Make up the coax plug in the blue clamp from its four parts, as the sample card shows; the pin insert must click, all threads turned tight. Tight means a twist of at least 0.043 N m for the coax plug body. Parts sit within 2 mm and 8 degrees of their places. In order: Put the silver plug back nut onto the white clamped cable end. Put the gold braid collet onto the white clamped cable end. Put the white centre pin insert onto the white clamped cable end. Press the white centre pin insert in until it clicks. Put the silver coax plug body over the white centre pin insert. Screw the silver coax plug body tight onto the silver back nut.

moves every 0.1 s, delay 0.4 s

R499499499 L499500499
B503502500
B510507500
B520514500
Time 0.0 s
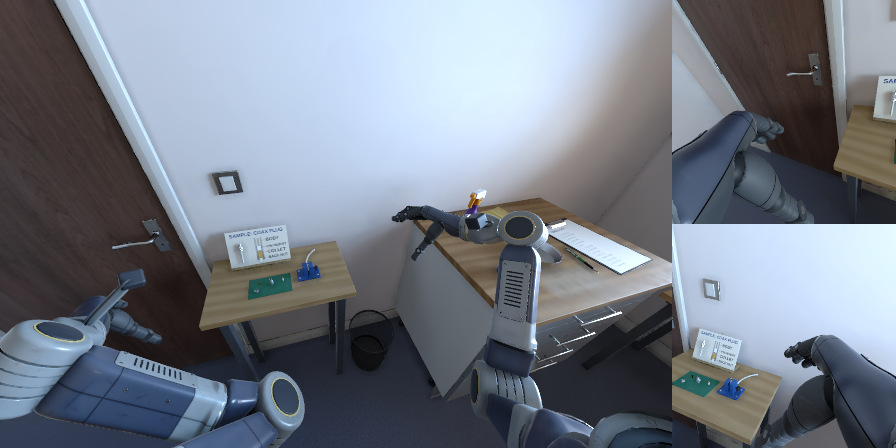C536 R546591362438578514474464590096t515488623i521606624m504606625r487607622l472604602e575620284 L402602310504593538586516451096t515512623i521394624m504394625r487393622l472396602e472616277

B530522501
B539528501
L496502502 B545532501
B549535501
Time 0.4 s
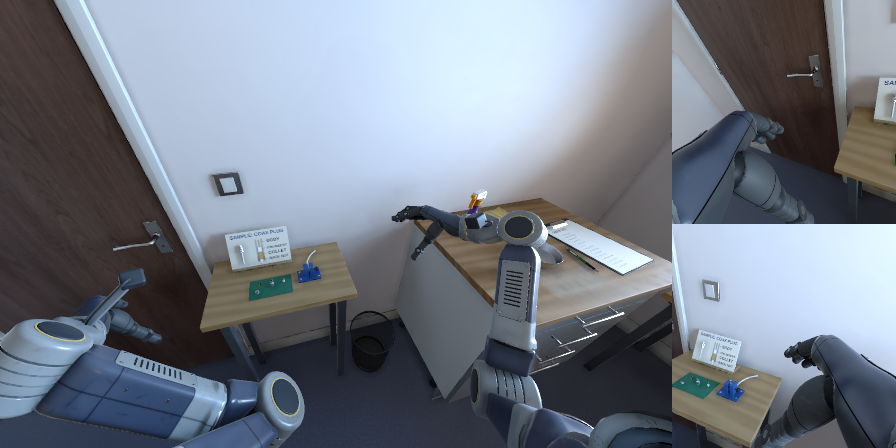C536 R546591362438577514474463589096t515488623i521606624m504606625r487607622l472604602e575620284 L401602310503592538586517451096t515512623i521394624m504394625r487393622l472396602e472617277

B552536501
B552537501
R501499497 B550536501
B547533501
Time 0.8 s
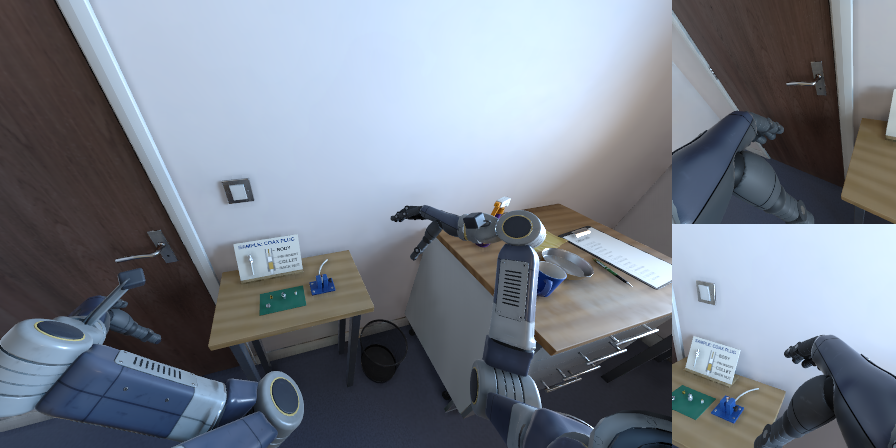C536 R546591362438578514474464590096t515488623i521606624m504606625r487607622l472604602e575620284 L401603310504593538586516451096t515512623i521394624m504394625r487393622l472396602e472616277

B541528501
B533523501
B524518500
B515511500
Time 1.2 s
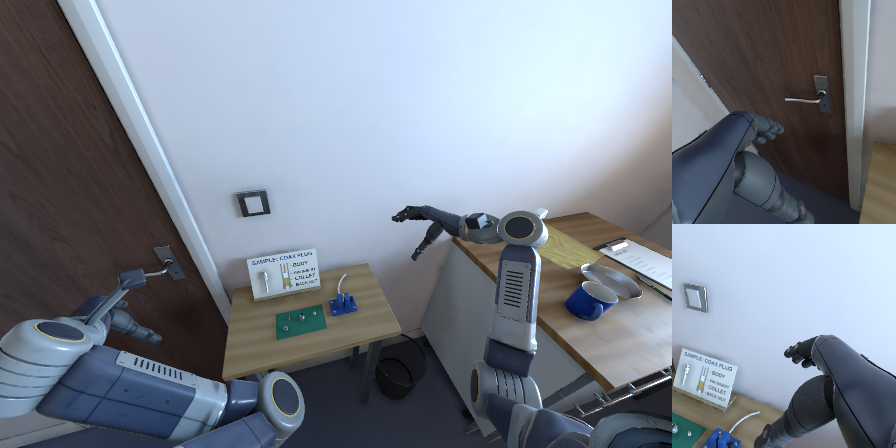C536 R546591362438578513474464590096t515488623i521606624m504606625r487607622l472604602e575620283 L402602310504593537586516451096t515512623i521394624m504394625r487393622l472396602e472616276

hold
hold
hold
hold
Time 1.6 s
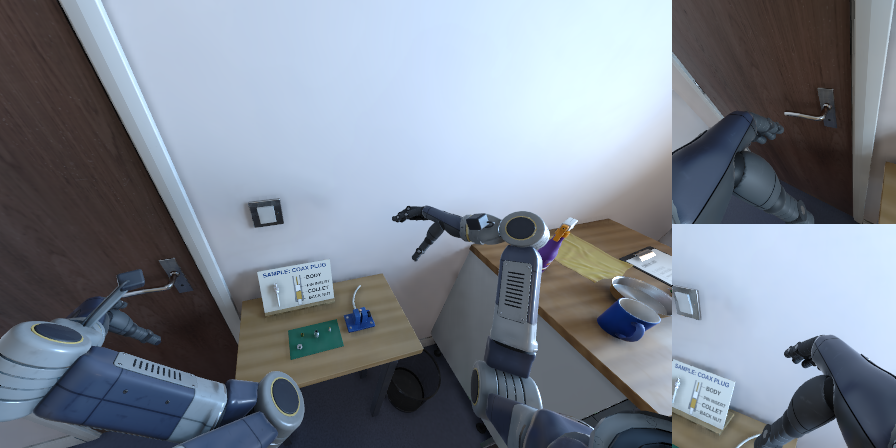C537 R547591361438578513474464590096t515488623i521606624m504606625r487607622l472604602e577620281 L402603309504593537586516451096t515512623i521394624m504394625r487393622l472396602e474616275

hold
hold
hold
hold
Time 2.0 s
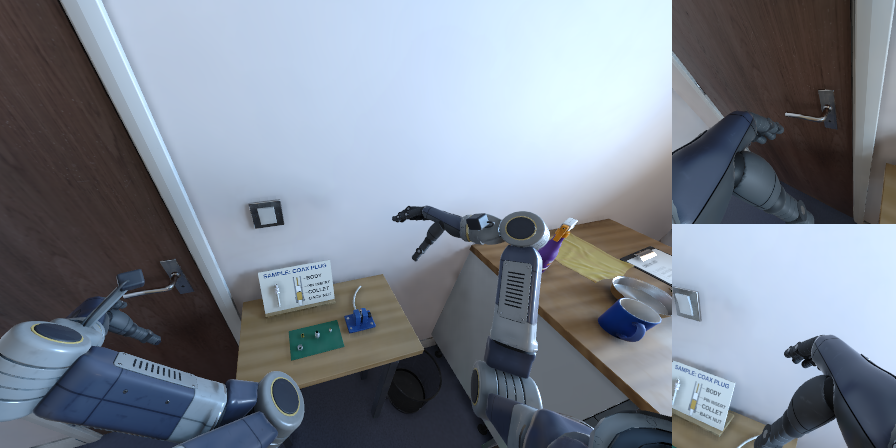C536 R546591362438577514474464590096t515488623i521606624m504606625r487607622l472604602e575621284 L402602310504592538586517451096t515512623i521394624m504394625r487393622l472396602e472616277

hold
hold
R499501499 L499501499
R499506499e500506501 L499507500e500507500
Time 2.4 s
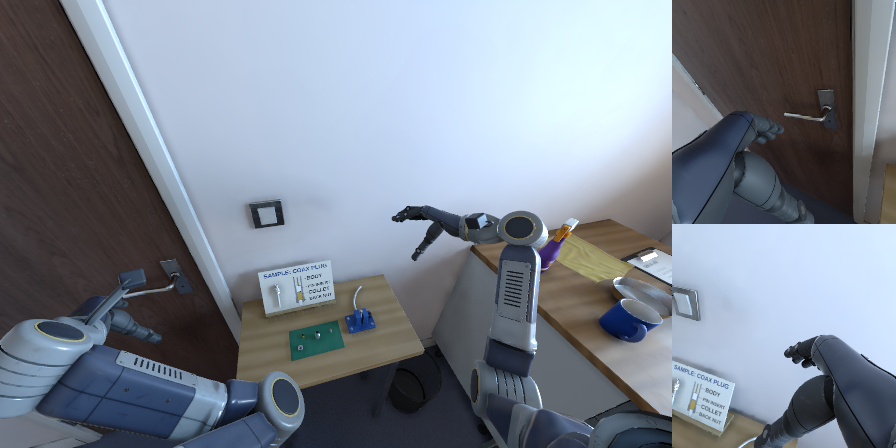C536 R546591362438578513474464590096t515488623i521606624m504606625r487607622l472604602e576620283 L402602310504593537586516451096t515512623i521394624m504394625r487393622l472396602e472616276

R499514499e500515501 L499515499e500515500
R499520499e500520500 L500521499e500521499
R500522499e500521500 L500522499e501523498
R500520499e500521501 L500520499e500521500
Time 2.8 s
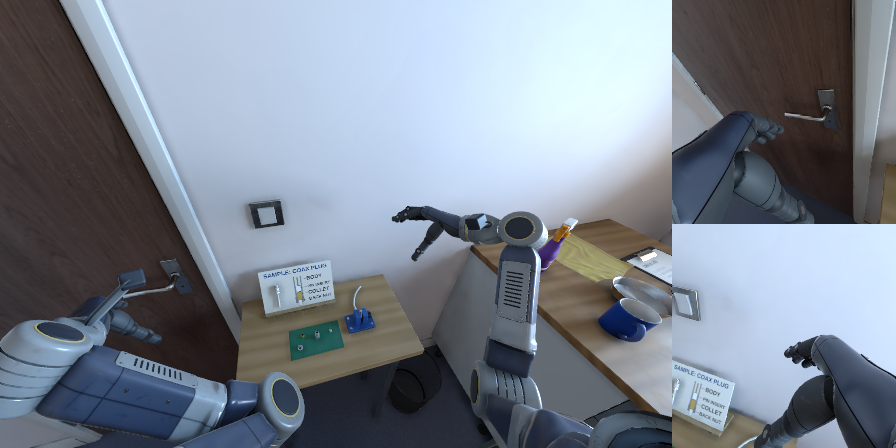C536 R546591362438577514474464590096t515488623i521606624m504606625r487607622l472604602e575620283 L402603310504593538586516451096t515512623i521394624m504394625r487393622l472396602e472616276

R500513499e501516502 L500514498e500515504
R499505499
hold
L499500499
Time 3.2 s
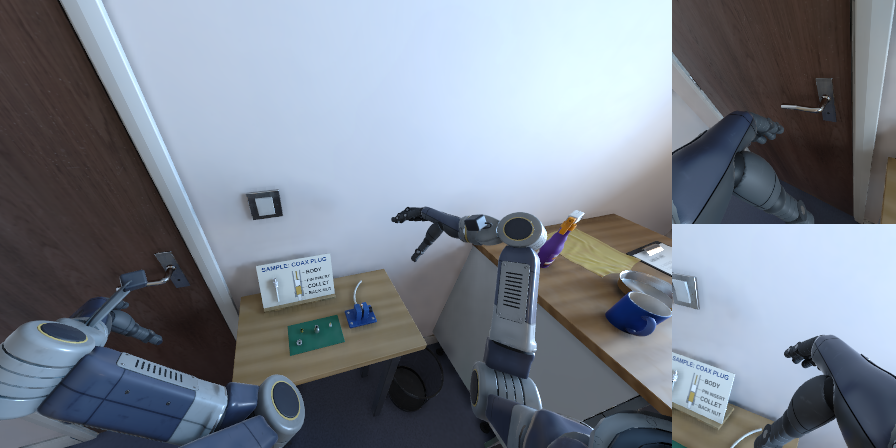C536 R546592362438578513474464590096t515488623i521606624m504606625r487607622l472604602e575620283 L402603310504593537586516451096t515512623i521394624m504394625r487393622l472396602e472616275

hold
hold
hold
L499499499
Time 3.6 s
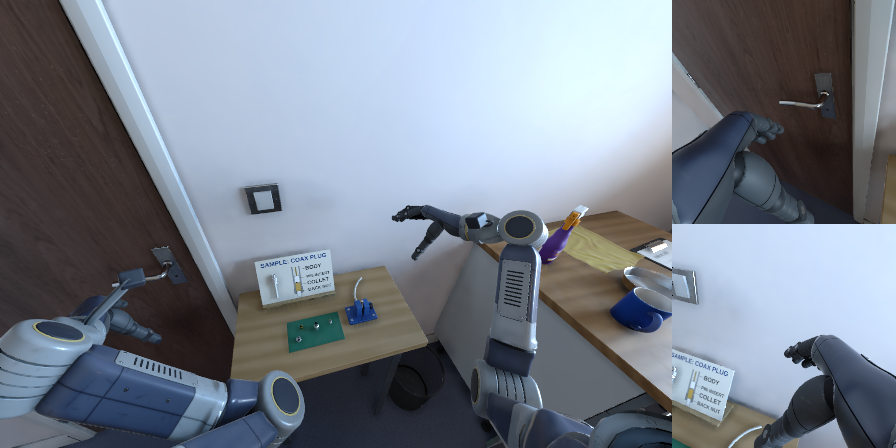C536 R546591362438577514474464590096t515488623i521606624m504606625r487607622l472604602e576620284 L402602310504593538586516451096t515512623i521394624m504394625r487393622l472396602e472616277

L498497499501499500500
L497494500503498500500e496501501
L496492501504498500500e493503501
L494489501505497500500e491502502
L493486502507497500500e490502503
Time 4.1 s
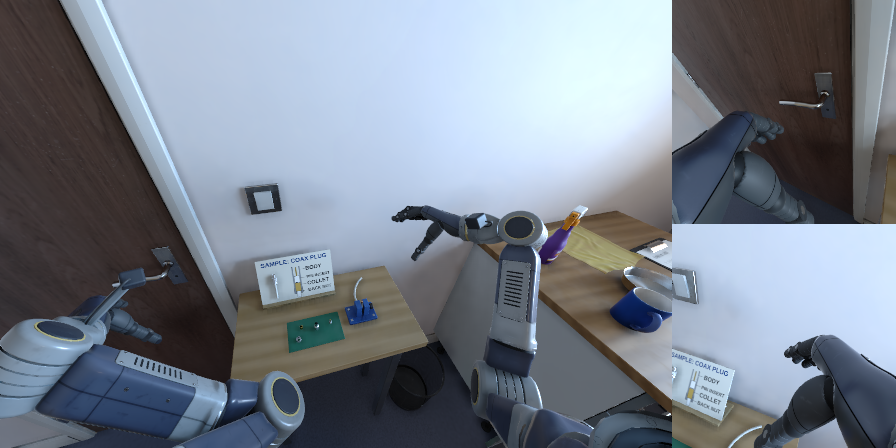C536 R546591362438578514474464590096t515488623i521606624m504606625r487607622l472604602e576620284 L402602310504593538586516451096t515512623i521394624m504394625r487393622l472396602e472616277

L493484503508496500500e488503503
L493482503508496500500e486503503
L492479503510496500500e484503503
L492477502511495500500e482503502
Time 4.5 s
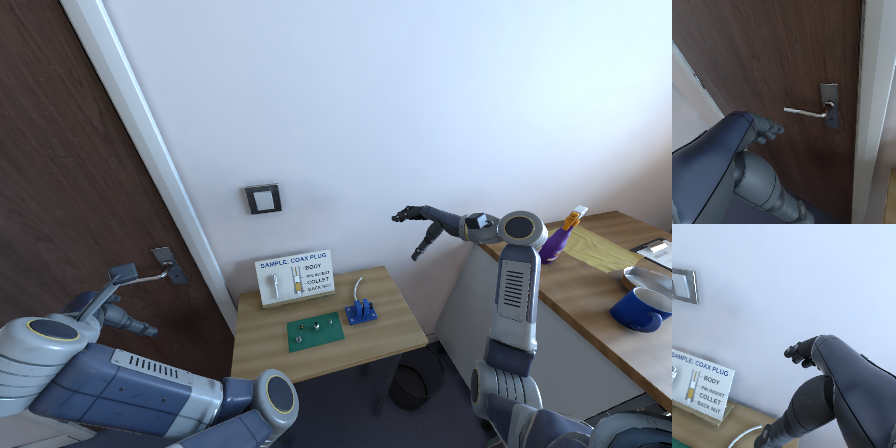C536 R546591362438577514474464590096t515488623i521606624m504606625r487607622l472604602e576620284 L400598311502590544588520456096t515512623i521394624m504394625r487393622l472396602e470617278

L492476502511495500500e480504502
L492475502512495500500e478504501
L493474502513495500500e477504500
L494473501513496500500e475504499
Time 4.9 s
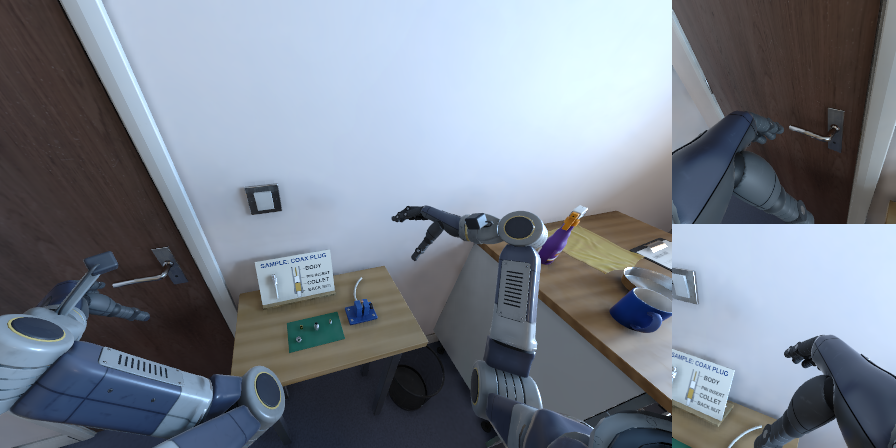C536 R546591362438577514474464590096t515488623i521606624m504606625r487607622l472604602e576620284 L397589313499583556590525465096t515512623i521394624m504394625r487393622l472396602e463617279

L496473501513497500500e473504497
L497474501513497499500e472504495
L498476501512498499500e471504493
L500478501512498498500e470504491
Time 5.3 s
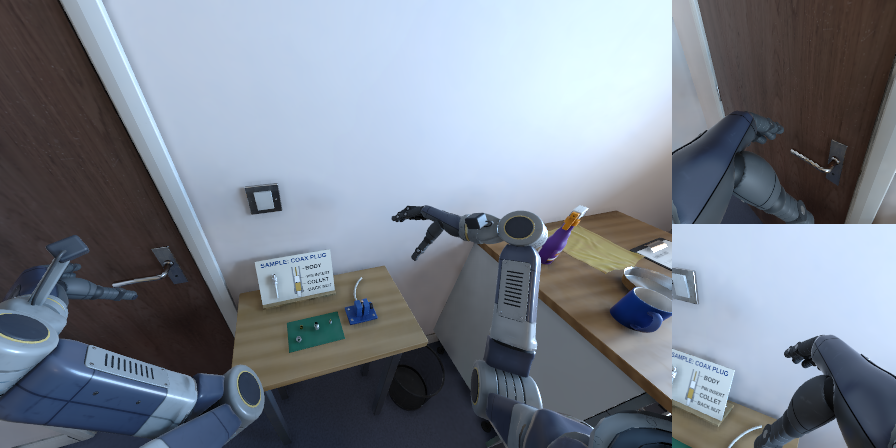C536 R546591362438577514474464590096t515488623i521606624m504606625r487607622l472604602e576620284 L394578315494572569592530477096t515512623i521394624m504394625r487393622l472396602e454619280

L502480501511499498500e469504488
L503483501510500497500e469504486
L505487501510500496500e470504483
L506490501509501495500e470504481
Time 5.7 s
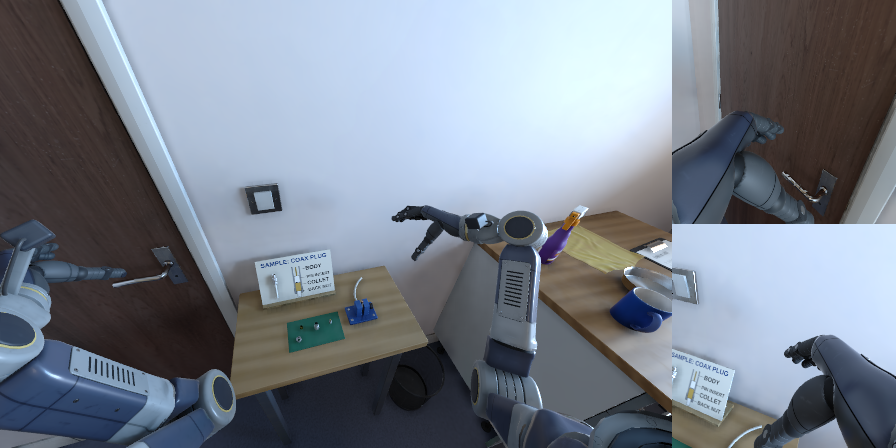C536 R546591362438577514474464590096t515488623i521606624m504606625r487607622l472604602e576620284 L392566317492559581594533486096t515512623i521394624m504394625r487393622l472396602e441620279

L508493503508503495500e470502479
L510495505508504494500e470501477
L513496506507506494500e470499477
L517497508506508493500e470496476
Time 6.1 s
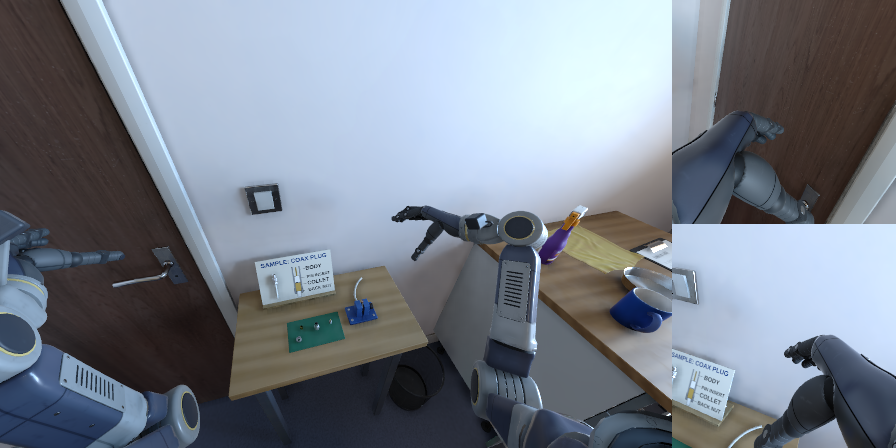C536 R546591362438577514474464590096t515488623i521606624m504606625r487607622l472604602e576620284 L394559318494546588595529492096t515512623i521394624m504394625r487393622l472396602e428621273

L520499509505510492500e470494473
L522503509504512492500e471493470
L524509508501513490500e470491469
L525517506498513487500e471488467
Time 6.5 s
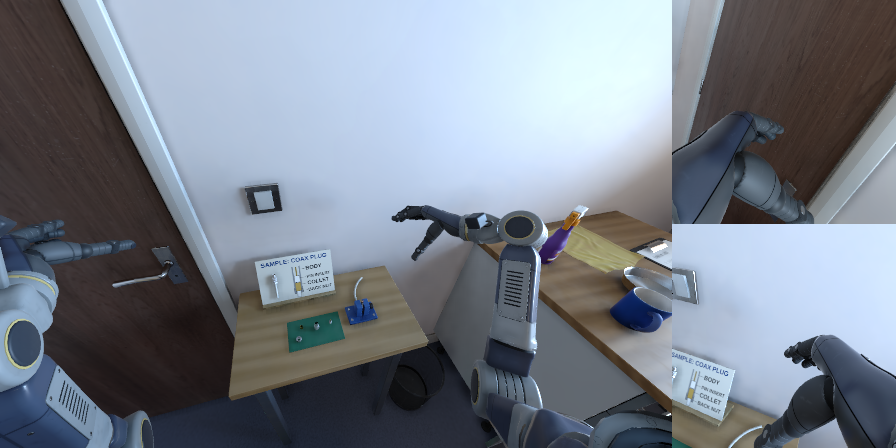C536 R546591362438578514474464590096t515488623i521606624m504606625r487607622l472604602e576620284 L400557321504537593597522487096t515512623i521394624m504394625r487393622l472396602e414622264

L524524504495512484500e474487463
L522532500492510481500e478486460
L519539495489508478500e481486457
L517543490487505476500e484485455
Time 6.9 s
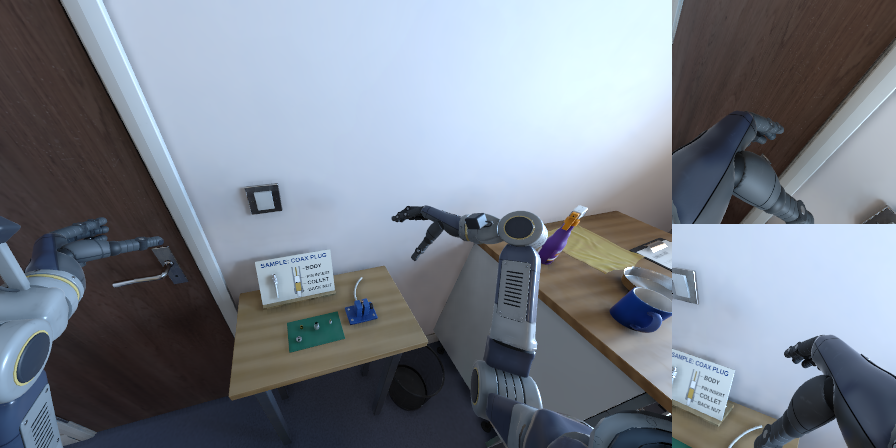C536 R546591362438578514474464590096t515488623i521606624m504606625r487607622l472604602e576620284 L411560326525532592595509471096t515512623i521394624m504394625r487393622l472396602e401618252

L513545487485502474500e488483455
L509543488486499473500e491482457
L503538494490496476500e492480462
L496530504496495483500e491477470
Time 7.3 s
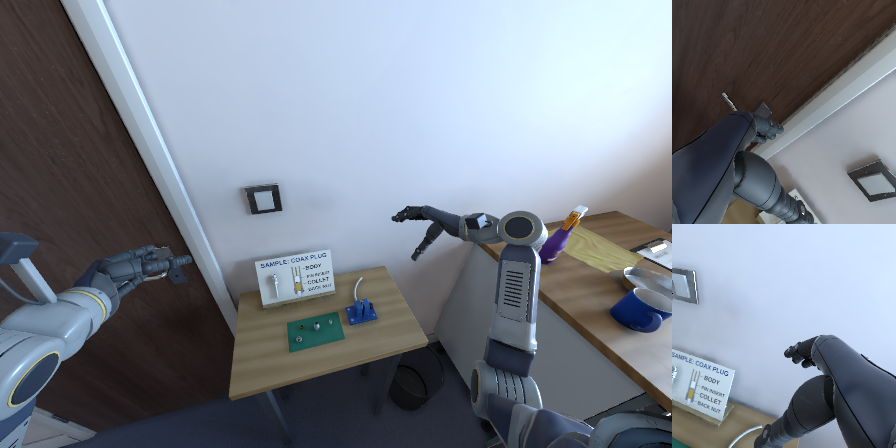C536 R546591362438578513474464590096t515488623i521606624m504606625r487607622l472604602e576620284 L421575325546532583588476460096t515512623i521394624m504394625r487393622l472396602e392613235

L489521514503496492500e490476480
L486512520508499500500e489477490
L488506523511502507500e488478497
L492502523513505512500e488479502
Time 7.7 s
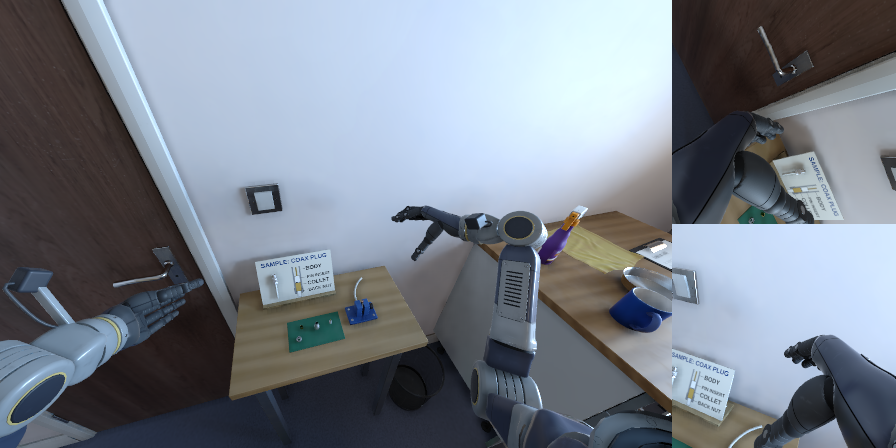C536 R546591362438578514474464590096t515488623i521606624m504606625r487607622l472604602e576620284 L424591322555528579575442469096t515512623i521394624m504394625r487393622l472396602e388606216

L498501520513509515500e489481505
L503502516512511517500e490483507
L508504512512513517500e491484508
L513507508510515516500e492485510
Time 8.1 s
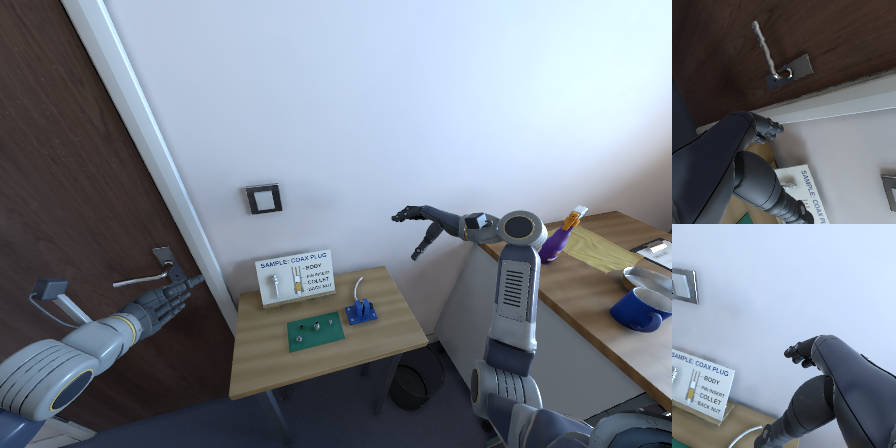C536 R546591362438578513474464590096t515488623i521606624m504606625r487607622l472604602e576620284 L419598331554517582574444463096t515512623i521394624m504394625r487393622l472396602e384596210

L515510504508516515500e493486510
L517513500507517515500e493486509
L517516496505517514500e494487508
L517518492503517512500e495487508
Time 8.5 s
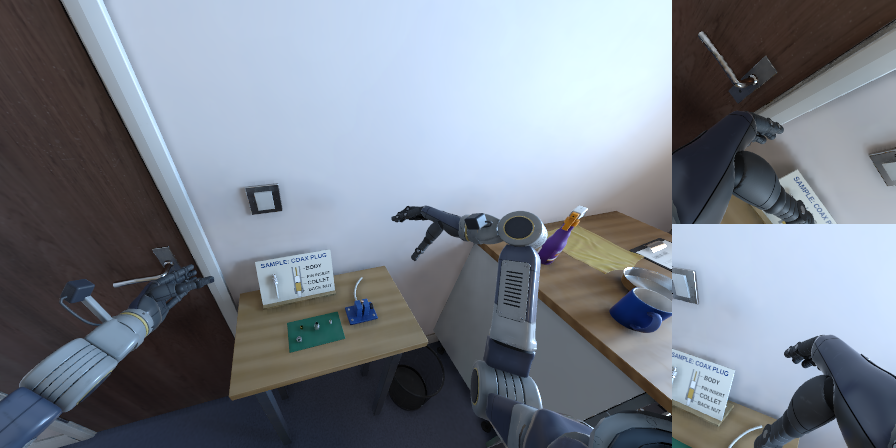C536 R546591362438578514474464590096t515488623i521606624m504606625r487607622l472604602e576620284 L421600338564517575576470442096t515512623i521394624m504394625r487393622l472396602e379588212

L516519489502516511500
L514520487501516510500
L512520486500515509500e496489507
L511518485499514507500
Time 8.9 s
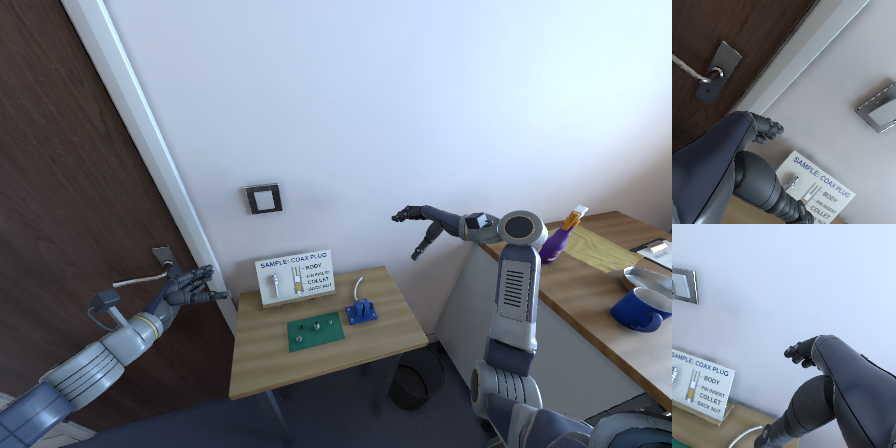C536 R546591362438578514474464590096t515488623i521606624m504606625r487607622l472604602e576620284 L428607337577526558562491422096t515512623i521394624m504394625r487393622l472396602e376582215

L509517485499512506500
L507516486499511506500
L505513487498509505500
L504511489498507504500e498494504
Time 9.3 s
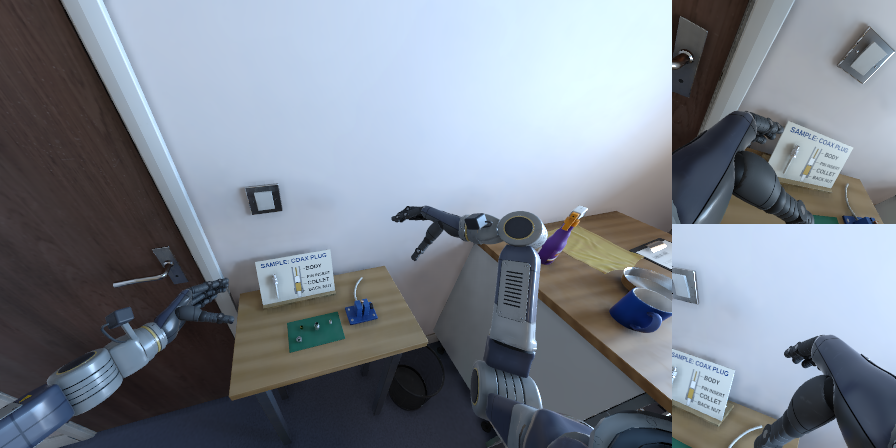C536 R546591362438578514474464590096t515488623i521606624m504606625r487607622l472604602e576620284 L434615332583536542545499411096t515512623i521394624m504394625r487393622l472396602e375577217

L503508492499506503500e499499502
L502505494500504502500
L501502496500502501500
hold
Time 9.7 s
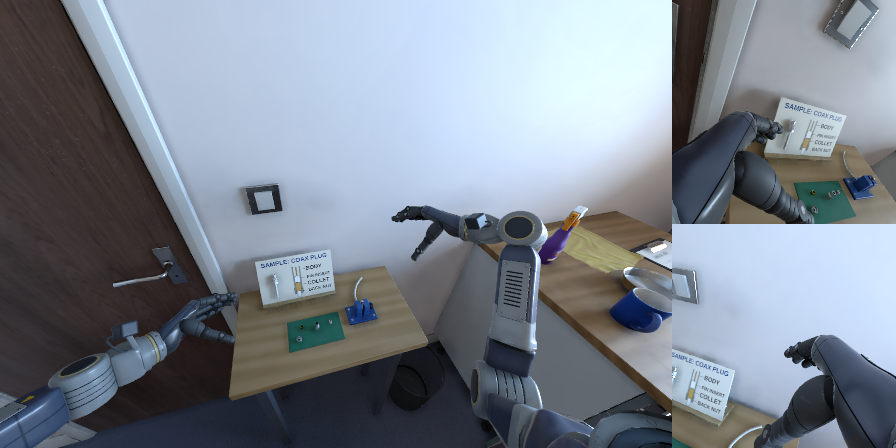C536 R546591362438578514474464590096t515488623i521606624m504606625r487607622l472604602e576620284 L437623325586544527530500405096t515512623i521394624m504394625r487393622l472396602e374574219

hold
hold
hold
hold
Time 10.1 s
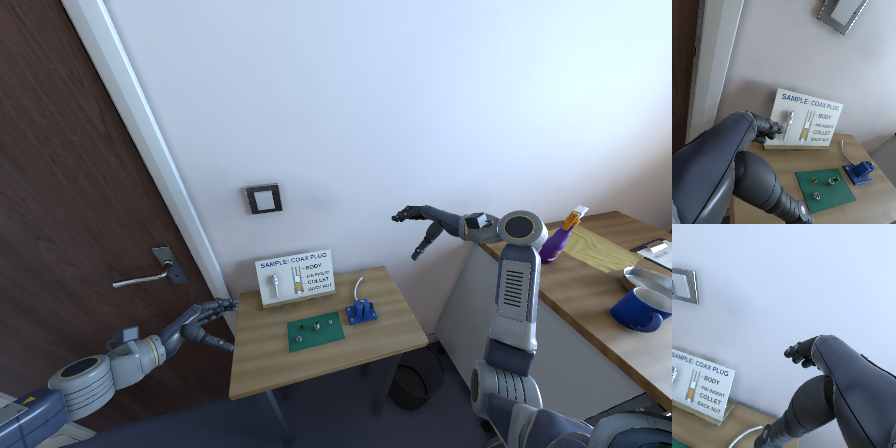C536 R546591362438578514474464590096t515488623i521606624m504606625r487607622l472604602e576620284 L438625322586547521524500403096t515512623i521394624m504394625r487393622l472396602e374573219

L501499498
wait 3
Rm500497500
Ri498500500m500480498r500487501l500497502
Ri496500500m501453483r500460494l502476507
Ri495500500m502445459r502440468l506444494
Rm502463455r503451451l507440465
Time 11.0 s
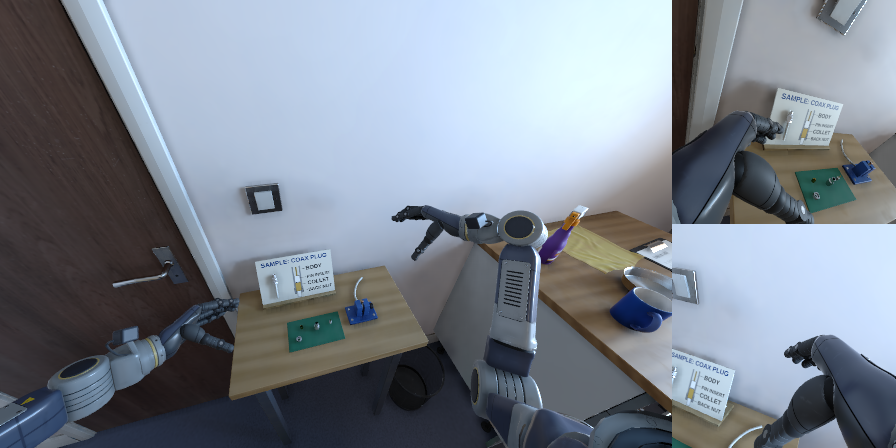C536 R546591362438578514474464590096t515488623i521606624m504606625r487607622l472604602e576620284 L438625322586547521524500403096t515512623i521394624m504394625r487393622l472396602e373573219

Ri498500500m501486469r503478455l504464454
Rl501493468
Rm500499496l500501487
Rr500500497
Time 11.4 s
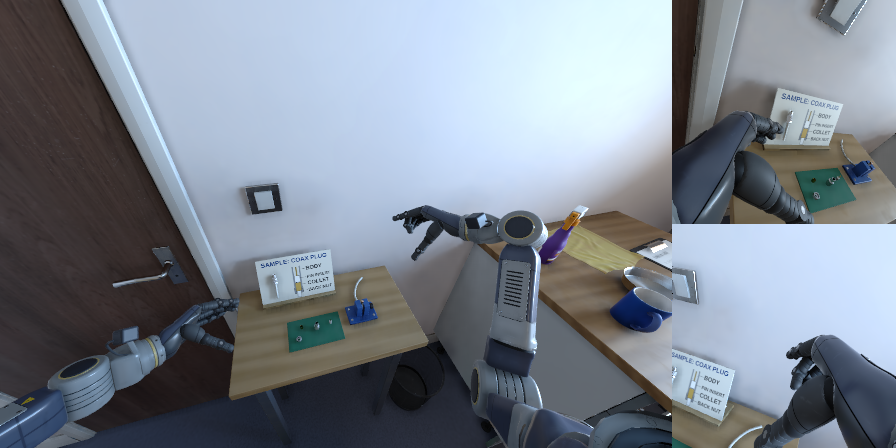C536 R546591362438578514474464590075t515488623i517605624m505550595r488551602l476559604e576620284 L438625322586547521524500403096t515512623i521394624m504394625r487393622l472396602e373573219

Rl501500497 Lm500503500
Li498500500m500520498r500513502l500503502
Li496500500m500547483r500540494l502524507
Li495500500m502555459r502561468l506556494
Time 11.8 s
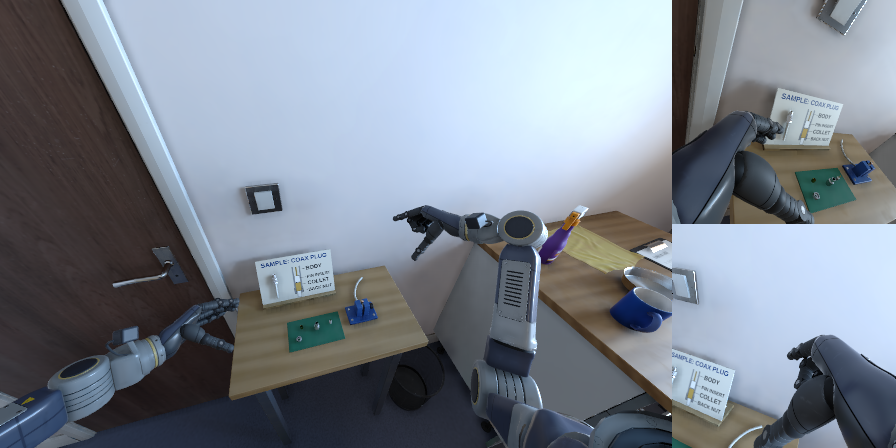C536 R546591362438578514474464590072t515488623i515605624m506543575r490540567l478539562e576620284 L438625322586547521524500403096t515512623i521394624m504394625r487393622l472396602e373573219

Lm503537455r503549450l507560465
Li498500500m502514469r502522455l504536454
Lr501504477l501507468
Ll500499487
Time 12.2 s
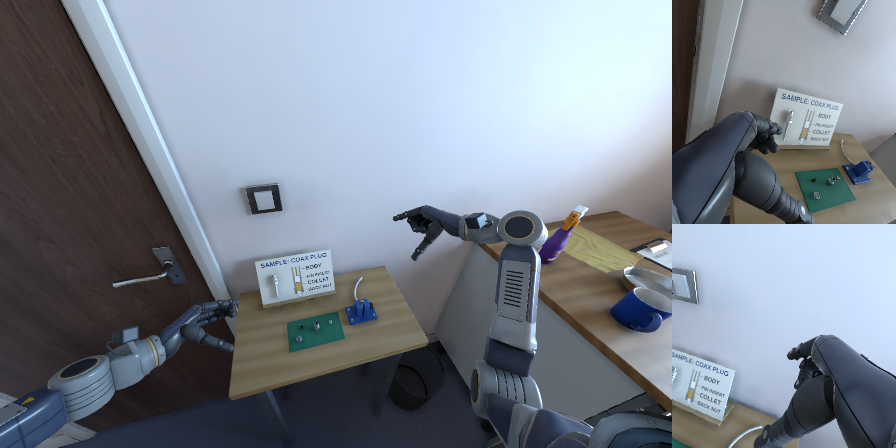C536 R546591362438578514474464590072t515488623i515606624m506543574r490540566l479539560e576620284 L438625322586547521524500403084t515512623i518395624m504432615r487424620l473413609e373573219

Rt500502500i500499500 Lt500499500i500502500m500500499r500500497l501499495
R498501497500500499500t500510502i500491502 L500502502t500490501i500510501
R494504495500500498500t500513501i500488501 L500506505t500486501i500513501
R485510493500499496500t500513499i500485496 L500512510t500485501i500515501
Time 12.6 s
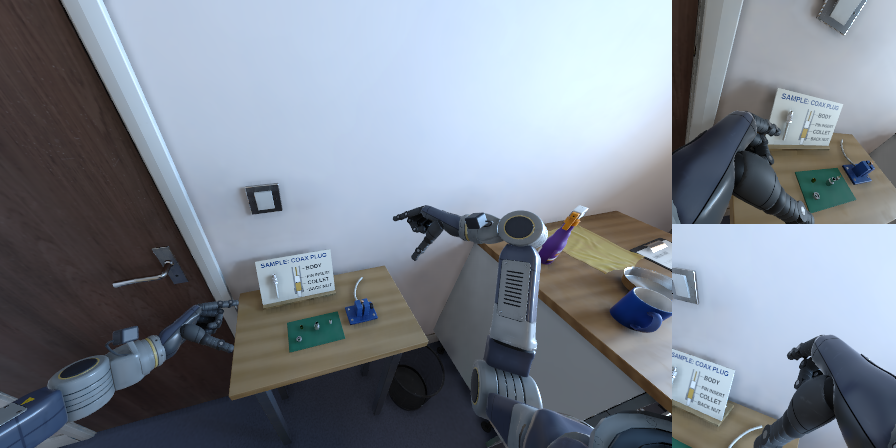C536 R546591362438578514474464590072t515488623i515606624m506543574r490540566l479539560e576620284 L438625322586547521524500403071t515512623i515395624m506457575r490460568l478461563e373573219

R477516490499498494500t500511494i500488492 L499518515t500487500i500514500
R469522487498498492500t500511486i501487483 L499517514500500501500t500487500i500513500
R464526485499498490500t501511485i501489487 L499512510t500487500i500512500
R461528483499497489500t501510488i501490492 L499506504t500488500i500512500
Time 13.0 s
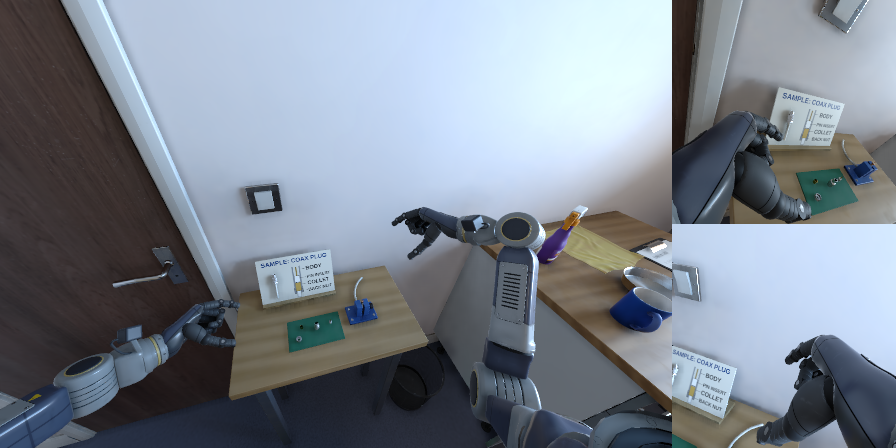C536 R544592361440579513473464590055t515499625i515594625m506543574r490540566l479539560e575621283 L438627324586547521524500403054t515501624i515407625m506457575r490460566l479461560e373574221

R461528482499497489500t501512494i501490498 L500502500500500500500t500490500i500510500
R461528482499498489500t500508498i500495500 Lt500492500i500505500
R461528483499498489500t500504500i500496500 L501499499t500498500i500503500
R461528483498498489500i500498500 Lt500497500
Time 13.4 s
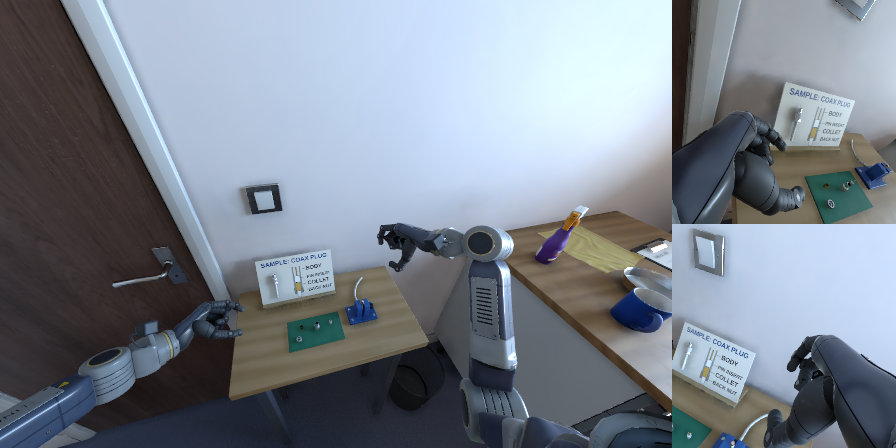C536 R531603355451586510466470589031t516514610i516576609m506543574r490540566l479539560e570625279 L437634329586547521523500403029t515484624i515424625m506457575r490460566l479461560e374580226

R461529483498498489500 Lt500497499i500505499m500500499r500500499l500500499
R460529483499497489500t501503500 Lt500499500i499500500r500499500
R460529483499497489500t500501499i500497499 Lt500496499i500503499
R461529483499498489500i500499500 Lt500501500i500499500
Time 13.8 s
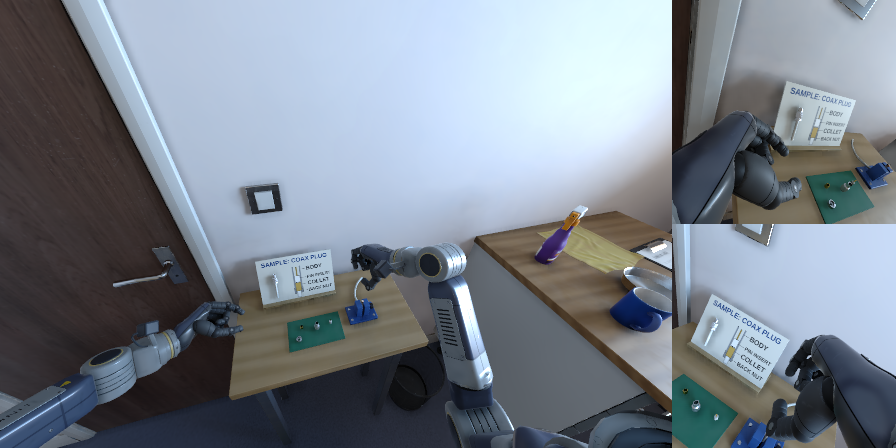C536 R514616348466594506458479588018t517524607i517569608m506543574r490540566l479539560e564630274 L437634330586547521523500403017t515476624i516431625m506457575r490460566l479461560e374580227

R461528483499498490500t500501500 Lm500500501
R462528483499497490500i500501500 Lt500501501
R463528484499498490500
R469527486499499492500e490495510 Lr500501500
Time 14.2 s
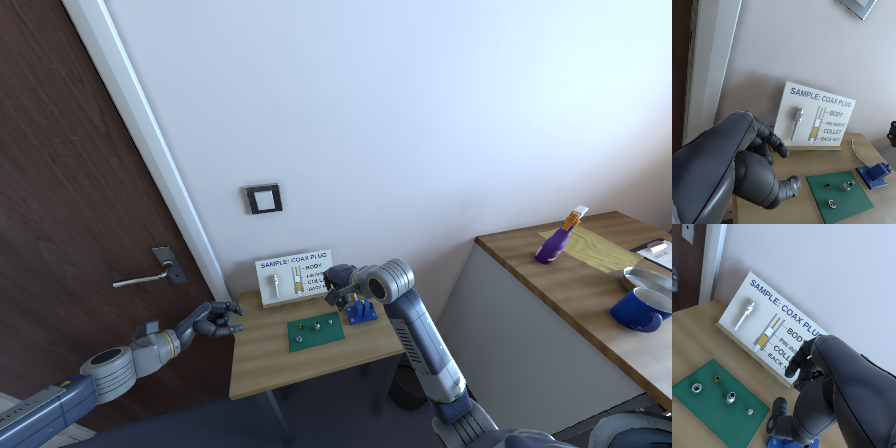C536 R499627342480598503453487587015t517525607i517567608m506543574r490540566l479539560e559631272 L437634330586547521523500403014t515474624i515433625m506457574r490459566l479461559e374580227

R476525489499499495500
R485520492
R492513495
R497507497
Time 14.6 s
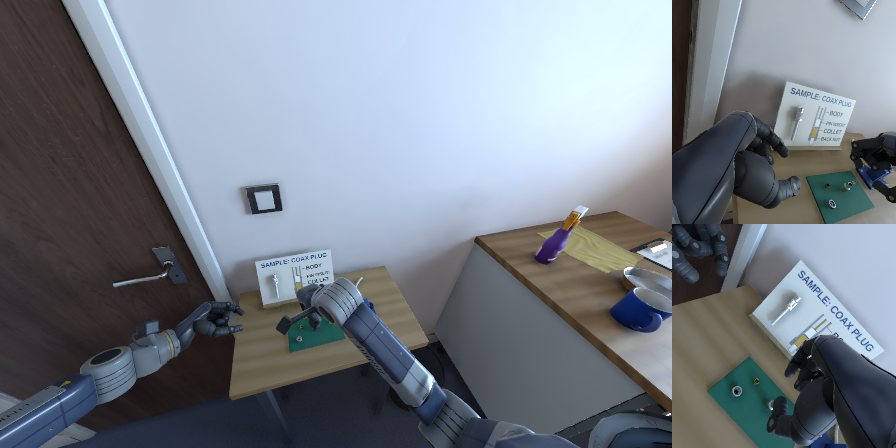C536 R480642334497600501449498586014t517526607i517567608m506543574r490540566l479539560e553631274 L437634330586547521523500403014t515474625i516433625m506457575r490459566l479461559e374580227

hold
hold
hold
hold
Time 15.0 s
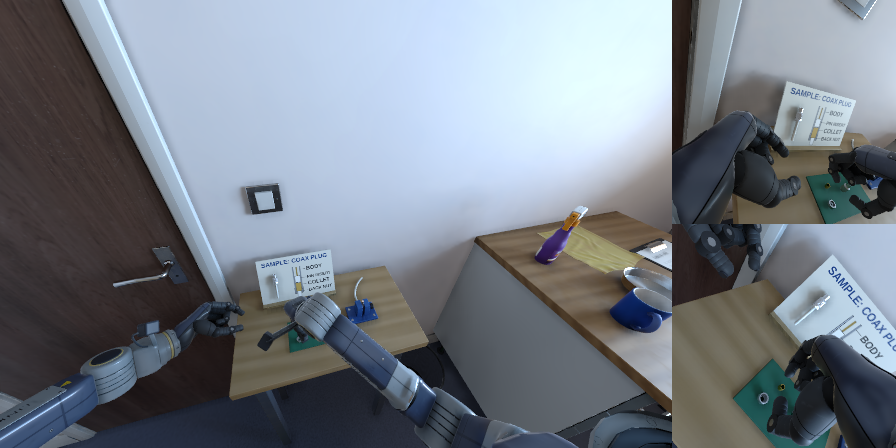C536 R474650332500600500448500585014t517526607i517567608m506543574r490540566l479539560e551630275 L437634330586547521523500403014t515474625i516433625m506457575r490460566l479461559e374580227

R502499499
hold
R502499499
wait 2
R503502496
R504506494
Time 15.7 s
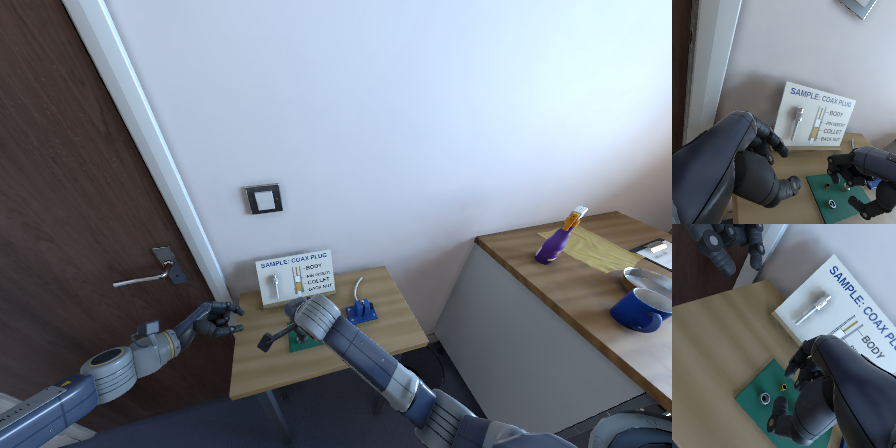C536 R474650331500600500448500585014t517526607i517567608m506543574r490540566l479539560e551630274 L437634330586547521523500403014t515474625i516433625m506457575r490460566l479461559e374581227

R504512495
R502516497
R501518499
R501517500
R501513499
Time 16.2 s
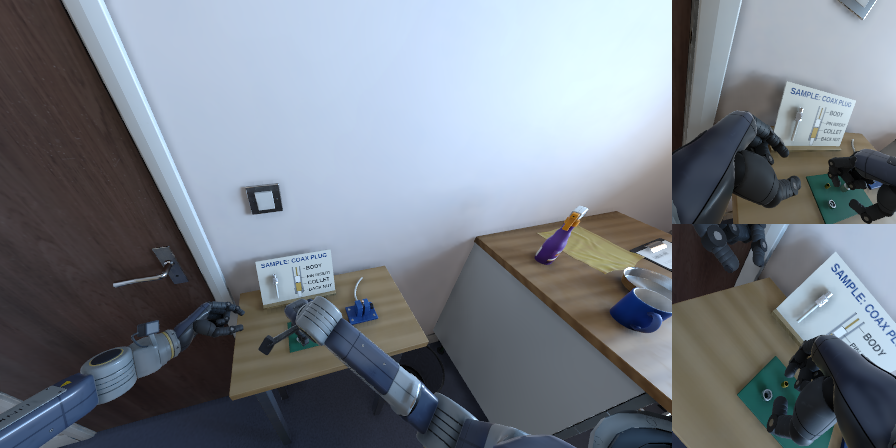C536 R475651330500600500448500585014t517526607i517567608m506543574r490540566l479539560e552631272 L437634330586547521523500403014t515474625i516433625m506457575r490460566l479461559e374580227

R501508499
R501504499
hold
hold
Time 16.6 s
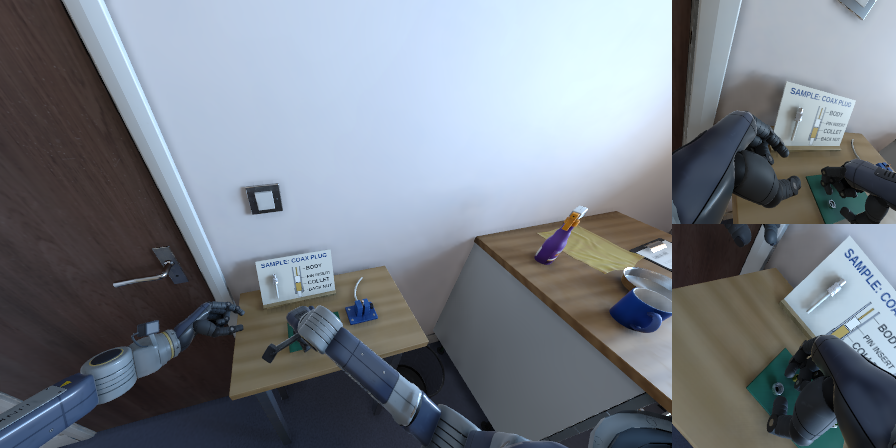C536 R475659330500600500448500585014t517526607i517567608m506543574r490540566l479539560e552633268 L437634330586547521523500403014t515474625i516433625m506457575r490460566l479461559e374580227

Rt500504500i500496501
Rt500505500
Ri501495500
Ri501494500
Ri501494500
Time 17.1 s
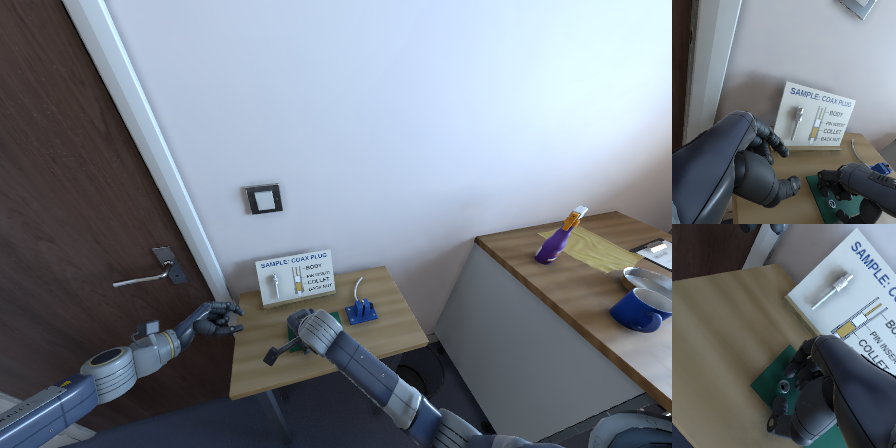C536 R475661330500600500448500585014t517526607i517567607m506543574r490540566l479539560e553633267 L437634330586547521523500403014t515474625i516433625m506457575r490460566l479461559e374580227

Rt500502500i500495500
Rt500503500i500495500
Rt501499499i500499499
Rt501501498i501497498m500501499r500500499l500500499
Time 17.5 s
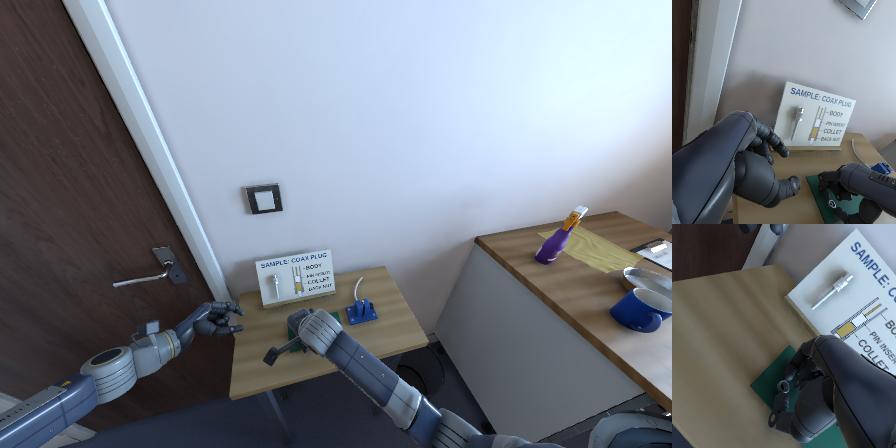C536 R475661330500600500448500585007t517531607i518562608m506543574r490540566l479539560e553633267 L437634330586547521523500403014t515474625i516433625m506457575r490460566l479461559e374581227

Rt501503498i501496498m500500497r500500497l500500497
Rm500500497
R501496499t500503499i500496499m500500497r500500497l501500497
R501494499m500500497r500500497l501501497
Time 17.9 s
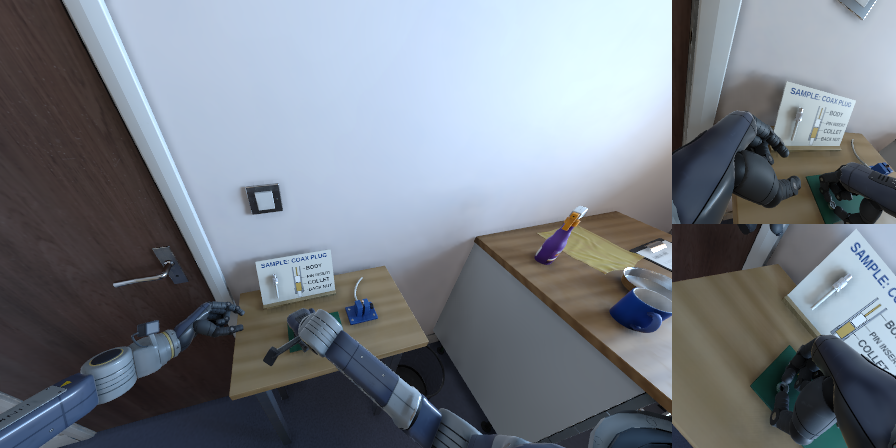C536 R475661330500600500448500585004t517532607i518558609m506543574r490540566l479539560e553633267 L437634330586547521523500403014t515474625i516433625m506457575r490460566l479461559e374581227

R501493500i501496498m500500497
R501493500m500500497r500500497l500500498
R501495499m500500497l500500498
hold
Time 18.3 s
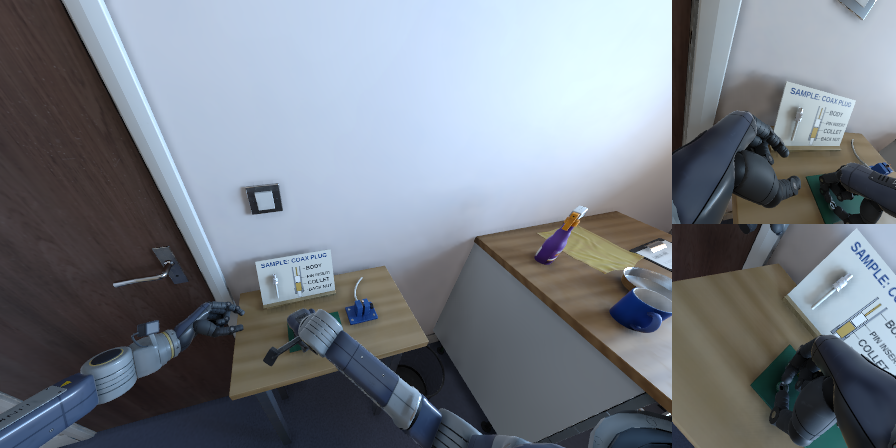C536 R475661330500600500448500585003t518533606i519558608m506543571r490540563l479539557e553633268 L437634330586547521523500403014t515474625i516433625m506457575r490460566l479461559e374581227

Rm500501498r499501499l500501499
hold
hold
R501494499r500501499l500501499
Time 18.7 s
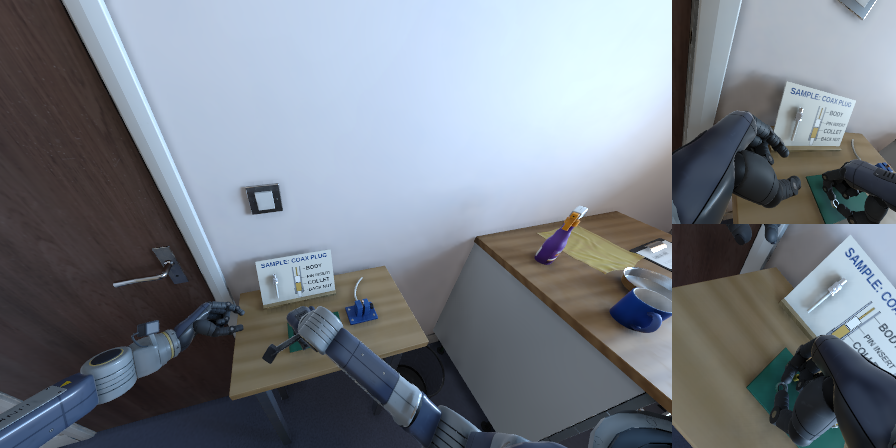C536 R475658330500600500448500585003t518533606i519558608m506543567r491540559l479540554e552633268 L437634330586547521523500403014t515474625i516433625m506457575r490460566l479461559e374580227

R502487500
R506479502500501500500
R513475505498502500500
R526478511496505499500
R537485517494508499500
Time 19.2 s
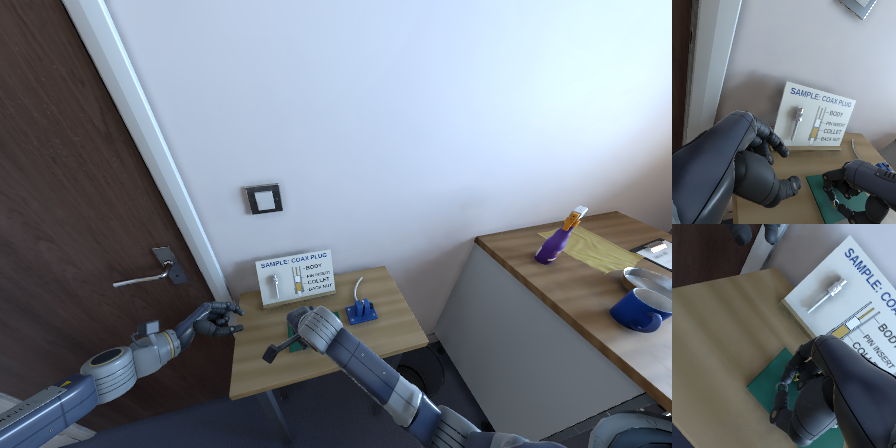C536 R475657330500600500448500585003t518533606i519558608m506544565r490541558l478541553e552633269 L437634330586547521523500403014t515474625i516433625m506457575r490460566l479461559e374580227

R543489520493510499500
R545489521493510499500
R545489520493509498500e511493514
R544490520493509498500
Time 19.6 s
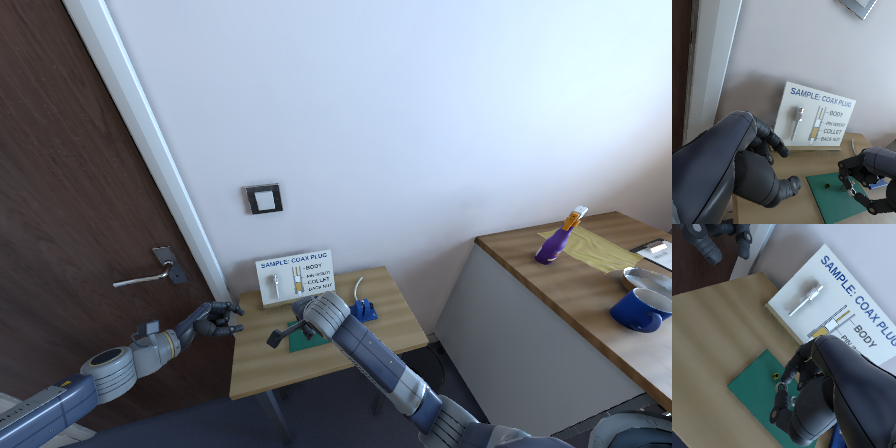C536 R481648333501600497451503587003t518533606i519558608m506544565r490541557l478541552e553631272 L437634330586547521523500403014t515474625i516433625m506457575r490460566l479461559e375581227

R542491519493509499500
R539492517494508499500
R533495514496505499500
R527499511498503499500
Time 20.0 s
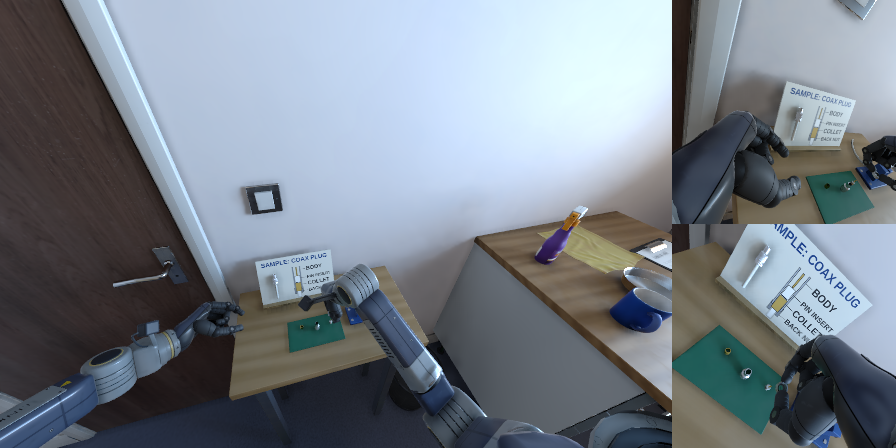C536 R500644341501599486464513593003t518533606i519558608m506544565r490541557l478541552e556629276 L437634330586547521523500403014t515474625i516433625m506457575r490460566l479461559e374580227

R518504507
R511507504
R505507501
R502506500
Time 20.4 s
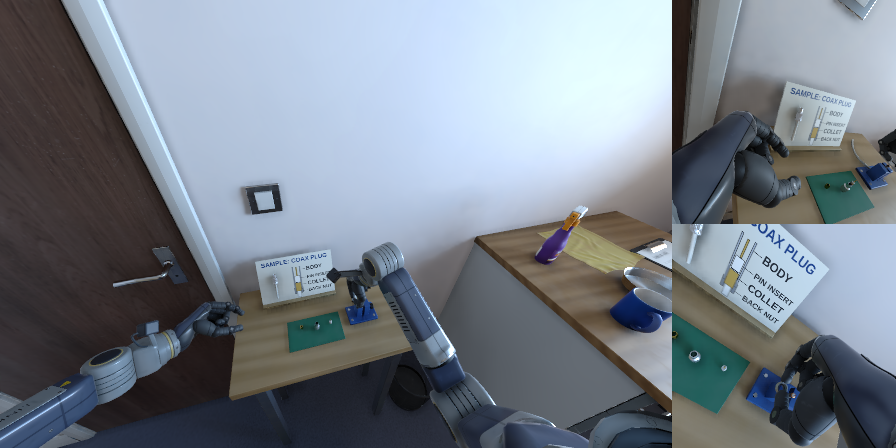C536 R516640348500597478475522594003t518533606i519558608m506544565r490541557l478541552e560627281 L437634330586547521523500403014t515474625i516433625m506457575r490460566l479461559e374580227

R501504499
hold
hold
hold
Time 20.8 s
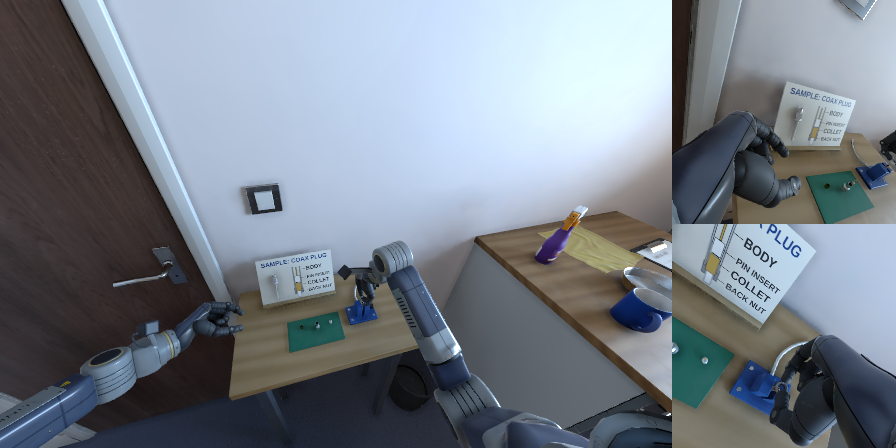C536 R521642351500597477476522595003t518533606i519558608m506544565r490541557l478541552e561627280 L437634330586547521523500403014t515474625i516433625m506457575r490460566l479461559e374580227

hold
R500500500
R500502500
R501504499
R501505499
R501505499
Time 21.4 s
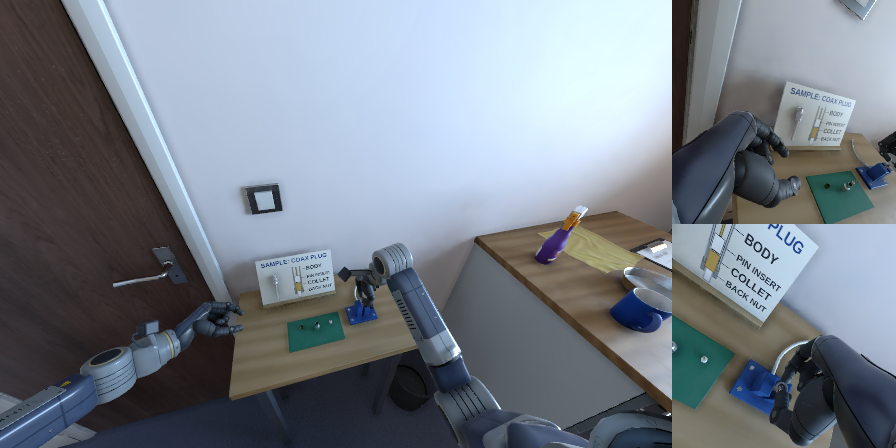C536 R522644351501597477476522595003t518533606i519558608m506544565r490541557l478541552e561627279 L437634330586547521523500403014t515474625i516433625m506457575r490460566l479461559e374580227

R501505499
R501505499
hold
hold
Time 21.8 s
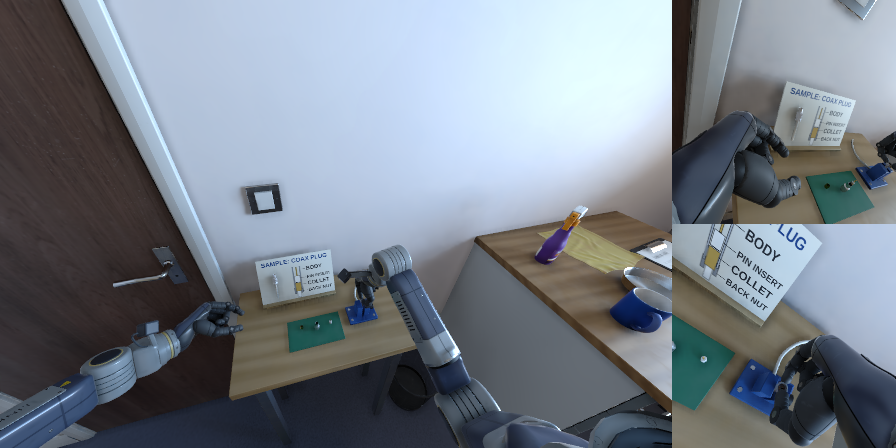C536 R521646351501597477476522595003t518533607i519558608m506544565r490541557l478541552e561628279 L437634330586547521523500403014t515474625i516433625m506457575r490460566l479461559e374580227

hold
hold
hold
Rt499501499i500498499
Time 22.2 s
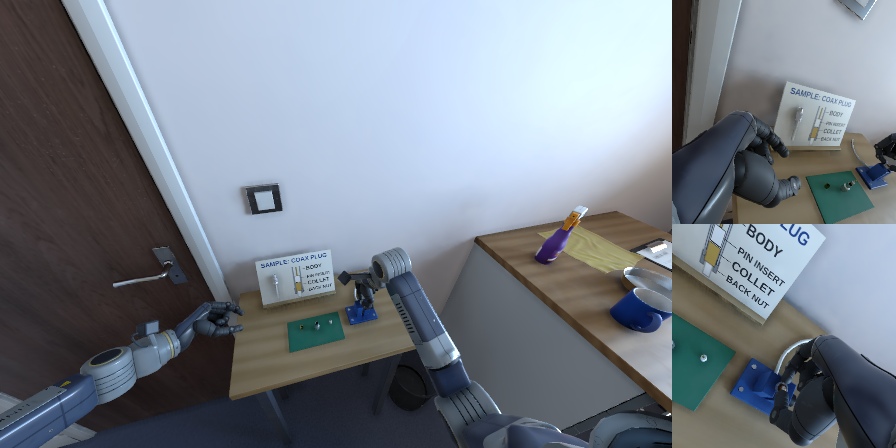C536 R522647351501597477476522595003t518533607i519557608m506544565r490541557l478541552e561628278 L437634330586547521523500403014t515474625i516433625m506457575r490460566l479461559e374580227

Rt500499500i500499500
Rt500498500i500502500
Rt500497501i500503500
Rt500496500i499505500
Rt500494501i499509500m500500502r500500502l500499502
Rt500497499i499509500m500499505r500498503l501498503
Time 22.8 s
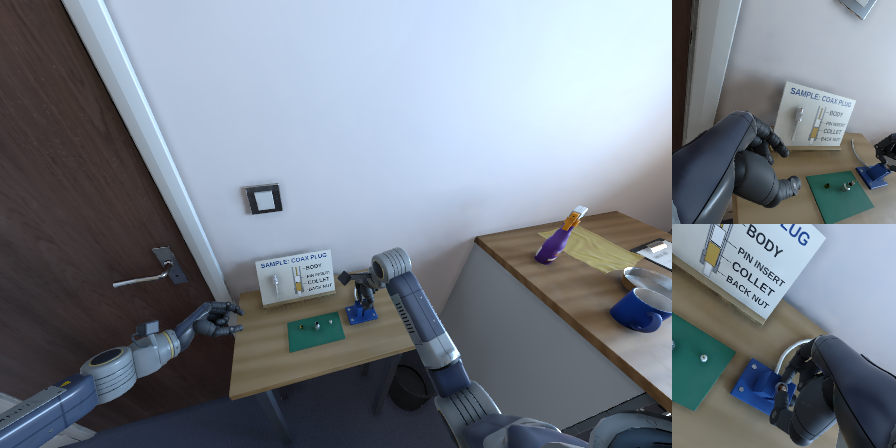C536 R521647351501597477476522595004t518532607i519557608m506544565r490541557l478541552e561628278 L437634330586547521523500403014t515474625i516433625m506457575r490460566l479461559e374580227

Ri499506500m500499507r500499506l501498503
Rt500501499i500501500m500500506l501498503
Ri500498500m500500504l500499503
R501497499r500500502
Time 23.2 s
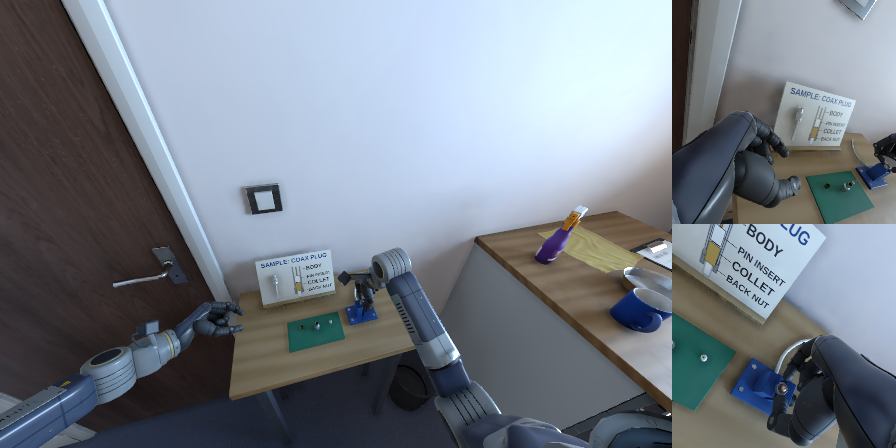C536 R522648351501597477476522595013t518527607i518565607m506544566r490541559l478541553e561628278 L437634330586547521523500403014t515474625i516433625m506457575r490460566l479461559e374580227

R501491499m500500501r500500502l500500502
R497487498501499500500t500501500r500500502l500501502
R489486496t500503499i500497499m500500498r500500499l500501500
R477490492503498501500t499500500i500499500m500500501r500500501l500500501
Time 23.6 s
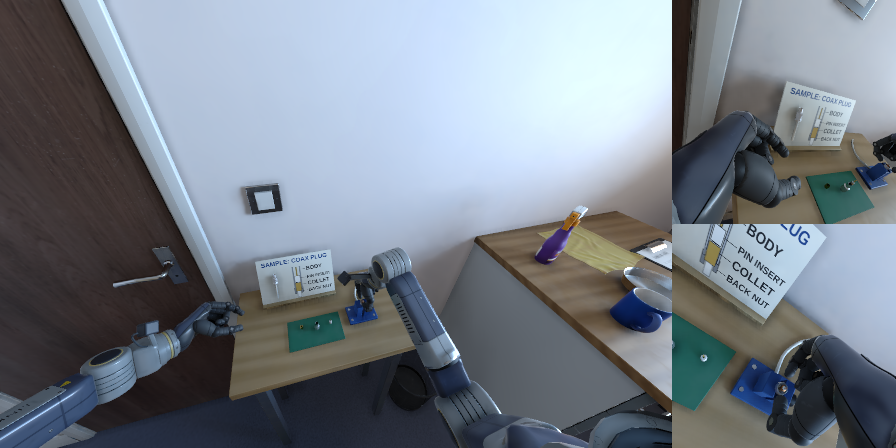C536 R522648351501597477476522595014t518527606i518567607m506543573r490540564l479538557e561628278 L437634330586547521523500403014t515474625i516433625m506457575r490460566l479461559e374580227

R464498488505497501500t500502499i500497499m500500499r500500499l501500499
R454506485507496501500t500500501i500499500m500500501r500500501l501500501
R450509484508496501500t500503499i500497499m500500499r500500499l500500499
R450509484508495501500t500500501i500499500m500500501r500500501l500500501e490502496
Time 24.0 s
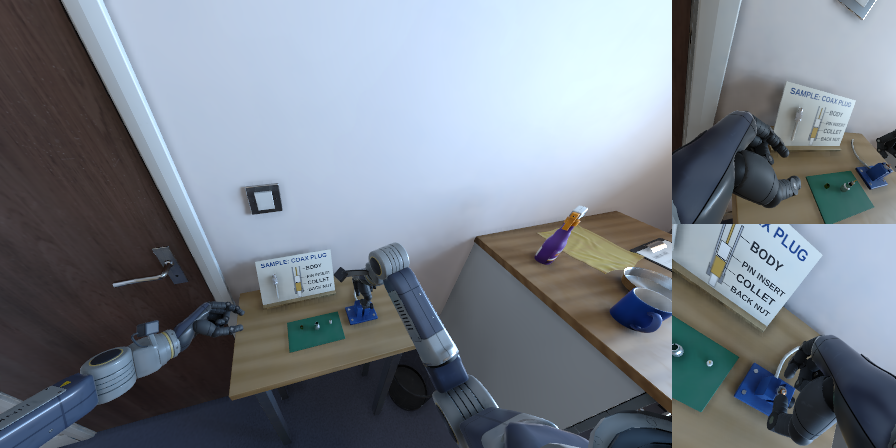C536 R518642350501598479475521595011t518529606i518565607m506543573r490540565l478539559e560627280 L437634330586547521523500403014t515474625i516433625m506457575r490460566l479461559e374580227

R450510484508495501500i500501501e490501499
R454510486508496501500
R461511487507496501500
R473511490505497501500
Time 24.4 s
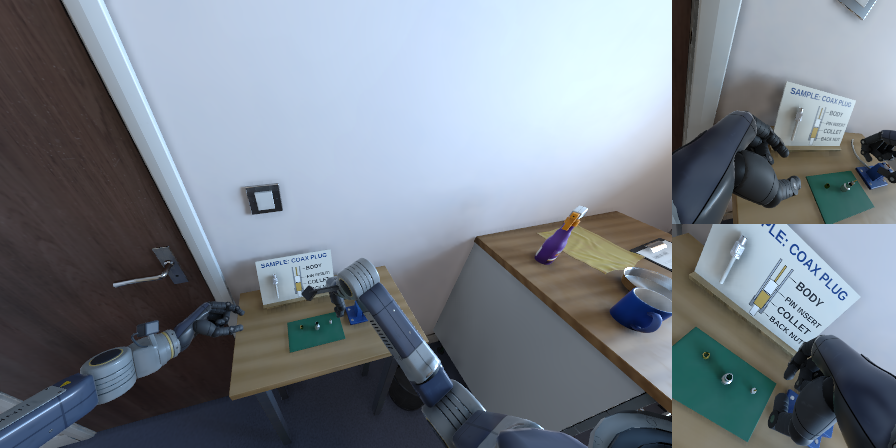C536 R498645344501599489470511595008t517530606i518563607m506543573r490540565l479539559e555629277 L437634330586547521523500403014t515474625i516433625m506457575r490460566l479461559e374580227

R486512495
R494509498
hold
hold
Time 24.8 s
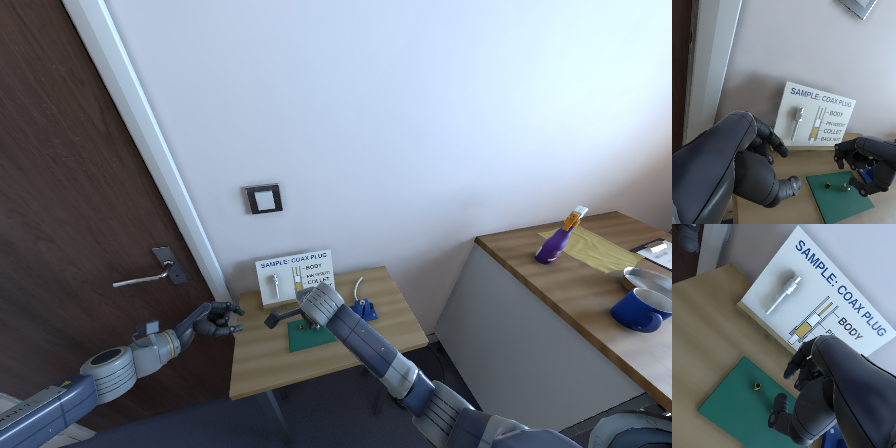C536 R479650339500600499463501593010t517530607i518565608m506543574r490540566l479539559e551629277 L437634330586547521523500403014t515474625i516433625m506457575r490460566l479461559e374580227

hold
R502504499
R502510499
R501514499
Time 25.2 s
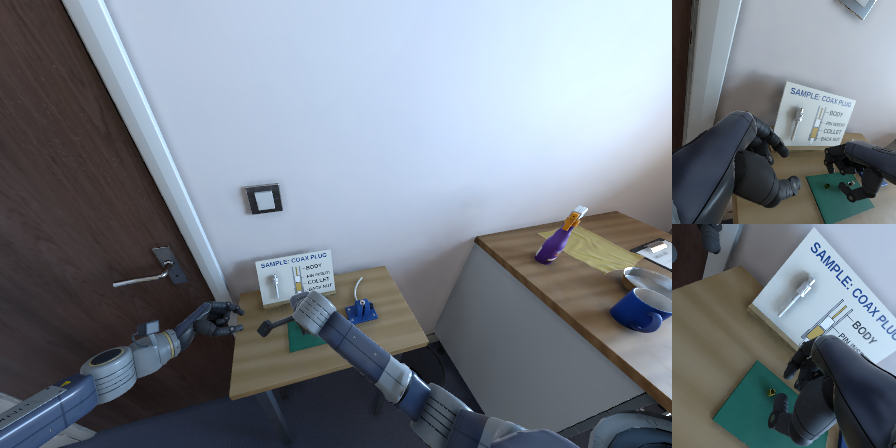C536 R476653339500600500463500593010t517530607i518565608m506543574r490540566l479539559e549629276 L437634330586547521523500403014t515474625i516433625m506457575r490460566l479461559e374580227

R501515500
R501513499
R501508499
R501503499
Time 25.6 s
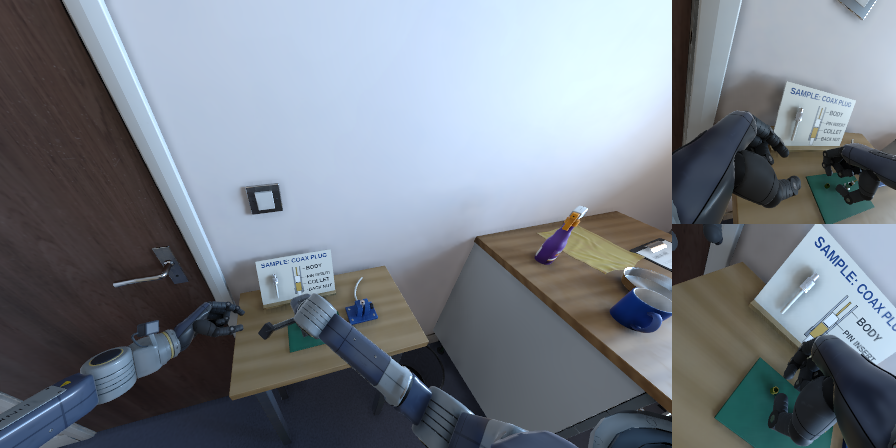C536 R476656339500600500463500593010t517530607i518565608m506543574r490540566l479539559e550630275 L437634330586547521523500403014t515474625i516433625m506457575r490460566l479461559e374580227

hold
hold
Rt500504500i500496500
Rt500505500i500495500
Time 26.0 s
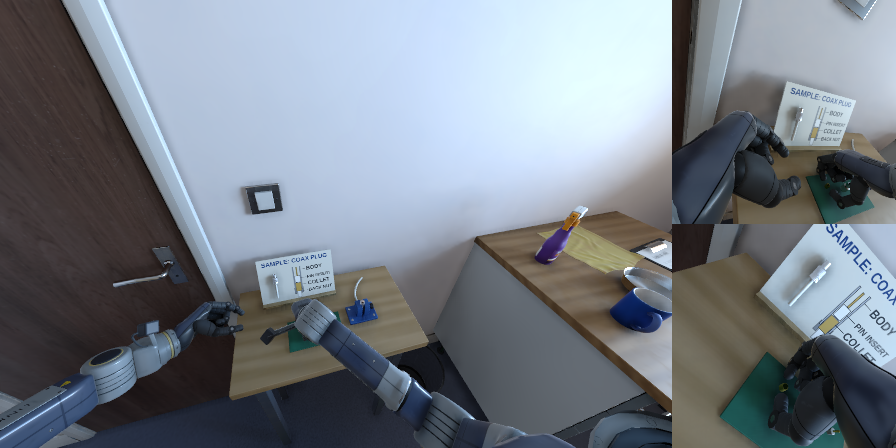C536 R476661339500600500463500593010t517530607i518565608m506543574r490540566l479539559e550631273 L437634330586547521523500403014t515474625i516433625m506457575r490460566l479461559e374580227

Ri500495500
Ri500496500
Rt500501500
Rt500501500
Rt500499499i500498499r500500499
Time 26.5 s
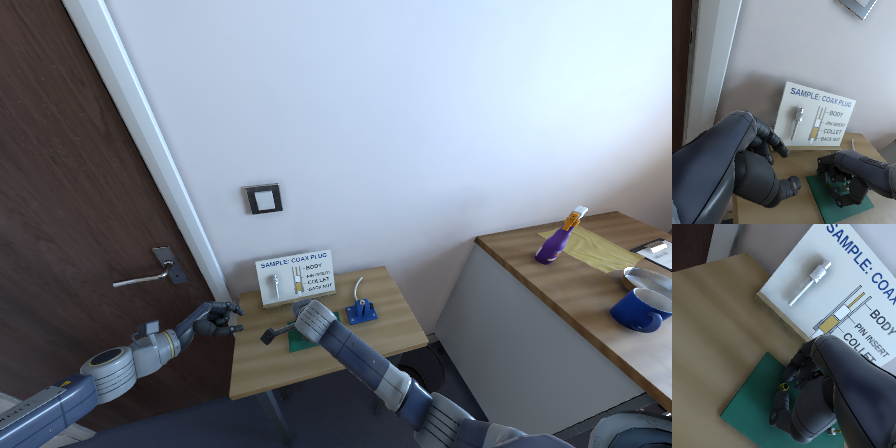C536 R476661339500600500463500593004t517533607i518561608m506543574r490540566l479539559e550631273 L437634330586547521523500403014t515474625i516433625m506457575r490460566l479461559e374580227

Rt501501498i501496498m500500497r500500497l500500498
hold
R501497499t500502499m500500497r500500497l501500497
R501494499m500500497r500500497
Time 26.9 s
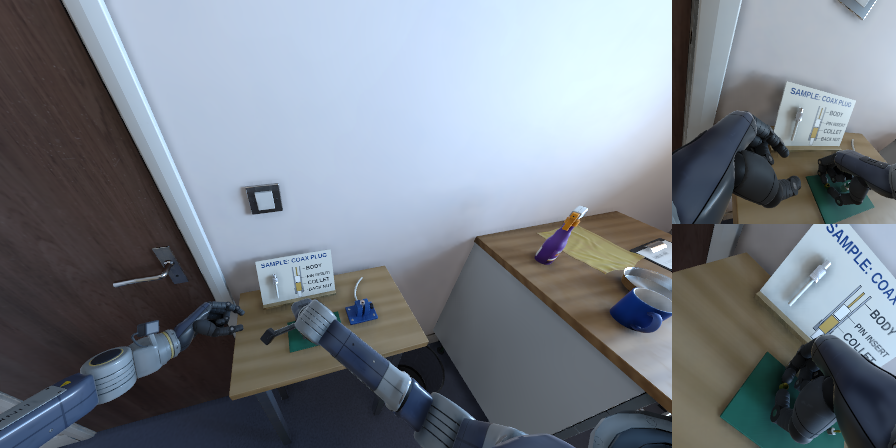C536 R476661339500600500463500593001t517535607i518558608m506543574r490540566l479539559e550631273 L437634330586547521523500403014t515474625i516433625m506457575r490460566l479461559e374580227

R501492500i500498500m500500497r500500497l501501498
R501493500m500500497r500501498l500501498
R501496499m500501498
Rt500501500m500501500
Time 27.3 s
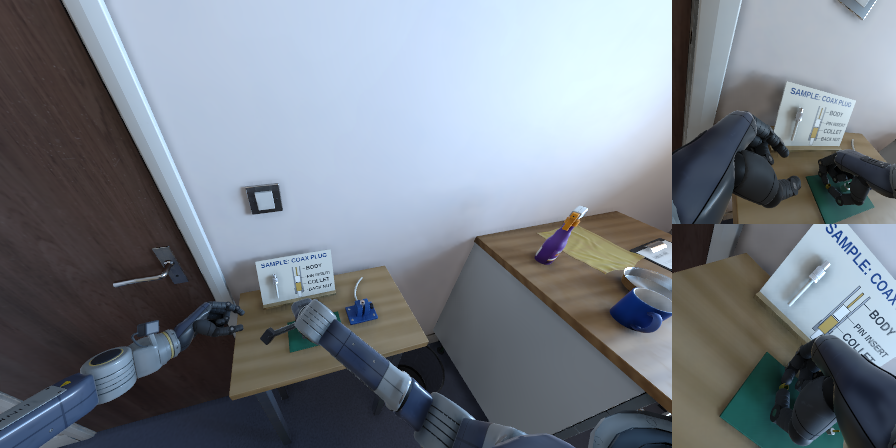C536 R476660339500600500463500593000t518535605i519556607m506543570r490540563l479539557e550631273 L437634330586547521523500403014t515474625i516433625m506457575r490460566l479461559e374580227

Rm500500501
Rm500500502r500500501l500500501
Ri500499500m500500503r500500502l500500502
Rt500501500m500500503r500500503
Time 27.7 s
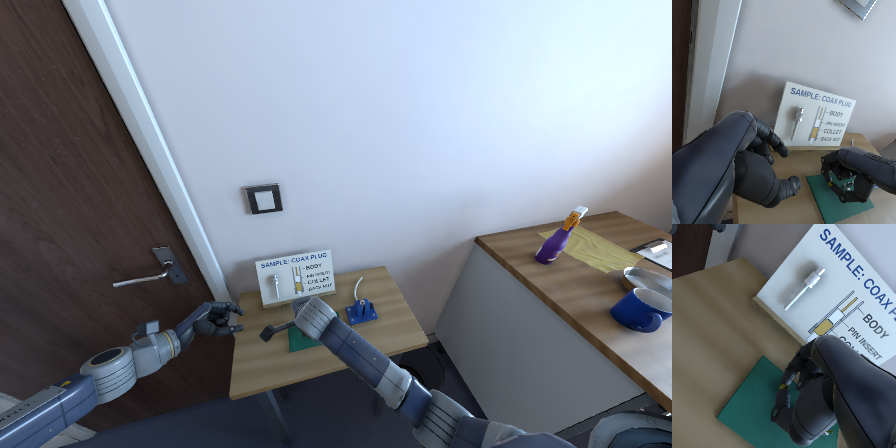C536 R476658339500600500463500593000t518535606i519556608m506544567r490541560l479540555e550631274 L437634330586547521523500403014t515474625i516433625m506457575r490460566l479461559e374580227

R501498499t500500501l500499502
R501494499m500500502
R502488499r500500501
R506480500t500501499l500500501
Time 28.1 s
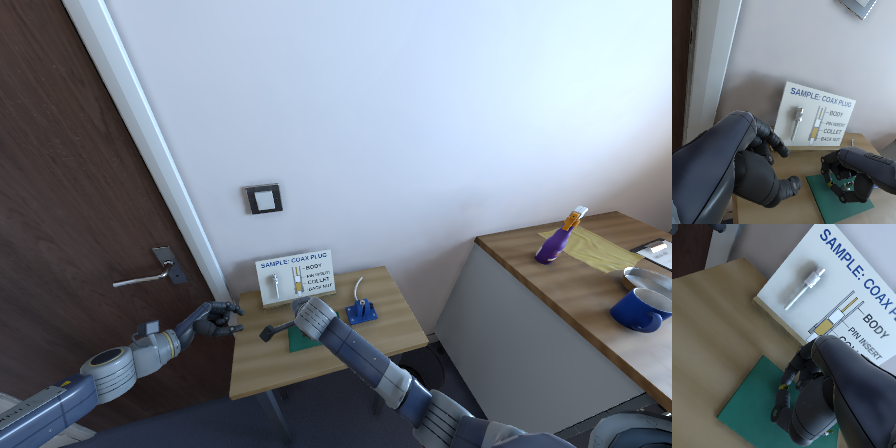C536 R476658339500600500463500593000t517535606i519556608m506544570r490541562l479540556e550631274 L437634330586547521523500403014t515474625i516433625m506457575r490460566l479461559e374580227

R512475503500501500500m500500501
R525478506501503500500r500500501
R537485509502504500500
R544489511502504500500
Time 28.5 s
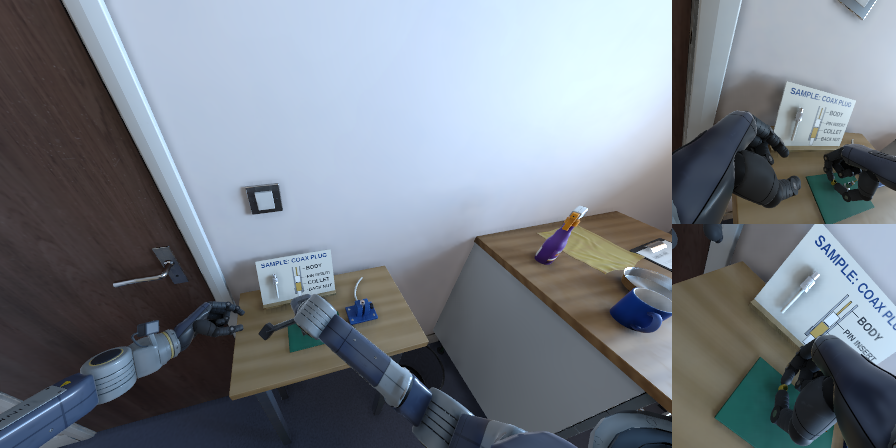C536 R476656339500600500463500593001t517534607i519556608m507544572r491541563l478539557e550630275 L437634330586547521523500403014t515474625i516433625m506457575r490460566l479461559e374580227

R545490511502504500500e515504489
R545490511502505500500
R544490511502505500500
R541491510502504500500
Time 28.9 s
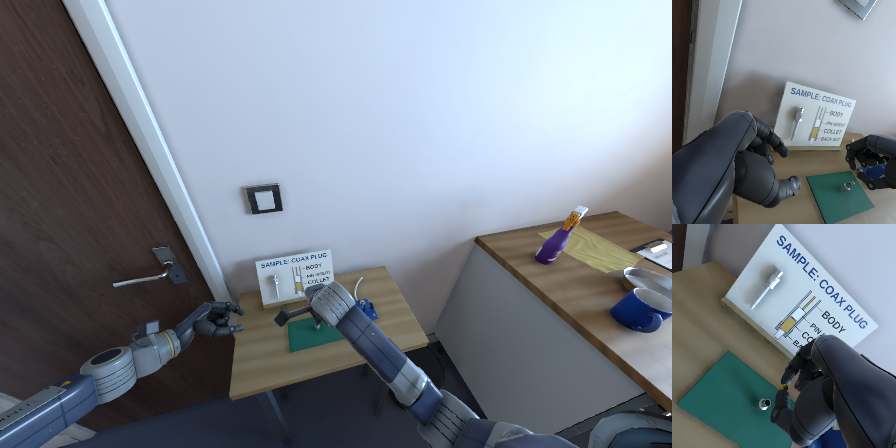C536 R486647341500600502466498594000t517534606i519556608m507544572r491541564l478539558e553631274 L437634330586547521523500403014t515474625i516433625m506457575r490460566l479461559e375580227

R537493509502503500500
R532496508
R526500506501501500500
R518504504500501500500
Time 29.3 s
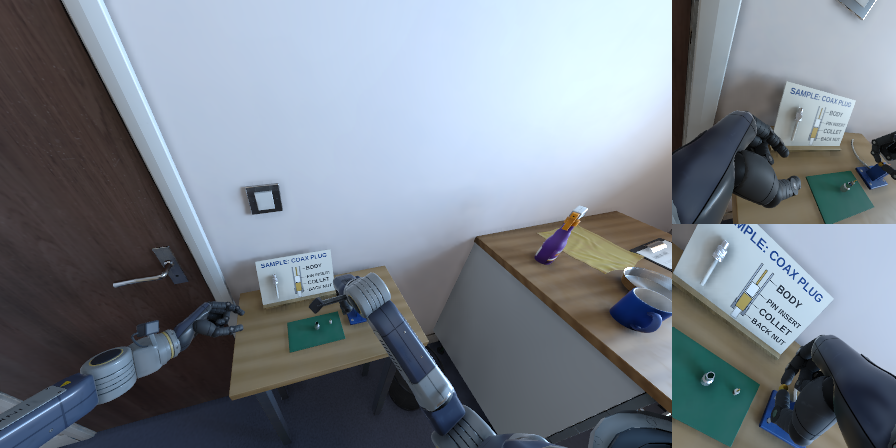C536 R505643347499600505473495596000t517534606i519556608m507544572r491541565l478539558e558633269 L437634330586547521523500403014t515474625i516433625m506457575r490460566l479461559e374580227

R510507502
R505507500
R502506499
R501504499
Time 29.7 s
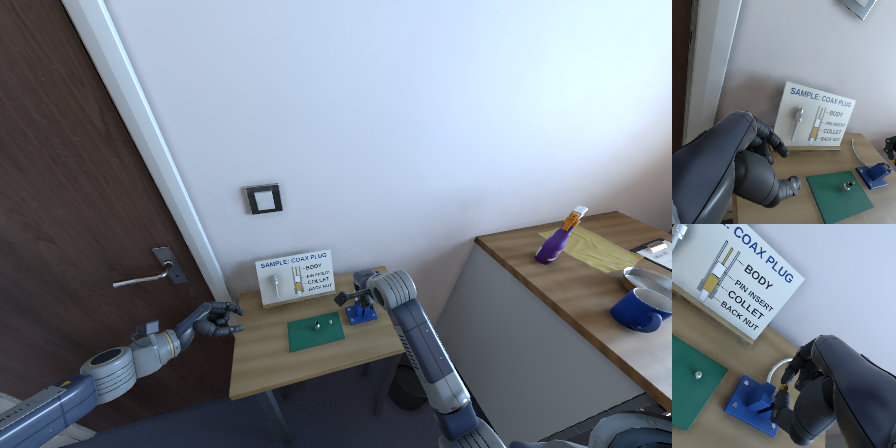C536 R520641351499600507476493597000t517534606i519556608m507544572r491541565l478539558e560633265 L437634330586547521523500403014t515474625i516433625m506457575r490460566l479461559e374580227

hold
hold
hold
R500500499
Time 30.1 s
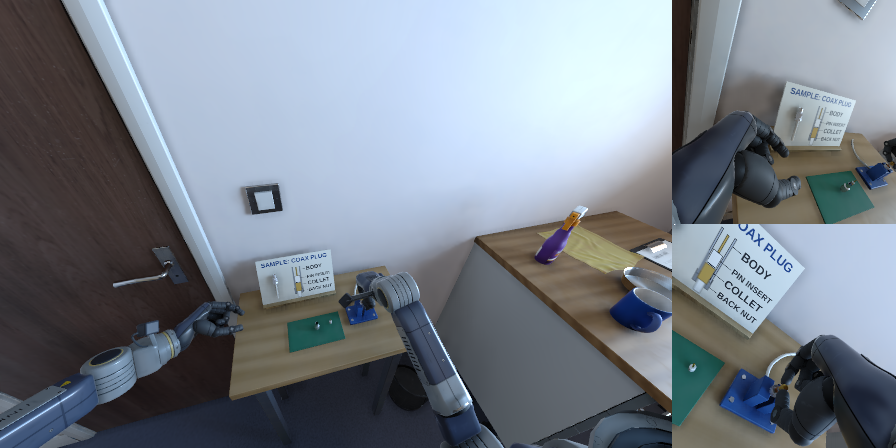C536 R522644351500600507476493597000t517534606i519556608m507544572r491541565l478539558e560634263 L437634330586547521523500403014t515474625i516433625m506457575r490460566l479461559e374580227

hold
R500500499
hold
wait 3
R501499500
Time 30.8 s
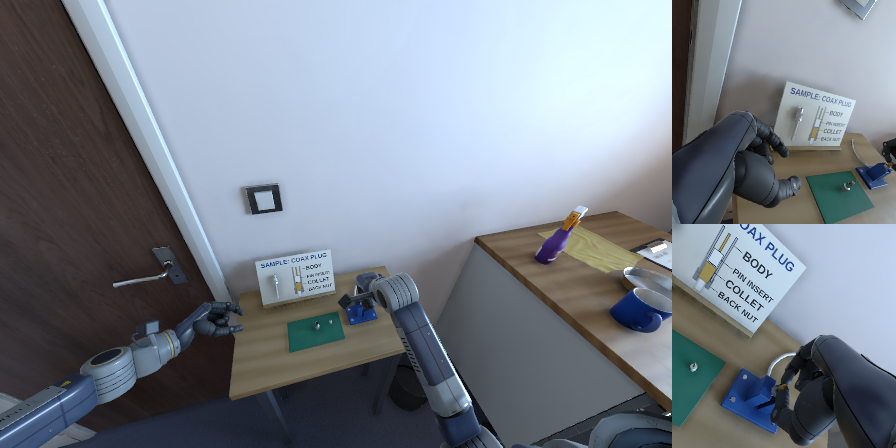C536 R521645351500600507476493597000t517534606i519556608m507544572r491541565l478539558e560634263 L437634330586547521523500403014t515474625i516433625m506457575r490460566l479461559e374580227

hold
R501501500
R501503499
R501503499
R501503499
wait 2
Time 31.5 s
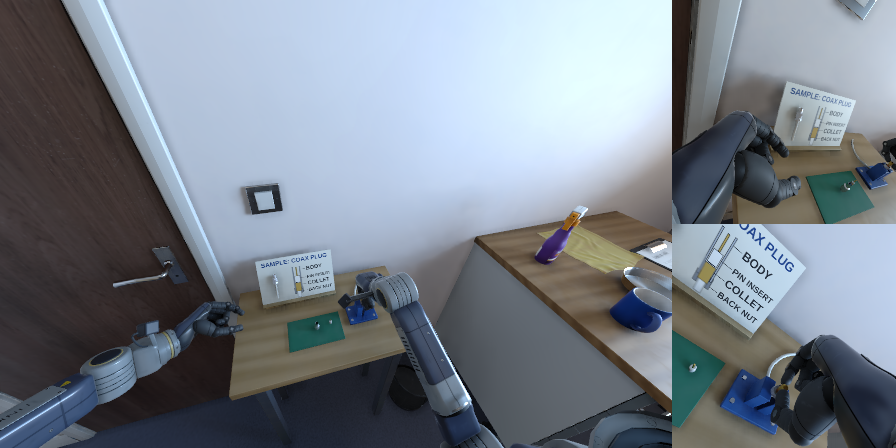C536 R521645352500600507476493597000t517534606i519556608m507544572r491541565l478539558e560634263 L437634330586547521523500403014t515474625i516433625m506457575r490460566l479461559e374580227

hold
hold
hold
Ri500500499
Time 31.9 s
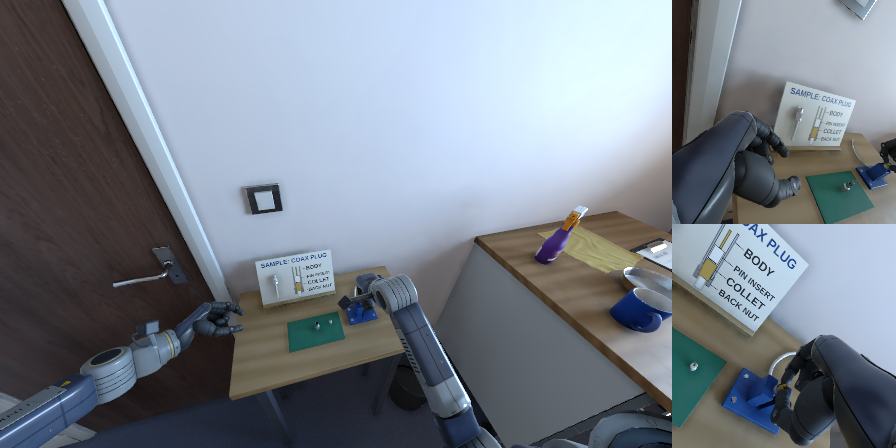C536 R521646351500600507476493597000t517534606i519556608m507544572r491541565l478539558e560634262 L437634330586547521523500403014t515474625i516433625m506457575r490460566l479461559e374580227

Rt500501500i500499500
Rt500498500i500502500
Rt500497500i500503500
Rt500495500i499504500
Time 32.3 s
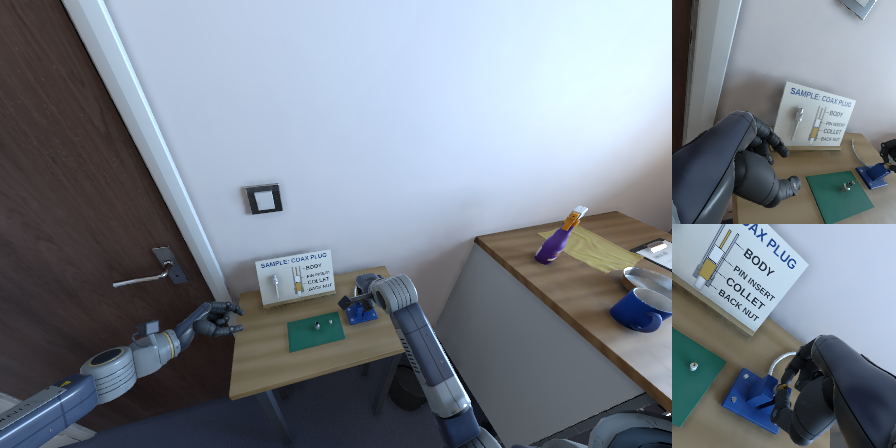C536 R521646351500600507476493597000t517534606i519556608m507544572r491541565l478539558e560634262 L437634330586547521523500403014t515474625i516433625m506457575r490460566l479461559e374580227

Rt500495501i499507500
Rt500498500m500500501r500500501l500500501
hold
R501496499
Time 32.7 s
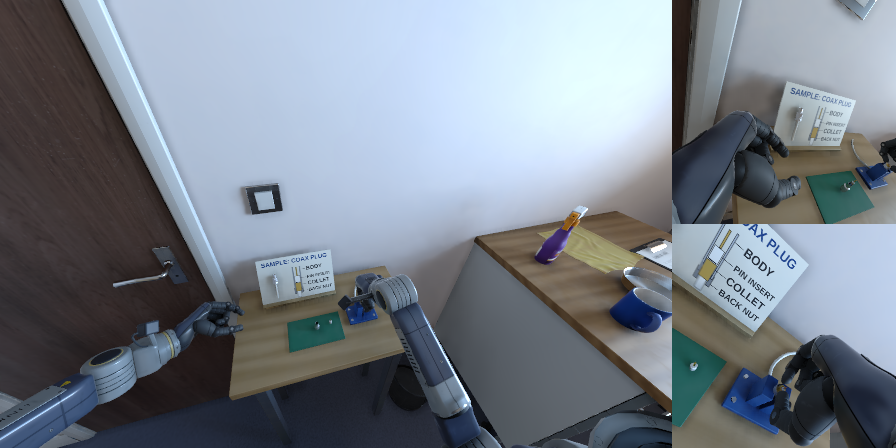C536 R521646351500600507476493597004t517532606i519558608m507544573r491541565l478539558e560634262 L437634330586547521523500403014t515474625i516433625m506457575r490460566l479461559e374580227

R501491499m500500501
R495489497
R483491493
R471499488498501500500
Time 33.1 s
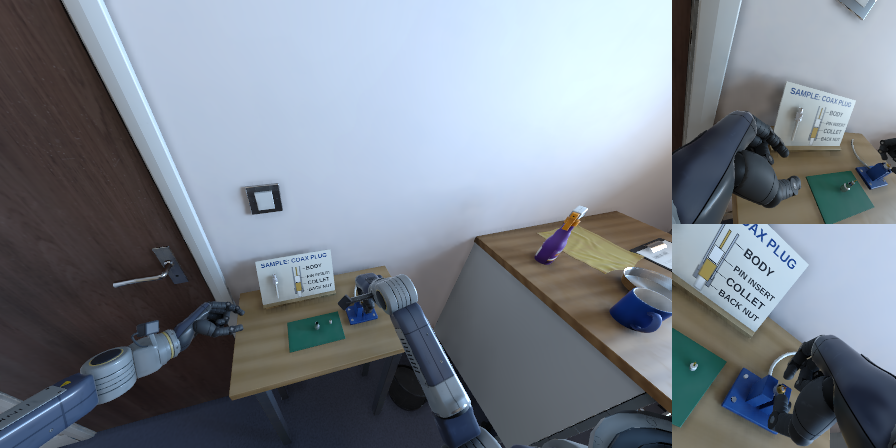C536 R521646351500600507476493597010t517529606i518564608m507544573r491541565l478539559e560634262 L437634330586547521523500403014t515474625i516433625m506457575r490460566l479461559e374580227

R460509485496502500500
R459516485496502500500
R466519487496502500500
R477518491497502500500
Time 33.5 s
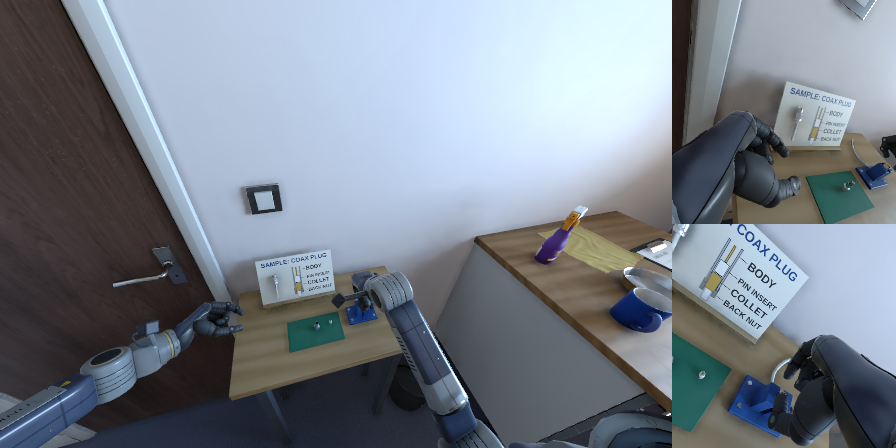C536 R518643350500600507476493597010t517529606i518565608m507544574r491541565l478539559e559634264 L437634330586547521523500403014t515474625i516433625m506457575r490460566l479461559e374580227

R487514494
R494509496
R499504498
hold
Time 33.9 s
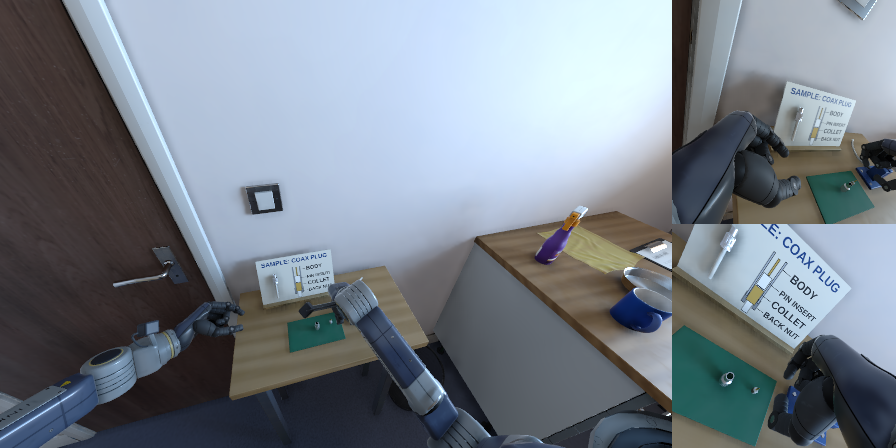C536 R500650344500600500480500598010t517529606i518565608m507544574r491541565l478539559e556633268 L437634330586547521523500403014t515474625i516433625m506457575r490460566l479461559e374580227

hold
R502505500
R502510500
R501514499e503501496
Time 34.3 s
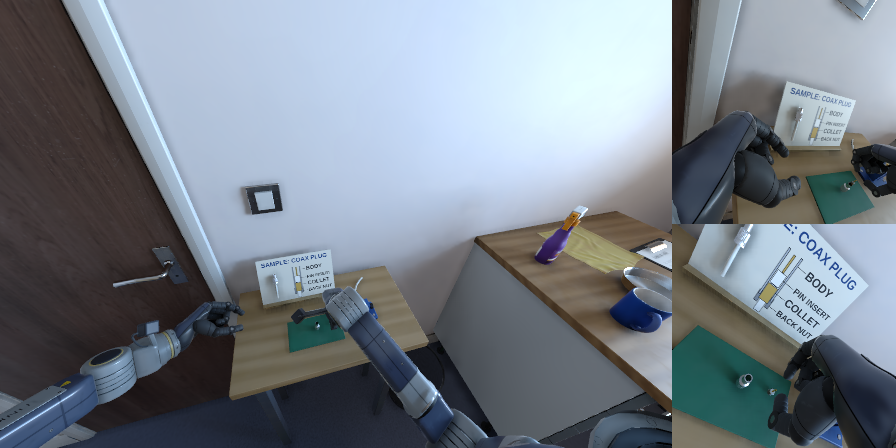C536 R497653343500600500480500598010t517529606i518565608m507544574r491541565l478539559e555633267 L437634330586547521523500403014t515474625i516433625m506457575r490460566l479461559e374580227

R501515499
R501513499
R501509499
hold
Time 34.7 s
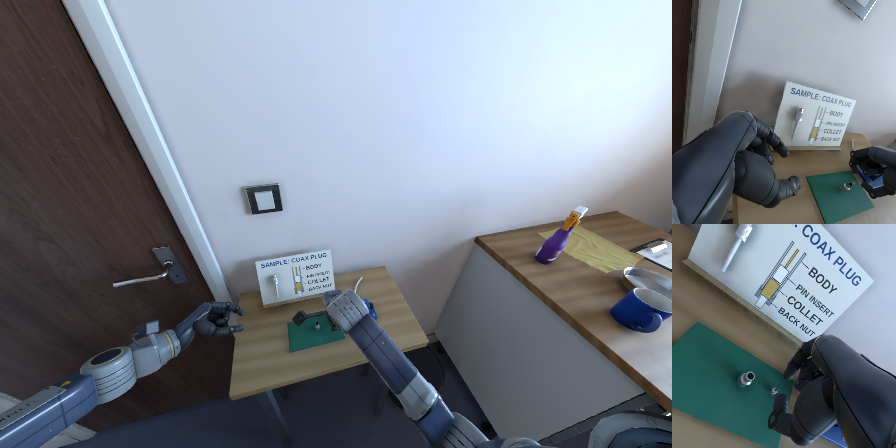C536 R498655343500600500480500598010t517529606i518565608m507544574r491541565l478539559e555634266 L437634330586547521523500403014t515474625i516433625m506457575r490460566l479461559e374580227

hold
Rt500504500i500496500
Rt500505500i500495500
Ri501495500
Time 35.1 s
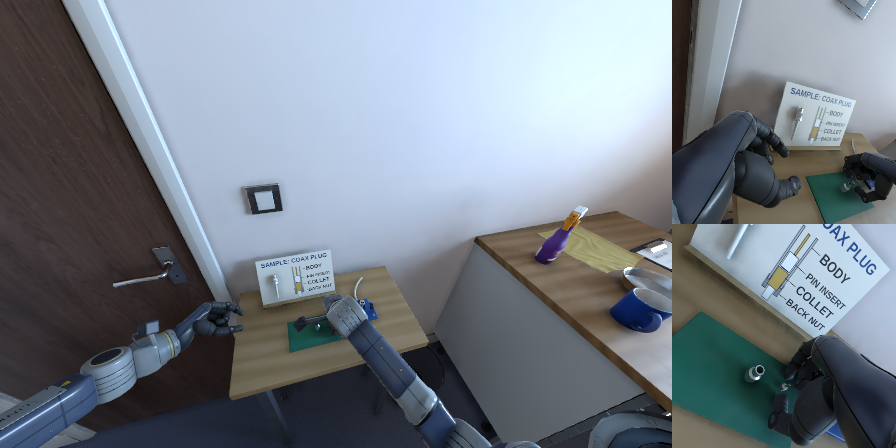C536 R497661343500600500480500598010t517529606i518565608m507544574r491541565l478539559e555634264 L437634330586547521523500403014t515474625i516433625m506457575r490460566l479461559e374580227

Ri500496500
Rt500501500i500497500
Rt500502500
Rt500498500l501500500
Rt501501499i501497499m500500498r500500499l501500499
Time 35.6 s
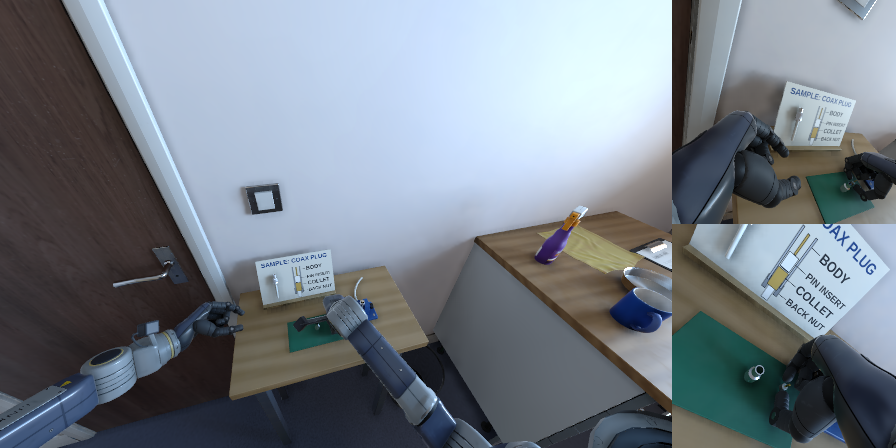C536 R497661343500600500480500598005t517533606i518561608m507544574r491541565l478539559e556634264 L437634330586547521523500403014t515474625i516433625m506457575r490460566l479461559e374580227

Ri501496498m500500497r499500497l501500497
R501497499t500502499m500500497
R501494499t500502499m500500497r500500497l500500497
R501492500i500498500m500500497r500500497
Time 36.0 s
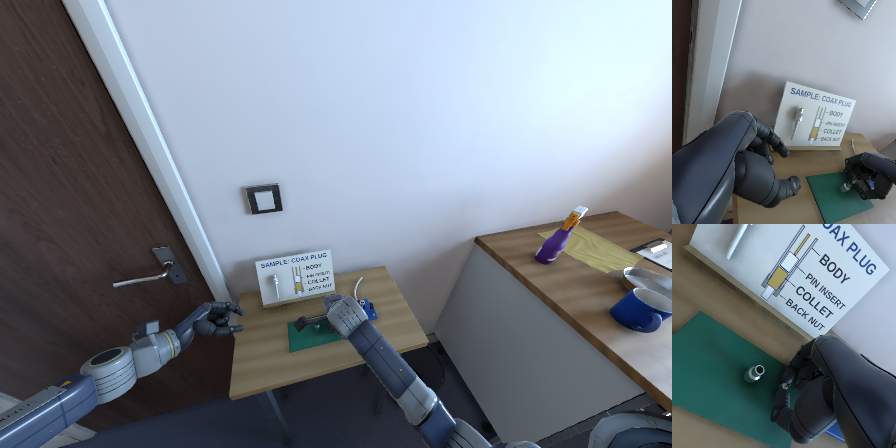C536 R497661343500600500480500598001t517535606i518558608m507544574r491541565l478539559e556634264 L437634330586547521523500403014t515474625i516433625m506457575r490460566l479461559e374580227

R501493500t500502499m500500497l500501498
R501496499m500500497r500501498
Rt500502500
R501499499t500501500m499500500r500501500
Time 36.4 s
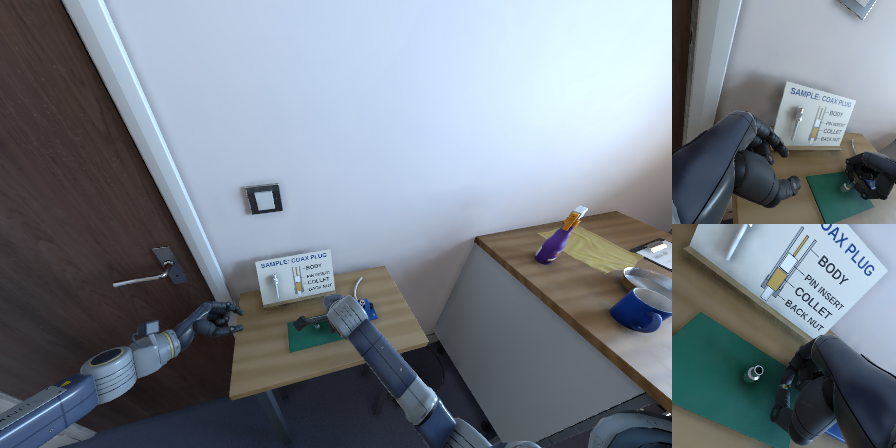C536 R498660343500600500480500598000t518535606i519555607m507544571r490540563l479539557e556634264 L437634330586547521523500403014t515474625i516433625m506457575r490460566l479461559e374580227

Rm500500502r500500501l500500501
Ri500499500m500500503r500500502l500500502
Rm500500503r500499502
R501499499t500500501r500499502l501499502
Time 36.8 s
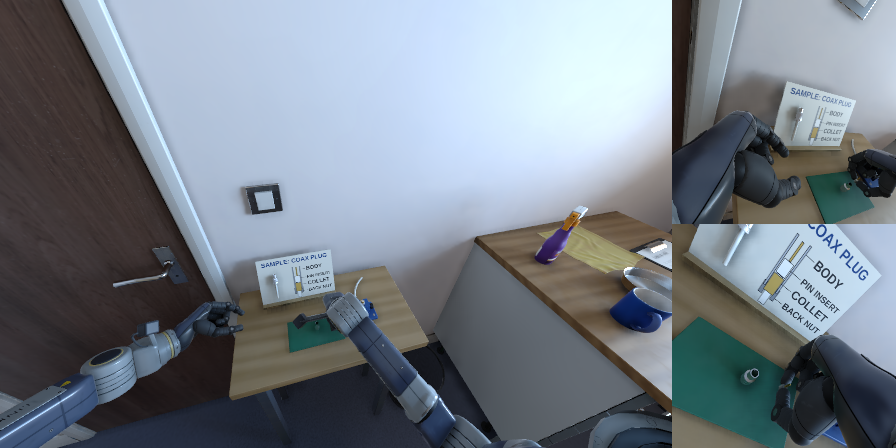C536 R498658343500600500480500598000t518536606i519555608m507544567r490541560l478540554e555634265 L437634330586547521523500403014t515474625i516433625m506457575r490460566l479461559e374580227

R501494499i500499499m500500502r500500502
R501488499m500500502r500500502l501499502
R504480501t500501499l500500501
R510473503l500500501
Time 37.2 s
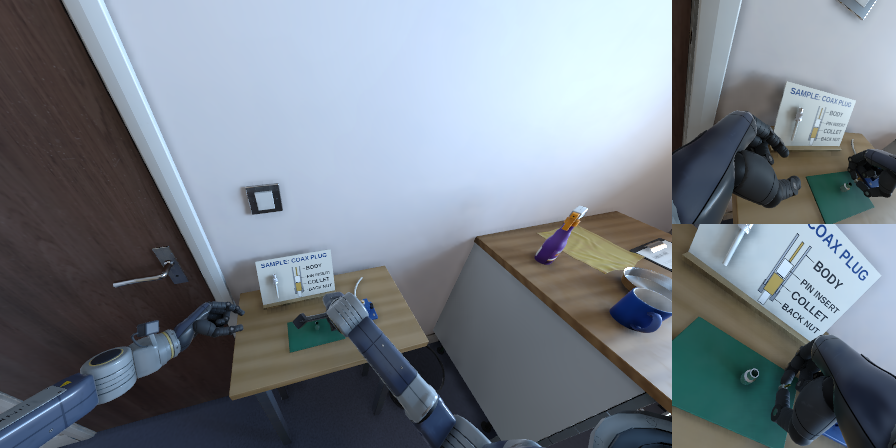C536 R498658343500600500480500598000t518536606i519555608m506544570r490541562l478540556e555634265 L437634330586547521523500403014t515474625i516433625m506457575r490460566l479461559e374580227

R523473506502499500500m500500501r500500501
R534477510503497500500
R537482511503497500500
R535486511503498500500
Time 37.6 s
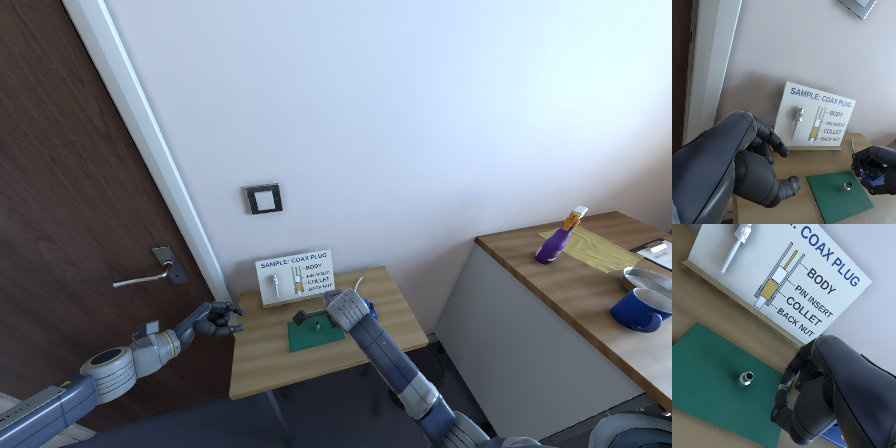C536 R498653343500600500480500598000t518535607i519555608m506543572r490540564l479539558e555633267 L437634330586547521523500403014t515474625i516433625m506457575r490460566l479461559e374580227

R531492509
R525498507
R517503504
R510505502500500499500
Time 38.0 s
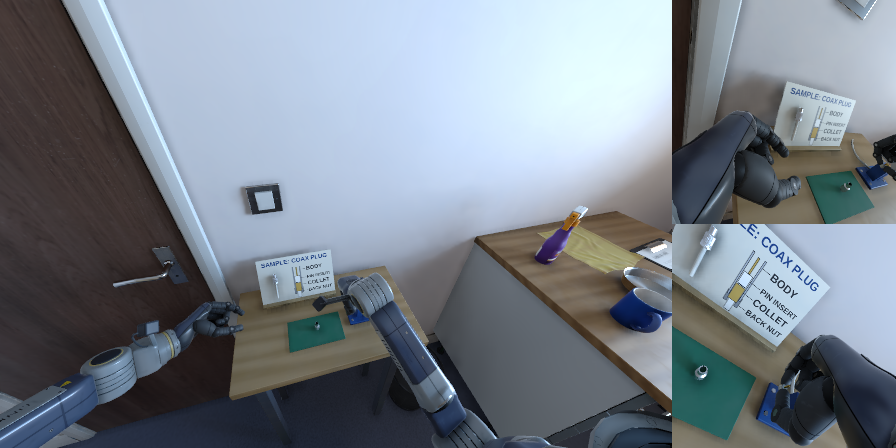C536 R510643347500600504477496597000t517535606i519555608m507543572r490540565l479539558e558633267 L437634330586547521523500403014t515474625i516433625m506457575r490460566l479461559e374580227

R504503501
hold
R501500499
hold
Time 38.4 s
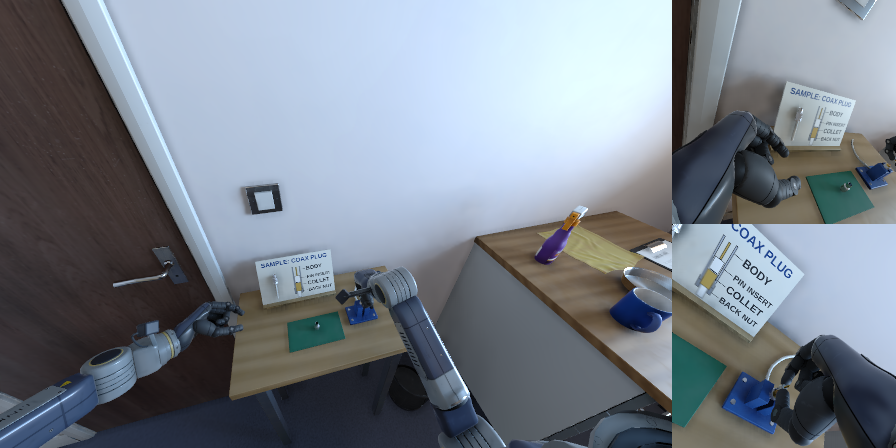C536 R520642351500600505476495597000t517535606i519555608m507543572r490540565l479539558e560633266 L437634330586547521523500403014t515474625i516433625m506457575r490460566l479461559e374580227

hold
hold
hold
hold
R500500499
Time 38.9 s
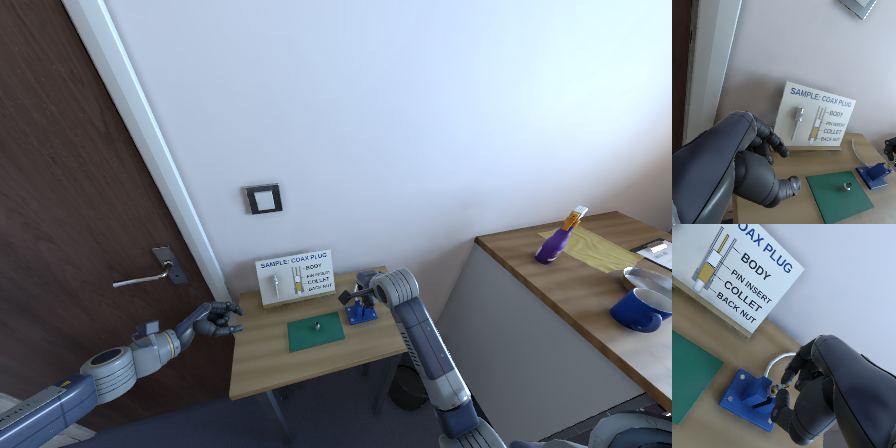C536 R522643351501600505476495597000t517535606i519555608m507543572r490540565l479539558e560633265 L437634330586547521523500403014t515474625i516433625m506457575r490460566l479461559e374580227

R500502499
R501503499
R501502499
R501501500
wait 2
R501499499
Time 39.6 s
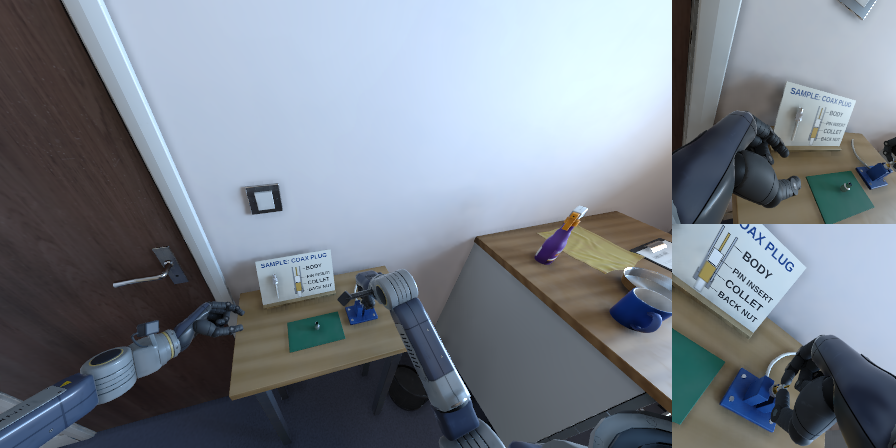C536 R521644351501600505476495597000t517535606i519555608m507543572r490540565l479539558e560634265 L437634330586547521523500403014t515474625i516433625m506457575r490460566l479461559e374580227

hold
hold
R501501499
R501503499i500499500
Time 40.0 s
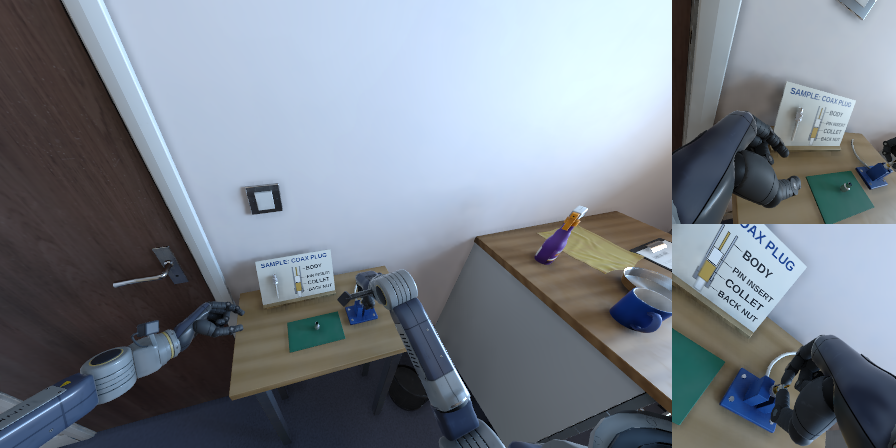C536 R521644351501600505476495597000t517535606i519555608m507543572r490540565l479539558e560634265 L437634330586547521523500403014t515474625i516433625m506457575r490460566l479461559e374580227

Ri500499500
Rt500499500i500501500
Rt500497500i500502499
Rt500495502i500504500
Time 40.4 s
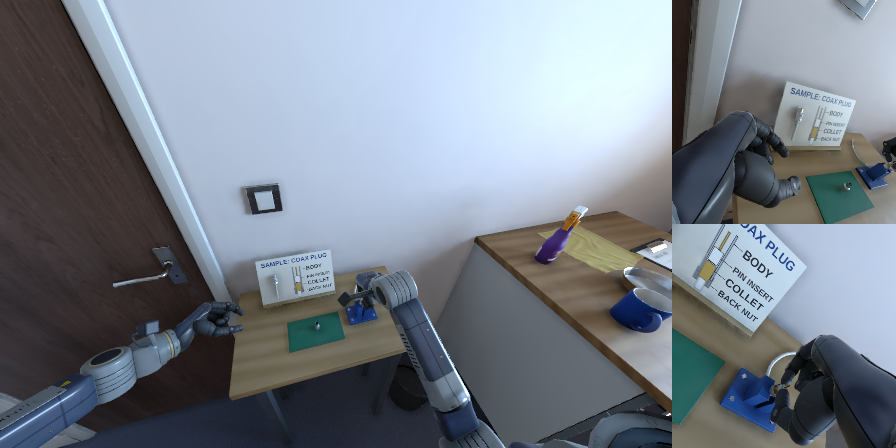C536 R521644351501600505476495597000t517535606i519555608m507543572r490540565l479539558e560634264 L437634330586547521523500403014t515474625i516433625m506457575r490460566l479461559e374580227

Rt500495500i499506500
Rt500498500i499506500m500500501l500500501
Rr500500501
R501499499
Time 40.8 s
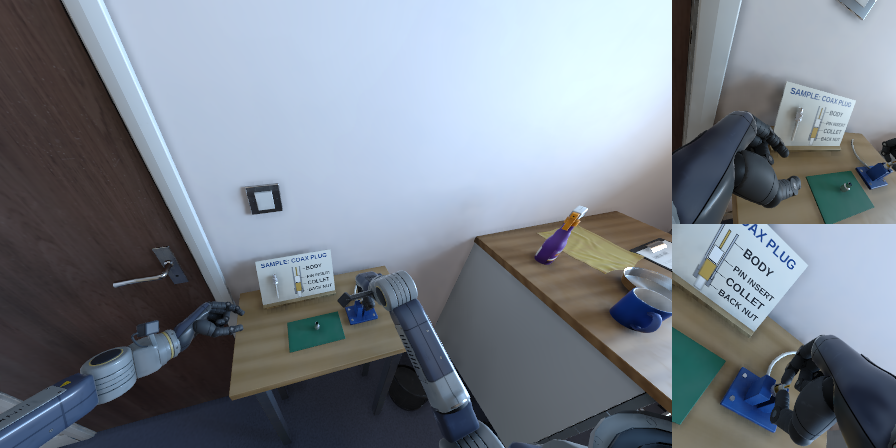C536 R521645351501600505476495597002t517533606i519557607m506543573r490540565l479539558e560634264 L437634330586547521523500403014t515474625i516433625m506457575r490460566l479461559e374580227

R501495499m500500501
R501490499
R502487496499500501500
R503487492497500501500e505497508
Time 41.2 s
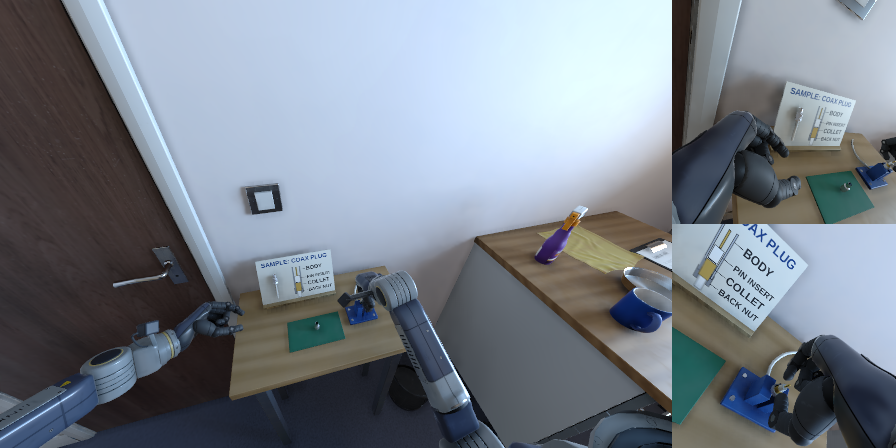C536 R521645351501600505476495597008t517530607i518563607m507543573r490540565l479539559e560634264 L437634330586547521523500403014t515474625i516433625m506457575r490460566l479461559e374580227

R503493490497500501500
R503499490497500500500
R501502493
R501504497499500500500
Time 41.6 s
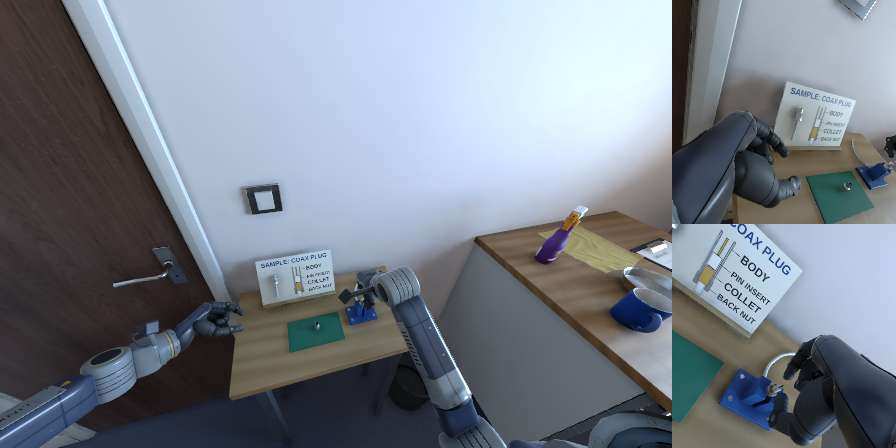C536 R522641350500600504476496597008t517530607i518563607m507543574r490540566l479539559e560633266 L437634330586547521523500403014t515474625i516433625m506457575r490460566l479461559e374580227

R501505499
R501504499
R501504498
Ri500501502
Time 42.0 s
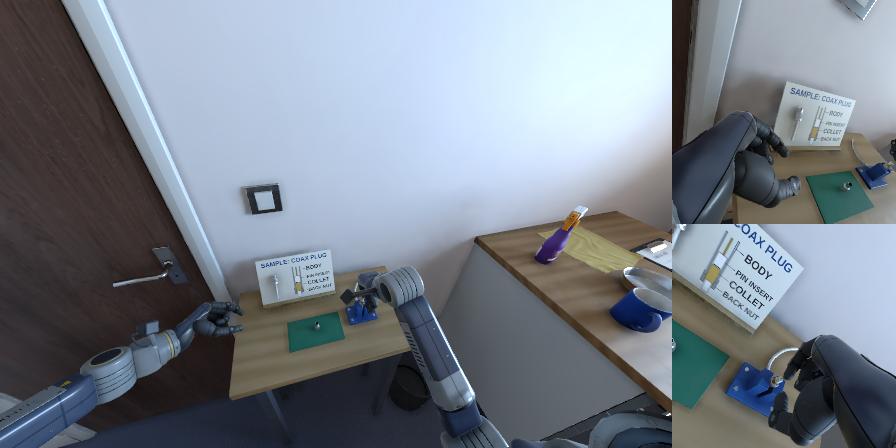C536 R522640347500600501476500597008t517530607i518563607m507543574r490540566l479539559e561633266 L437634330586547521523500403014t515474625i516433625m506457575r490460566l479461559e374580227

hold
Ri499502503
hold
Ri499502503
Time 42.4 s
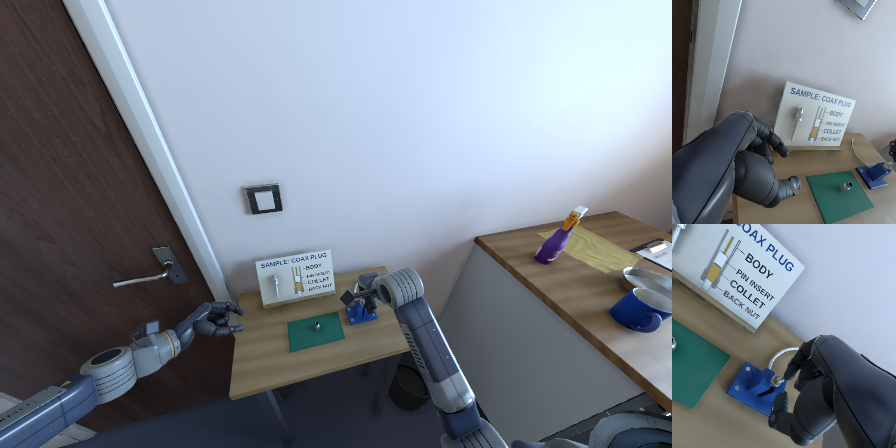C536 R522641347500600501476499597008t517530607i518562606m507543574r490540566l479539559e561633265 L437634330586547521523500403014t515474625i516433625m506457575r490460566l479461559e374581227

R501504499i499502503
hold
R501505499
R501506499i499503504
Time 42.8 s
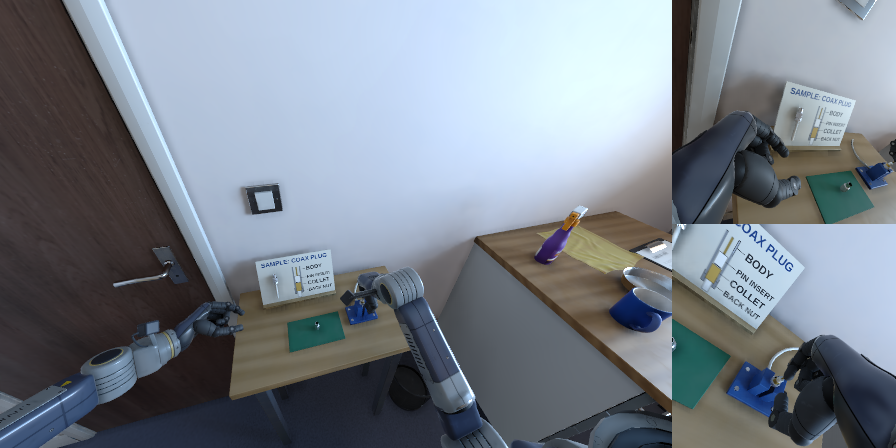C536 R522641347500600501476499597008t517530607i518563607m507543574r490540566l479539559e561633265 L437634330586547521523500403014t515474625i516433625m506457575r490460566l479461559e374581227

R501507499
R501508499i499504504
hold
R502508498i499505504
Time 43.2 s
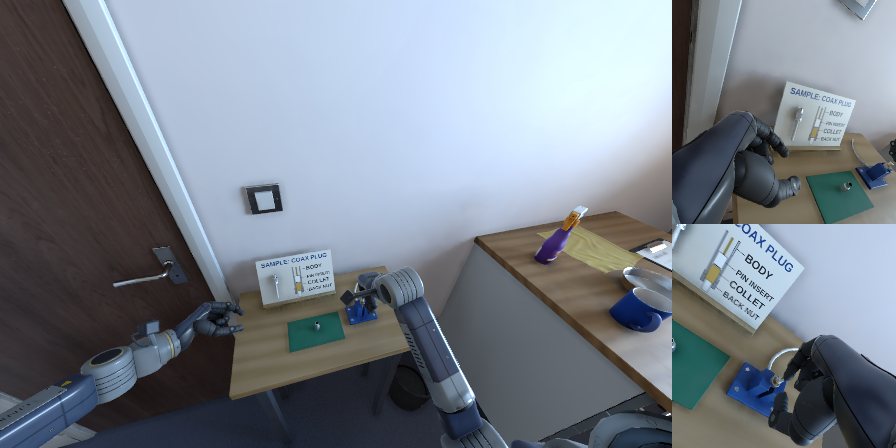C536 R522641348500600501476499597008t517530607i518562607m507543574r490540566l479539559e561633265 L437634330586547521523500403014t515474625i516433625m506457575r490460566l479461559e374581228

hold
hold
R501506498i498506505
R501503499
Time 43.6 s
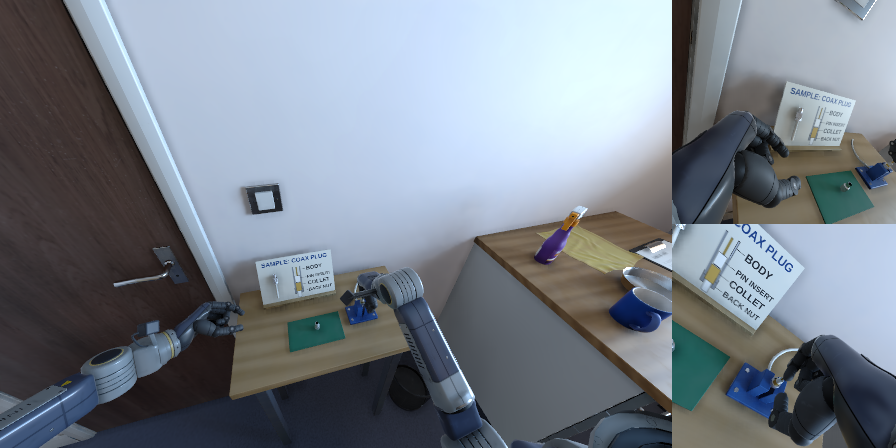C536 R522641348500600502476498597008t517530607i518562607m507543574r490540566l479539559e561633265 L437634330586547521523500403014t515474625i516433625m506457575r490460566l479461559e374581228

R501501499
R501499499
R501497499i499505503
R501496499
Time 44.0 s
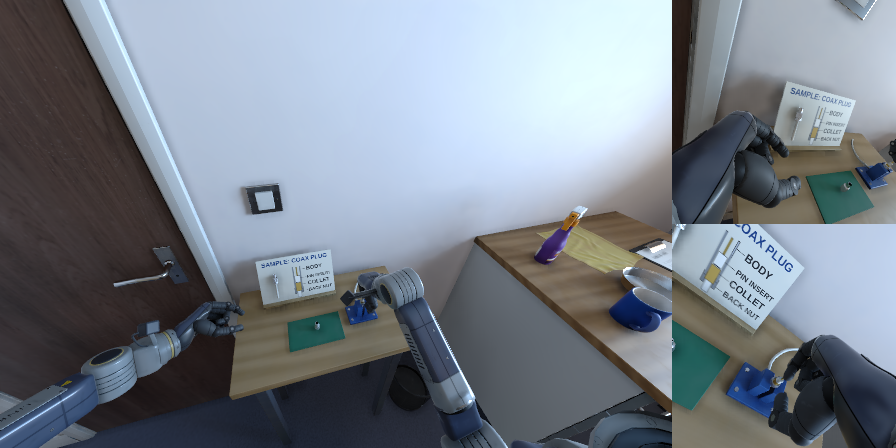C536 R522641348500600502476498597008t517530607i518563608m507543574r490540566l479539559e561633265 L437634330586547521523500403014t515474625i516433625m506457575r490460566l479461559e374581228

R502496499i499503500
R501498500t500498500i500501498
R500499503i501498497
R499500507
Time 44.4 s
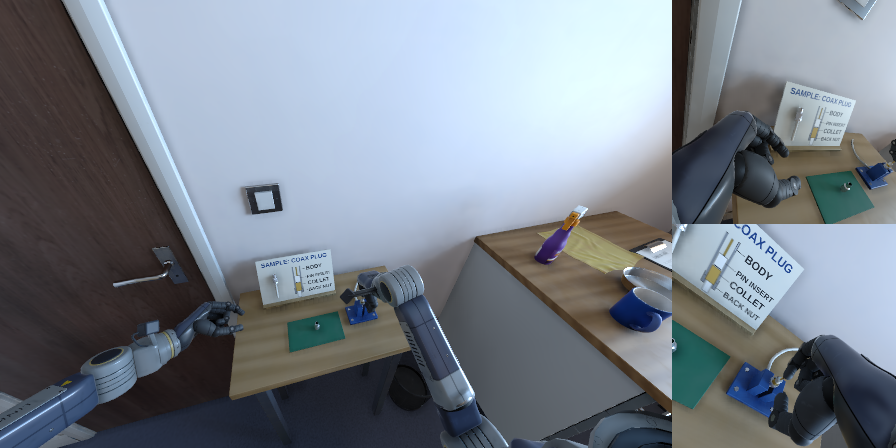C536 R522640347500600500476500597010t517530607i517566611m507543574r490540566l479539559e561633266 L437634330586547521523500403014t515474625i516433625m506457575r490460566l479461559e374580227

R499503508
R499507507i500499499
R500510504
R501511500
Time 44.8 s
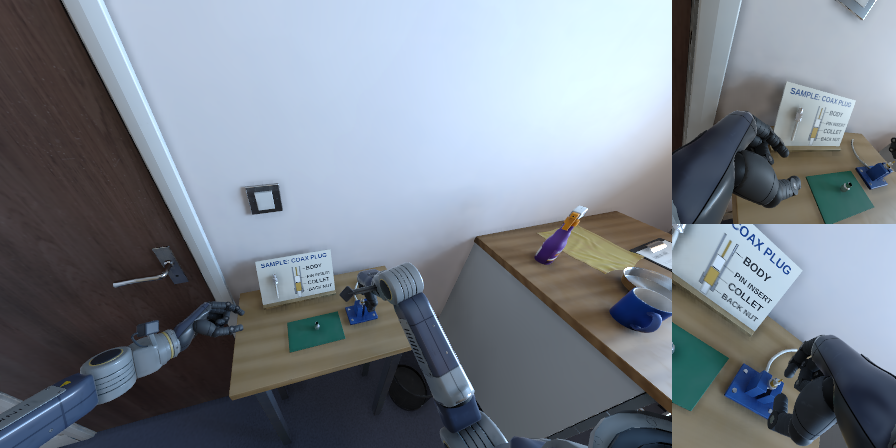C536 R522639348500600500476500597012t518529607i517567609m507543574r490540566l479539559e561633267 L437634330586547521523500403014t515474625i516433625m506457575r490460566l479461559e374580227

R501510499
R501508499
R501505499
hold
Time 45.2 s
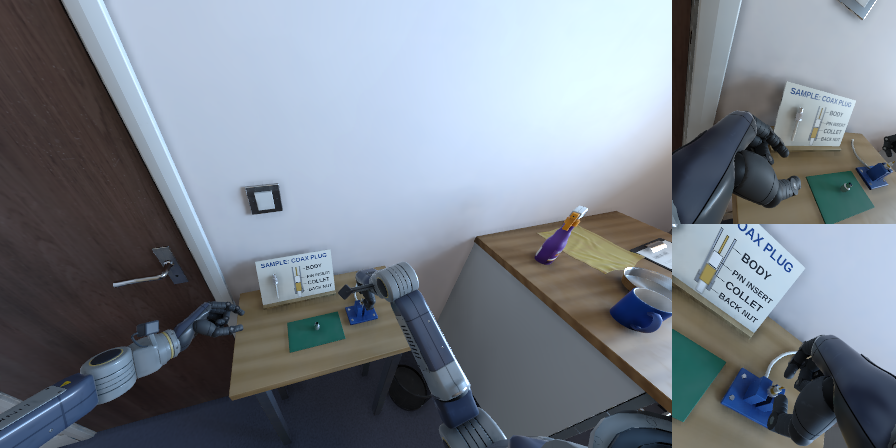C536 R521643351500600500476500597012t517528607i517566608m507543574r490540566l479539559e561632268 L437634330586547521523500403014t515474625i516433625m506457575r490460566l479461559e374580227

hold
Rt500504500i500496500
Rt500505500i501495500
Ri501495500
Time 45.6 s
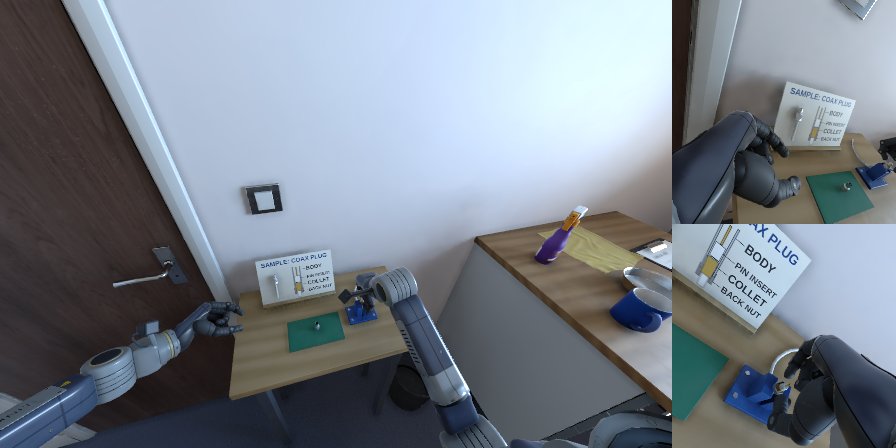C536 R522646351500600500476500597012t517528607i517566608m507543574r490540566l479539559e560633266 L437634330586547521523500403014t515474625i516433625m506457575r490460566l479461559e374580227

Ri501495500
Rt500501500i500496500
Rt500502500
Rt500503500
Rt500500499i500498499
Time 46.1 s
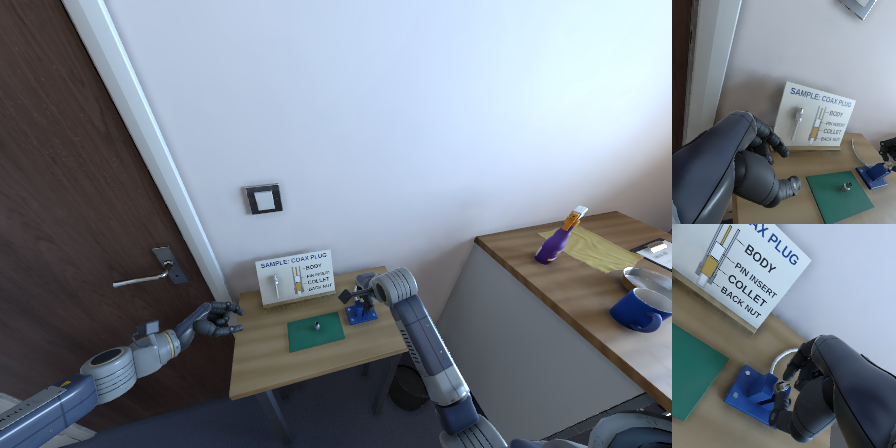C536 R521646351500600500476500597005t518532607i518561608m507543574r490540566l479539559e560633266 L437634330586547521523500403014t515474625i516433625m506457575r490460566l479461559e374580227

Rt500500499i500497499m500500498r500500498l500500498
Ri500499500m499500500r499500500l501500500
Rt500502499i500498499m500500499r500500499l501500499
R501498499t500502500i500501500m500500501r500500501l500500501
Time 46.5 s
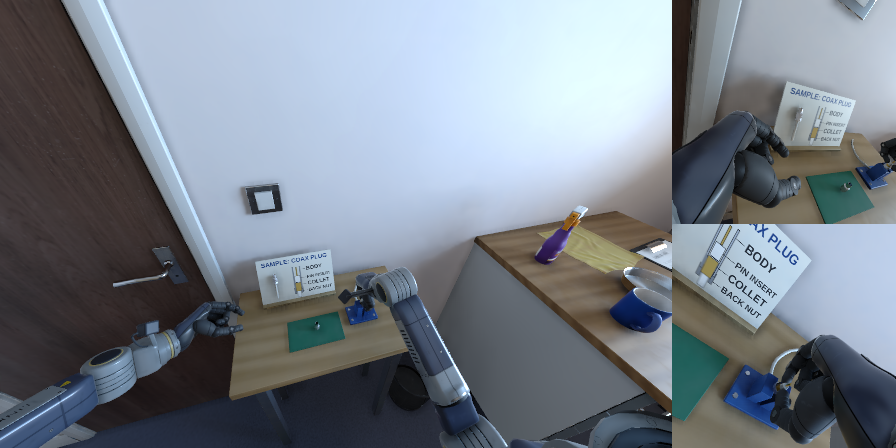C536 R521646351500600500476500597001t517535607i518558608m507543574r490540566l479539559e560633266 L437634330586547521523500403014t515474625i516433625m506457575r490460566l479461559e374580227

R501497499r500500501l500500501
R501497499t500501501
R501497499
hold
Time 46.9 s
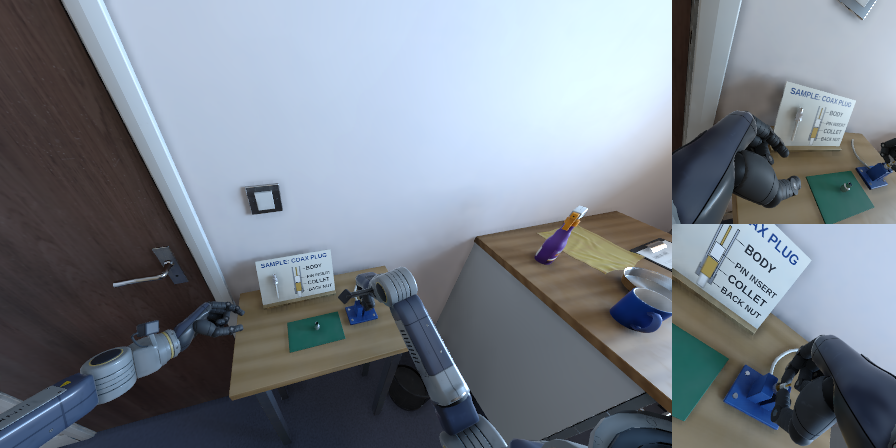C536 R521646351500600500476500597000t517535606i519556608m506543573r490540565l479539559e560633266 L437634330586547521523500403014t515474625i516433625m506457575r490460566l479461559e374580227

Rt500501500
hold
hold
Rt500492500i499507500
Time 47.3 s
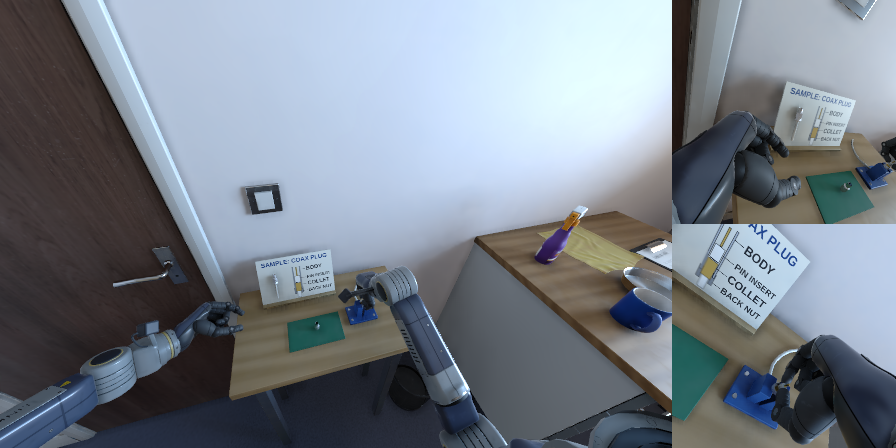C536 R522645351500600500476500597000t517536607i519557608m506543574r490540566l479539560e560633266 L437634330586547521523500403014t515474625i516433625m506457575r490460566l479461559e374580227

Rt500491500
Rt500493500
Rt500498500
R501496499t500501500
R501491499
R501483499
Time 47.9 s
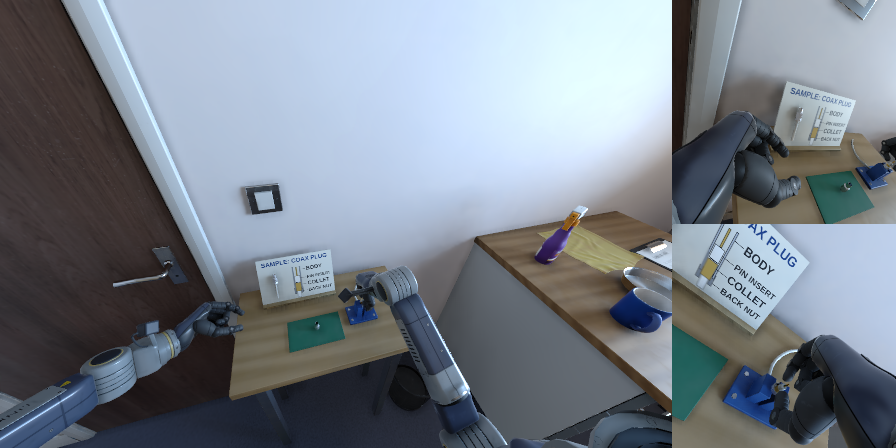C536 R522645351500600500476500597008t517531607i518563608m506543574r490540566l479539560e560633267 L437634330586547521523500403014t515474625i516433625m506457575r490460566l479461559e374580227

R501475499
R501474499
R500479499
R500487499
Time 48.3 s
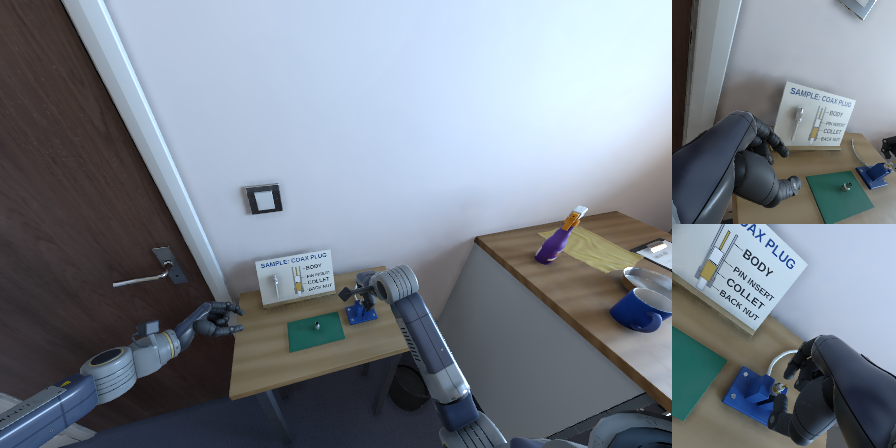C536 R522643351500600500476500597010t517529607i518564608m506543574r490540566l479539560e561632268 L437634330586547521523500403014t515474625i516433625m506457575r490460566l479461559e374580227

hold
hold
hold
hold
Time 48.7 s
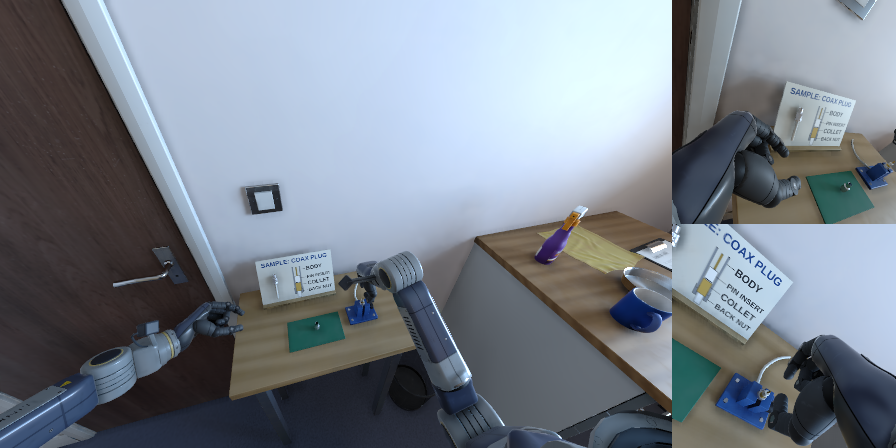C536 R521633351500600500476500597010t517529607i518564608m506543574r490540566l479539560e561630274 L437634330586547521523500403014t515474625i516433625m506457575r490460566l479461559e374580227

hold
Rt501497504i499504506
Rt500487513i497517515
Rt501475517i497531516
Rt498466512i499534508
Rt499472503
Rt497485498i501509498
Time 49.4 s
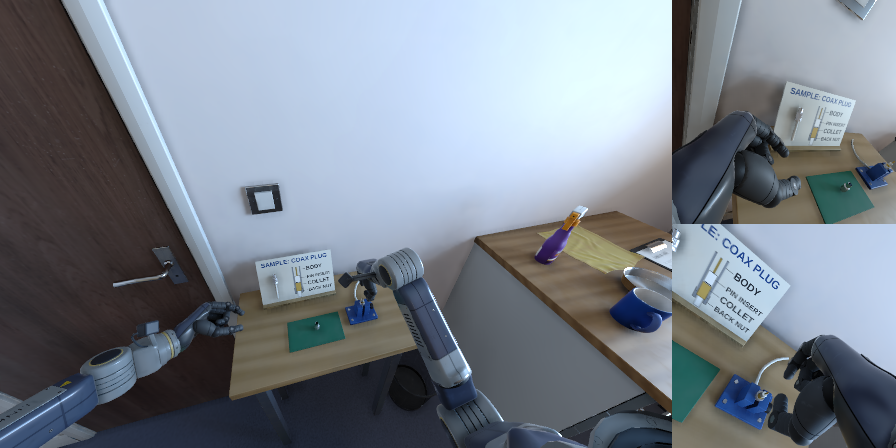C536 R521632351500600500476500597011t518529608i517566610m506543574r490540566l479539560e561629275 L437634330586547521523500403014t515474625i516433625m506457575r490460566l479461559e374580227

Rt498494498
hold
hold
R497499498500497500500t500508502i500492502
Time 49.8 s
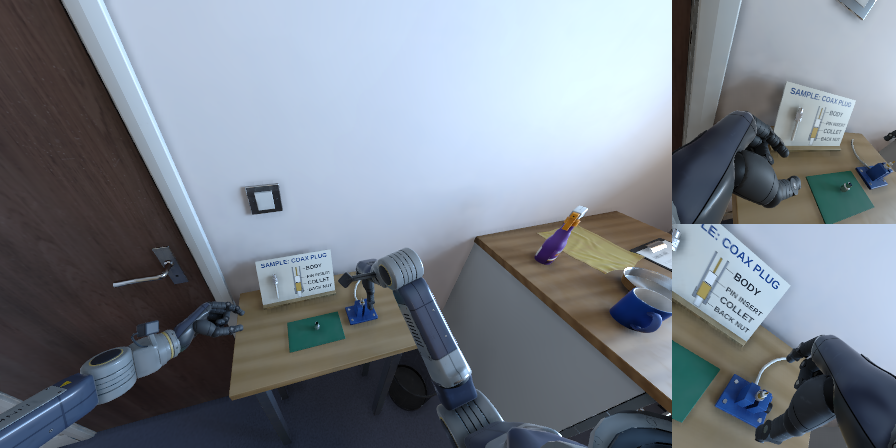C536 R521632351500600500476500597065t517494625i515603624m506543574r490540566l479539560e561629275 L437634330586547521523500403014t515474625i516433625m506457575r490460566l479461559e374580227

R491499496500493501500t500517502i500482502
R483500493500488501500t500516501i500483501
R478500490500485500500t500511500i500488500
R477501490500483500500t500510500i500488500
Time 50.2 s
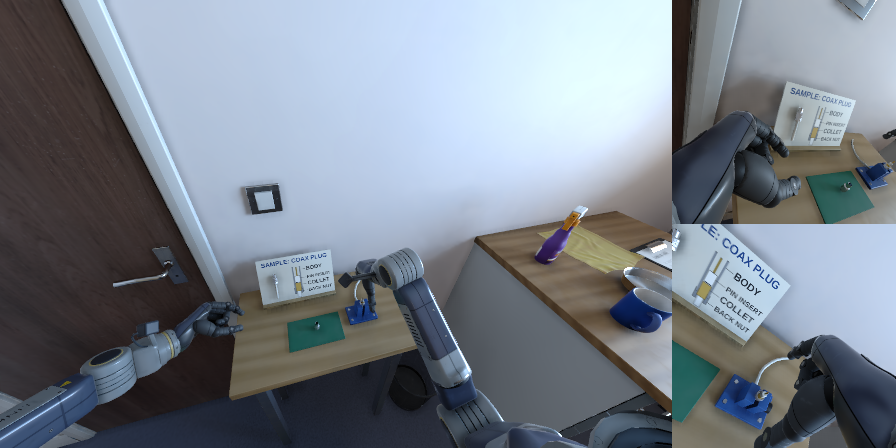C536 R521632351500600500476500597072t515488623i515606623m506543574r490540566l479539560e561629275 L437634330586547521523500403014t515474625i516433625m506457575r490460566l479461559e374580227

R477504491500483500500t500513500i500487500e502498504
R479506491500483500500t500511500i500488500
R481507491500483500500t500509500i500489500
R481509491500483501500t500509500i500495500
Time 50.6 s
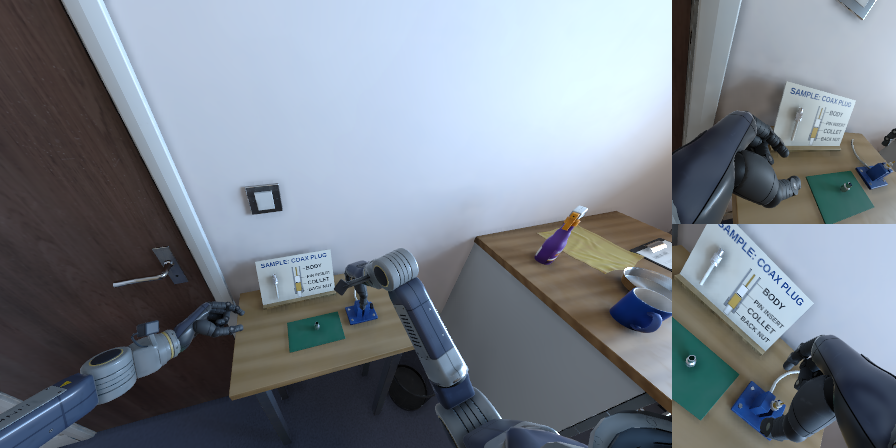C536 R515632348500600500461500592045t515505625i515587625m506543574r490540566l479539560e561629276 L437634330586547521523500403014t515474625i516433625m506457575r490460566l479461559e374580227

R481510492500483501500t500509500i500495500
R481510492500483501500t500503499i500495499m500500499r500500499l500500499
R481509492500483500500t500502500i500498500m500501500r500500501l501500500
R481509492501482500500t500503499i500497499r500500499
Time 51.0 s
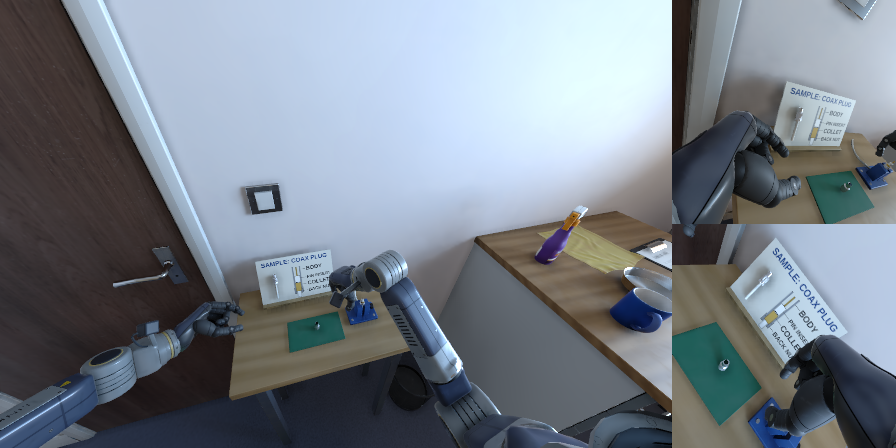C536 R504635344500600500436501577023t515519625i515570625m506543574r490540566l479539560e561629277 L437634330586547521523500403014t515474625i516433625m506457575r490460566l479461559e374580227

R482510492501483501500t500505499i500497499m500500498r500500498l500500498
R484511493500484501500t500501500i500501500m500500501r500500501l499500500
R487511494500485500500r500500501l500500501
R491511495500488500500
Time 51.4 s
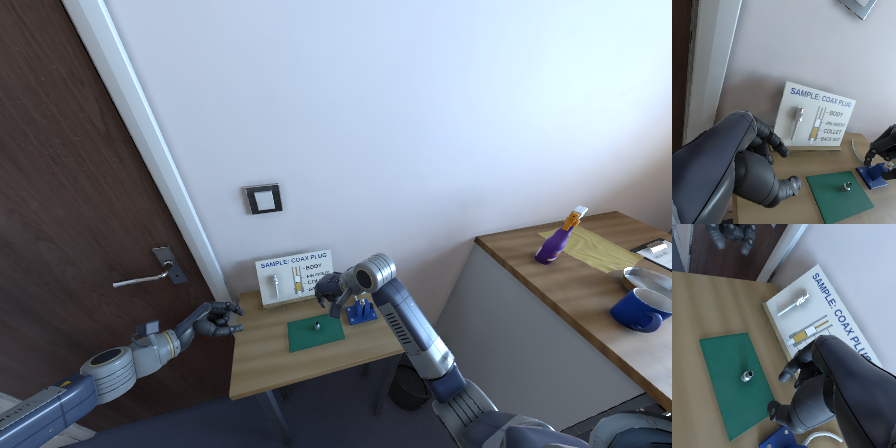C536 R495639341500600500418501557015t515525624i515566625m506544574r490540566l479539559e560628278 L437634330586547521523500403014t515474625i516433625m506457575r490460566l479461559e374580227

R494509497500492501500
R498505498500496501500
hold
hold
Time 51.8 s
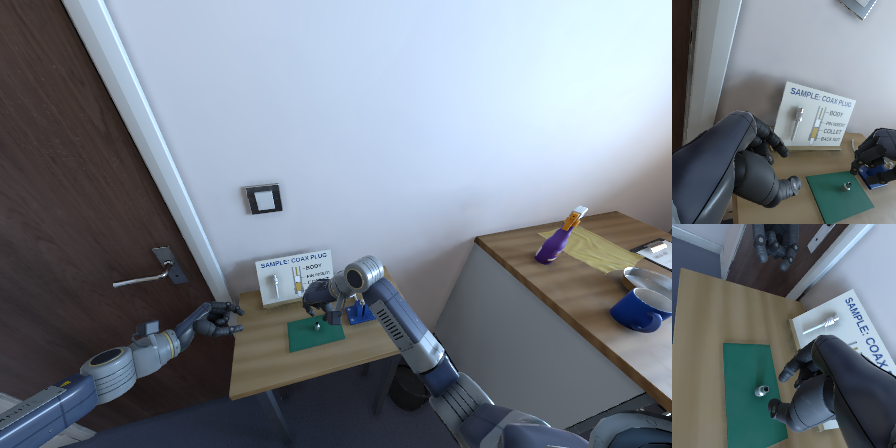C536 R489644339500600500408500539013t515528624i516566625m507544574r490540566l478539559e559627280 L437634330586547521523500403014t515474625i516433625m506457575r490460566l479461559e374580227

R501499499500500500500
hold
hold
R501505499
R501510499
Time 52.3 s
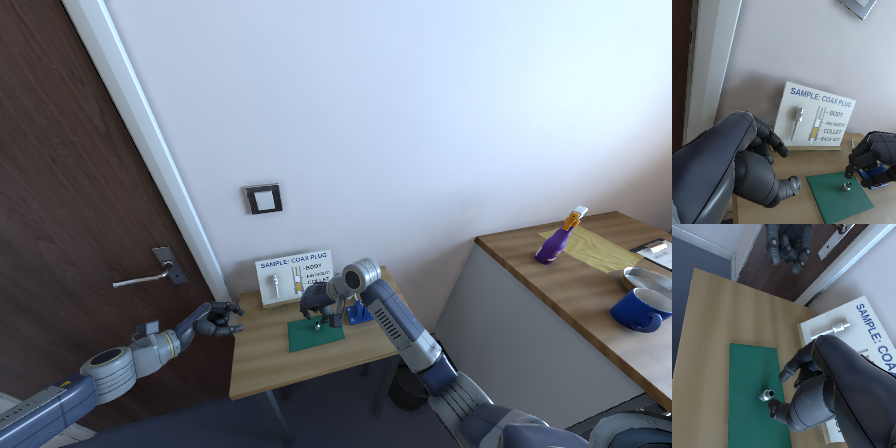C536 R487647338500600500405500531014t515527624i516567625m506544575r490540566l479539560e559627280 L437634330586547521523500403014t515474625i516433625m506457575r490460566l479461559e374580227

R501514499
R501516499
R501513499
R501508499
R501504499
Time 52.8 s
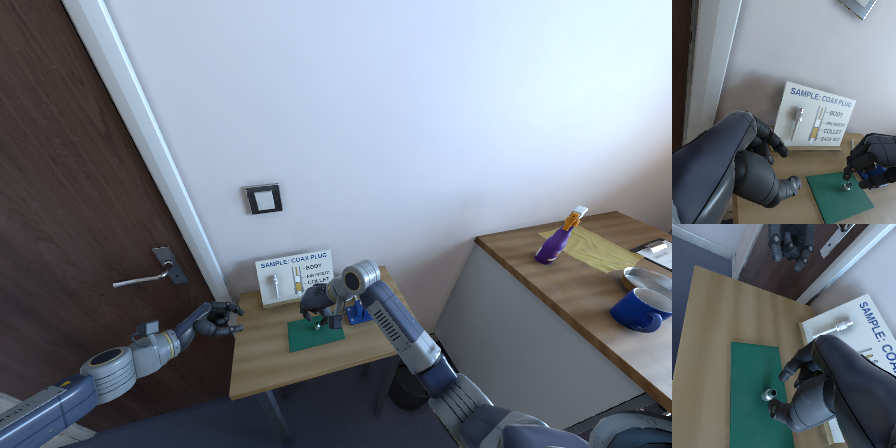C536 R487648338500600500405500531014t515527624i516567625m506544575r490540566l479539560e559627279 L437634330586547521523500403014t515474625i516433625m506457575r490460566l479461559e374580227

hold
hold
Rt500505500i499497500
Ri500497500
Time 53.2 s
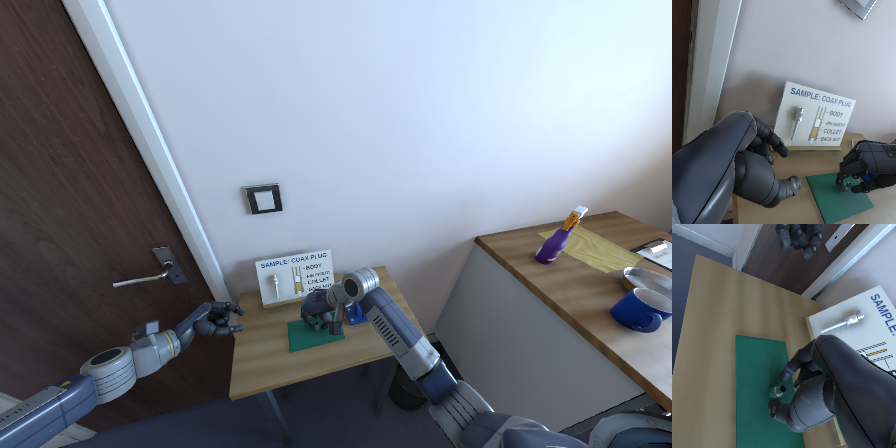C536 R487654338500600500405500531014t515527624i516567625m506544575r490540566l479539560e559629277 L437634330586547521523500403014t515474625i516433625m506457575r490460566l479461559e374580227

Rt500505500i500496500
Rt500504500i500496500
Rt500504500i500496500
Rt500504500i500496500
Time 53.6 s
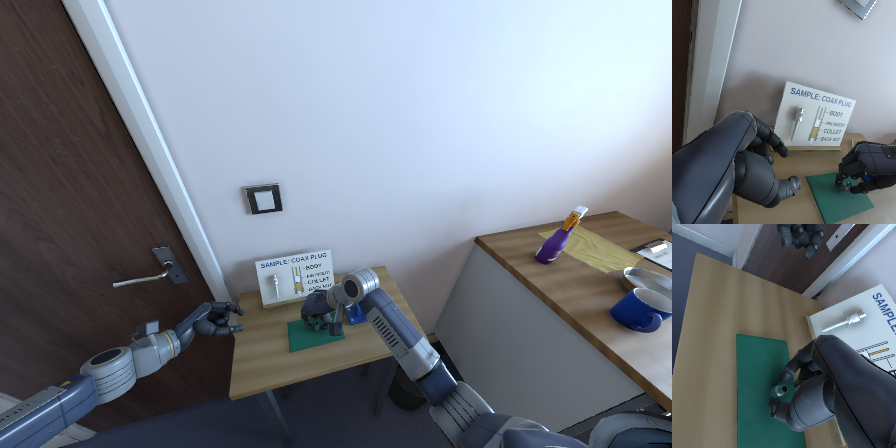C536 R487655338500600500405500531011t515529624i515566625m506544575r490540566l479539560e559629277 L437634330586547521523500403014t515474625i516433625m506457575r490460566l479461559e374580227

Rt500505500i501496500
Rt500503499i500497499m500500499
Rt501508497i501492497m500500497r500500498l500500498
Rt502513495i502487495r500500497l501500497
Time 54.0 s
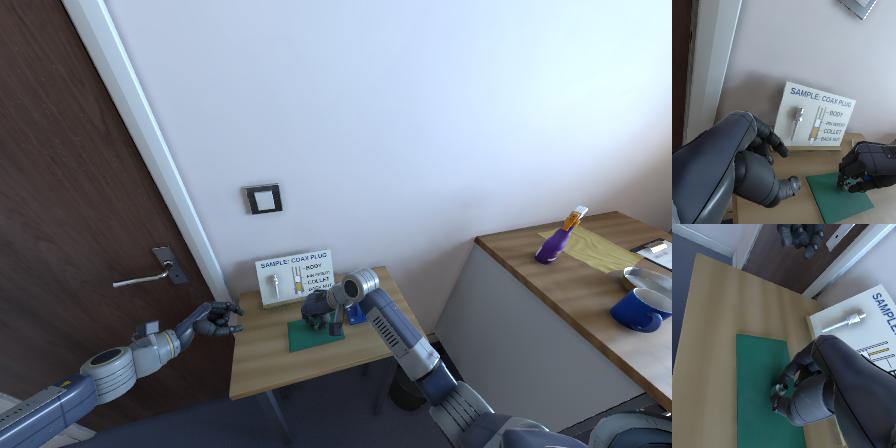C536 R487655338500600500405500531004t515534625i515561625m506544575r490540566l479539560e559629277 L437634330586547521523500403014t515474625i516433625m506457575r490460566l479461559e374580227

R501499499t501514495m500500497r500500497
R501496499m500500497r500500497l501501497
R501494500m500500497r500500497
R501493500i502487496m500500497r500500497l500500498
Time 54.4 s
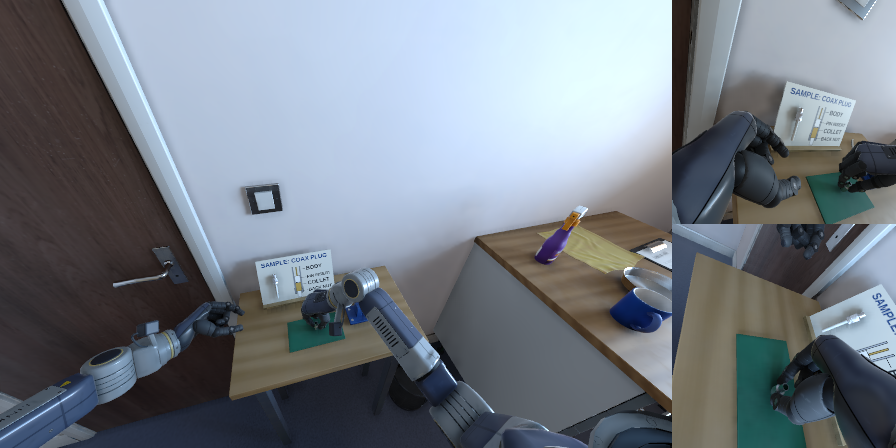C536 R487655338500600500405500531002t515535624i516559625m507544573r490540565l479539559e559629277 L437634330586547521523500403014t515474625i516433625m506457575r490460566l479461559e374580227

R501493499500499500500t502513496m500500497r500500497l500500498
R501495498
Rm500500497r500501497l500501498
hold
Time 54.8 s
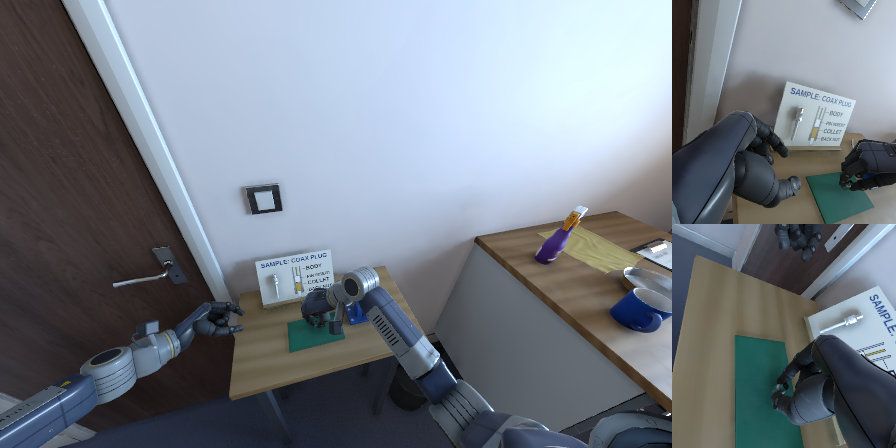C536 R487654338500600500405500531000t515536624i516559625m507544570r490540562l479540555e559629277 L437634330586547521523500403014t515474625i516433625m506457575r490460566l479461559e374580227

Rt502514495m500500497l500501498
Rr499501499
hold
R501499500
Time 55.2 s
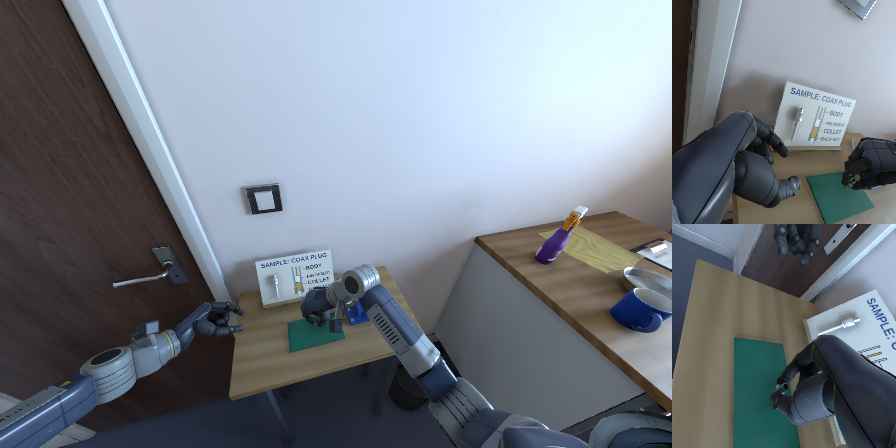C536 R487652338500600500405500531001t515536624i516559625m507544566r490541558l479540553e559628278 L437634330586547521523500403014t515474625i516433625m506457575r490460566l479461559e374580227

R501494500m500501499r500502499l500501500
R501488499
R502480499
R505474500
R515473504500495501500
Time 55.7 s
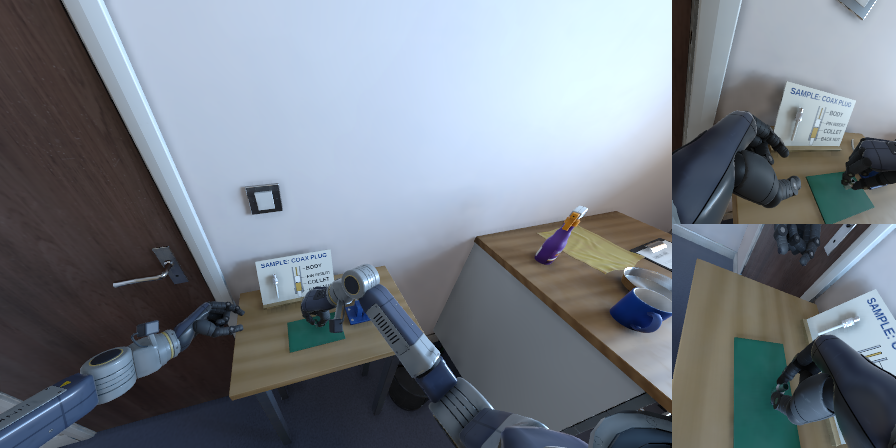C536 R487652338500600500405500531001t515536624i516559625m507544564r490542557l478541551e559628278 L437634330586547521523500403014t515474625i516433625m506457575r490460566l479461559e374580227

R527478509500490502500 L502499500t500498500i500502501
R537483512500488503500e517489512 L506500501t500494499i500502500m500500499
R542486514500486503500 L512501502500500499500t500498500
R543487514500486503500 L522502504501500497500
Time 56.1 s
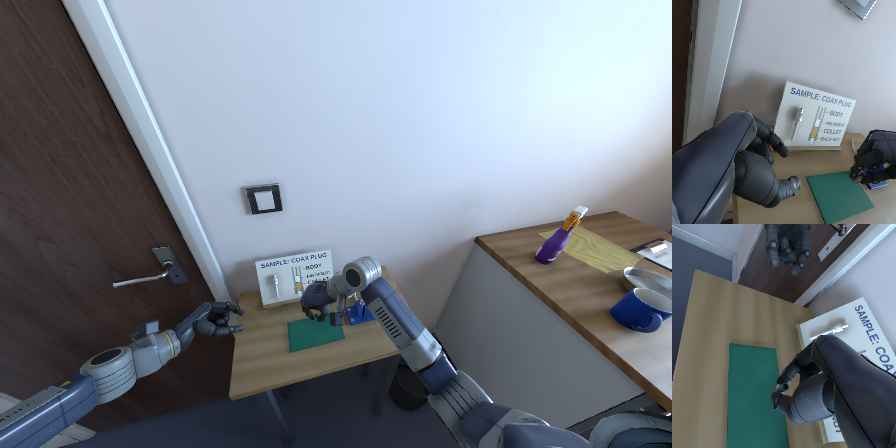C536 R487644338500600500405500530001t515536624i516559625m507545563r490543556l478542551e559626281 L437634330586547521523500403014t515474625i516433625m506457575r490460566l479461559e374580227

R540487513499487503500 L531503507501500495500t500502500
R534491511499489502500 L540504509501500494500m500500501
R529495510500493501500 L546506510502500494500
R524499508500497501500 L548506511502499494500
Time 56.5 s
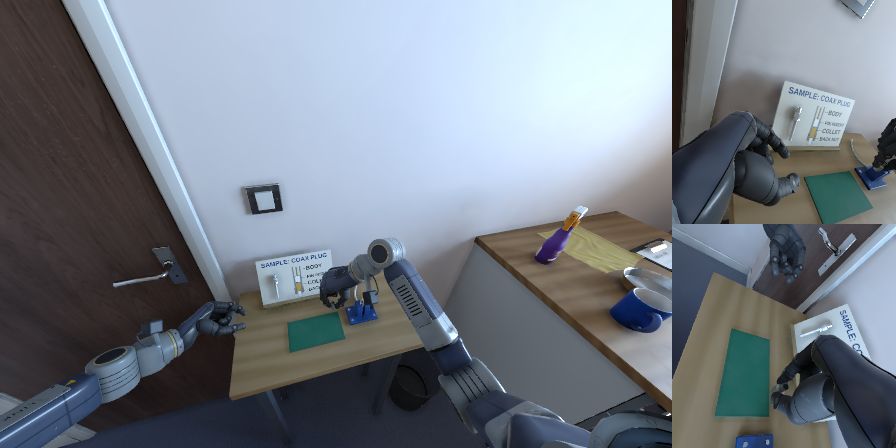C536 R501636343496600500401496514001t515536624i516559625m507545563r490543556l478542551e565622286 L440635330586547521523500403009t515470624i516435625m506457574r490460566l479461559e375582228

R519503505500499500500 L548506511502499494500
R511506502 L549506511502500493500
R504508500 L549506511502500493500
R500508499 L548506511502499493500
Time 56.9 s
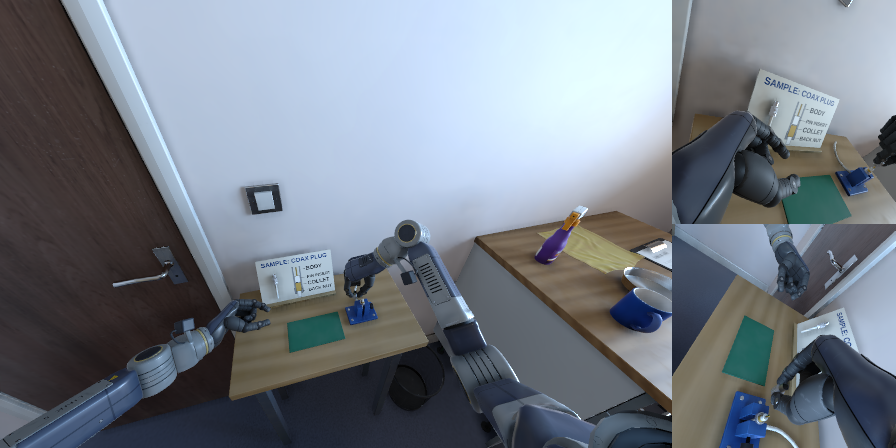C536 R516632349493600499400493498001t515536624i516559625m507545563r490543556l478542551e571617290 L456636334590539521523500403011t515472624i516435625m507457574r490460566l479461559e379594234

R500506499 L548506511502499493500
R500503499 L548506511502499493500
R500501499 L547506511502499494500
L544505511502500494500
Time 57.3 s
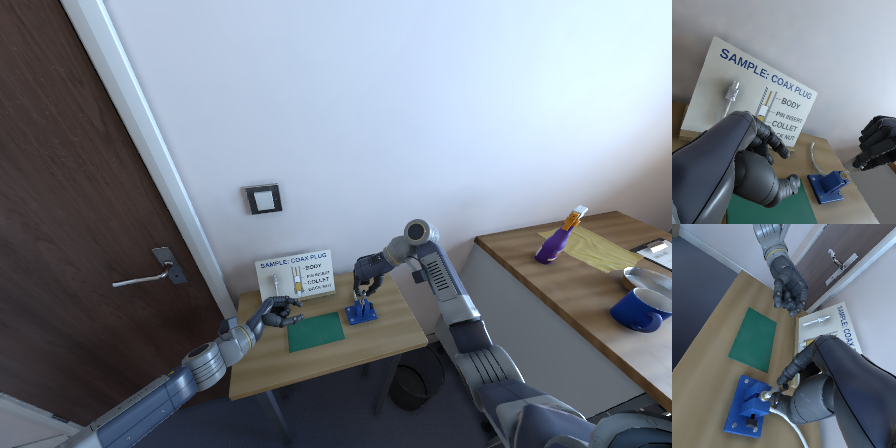C536 R521635350493600499400492497001t515536624i516559625m507545563r490543556l478542551e572617290 L477639340593528522523500403011t515472624i516435625m507457575r490460566l479461559e390611241

L539505509501500494500
L532505507
L525505505501499499500
Rt503513496 L519504505
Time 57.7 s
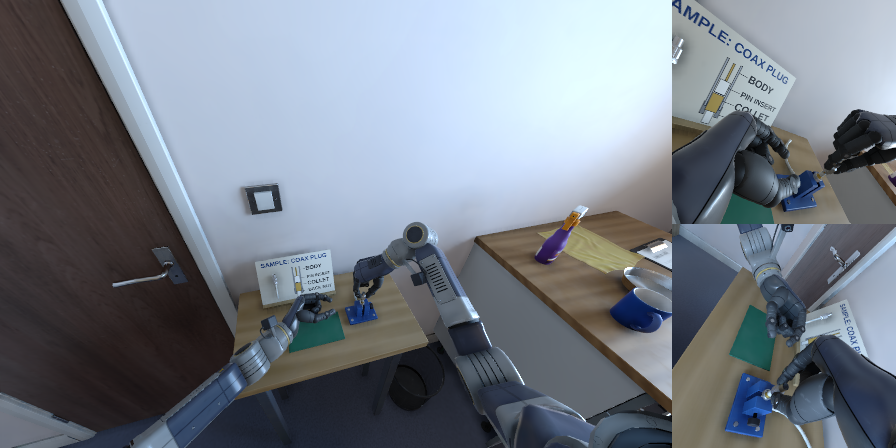C536 R521636350493600499400493497001t515536624i516559625m507545563r490543556l478542551e572618289 L496641344595519523524500403011t515472624i516435625m507457575r490460566l479461559e409625246

L516503504
L512501503
L508500501
L504499500
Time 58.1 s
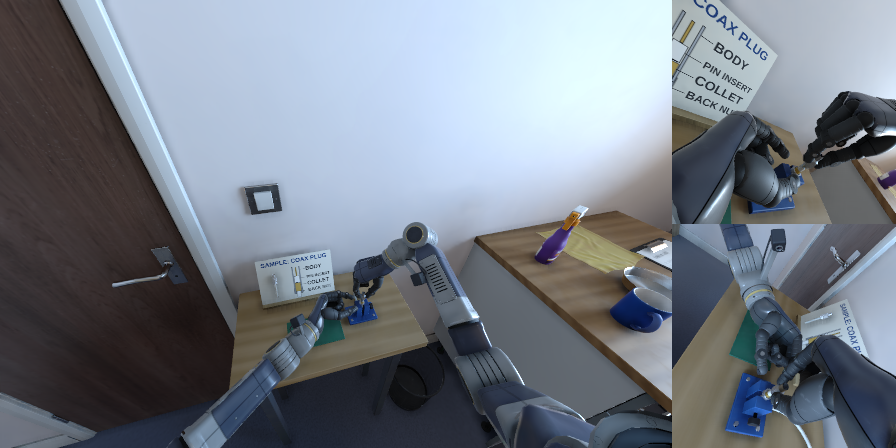C536 R521636350493600499400493497001t515536624i516559625m507545563r490543556l478542551e571618289 L513644348596513523523500403011t515472624i516435625m507457575r490460566l479461559e424632249

hold
hold
hold
hold
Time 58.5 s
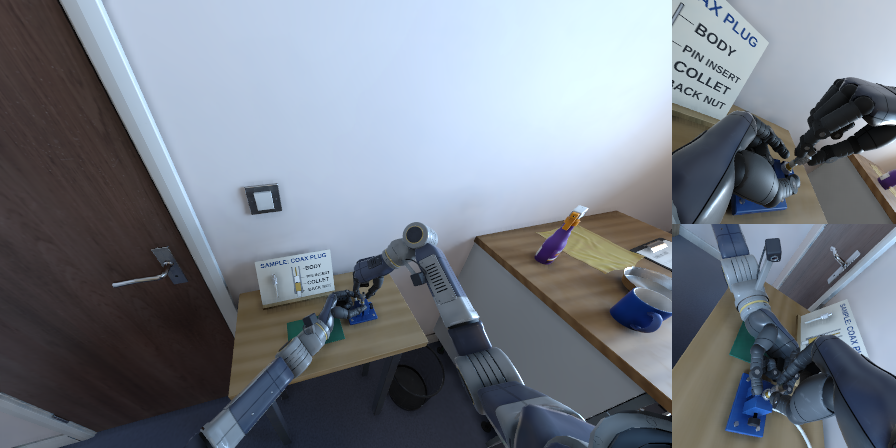C536 R521636350493600499400493497002t516536624i516559625m507545563r490543556l478542551e571618289 L519645350596513524524500403011t515472624i516435625m507457575r490460566l479461559e430633250

hold
R498500499 L499499499
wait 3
Rt500513495i502487495
hold
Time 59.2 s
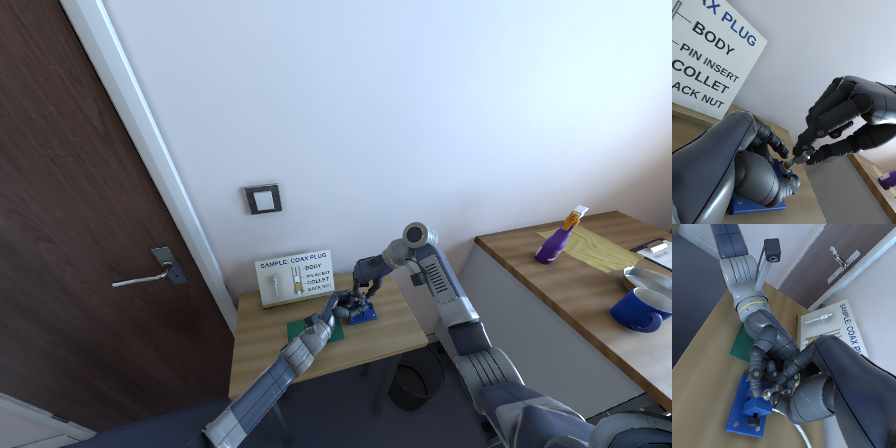C536 R521637350493600499400493497002t516536624i516559625m507545563r490543556l478542551e571618289 L519645350596513524524500403011t515472624i516435625m507457575r490460566l479461559e431633250

R500500499
R500502499
R500503499
R500503499
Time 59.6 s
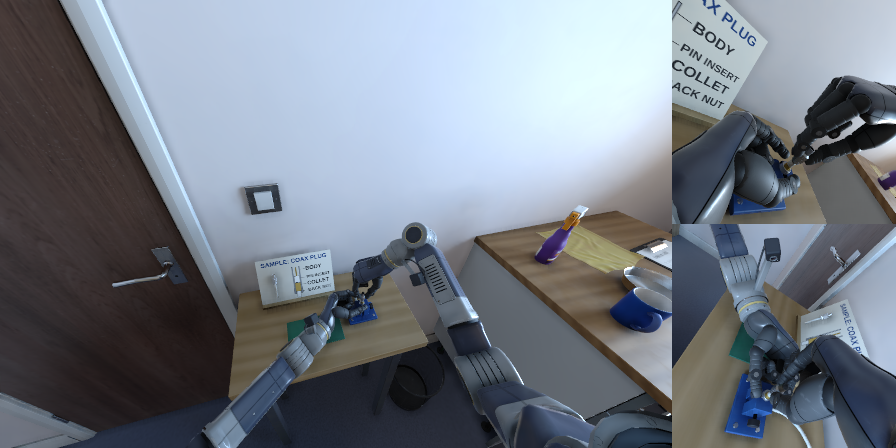C536 R521637350493600499400493497002t515536624i516559625m507545563r490543556l478542551e571618289 L519645350596513524524500403011t515472624i516435625m507457575r490460566l479461559e431633250

R500503499
R499503499500499500500
R499502499500494500500
R499501499500489500500
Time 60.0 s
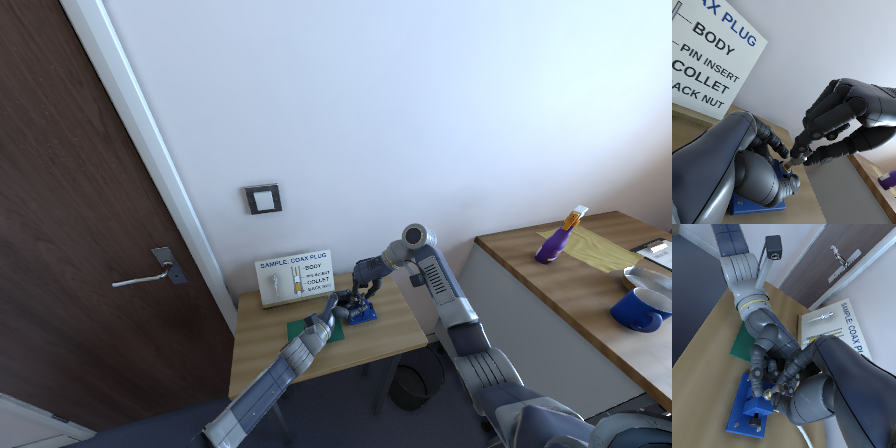C536 R521638350493600499400493497002t515536624i516559625m507545563r490543556l478542551e571618289 L519645350596513524524500403011t515472624i516435625m507457575r490460566l479461559e431633250

R500501499500487500500 L499499499
R500500499500487500500t503514496
R499500499500487500500
R499500499501486500500
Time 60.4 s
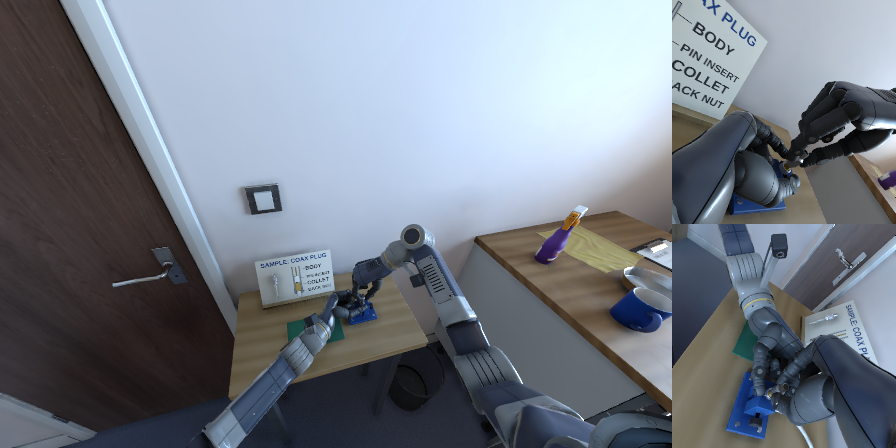C536 R521639350493600498401493493002t515536624i516559625m507545563r490543556l478542551e571618289 L519645350596513524524500403011t515472624i516435625m507457575r490460566l479461559e431633250

R500500499500486500500
R500500499500487500500
R499500500500487500500
R499501499500487500500
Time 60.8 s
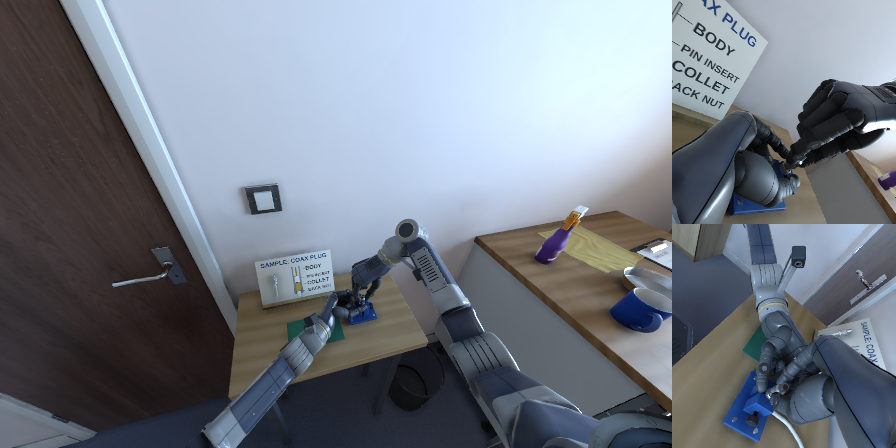C536 R521640350493600497405492471002t516536624i516559625m507545563r490543556l478542551e570614294 L519645350596513524524500403011t515472624i516435625m507457575r490460566l479461559e431633250

R499501499500487500500
R500500499500487500500
R500500499500492500500
hold
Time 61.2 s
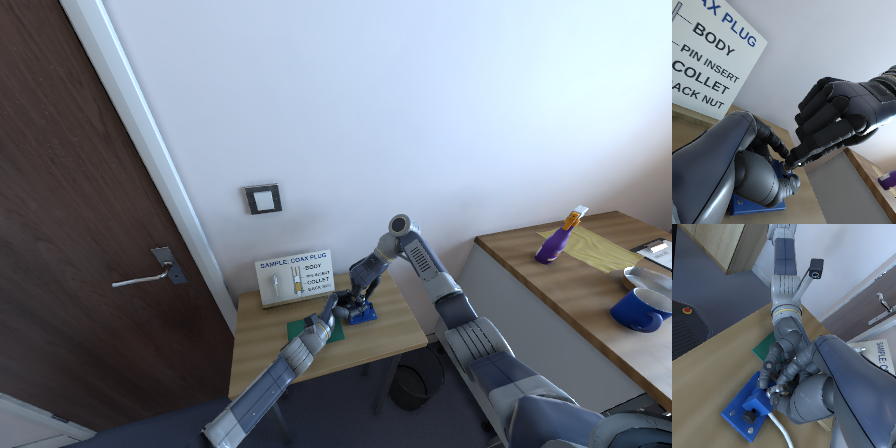C536 R521640350494600496411492454002t516536624i516559625m507545563r490543556l478542551e568609299 L519645350596513524524500403011t515472624i516435625m507457575r490460566l479461559e431633250

hold
hold
hold
hold
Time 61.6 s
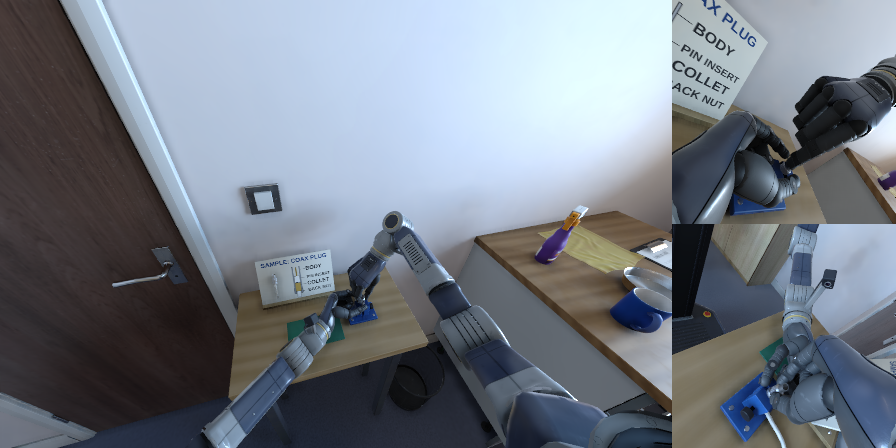C536 R521640351494600494420492440002t516536624i516559625m507545563r490543556l478542551e566605302 L519645350596513524524500403011t515472624i516435625m507457575r490460566l479461559e431633250

L499500499t500498500i500502500
Rt500514495 L499501499t500496499m500500499r500500499
Lt500498500i499501500r500499500
Lt500497500i500501500
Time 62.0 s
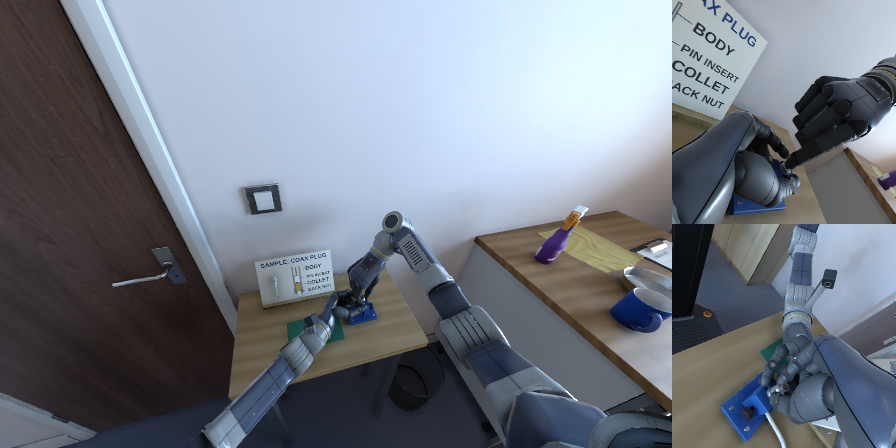C536 R521640351494600495420492440002t516536624i516559625m507545563r490543556l478542551e566605302 L519645350596513524524500403011t515472624i516435625m507457575r490460566l479461559e431633250

Lt500494499i500505499m500500498r500499498l500500498
L499500499t500496500i500503500m500500501r500501500l500500501
Li500502501r500500501l500500501
Lt500501500i500498500r500500501
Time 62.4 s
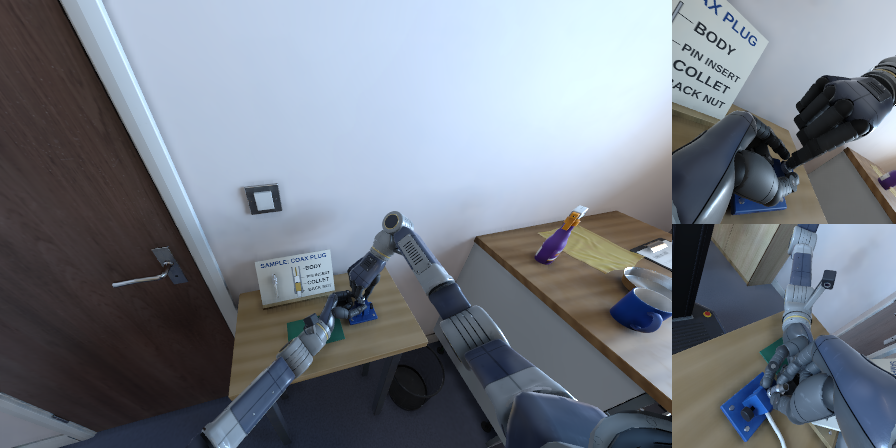C536 R521640351494600495420492440002t515536624i516559625m507545563r490543556l478542551e566605302 L519645350596513524524500403008t515470624i516436625m507457574r490460566l479461559e431633250

Lt500497499i500503499m500500499r500500499l500500499
Lt500496498i500504498m500500497r500500497l501500497
Lt500497499i500502499
Lt500496499i500502499m500500497r500500497l501499497
Rt502513496 Li500502500m500500497r500500497
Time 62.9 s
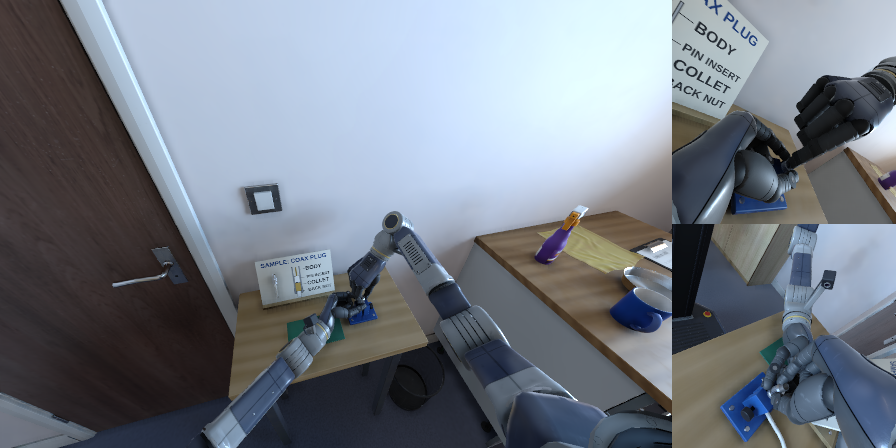C536 R521640351494600495420492440001t515536624i516559625m507545563r490543556l478542551e566605302 L519645350596513524524500403004t515467624i516438625m507457575r490460566l478461560e431633250

Lm500500497l500499498
Lm500500497r500499498
Lt500496499i501504499m500500497l500499499
Lt500495499r500499498l500500499
Rt502510497i502491497 Li501504499m500499498l500500499
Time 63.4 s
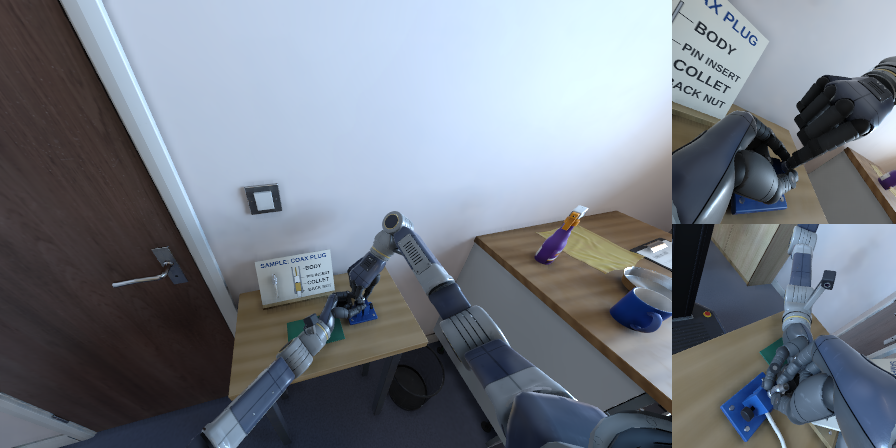C536 R521640351494600495420492440001t515536624i516559625m507545563r490543556l478542551e566605302 L519645350596513524524500403003t516466624i516440624m507456570r490460562l479460556e431633250

Rt501503499i501497499 L500500499t500494499i500505499r499499498l500500499
Rt500499500i500501500 L500501499t500493498m500499498l500499498
Rt500498500i499502500 Lt500492498i500506498r500499498
R499499499501500499500t500497500i499503500 L499501499t500492498i501507498m500500498r500499498
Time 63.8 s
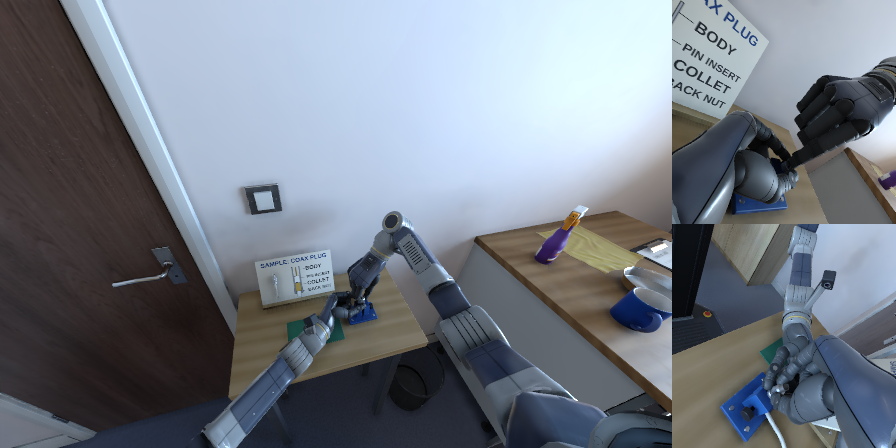C536 R521640351494600495420492440002t515536624i516559625m507545563r490543556l478542551e566605302 L519645350596513524524500403003t516466624i516440625m507456567r490459559l479459554e431633250

R499498498503500497500t500496500i500503500 Lt500491497i502509497
R498497498505500495500i500502500m500500501 L500501499t500489497i502510497l500500499
R499498498504500496500t500497500m500500502r500500503l500500503 Lt500488496i502511496
Rm500499507r500498506l501498505 Lt499488496
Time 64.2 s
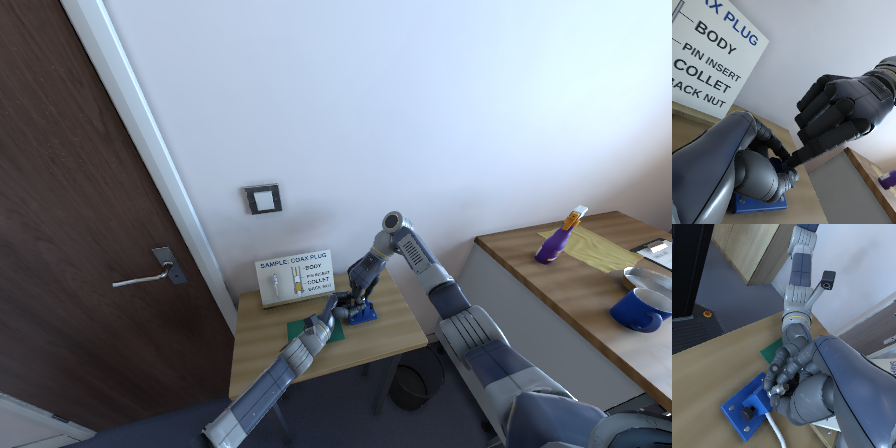C536 R521640351494600495420492440004t515534624i516561625m507545563r490543556l478542551e566605303 L519646350596512524524500403003t516466624i516440625m507455565r490458558l478459552e431633250

R500499499m499499508r500496505l501497506
Ri499501500m499500505r500498505 Lm500500499
Rt500505500i500497500m500499505r500499505l500499504
Ri500496500
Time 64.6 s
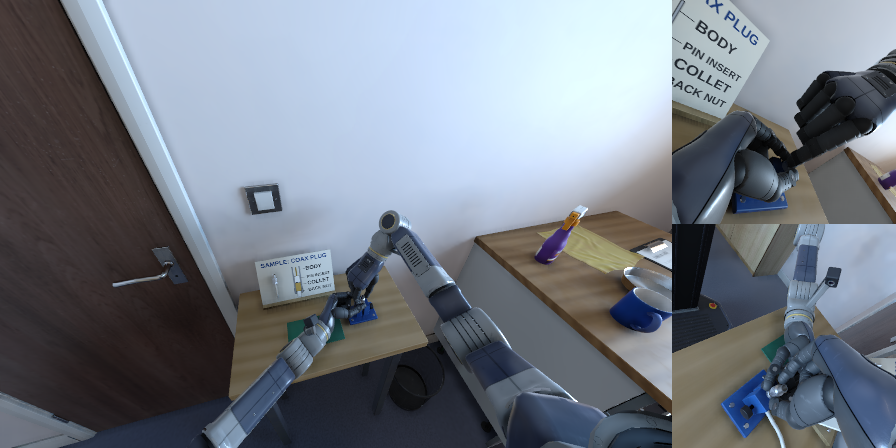C536 R520640351500600500420500440010t515530624i516564625m507545564r490543557l478542552e567606302 L519646350596512524524500403002t517465624i516441625m507455563r490457556l478458551e431633250

Rt500505500i500495500m500500503
Rt500505500i500495500
Rt501500500i500495500
Rt501503499i501497499
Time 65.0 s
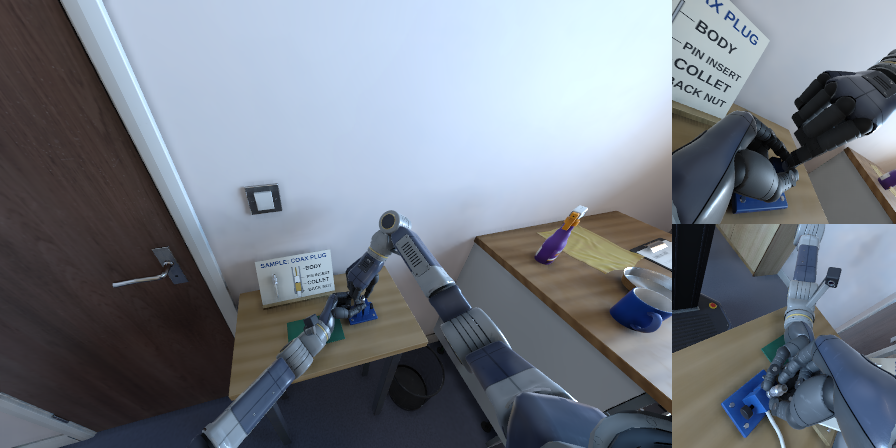C536 R520640350500600500420500440007t515532624i515563625m506543572r490540565l478539559e567606302 L519646350596512524524500403002t517465624i516441625m507455563r490457556l478459551e431633250

Rt501509497i501493497m500500498r500500498l501500498
Rt501515495i502488495m500500497r500500497
Rt501515495i502487495m500500497r500500497l501501497
Rm500500497r500500497
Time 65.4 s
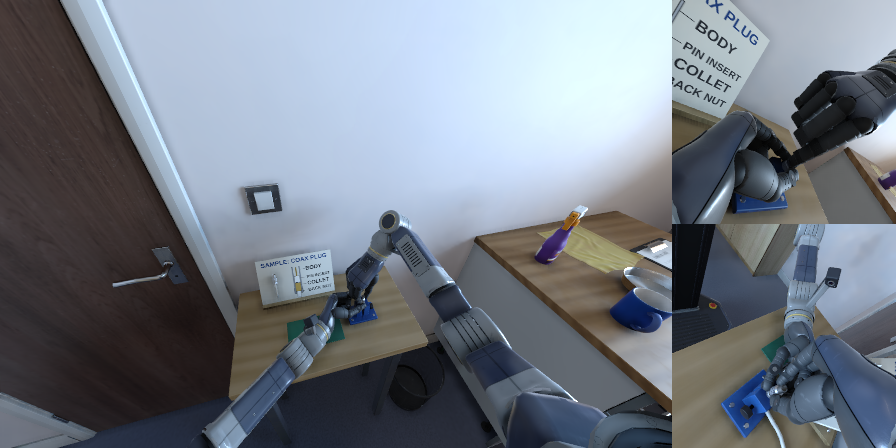C536 R520640351500600500420500440003t515534625i516559626m506544574r490540566l478539560e567606302 L519646350596512524524500403002t517465624i516441625m507455563r490457556l478459551e431633250

R500499499501502500500m500500497r500500497l501500497
R500499499501510500500m500500497r500500497l500500498
R500499499500521500500m500500497r500500497l500500498e509512488
R500500499500535500500m500500497r500501497l500500498
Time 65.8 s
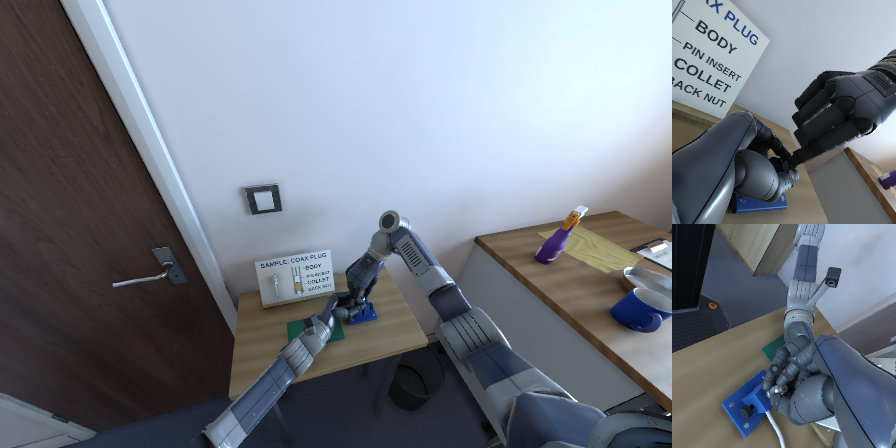C536 R520640351500600500420500440001t515535624i516558625m506544571r490540563l479540557e567606302 L519646350596512524524500403002t517465624i516441625m507455563r490457556l478459551e431633250

R500500499500546500500
R501500498500551501500m500500497r500501498l500501498
R500500498500552500500
R500500499500553500500
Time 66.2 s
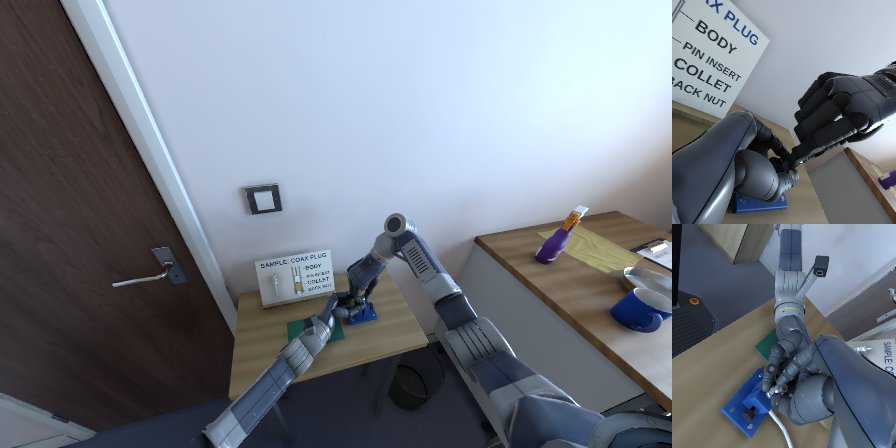C536 R520640351500600500412500453001t514535624i516558625m506544568r490540560l479540555e569609299 L519646350596512524524500403002t517465624i516441625m507455563r490457556l478459551e431633250

R500500499500553500500t503514496m500501498r500501499l500501499
R500500498500552500500
R499500498500552500500
R499500499500552500500r499501499
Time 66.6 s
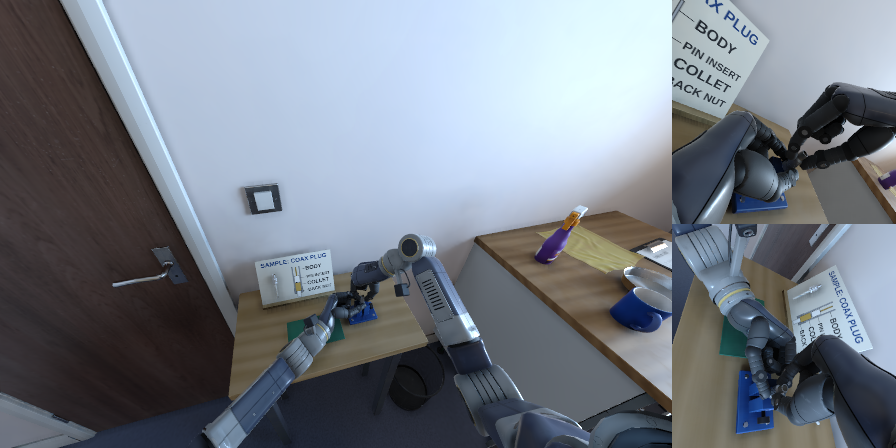C536 R520640350500600500406500534001t514536624i516559625m507544565r490541557l478541552e570623283 L519646350596512524524500403002t517465624i516441625m507455563r490457556l478459551e431633250

R499500499500553499500
R499501498500553499500e486497511
R498501498500550499500
R499500499500540499500
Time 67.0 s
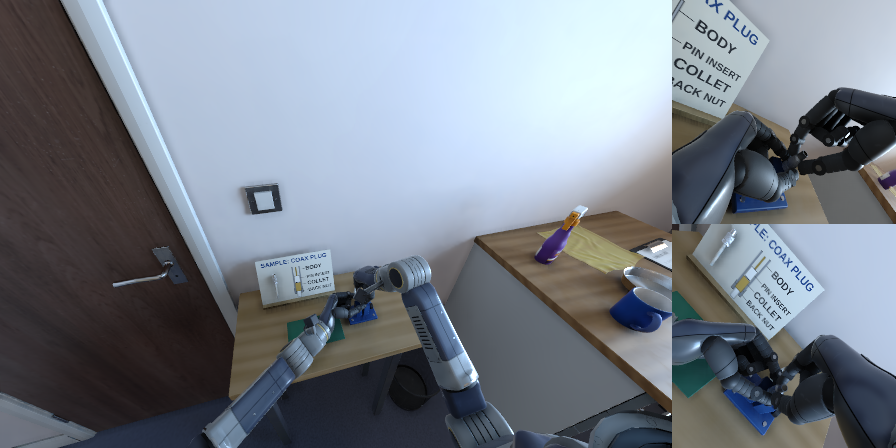C536 R521640350499600500458500591002t514536624i516559625m507545563r490542556l478541551e564631271 L519646350596512524524500403002t517465624i516441625m507455563r490457556l478459551e431633250

R499500499499529499500
R499500499499521500500
R499500499500517500500
R500500499500520500500
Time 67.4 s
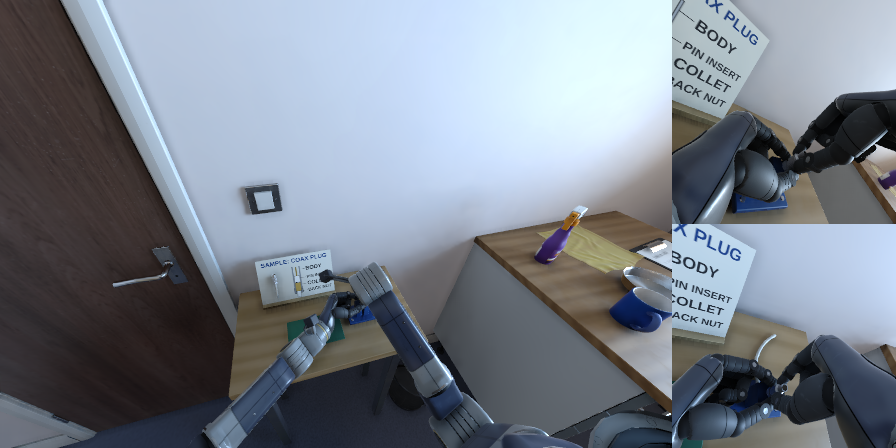C536 R520640350499600501531499595002t514536624i516559625m507545563r490542556l478542551e557631273 L519646350596512524524500403002t517465624i516441625m507455563r490457556l478459551e431633250

R500500499499525500500
R499500499499523499500
R499499499500519500500e484494509
R500499499500517500500e472499497 Le503501498
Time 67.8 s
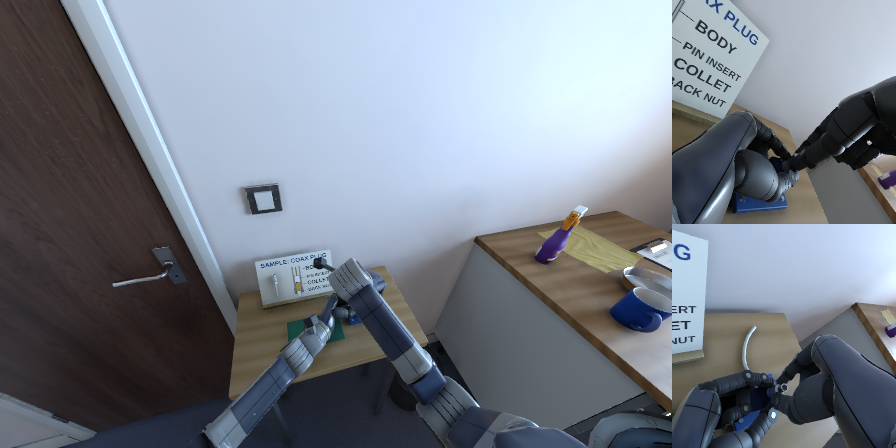C536 R520640350499600501557500582002t514536624i516559625m507545563r490542556l478542551e552628279 L519646350596512524524500403002t517465624i516441625m507455563r490457556l478459551e431633250

R500499499500517500500e460500489
R500500499500519500500e454496488
R500500499500522500500e454491491
R500499499500525499500e454485495
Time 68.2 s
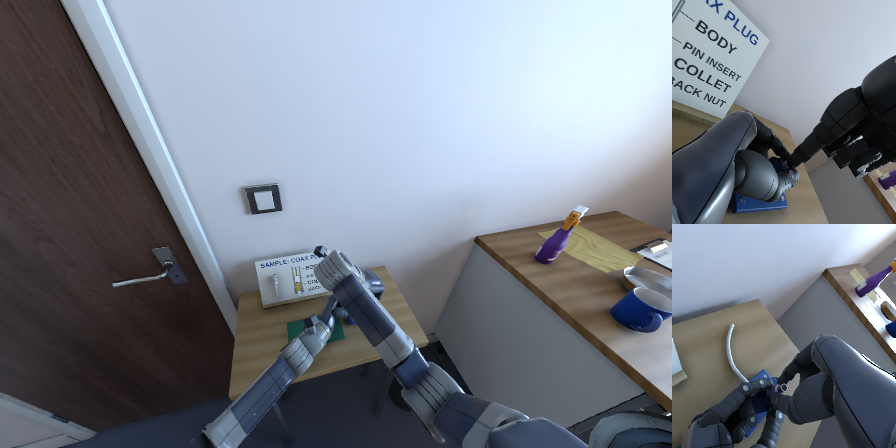C536 R520640350499600501583500556002t515536624i516559625m507545563r490542556l478542551e546625284 L519646350596512524524500403002t517465624i516441625m507455563r490457556l478459551e431633250

R500500499500527499500e454479499
R500500499500524500500e463478501
R500500499500518500500t503512496i502488496r500501500e475481503
R500499499500510500500t501505498i501495498
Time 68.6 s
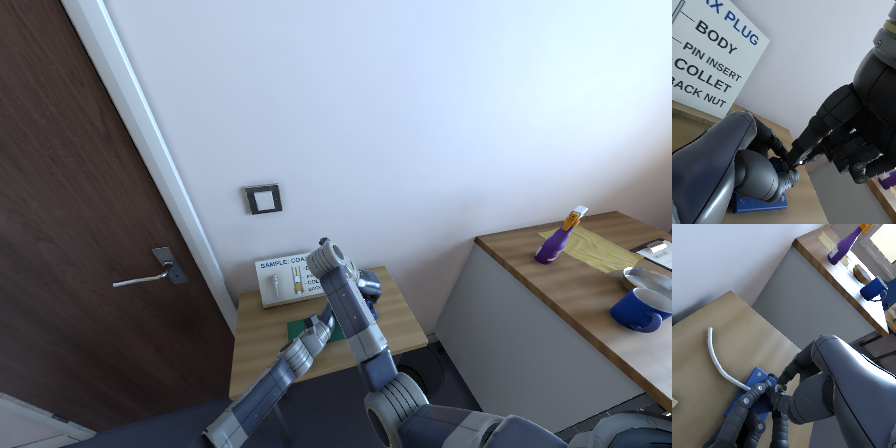C536 R520640350499600500596501528002t515536624i516559625m507545563r490542556l478542551e528624279 L519646350596512524524500403002t517465624i516441625m507455563r490457556l478459551e432634249

Rt499500500i500501500r500499500e492494501
R501499499500501500500t499498500i500501500r500499500
Rt500497500i500502500
Rt500496500i500503500
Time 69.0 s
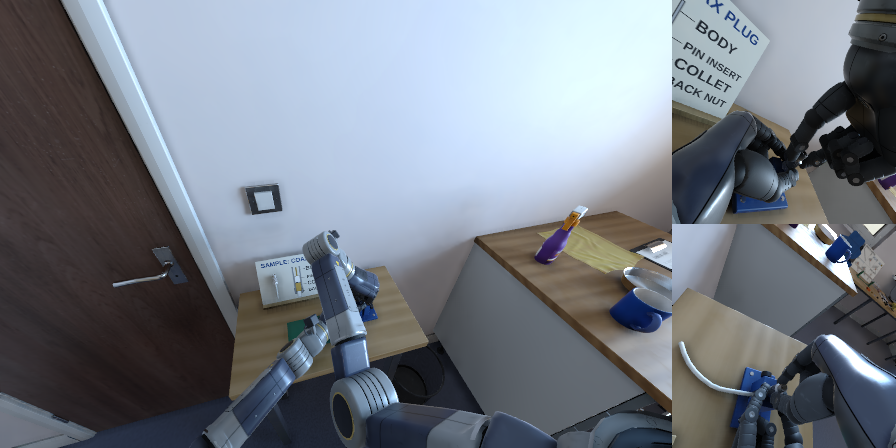C536 R520640350500600500600500497002t515536624i516559625m507545563r490543556l478542551e512615279 L519646350596512524524500403002t517465624i516441625m507455563r490457556l478459551e432634249

Ri499503500
Rt500496500m500500501r500500501l500500501
Rm500498504r500500503
Rm500497506r500499503l501498505
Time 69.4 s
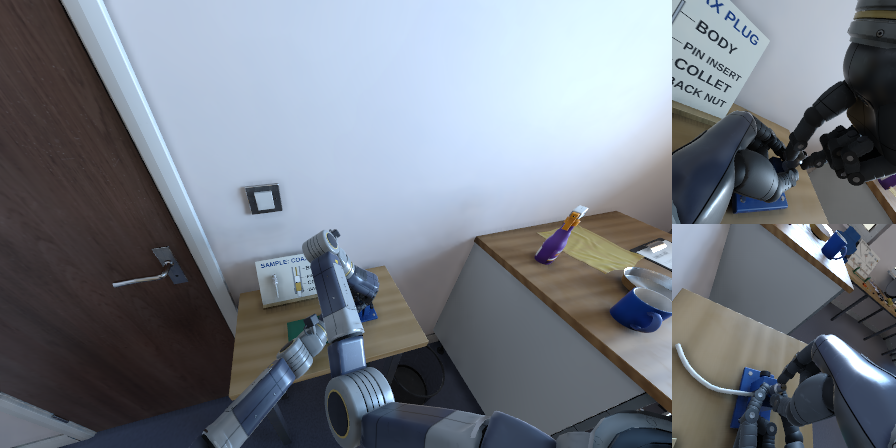C536 R520640350500600500600500495006t515533624i516562625m507545563r490542556l478542551e510614279 L519646350596512524524500403002t517465624i516441625m507455563r490457556l478459551e432634249

Rm500499504r500499507l501499503e496497499
Rm500500503l501498504
Rm500500502l501498503
Rm500500502r500500502
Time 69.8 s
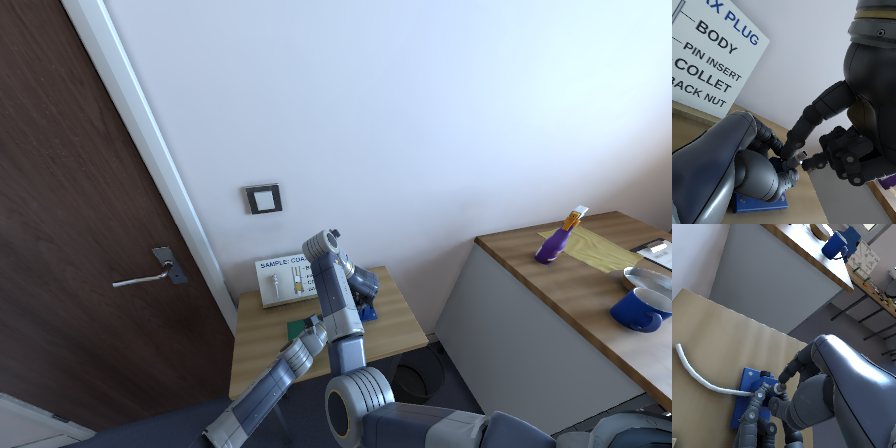C536 R520640350500600500600500495011t515529624i515565625m507545564r490542557l478541552e510614279 L519646350596512524524500403002t517465624i516441625m507455563r490457556l478459551e432634249

Rm500500502r500500502l500500502
Rm500500502
Rm499500502
Rm499500502 Lt498489496
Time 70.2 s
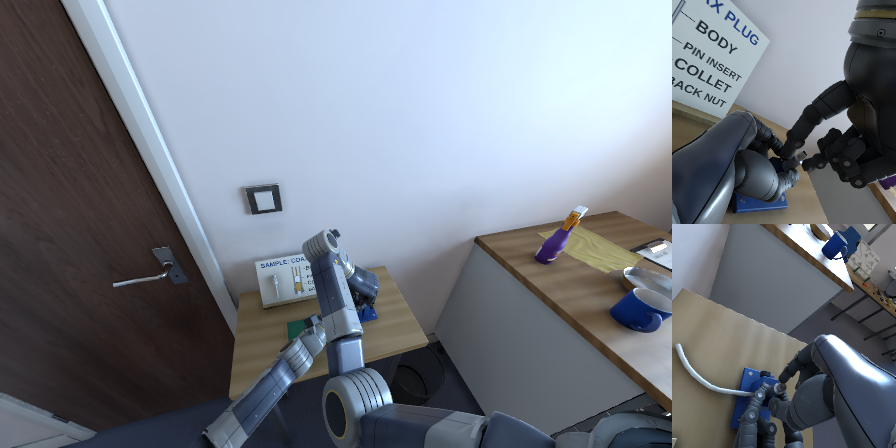C536 R520640350500600500600500495010t515529624i515565625m507543570r490541564l479538558e509613279 L519646350596512524524500403002t517465624i516441625m507455563r490457556l478459551e432634249

R501500500m500500502l500500501
hold
Rm500501502
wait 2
R501499499500490500500e496503491
R500499499500478500500e493507480
R500500498500465500500e501516472
R501500498500455500500
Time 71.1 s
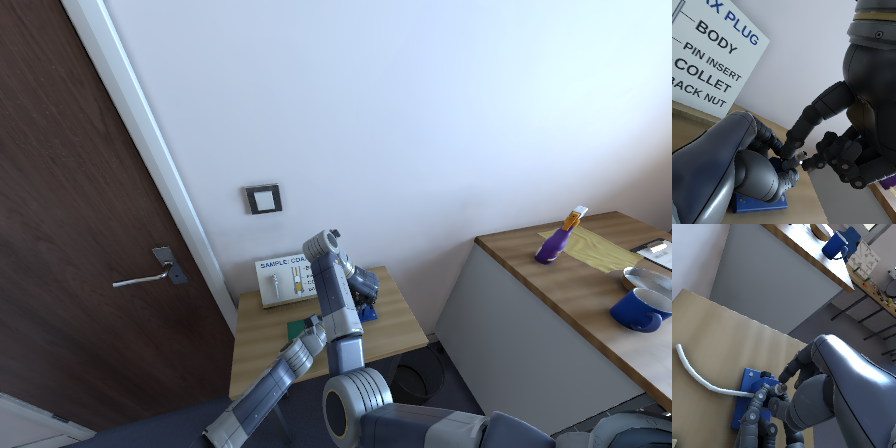C536 R520640350500600500600500495011t515529624i515565625m506543574r490541566l478539560e509613279 L519646350596512524524500403002t517465624i516441625m507455563r490457556l478459551e432634249

R502500498500450500500
R502499499501449500500
R501499499501449500500
R501500499500448500500
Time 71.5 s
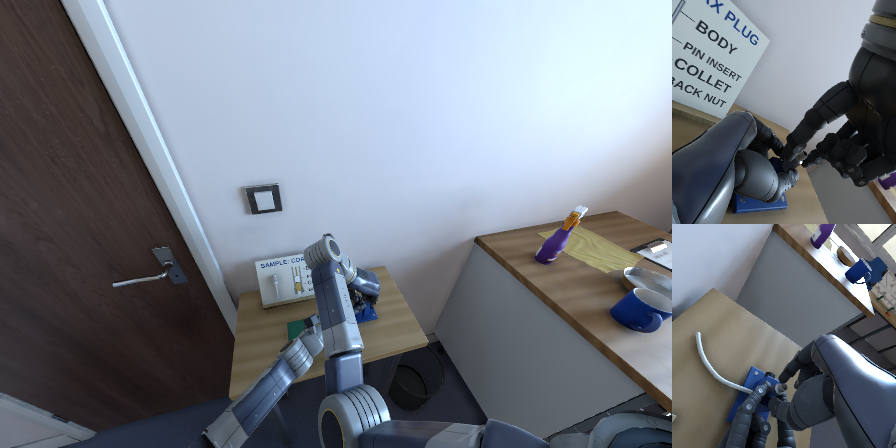C536 R520640350499600500598501518011t515529624i515565625m506543574r490541566l478539560e508617271 L519646350596512524524500403002t517465624i516441625m507455563r490457556l478459551e432633249

R501500499500448500500
R501500499500449500500
R501501499500449500500
R501500500500448501500
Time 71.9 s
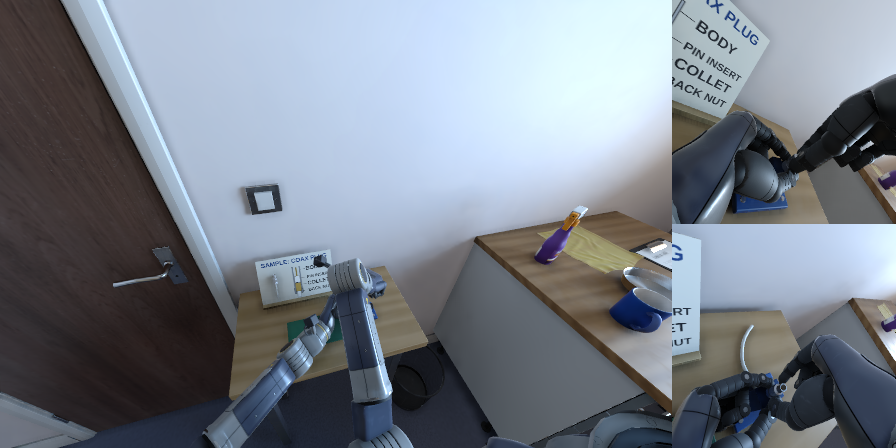C536 R520640350499600500560500580011t515529624i515565625m506543574r490541566l478539560e520628261 L519646350596512524524500403002t517465624i516441625m507455563r490457556l478459551e432634249

R501500500500448501500
R500500500500448501500
R500500500499449501500
R500499500499449500500
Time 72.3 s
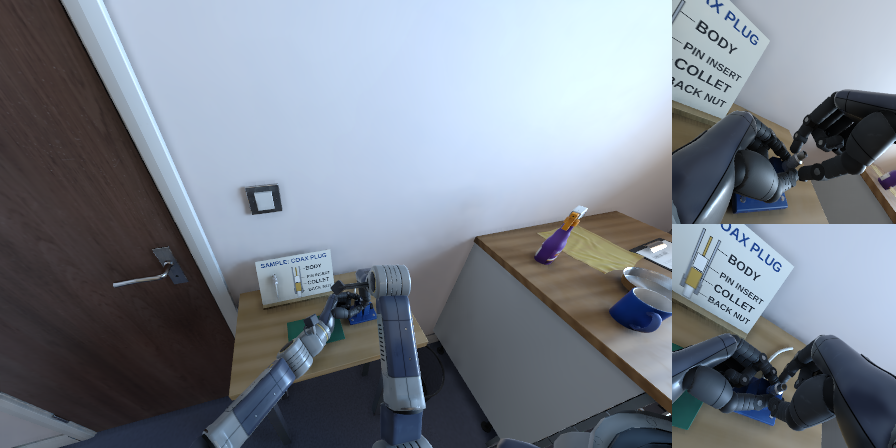C536 R521640350501600500478500598011t515529624i515565625m506543574r490541566l478539560e529631262 L519646350596512524524500403002t517465624i516441625m507455563r490457556l478459551e432634250

R501499500500453500500e505480538
R501499499500457501500
R499498500500463501500t500505500i501495500e524487527
R500498500500471500500e540493521
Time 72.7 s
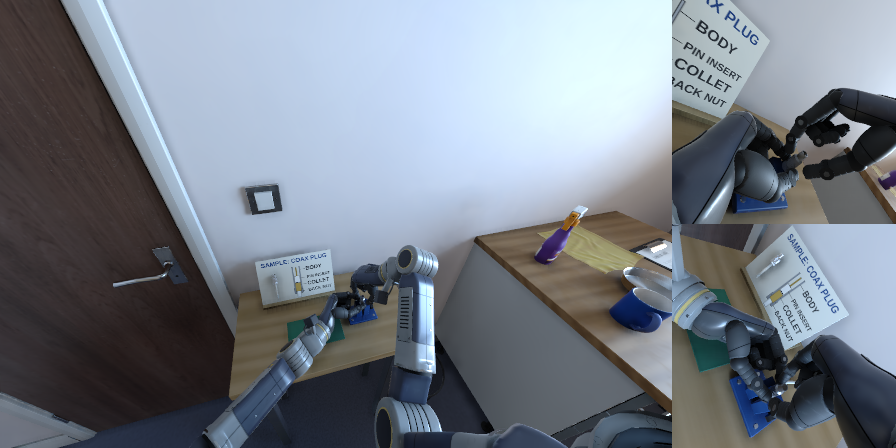C536 R521640350500600500416500554011t515529624i515565625m506543574r490541566l478539560e531627275 L519646350596512524524500403002t517465624i516441625m507455563r490457556l478459551e432634249

R501500499500476500500i501495500e541493516
R501500498500478500500t500504500i500495500e535489515
R500500499500479500500t500504500i499500500e529486516 L499500499500500500500
R500500499500479500500t500501499i500497499e525483517
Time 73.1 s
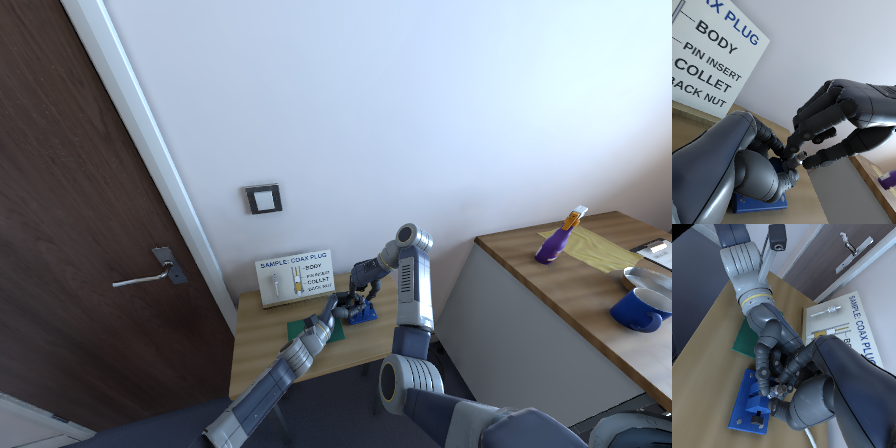C536 R520640351500600500400500498010t515529624i515565625m506543574r490541566l478539560e537620289 L519646350596512524524500403002t517465624i516441625m507455563r490457556l478459551e432634249

R500500499500479501500t500506498i501492497m500500498r500500499l501501499e521481517
R500500499500493501500t500511496i502486495m500500497r500500497l501500497
R500500499500512500500t501513496i503485495m500500497l501500497
R500500499500531500500t501509497i502490497m500500497r500500497l501500497e506519481
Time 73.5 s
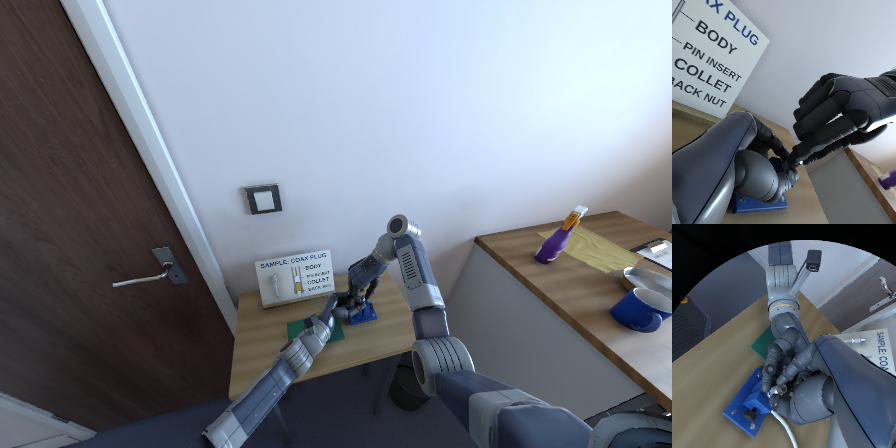C536 R520640350500600500409501458003t515534625i515560626m506543574r490541566l478539560e552616296 L519646350596512524524500403002t516465624i516441625m507455563r490457556l478459551e432634249

R500500499500544500500t501507498i501493498m500500497r500500497l501501497
R501501499500550500500t501508497i501491497m500500497 L500501499
R501501499500552500500t501510497i501489496m500500497r500500497l500500498
R500501499500552500500t502511497i502488496m500500497l500500498
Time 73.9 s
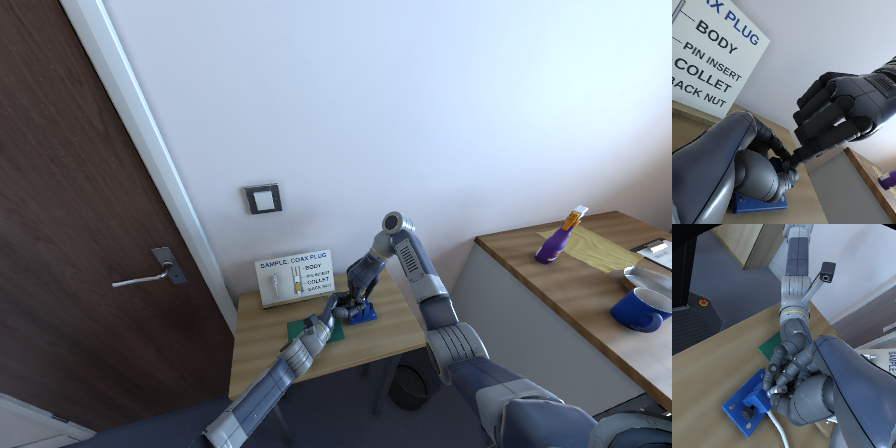C536 R520640350500600500413500450001t515535624i516558625m506544572r490541564l479539557e558613298 L519646350596512524524500403002t516465624i516441625m507455563r490457556l478459551e432634249

R500501499500552500500t502512496i502486495m500500497r500501497l500500498
R500501499500552500500m500500497l500501498
R500501498501552500500m500500497r500501498
R500501498501552499500m500501498l500501499
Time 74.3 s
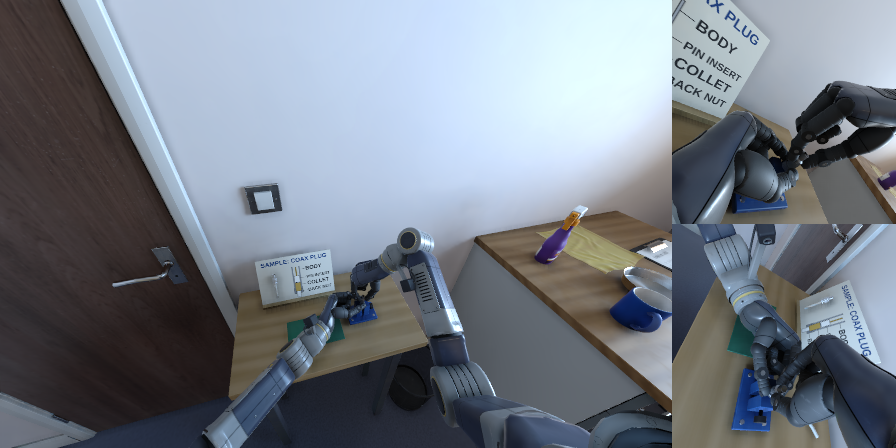C536 R521640351500600500402500518001t515535624i516559625m506544568r490541560l479540554e559625284 L519646350596512524524500403002t516465624i516441625m507455563r490457556l478459551e432634249

R500501499500552499500
R500501499500552499500m500501499r499501499l500501499
R500501499500551499500
R500501499500551499500
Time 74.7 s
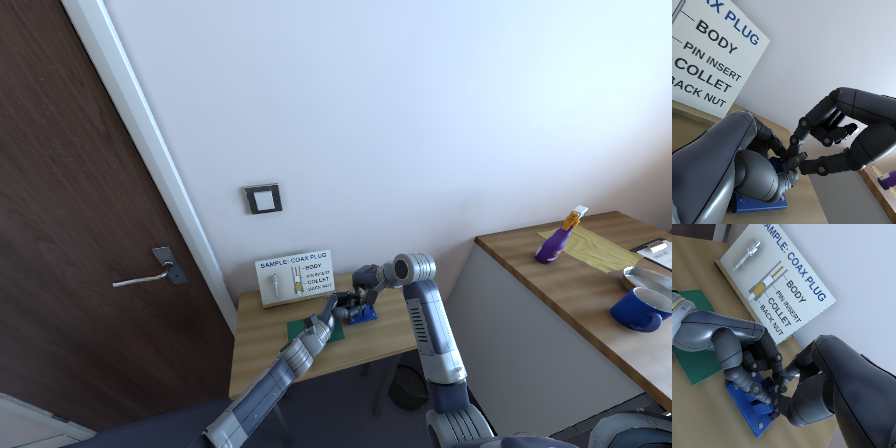C536 R521640351499600500435500576001t515535624i516558625m506544565r490541558l479540552e554632270 L519646350596512524524500403002t516465624i516441625m507455563r490457556l478459551e432634249

R500500499500552499500
R500500499500552500500
R500500499500551500500
R500500499500543500500e468483519
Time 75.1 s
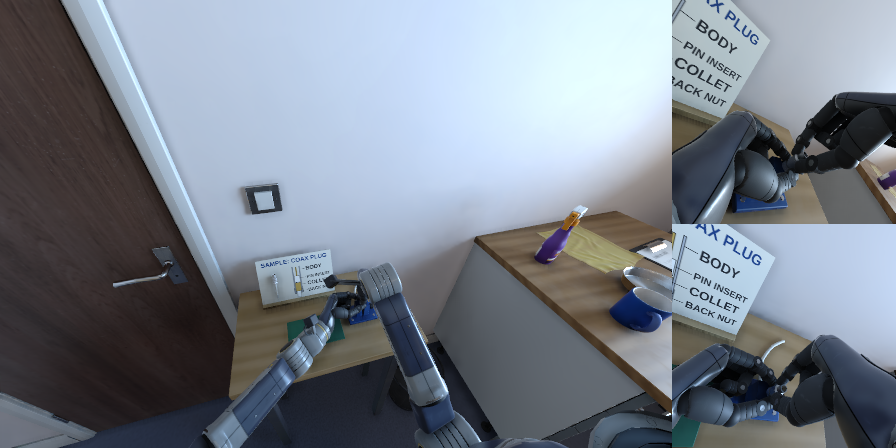C536 R521640351499600500516500599002t515535624i516558625m507545563r490542556l478542551e549633268 L519646350596512524524500403002t516465624i516441625m507455563r490457556l478459551e432634250

R500499500500532500500e459486504
R500500499500526500500t501511497i502489496r500501499e454486497
R500500499499525499500t501507498i501494498e456483497
R500500499499524499500t501505499i501495499r500501500e461479501
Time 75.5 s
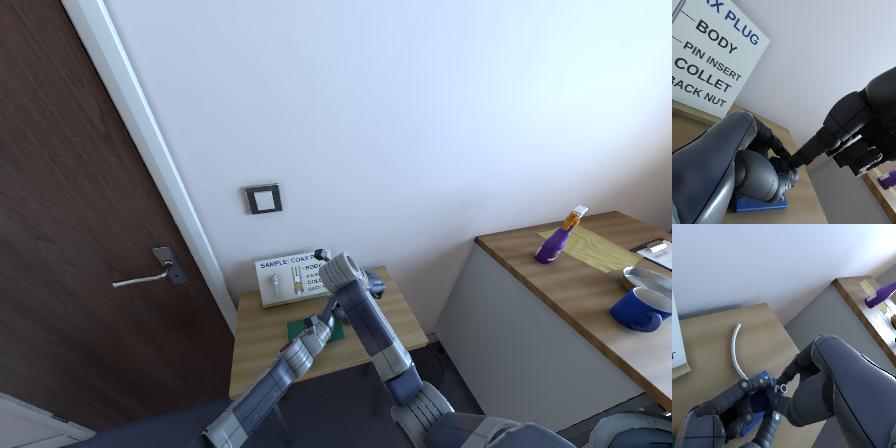C536 R521640351499600501575500567002t515535624i516558625m507545563r490542556l478542551e539627278 L519646350596512524524500403002t516465624i516441625m507455563r490457556l478459551e432634250

R500500499500523500500m500499501r500500501l500500501e467478502
R500500499500516500500t500503499i500497499m500500501e478483502
Rt500499500i500500499m500501500r500500499l500500499
Rt500498500i500501499m500501499r500500499l500500499e496497499
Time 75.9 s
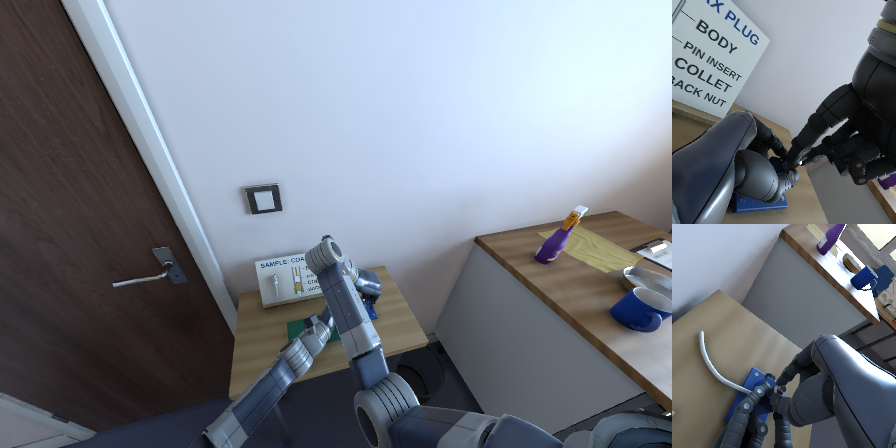C536 R521640350499600501597500523002t515535624i516558625m507545563r490543556l478542551e521621279 L519646350596512524524500403002t516465624i516441625m507455563r490457556l478459551e432634249

Rt500497500i500502500
Rt500496500i499503500
R500499499t500498500
Rt500499500i500502500m500499501r500500501l501500501
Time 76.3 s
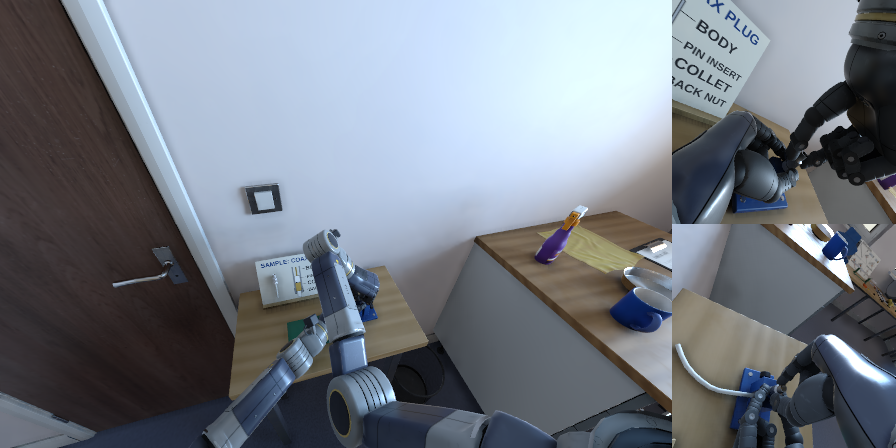C536 R520640350500600500600500496004t515534624i516559625m507545563r490543556l478542551e511614279 L519646350596512524524500403002t516465624i516441625m507455563r490457556l478459551e432634249

Rt500499500i500502500m500497504r500500503l501497503
Rm500499504r500499504l500499504
Rm500499507r500498506l501498504e496498499
Rm500500506r500499504l501499505
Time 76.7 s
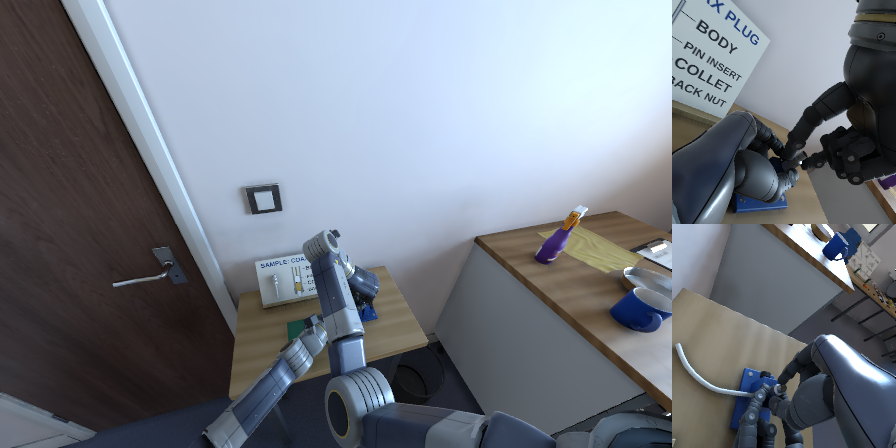C536 R520640350500600500600500496009t515530624i515562625m507546563r490543556l478542550e510614279 L519646350596512524524500403002t516465624i516441625m507455563r490457556l478459551e432634249

Rm500501504r500501503
Rm500500502r500500502l500501503
Rm499500502r500500502l500500502
hold
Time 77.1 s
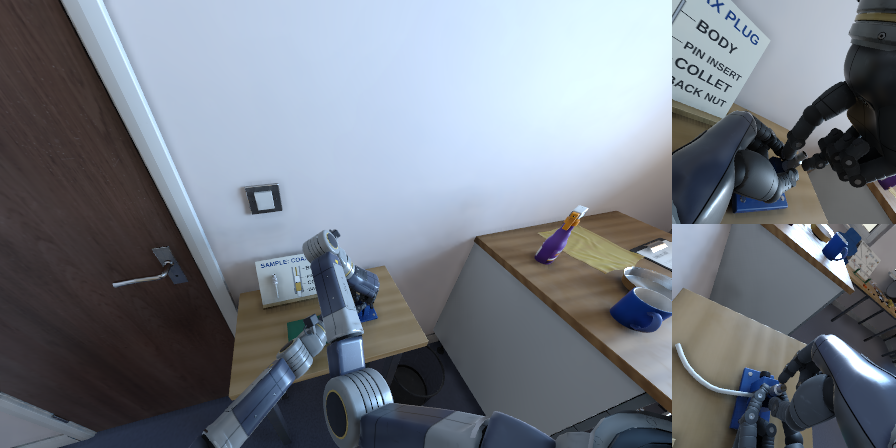C536 R520640350500600500600500496010t515529624i515564625m507543569r490541561l478539555e510614279 L519646350596512524524500403002t517465624i516441625m507455563r490457556l478459551e432633249

R501499499500493500500m500500502r500499501e498501494
R500499499500484500500r500499501e495505484
R500500499501470500500m500500501e498513474
R501500499500457500500
R502500499500451500500r500500501
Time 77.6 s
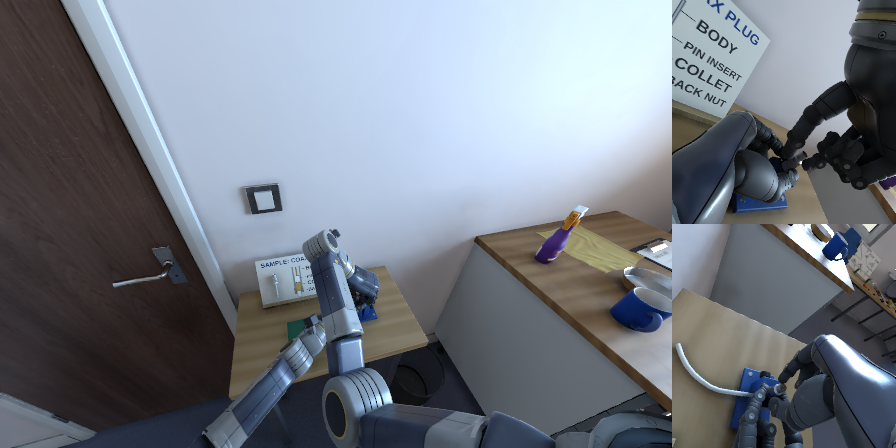C536 R520640350500600500600500496010t515529624i515564625m506543573r490541564l478539559e509613279 L519646350596512524524500403002t517465624i516441625m507455563r490457556l478459551e432634249

R501500499500449500500
R501499499501449500500
R501499499501449500500
R501500499500448500500
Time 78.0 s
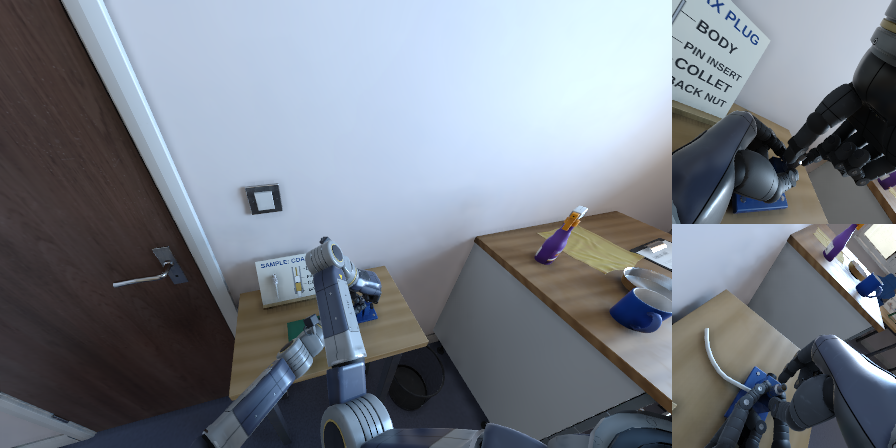C536 R520640350500600500593500538010t515529624i515564625m506543574r490540565l478539559e510619269 L519646350596512524524500403002t517465624i516441625m507455563r490457556l478459551e432634249

R501500499500448500500 Lt497489497i501512496
R501500499500449500500
R501500500500449501500
R501500500500448501500
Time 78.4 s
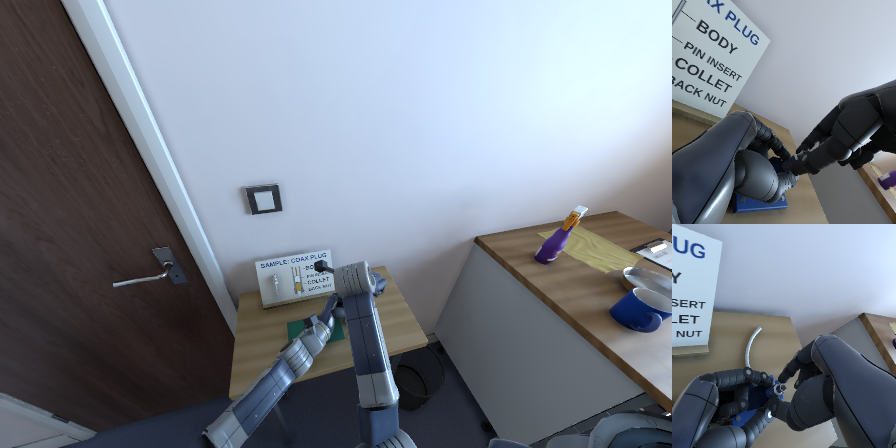C536 R520640350500600500540500591010t515529624i515564625m506543574r490540566l478539559e522629260 L519646350596512524524500403002t517465624i516441625m507455563r490457556l478459551e432634249

R500500500500448501500
R500500500499449500500
R501499500499449500500e503481542
R501499500499450501500
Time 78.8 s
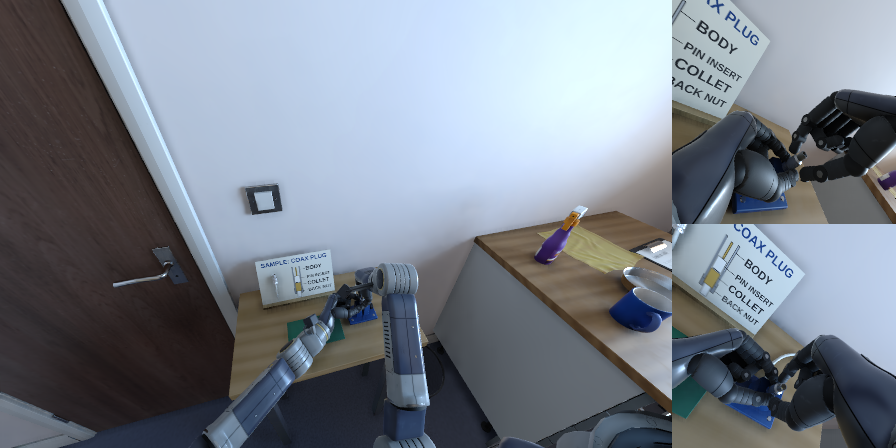C536 R521640350501600500465500594010t515529624i515564625m506543574r490540566l478539559e529631263 L519646350596512524524500403002t516465624i516441625m507455562r490457556l478459551e432634250

R500499500500453501500
R500498500500459500500t500504500i500496500e523485530
R500498500500469500500e537491522
R501500499500476500500t500504500i500496500e541493517
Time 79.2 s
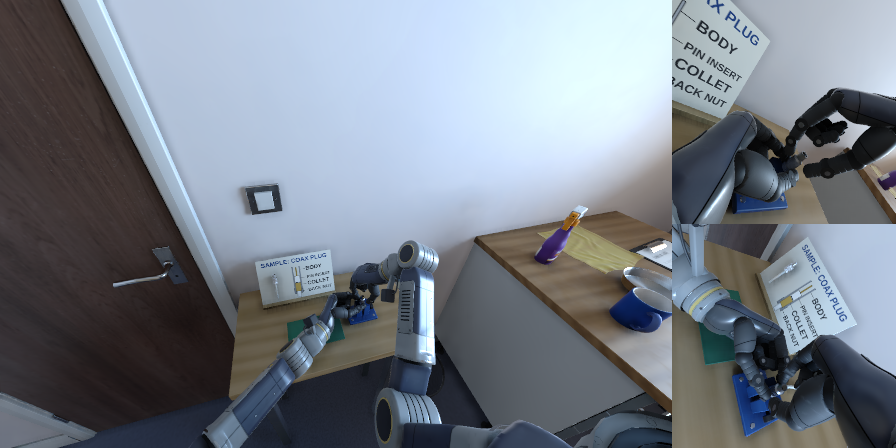C536 R521640351501600500414501551010t515529624i515564625m506543574r490540566l478539559e531626278 L519646350596512524524500403002t516465624i516441625m507455562r490457556l478459551e432634249

R501500499500478501500t500503500i501496500e536490515
R500500499500479501500t500503500i500501500e530486516
R500500499500479500500t500503500e525483517
R500500499500478500500t499500500i500497499e521481517
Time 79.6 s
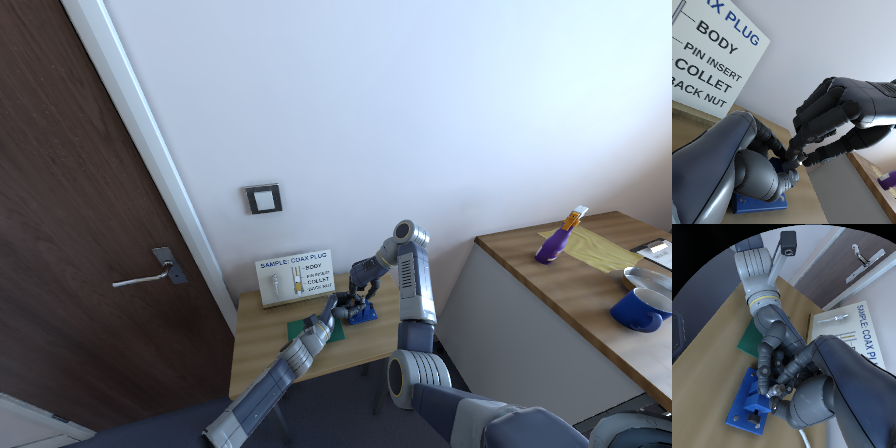C536 R520639351500600501401501487007t515531624i516562625m506543574r490540566l478539559e541619291 L519646350596512524524500403002t516466624i516441625m507455562r490457556l478459551e432633249

R500500499500491500500t500505498i501491498m500500499r500500499l501501499e515489509
R500500499500511500500t501510496i502487496m500500497r500500497l501501497
R500500499500529500500t501513495i502486495
R501500499500543501500m500500497r500500497l501500497
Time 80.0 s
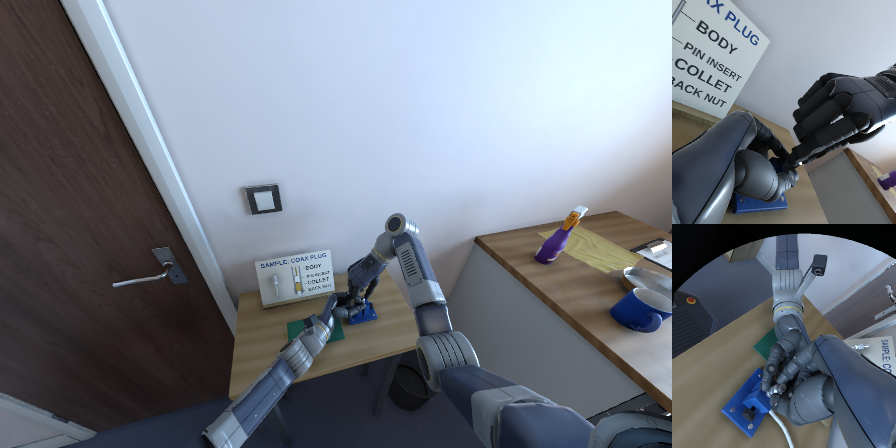C536 R520640351500600501412500452003t515535624i516562625m506543574r490540566l478539559e555614297 L519646350596512524524500403002t516466624i516441625m507455562r490457556l478459551e432634249

R501501499500550501500m500500497r500500497
R501501499500552500500m500500497r500500497l500500498
R500501499500552500500m500500497r500500497l500500498
R500501499500552500500
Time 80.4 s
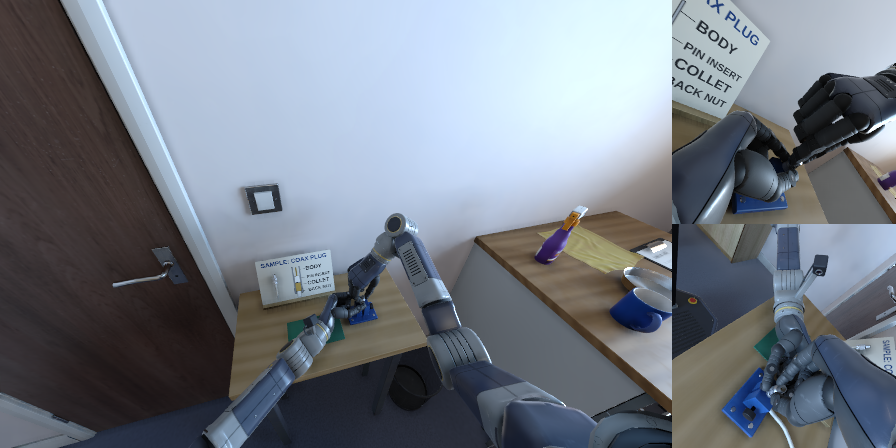C536 R521640351500600500411501455001t515536624i516559625m506544572r490540564l479540557e559615296 L519646350596512524524500403002t516466624i516441625m507455562r490457556l478459551e432634249

R500501499500552500500t502511497m500500497r500501497l500501498
R500501499500552500500
R500501499500552499500m500500497r500501498l500501498
R500501499500552499500
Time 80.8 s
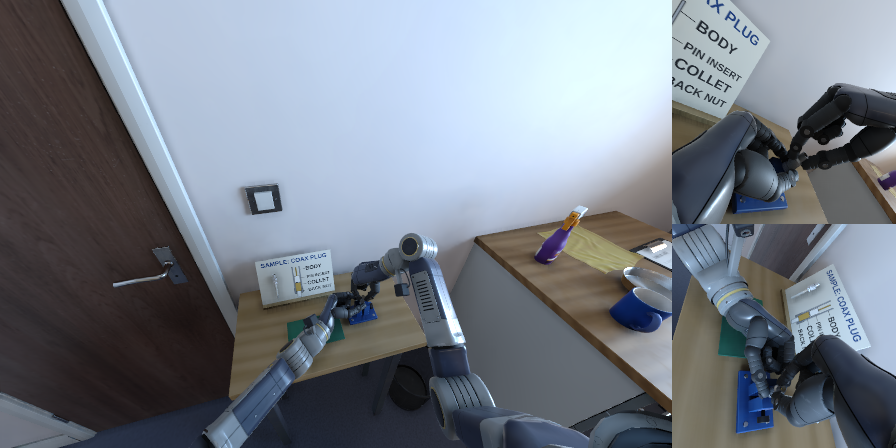C536 R521640351500600500406500535000t515536623i516559625m506544568r490540560l479540554e557627280 L519646350596512524524500403002t516465624i516441625m507455562r490457556l478459551e432634249

R500502499501552499500t502512496m500501498r499501499l500501499
R500502499501552499500
R500501499500552499500
R500501499500552499500m500500499r500501499
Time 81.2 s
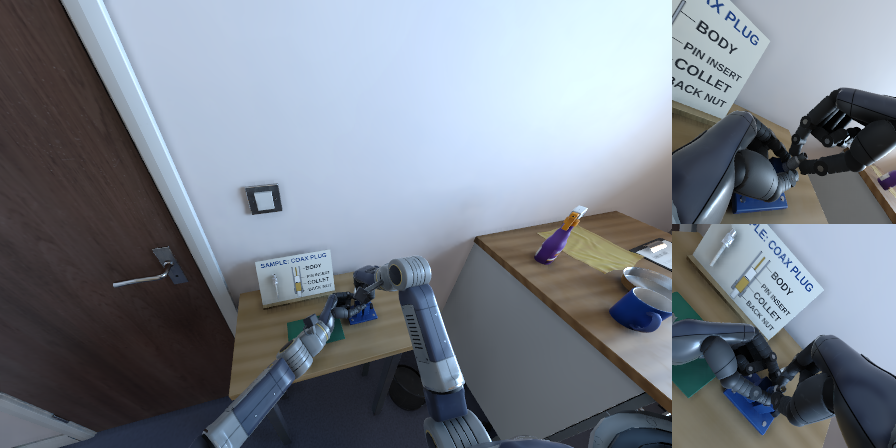C536 R521640351499600500449500586000t515536624i516558625m506544566r490541558l479540552e553633268 L519646350596512524524500403002t516465624i516441625m507455562r490457556l478459551e432634250

R500501499500552499500
R500501499500552500500t501508498i501492498
R500501500500545500500t501505499i501495499m500500502r500500501l501500501e469483521
R500500500500534499500m500499503r500499503l501499502e460486507
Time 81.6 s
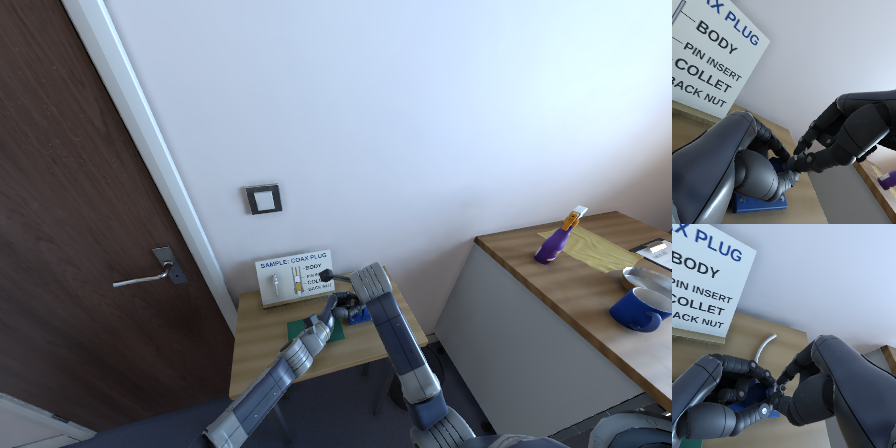C536 R521640351499600500524500597000t515536624i516558625m506545564r490542557l478542551e547632270 L519646351596512524524500403002t516465624i516441625m507455562r490457556l478459551e432634250

R500500499499527499500t502506498m500499504l501499503e454486498
R500501498499525500500t503507498l500499502e455483497
R500501499500525500500r500500501e460480499
R500501499500524499500e466477502
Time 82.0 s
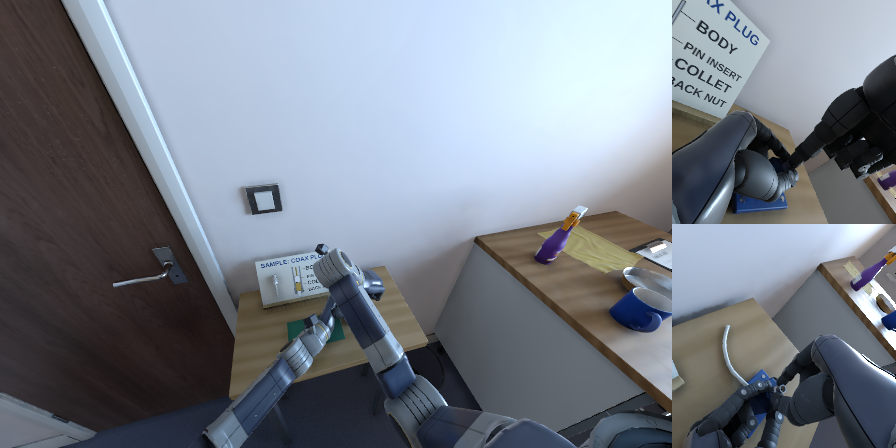C536 R521640351499600501588500548002t515535624i516558625m507545563r490543556l478542551e536626280 L519646350596512524524500403002t516465624i516441625m507455562r490457556l478459551e432634250

R499501499499517499500t500503499i500497499e476481503
Rt499500500i500500499
R501500499500501500500t500498500i500501500e495497499
Rt500497500i500502500
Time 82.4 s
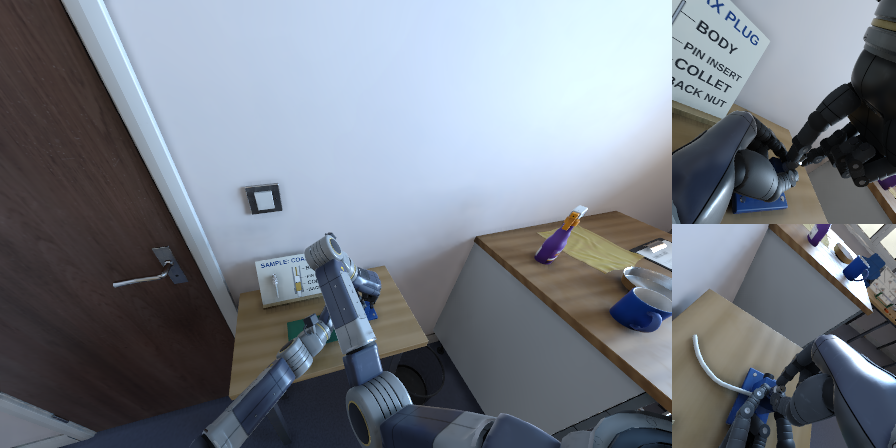C536 R521639351499600501599501510001t515535624i516558625m507544567r490542559l478540554e517619279 L519646350596512524524500403002t516465624i516441625m507455562r490457556l478459551e432634250

R500500499t500496500i499504500
Rt500497500
Rm500500502r500499502l500500502
Rt500499500r500500502
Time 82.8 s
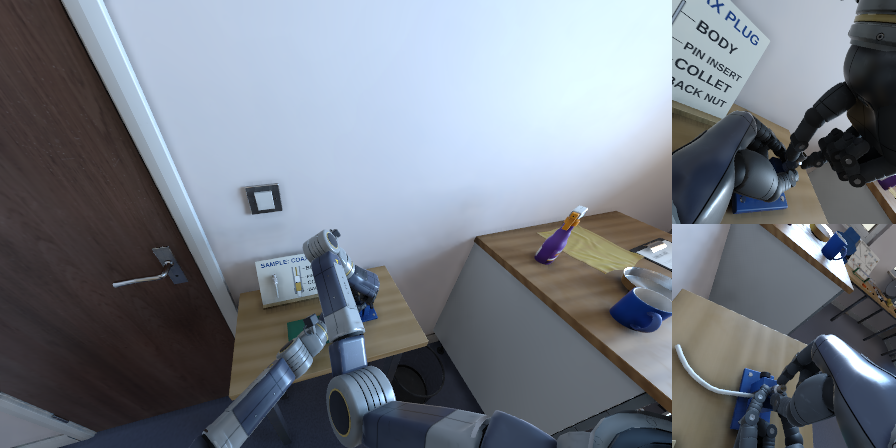C536 R520640351500600500600500495003t515534624i516560625m507544567r490542560l478540554e511614279 L519646350596512524524500403002t516465624i516441625m507455562r490457556l478459551e432634249

Rt500499500i500501500m500501503r500500502l500500503
Rm500501503r500500502
Rm500500502r500500502e496497499
Rm499500502r500500502l500500501
Rm499500502r500500502
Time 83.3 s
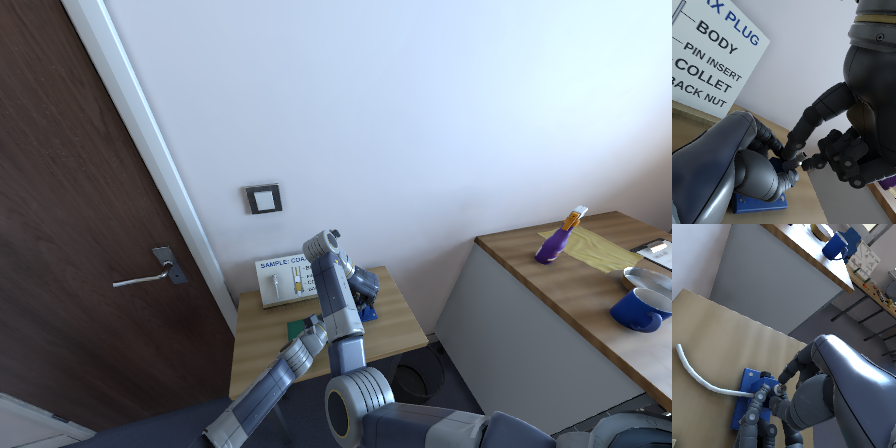C536 R520640350500600500600500496009t515530624i515564625m507544569r490541561l478540555e510614279 L519646350596512524524500403002t516465624i516441625m507455562r490457556l478459551e432634249

Rm500500502l501500501
hold
R500499499500494500500m500500501r500499501e498502495
R500499499500485500500l500499501e495505486
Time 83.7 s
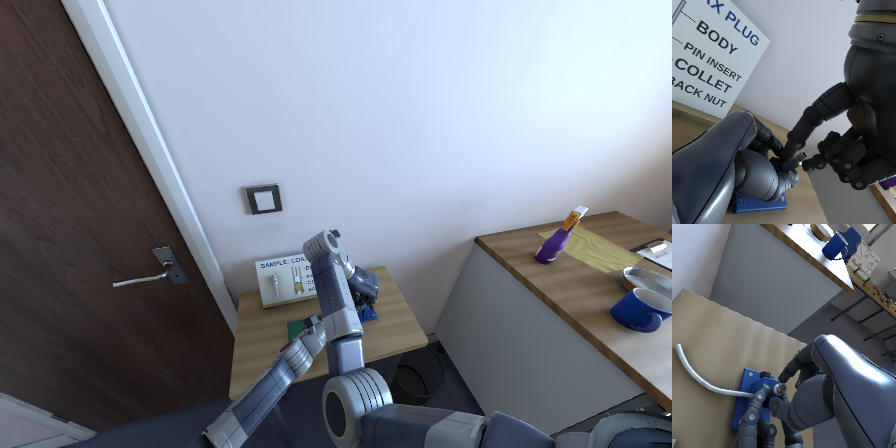C536 R520640350500600500600500496010t515530624i515565625m506544571r490541564l478540558e509613279 L519646350596512524524500403002t516465624i516441625m507455562r490457556l478459551e432634249

R501500499500471500500e497512476
R501500499500458500500m500500501
R502499498501451500500
R502499499501449500500
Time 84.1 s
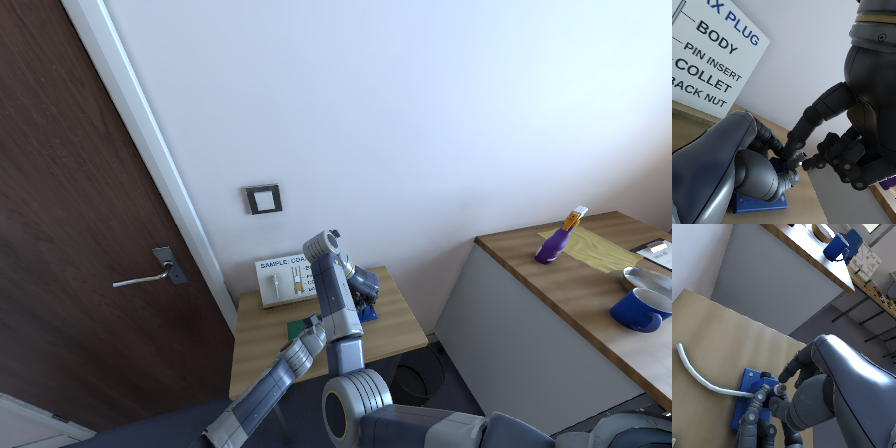C536 R520640350500600500600500497010t515530624i515565625m506544573r490541565l479540558e509614278 L519646350596512524524500403002t516466624i516441625m507455562r490457556l478459551e432634249

R501499499500449500500
R500500499500449500500
R501500499500449500500
R501500499500449500500
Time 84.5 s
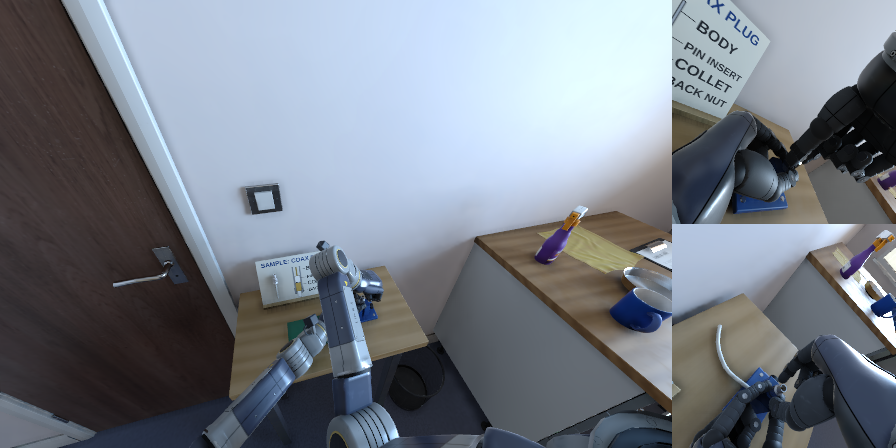C536 R520640350500600500589500545010t515529624i515565625m506544574r490540566l478539559e513622266 L519646350596512524524500403002t516465624i516441625m507455562r490457556l478459551e432634249

R501500500500448500500
R501500500500448501500
R501500500500449501500
R500500500500449501500
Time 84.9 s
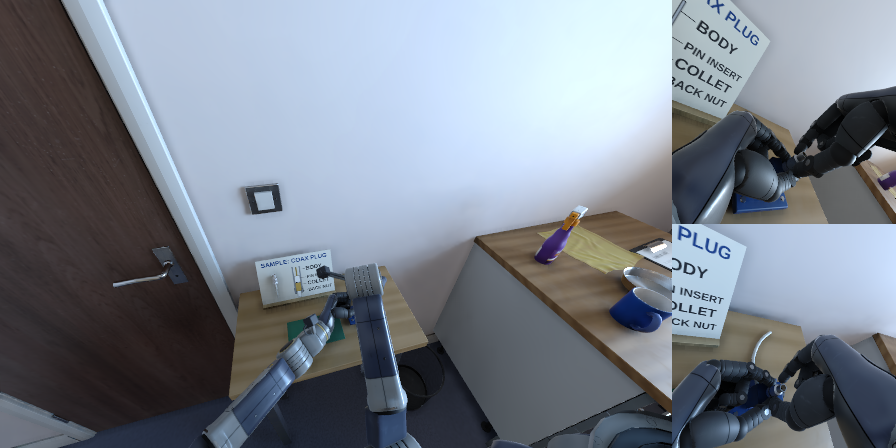C536 R521640350500600500524500597010t515530624i515565625m506544574r490540566l478539559e525630260 L519646350596512524524500403002t516465624i516441625m507455562r490457556l478459551e432634250

R500500500500448500500
R500499500499448500500e503482541
R501499500499451501500
R501499499500454501500
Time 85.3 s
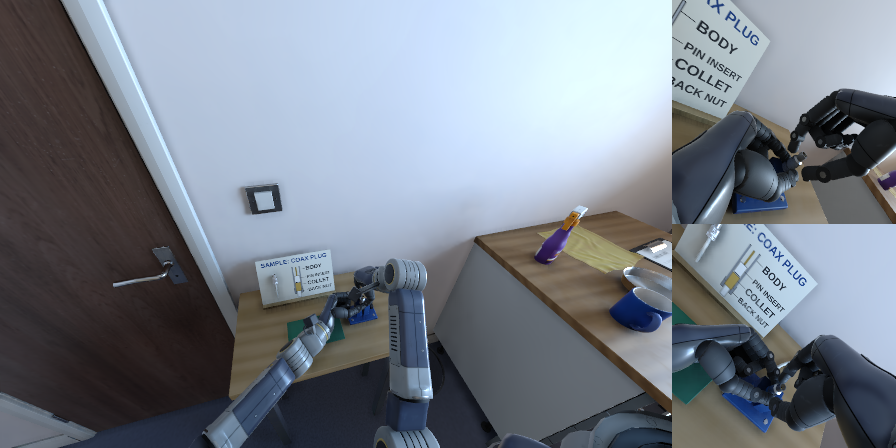C536 R521640351501600500449500586010t515529624i515565625m506544574r490540566l478539559e530631266 L519646350596512524524500403002t516466624i516441625m507455562r490457556l478459551e432634250

R500498500500459500500t500504500i500496500e520484530
R500498500500467500500e534490523
R501500499500475500500i500496500e540493517
R501501498500479500500t500503500i500496500e537491515
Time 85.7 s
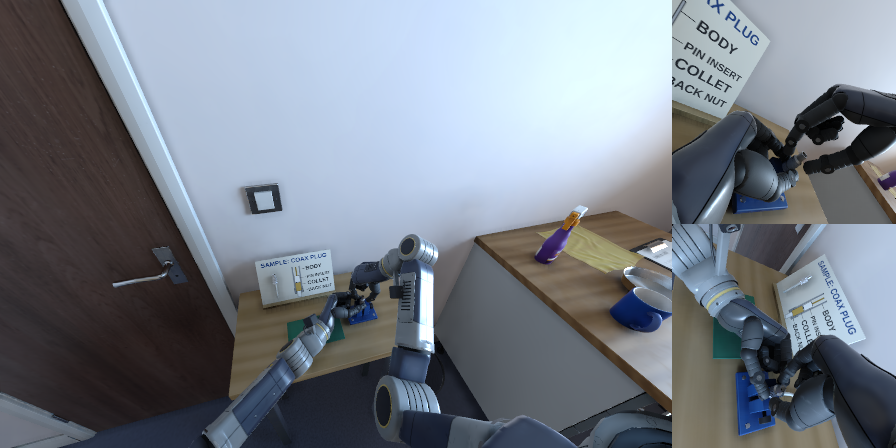C536 R520640351500600500404500527010t515529624i515565625m506544574r490540566l478539559e532624282 L519646350596512524524500403002t516466624i516441625m507455562r490457556l478459551e432634249

R500500499500479500500t500503500i500496500e531487516
R500500499499478500500t500503500i500501500e526483517
R500500499499478500500t500501500i500497499e522480518
R500500500500488501500t500505498i501491497m500499498r500500499l501500499e517487510
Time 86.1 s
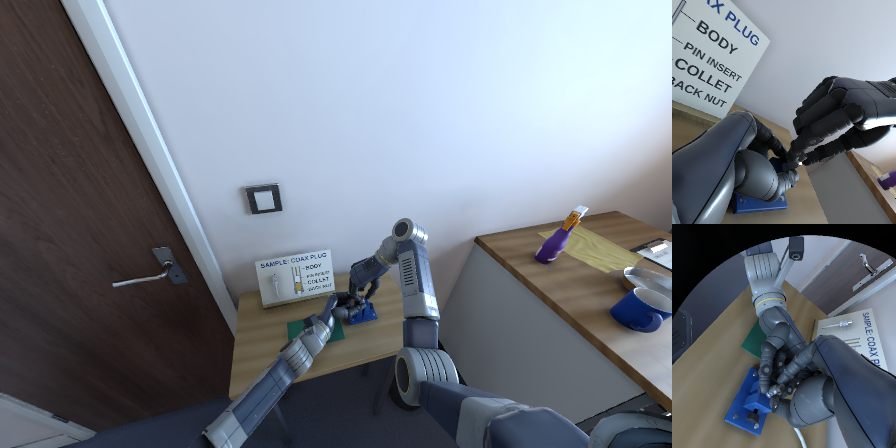C536 R521639351500600501403500476005t515533624i515561625m506544574r490540566l478539559e545619292 L519646350596512524524500403002t516466624i516441625m507455562r490457556l478459551e432634249

R500500500500507501500t501510496i502486495m500500497r500500497l501500497
R500500499500526500500t501512496i502486495m500500497
R501501499500541500500m500500497r500500497l501500497
R501501499500549500500t501509497i502491497m500500497r500500497
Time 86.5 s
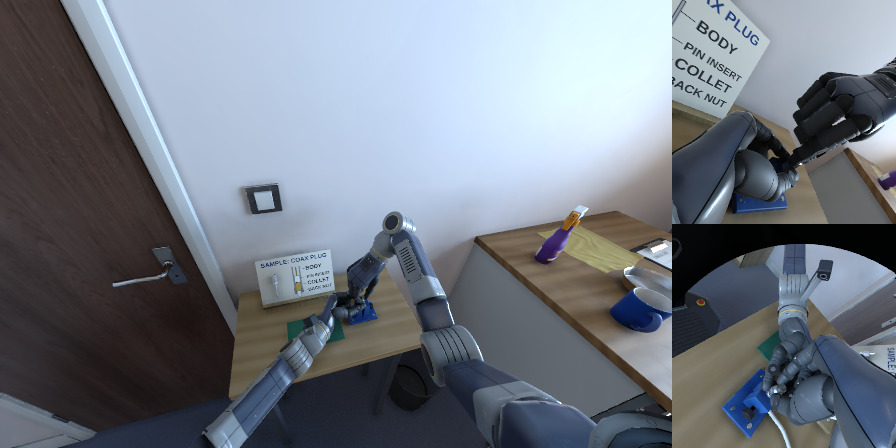C536 R521639350501600500416501446003t515535624i515560626m506544574r490540566l478539559e557612299 L519646350596512524524500403002t516466624i516441625m507455562r490457556l478459551e432634249

R501501499500552500500t501504499i501495499m500500497l500500498
R501502499500552500500m500500497r500501498l500501499
R501502499500552500500
R500501498500552499500
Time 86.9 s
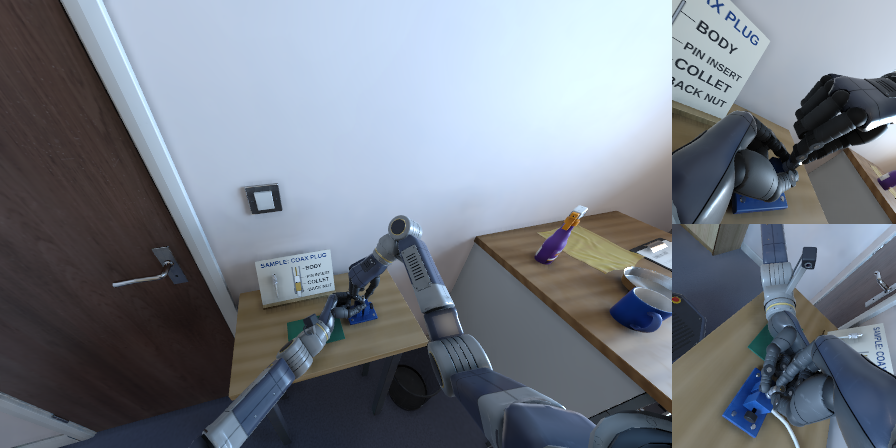C536 R520639351500600500403500475000t515536623i516557625m506544571r490540563l479539556e559618293 L519646350596512524524500403002t516466624i516441625m507455562r490457556l478459551e432634249

R500501498500552499500
R500502499501552500500
R500502499501552500500
R500502498500552499500
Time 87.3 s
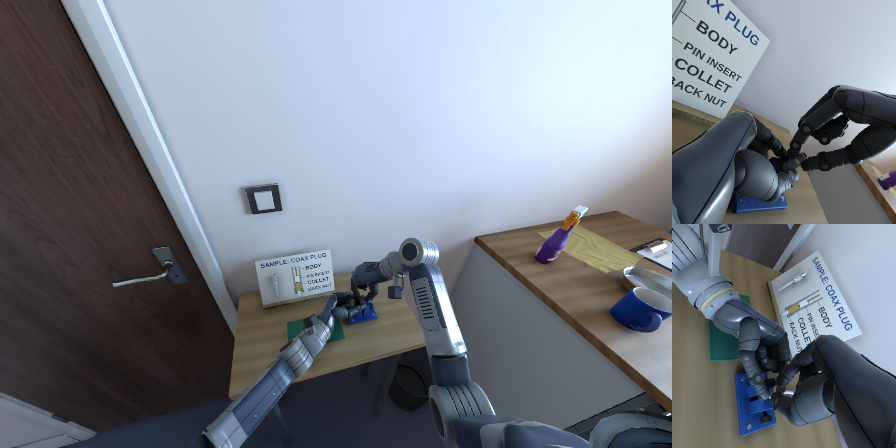C536 R521639351500600500409500541000t515536623i516559625m506544568r490540560l479540554e557629277 L519646350596512524524500403002t516466624i516441625m507455562r490457556l478459551e432634250

R500502498500552499500
R500502499500553500500
R500501499500553500500
R500501499499552499500
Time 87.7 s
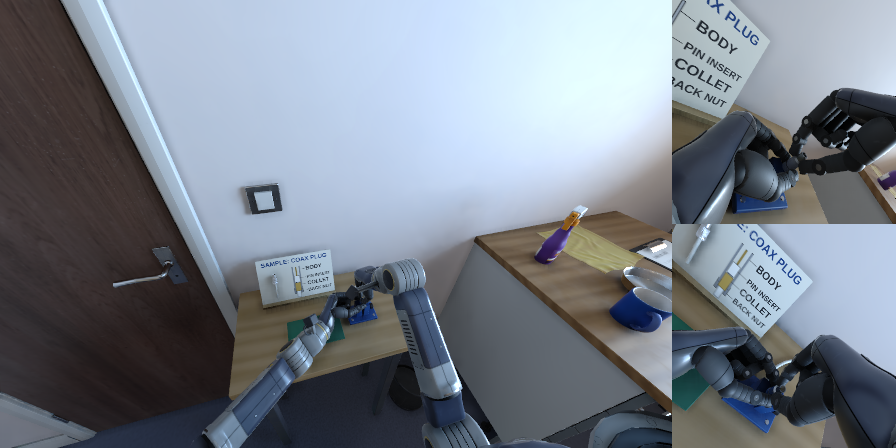C536 R520639351499600500472500596000t515536624i516558625m506544567r490541560l479540554e552633267 L519646350596512524524500403002t516465624i516441625m507455562r490457556l478459551e432634250

R500502499499552499500
R500501499500547499500e470483522
R500500499500536499500e462486508
R500501499500528500500e455486497
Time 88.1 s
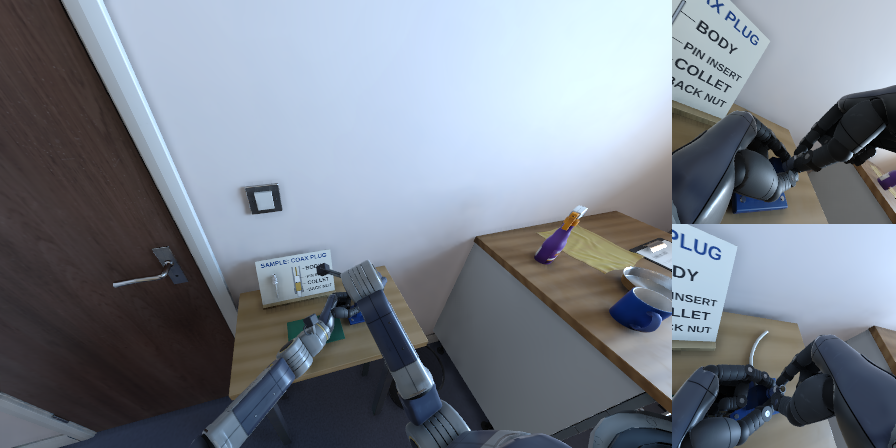C536 R520639351499600500547500588000t515536624i516558625m506544567r490541560l479540554e545631272 L519646350596512524524500403002t516465624i516441625m507455562r490457556l478459551e432634250

R500501498500526500500t503506498m500500501r500501500e455484495 Li502510497
R499501498500525499500e459480498
R499502498499524499500e464478502
R499502498499519500500t501503499i500497499e472480503
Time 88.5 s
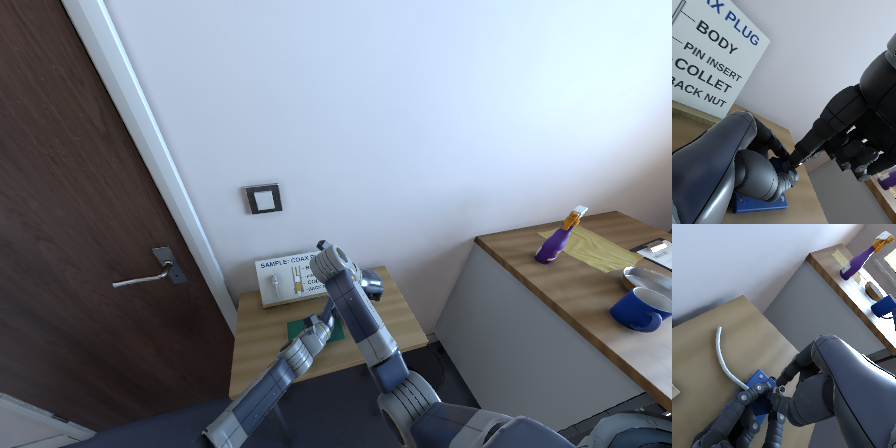C536 R521639351500600501592500540000t514535624i516557625m506544567r490541560l479540554e532625280 L519646350596512524524500403002t516466624i516441625m507455562r490457556l478459551e432634250

R499501498500510500500t499500500i500499500m500500499
Rt499498500i500501500e492495499
Rt499497500i500502499
Rt500496500i500503499
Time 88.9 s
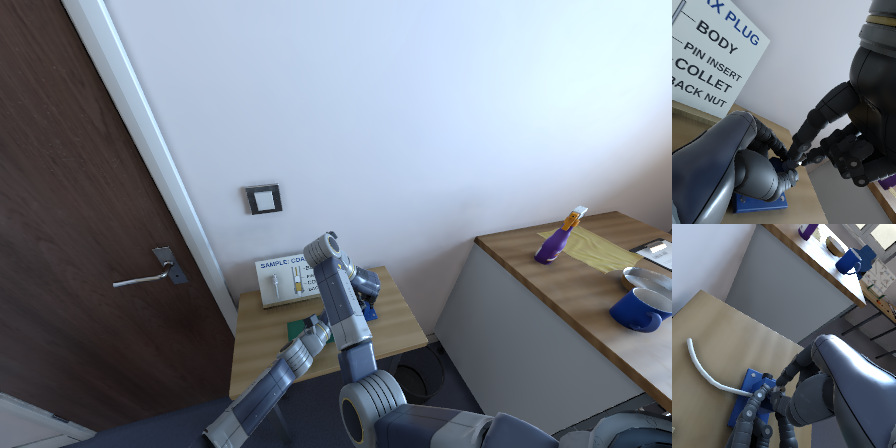C536 R521640351500600501600500504000t516536623i516558625m506544568r491541560l479540554e515617279 L519646350596512524524500403002t516465624i516441625m507455562r490457556l478459551e432634250

Rt500496500i500503500
Rt500498500
hold
R501499499i499502500m500500502r500499502l500500502
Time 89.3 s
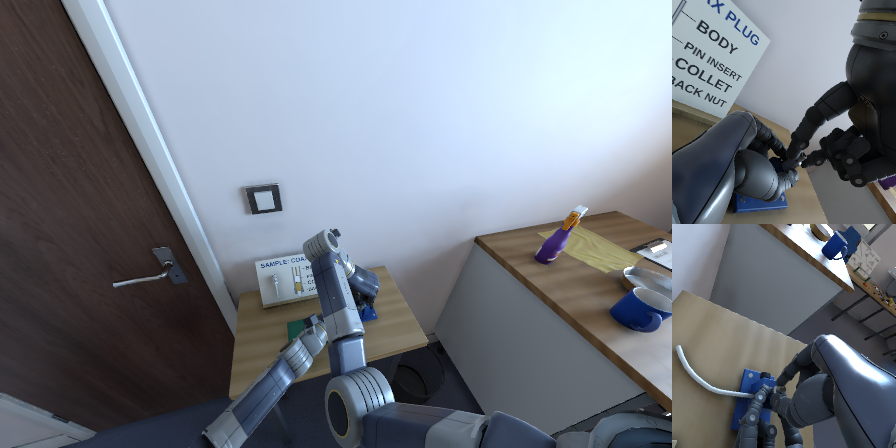C536 R520640351500600501600500495003t515534623i516560625m506544567r491542560l479540554e510614279 L519646350596512524524500403002t516465624i516441625m507455562r490457556l478459551e432634249

Rt500499501m500500505r500500502
Rm500500505r499500503e496497500
Rm500499504l500500502
Rm500500502r500500502
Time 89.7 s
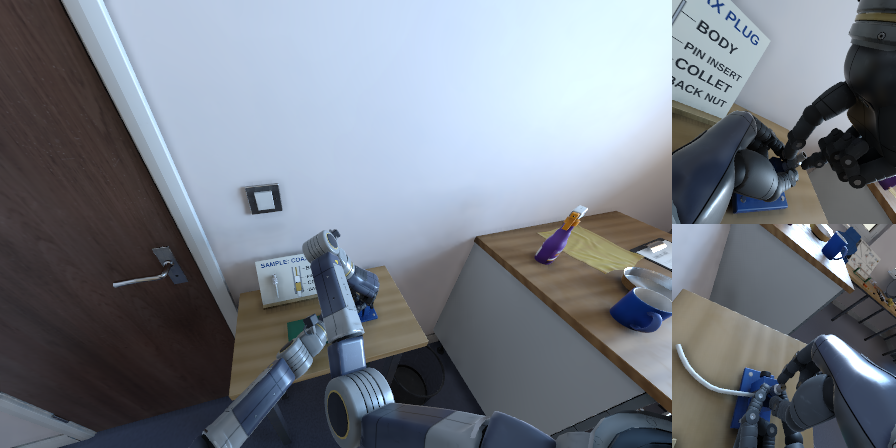C536 R520640350500600501600500495008t515530623i516562625m507544567r491541560l479540554e510614279 L519646350596512524524500403002t516465624i516441625m507455562r490457556l478459551e432634249

Rm500500502r500500502l500500502
hold
R500500499500496500500r500499501l500499501e498500497
R500500499500486500500r500499501e495504488
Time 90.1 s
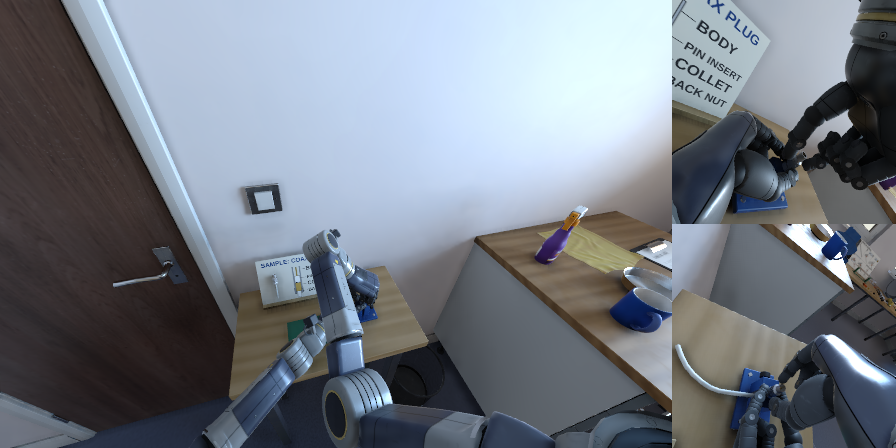C536 R520640350500600501600500495010t515529624i515564625m507543573r490541564l478540558e509613279 L519646350596512524524500403002t516465624i516441625m507455562r490457556l478459551e432634249

R501500499500474500500e496510478
R501500499500461500500l501500501
R502499499500452500500
R502499499500449500500e525526474
R501499499500449500500
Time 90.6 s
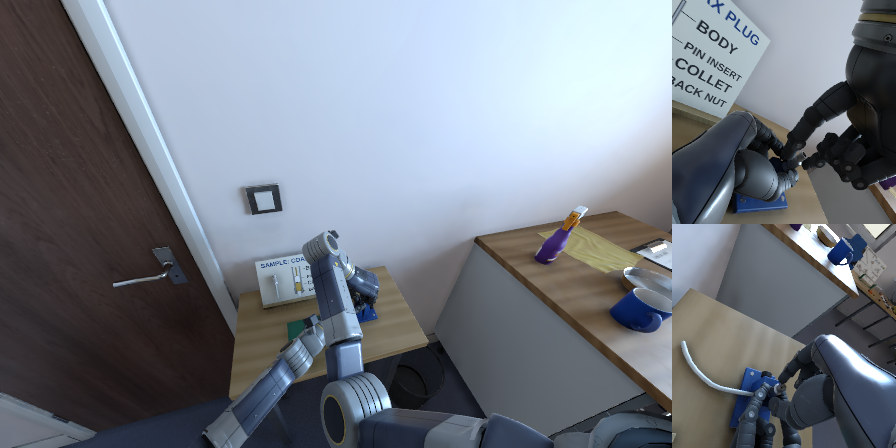C536 R520640350500600500600500505010t515529624i515564625m507543574r490540565l478539559e508614276 L519646350596512524524500403002t516465624i516441625m507455562r490457556l478459551e432634249

R501500499500449500500
R501500499500448500500
R501500499500448500500t500499500
R501501499500449500500t500499500
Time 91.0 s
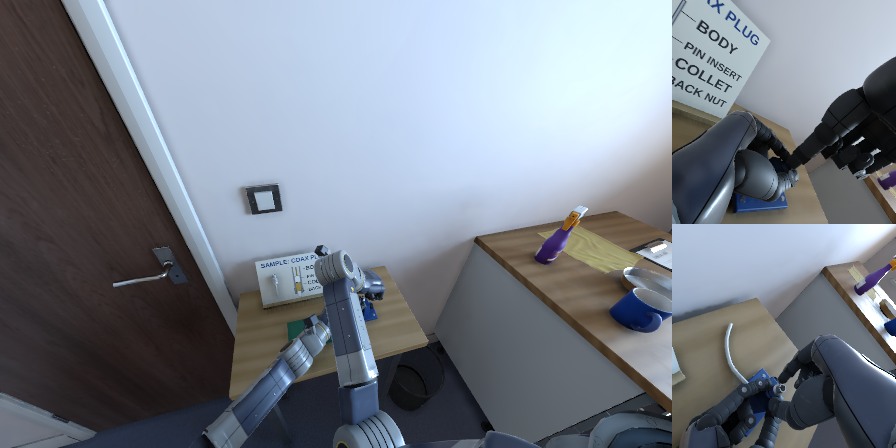C536 R520640350499600500576501565010t515529624i515564625m507543574r490540566l479539560e515624264 L519646350596512524524500403002t516465624i516441625m507455562r490457556l478459551e432634249

R501501500500449501500
R501500500500449501500
R501500500500448501500
R501500500500448501500
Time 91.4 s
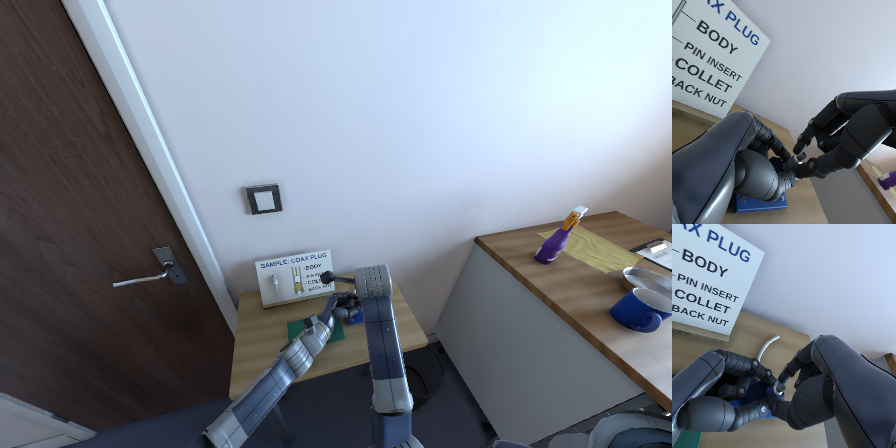C536 R520640350500600499508501600010t515529624i515564625m507543574r490540566l479539560e526631260 L519646350596512524524500403002t516465624i516441625m507455562r490457556l478459551e432634250

R500499500499448501500
R500499500499450500500
R501499500500454500500
R501499500500458501500t500505500i500497500e515483532
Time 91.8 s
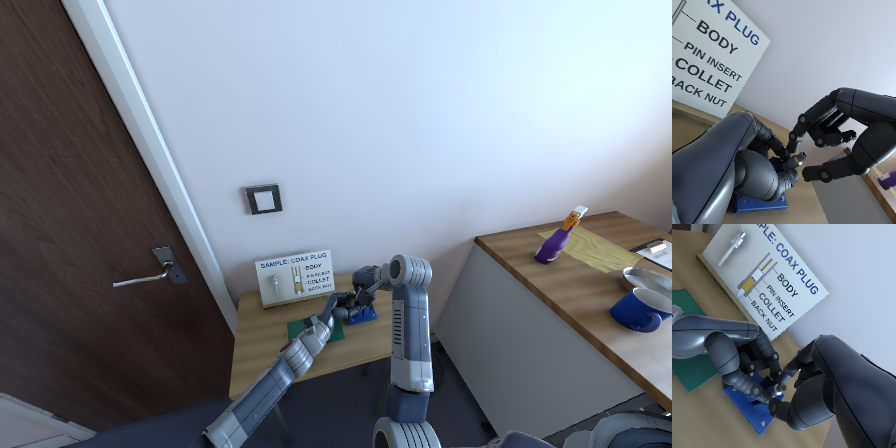C536 R521640350501600500437500577011t515529624i515564625m507543574r490540566l479539560e530630269 L519646350596512524524500403002t516465624i516441625m507455562r490457556l478459551e432634250

R500499500500466501500i500496500e530489525
R501499499500474500500t500505500i500496500e540493518
R501500498500478500500t500505500i500496500e538491516
R500500499500479500500t500505500i500496500e532487516
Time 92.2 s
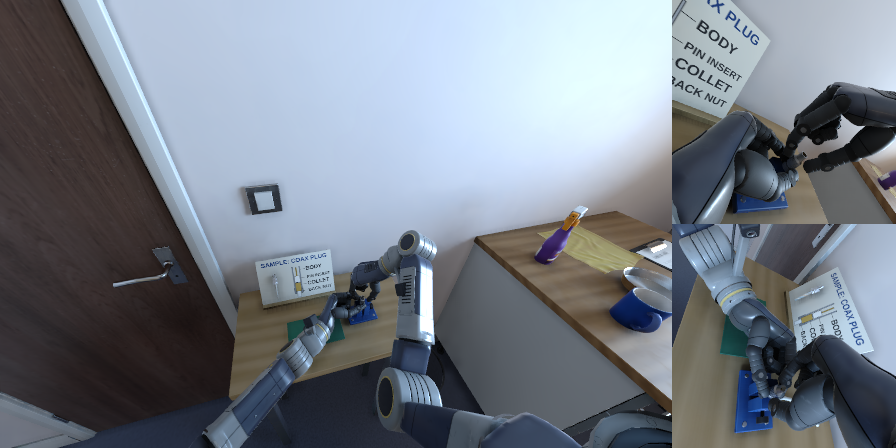C536 R521640351501600500401501514011t515529624i515564625m507543574r490540566l479539560e534622285 L519646350596512524524500403002t516465624i516441625m507455562r490457556l478459551e432634249

R500501499499478500500t500503500i500499500e527484517
R500501499499478500500t500505498i501495498m500500499l500500499e523481518
R500500499500485500500t501510496i502489496m500500497r500500497l500500497e518485512
R501500499500502501500t501514495i502485495
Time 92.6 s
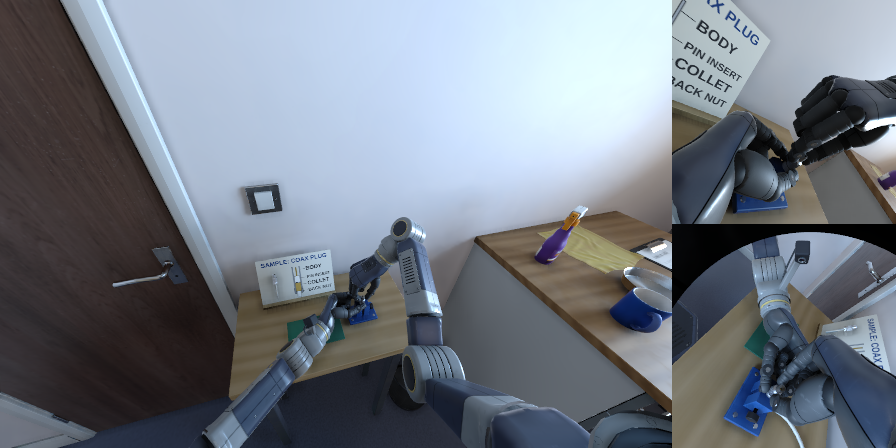C536 R520639351500600501405500470003t515534625i515560626m507543574r490540566l479539560e548618293 L519646350596512524524500403002t516465624i516441625m507455562r490457556l478459551e432634249

R501501499500521501500t501511496i502488496m500500497r500500497l501500497
R501502499500538500500t500504498i501495498m500500497r500500497l501501498
R500503499500549499500m500500497l500500498
R501503499500553500500t501505499m500500497r500501498l500501498
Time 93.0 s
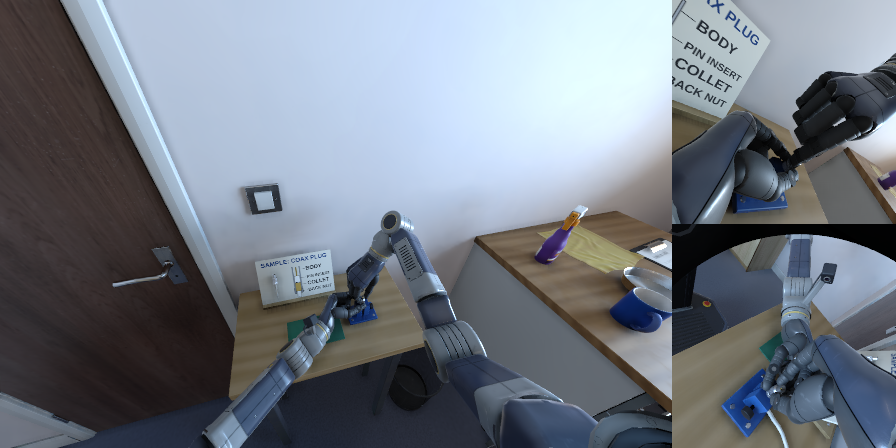C536 R521640351501600500417500445001t515536625i516560625m507544574r490540566l479539559e558611300 L519646350596512524524500403002t516465624i516441625m507455562r490457556l478459551e432633249

R501502499500553500500 Lt498488496i501511496
R501502499500553500500
R501502499500553500500
R501503499500553500500
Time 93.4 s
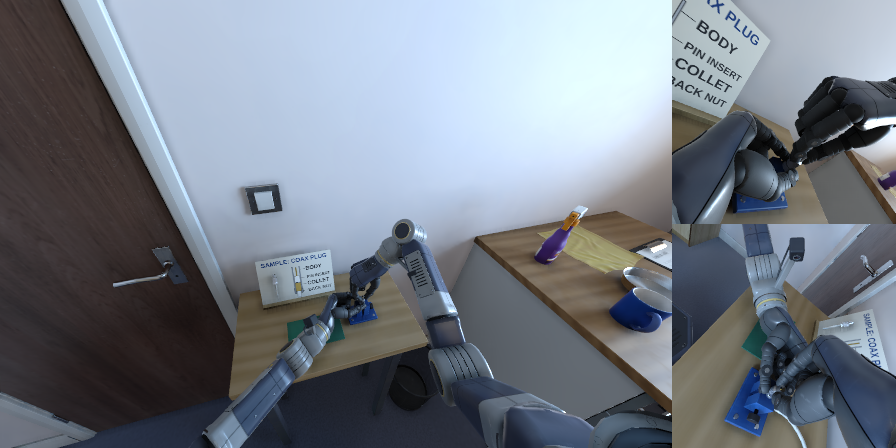C536 R520640351500600500401500489000t514537623i516557624m507544569r490540561l479540555e559620290 L519646350596512524524500403002t516465624i516441625m507455562r490457556l478459551e432634249

R501503499500552500500t503505498m500500501l500500501
R501502498500552499500
R501502499500553499500
R501502499500553500500
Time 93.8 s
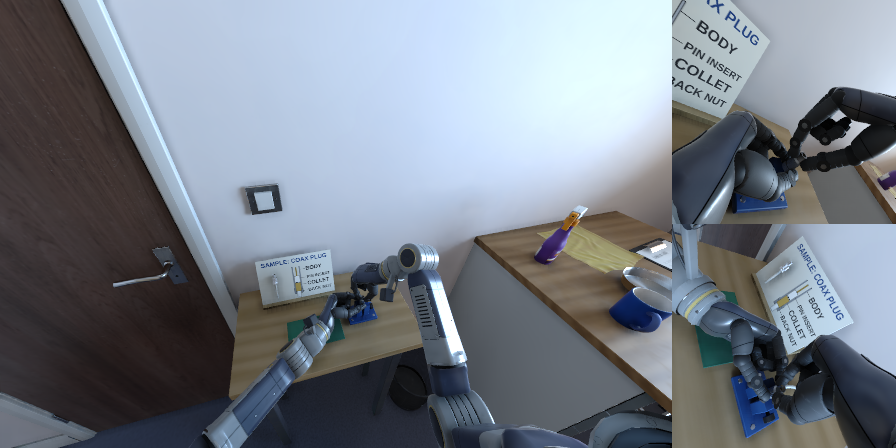C536 R521640351500600500421500562000t514537624i516558624m507544567r490541560l479541554e555630275 L519646350596512524524500403002t516465624i516441625m507455562r490457556l478459551e432634250

R500502499500553500500
R500502499500553499500
R500502499500553499500
R500502499500553499500
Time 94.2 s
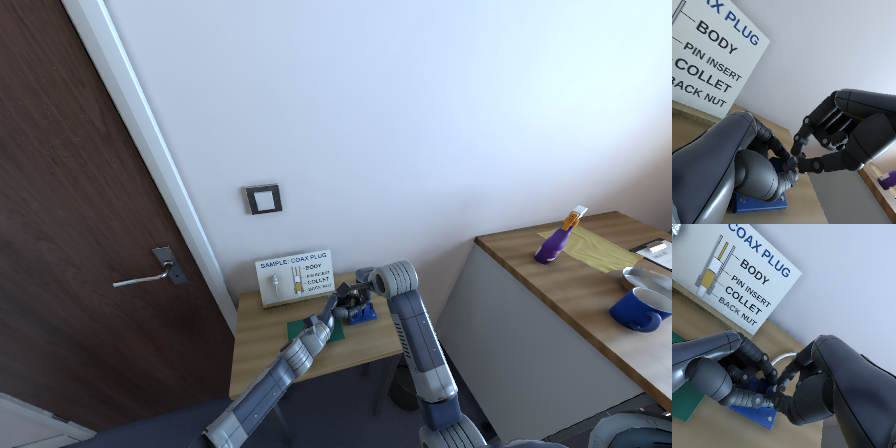C536 R521640351500600500487500599000t515537623i516558624m507544568r490541560l478541555e551633267 L519646351596512524524500403002t516465624i516441625m507455562r490457556l478459551e432634250

R501502499500549499500
R501501499500539500500e465486511
R501501499500530500500e456488498
R500502499500526500500t503506499i500496500e454485495
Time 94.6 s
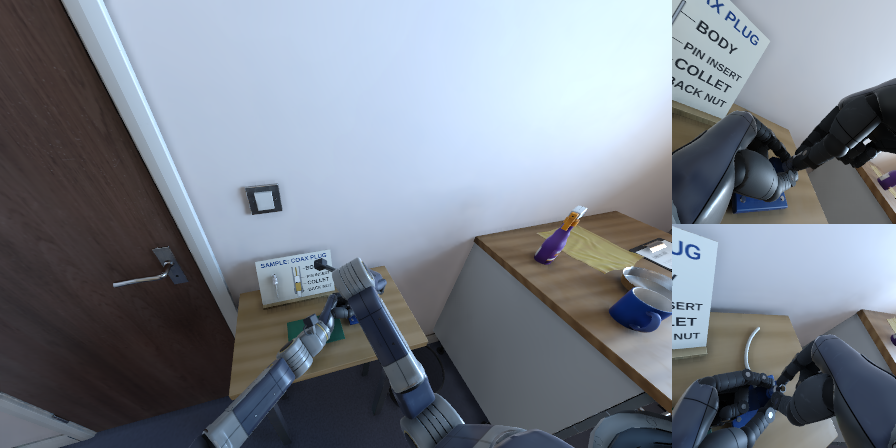C536 R520640351499600500560500580000t515537623i516558624m507544568r490541560l478541555e543630275 L519646351596512524524500403002t516465624i516441625m507455562r490457556l478459551e432634250

R500502499500526499500e458482497
R501502498500525499500e463479500
R500502498500521500500t502504499i500497499e471480501
R500502498500512500500t500501499i500499499e482487500
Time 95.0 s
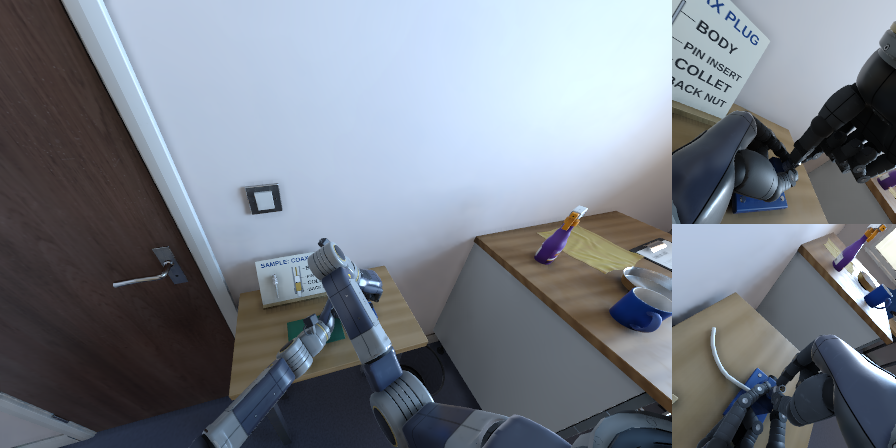C536 R521639351499600500594500533000t515536623i516557624m507544568r490541560l478541555e528624280 L519646350596512524524500403002t516465624i516441625m507455562r490457556l478459551e432634250

Rt500499500i500501500
Rt500497500i500502500
Rt500496500i500504500
Rt500496500
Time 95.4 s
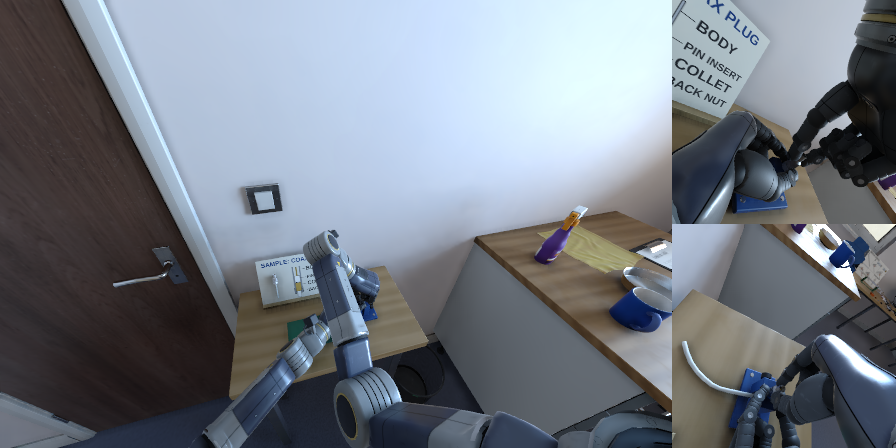C536 R520639351500600500600500499000t515537624i516558625m507544568r490541560l478541555e513615280 L519646350596512524524500403002t516465624i516441625m507455562r490457556l478459551e432634250

Ri499503500
Rm500500501r500500501l500500501
Rt500498500m500500502r500500502l500500502
Ri500501500m500499503e495497499
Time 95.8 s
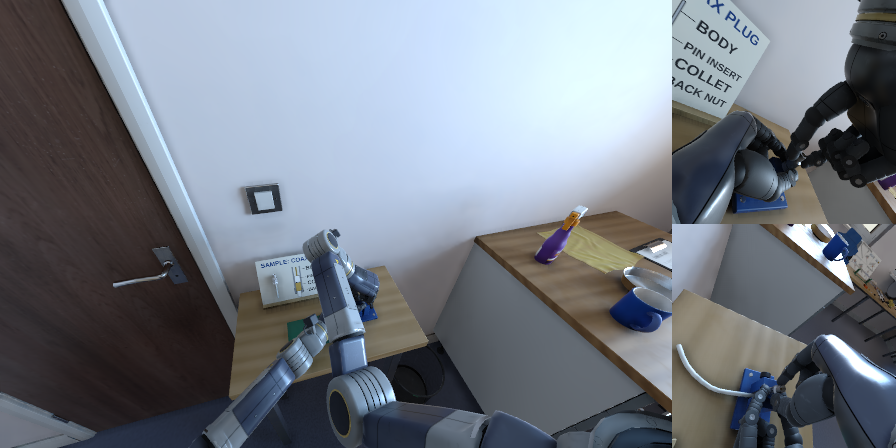C536 R520640351500600500600500496004t515534624i516560625m507544568r490541560l478541555e511614280 L519646350596512524524500403002t516465624i516441625m507455562r490457556l478459551e432634250

Ri500501500m499499503r500500502l500500502
Rt501499501i500501500m499500502r500500502
Rm500500502r500500502
Rm500500502r500500502l500499501
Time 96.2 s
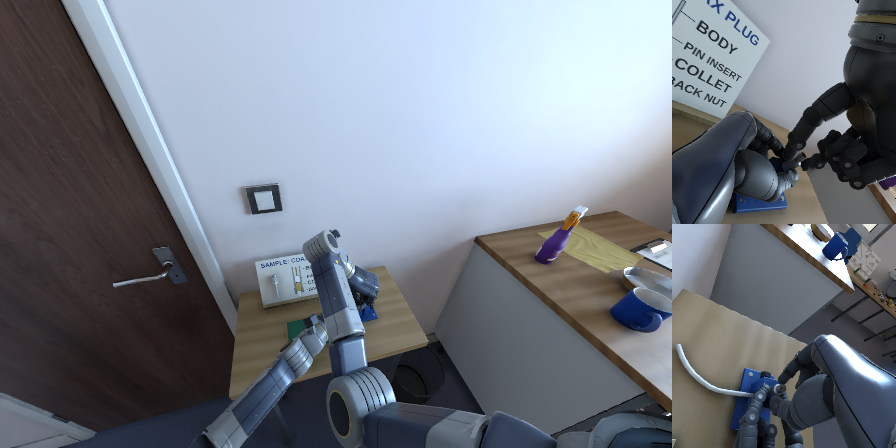C536 R520640350500600500600500496008t514531624i515563625m507544570r490541562l478541556e511614279 L519646350596512524524500403002t516465624i516441625m507455562r490457556l478459551e432634249

Rr500500502
R501500499500497500500m500501501e497499498
R500499499500489500500r500499501l501500501e495502490
R500499499500477500500e494508480
R501500499500463500500l501499501
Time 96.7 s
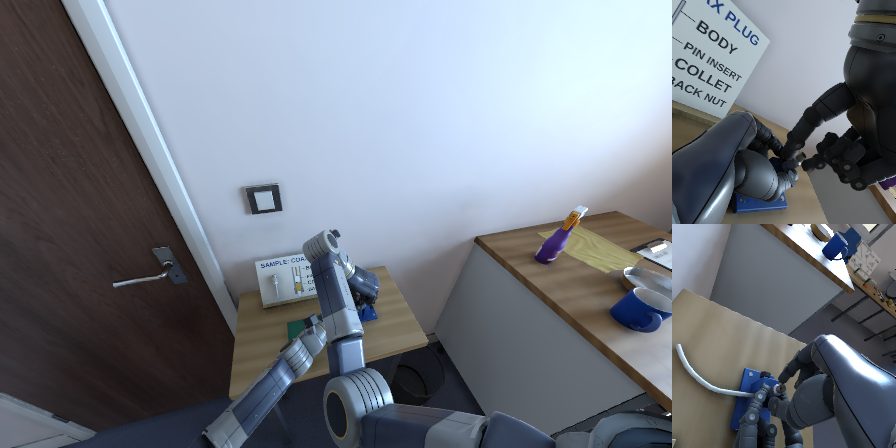C536 R520640350500600500600500496010t515529625i515565625m506543573r490541565l478540558e510614279 L519646350596512524524500403002t516465624i516441625m507455562r490457556l478459551e432634249

R502500499500453500500e517526470
R501500499500449500500
R501500499500449500500
R501500499500449500500
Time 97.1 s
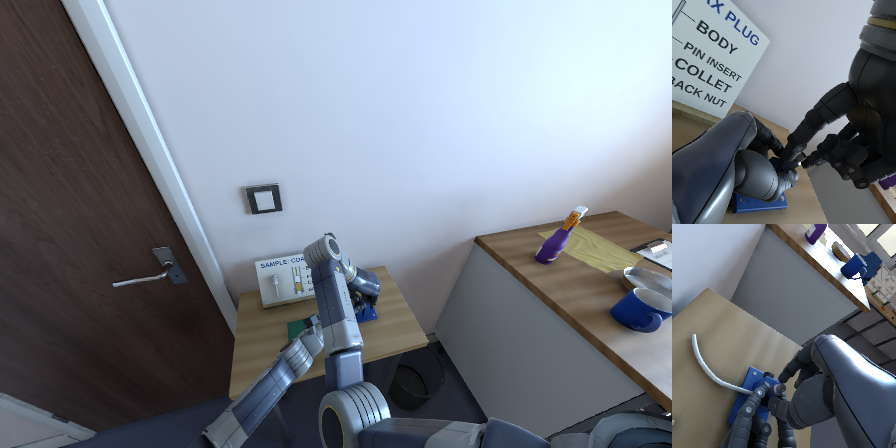C536 R520640350500600500599500513010t515529625i515565625m506544574r490540566l479540559e508615274 L519646350596512524524500403002t516465624i516441625m507455562r490457556l478459551e432634249

R501500499500449500500
R501500499500449500500t499499499
R501500499500449501500t498499499
R501501499500448501500
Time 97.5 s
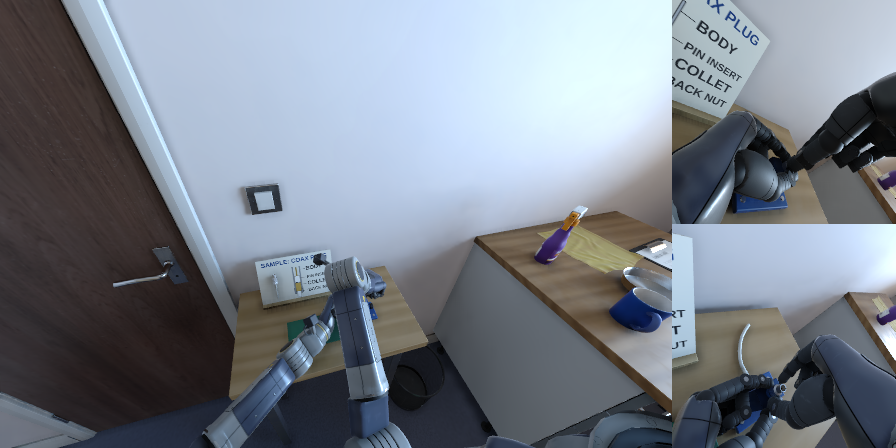C536 R520640350500600499557501582010t516529625i515565625m506544574r490540566l479539560e517626263 L519646350596512524524500403002t516465624i516441625m507455562r490457556l478459551e432634250

R501500500500448501500
R501500500500448501500t500500501
R500500500500448501500
R500500500499449501500
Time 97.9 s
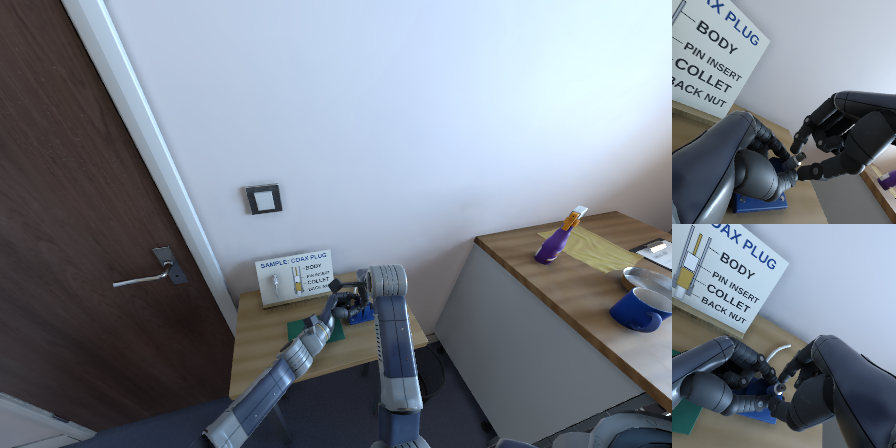C536 R521640350501600500484500599011t515529624i515565625m506544574r490540566l479539560e527631261 L519646350596512524524500403002t516465624i516441625m507455562r490457556l478459551e432634250

R500499500499449500500
R501499500500451500500
R500498500500454501500t500505500i500497500e515481534
R500498500500463501500t500506500i500496500e530488527
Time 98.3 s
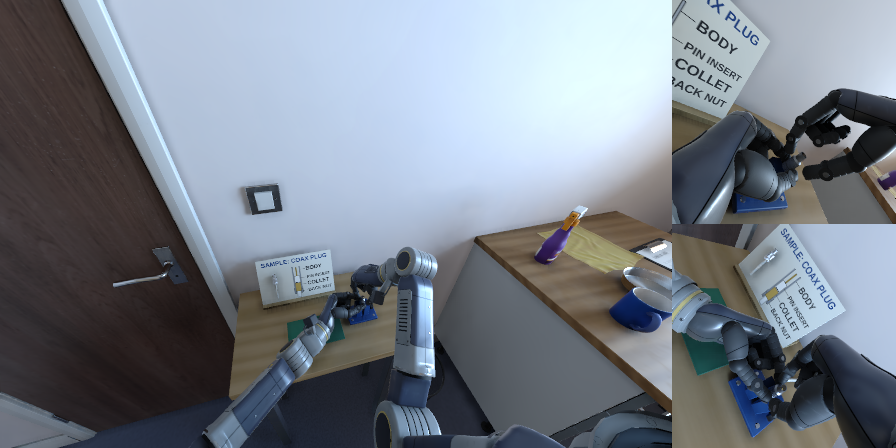C536 R521640350501600500425500566011t514529624i515565625m506544574r490540566l479539560e530629272 L519646350596512524524500403002t516465624i516441625m507455562r490457556l478459551e432634250

R501499500500473500500t500506499i500496500e539492519
R501501499499478500500t500506499i500495500e538491516
R500500499500479500500t500505500i500495500e532488516
R500500499500479500500t500499500i500498500e527485516
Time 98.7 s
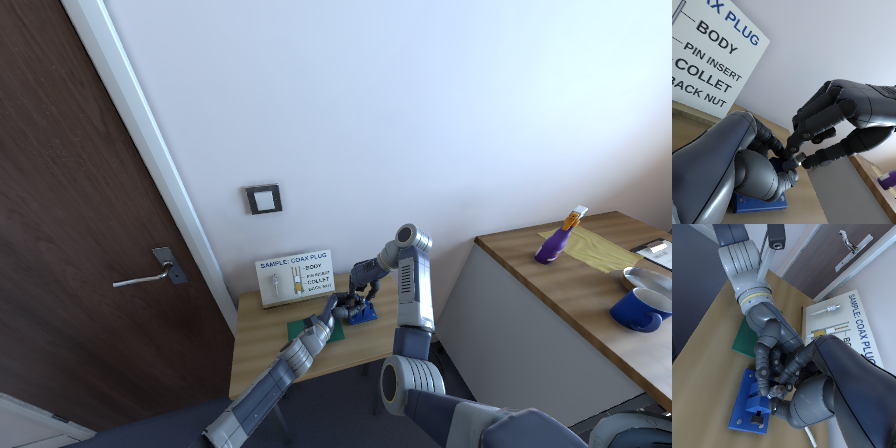C536 R520639351500600501400500492008t515531625i515563625m506544574r490540566l479539560e535621288 L519646350596512524524500403002t516465624i516441625m507455562r490457556l478459551e432634249

R500500499500478500500t501504498i501495498m500500499r500501499l500500499e523481517
R501501499499485501500t501506497i501493497m500500497r500500498l500500498e518485512
R501501499500503501500t500508498i501492498r500500497l500500497
R500501499500522500500i501493498m500500497r500500497
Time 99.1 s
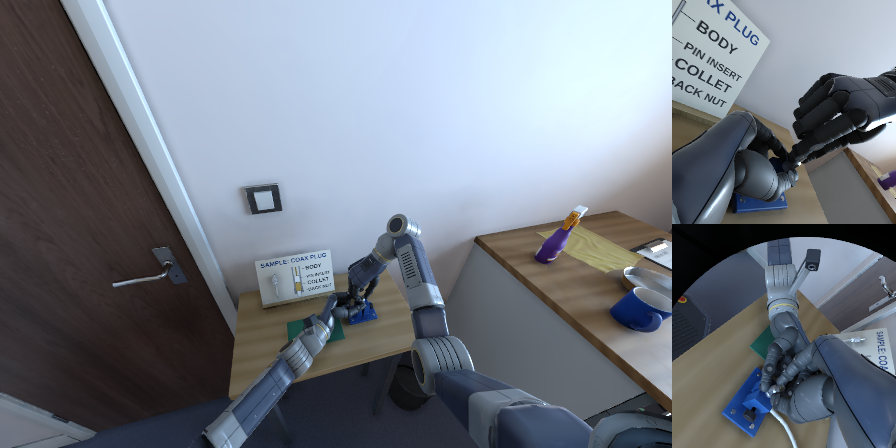C536 R520639351501600501409501458001t515536625i515560626m506544574r490540566l479539560e551616295 L519645350596512524524500403002t516465624i516441625m507455562r490457556l478459551e432634249

R501501499500538500500m500500497l500501498
R501501499500548500500t501507498r500501498
R501502498500552500500l500501499
R501502499500553500500
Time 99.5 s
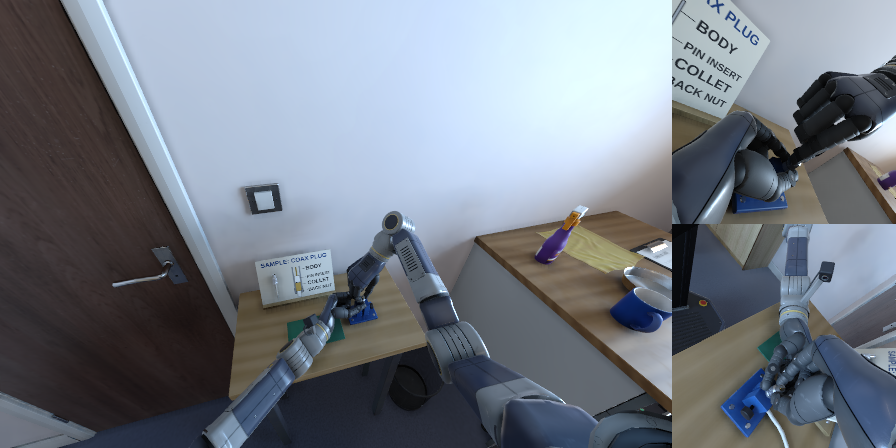C536 R521639351500600500413500451000t515536624i516558625m507544571r490540564l479539557e559612299 L519646350596512524524500403002t516465624i516441625m507455562r490457556l478459551e432634249

R500502499500553500500
R500502499500553500500
R501502499500553500500
R501502499500552500500t504506498m500500499
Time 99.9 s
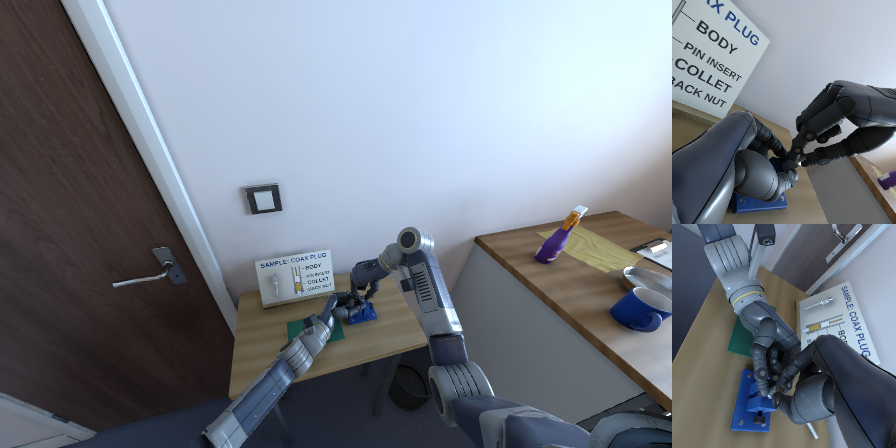C536 R521639351500600500402500518000t513537624i516558625m507544569r490541561l478540556e558623286 L519646350596512524524500403002t516465624i516441625m507455562r490457556l478459551e432634250

R500502498500552499500
R500502498500553499500
R500502499500553500500
R501502499500553500500
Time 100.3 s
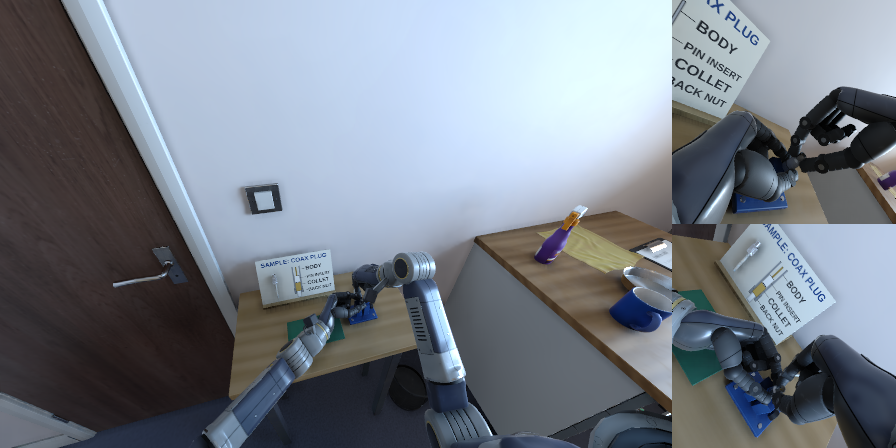C536 R521639351500600500442500582000t513537624i516558625m507544569r490541561l478540556e554632272 L519646350596512524524500403002t516465624i516441625m507455562r490457556l478459551e432634250

R500502499500553499500
R500502499500553499500
R500502499500553499500
R500501499500548499500
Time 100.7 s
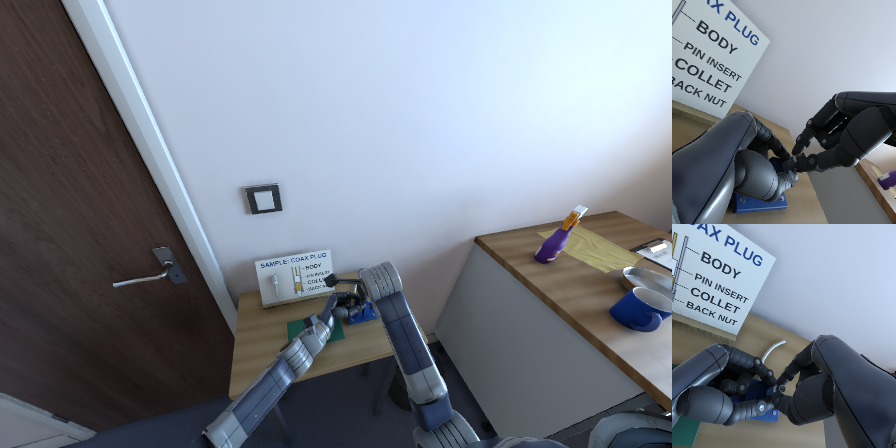C536 R520640351499600499515501599000t514537624i516558625m507544568r490541561l478540556e549633268 L519646351596512524524500403002t516465624i516441625m507455562r490457556l478459551e432634250

R500501499500538499500e465485511
R501501499500530500500e456487498
R500501498500527500500e454485495
R500502499500526499500e458481497
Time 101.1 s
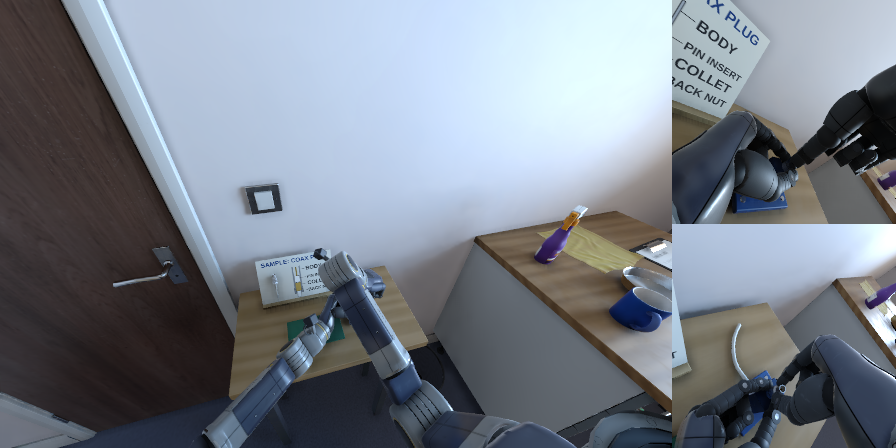C536 R520640351500600500580500560000t514537624i516558625m507544568r490541561l478540556e540628278 L519646351596512524524500403002t516465624i516441625m507455562r490457556l478459551e432634250

R500502499500525499500e463479500
R500502498500521500500t502504499i500497499e471480501
R500502498500512500500t500501500i500499500
R500501499t500499500i500501500e491494499
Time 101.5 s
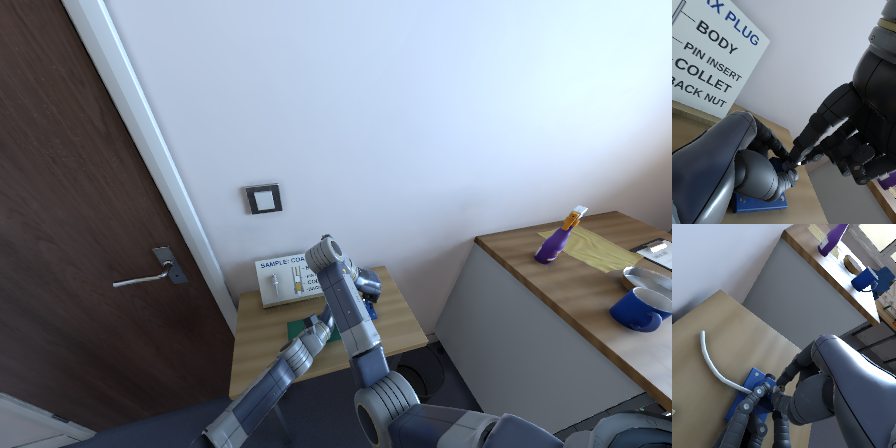C536 R520639351500600500598500520000t514537624i516557625m507544568r490541561l478540556e523622280 L519646350596512524524500403002t516465624i516441625m507455562r490457556l478459551e432634250

Rt500497500i500502500
Rt501496500i500503500
Rt501496500i500503500
Rt500497500i499503500
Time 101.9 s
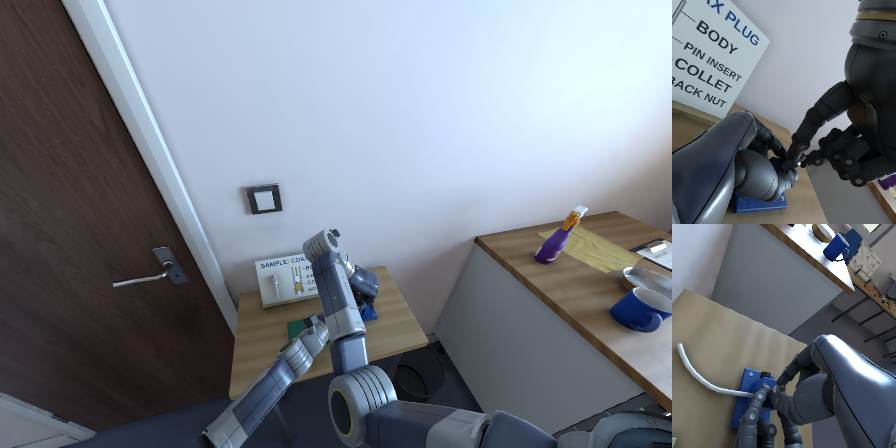C536 R520640351500600500600500497000t514537624i516558625m507544568r490541561l478540556e512614280 L519646350596512524524500403002t516465624i516441625m507455562r490457556l478459551e432634250

hold
Rt500499500m500500502r500500501l500500501
Rt500498500i500501500m500499503r500500502l500500502
Ri500501500m500499504
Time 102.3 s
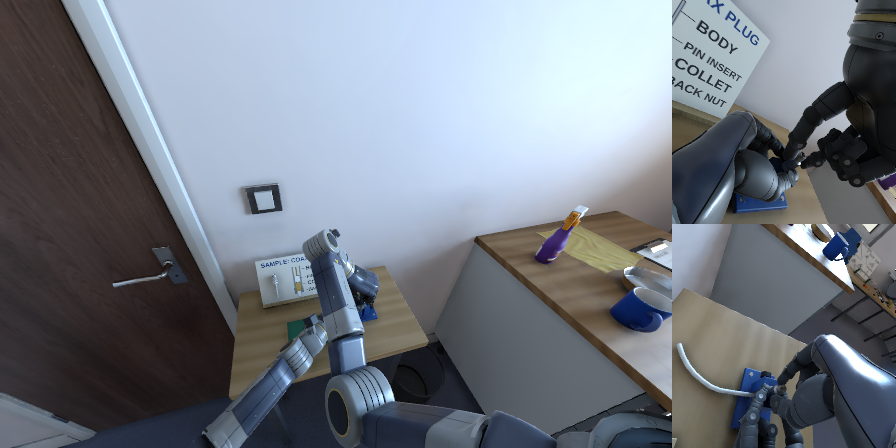C536 R520640351500600500600500496006t515533624i516561625m507544568r490541561l478540556e510614279 L519645350596512524524500403002t516465624i516441625m507455562r490457556l478459551e432634249

Ri500501500r500500502l500500502
Rt501499501m500500502r500500502e496497499
Rm499501502
Rr500500502
Rl501499501
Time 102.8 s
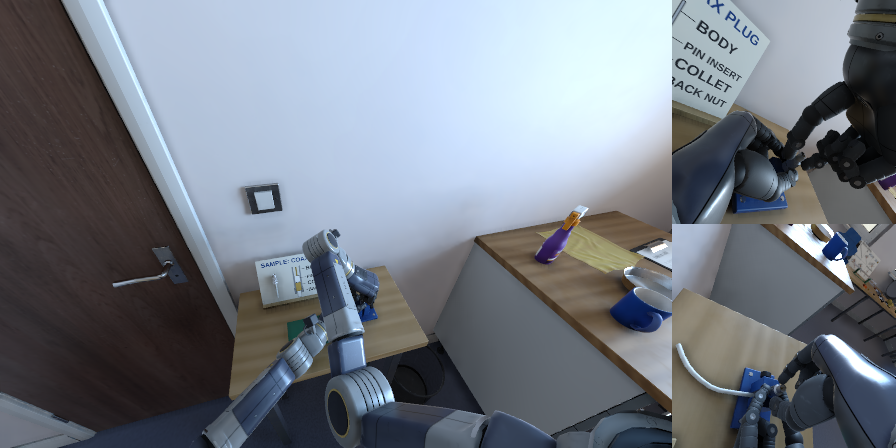C536 R520640351500600500600500496009t514530624i515564625m507543571r491541563l478540557e510614279 L519645350596512524524500403002t516465624i516441625m507455562r490457556l478459551e432634249

hold
R501500499500497500500
R501499499500489500500e496504489
R500499499500477500500e493507479
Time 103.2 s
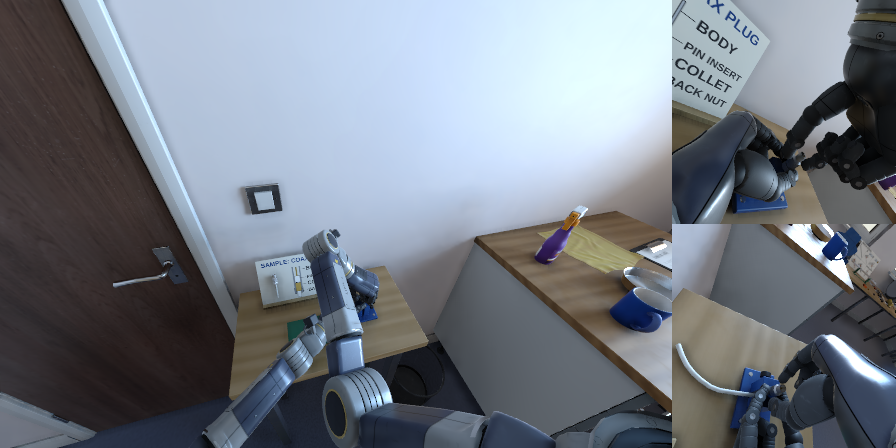C536 R520640351500600500600500496011t515529625i515564625m506544573r491541565l478540558e509613279 L519646350596512524524500403002t516465624i516441625m507455562r490457556l478459551e432634249

R500500499500463500500
R502500499500453500500e517527470
R502500498500450500500
R501499499501449500500
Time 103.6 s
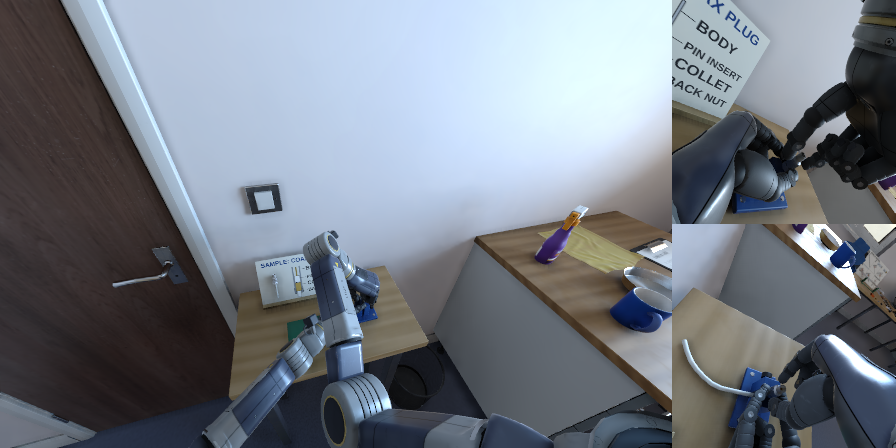C536 R520640350500600500600500508011t515529625i515565625m506544574r491541566l479539559e509614277 L519646350596512524524500403002t516465624i516441625m507455562r490457556l478459551e432634249

R501499499501449500500
R501500499500449500500
R501500499500448500500
R501501499500448500500t499500499
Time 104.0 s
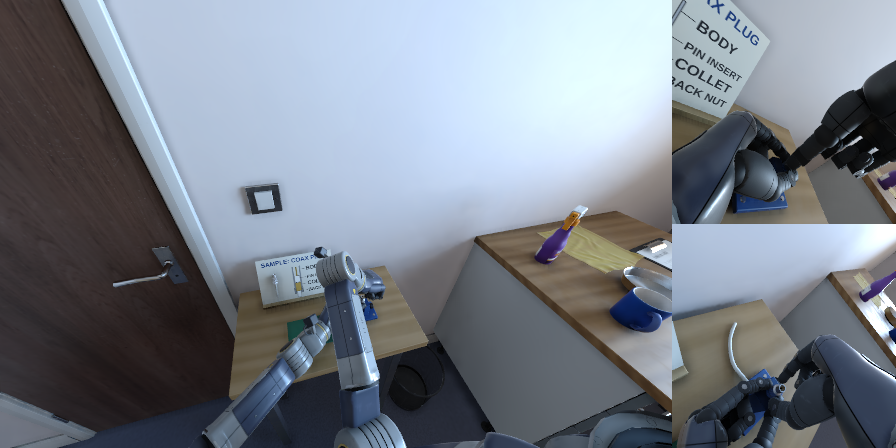C536 R520640350500600499572500570011t516529625i515565625m506544574r491541566l479539559e514624265 L519645350596512524524500403002t516465624i516441625m507455562r490457556l478459551e432634250

R502501500499449501500
R501500500499449501500
R500500500500448501500
R500500500500448501500t500500501
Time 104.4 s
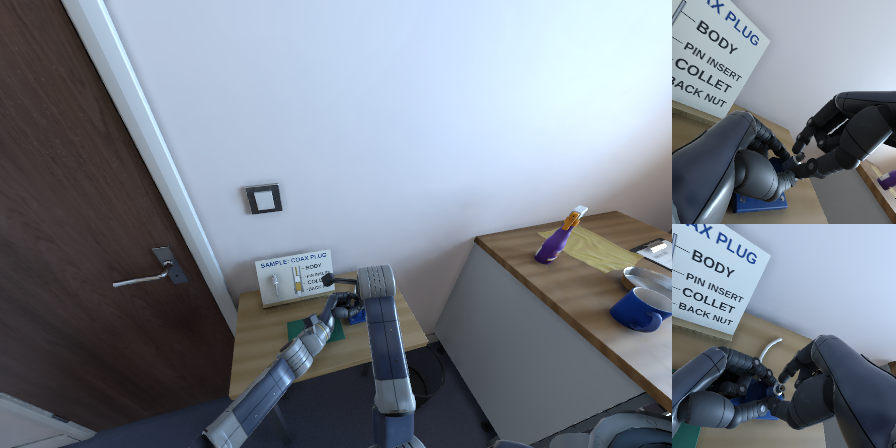C536 R520640350501600500502500600010t516529625i515565625m506544574r491541566l479539559e526631260 L519646350596512524524500403002t516465624i516441625m507455562r490457556l478459551e432634250

R501499500499448501500
R501499500499450501500
R501499500500453501500
R500499500500456500500t500504500i500498500
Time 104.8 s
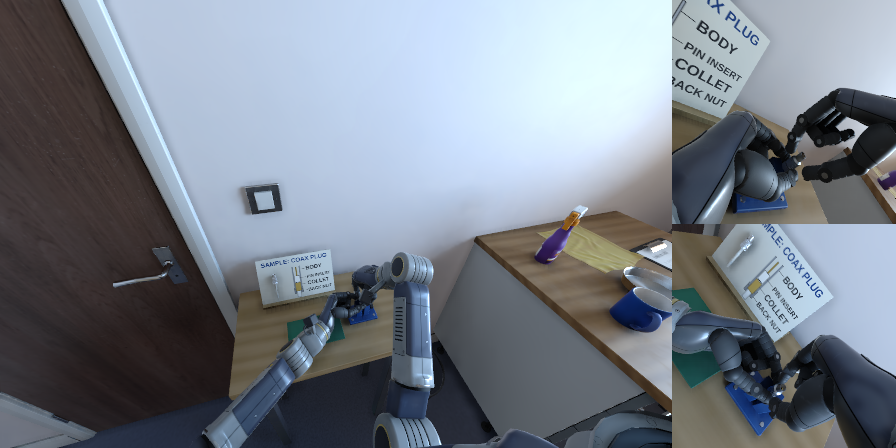C536 R521640351501600500432500573010t515529624i515564625m506544574r491541566l479539559e530630268 L519646350596512524524500403002t516465624i516441625m507455562r490457556l478459551e432634250

R500498500500464500500t500506500i500496500e527487526
R500499499500473500500t500506500i500496500e540493519
R502501498500478500500t500506500i500495500e540492515
R501500499500479501500t500506500i501495500e533488516
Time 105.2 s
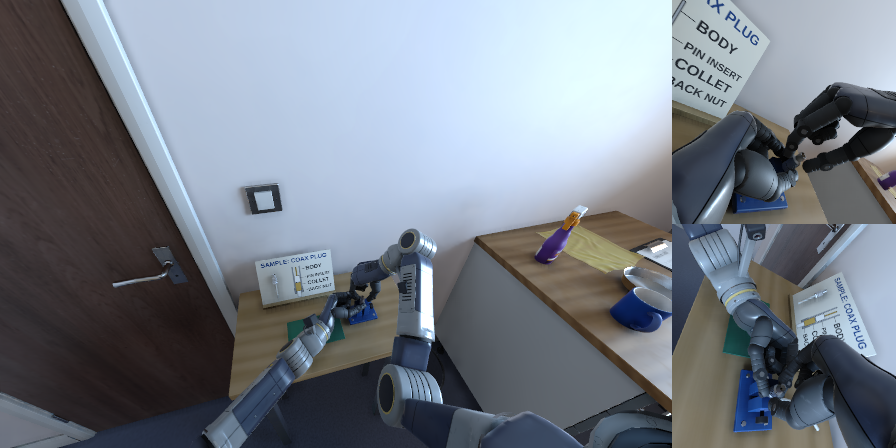C536 R521640351500600500400500509010t515529625i515564625m506544574r491541566l479539559e533623284 L519646350596512524524500403002t516465624i516441625m507455562r490457556l478459551e432634249

R500500499500478501500t500502499i500498499e528485517
R500500499500478500500t500507497i501493497m500500499r499500499l500500499e524482518
R500500499499482500500m500500497r499500497l500500498e519482515
R500500499499499500500t500508497i501493498l500500497
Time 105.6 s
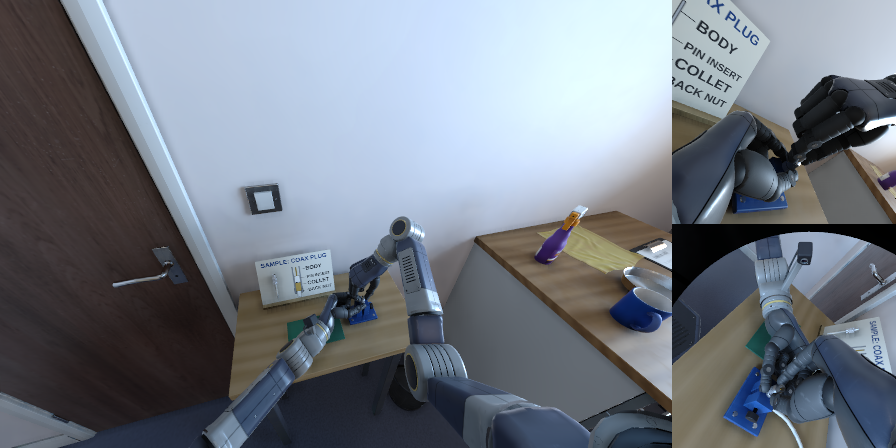C536 R521640351500600501405501468002t515536625i515560626m506544574r491541566l479539559e547618293 L519646350596512524524500403002t516465624i516441625m507455562r490457556l478459551e432634249

R500501499500518500500t500508498m500500497r500500497
R501501499501535500500t500509497i501492498m500500497r500500497l500501498
R501501499501546500500t501509497m500500497l500501498
R501502499500552500500t502507498i501494498m500500497r500501498
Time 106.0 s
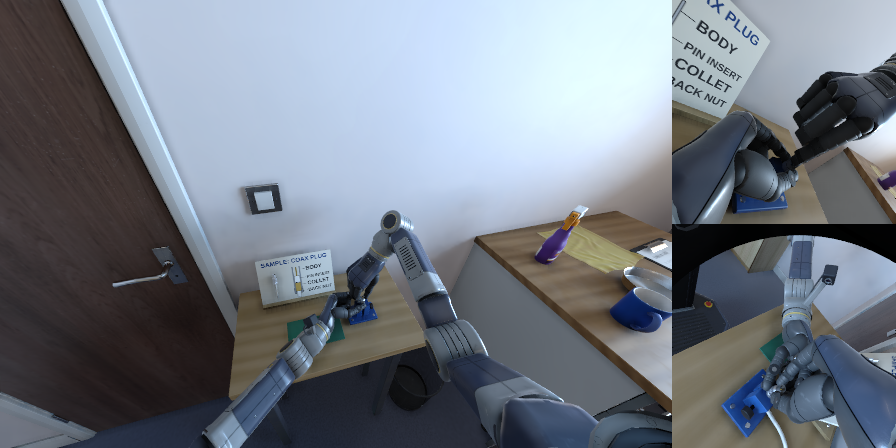C536 R521639351500600500418500443000t515537624i516558625m506544572r490541564l479539558e558611300 L519646350596512524524500403002t516465624i516441625m507455562r490457556l478459551e432634249

R500502499500553500500
R500502499500552500500
R501502499500552500500
R501502499500553500500
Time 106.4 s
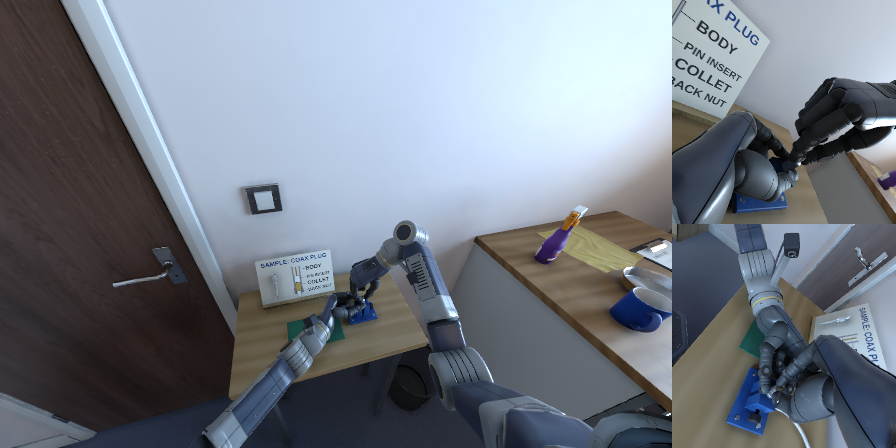C536 R521639351500600500400500495000t514538624i516558625m506545569r490541561l478540555e559620291 L519646350596512524524500403002t516465624i516441625m507455562r490457556l478459551e432634249

R500502499500553500500
R500502499500552499500
R500502499500552499500
R500502499500552499500
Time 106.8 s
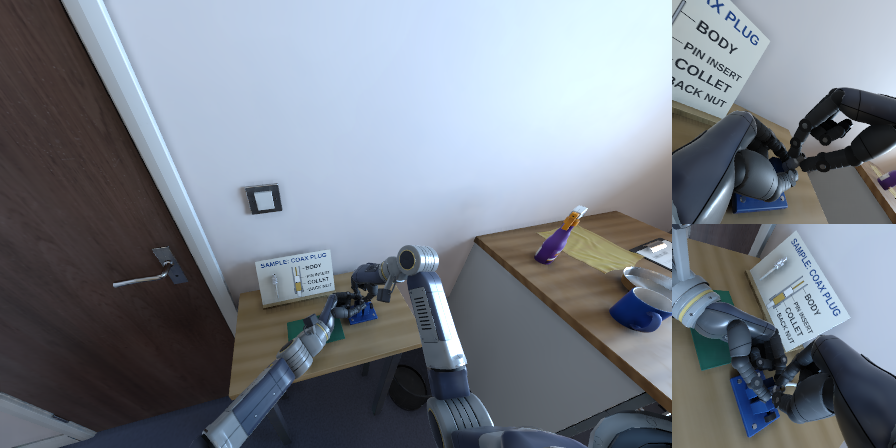C536 R521639351500600500425500566000t514538624i516558625m506545568r490541560l478540555e556630275 L519646350596512524524500403002t516465624i516441625m507455562r490457556l478459551e432634250

R500502499500552499500
R500502499500553499500
R500502499500553499500t504507498i501495499m500499501
R500502499500552499500
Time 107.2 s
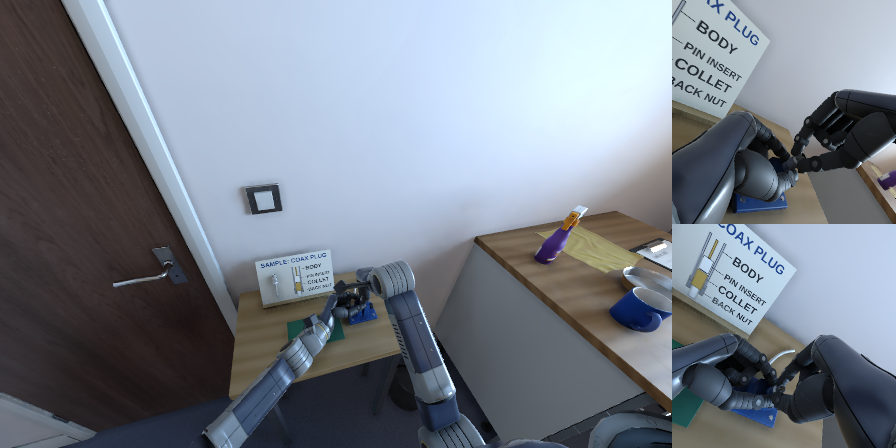C536 R520640351499600500493500600000t514538624i516558625m506545567r490541560l478540555e551633267 L519646351596512524524500403002t516465624i516441625m507455562r490457556l478459551e432634250

R501501499500550499500
R501501500500541499500e467485514
R500501500500531500500e457487500
R500501499500527500500e454485495
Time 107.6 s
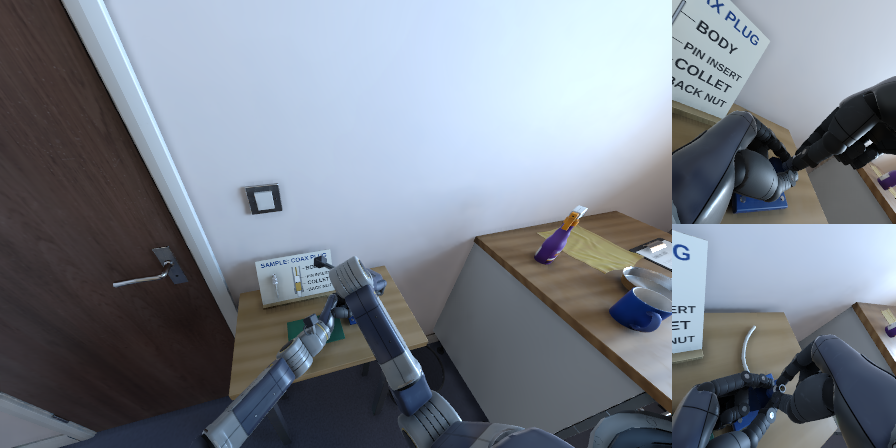C536 R520640351499600500565500576000t514538624i516558625m506544568r490541560l478540555e543630274 L519646351596512524524500403002t516465624i516441625m507455562r490457556l478459551e432634250

R500502498500526499500e458482497
R500502498500524499500e463479500
R500502499499522500500t503507498m500500499e468478502
R500502499499514500500t501502500i500499500
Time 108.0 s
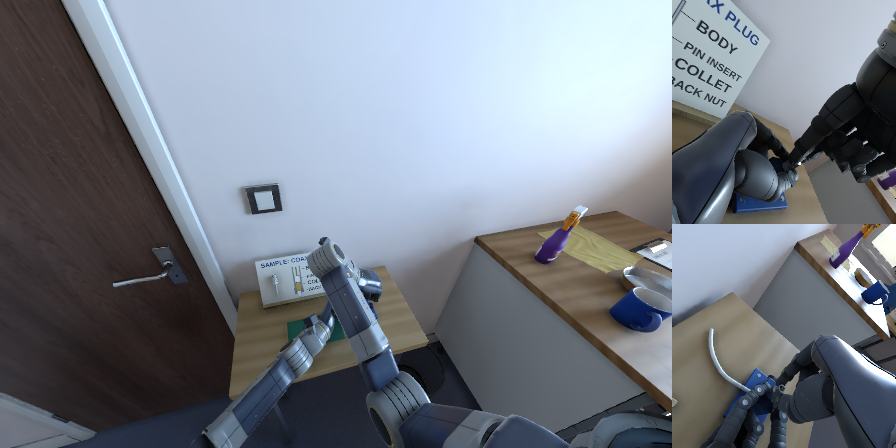C536 R521639351499600501595500530000t515537624i517557625m506544568r490541560l478540555e529624280 L519646350596512524524500403002t516465624i516441625m507455562r490457556l478459551e432634250

R500501498t500499500i500501500m500500501e490493499
Rt500498500i500502500m500500501
Rt500497500i499503500
Rt500496500i499505500
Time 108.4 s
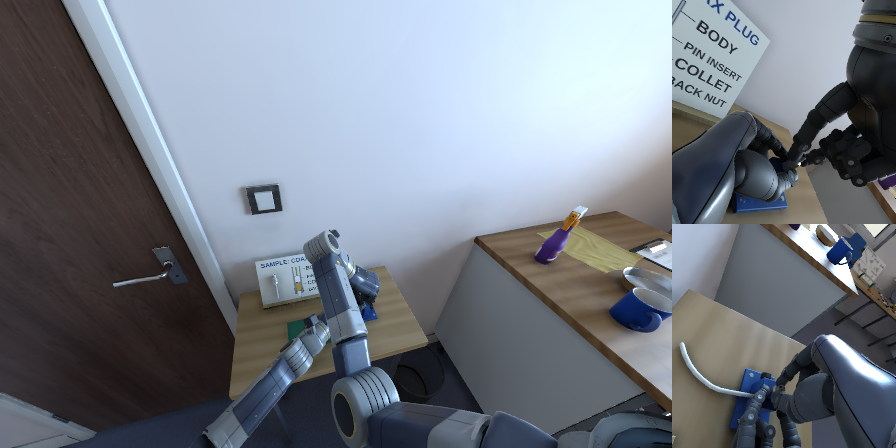C536 R520640351499600500600501497000t515537624i517558625m506544568r490541560l478540555e513615280 L519646350596512524524500403002t516465624i516441625m507455562r490457556l478459551e432633250

Rt500493500i499506500m500500502r500500502l500500502
Rr500499503
Rt500497500i499502500m500500502r500498503
Rm500500502r500499503l500500502
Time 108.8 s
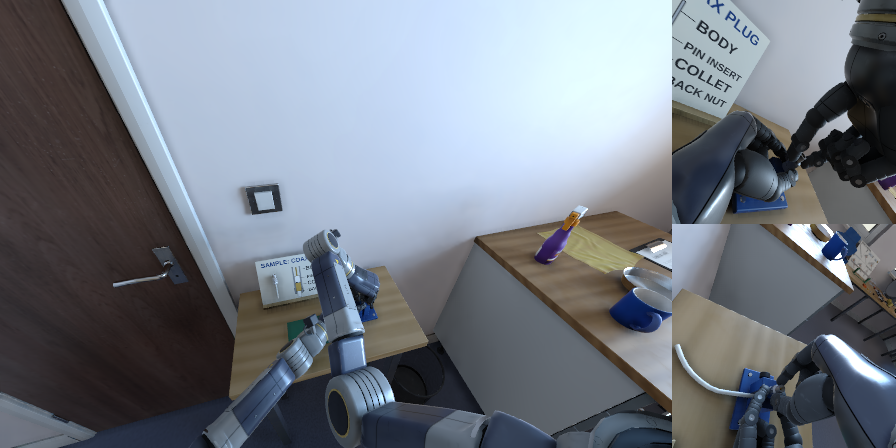C536 R521640350500600500600500495002t515535624i516560625m506544569r490541560l478540555e510614279 L519646350596512524524500403002t516465624i516441625m507455562r490457556l478459551e432634250

Rt501500500m500500502
Rm500500502
Rm500500502r500500501l501500501e496497499
hold
hold
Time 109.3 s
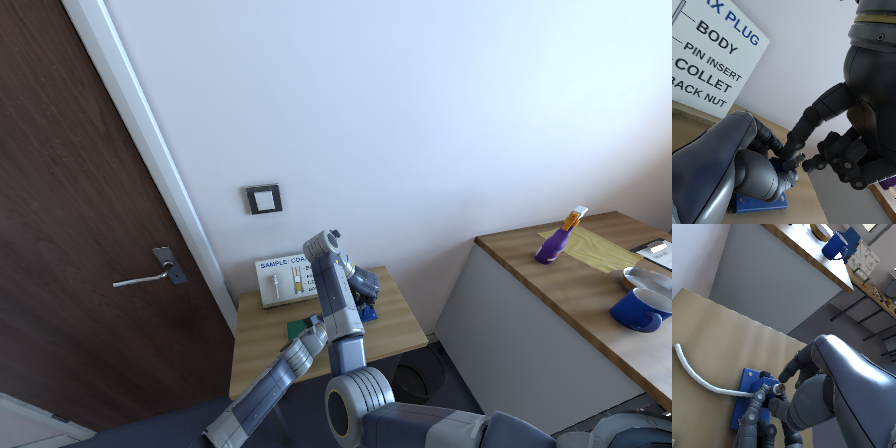C536 R520640350500600500600500495011t514529624i515565625m506544572r490540564l478540557e510614279 L519646350596512524524500403002t516465624i516441625m507455562r490457556l478459551e432634249

Rl500499501
hold
R501500500500498500500
R500499500500491500500e496503492
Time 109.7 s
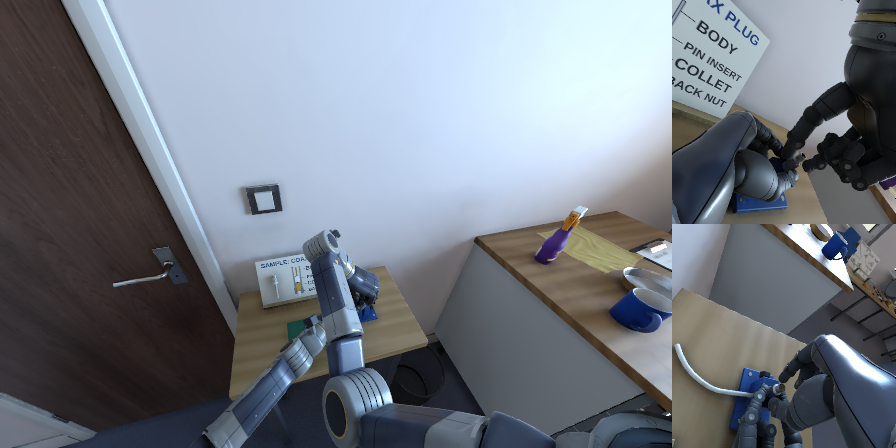C536 R520640350500600500600500495011t515529624i515565625m506543574r490540566l479540559e509613279 L519646350596512524524500403002t516465624i516441625m507455562r490457556l478459551e432634249

R500499499501481500500e492506481
R500500498500467500500e500516472
R502500499500456500500
R502500499500452500500
R501499499500451500500
R501499499501450500500
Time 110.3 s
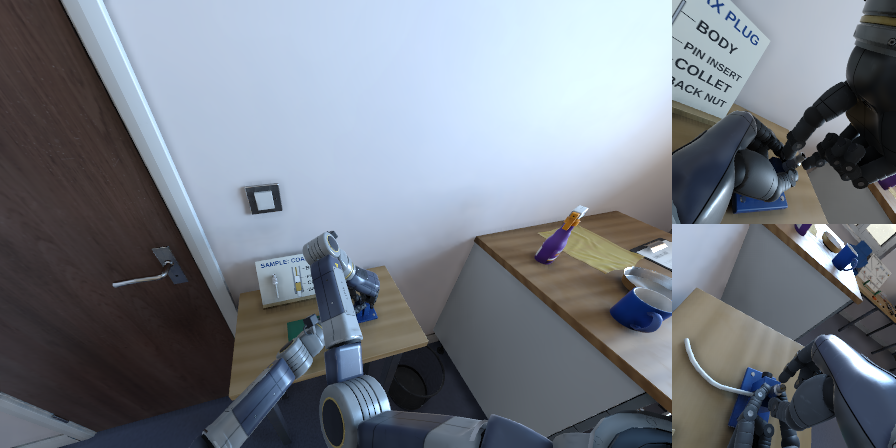C536 R520640350500600500600500510011t515529624i515565625m506543574r490540566l478539559e508615275 L519646350596512524524500403002t516465624i516441625m507455562r490457556l478459551e432634249

R501500499501450500500
R501500499500451500500
R501500499500451500500
R501500500500450500500t499500500
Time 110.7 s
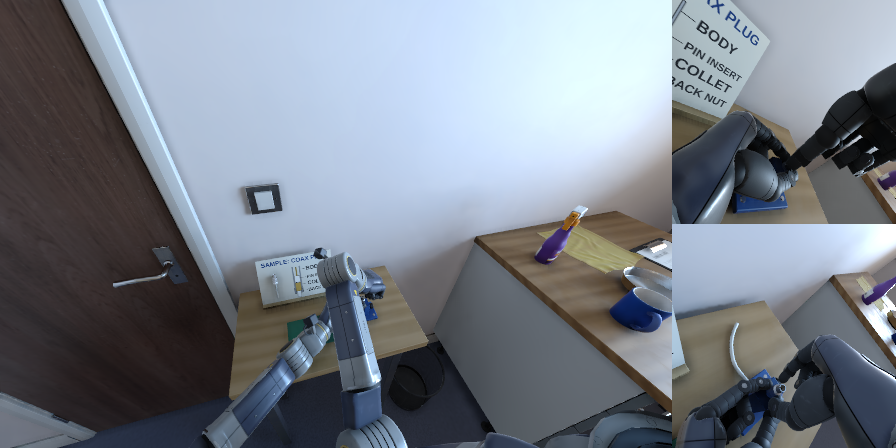C536 R520640350500600499576501564011t515529624i515565625m506543574r490540566l478539559e516625264 L519646350596512524524500403002t516465624i516441625m507455562r490457556l478459551e432634250

R501500500500450501500
R501500500499451501500
R500500500499451500500
R500500500500450500500
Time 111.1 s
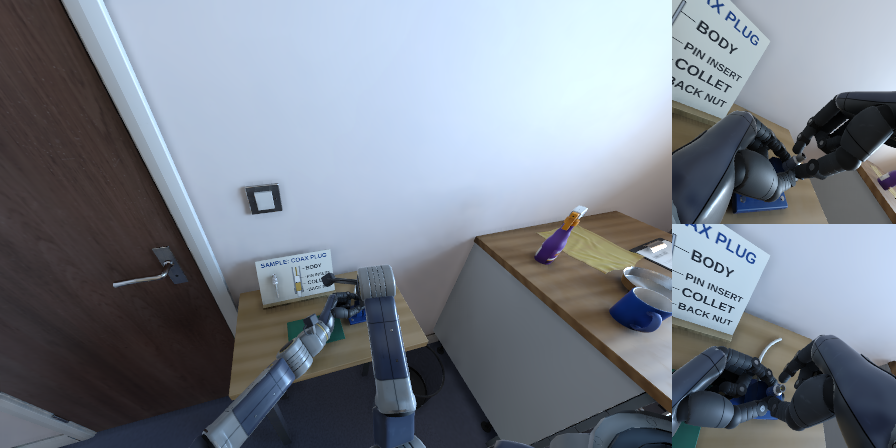C536 R521640350501600500503500600011t516529624i515565625m506543574r490540566l478539559e527631260 L519646350596512524524500403002t516465624i516441625m507455562r490457556l478459551e432634250

R501500500500450501500
R501499500499450501500e505480540
R500499500499452500500
R500499500500462500500
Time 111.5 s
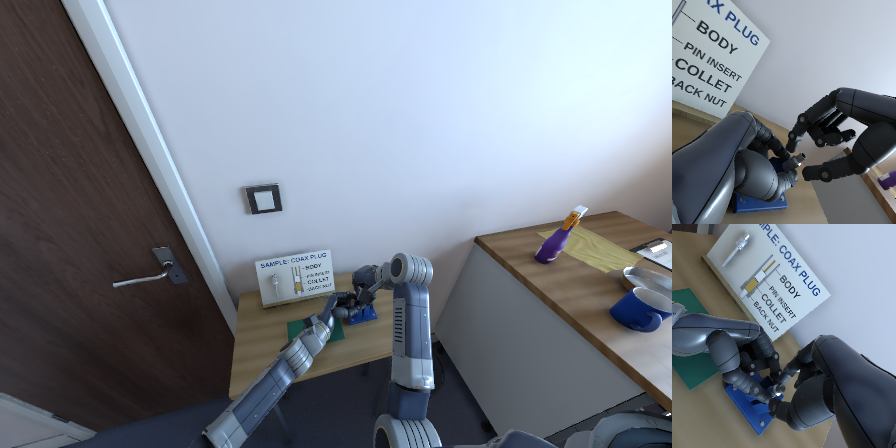C536 R521640351501600500435501576011t515529624i515565625m506543574r490540566l478539559e530629270 L519646350596512524524500403002t516465624i516441625m507455562r490457556l478459551e432634250

R501499500500473500500e524491519
R500498499500477501500e538495515
R501500499500478500500e540493515
R500500499500479500500e534490516
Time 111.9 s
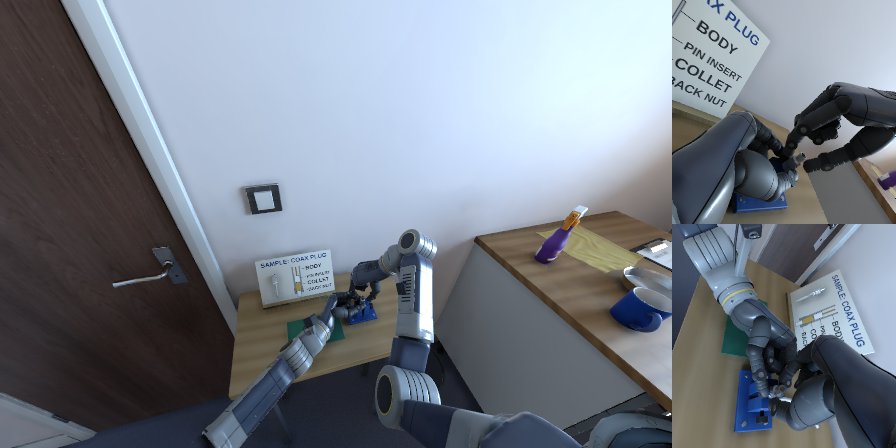C536 R520640351500600500401500511011t515529624i515565625m506543574r490540566l478539559e533622285 L519646350596512524524500403002t516465624i516441625m507455562r490457556l478459551e432634249

R500500499500479500500e529486516
R500501499500483501500e522487513
R501502500
R500502499 Lt500488496i502510497
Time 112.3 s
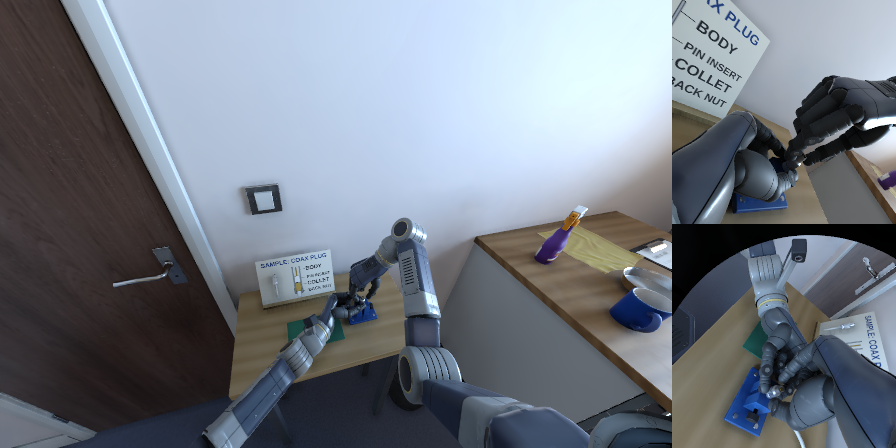C536 R520639351500600501404501473011t515529624i515565625m506543574r490540566l478539559e546618293 L519646350596512524524500403002t516465624i516441625m507455562r490457556l478459551e432634249

R500501499500500500500
R500501499
hold
Rt500504500i500496500
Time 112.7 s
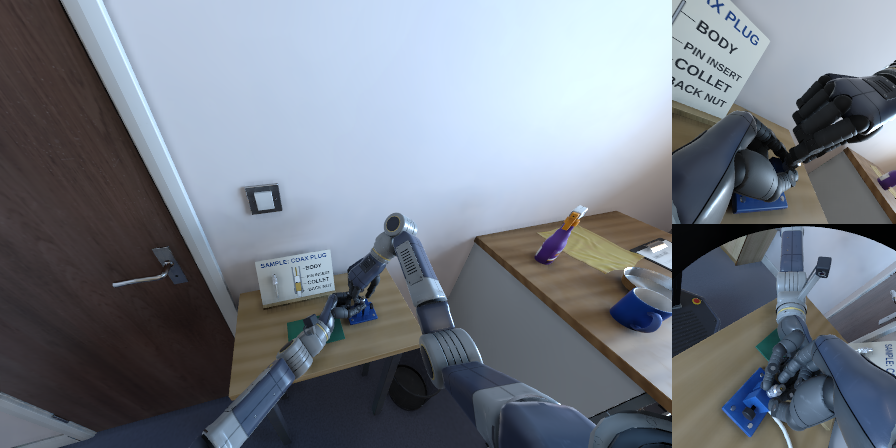C536 R521640351500600501412500452011t515529624i515565625m506543574r490540566l478539559e555614297 L519646350596512524524500403002t516465624i516441625m507455562r490457556l478459551e432634249

Rt500505500
Ri500495500
Rt500504500i501495500
Rt500504500i501495500
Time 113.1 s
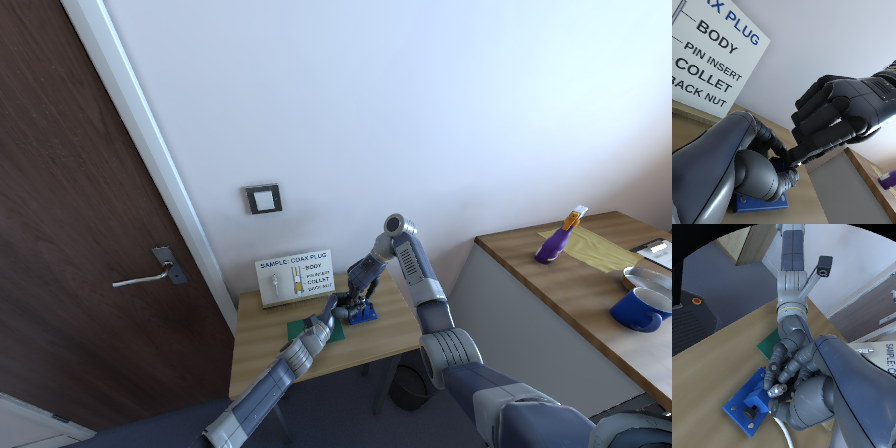C536 R521641351500600500413500452011t515529624i515565625m506543574r490540566l478539559e555614297 L519646350596512524524500403002t516465624i516441625m507455562r490457556l478459551e432634249

Rt500501500i500499500
Rt501507497i501492497m500500499r500501499l501500499
Rt501514495i502485494m500500497r500500497l501500497
Rt502519493i503480492
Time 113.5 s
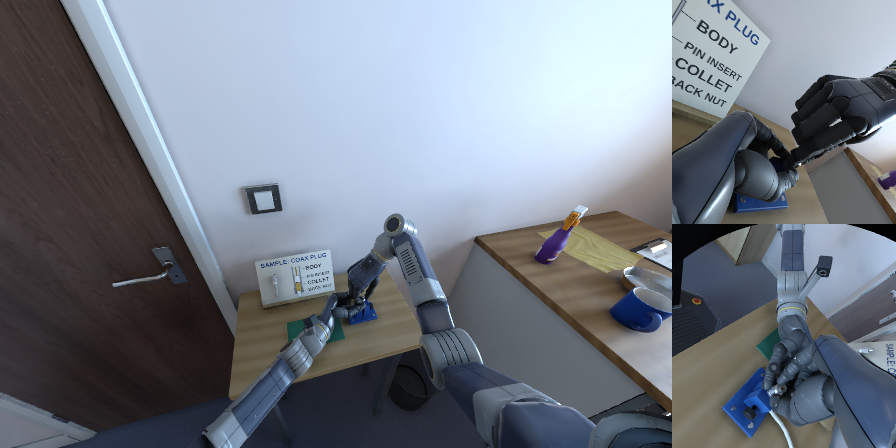C536 R521641351500600500412500452004t515534624i515560626m506544574r490540566l478539559e555614297 L519646350596512524524500403002t516465624i516441625m507455562r490457556l478459551e432634249

R500501499i503482492m500500497r500500497l501500497
R500502499500501500500t502519493i503482493m500500497r500500497
R500502499500505500500m500500497r500500497l500500498
R501502500500509500500m500500497r500500497l500500498
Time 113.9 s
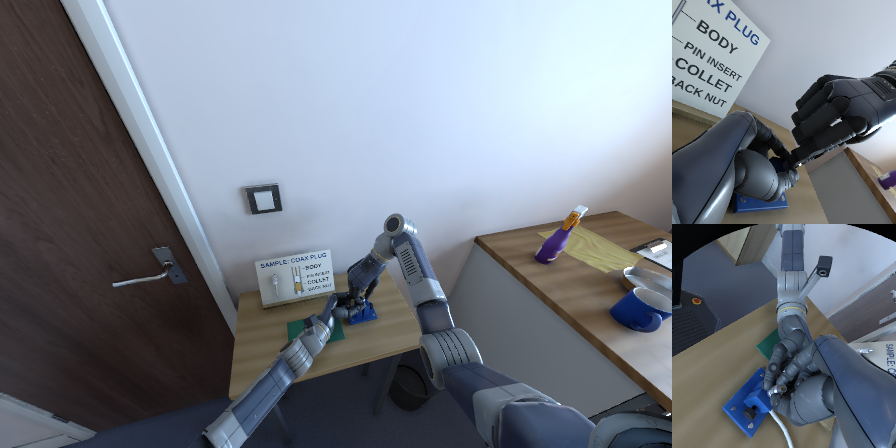C536 R521641351500600500412500452001t515535624i516558625m506544572r490540564l479539558e555614297 L519646350596512524524500403002t516465624i516441625m507455562r490457556l478459551e432634249

R501502499500516500500e504509491
R500501499500521500500t503518493m500500497r500501497l500501498
R500501499500524500500
R501502499500524500500m500500497l500501498
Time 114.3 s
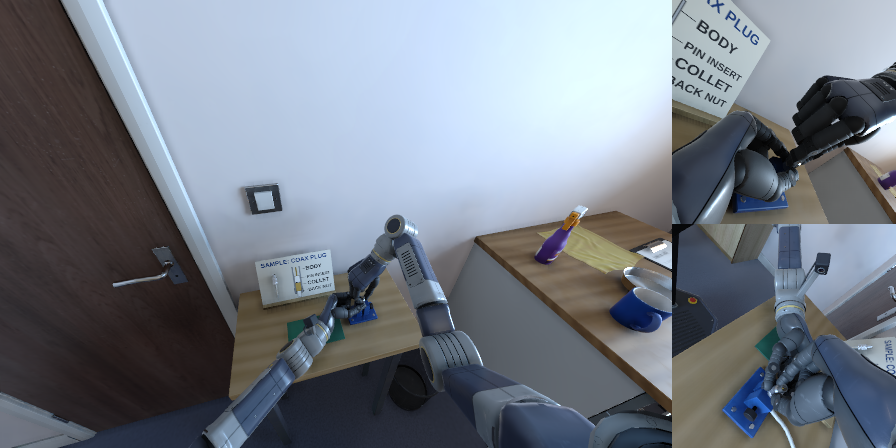C536 R521641351500600501410500456000t514536624i516558625m506544569r490540560l479539555e555615297 L519646350596512524524500403002t516465624i516441625m507455562r490457556l478459551e432634249

R501502499500524500500
R500501499500523500500m500501498r499501499l500501499
R500501499500519500500
R500501499500513500500t503513496i503486495r500501500
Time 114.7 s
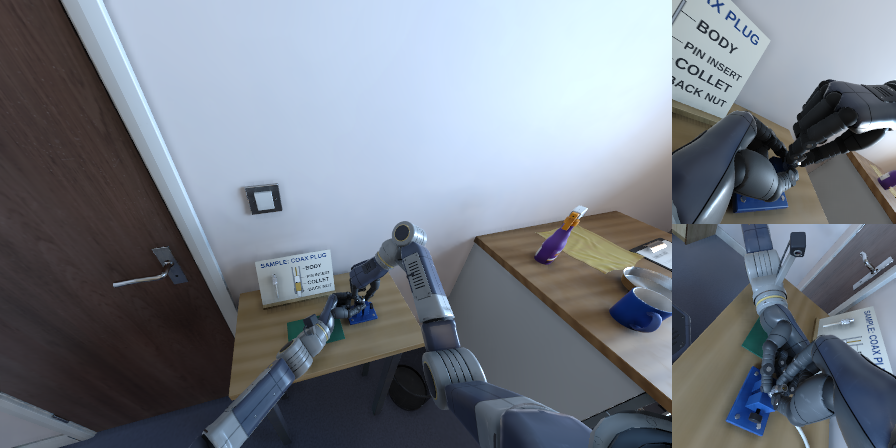C536 R521641351500600500401500485000t514536624i516558625m507544566r490540557l479540552e556620291 L519646350596512524524500403002t516465624i516441625m507455562r490457556l478459551e432634249

R500500500500507500500t501505499i501495499m500499500r501500500
Rt501499500i500501500m500499501l500499500
R500499499t501498500i499502500r500499500
Rt500497500i499503500
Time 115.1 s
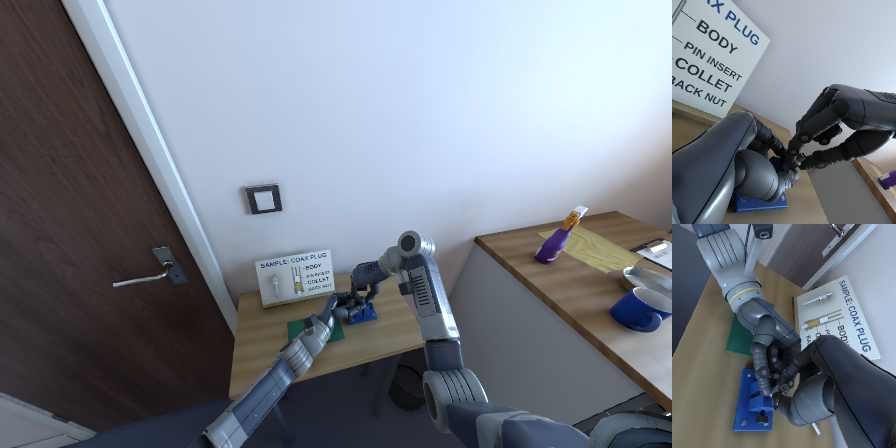C536 R521641351500600501401500515001t514536624i516558625m507545563r490541556l478541551e555625284 L519646350596512524524500403002t516465624i516441625m507455562r490457556l478459551e432634250

Rt500497500i499503500
hold
Rt501498500i500502500m500500502r500500503l500500503
Rm500497504r500499504l501499503
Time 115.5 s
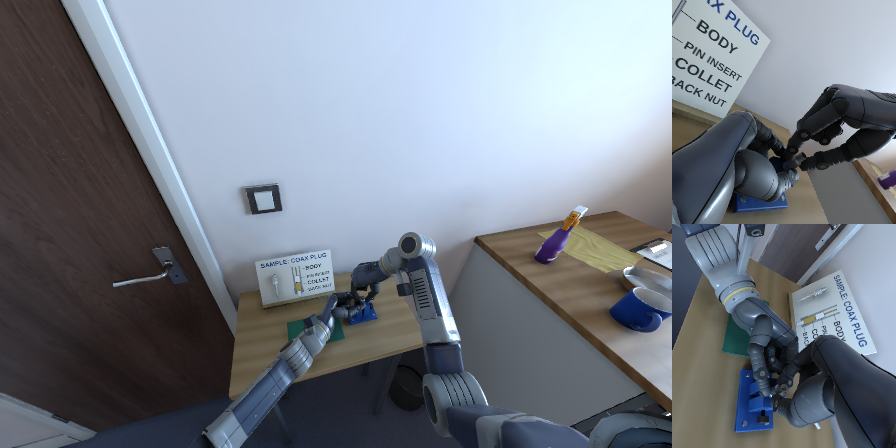C536 R521641351500600501402500519005t514533624i516561626m507544564r491541557l478540551e555626283 L519646350596512524524500403002t516465624i516441625m507455562r490457556l478459551e432634249

R500499499500499500500t501498501i500501500m500499507r500500506l501499506
R500499500500494500500m500501505r500500505
R500500500500488500500t500499500m500501503r500500503
R500500499500479500500m500500502r500500502l500500502
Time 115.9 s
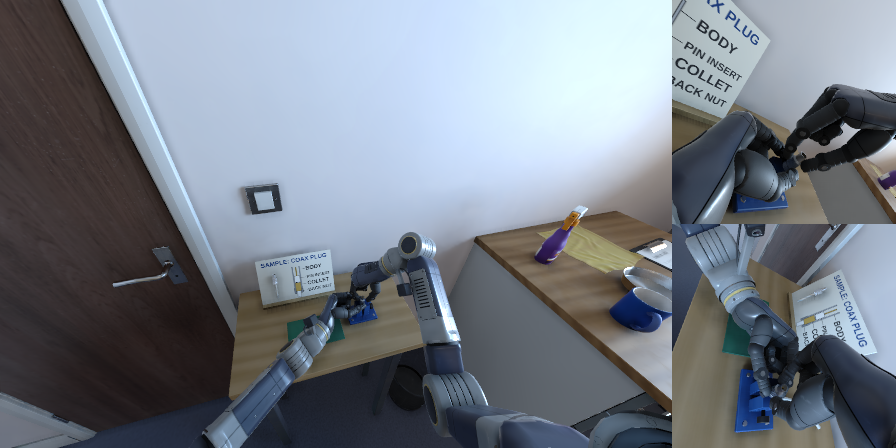C536 R521641351500600500402500519009t514531624i515564626m507544565r490540558l478540553e555626283 L519646350596512524524500403002t516465624i516441625m507455562r490457556l478459551e432634249

R500499499500472500500m499500502r500500502
R500499500500469500500m499500502
R500499500500469500500m500501502l500500501
R500499499500475500500
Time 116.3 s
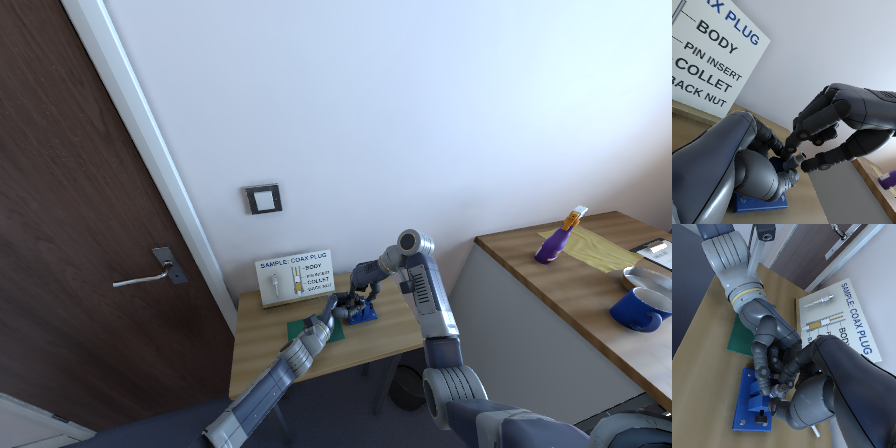C536 R521641351500600500400500506010t515529625i515565626m507543571r491540564l479539558e555624285 L519646350596512524524500403002t516465624i516441625m507455562r490457556l478459551e432634249

R500499499500483500500
R500500499500492500500
hold
hold
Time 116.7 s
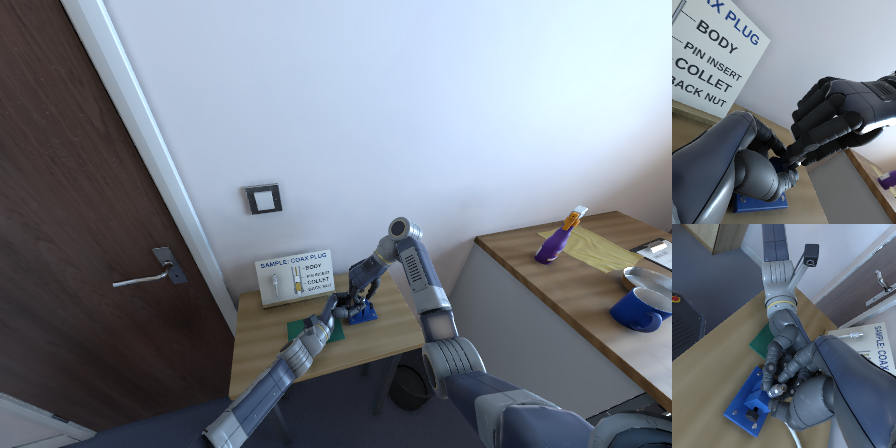C536 R521641351500600500408500462011t515529624i515565626m506543574r491540566l478539559e556617294 L519646350596512524524500403002t516465624i516441625m507455562r490457556l478459551e432634249

Rt500504500i500495500
Rt500505500i500494500
Ri501494500
Rt500504500i501494500
Rt500504500i500499499
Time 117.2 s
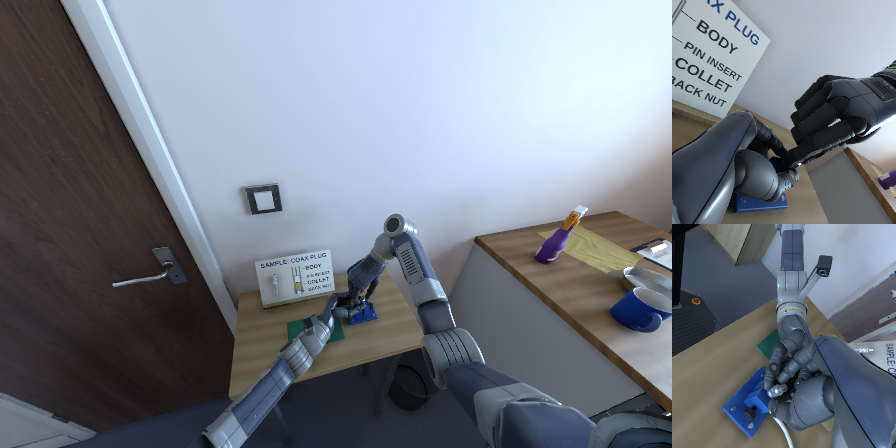C536 R521641351500600500412500452011t515529624i515564626m507544574r490540566l478539560e556614297 L519646350596512524524500403002t516465624i516441625m507455562r490457556l478459551e432634249

Rt500503499i500494498
Rt501510496i502487495m500500498r500501498l501500498
Rt502517493i504480492m500500497r500500497
Rt502518493i504479491m500500497l501500497
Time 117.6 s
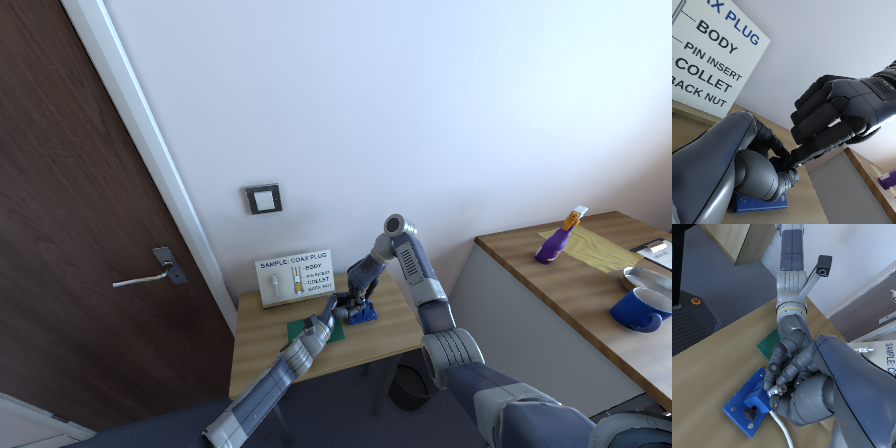C536 R521641351500600500412500452004t515533624i516559626m507544574r490540566l478539560e556614297 L519646350596512524524500403002t516465624i516441625m507455562r490457556l478459551e432634249

R500500500m500500497r500500497
R500501499m500500497r500500497l500500497
R501501499500504500500m500500497
R501501499500509500500t503517494m500500497r499500497l500501498
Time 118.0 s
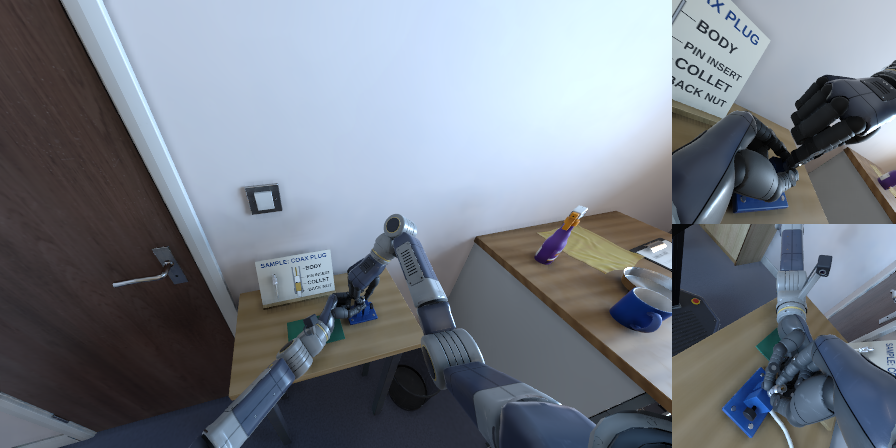C536 R521641351500600500412500452001t515535624i517558626m507544573r491540564l479539558e556614297 L519646350596512524524500403002t516465624i516441625m507455562r490457556l478459551e432634249

R501501499500516500500t504517494i500480492m500500497l500501498
R501501499500521500500m500500497r500501497l500501498
R501501499500523500500
R500501499500524499500m500500497l500501498
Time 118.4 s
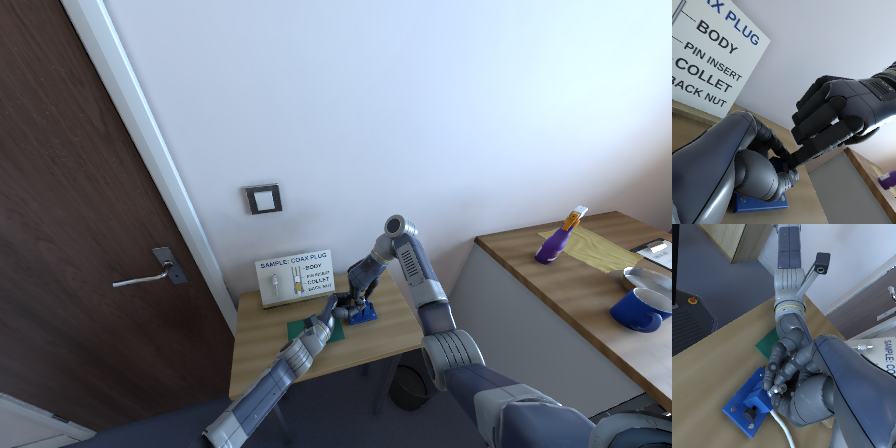C536 R521641351500600500410500456000t514536623i519558625m507544568r491540560l479539555e556615297 L519646350596512524524500403002t516465624i516441625m507455562r490457556l478459551e432634249

R501501500500524499500m500501498r499501499
R501501499500523500500
R501501499500519500500
R501501499500513500500t503513495i502485494r500501499
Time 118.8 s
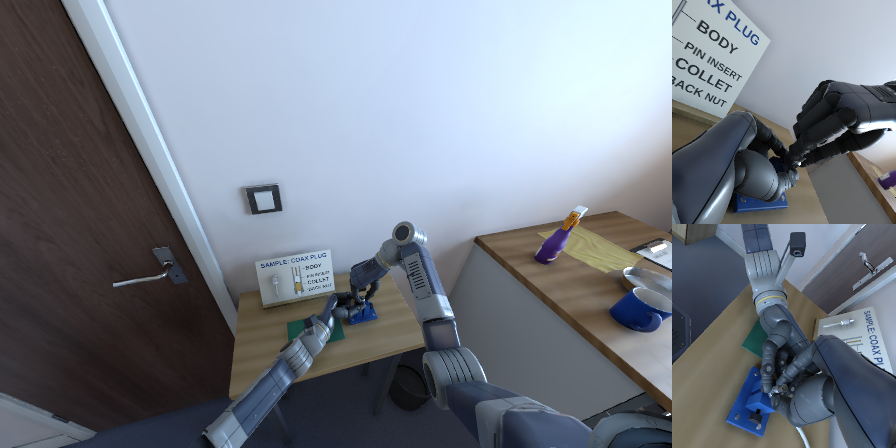C536 R521641351500600500402500481001t515535624i516558626m507544565r490541557l479540553e556620291 L519646350596512524524500403002t516465624i516441625m507455562r490457556l478459551e432634249

R500500500500507500500t502505499i501495499r501500500 L500500500
R500499500t501499500i500501500
Rt501498500i500502500r500499500
R500499499t501497500i500503500
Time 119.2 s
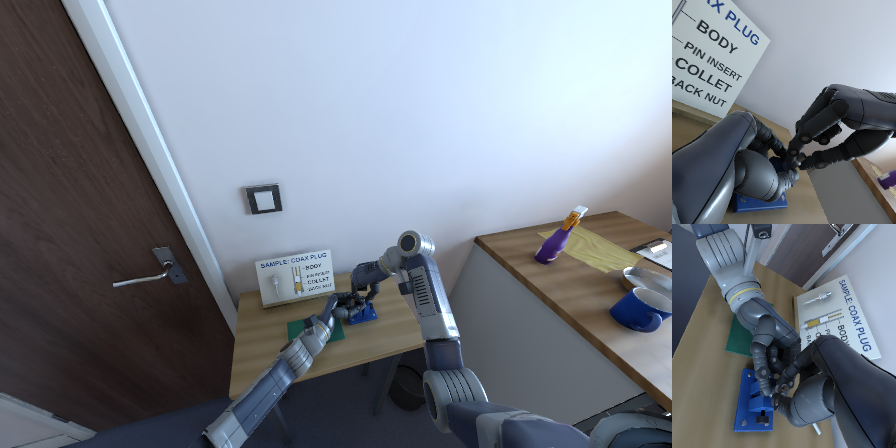C536 R521641351500600500401500516002t514535624i516558626m507545563r490541557l478541551e555625284 L519646350596512524524500403002t516465624i516441625m507455562r490457556l478459551e432634250

Rt500496500i499504500
R500499499t500496500i499505499m500498504r500499502l500499504
Rt500498500i499503499m500499503r500499506l500499503
Rm500499507r500499505l500500504
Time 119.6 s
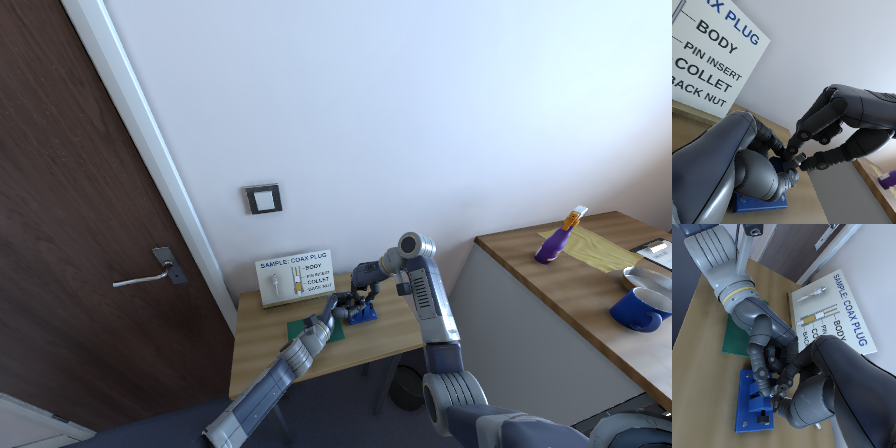C536 R521641351500600500402500519005t514533624i516560626m507545563r490541556l478541551e555626283 L519646350596512524524500403002t516465624i516441625m507455562r490457556l478459551e432634249

R500499499500499500500l500500503
R500499499500494500500r500500502l500500503
R500500499500487500500m499500502r500500502
R500500500500479500500m499500502r500500502 Li501512496
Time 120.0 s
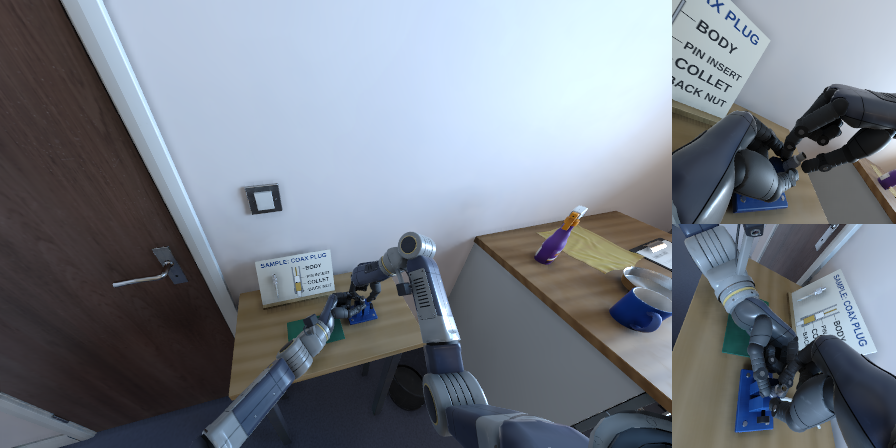C536 R521641351500600500402500519011t514529624i515565625m507544566r490540560l478540554e555626283 L519646350596512524524500403002t516465624i516441625m507455562r490457556l478459551e432634249

R500499500500472500500m500500502r500501503l501499502
R500499500500469500500m500500502
R500499499500469500500
R500499499500475500500
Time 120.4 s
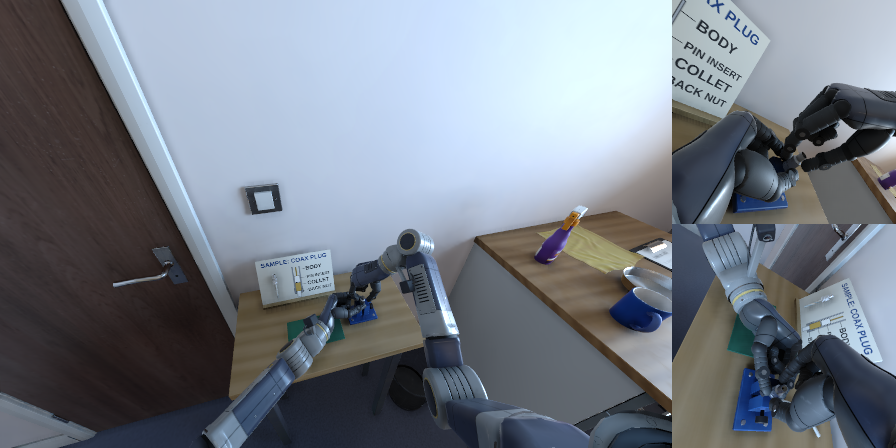C536 R521641351500600500400500506010t514529624i515565625m506543571r490540563l478540557e555624285 L519646350596512524524500403002t516465624i516441625m507455562r490457556l478459551e432634250

R499499499500483500500m500501501
R500500499500492500500
R500500499
R500500499500500500500
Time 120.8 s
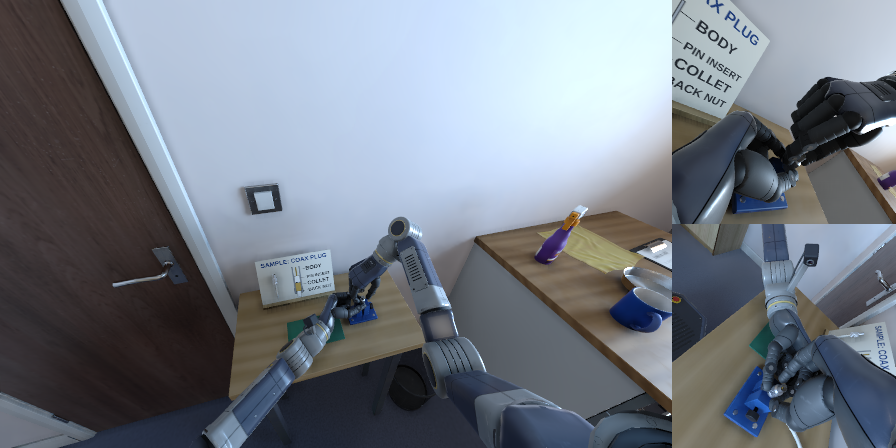C536 R521641351500600500408500462010t514529624i515565625m506543573r490540566l479539559e556617294 L519646350596512524524500403002t516465624i516441625m507455562r490457556l478459551e432634249

Rt500503500i500497500
Ri501496500
hold
Rt500503500i500496500
Ri500496500
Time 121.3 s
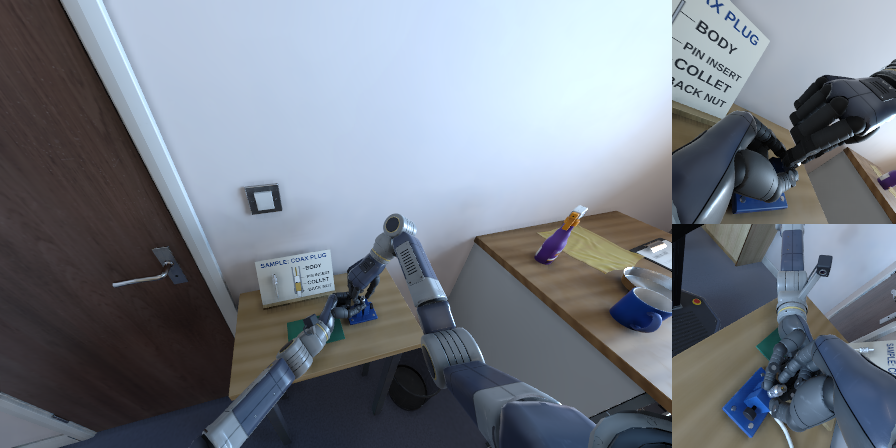C536 R520641351500600500412500452011t514529624i515565625m506544574r490540566l479539559e556614297 L519646350596512524524500403002t516465624i516441625m507455562r490457556l478459551e432634249

Rt500503500i500496500
Rt500499500i500499500
Rt501507498i501493497m500500499r500500499l500500499
Rt502514495i503486494m500500497r500500497l500500497
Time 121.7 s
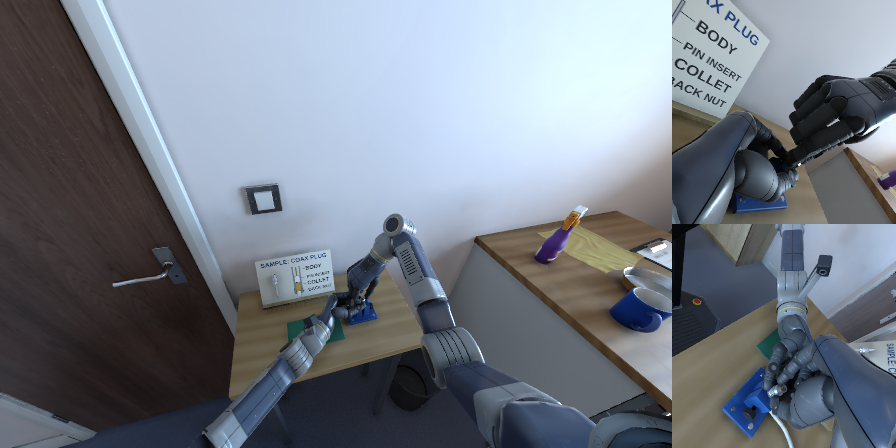C536 R520641351500600500412500452005t515532624i516561625m506544574r490540566l479539559e556614297 L519646350596512524524500403002t516465624i516441625m507455562r490457556l478459551e432634249

Rt502518494i503482493
Rm500500497r500500497l501501498
R501500499m500500497r500500497l501501498
R500501499t503517494m500500497l501501498
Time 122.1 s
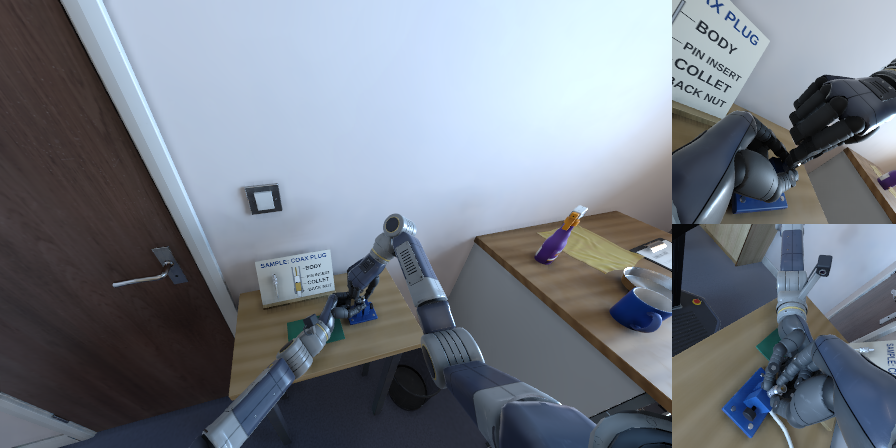C536 R520641351500600500412500452003t515533624i516559625m506544574r490540566l479539559e556614297 L519646350596512524524500403002t516465624i516441625m507455562r490457556l478459551e432634249

R500502499500504500500m500500497r500500497l500500498
R500502499500510500500m500500497l500500498
R501501499500516500500m500500497r500501497l500500498
R501501499500521500500
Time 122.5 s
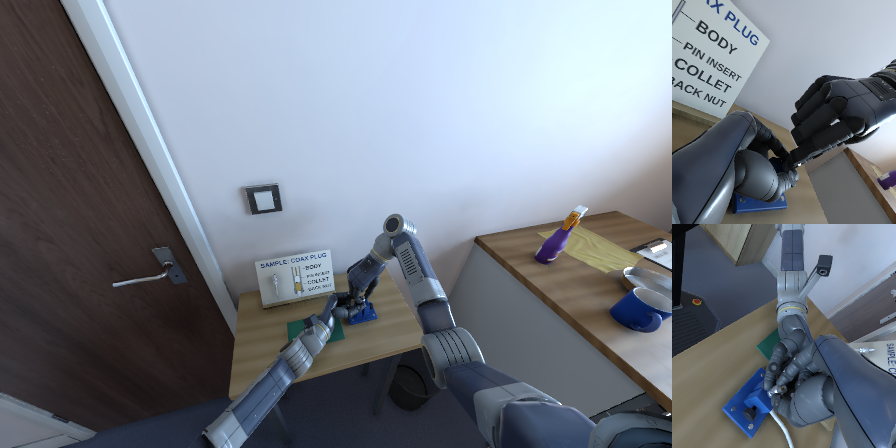C536 R520641351500600500412500452001t514535623i516558625m506544570r490540561l479540555e556614297 L519646350596512524524500403002t516465624i516441625m507455562r490457556l478459551e432634249

R501501499500524500500m500500497r499501498l500501498
R501501499500524500500
R501501499500524500500
R500501499500523500500t506516494m500501499r500501499
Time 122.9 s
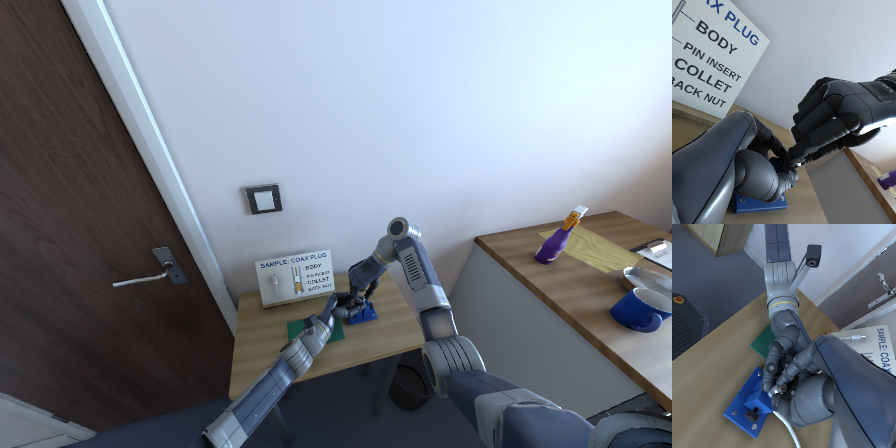C536 R520641351500600500405500468001t514535623i516558625m507544566r491541558l479541553e556617295 L519646350596512524524500403002t516465624i516441625m507455562r490457556l478459551e432634249

R500501499500519499500
R500501499500513499500t505512496i502487495 Lt499489497
R500500499500507500500t502504499i501496499m500499500
R501499499t500499500i500501500r500499500
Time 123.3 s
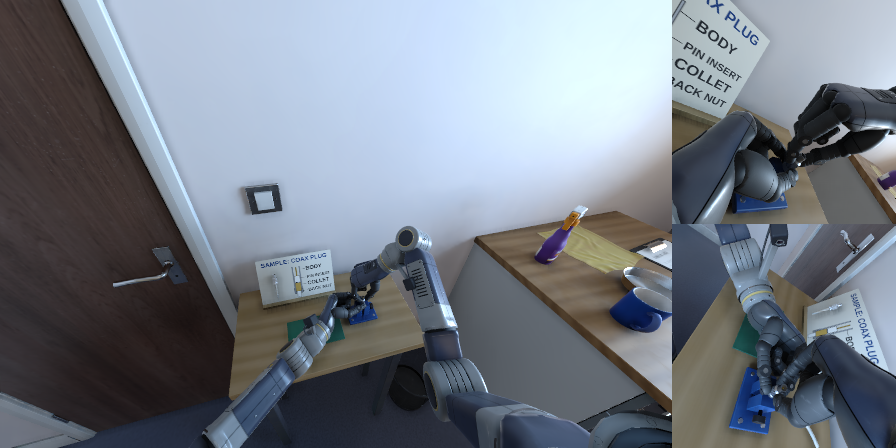C536 R521641351500600500400500503000t512536623i516558625m507544564r490541557l478542551e556623287 L519646350596512524524500403002t516465624i516441625m507455562r490457556l478459551e432634249

R501498499t500498500i499502500
Rt500497500i499503500
hold
Ri500502500
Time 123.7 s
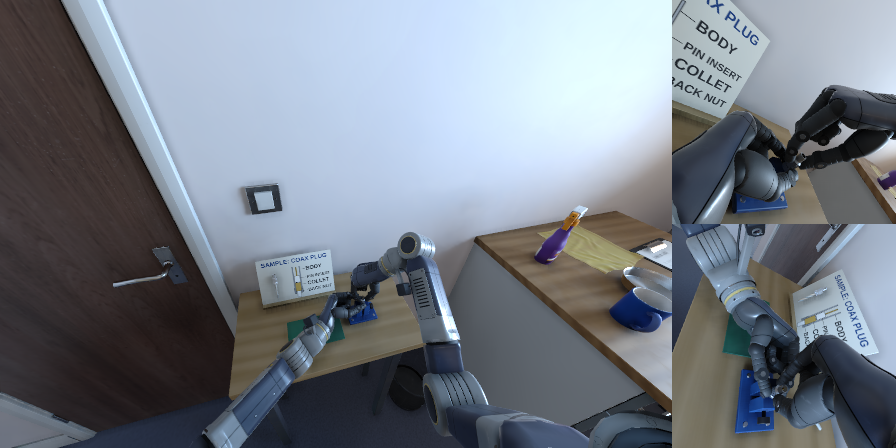C536 R520641351500600500402500519002t511534623i516558625m507545563r490542556l478542551e555626283 L519646350596512524524500403002t516465624i516441625m507455562r490457556l478459551e432634250

Rt501499500i500501500
Rt502499500i500501500m500500502r500500503l500499502
Rt503498501i500502500m500499507r500499504l500499503
Rr500501505l501497504
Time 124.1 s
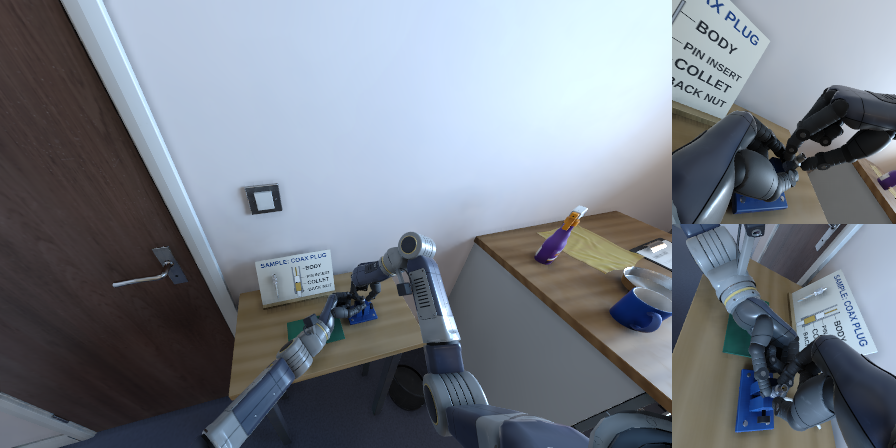C536 R521641351500600500402500519007t511532623i515562625m507544563r490541556l478542551e555626283 L519646350596512524524500403002t516466624i516441625m507455562r490457556l478459551e432634249

R500499499500497500500m500500503r500499505l501499505
R500499500500491500500m499500502r500499504
R500500500500483500500m499500502r500499503l500500503
R499500500500475500500r500500502
R499499499500470500500m500500502l500500502
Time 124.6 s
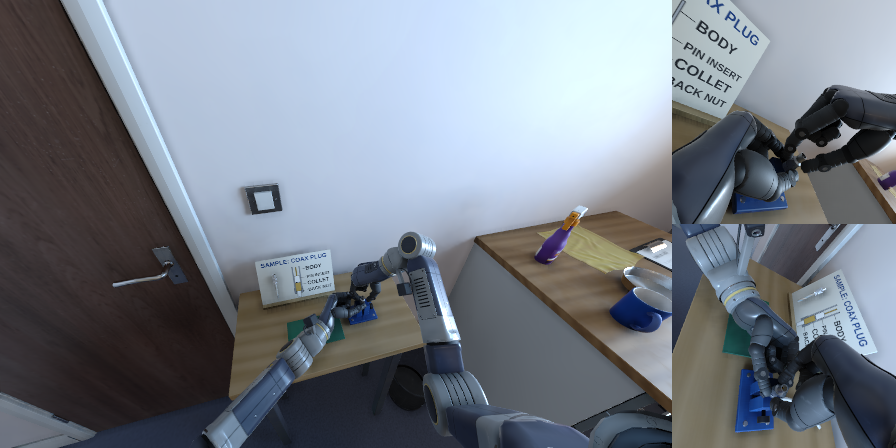C536 R521641351500600500402500519009t514530624i516564625m507543569r490541560l478540554e555626283 L519646350596512524524500403002t516466624i516441625m507455562r490457556l478459551e432634249

R500499499500468500500m500500502r500500501
R500499499500472500500m500500502
R500499499500480500500m500501502
R500500499500488500500
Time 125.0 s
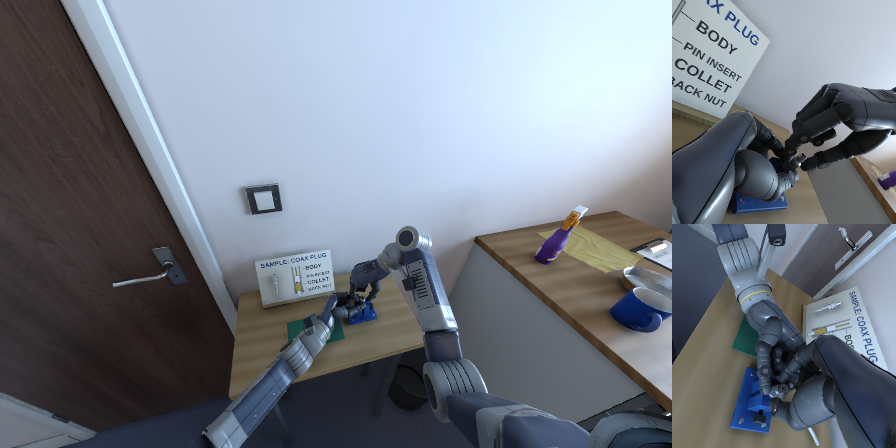C536 R520641351500600500400500495010t514529624i516565625m506543571r490540565l479539559e556622288 L519646350596512524524500403002t516466624i516441625m507455562r490457556l478459551e432634249

R500500499500495500500
hold
R500499499500500500500
Rt501505500i500496500
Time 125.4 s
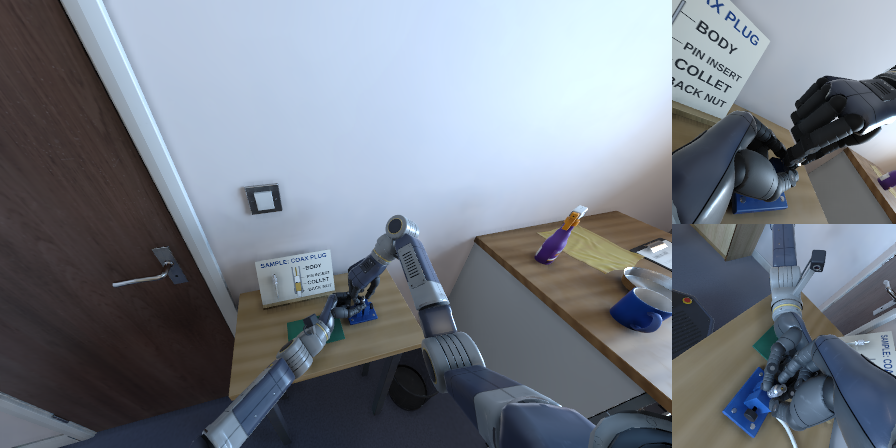C536 R521641351500600500410500456010t514529624i516565625m506543573r490540566l479539560e556615296 L519646350596512524524500403002t516466624i516441625m507455562r490457556l478459551e432634249

hold
Ri500496500
Rt500504500i500496500
Rt500499500i500496500
Rt500503499i500496499
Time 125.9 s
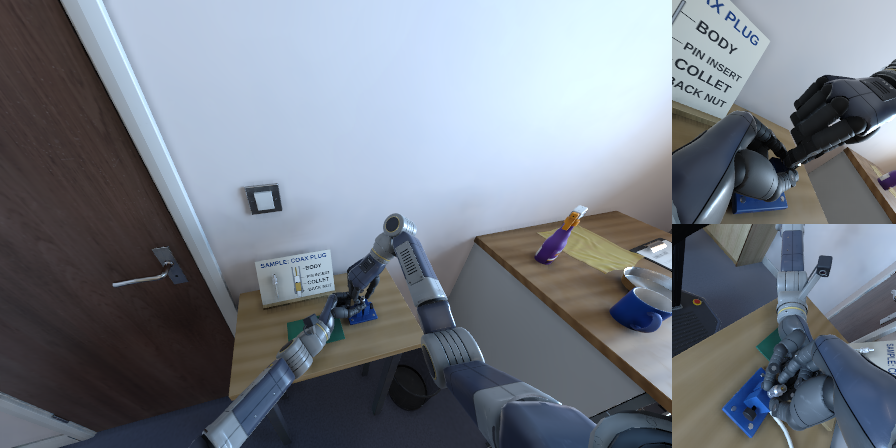C536 R520641351500600500412500452010t514530624i516564625m506544574r490540566l479539560e556614297 L519646350596512524524500403002t516466624i516441625m507455562r490457556l478459551e432634249

Rt501513496i502488496m500500498r500501498l500500498
Rt503522492i504481492m500500497r500500497
R500501500t503523490i504479490m500500497r500500497l501500497
R500502499t503523491i503478490m500500497r500500497
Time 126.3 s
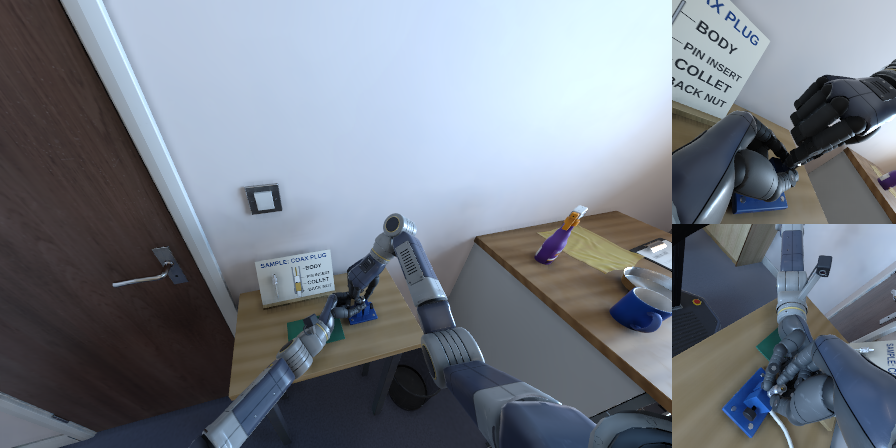C536 R520641351500600500412500452004t515534625i516560626m506544574r490540566l479539560e556614297 L519646350596512524524500403002t516466624i516441625m507455562r490457556l478459551e432634249

Rm500500497r500500497l501501498
R500501499t504522491i501478490m500500497r500500497l500500498
Rt505522491m500500497r500500497l500500498
hold
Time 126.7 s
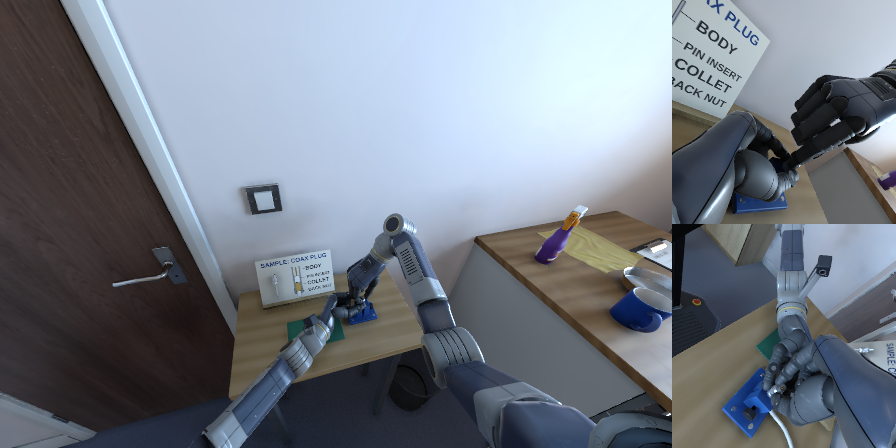C536 R520641351500600500412500452000t515536624i519558625m506544571r490540563l479539558e556614297 L519646350596512524524500403002t516466624i516441625m507455562r490457556l478459551e432634249

Rt505523491m500500497r500501497l500501498
Lt500484494i503515494
Lt500483494i503516493
Rm500501498r499501499l500501498 Lt499481494i503518493
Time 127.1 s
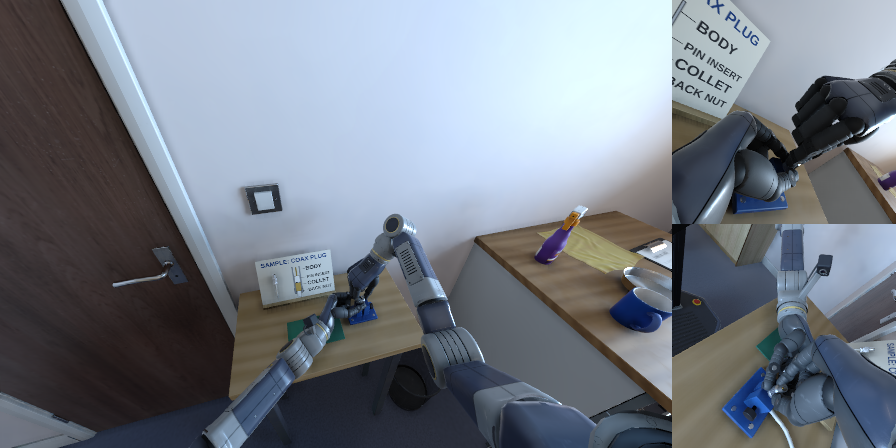C536 R520641351500600500412500452000t514536624i516558625m506544567r490540560l479540555e556614298 L519646350596512524524500403002t516466624i516441625m507455562r490457556l478459551e432634249

Lt499482494
hold
Rm500500499r500502499
hold
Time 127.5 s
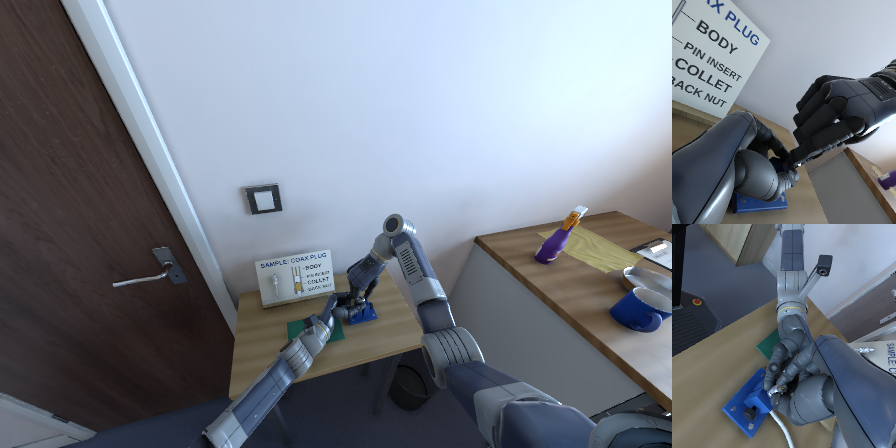C536 R520641351500600500412500452000t515536624i516558625m506544565r491541557l479541553e556614298 L519646350596512524524500403001t516465624i516441625m507455562r490457556l478459551e432634249

R500501499501502500500
R500502499500504500500
R500502500500508500500
R500502500500513500500
R501502499500516500500
R501502499500516500500
R501502498500516500500
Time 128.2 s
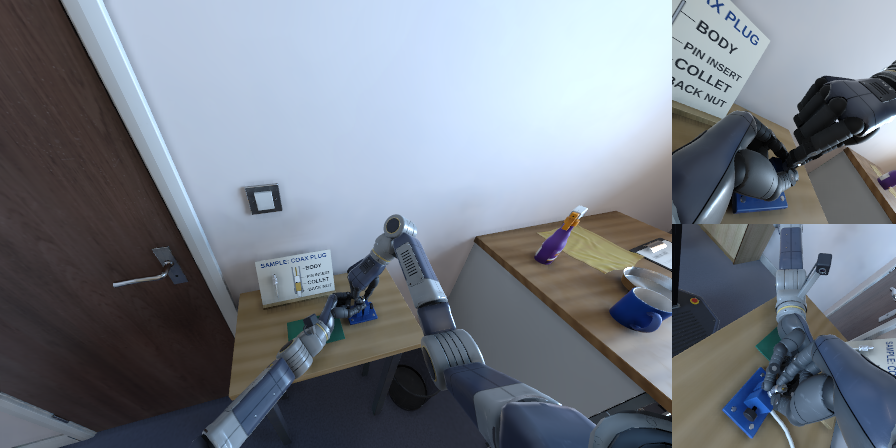C536 R520641351500600500411500454001t515536624i516558625m506545563r490543556l478542551e556614297 L519646350596512524524500403001t516465624i516442625m507455562r490457556l478459551e432634250

R500502498500516500500
R500502499500516500500
R501502499500516500500
R501502499500516500500t509523491i504479491
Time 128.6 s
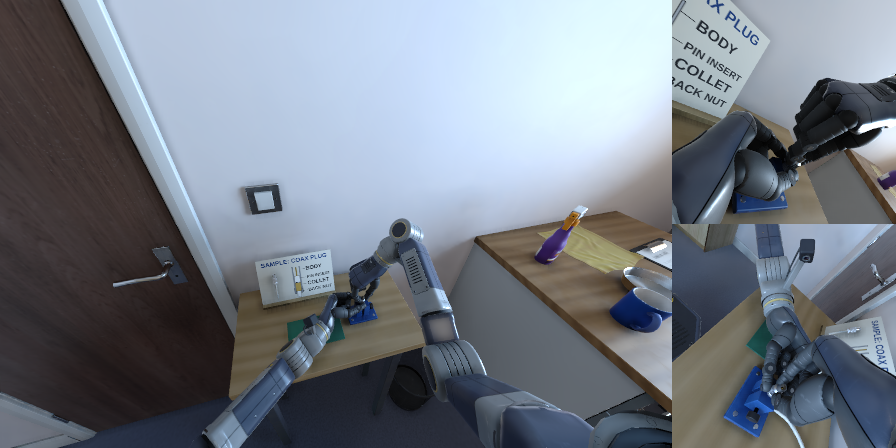C536 R520641351500600500404500474000t514536624i516558625m506545563r490543556l478542551e556618293 L519646350596512524524500403001t516465624i516442625m507455562r490457556l478459551e432633250

R501502499500516500500
R500502499500514500500
R500502498500511499500
R500502498500507499500
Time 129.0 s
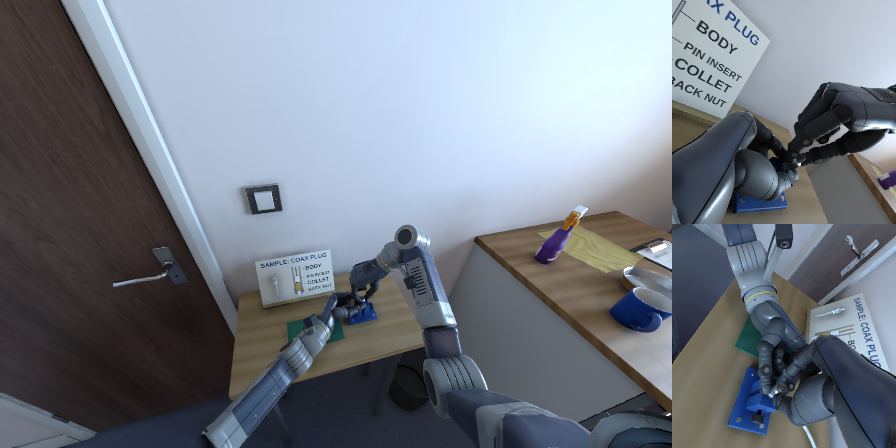C536 R520641351500600500400500497000t512536623i516558625m506545563r490543556l478542551e556622288 L519646350596512524524500403001t516465624i516442625m507455562r490457556l478459551e432634250

R500502499
hold
hold
Rt509521492i503481492
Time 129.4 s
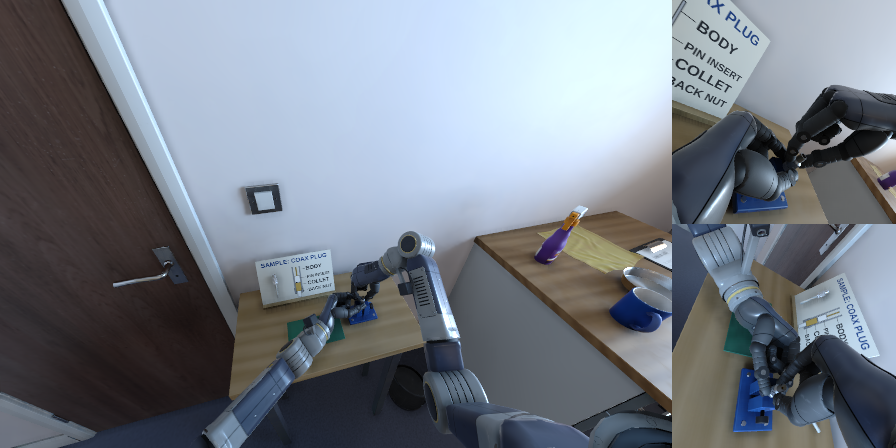C536 R521641351500600501401500517000t512536623i516558625m506545563r490543556l478542551e555625284 L519646350596512524524500403001t516465624i516442625m507455562r490457556l478459551e432634250

Rt507515495i502486495 Lt500484494i503515494
R500501498t502505499i501495499 Lt499485495
R500500498t499499500i500501500 Li502514495
R500500499t499498500i500502500 Lt499486495
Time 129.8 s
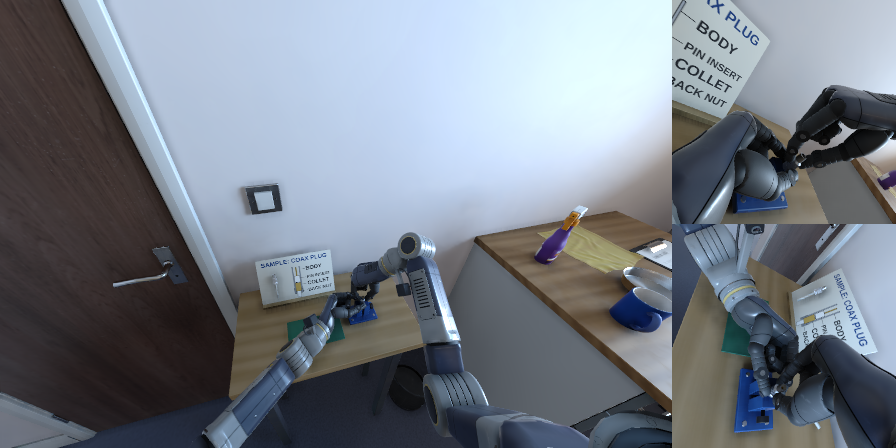C536 R521641351500600501402500519000t512536624i516558625m506545563r490543556l478542551e555626283 L519646350596512524524500403001t516465624i516442625m507455562r490457556l478459551e432634250

R500499499500499500500t500497500i500503500 Li502513495
R500499499500494500500t501497500i500503500 Lt499487496i502513495
R500499499500487500500
R500499500500479500500t501497500m500500502r500499502l501498502
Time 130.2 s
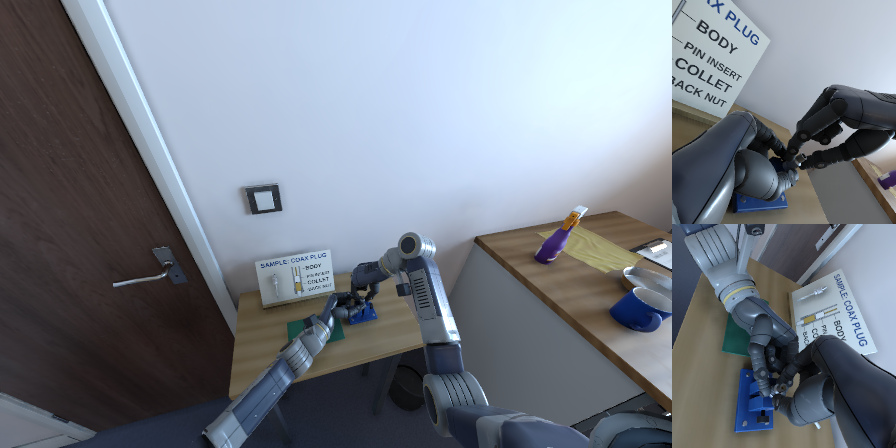C536 R521641351500600500402500519003t512535624i516559625m506545563r490543556l478542551e555626283 L519646350596512524524500403001t516465624i517441625m507455562r490457556l478459551e432634250

R500499500500472500500t501498500i499501500m500499507r500498506l501498505
R500499500500469500500t502498500i499501500m500499505r500499504l501498505
R500499499500469500500i499501500m500499507r500497504l500499503
R500499499500475500500m500500505r500498504l500500502
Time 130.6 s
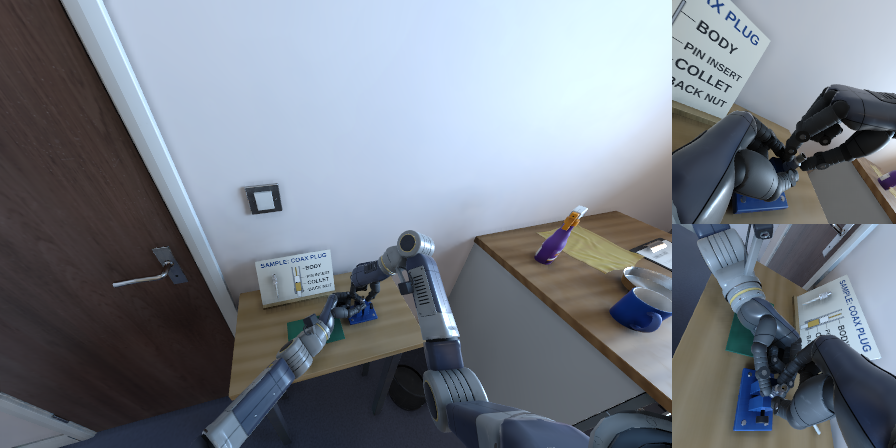C536 R521641351500600500400500510008t513531624i516563625m506545563r490543556l478542551e555624285 L519646350596512524524500403002t516466624i516442625m507455562r490457556l478459551e432633250

R500499499500483500500m500500505l500500502
R500499499500492500500
Rr500500502l500500502 Li502511496
hold
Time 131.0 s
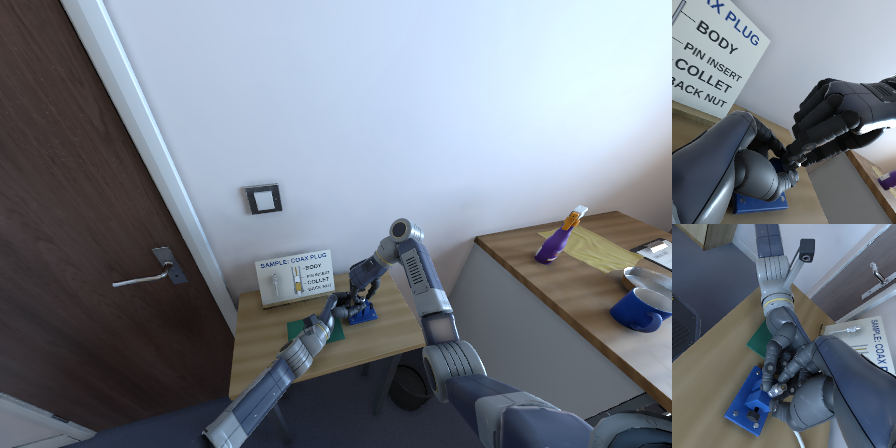C536 R521641351500600500406500466010t514529624i515564625m506543569r490541561l479539556e556617294 L519646350596512524524500403002t516466625i516442625m507455562r490457556l478459551e432634249

Rr500501501
hold
hold
hold
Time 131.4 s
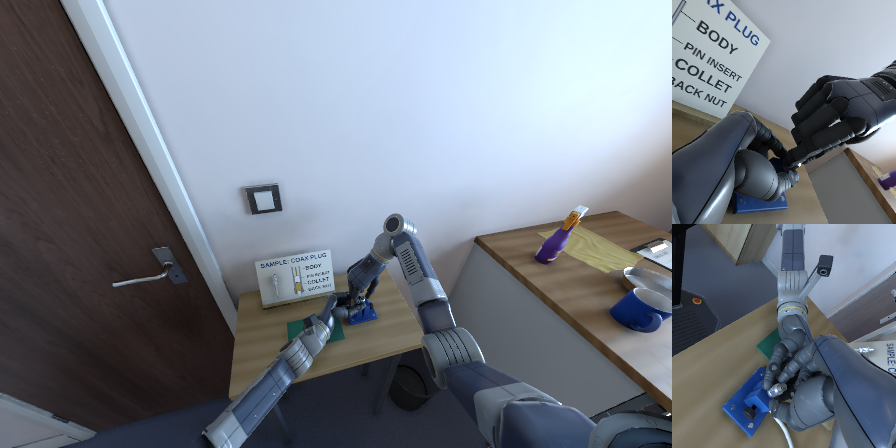C536 R521641351500600500412500452010t515529624i515565625m507543574r490539564l479539558e556614297 L519646350596512524524500403002t516466625i516442625m507455562r490457556l478459551e432633249

R500500498t500503500i500496500
Rt500504500i500495500
Ri500495500
Rt500503500i501495500
Rt500503501i501494500
Ri500499500
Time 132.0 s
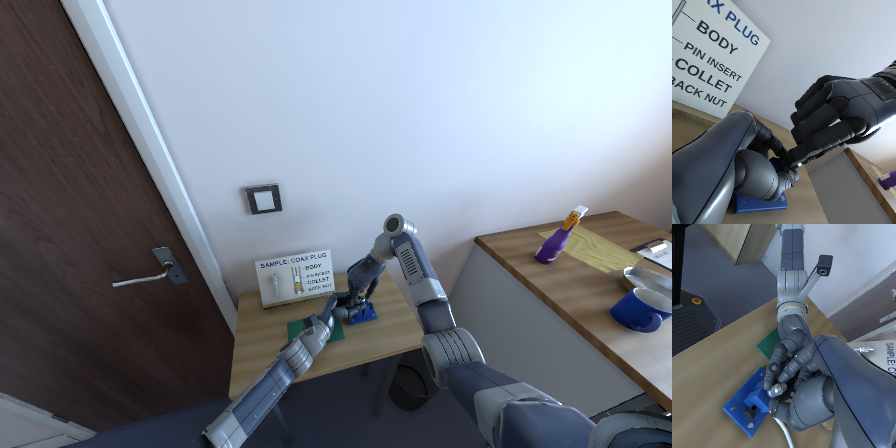C536 R521641351500600500412500452009t515530624i515564625m507543574r490540566l478539559e556614297 L519646350596512524524500403002t516466625i516442625m507455562r490457556l478459551e432634249

Rt501504499i501493498
Rt502513495i503485494m500500498r500500498l501500498
Rt502521491i504477490m500500497r500500497
Rt502522491i504476489m500500497r500500497l501501497
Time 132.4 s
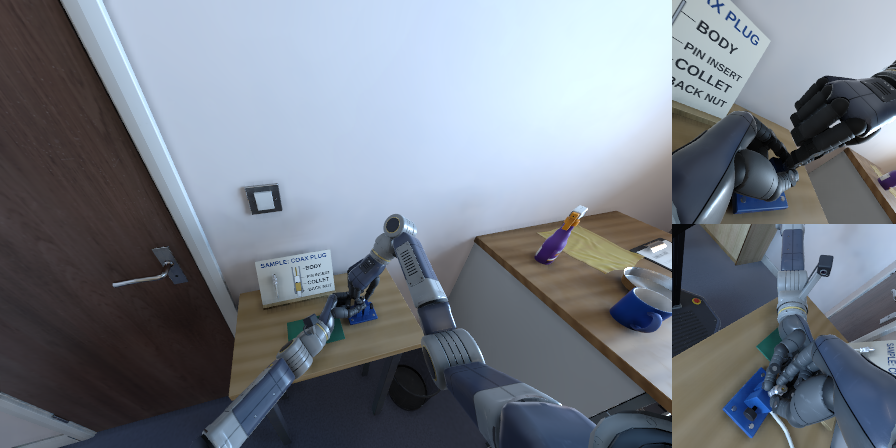C536 R521641350500600500412500452004t515533624i516559626m507543574r490540566l478539559e556614297 L519646350596512524524500403002t516466625i516442625m507455562r490457556l478459551e432634249

Rt503523491i503475489m500500497r500500497
R501500499m500500497r500500497l500500498
R500501499t504522491m500500497r500500497l500500498
R500502500m500500497r500500497l500500498
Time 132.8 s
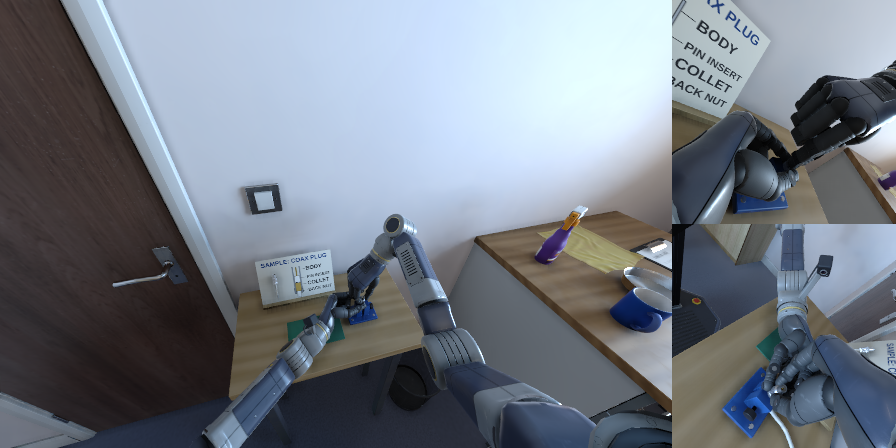C536 R521641351500600500412500452001t515535624i518557626m507544572r490540564l479539558e556614297 L519646350596512524524500403002t516466625i516442625m507455562r490457556l478459551e432633249

R500501500500499500500
Rm500500497r500501498l500501498
hold
R501501499m500500497r499501498l500501498 Lt500484495i502514495
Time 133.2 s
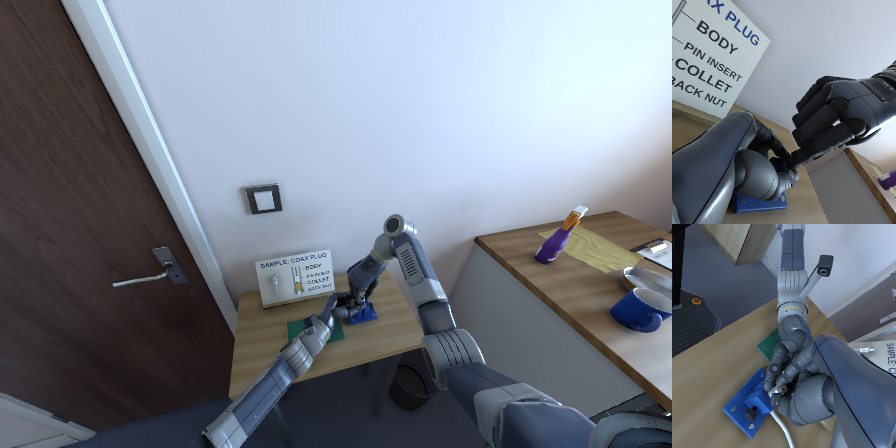C536 R520641350500600500412500452000t514535624i516557626m507544568r490540560l479540555e556614297 L519646350596512524524500403002t516465625i516441625m507455562r490457556l478459551e432634249

Lt500481493i503516494
Li503517493
Rm500501499r500502499l500501499
hold
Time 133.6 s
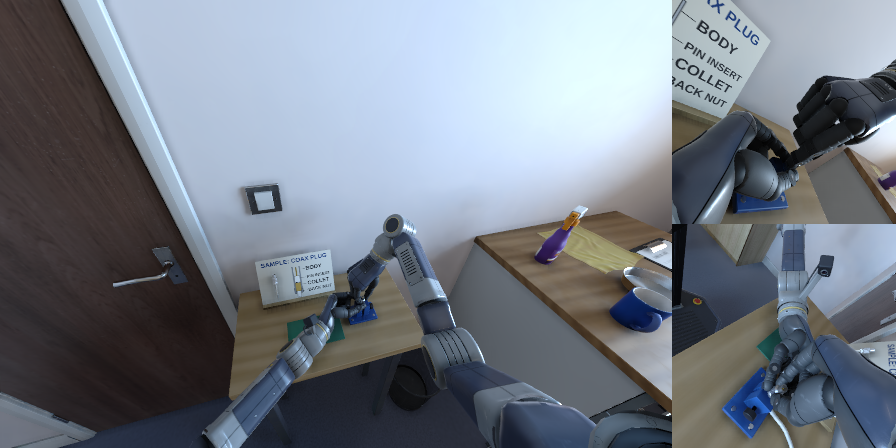C536 R520641351500600500413500451000t515535624i516557626m507544565r491541558l479541552e556614297 L519646350596512524524500403002t516465625i516441625m507455562r490457556l478459551e432634249

hold
R500501500500504500500
R500502500500507500500
R501502499500511500500
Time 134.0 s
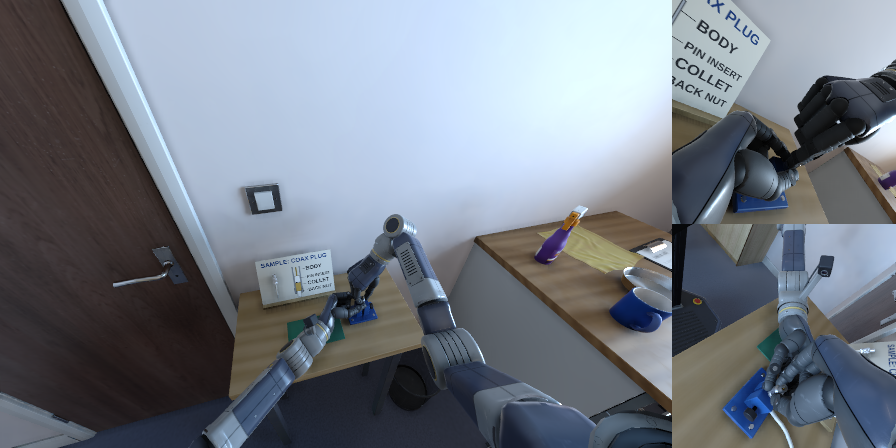C536 R521641351500600500413500451001t515535624i516557626m507544563r490542556l478542551e556614297 L519646350596512524524500403001t516465624i517441625m507455562r490457556l478459551e432634250

R501502499500514500500
R500502499500516500500
R500502499500517500500
R501502499500517500500
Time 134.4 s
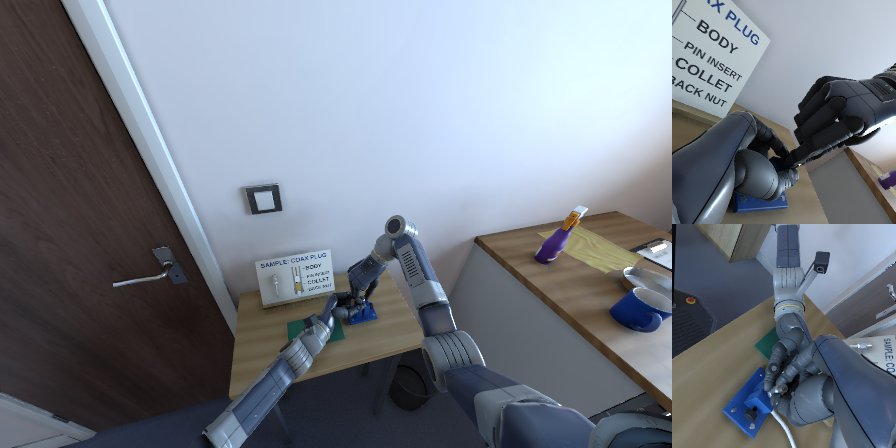C536 R520641351500600500409500457001t515535624i516557626m507545563r490543556l478542551e556615296 L519646350596512524524500403001t516465624i517441625m507455562r490457556l478459551e432634250

R501502500500516500500
R500502500500516500500t507523491i504476489
R500502499500516500500
R501502499500513500500
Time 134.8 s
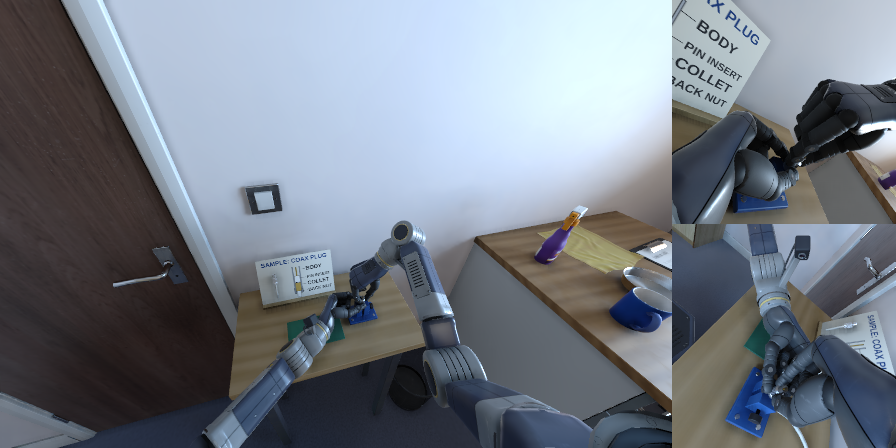C536 R520641351500600500402500480001t513535624i516557626m507545563r490543556l478542551e556619292 L519646350596512524524500403001t516465624i517441625m507455562r490457556l478459551e432633250

R501502499500509499500
R500502499499505499500
hold
hold
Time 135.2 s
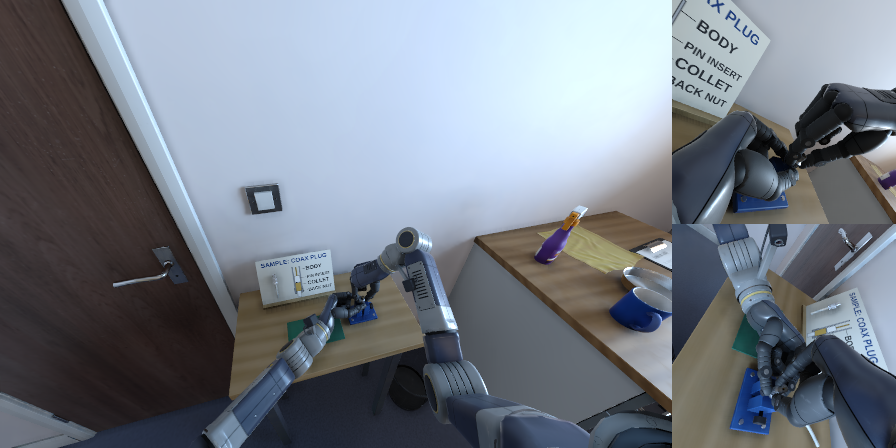C536 R520641351499600500400499503001t513535624i517557626m507545563r490543556l478542551e556623287 L519646350596512524524500403001t516465624i517441625m507455562r490457556l478459551e432633250

R501502499500503500500
R501502499500506500500t508523491
R501502499500507500500
R500502499500507500500
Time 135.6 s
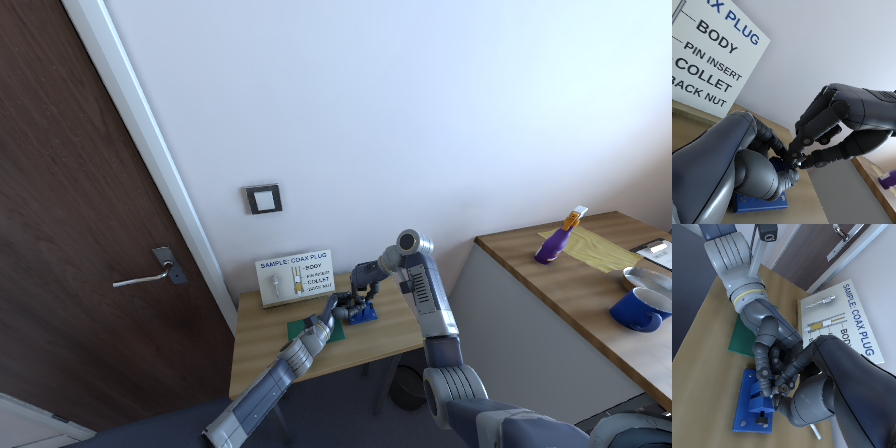C536 R520641351500600500400500509001t513535624i517557626m507545563r490543556l478542551e556624285 L519646350596512524524500403001t516465624i517441625m507455562r490457556l478459551e432633250

Lt501481493
hold
hold
R501501500t503512496i501488495 Lt500490497i500509497
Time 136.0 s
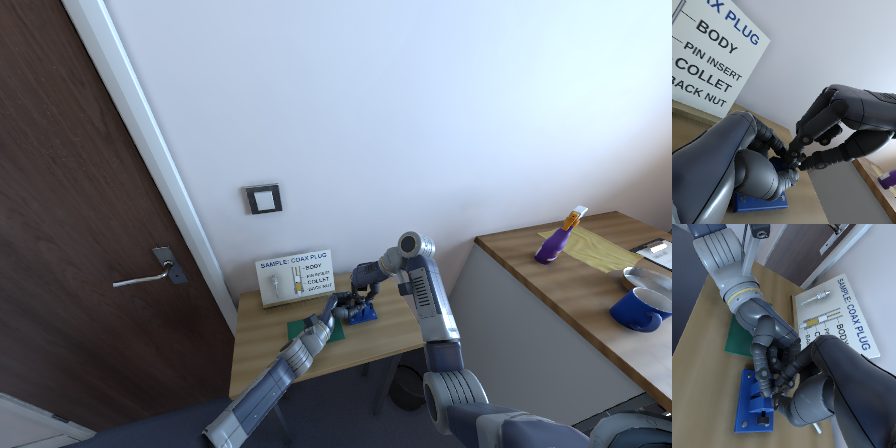C536 R520641351499600500401499516001t515535624i517557626m507545563r490543556l478542551e555625284 L519646350596512524524500403001t516465624i517441625m507455562r490457556l478459551e432633250

Rt499500500i500500501 L500499500t499500500i500500501
R501500500t500499500i500501500 L500498500t500502500i500499500
R501499499t500497500i500502500 L500497499t500503500i501498500
R500498499t500496500i500503499 L501497499t500503500i500497499
R500497499t500495500i499506499m500499503r500499502l500499501 L500497499t500505500i500495500m500501503r500501502l500501501
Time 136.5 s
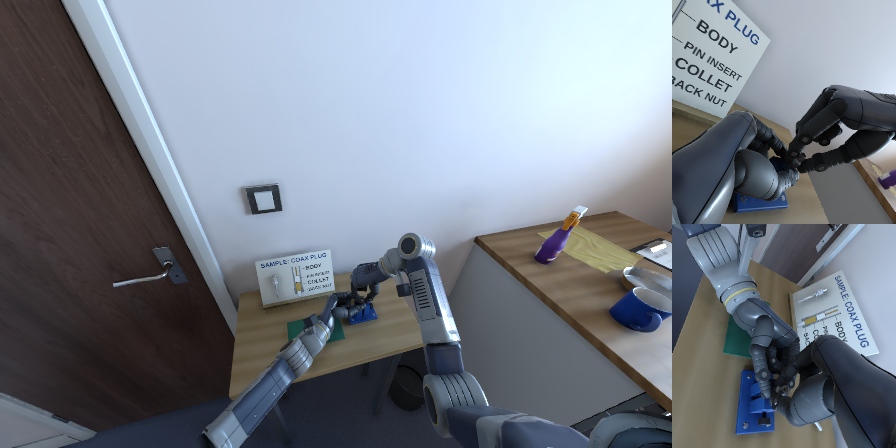C536 R520641351499600500402499519001t516535624i517556626m507545563r490543556l478542551e555626283 L519646350596512524524500403001t517465624i517441625m507455562r490457556l478459551e432633250

R500492499t499497500m500499507r500497503l501497503 L495497497t499504500i499497500m500501507r500502504l501503503
R500488498i498503500m500498507r500498506l500499504 L490497496i498498500m500502507r500501503l501502505
R500482498m500500503r500499504l500499503 L485497495m499500506r500503504l501501503
R501478497501502500500m500500502l501499506 L481497494m499500505r500501505l500500502
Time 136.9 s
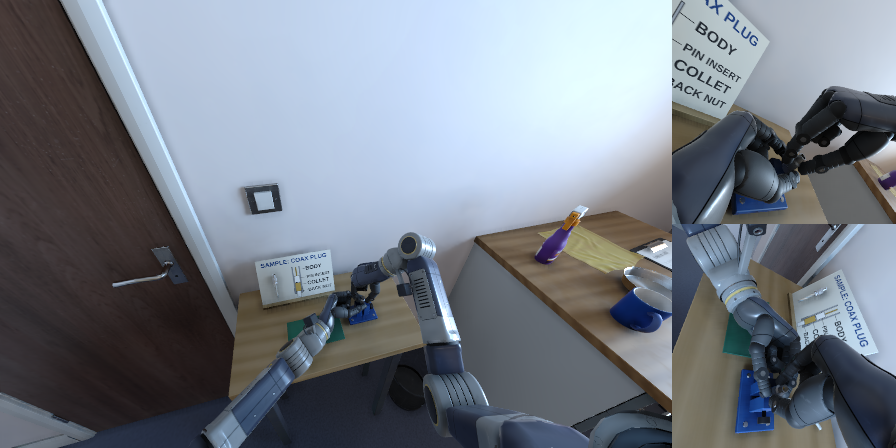C536 R520641350500600500402500519005t516532624i517560626m507545563r490543556l478542551e555626283 L519645350596512524524500403005t516468625i517439625m507455562r490457556l478459551e431633249

R505480494503508501500m500500502r500500502 L477495494499500502500m499499503l500499503
R508485491505513503500m500499503r500500502 L474492493499500505500m500500502r500499503l500500504
R510488489506515503500m499500502r500500502 L469490491499500507500l500500502
R511488488507516503500m499500502r500500502 L464489489498501508500m500500501r500500501l501500501
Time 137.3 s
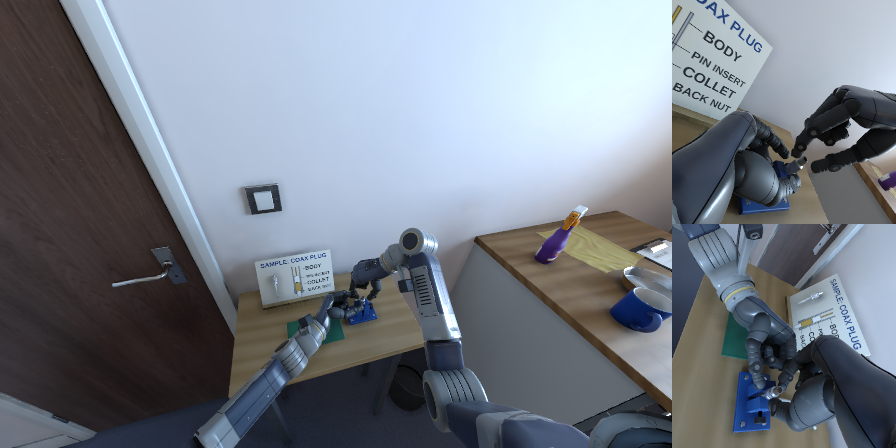C536 R521637350500600500402500519011t515529624i516565626m507543569r490540561l478540554e555625285 L516644349596512524524500403011t516472625i516435625m507457569r490459560l479461555e428633248

R511489488507516503500r500500502 L462488489497501509500r500500501l501500501
R510489488507516503500m500501502r500500502 L462488489497501509500
R511489488506516503500 L465489490498501509500
R511489488506516504500 L470490492499500508500
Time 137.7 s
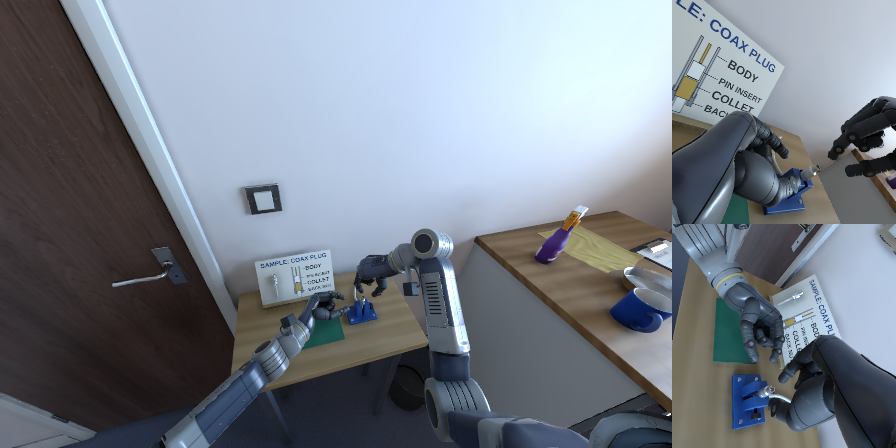C536 R524629347497600507406495535011t515528624i515565626m507542572r490540564l479539559e555627280 L504642346595519525525500403011t516472625i515434625m506457573r490460565l478461559e414628247

R511490489507516504500 L479493494499500505500
R511490489507516503500 L488495496499501503500
R510491490505514502500 L495497498
R507493492504510502500
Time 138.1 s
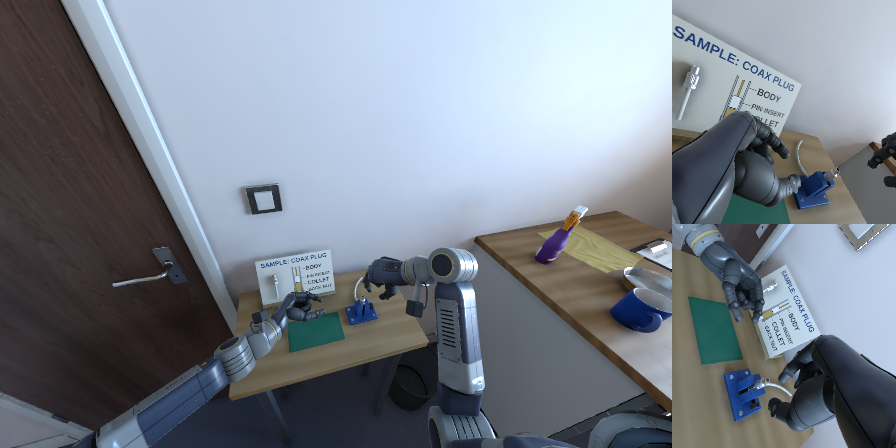C536 R528625344495598517416487553011t515528624i515565626m506543574r490540566l479539559e555632270 L489638343592531523524499403011t516472625i515434625m506457574r490460566l479461560e394612249

R504496496503505501500
R501498498501502500500
hold
hold
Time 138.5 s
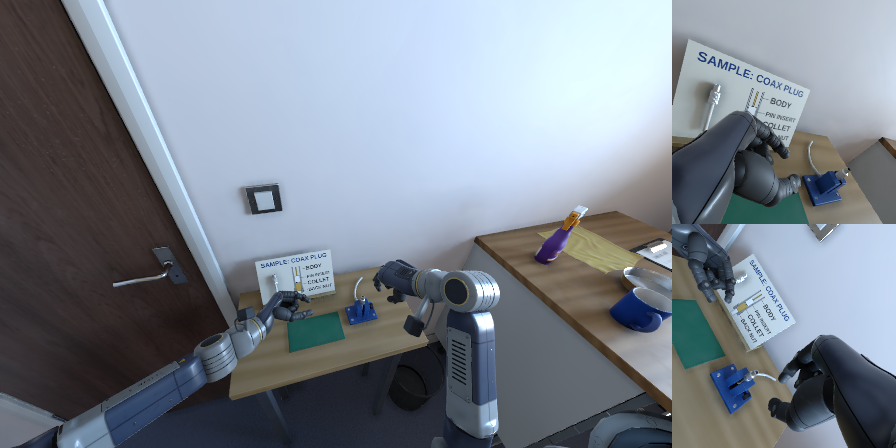C536 R533620339496596528434476571011t515528624i515565626m506543574r490540566l479539559e553635260 L480636341590537522524500403011t516472625i515434625m506457574r490460566l479461560e387604249

hold
hold
R501500499
L501500499
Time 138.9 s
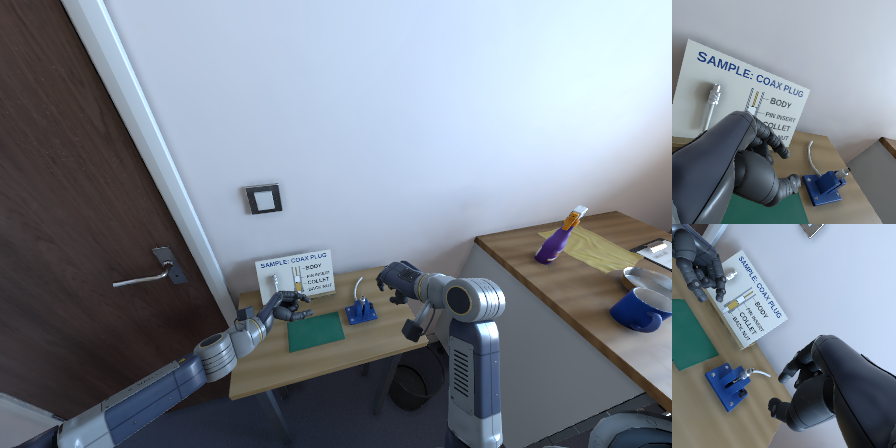C536 R534619338497595531438474574011t515528624i515565626m506543574r490540566l479539559e553636257 L480636341590537522524500403011t516472625i515434625m506457574r490460566l479461560e387604249

hold
L501499499
hold
hold
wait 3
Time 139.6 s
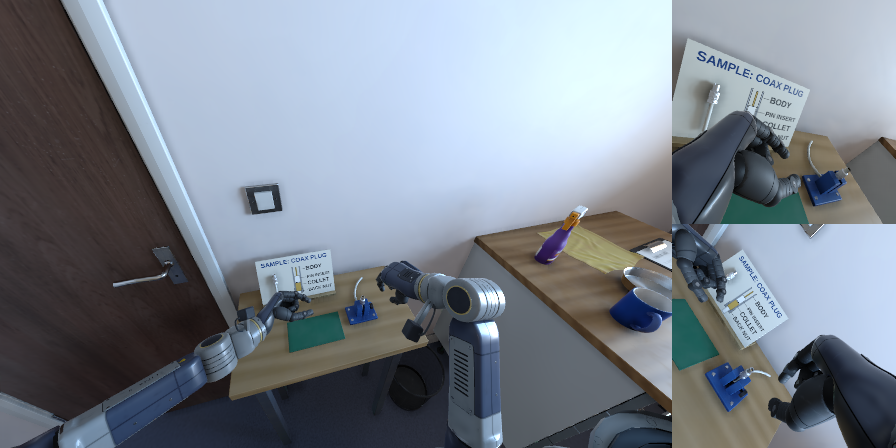C536 R534619338497595531438474574011t515528624i515565626m506543574r490540566l479539559e553636257 L481636341590537522524500403011t516472625i515434625m506457574r490460566l479461560e387605249

hold
hold
hold
hold
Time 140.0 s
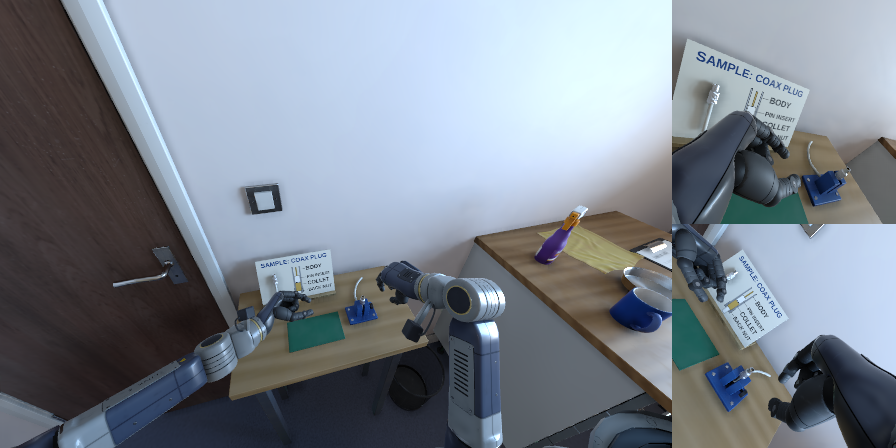C536 R534619338497595531438474574011t515528624i515565626m506543574r490540566l479539559e553636257 L481636341590537522524500403011t516472625i515434625m506457574r490460566l479461560e387605249

hold
hold
hold
hold
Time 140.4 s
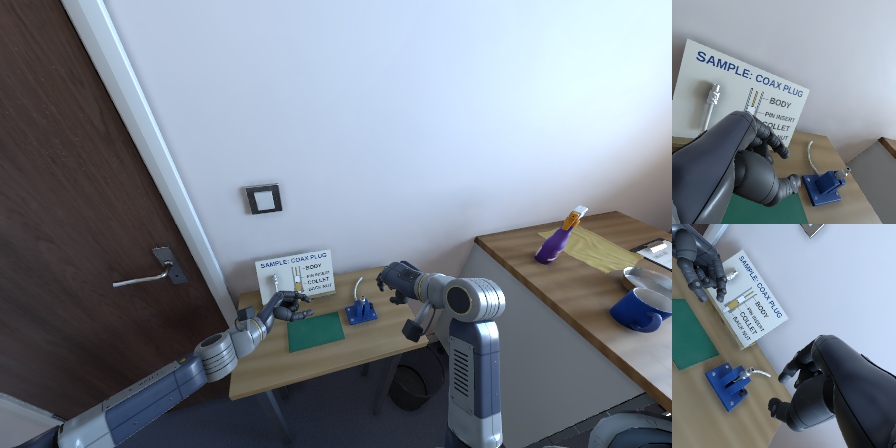C536 R534619338497595531438474574011t515528624i515565626m506543574r490540566l479539559e553636257 L481636341590537522524500403011t516472625i515434625m506457574r490460566l479461560e387605249

done
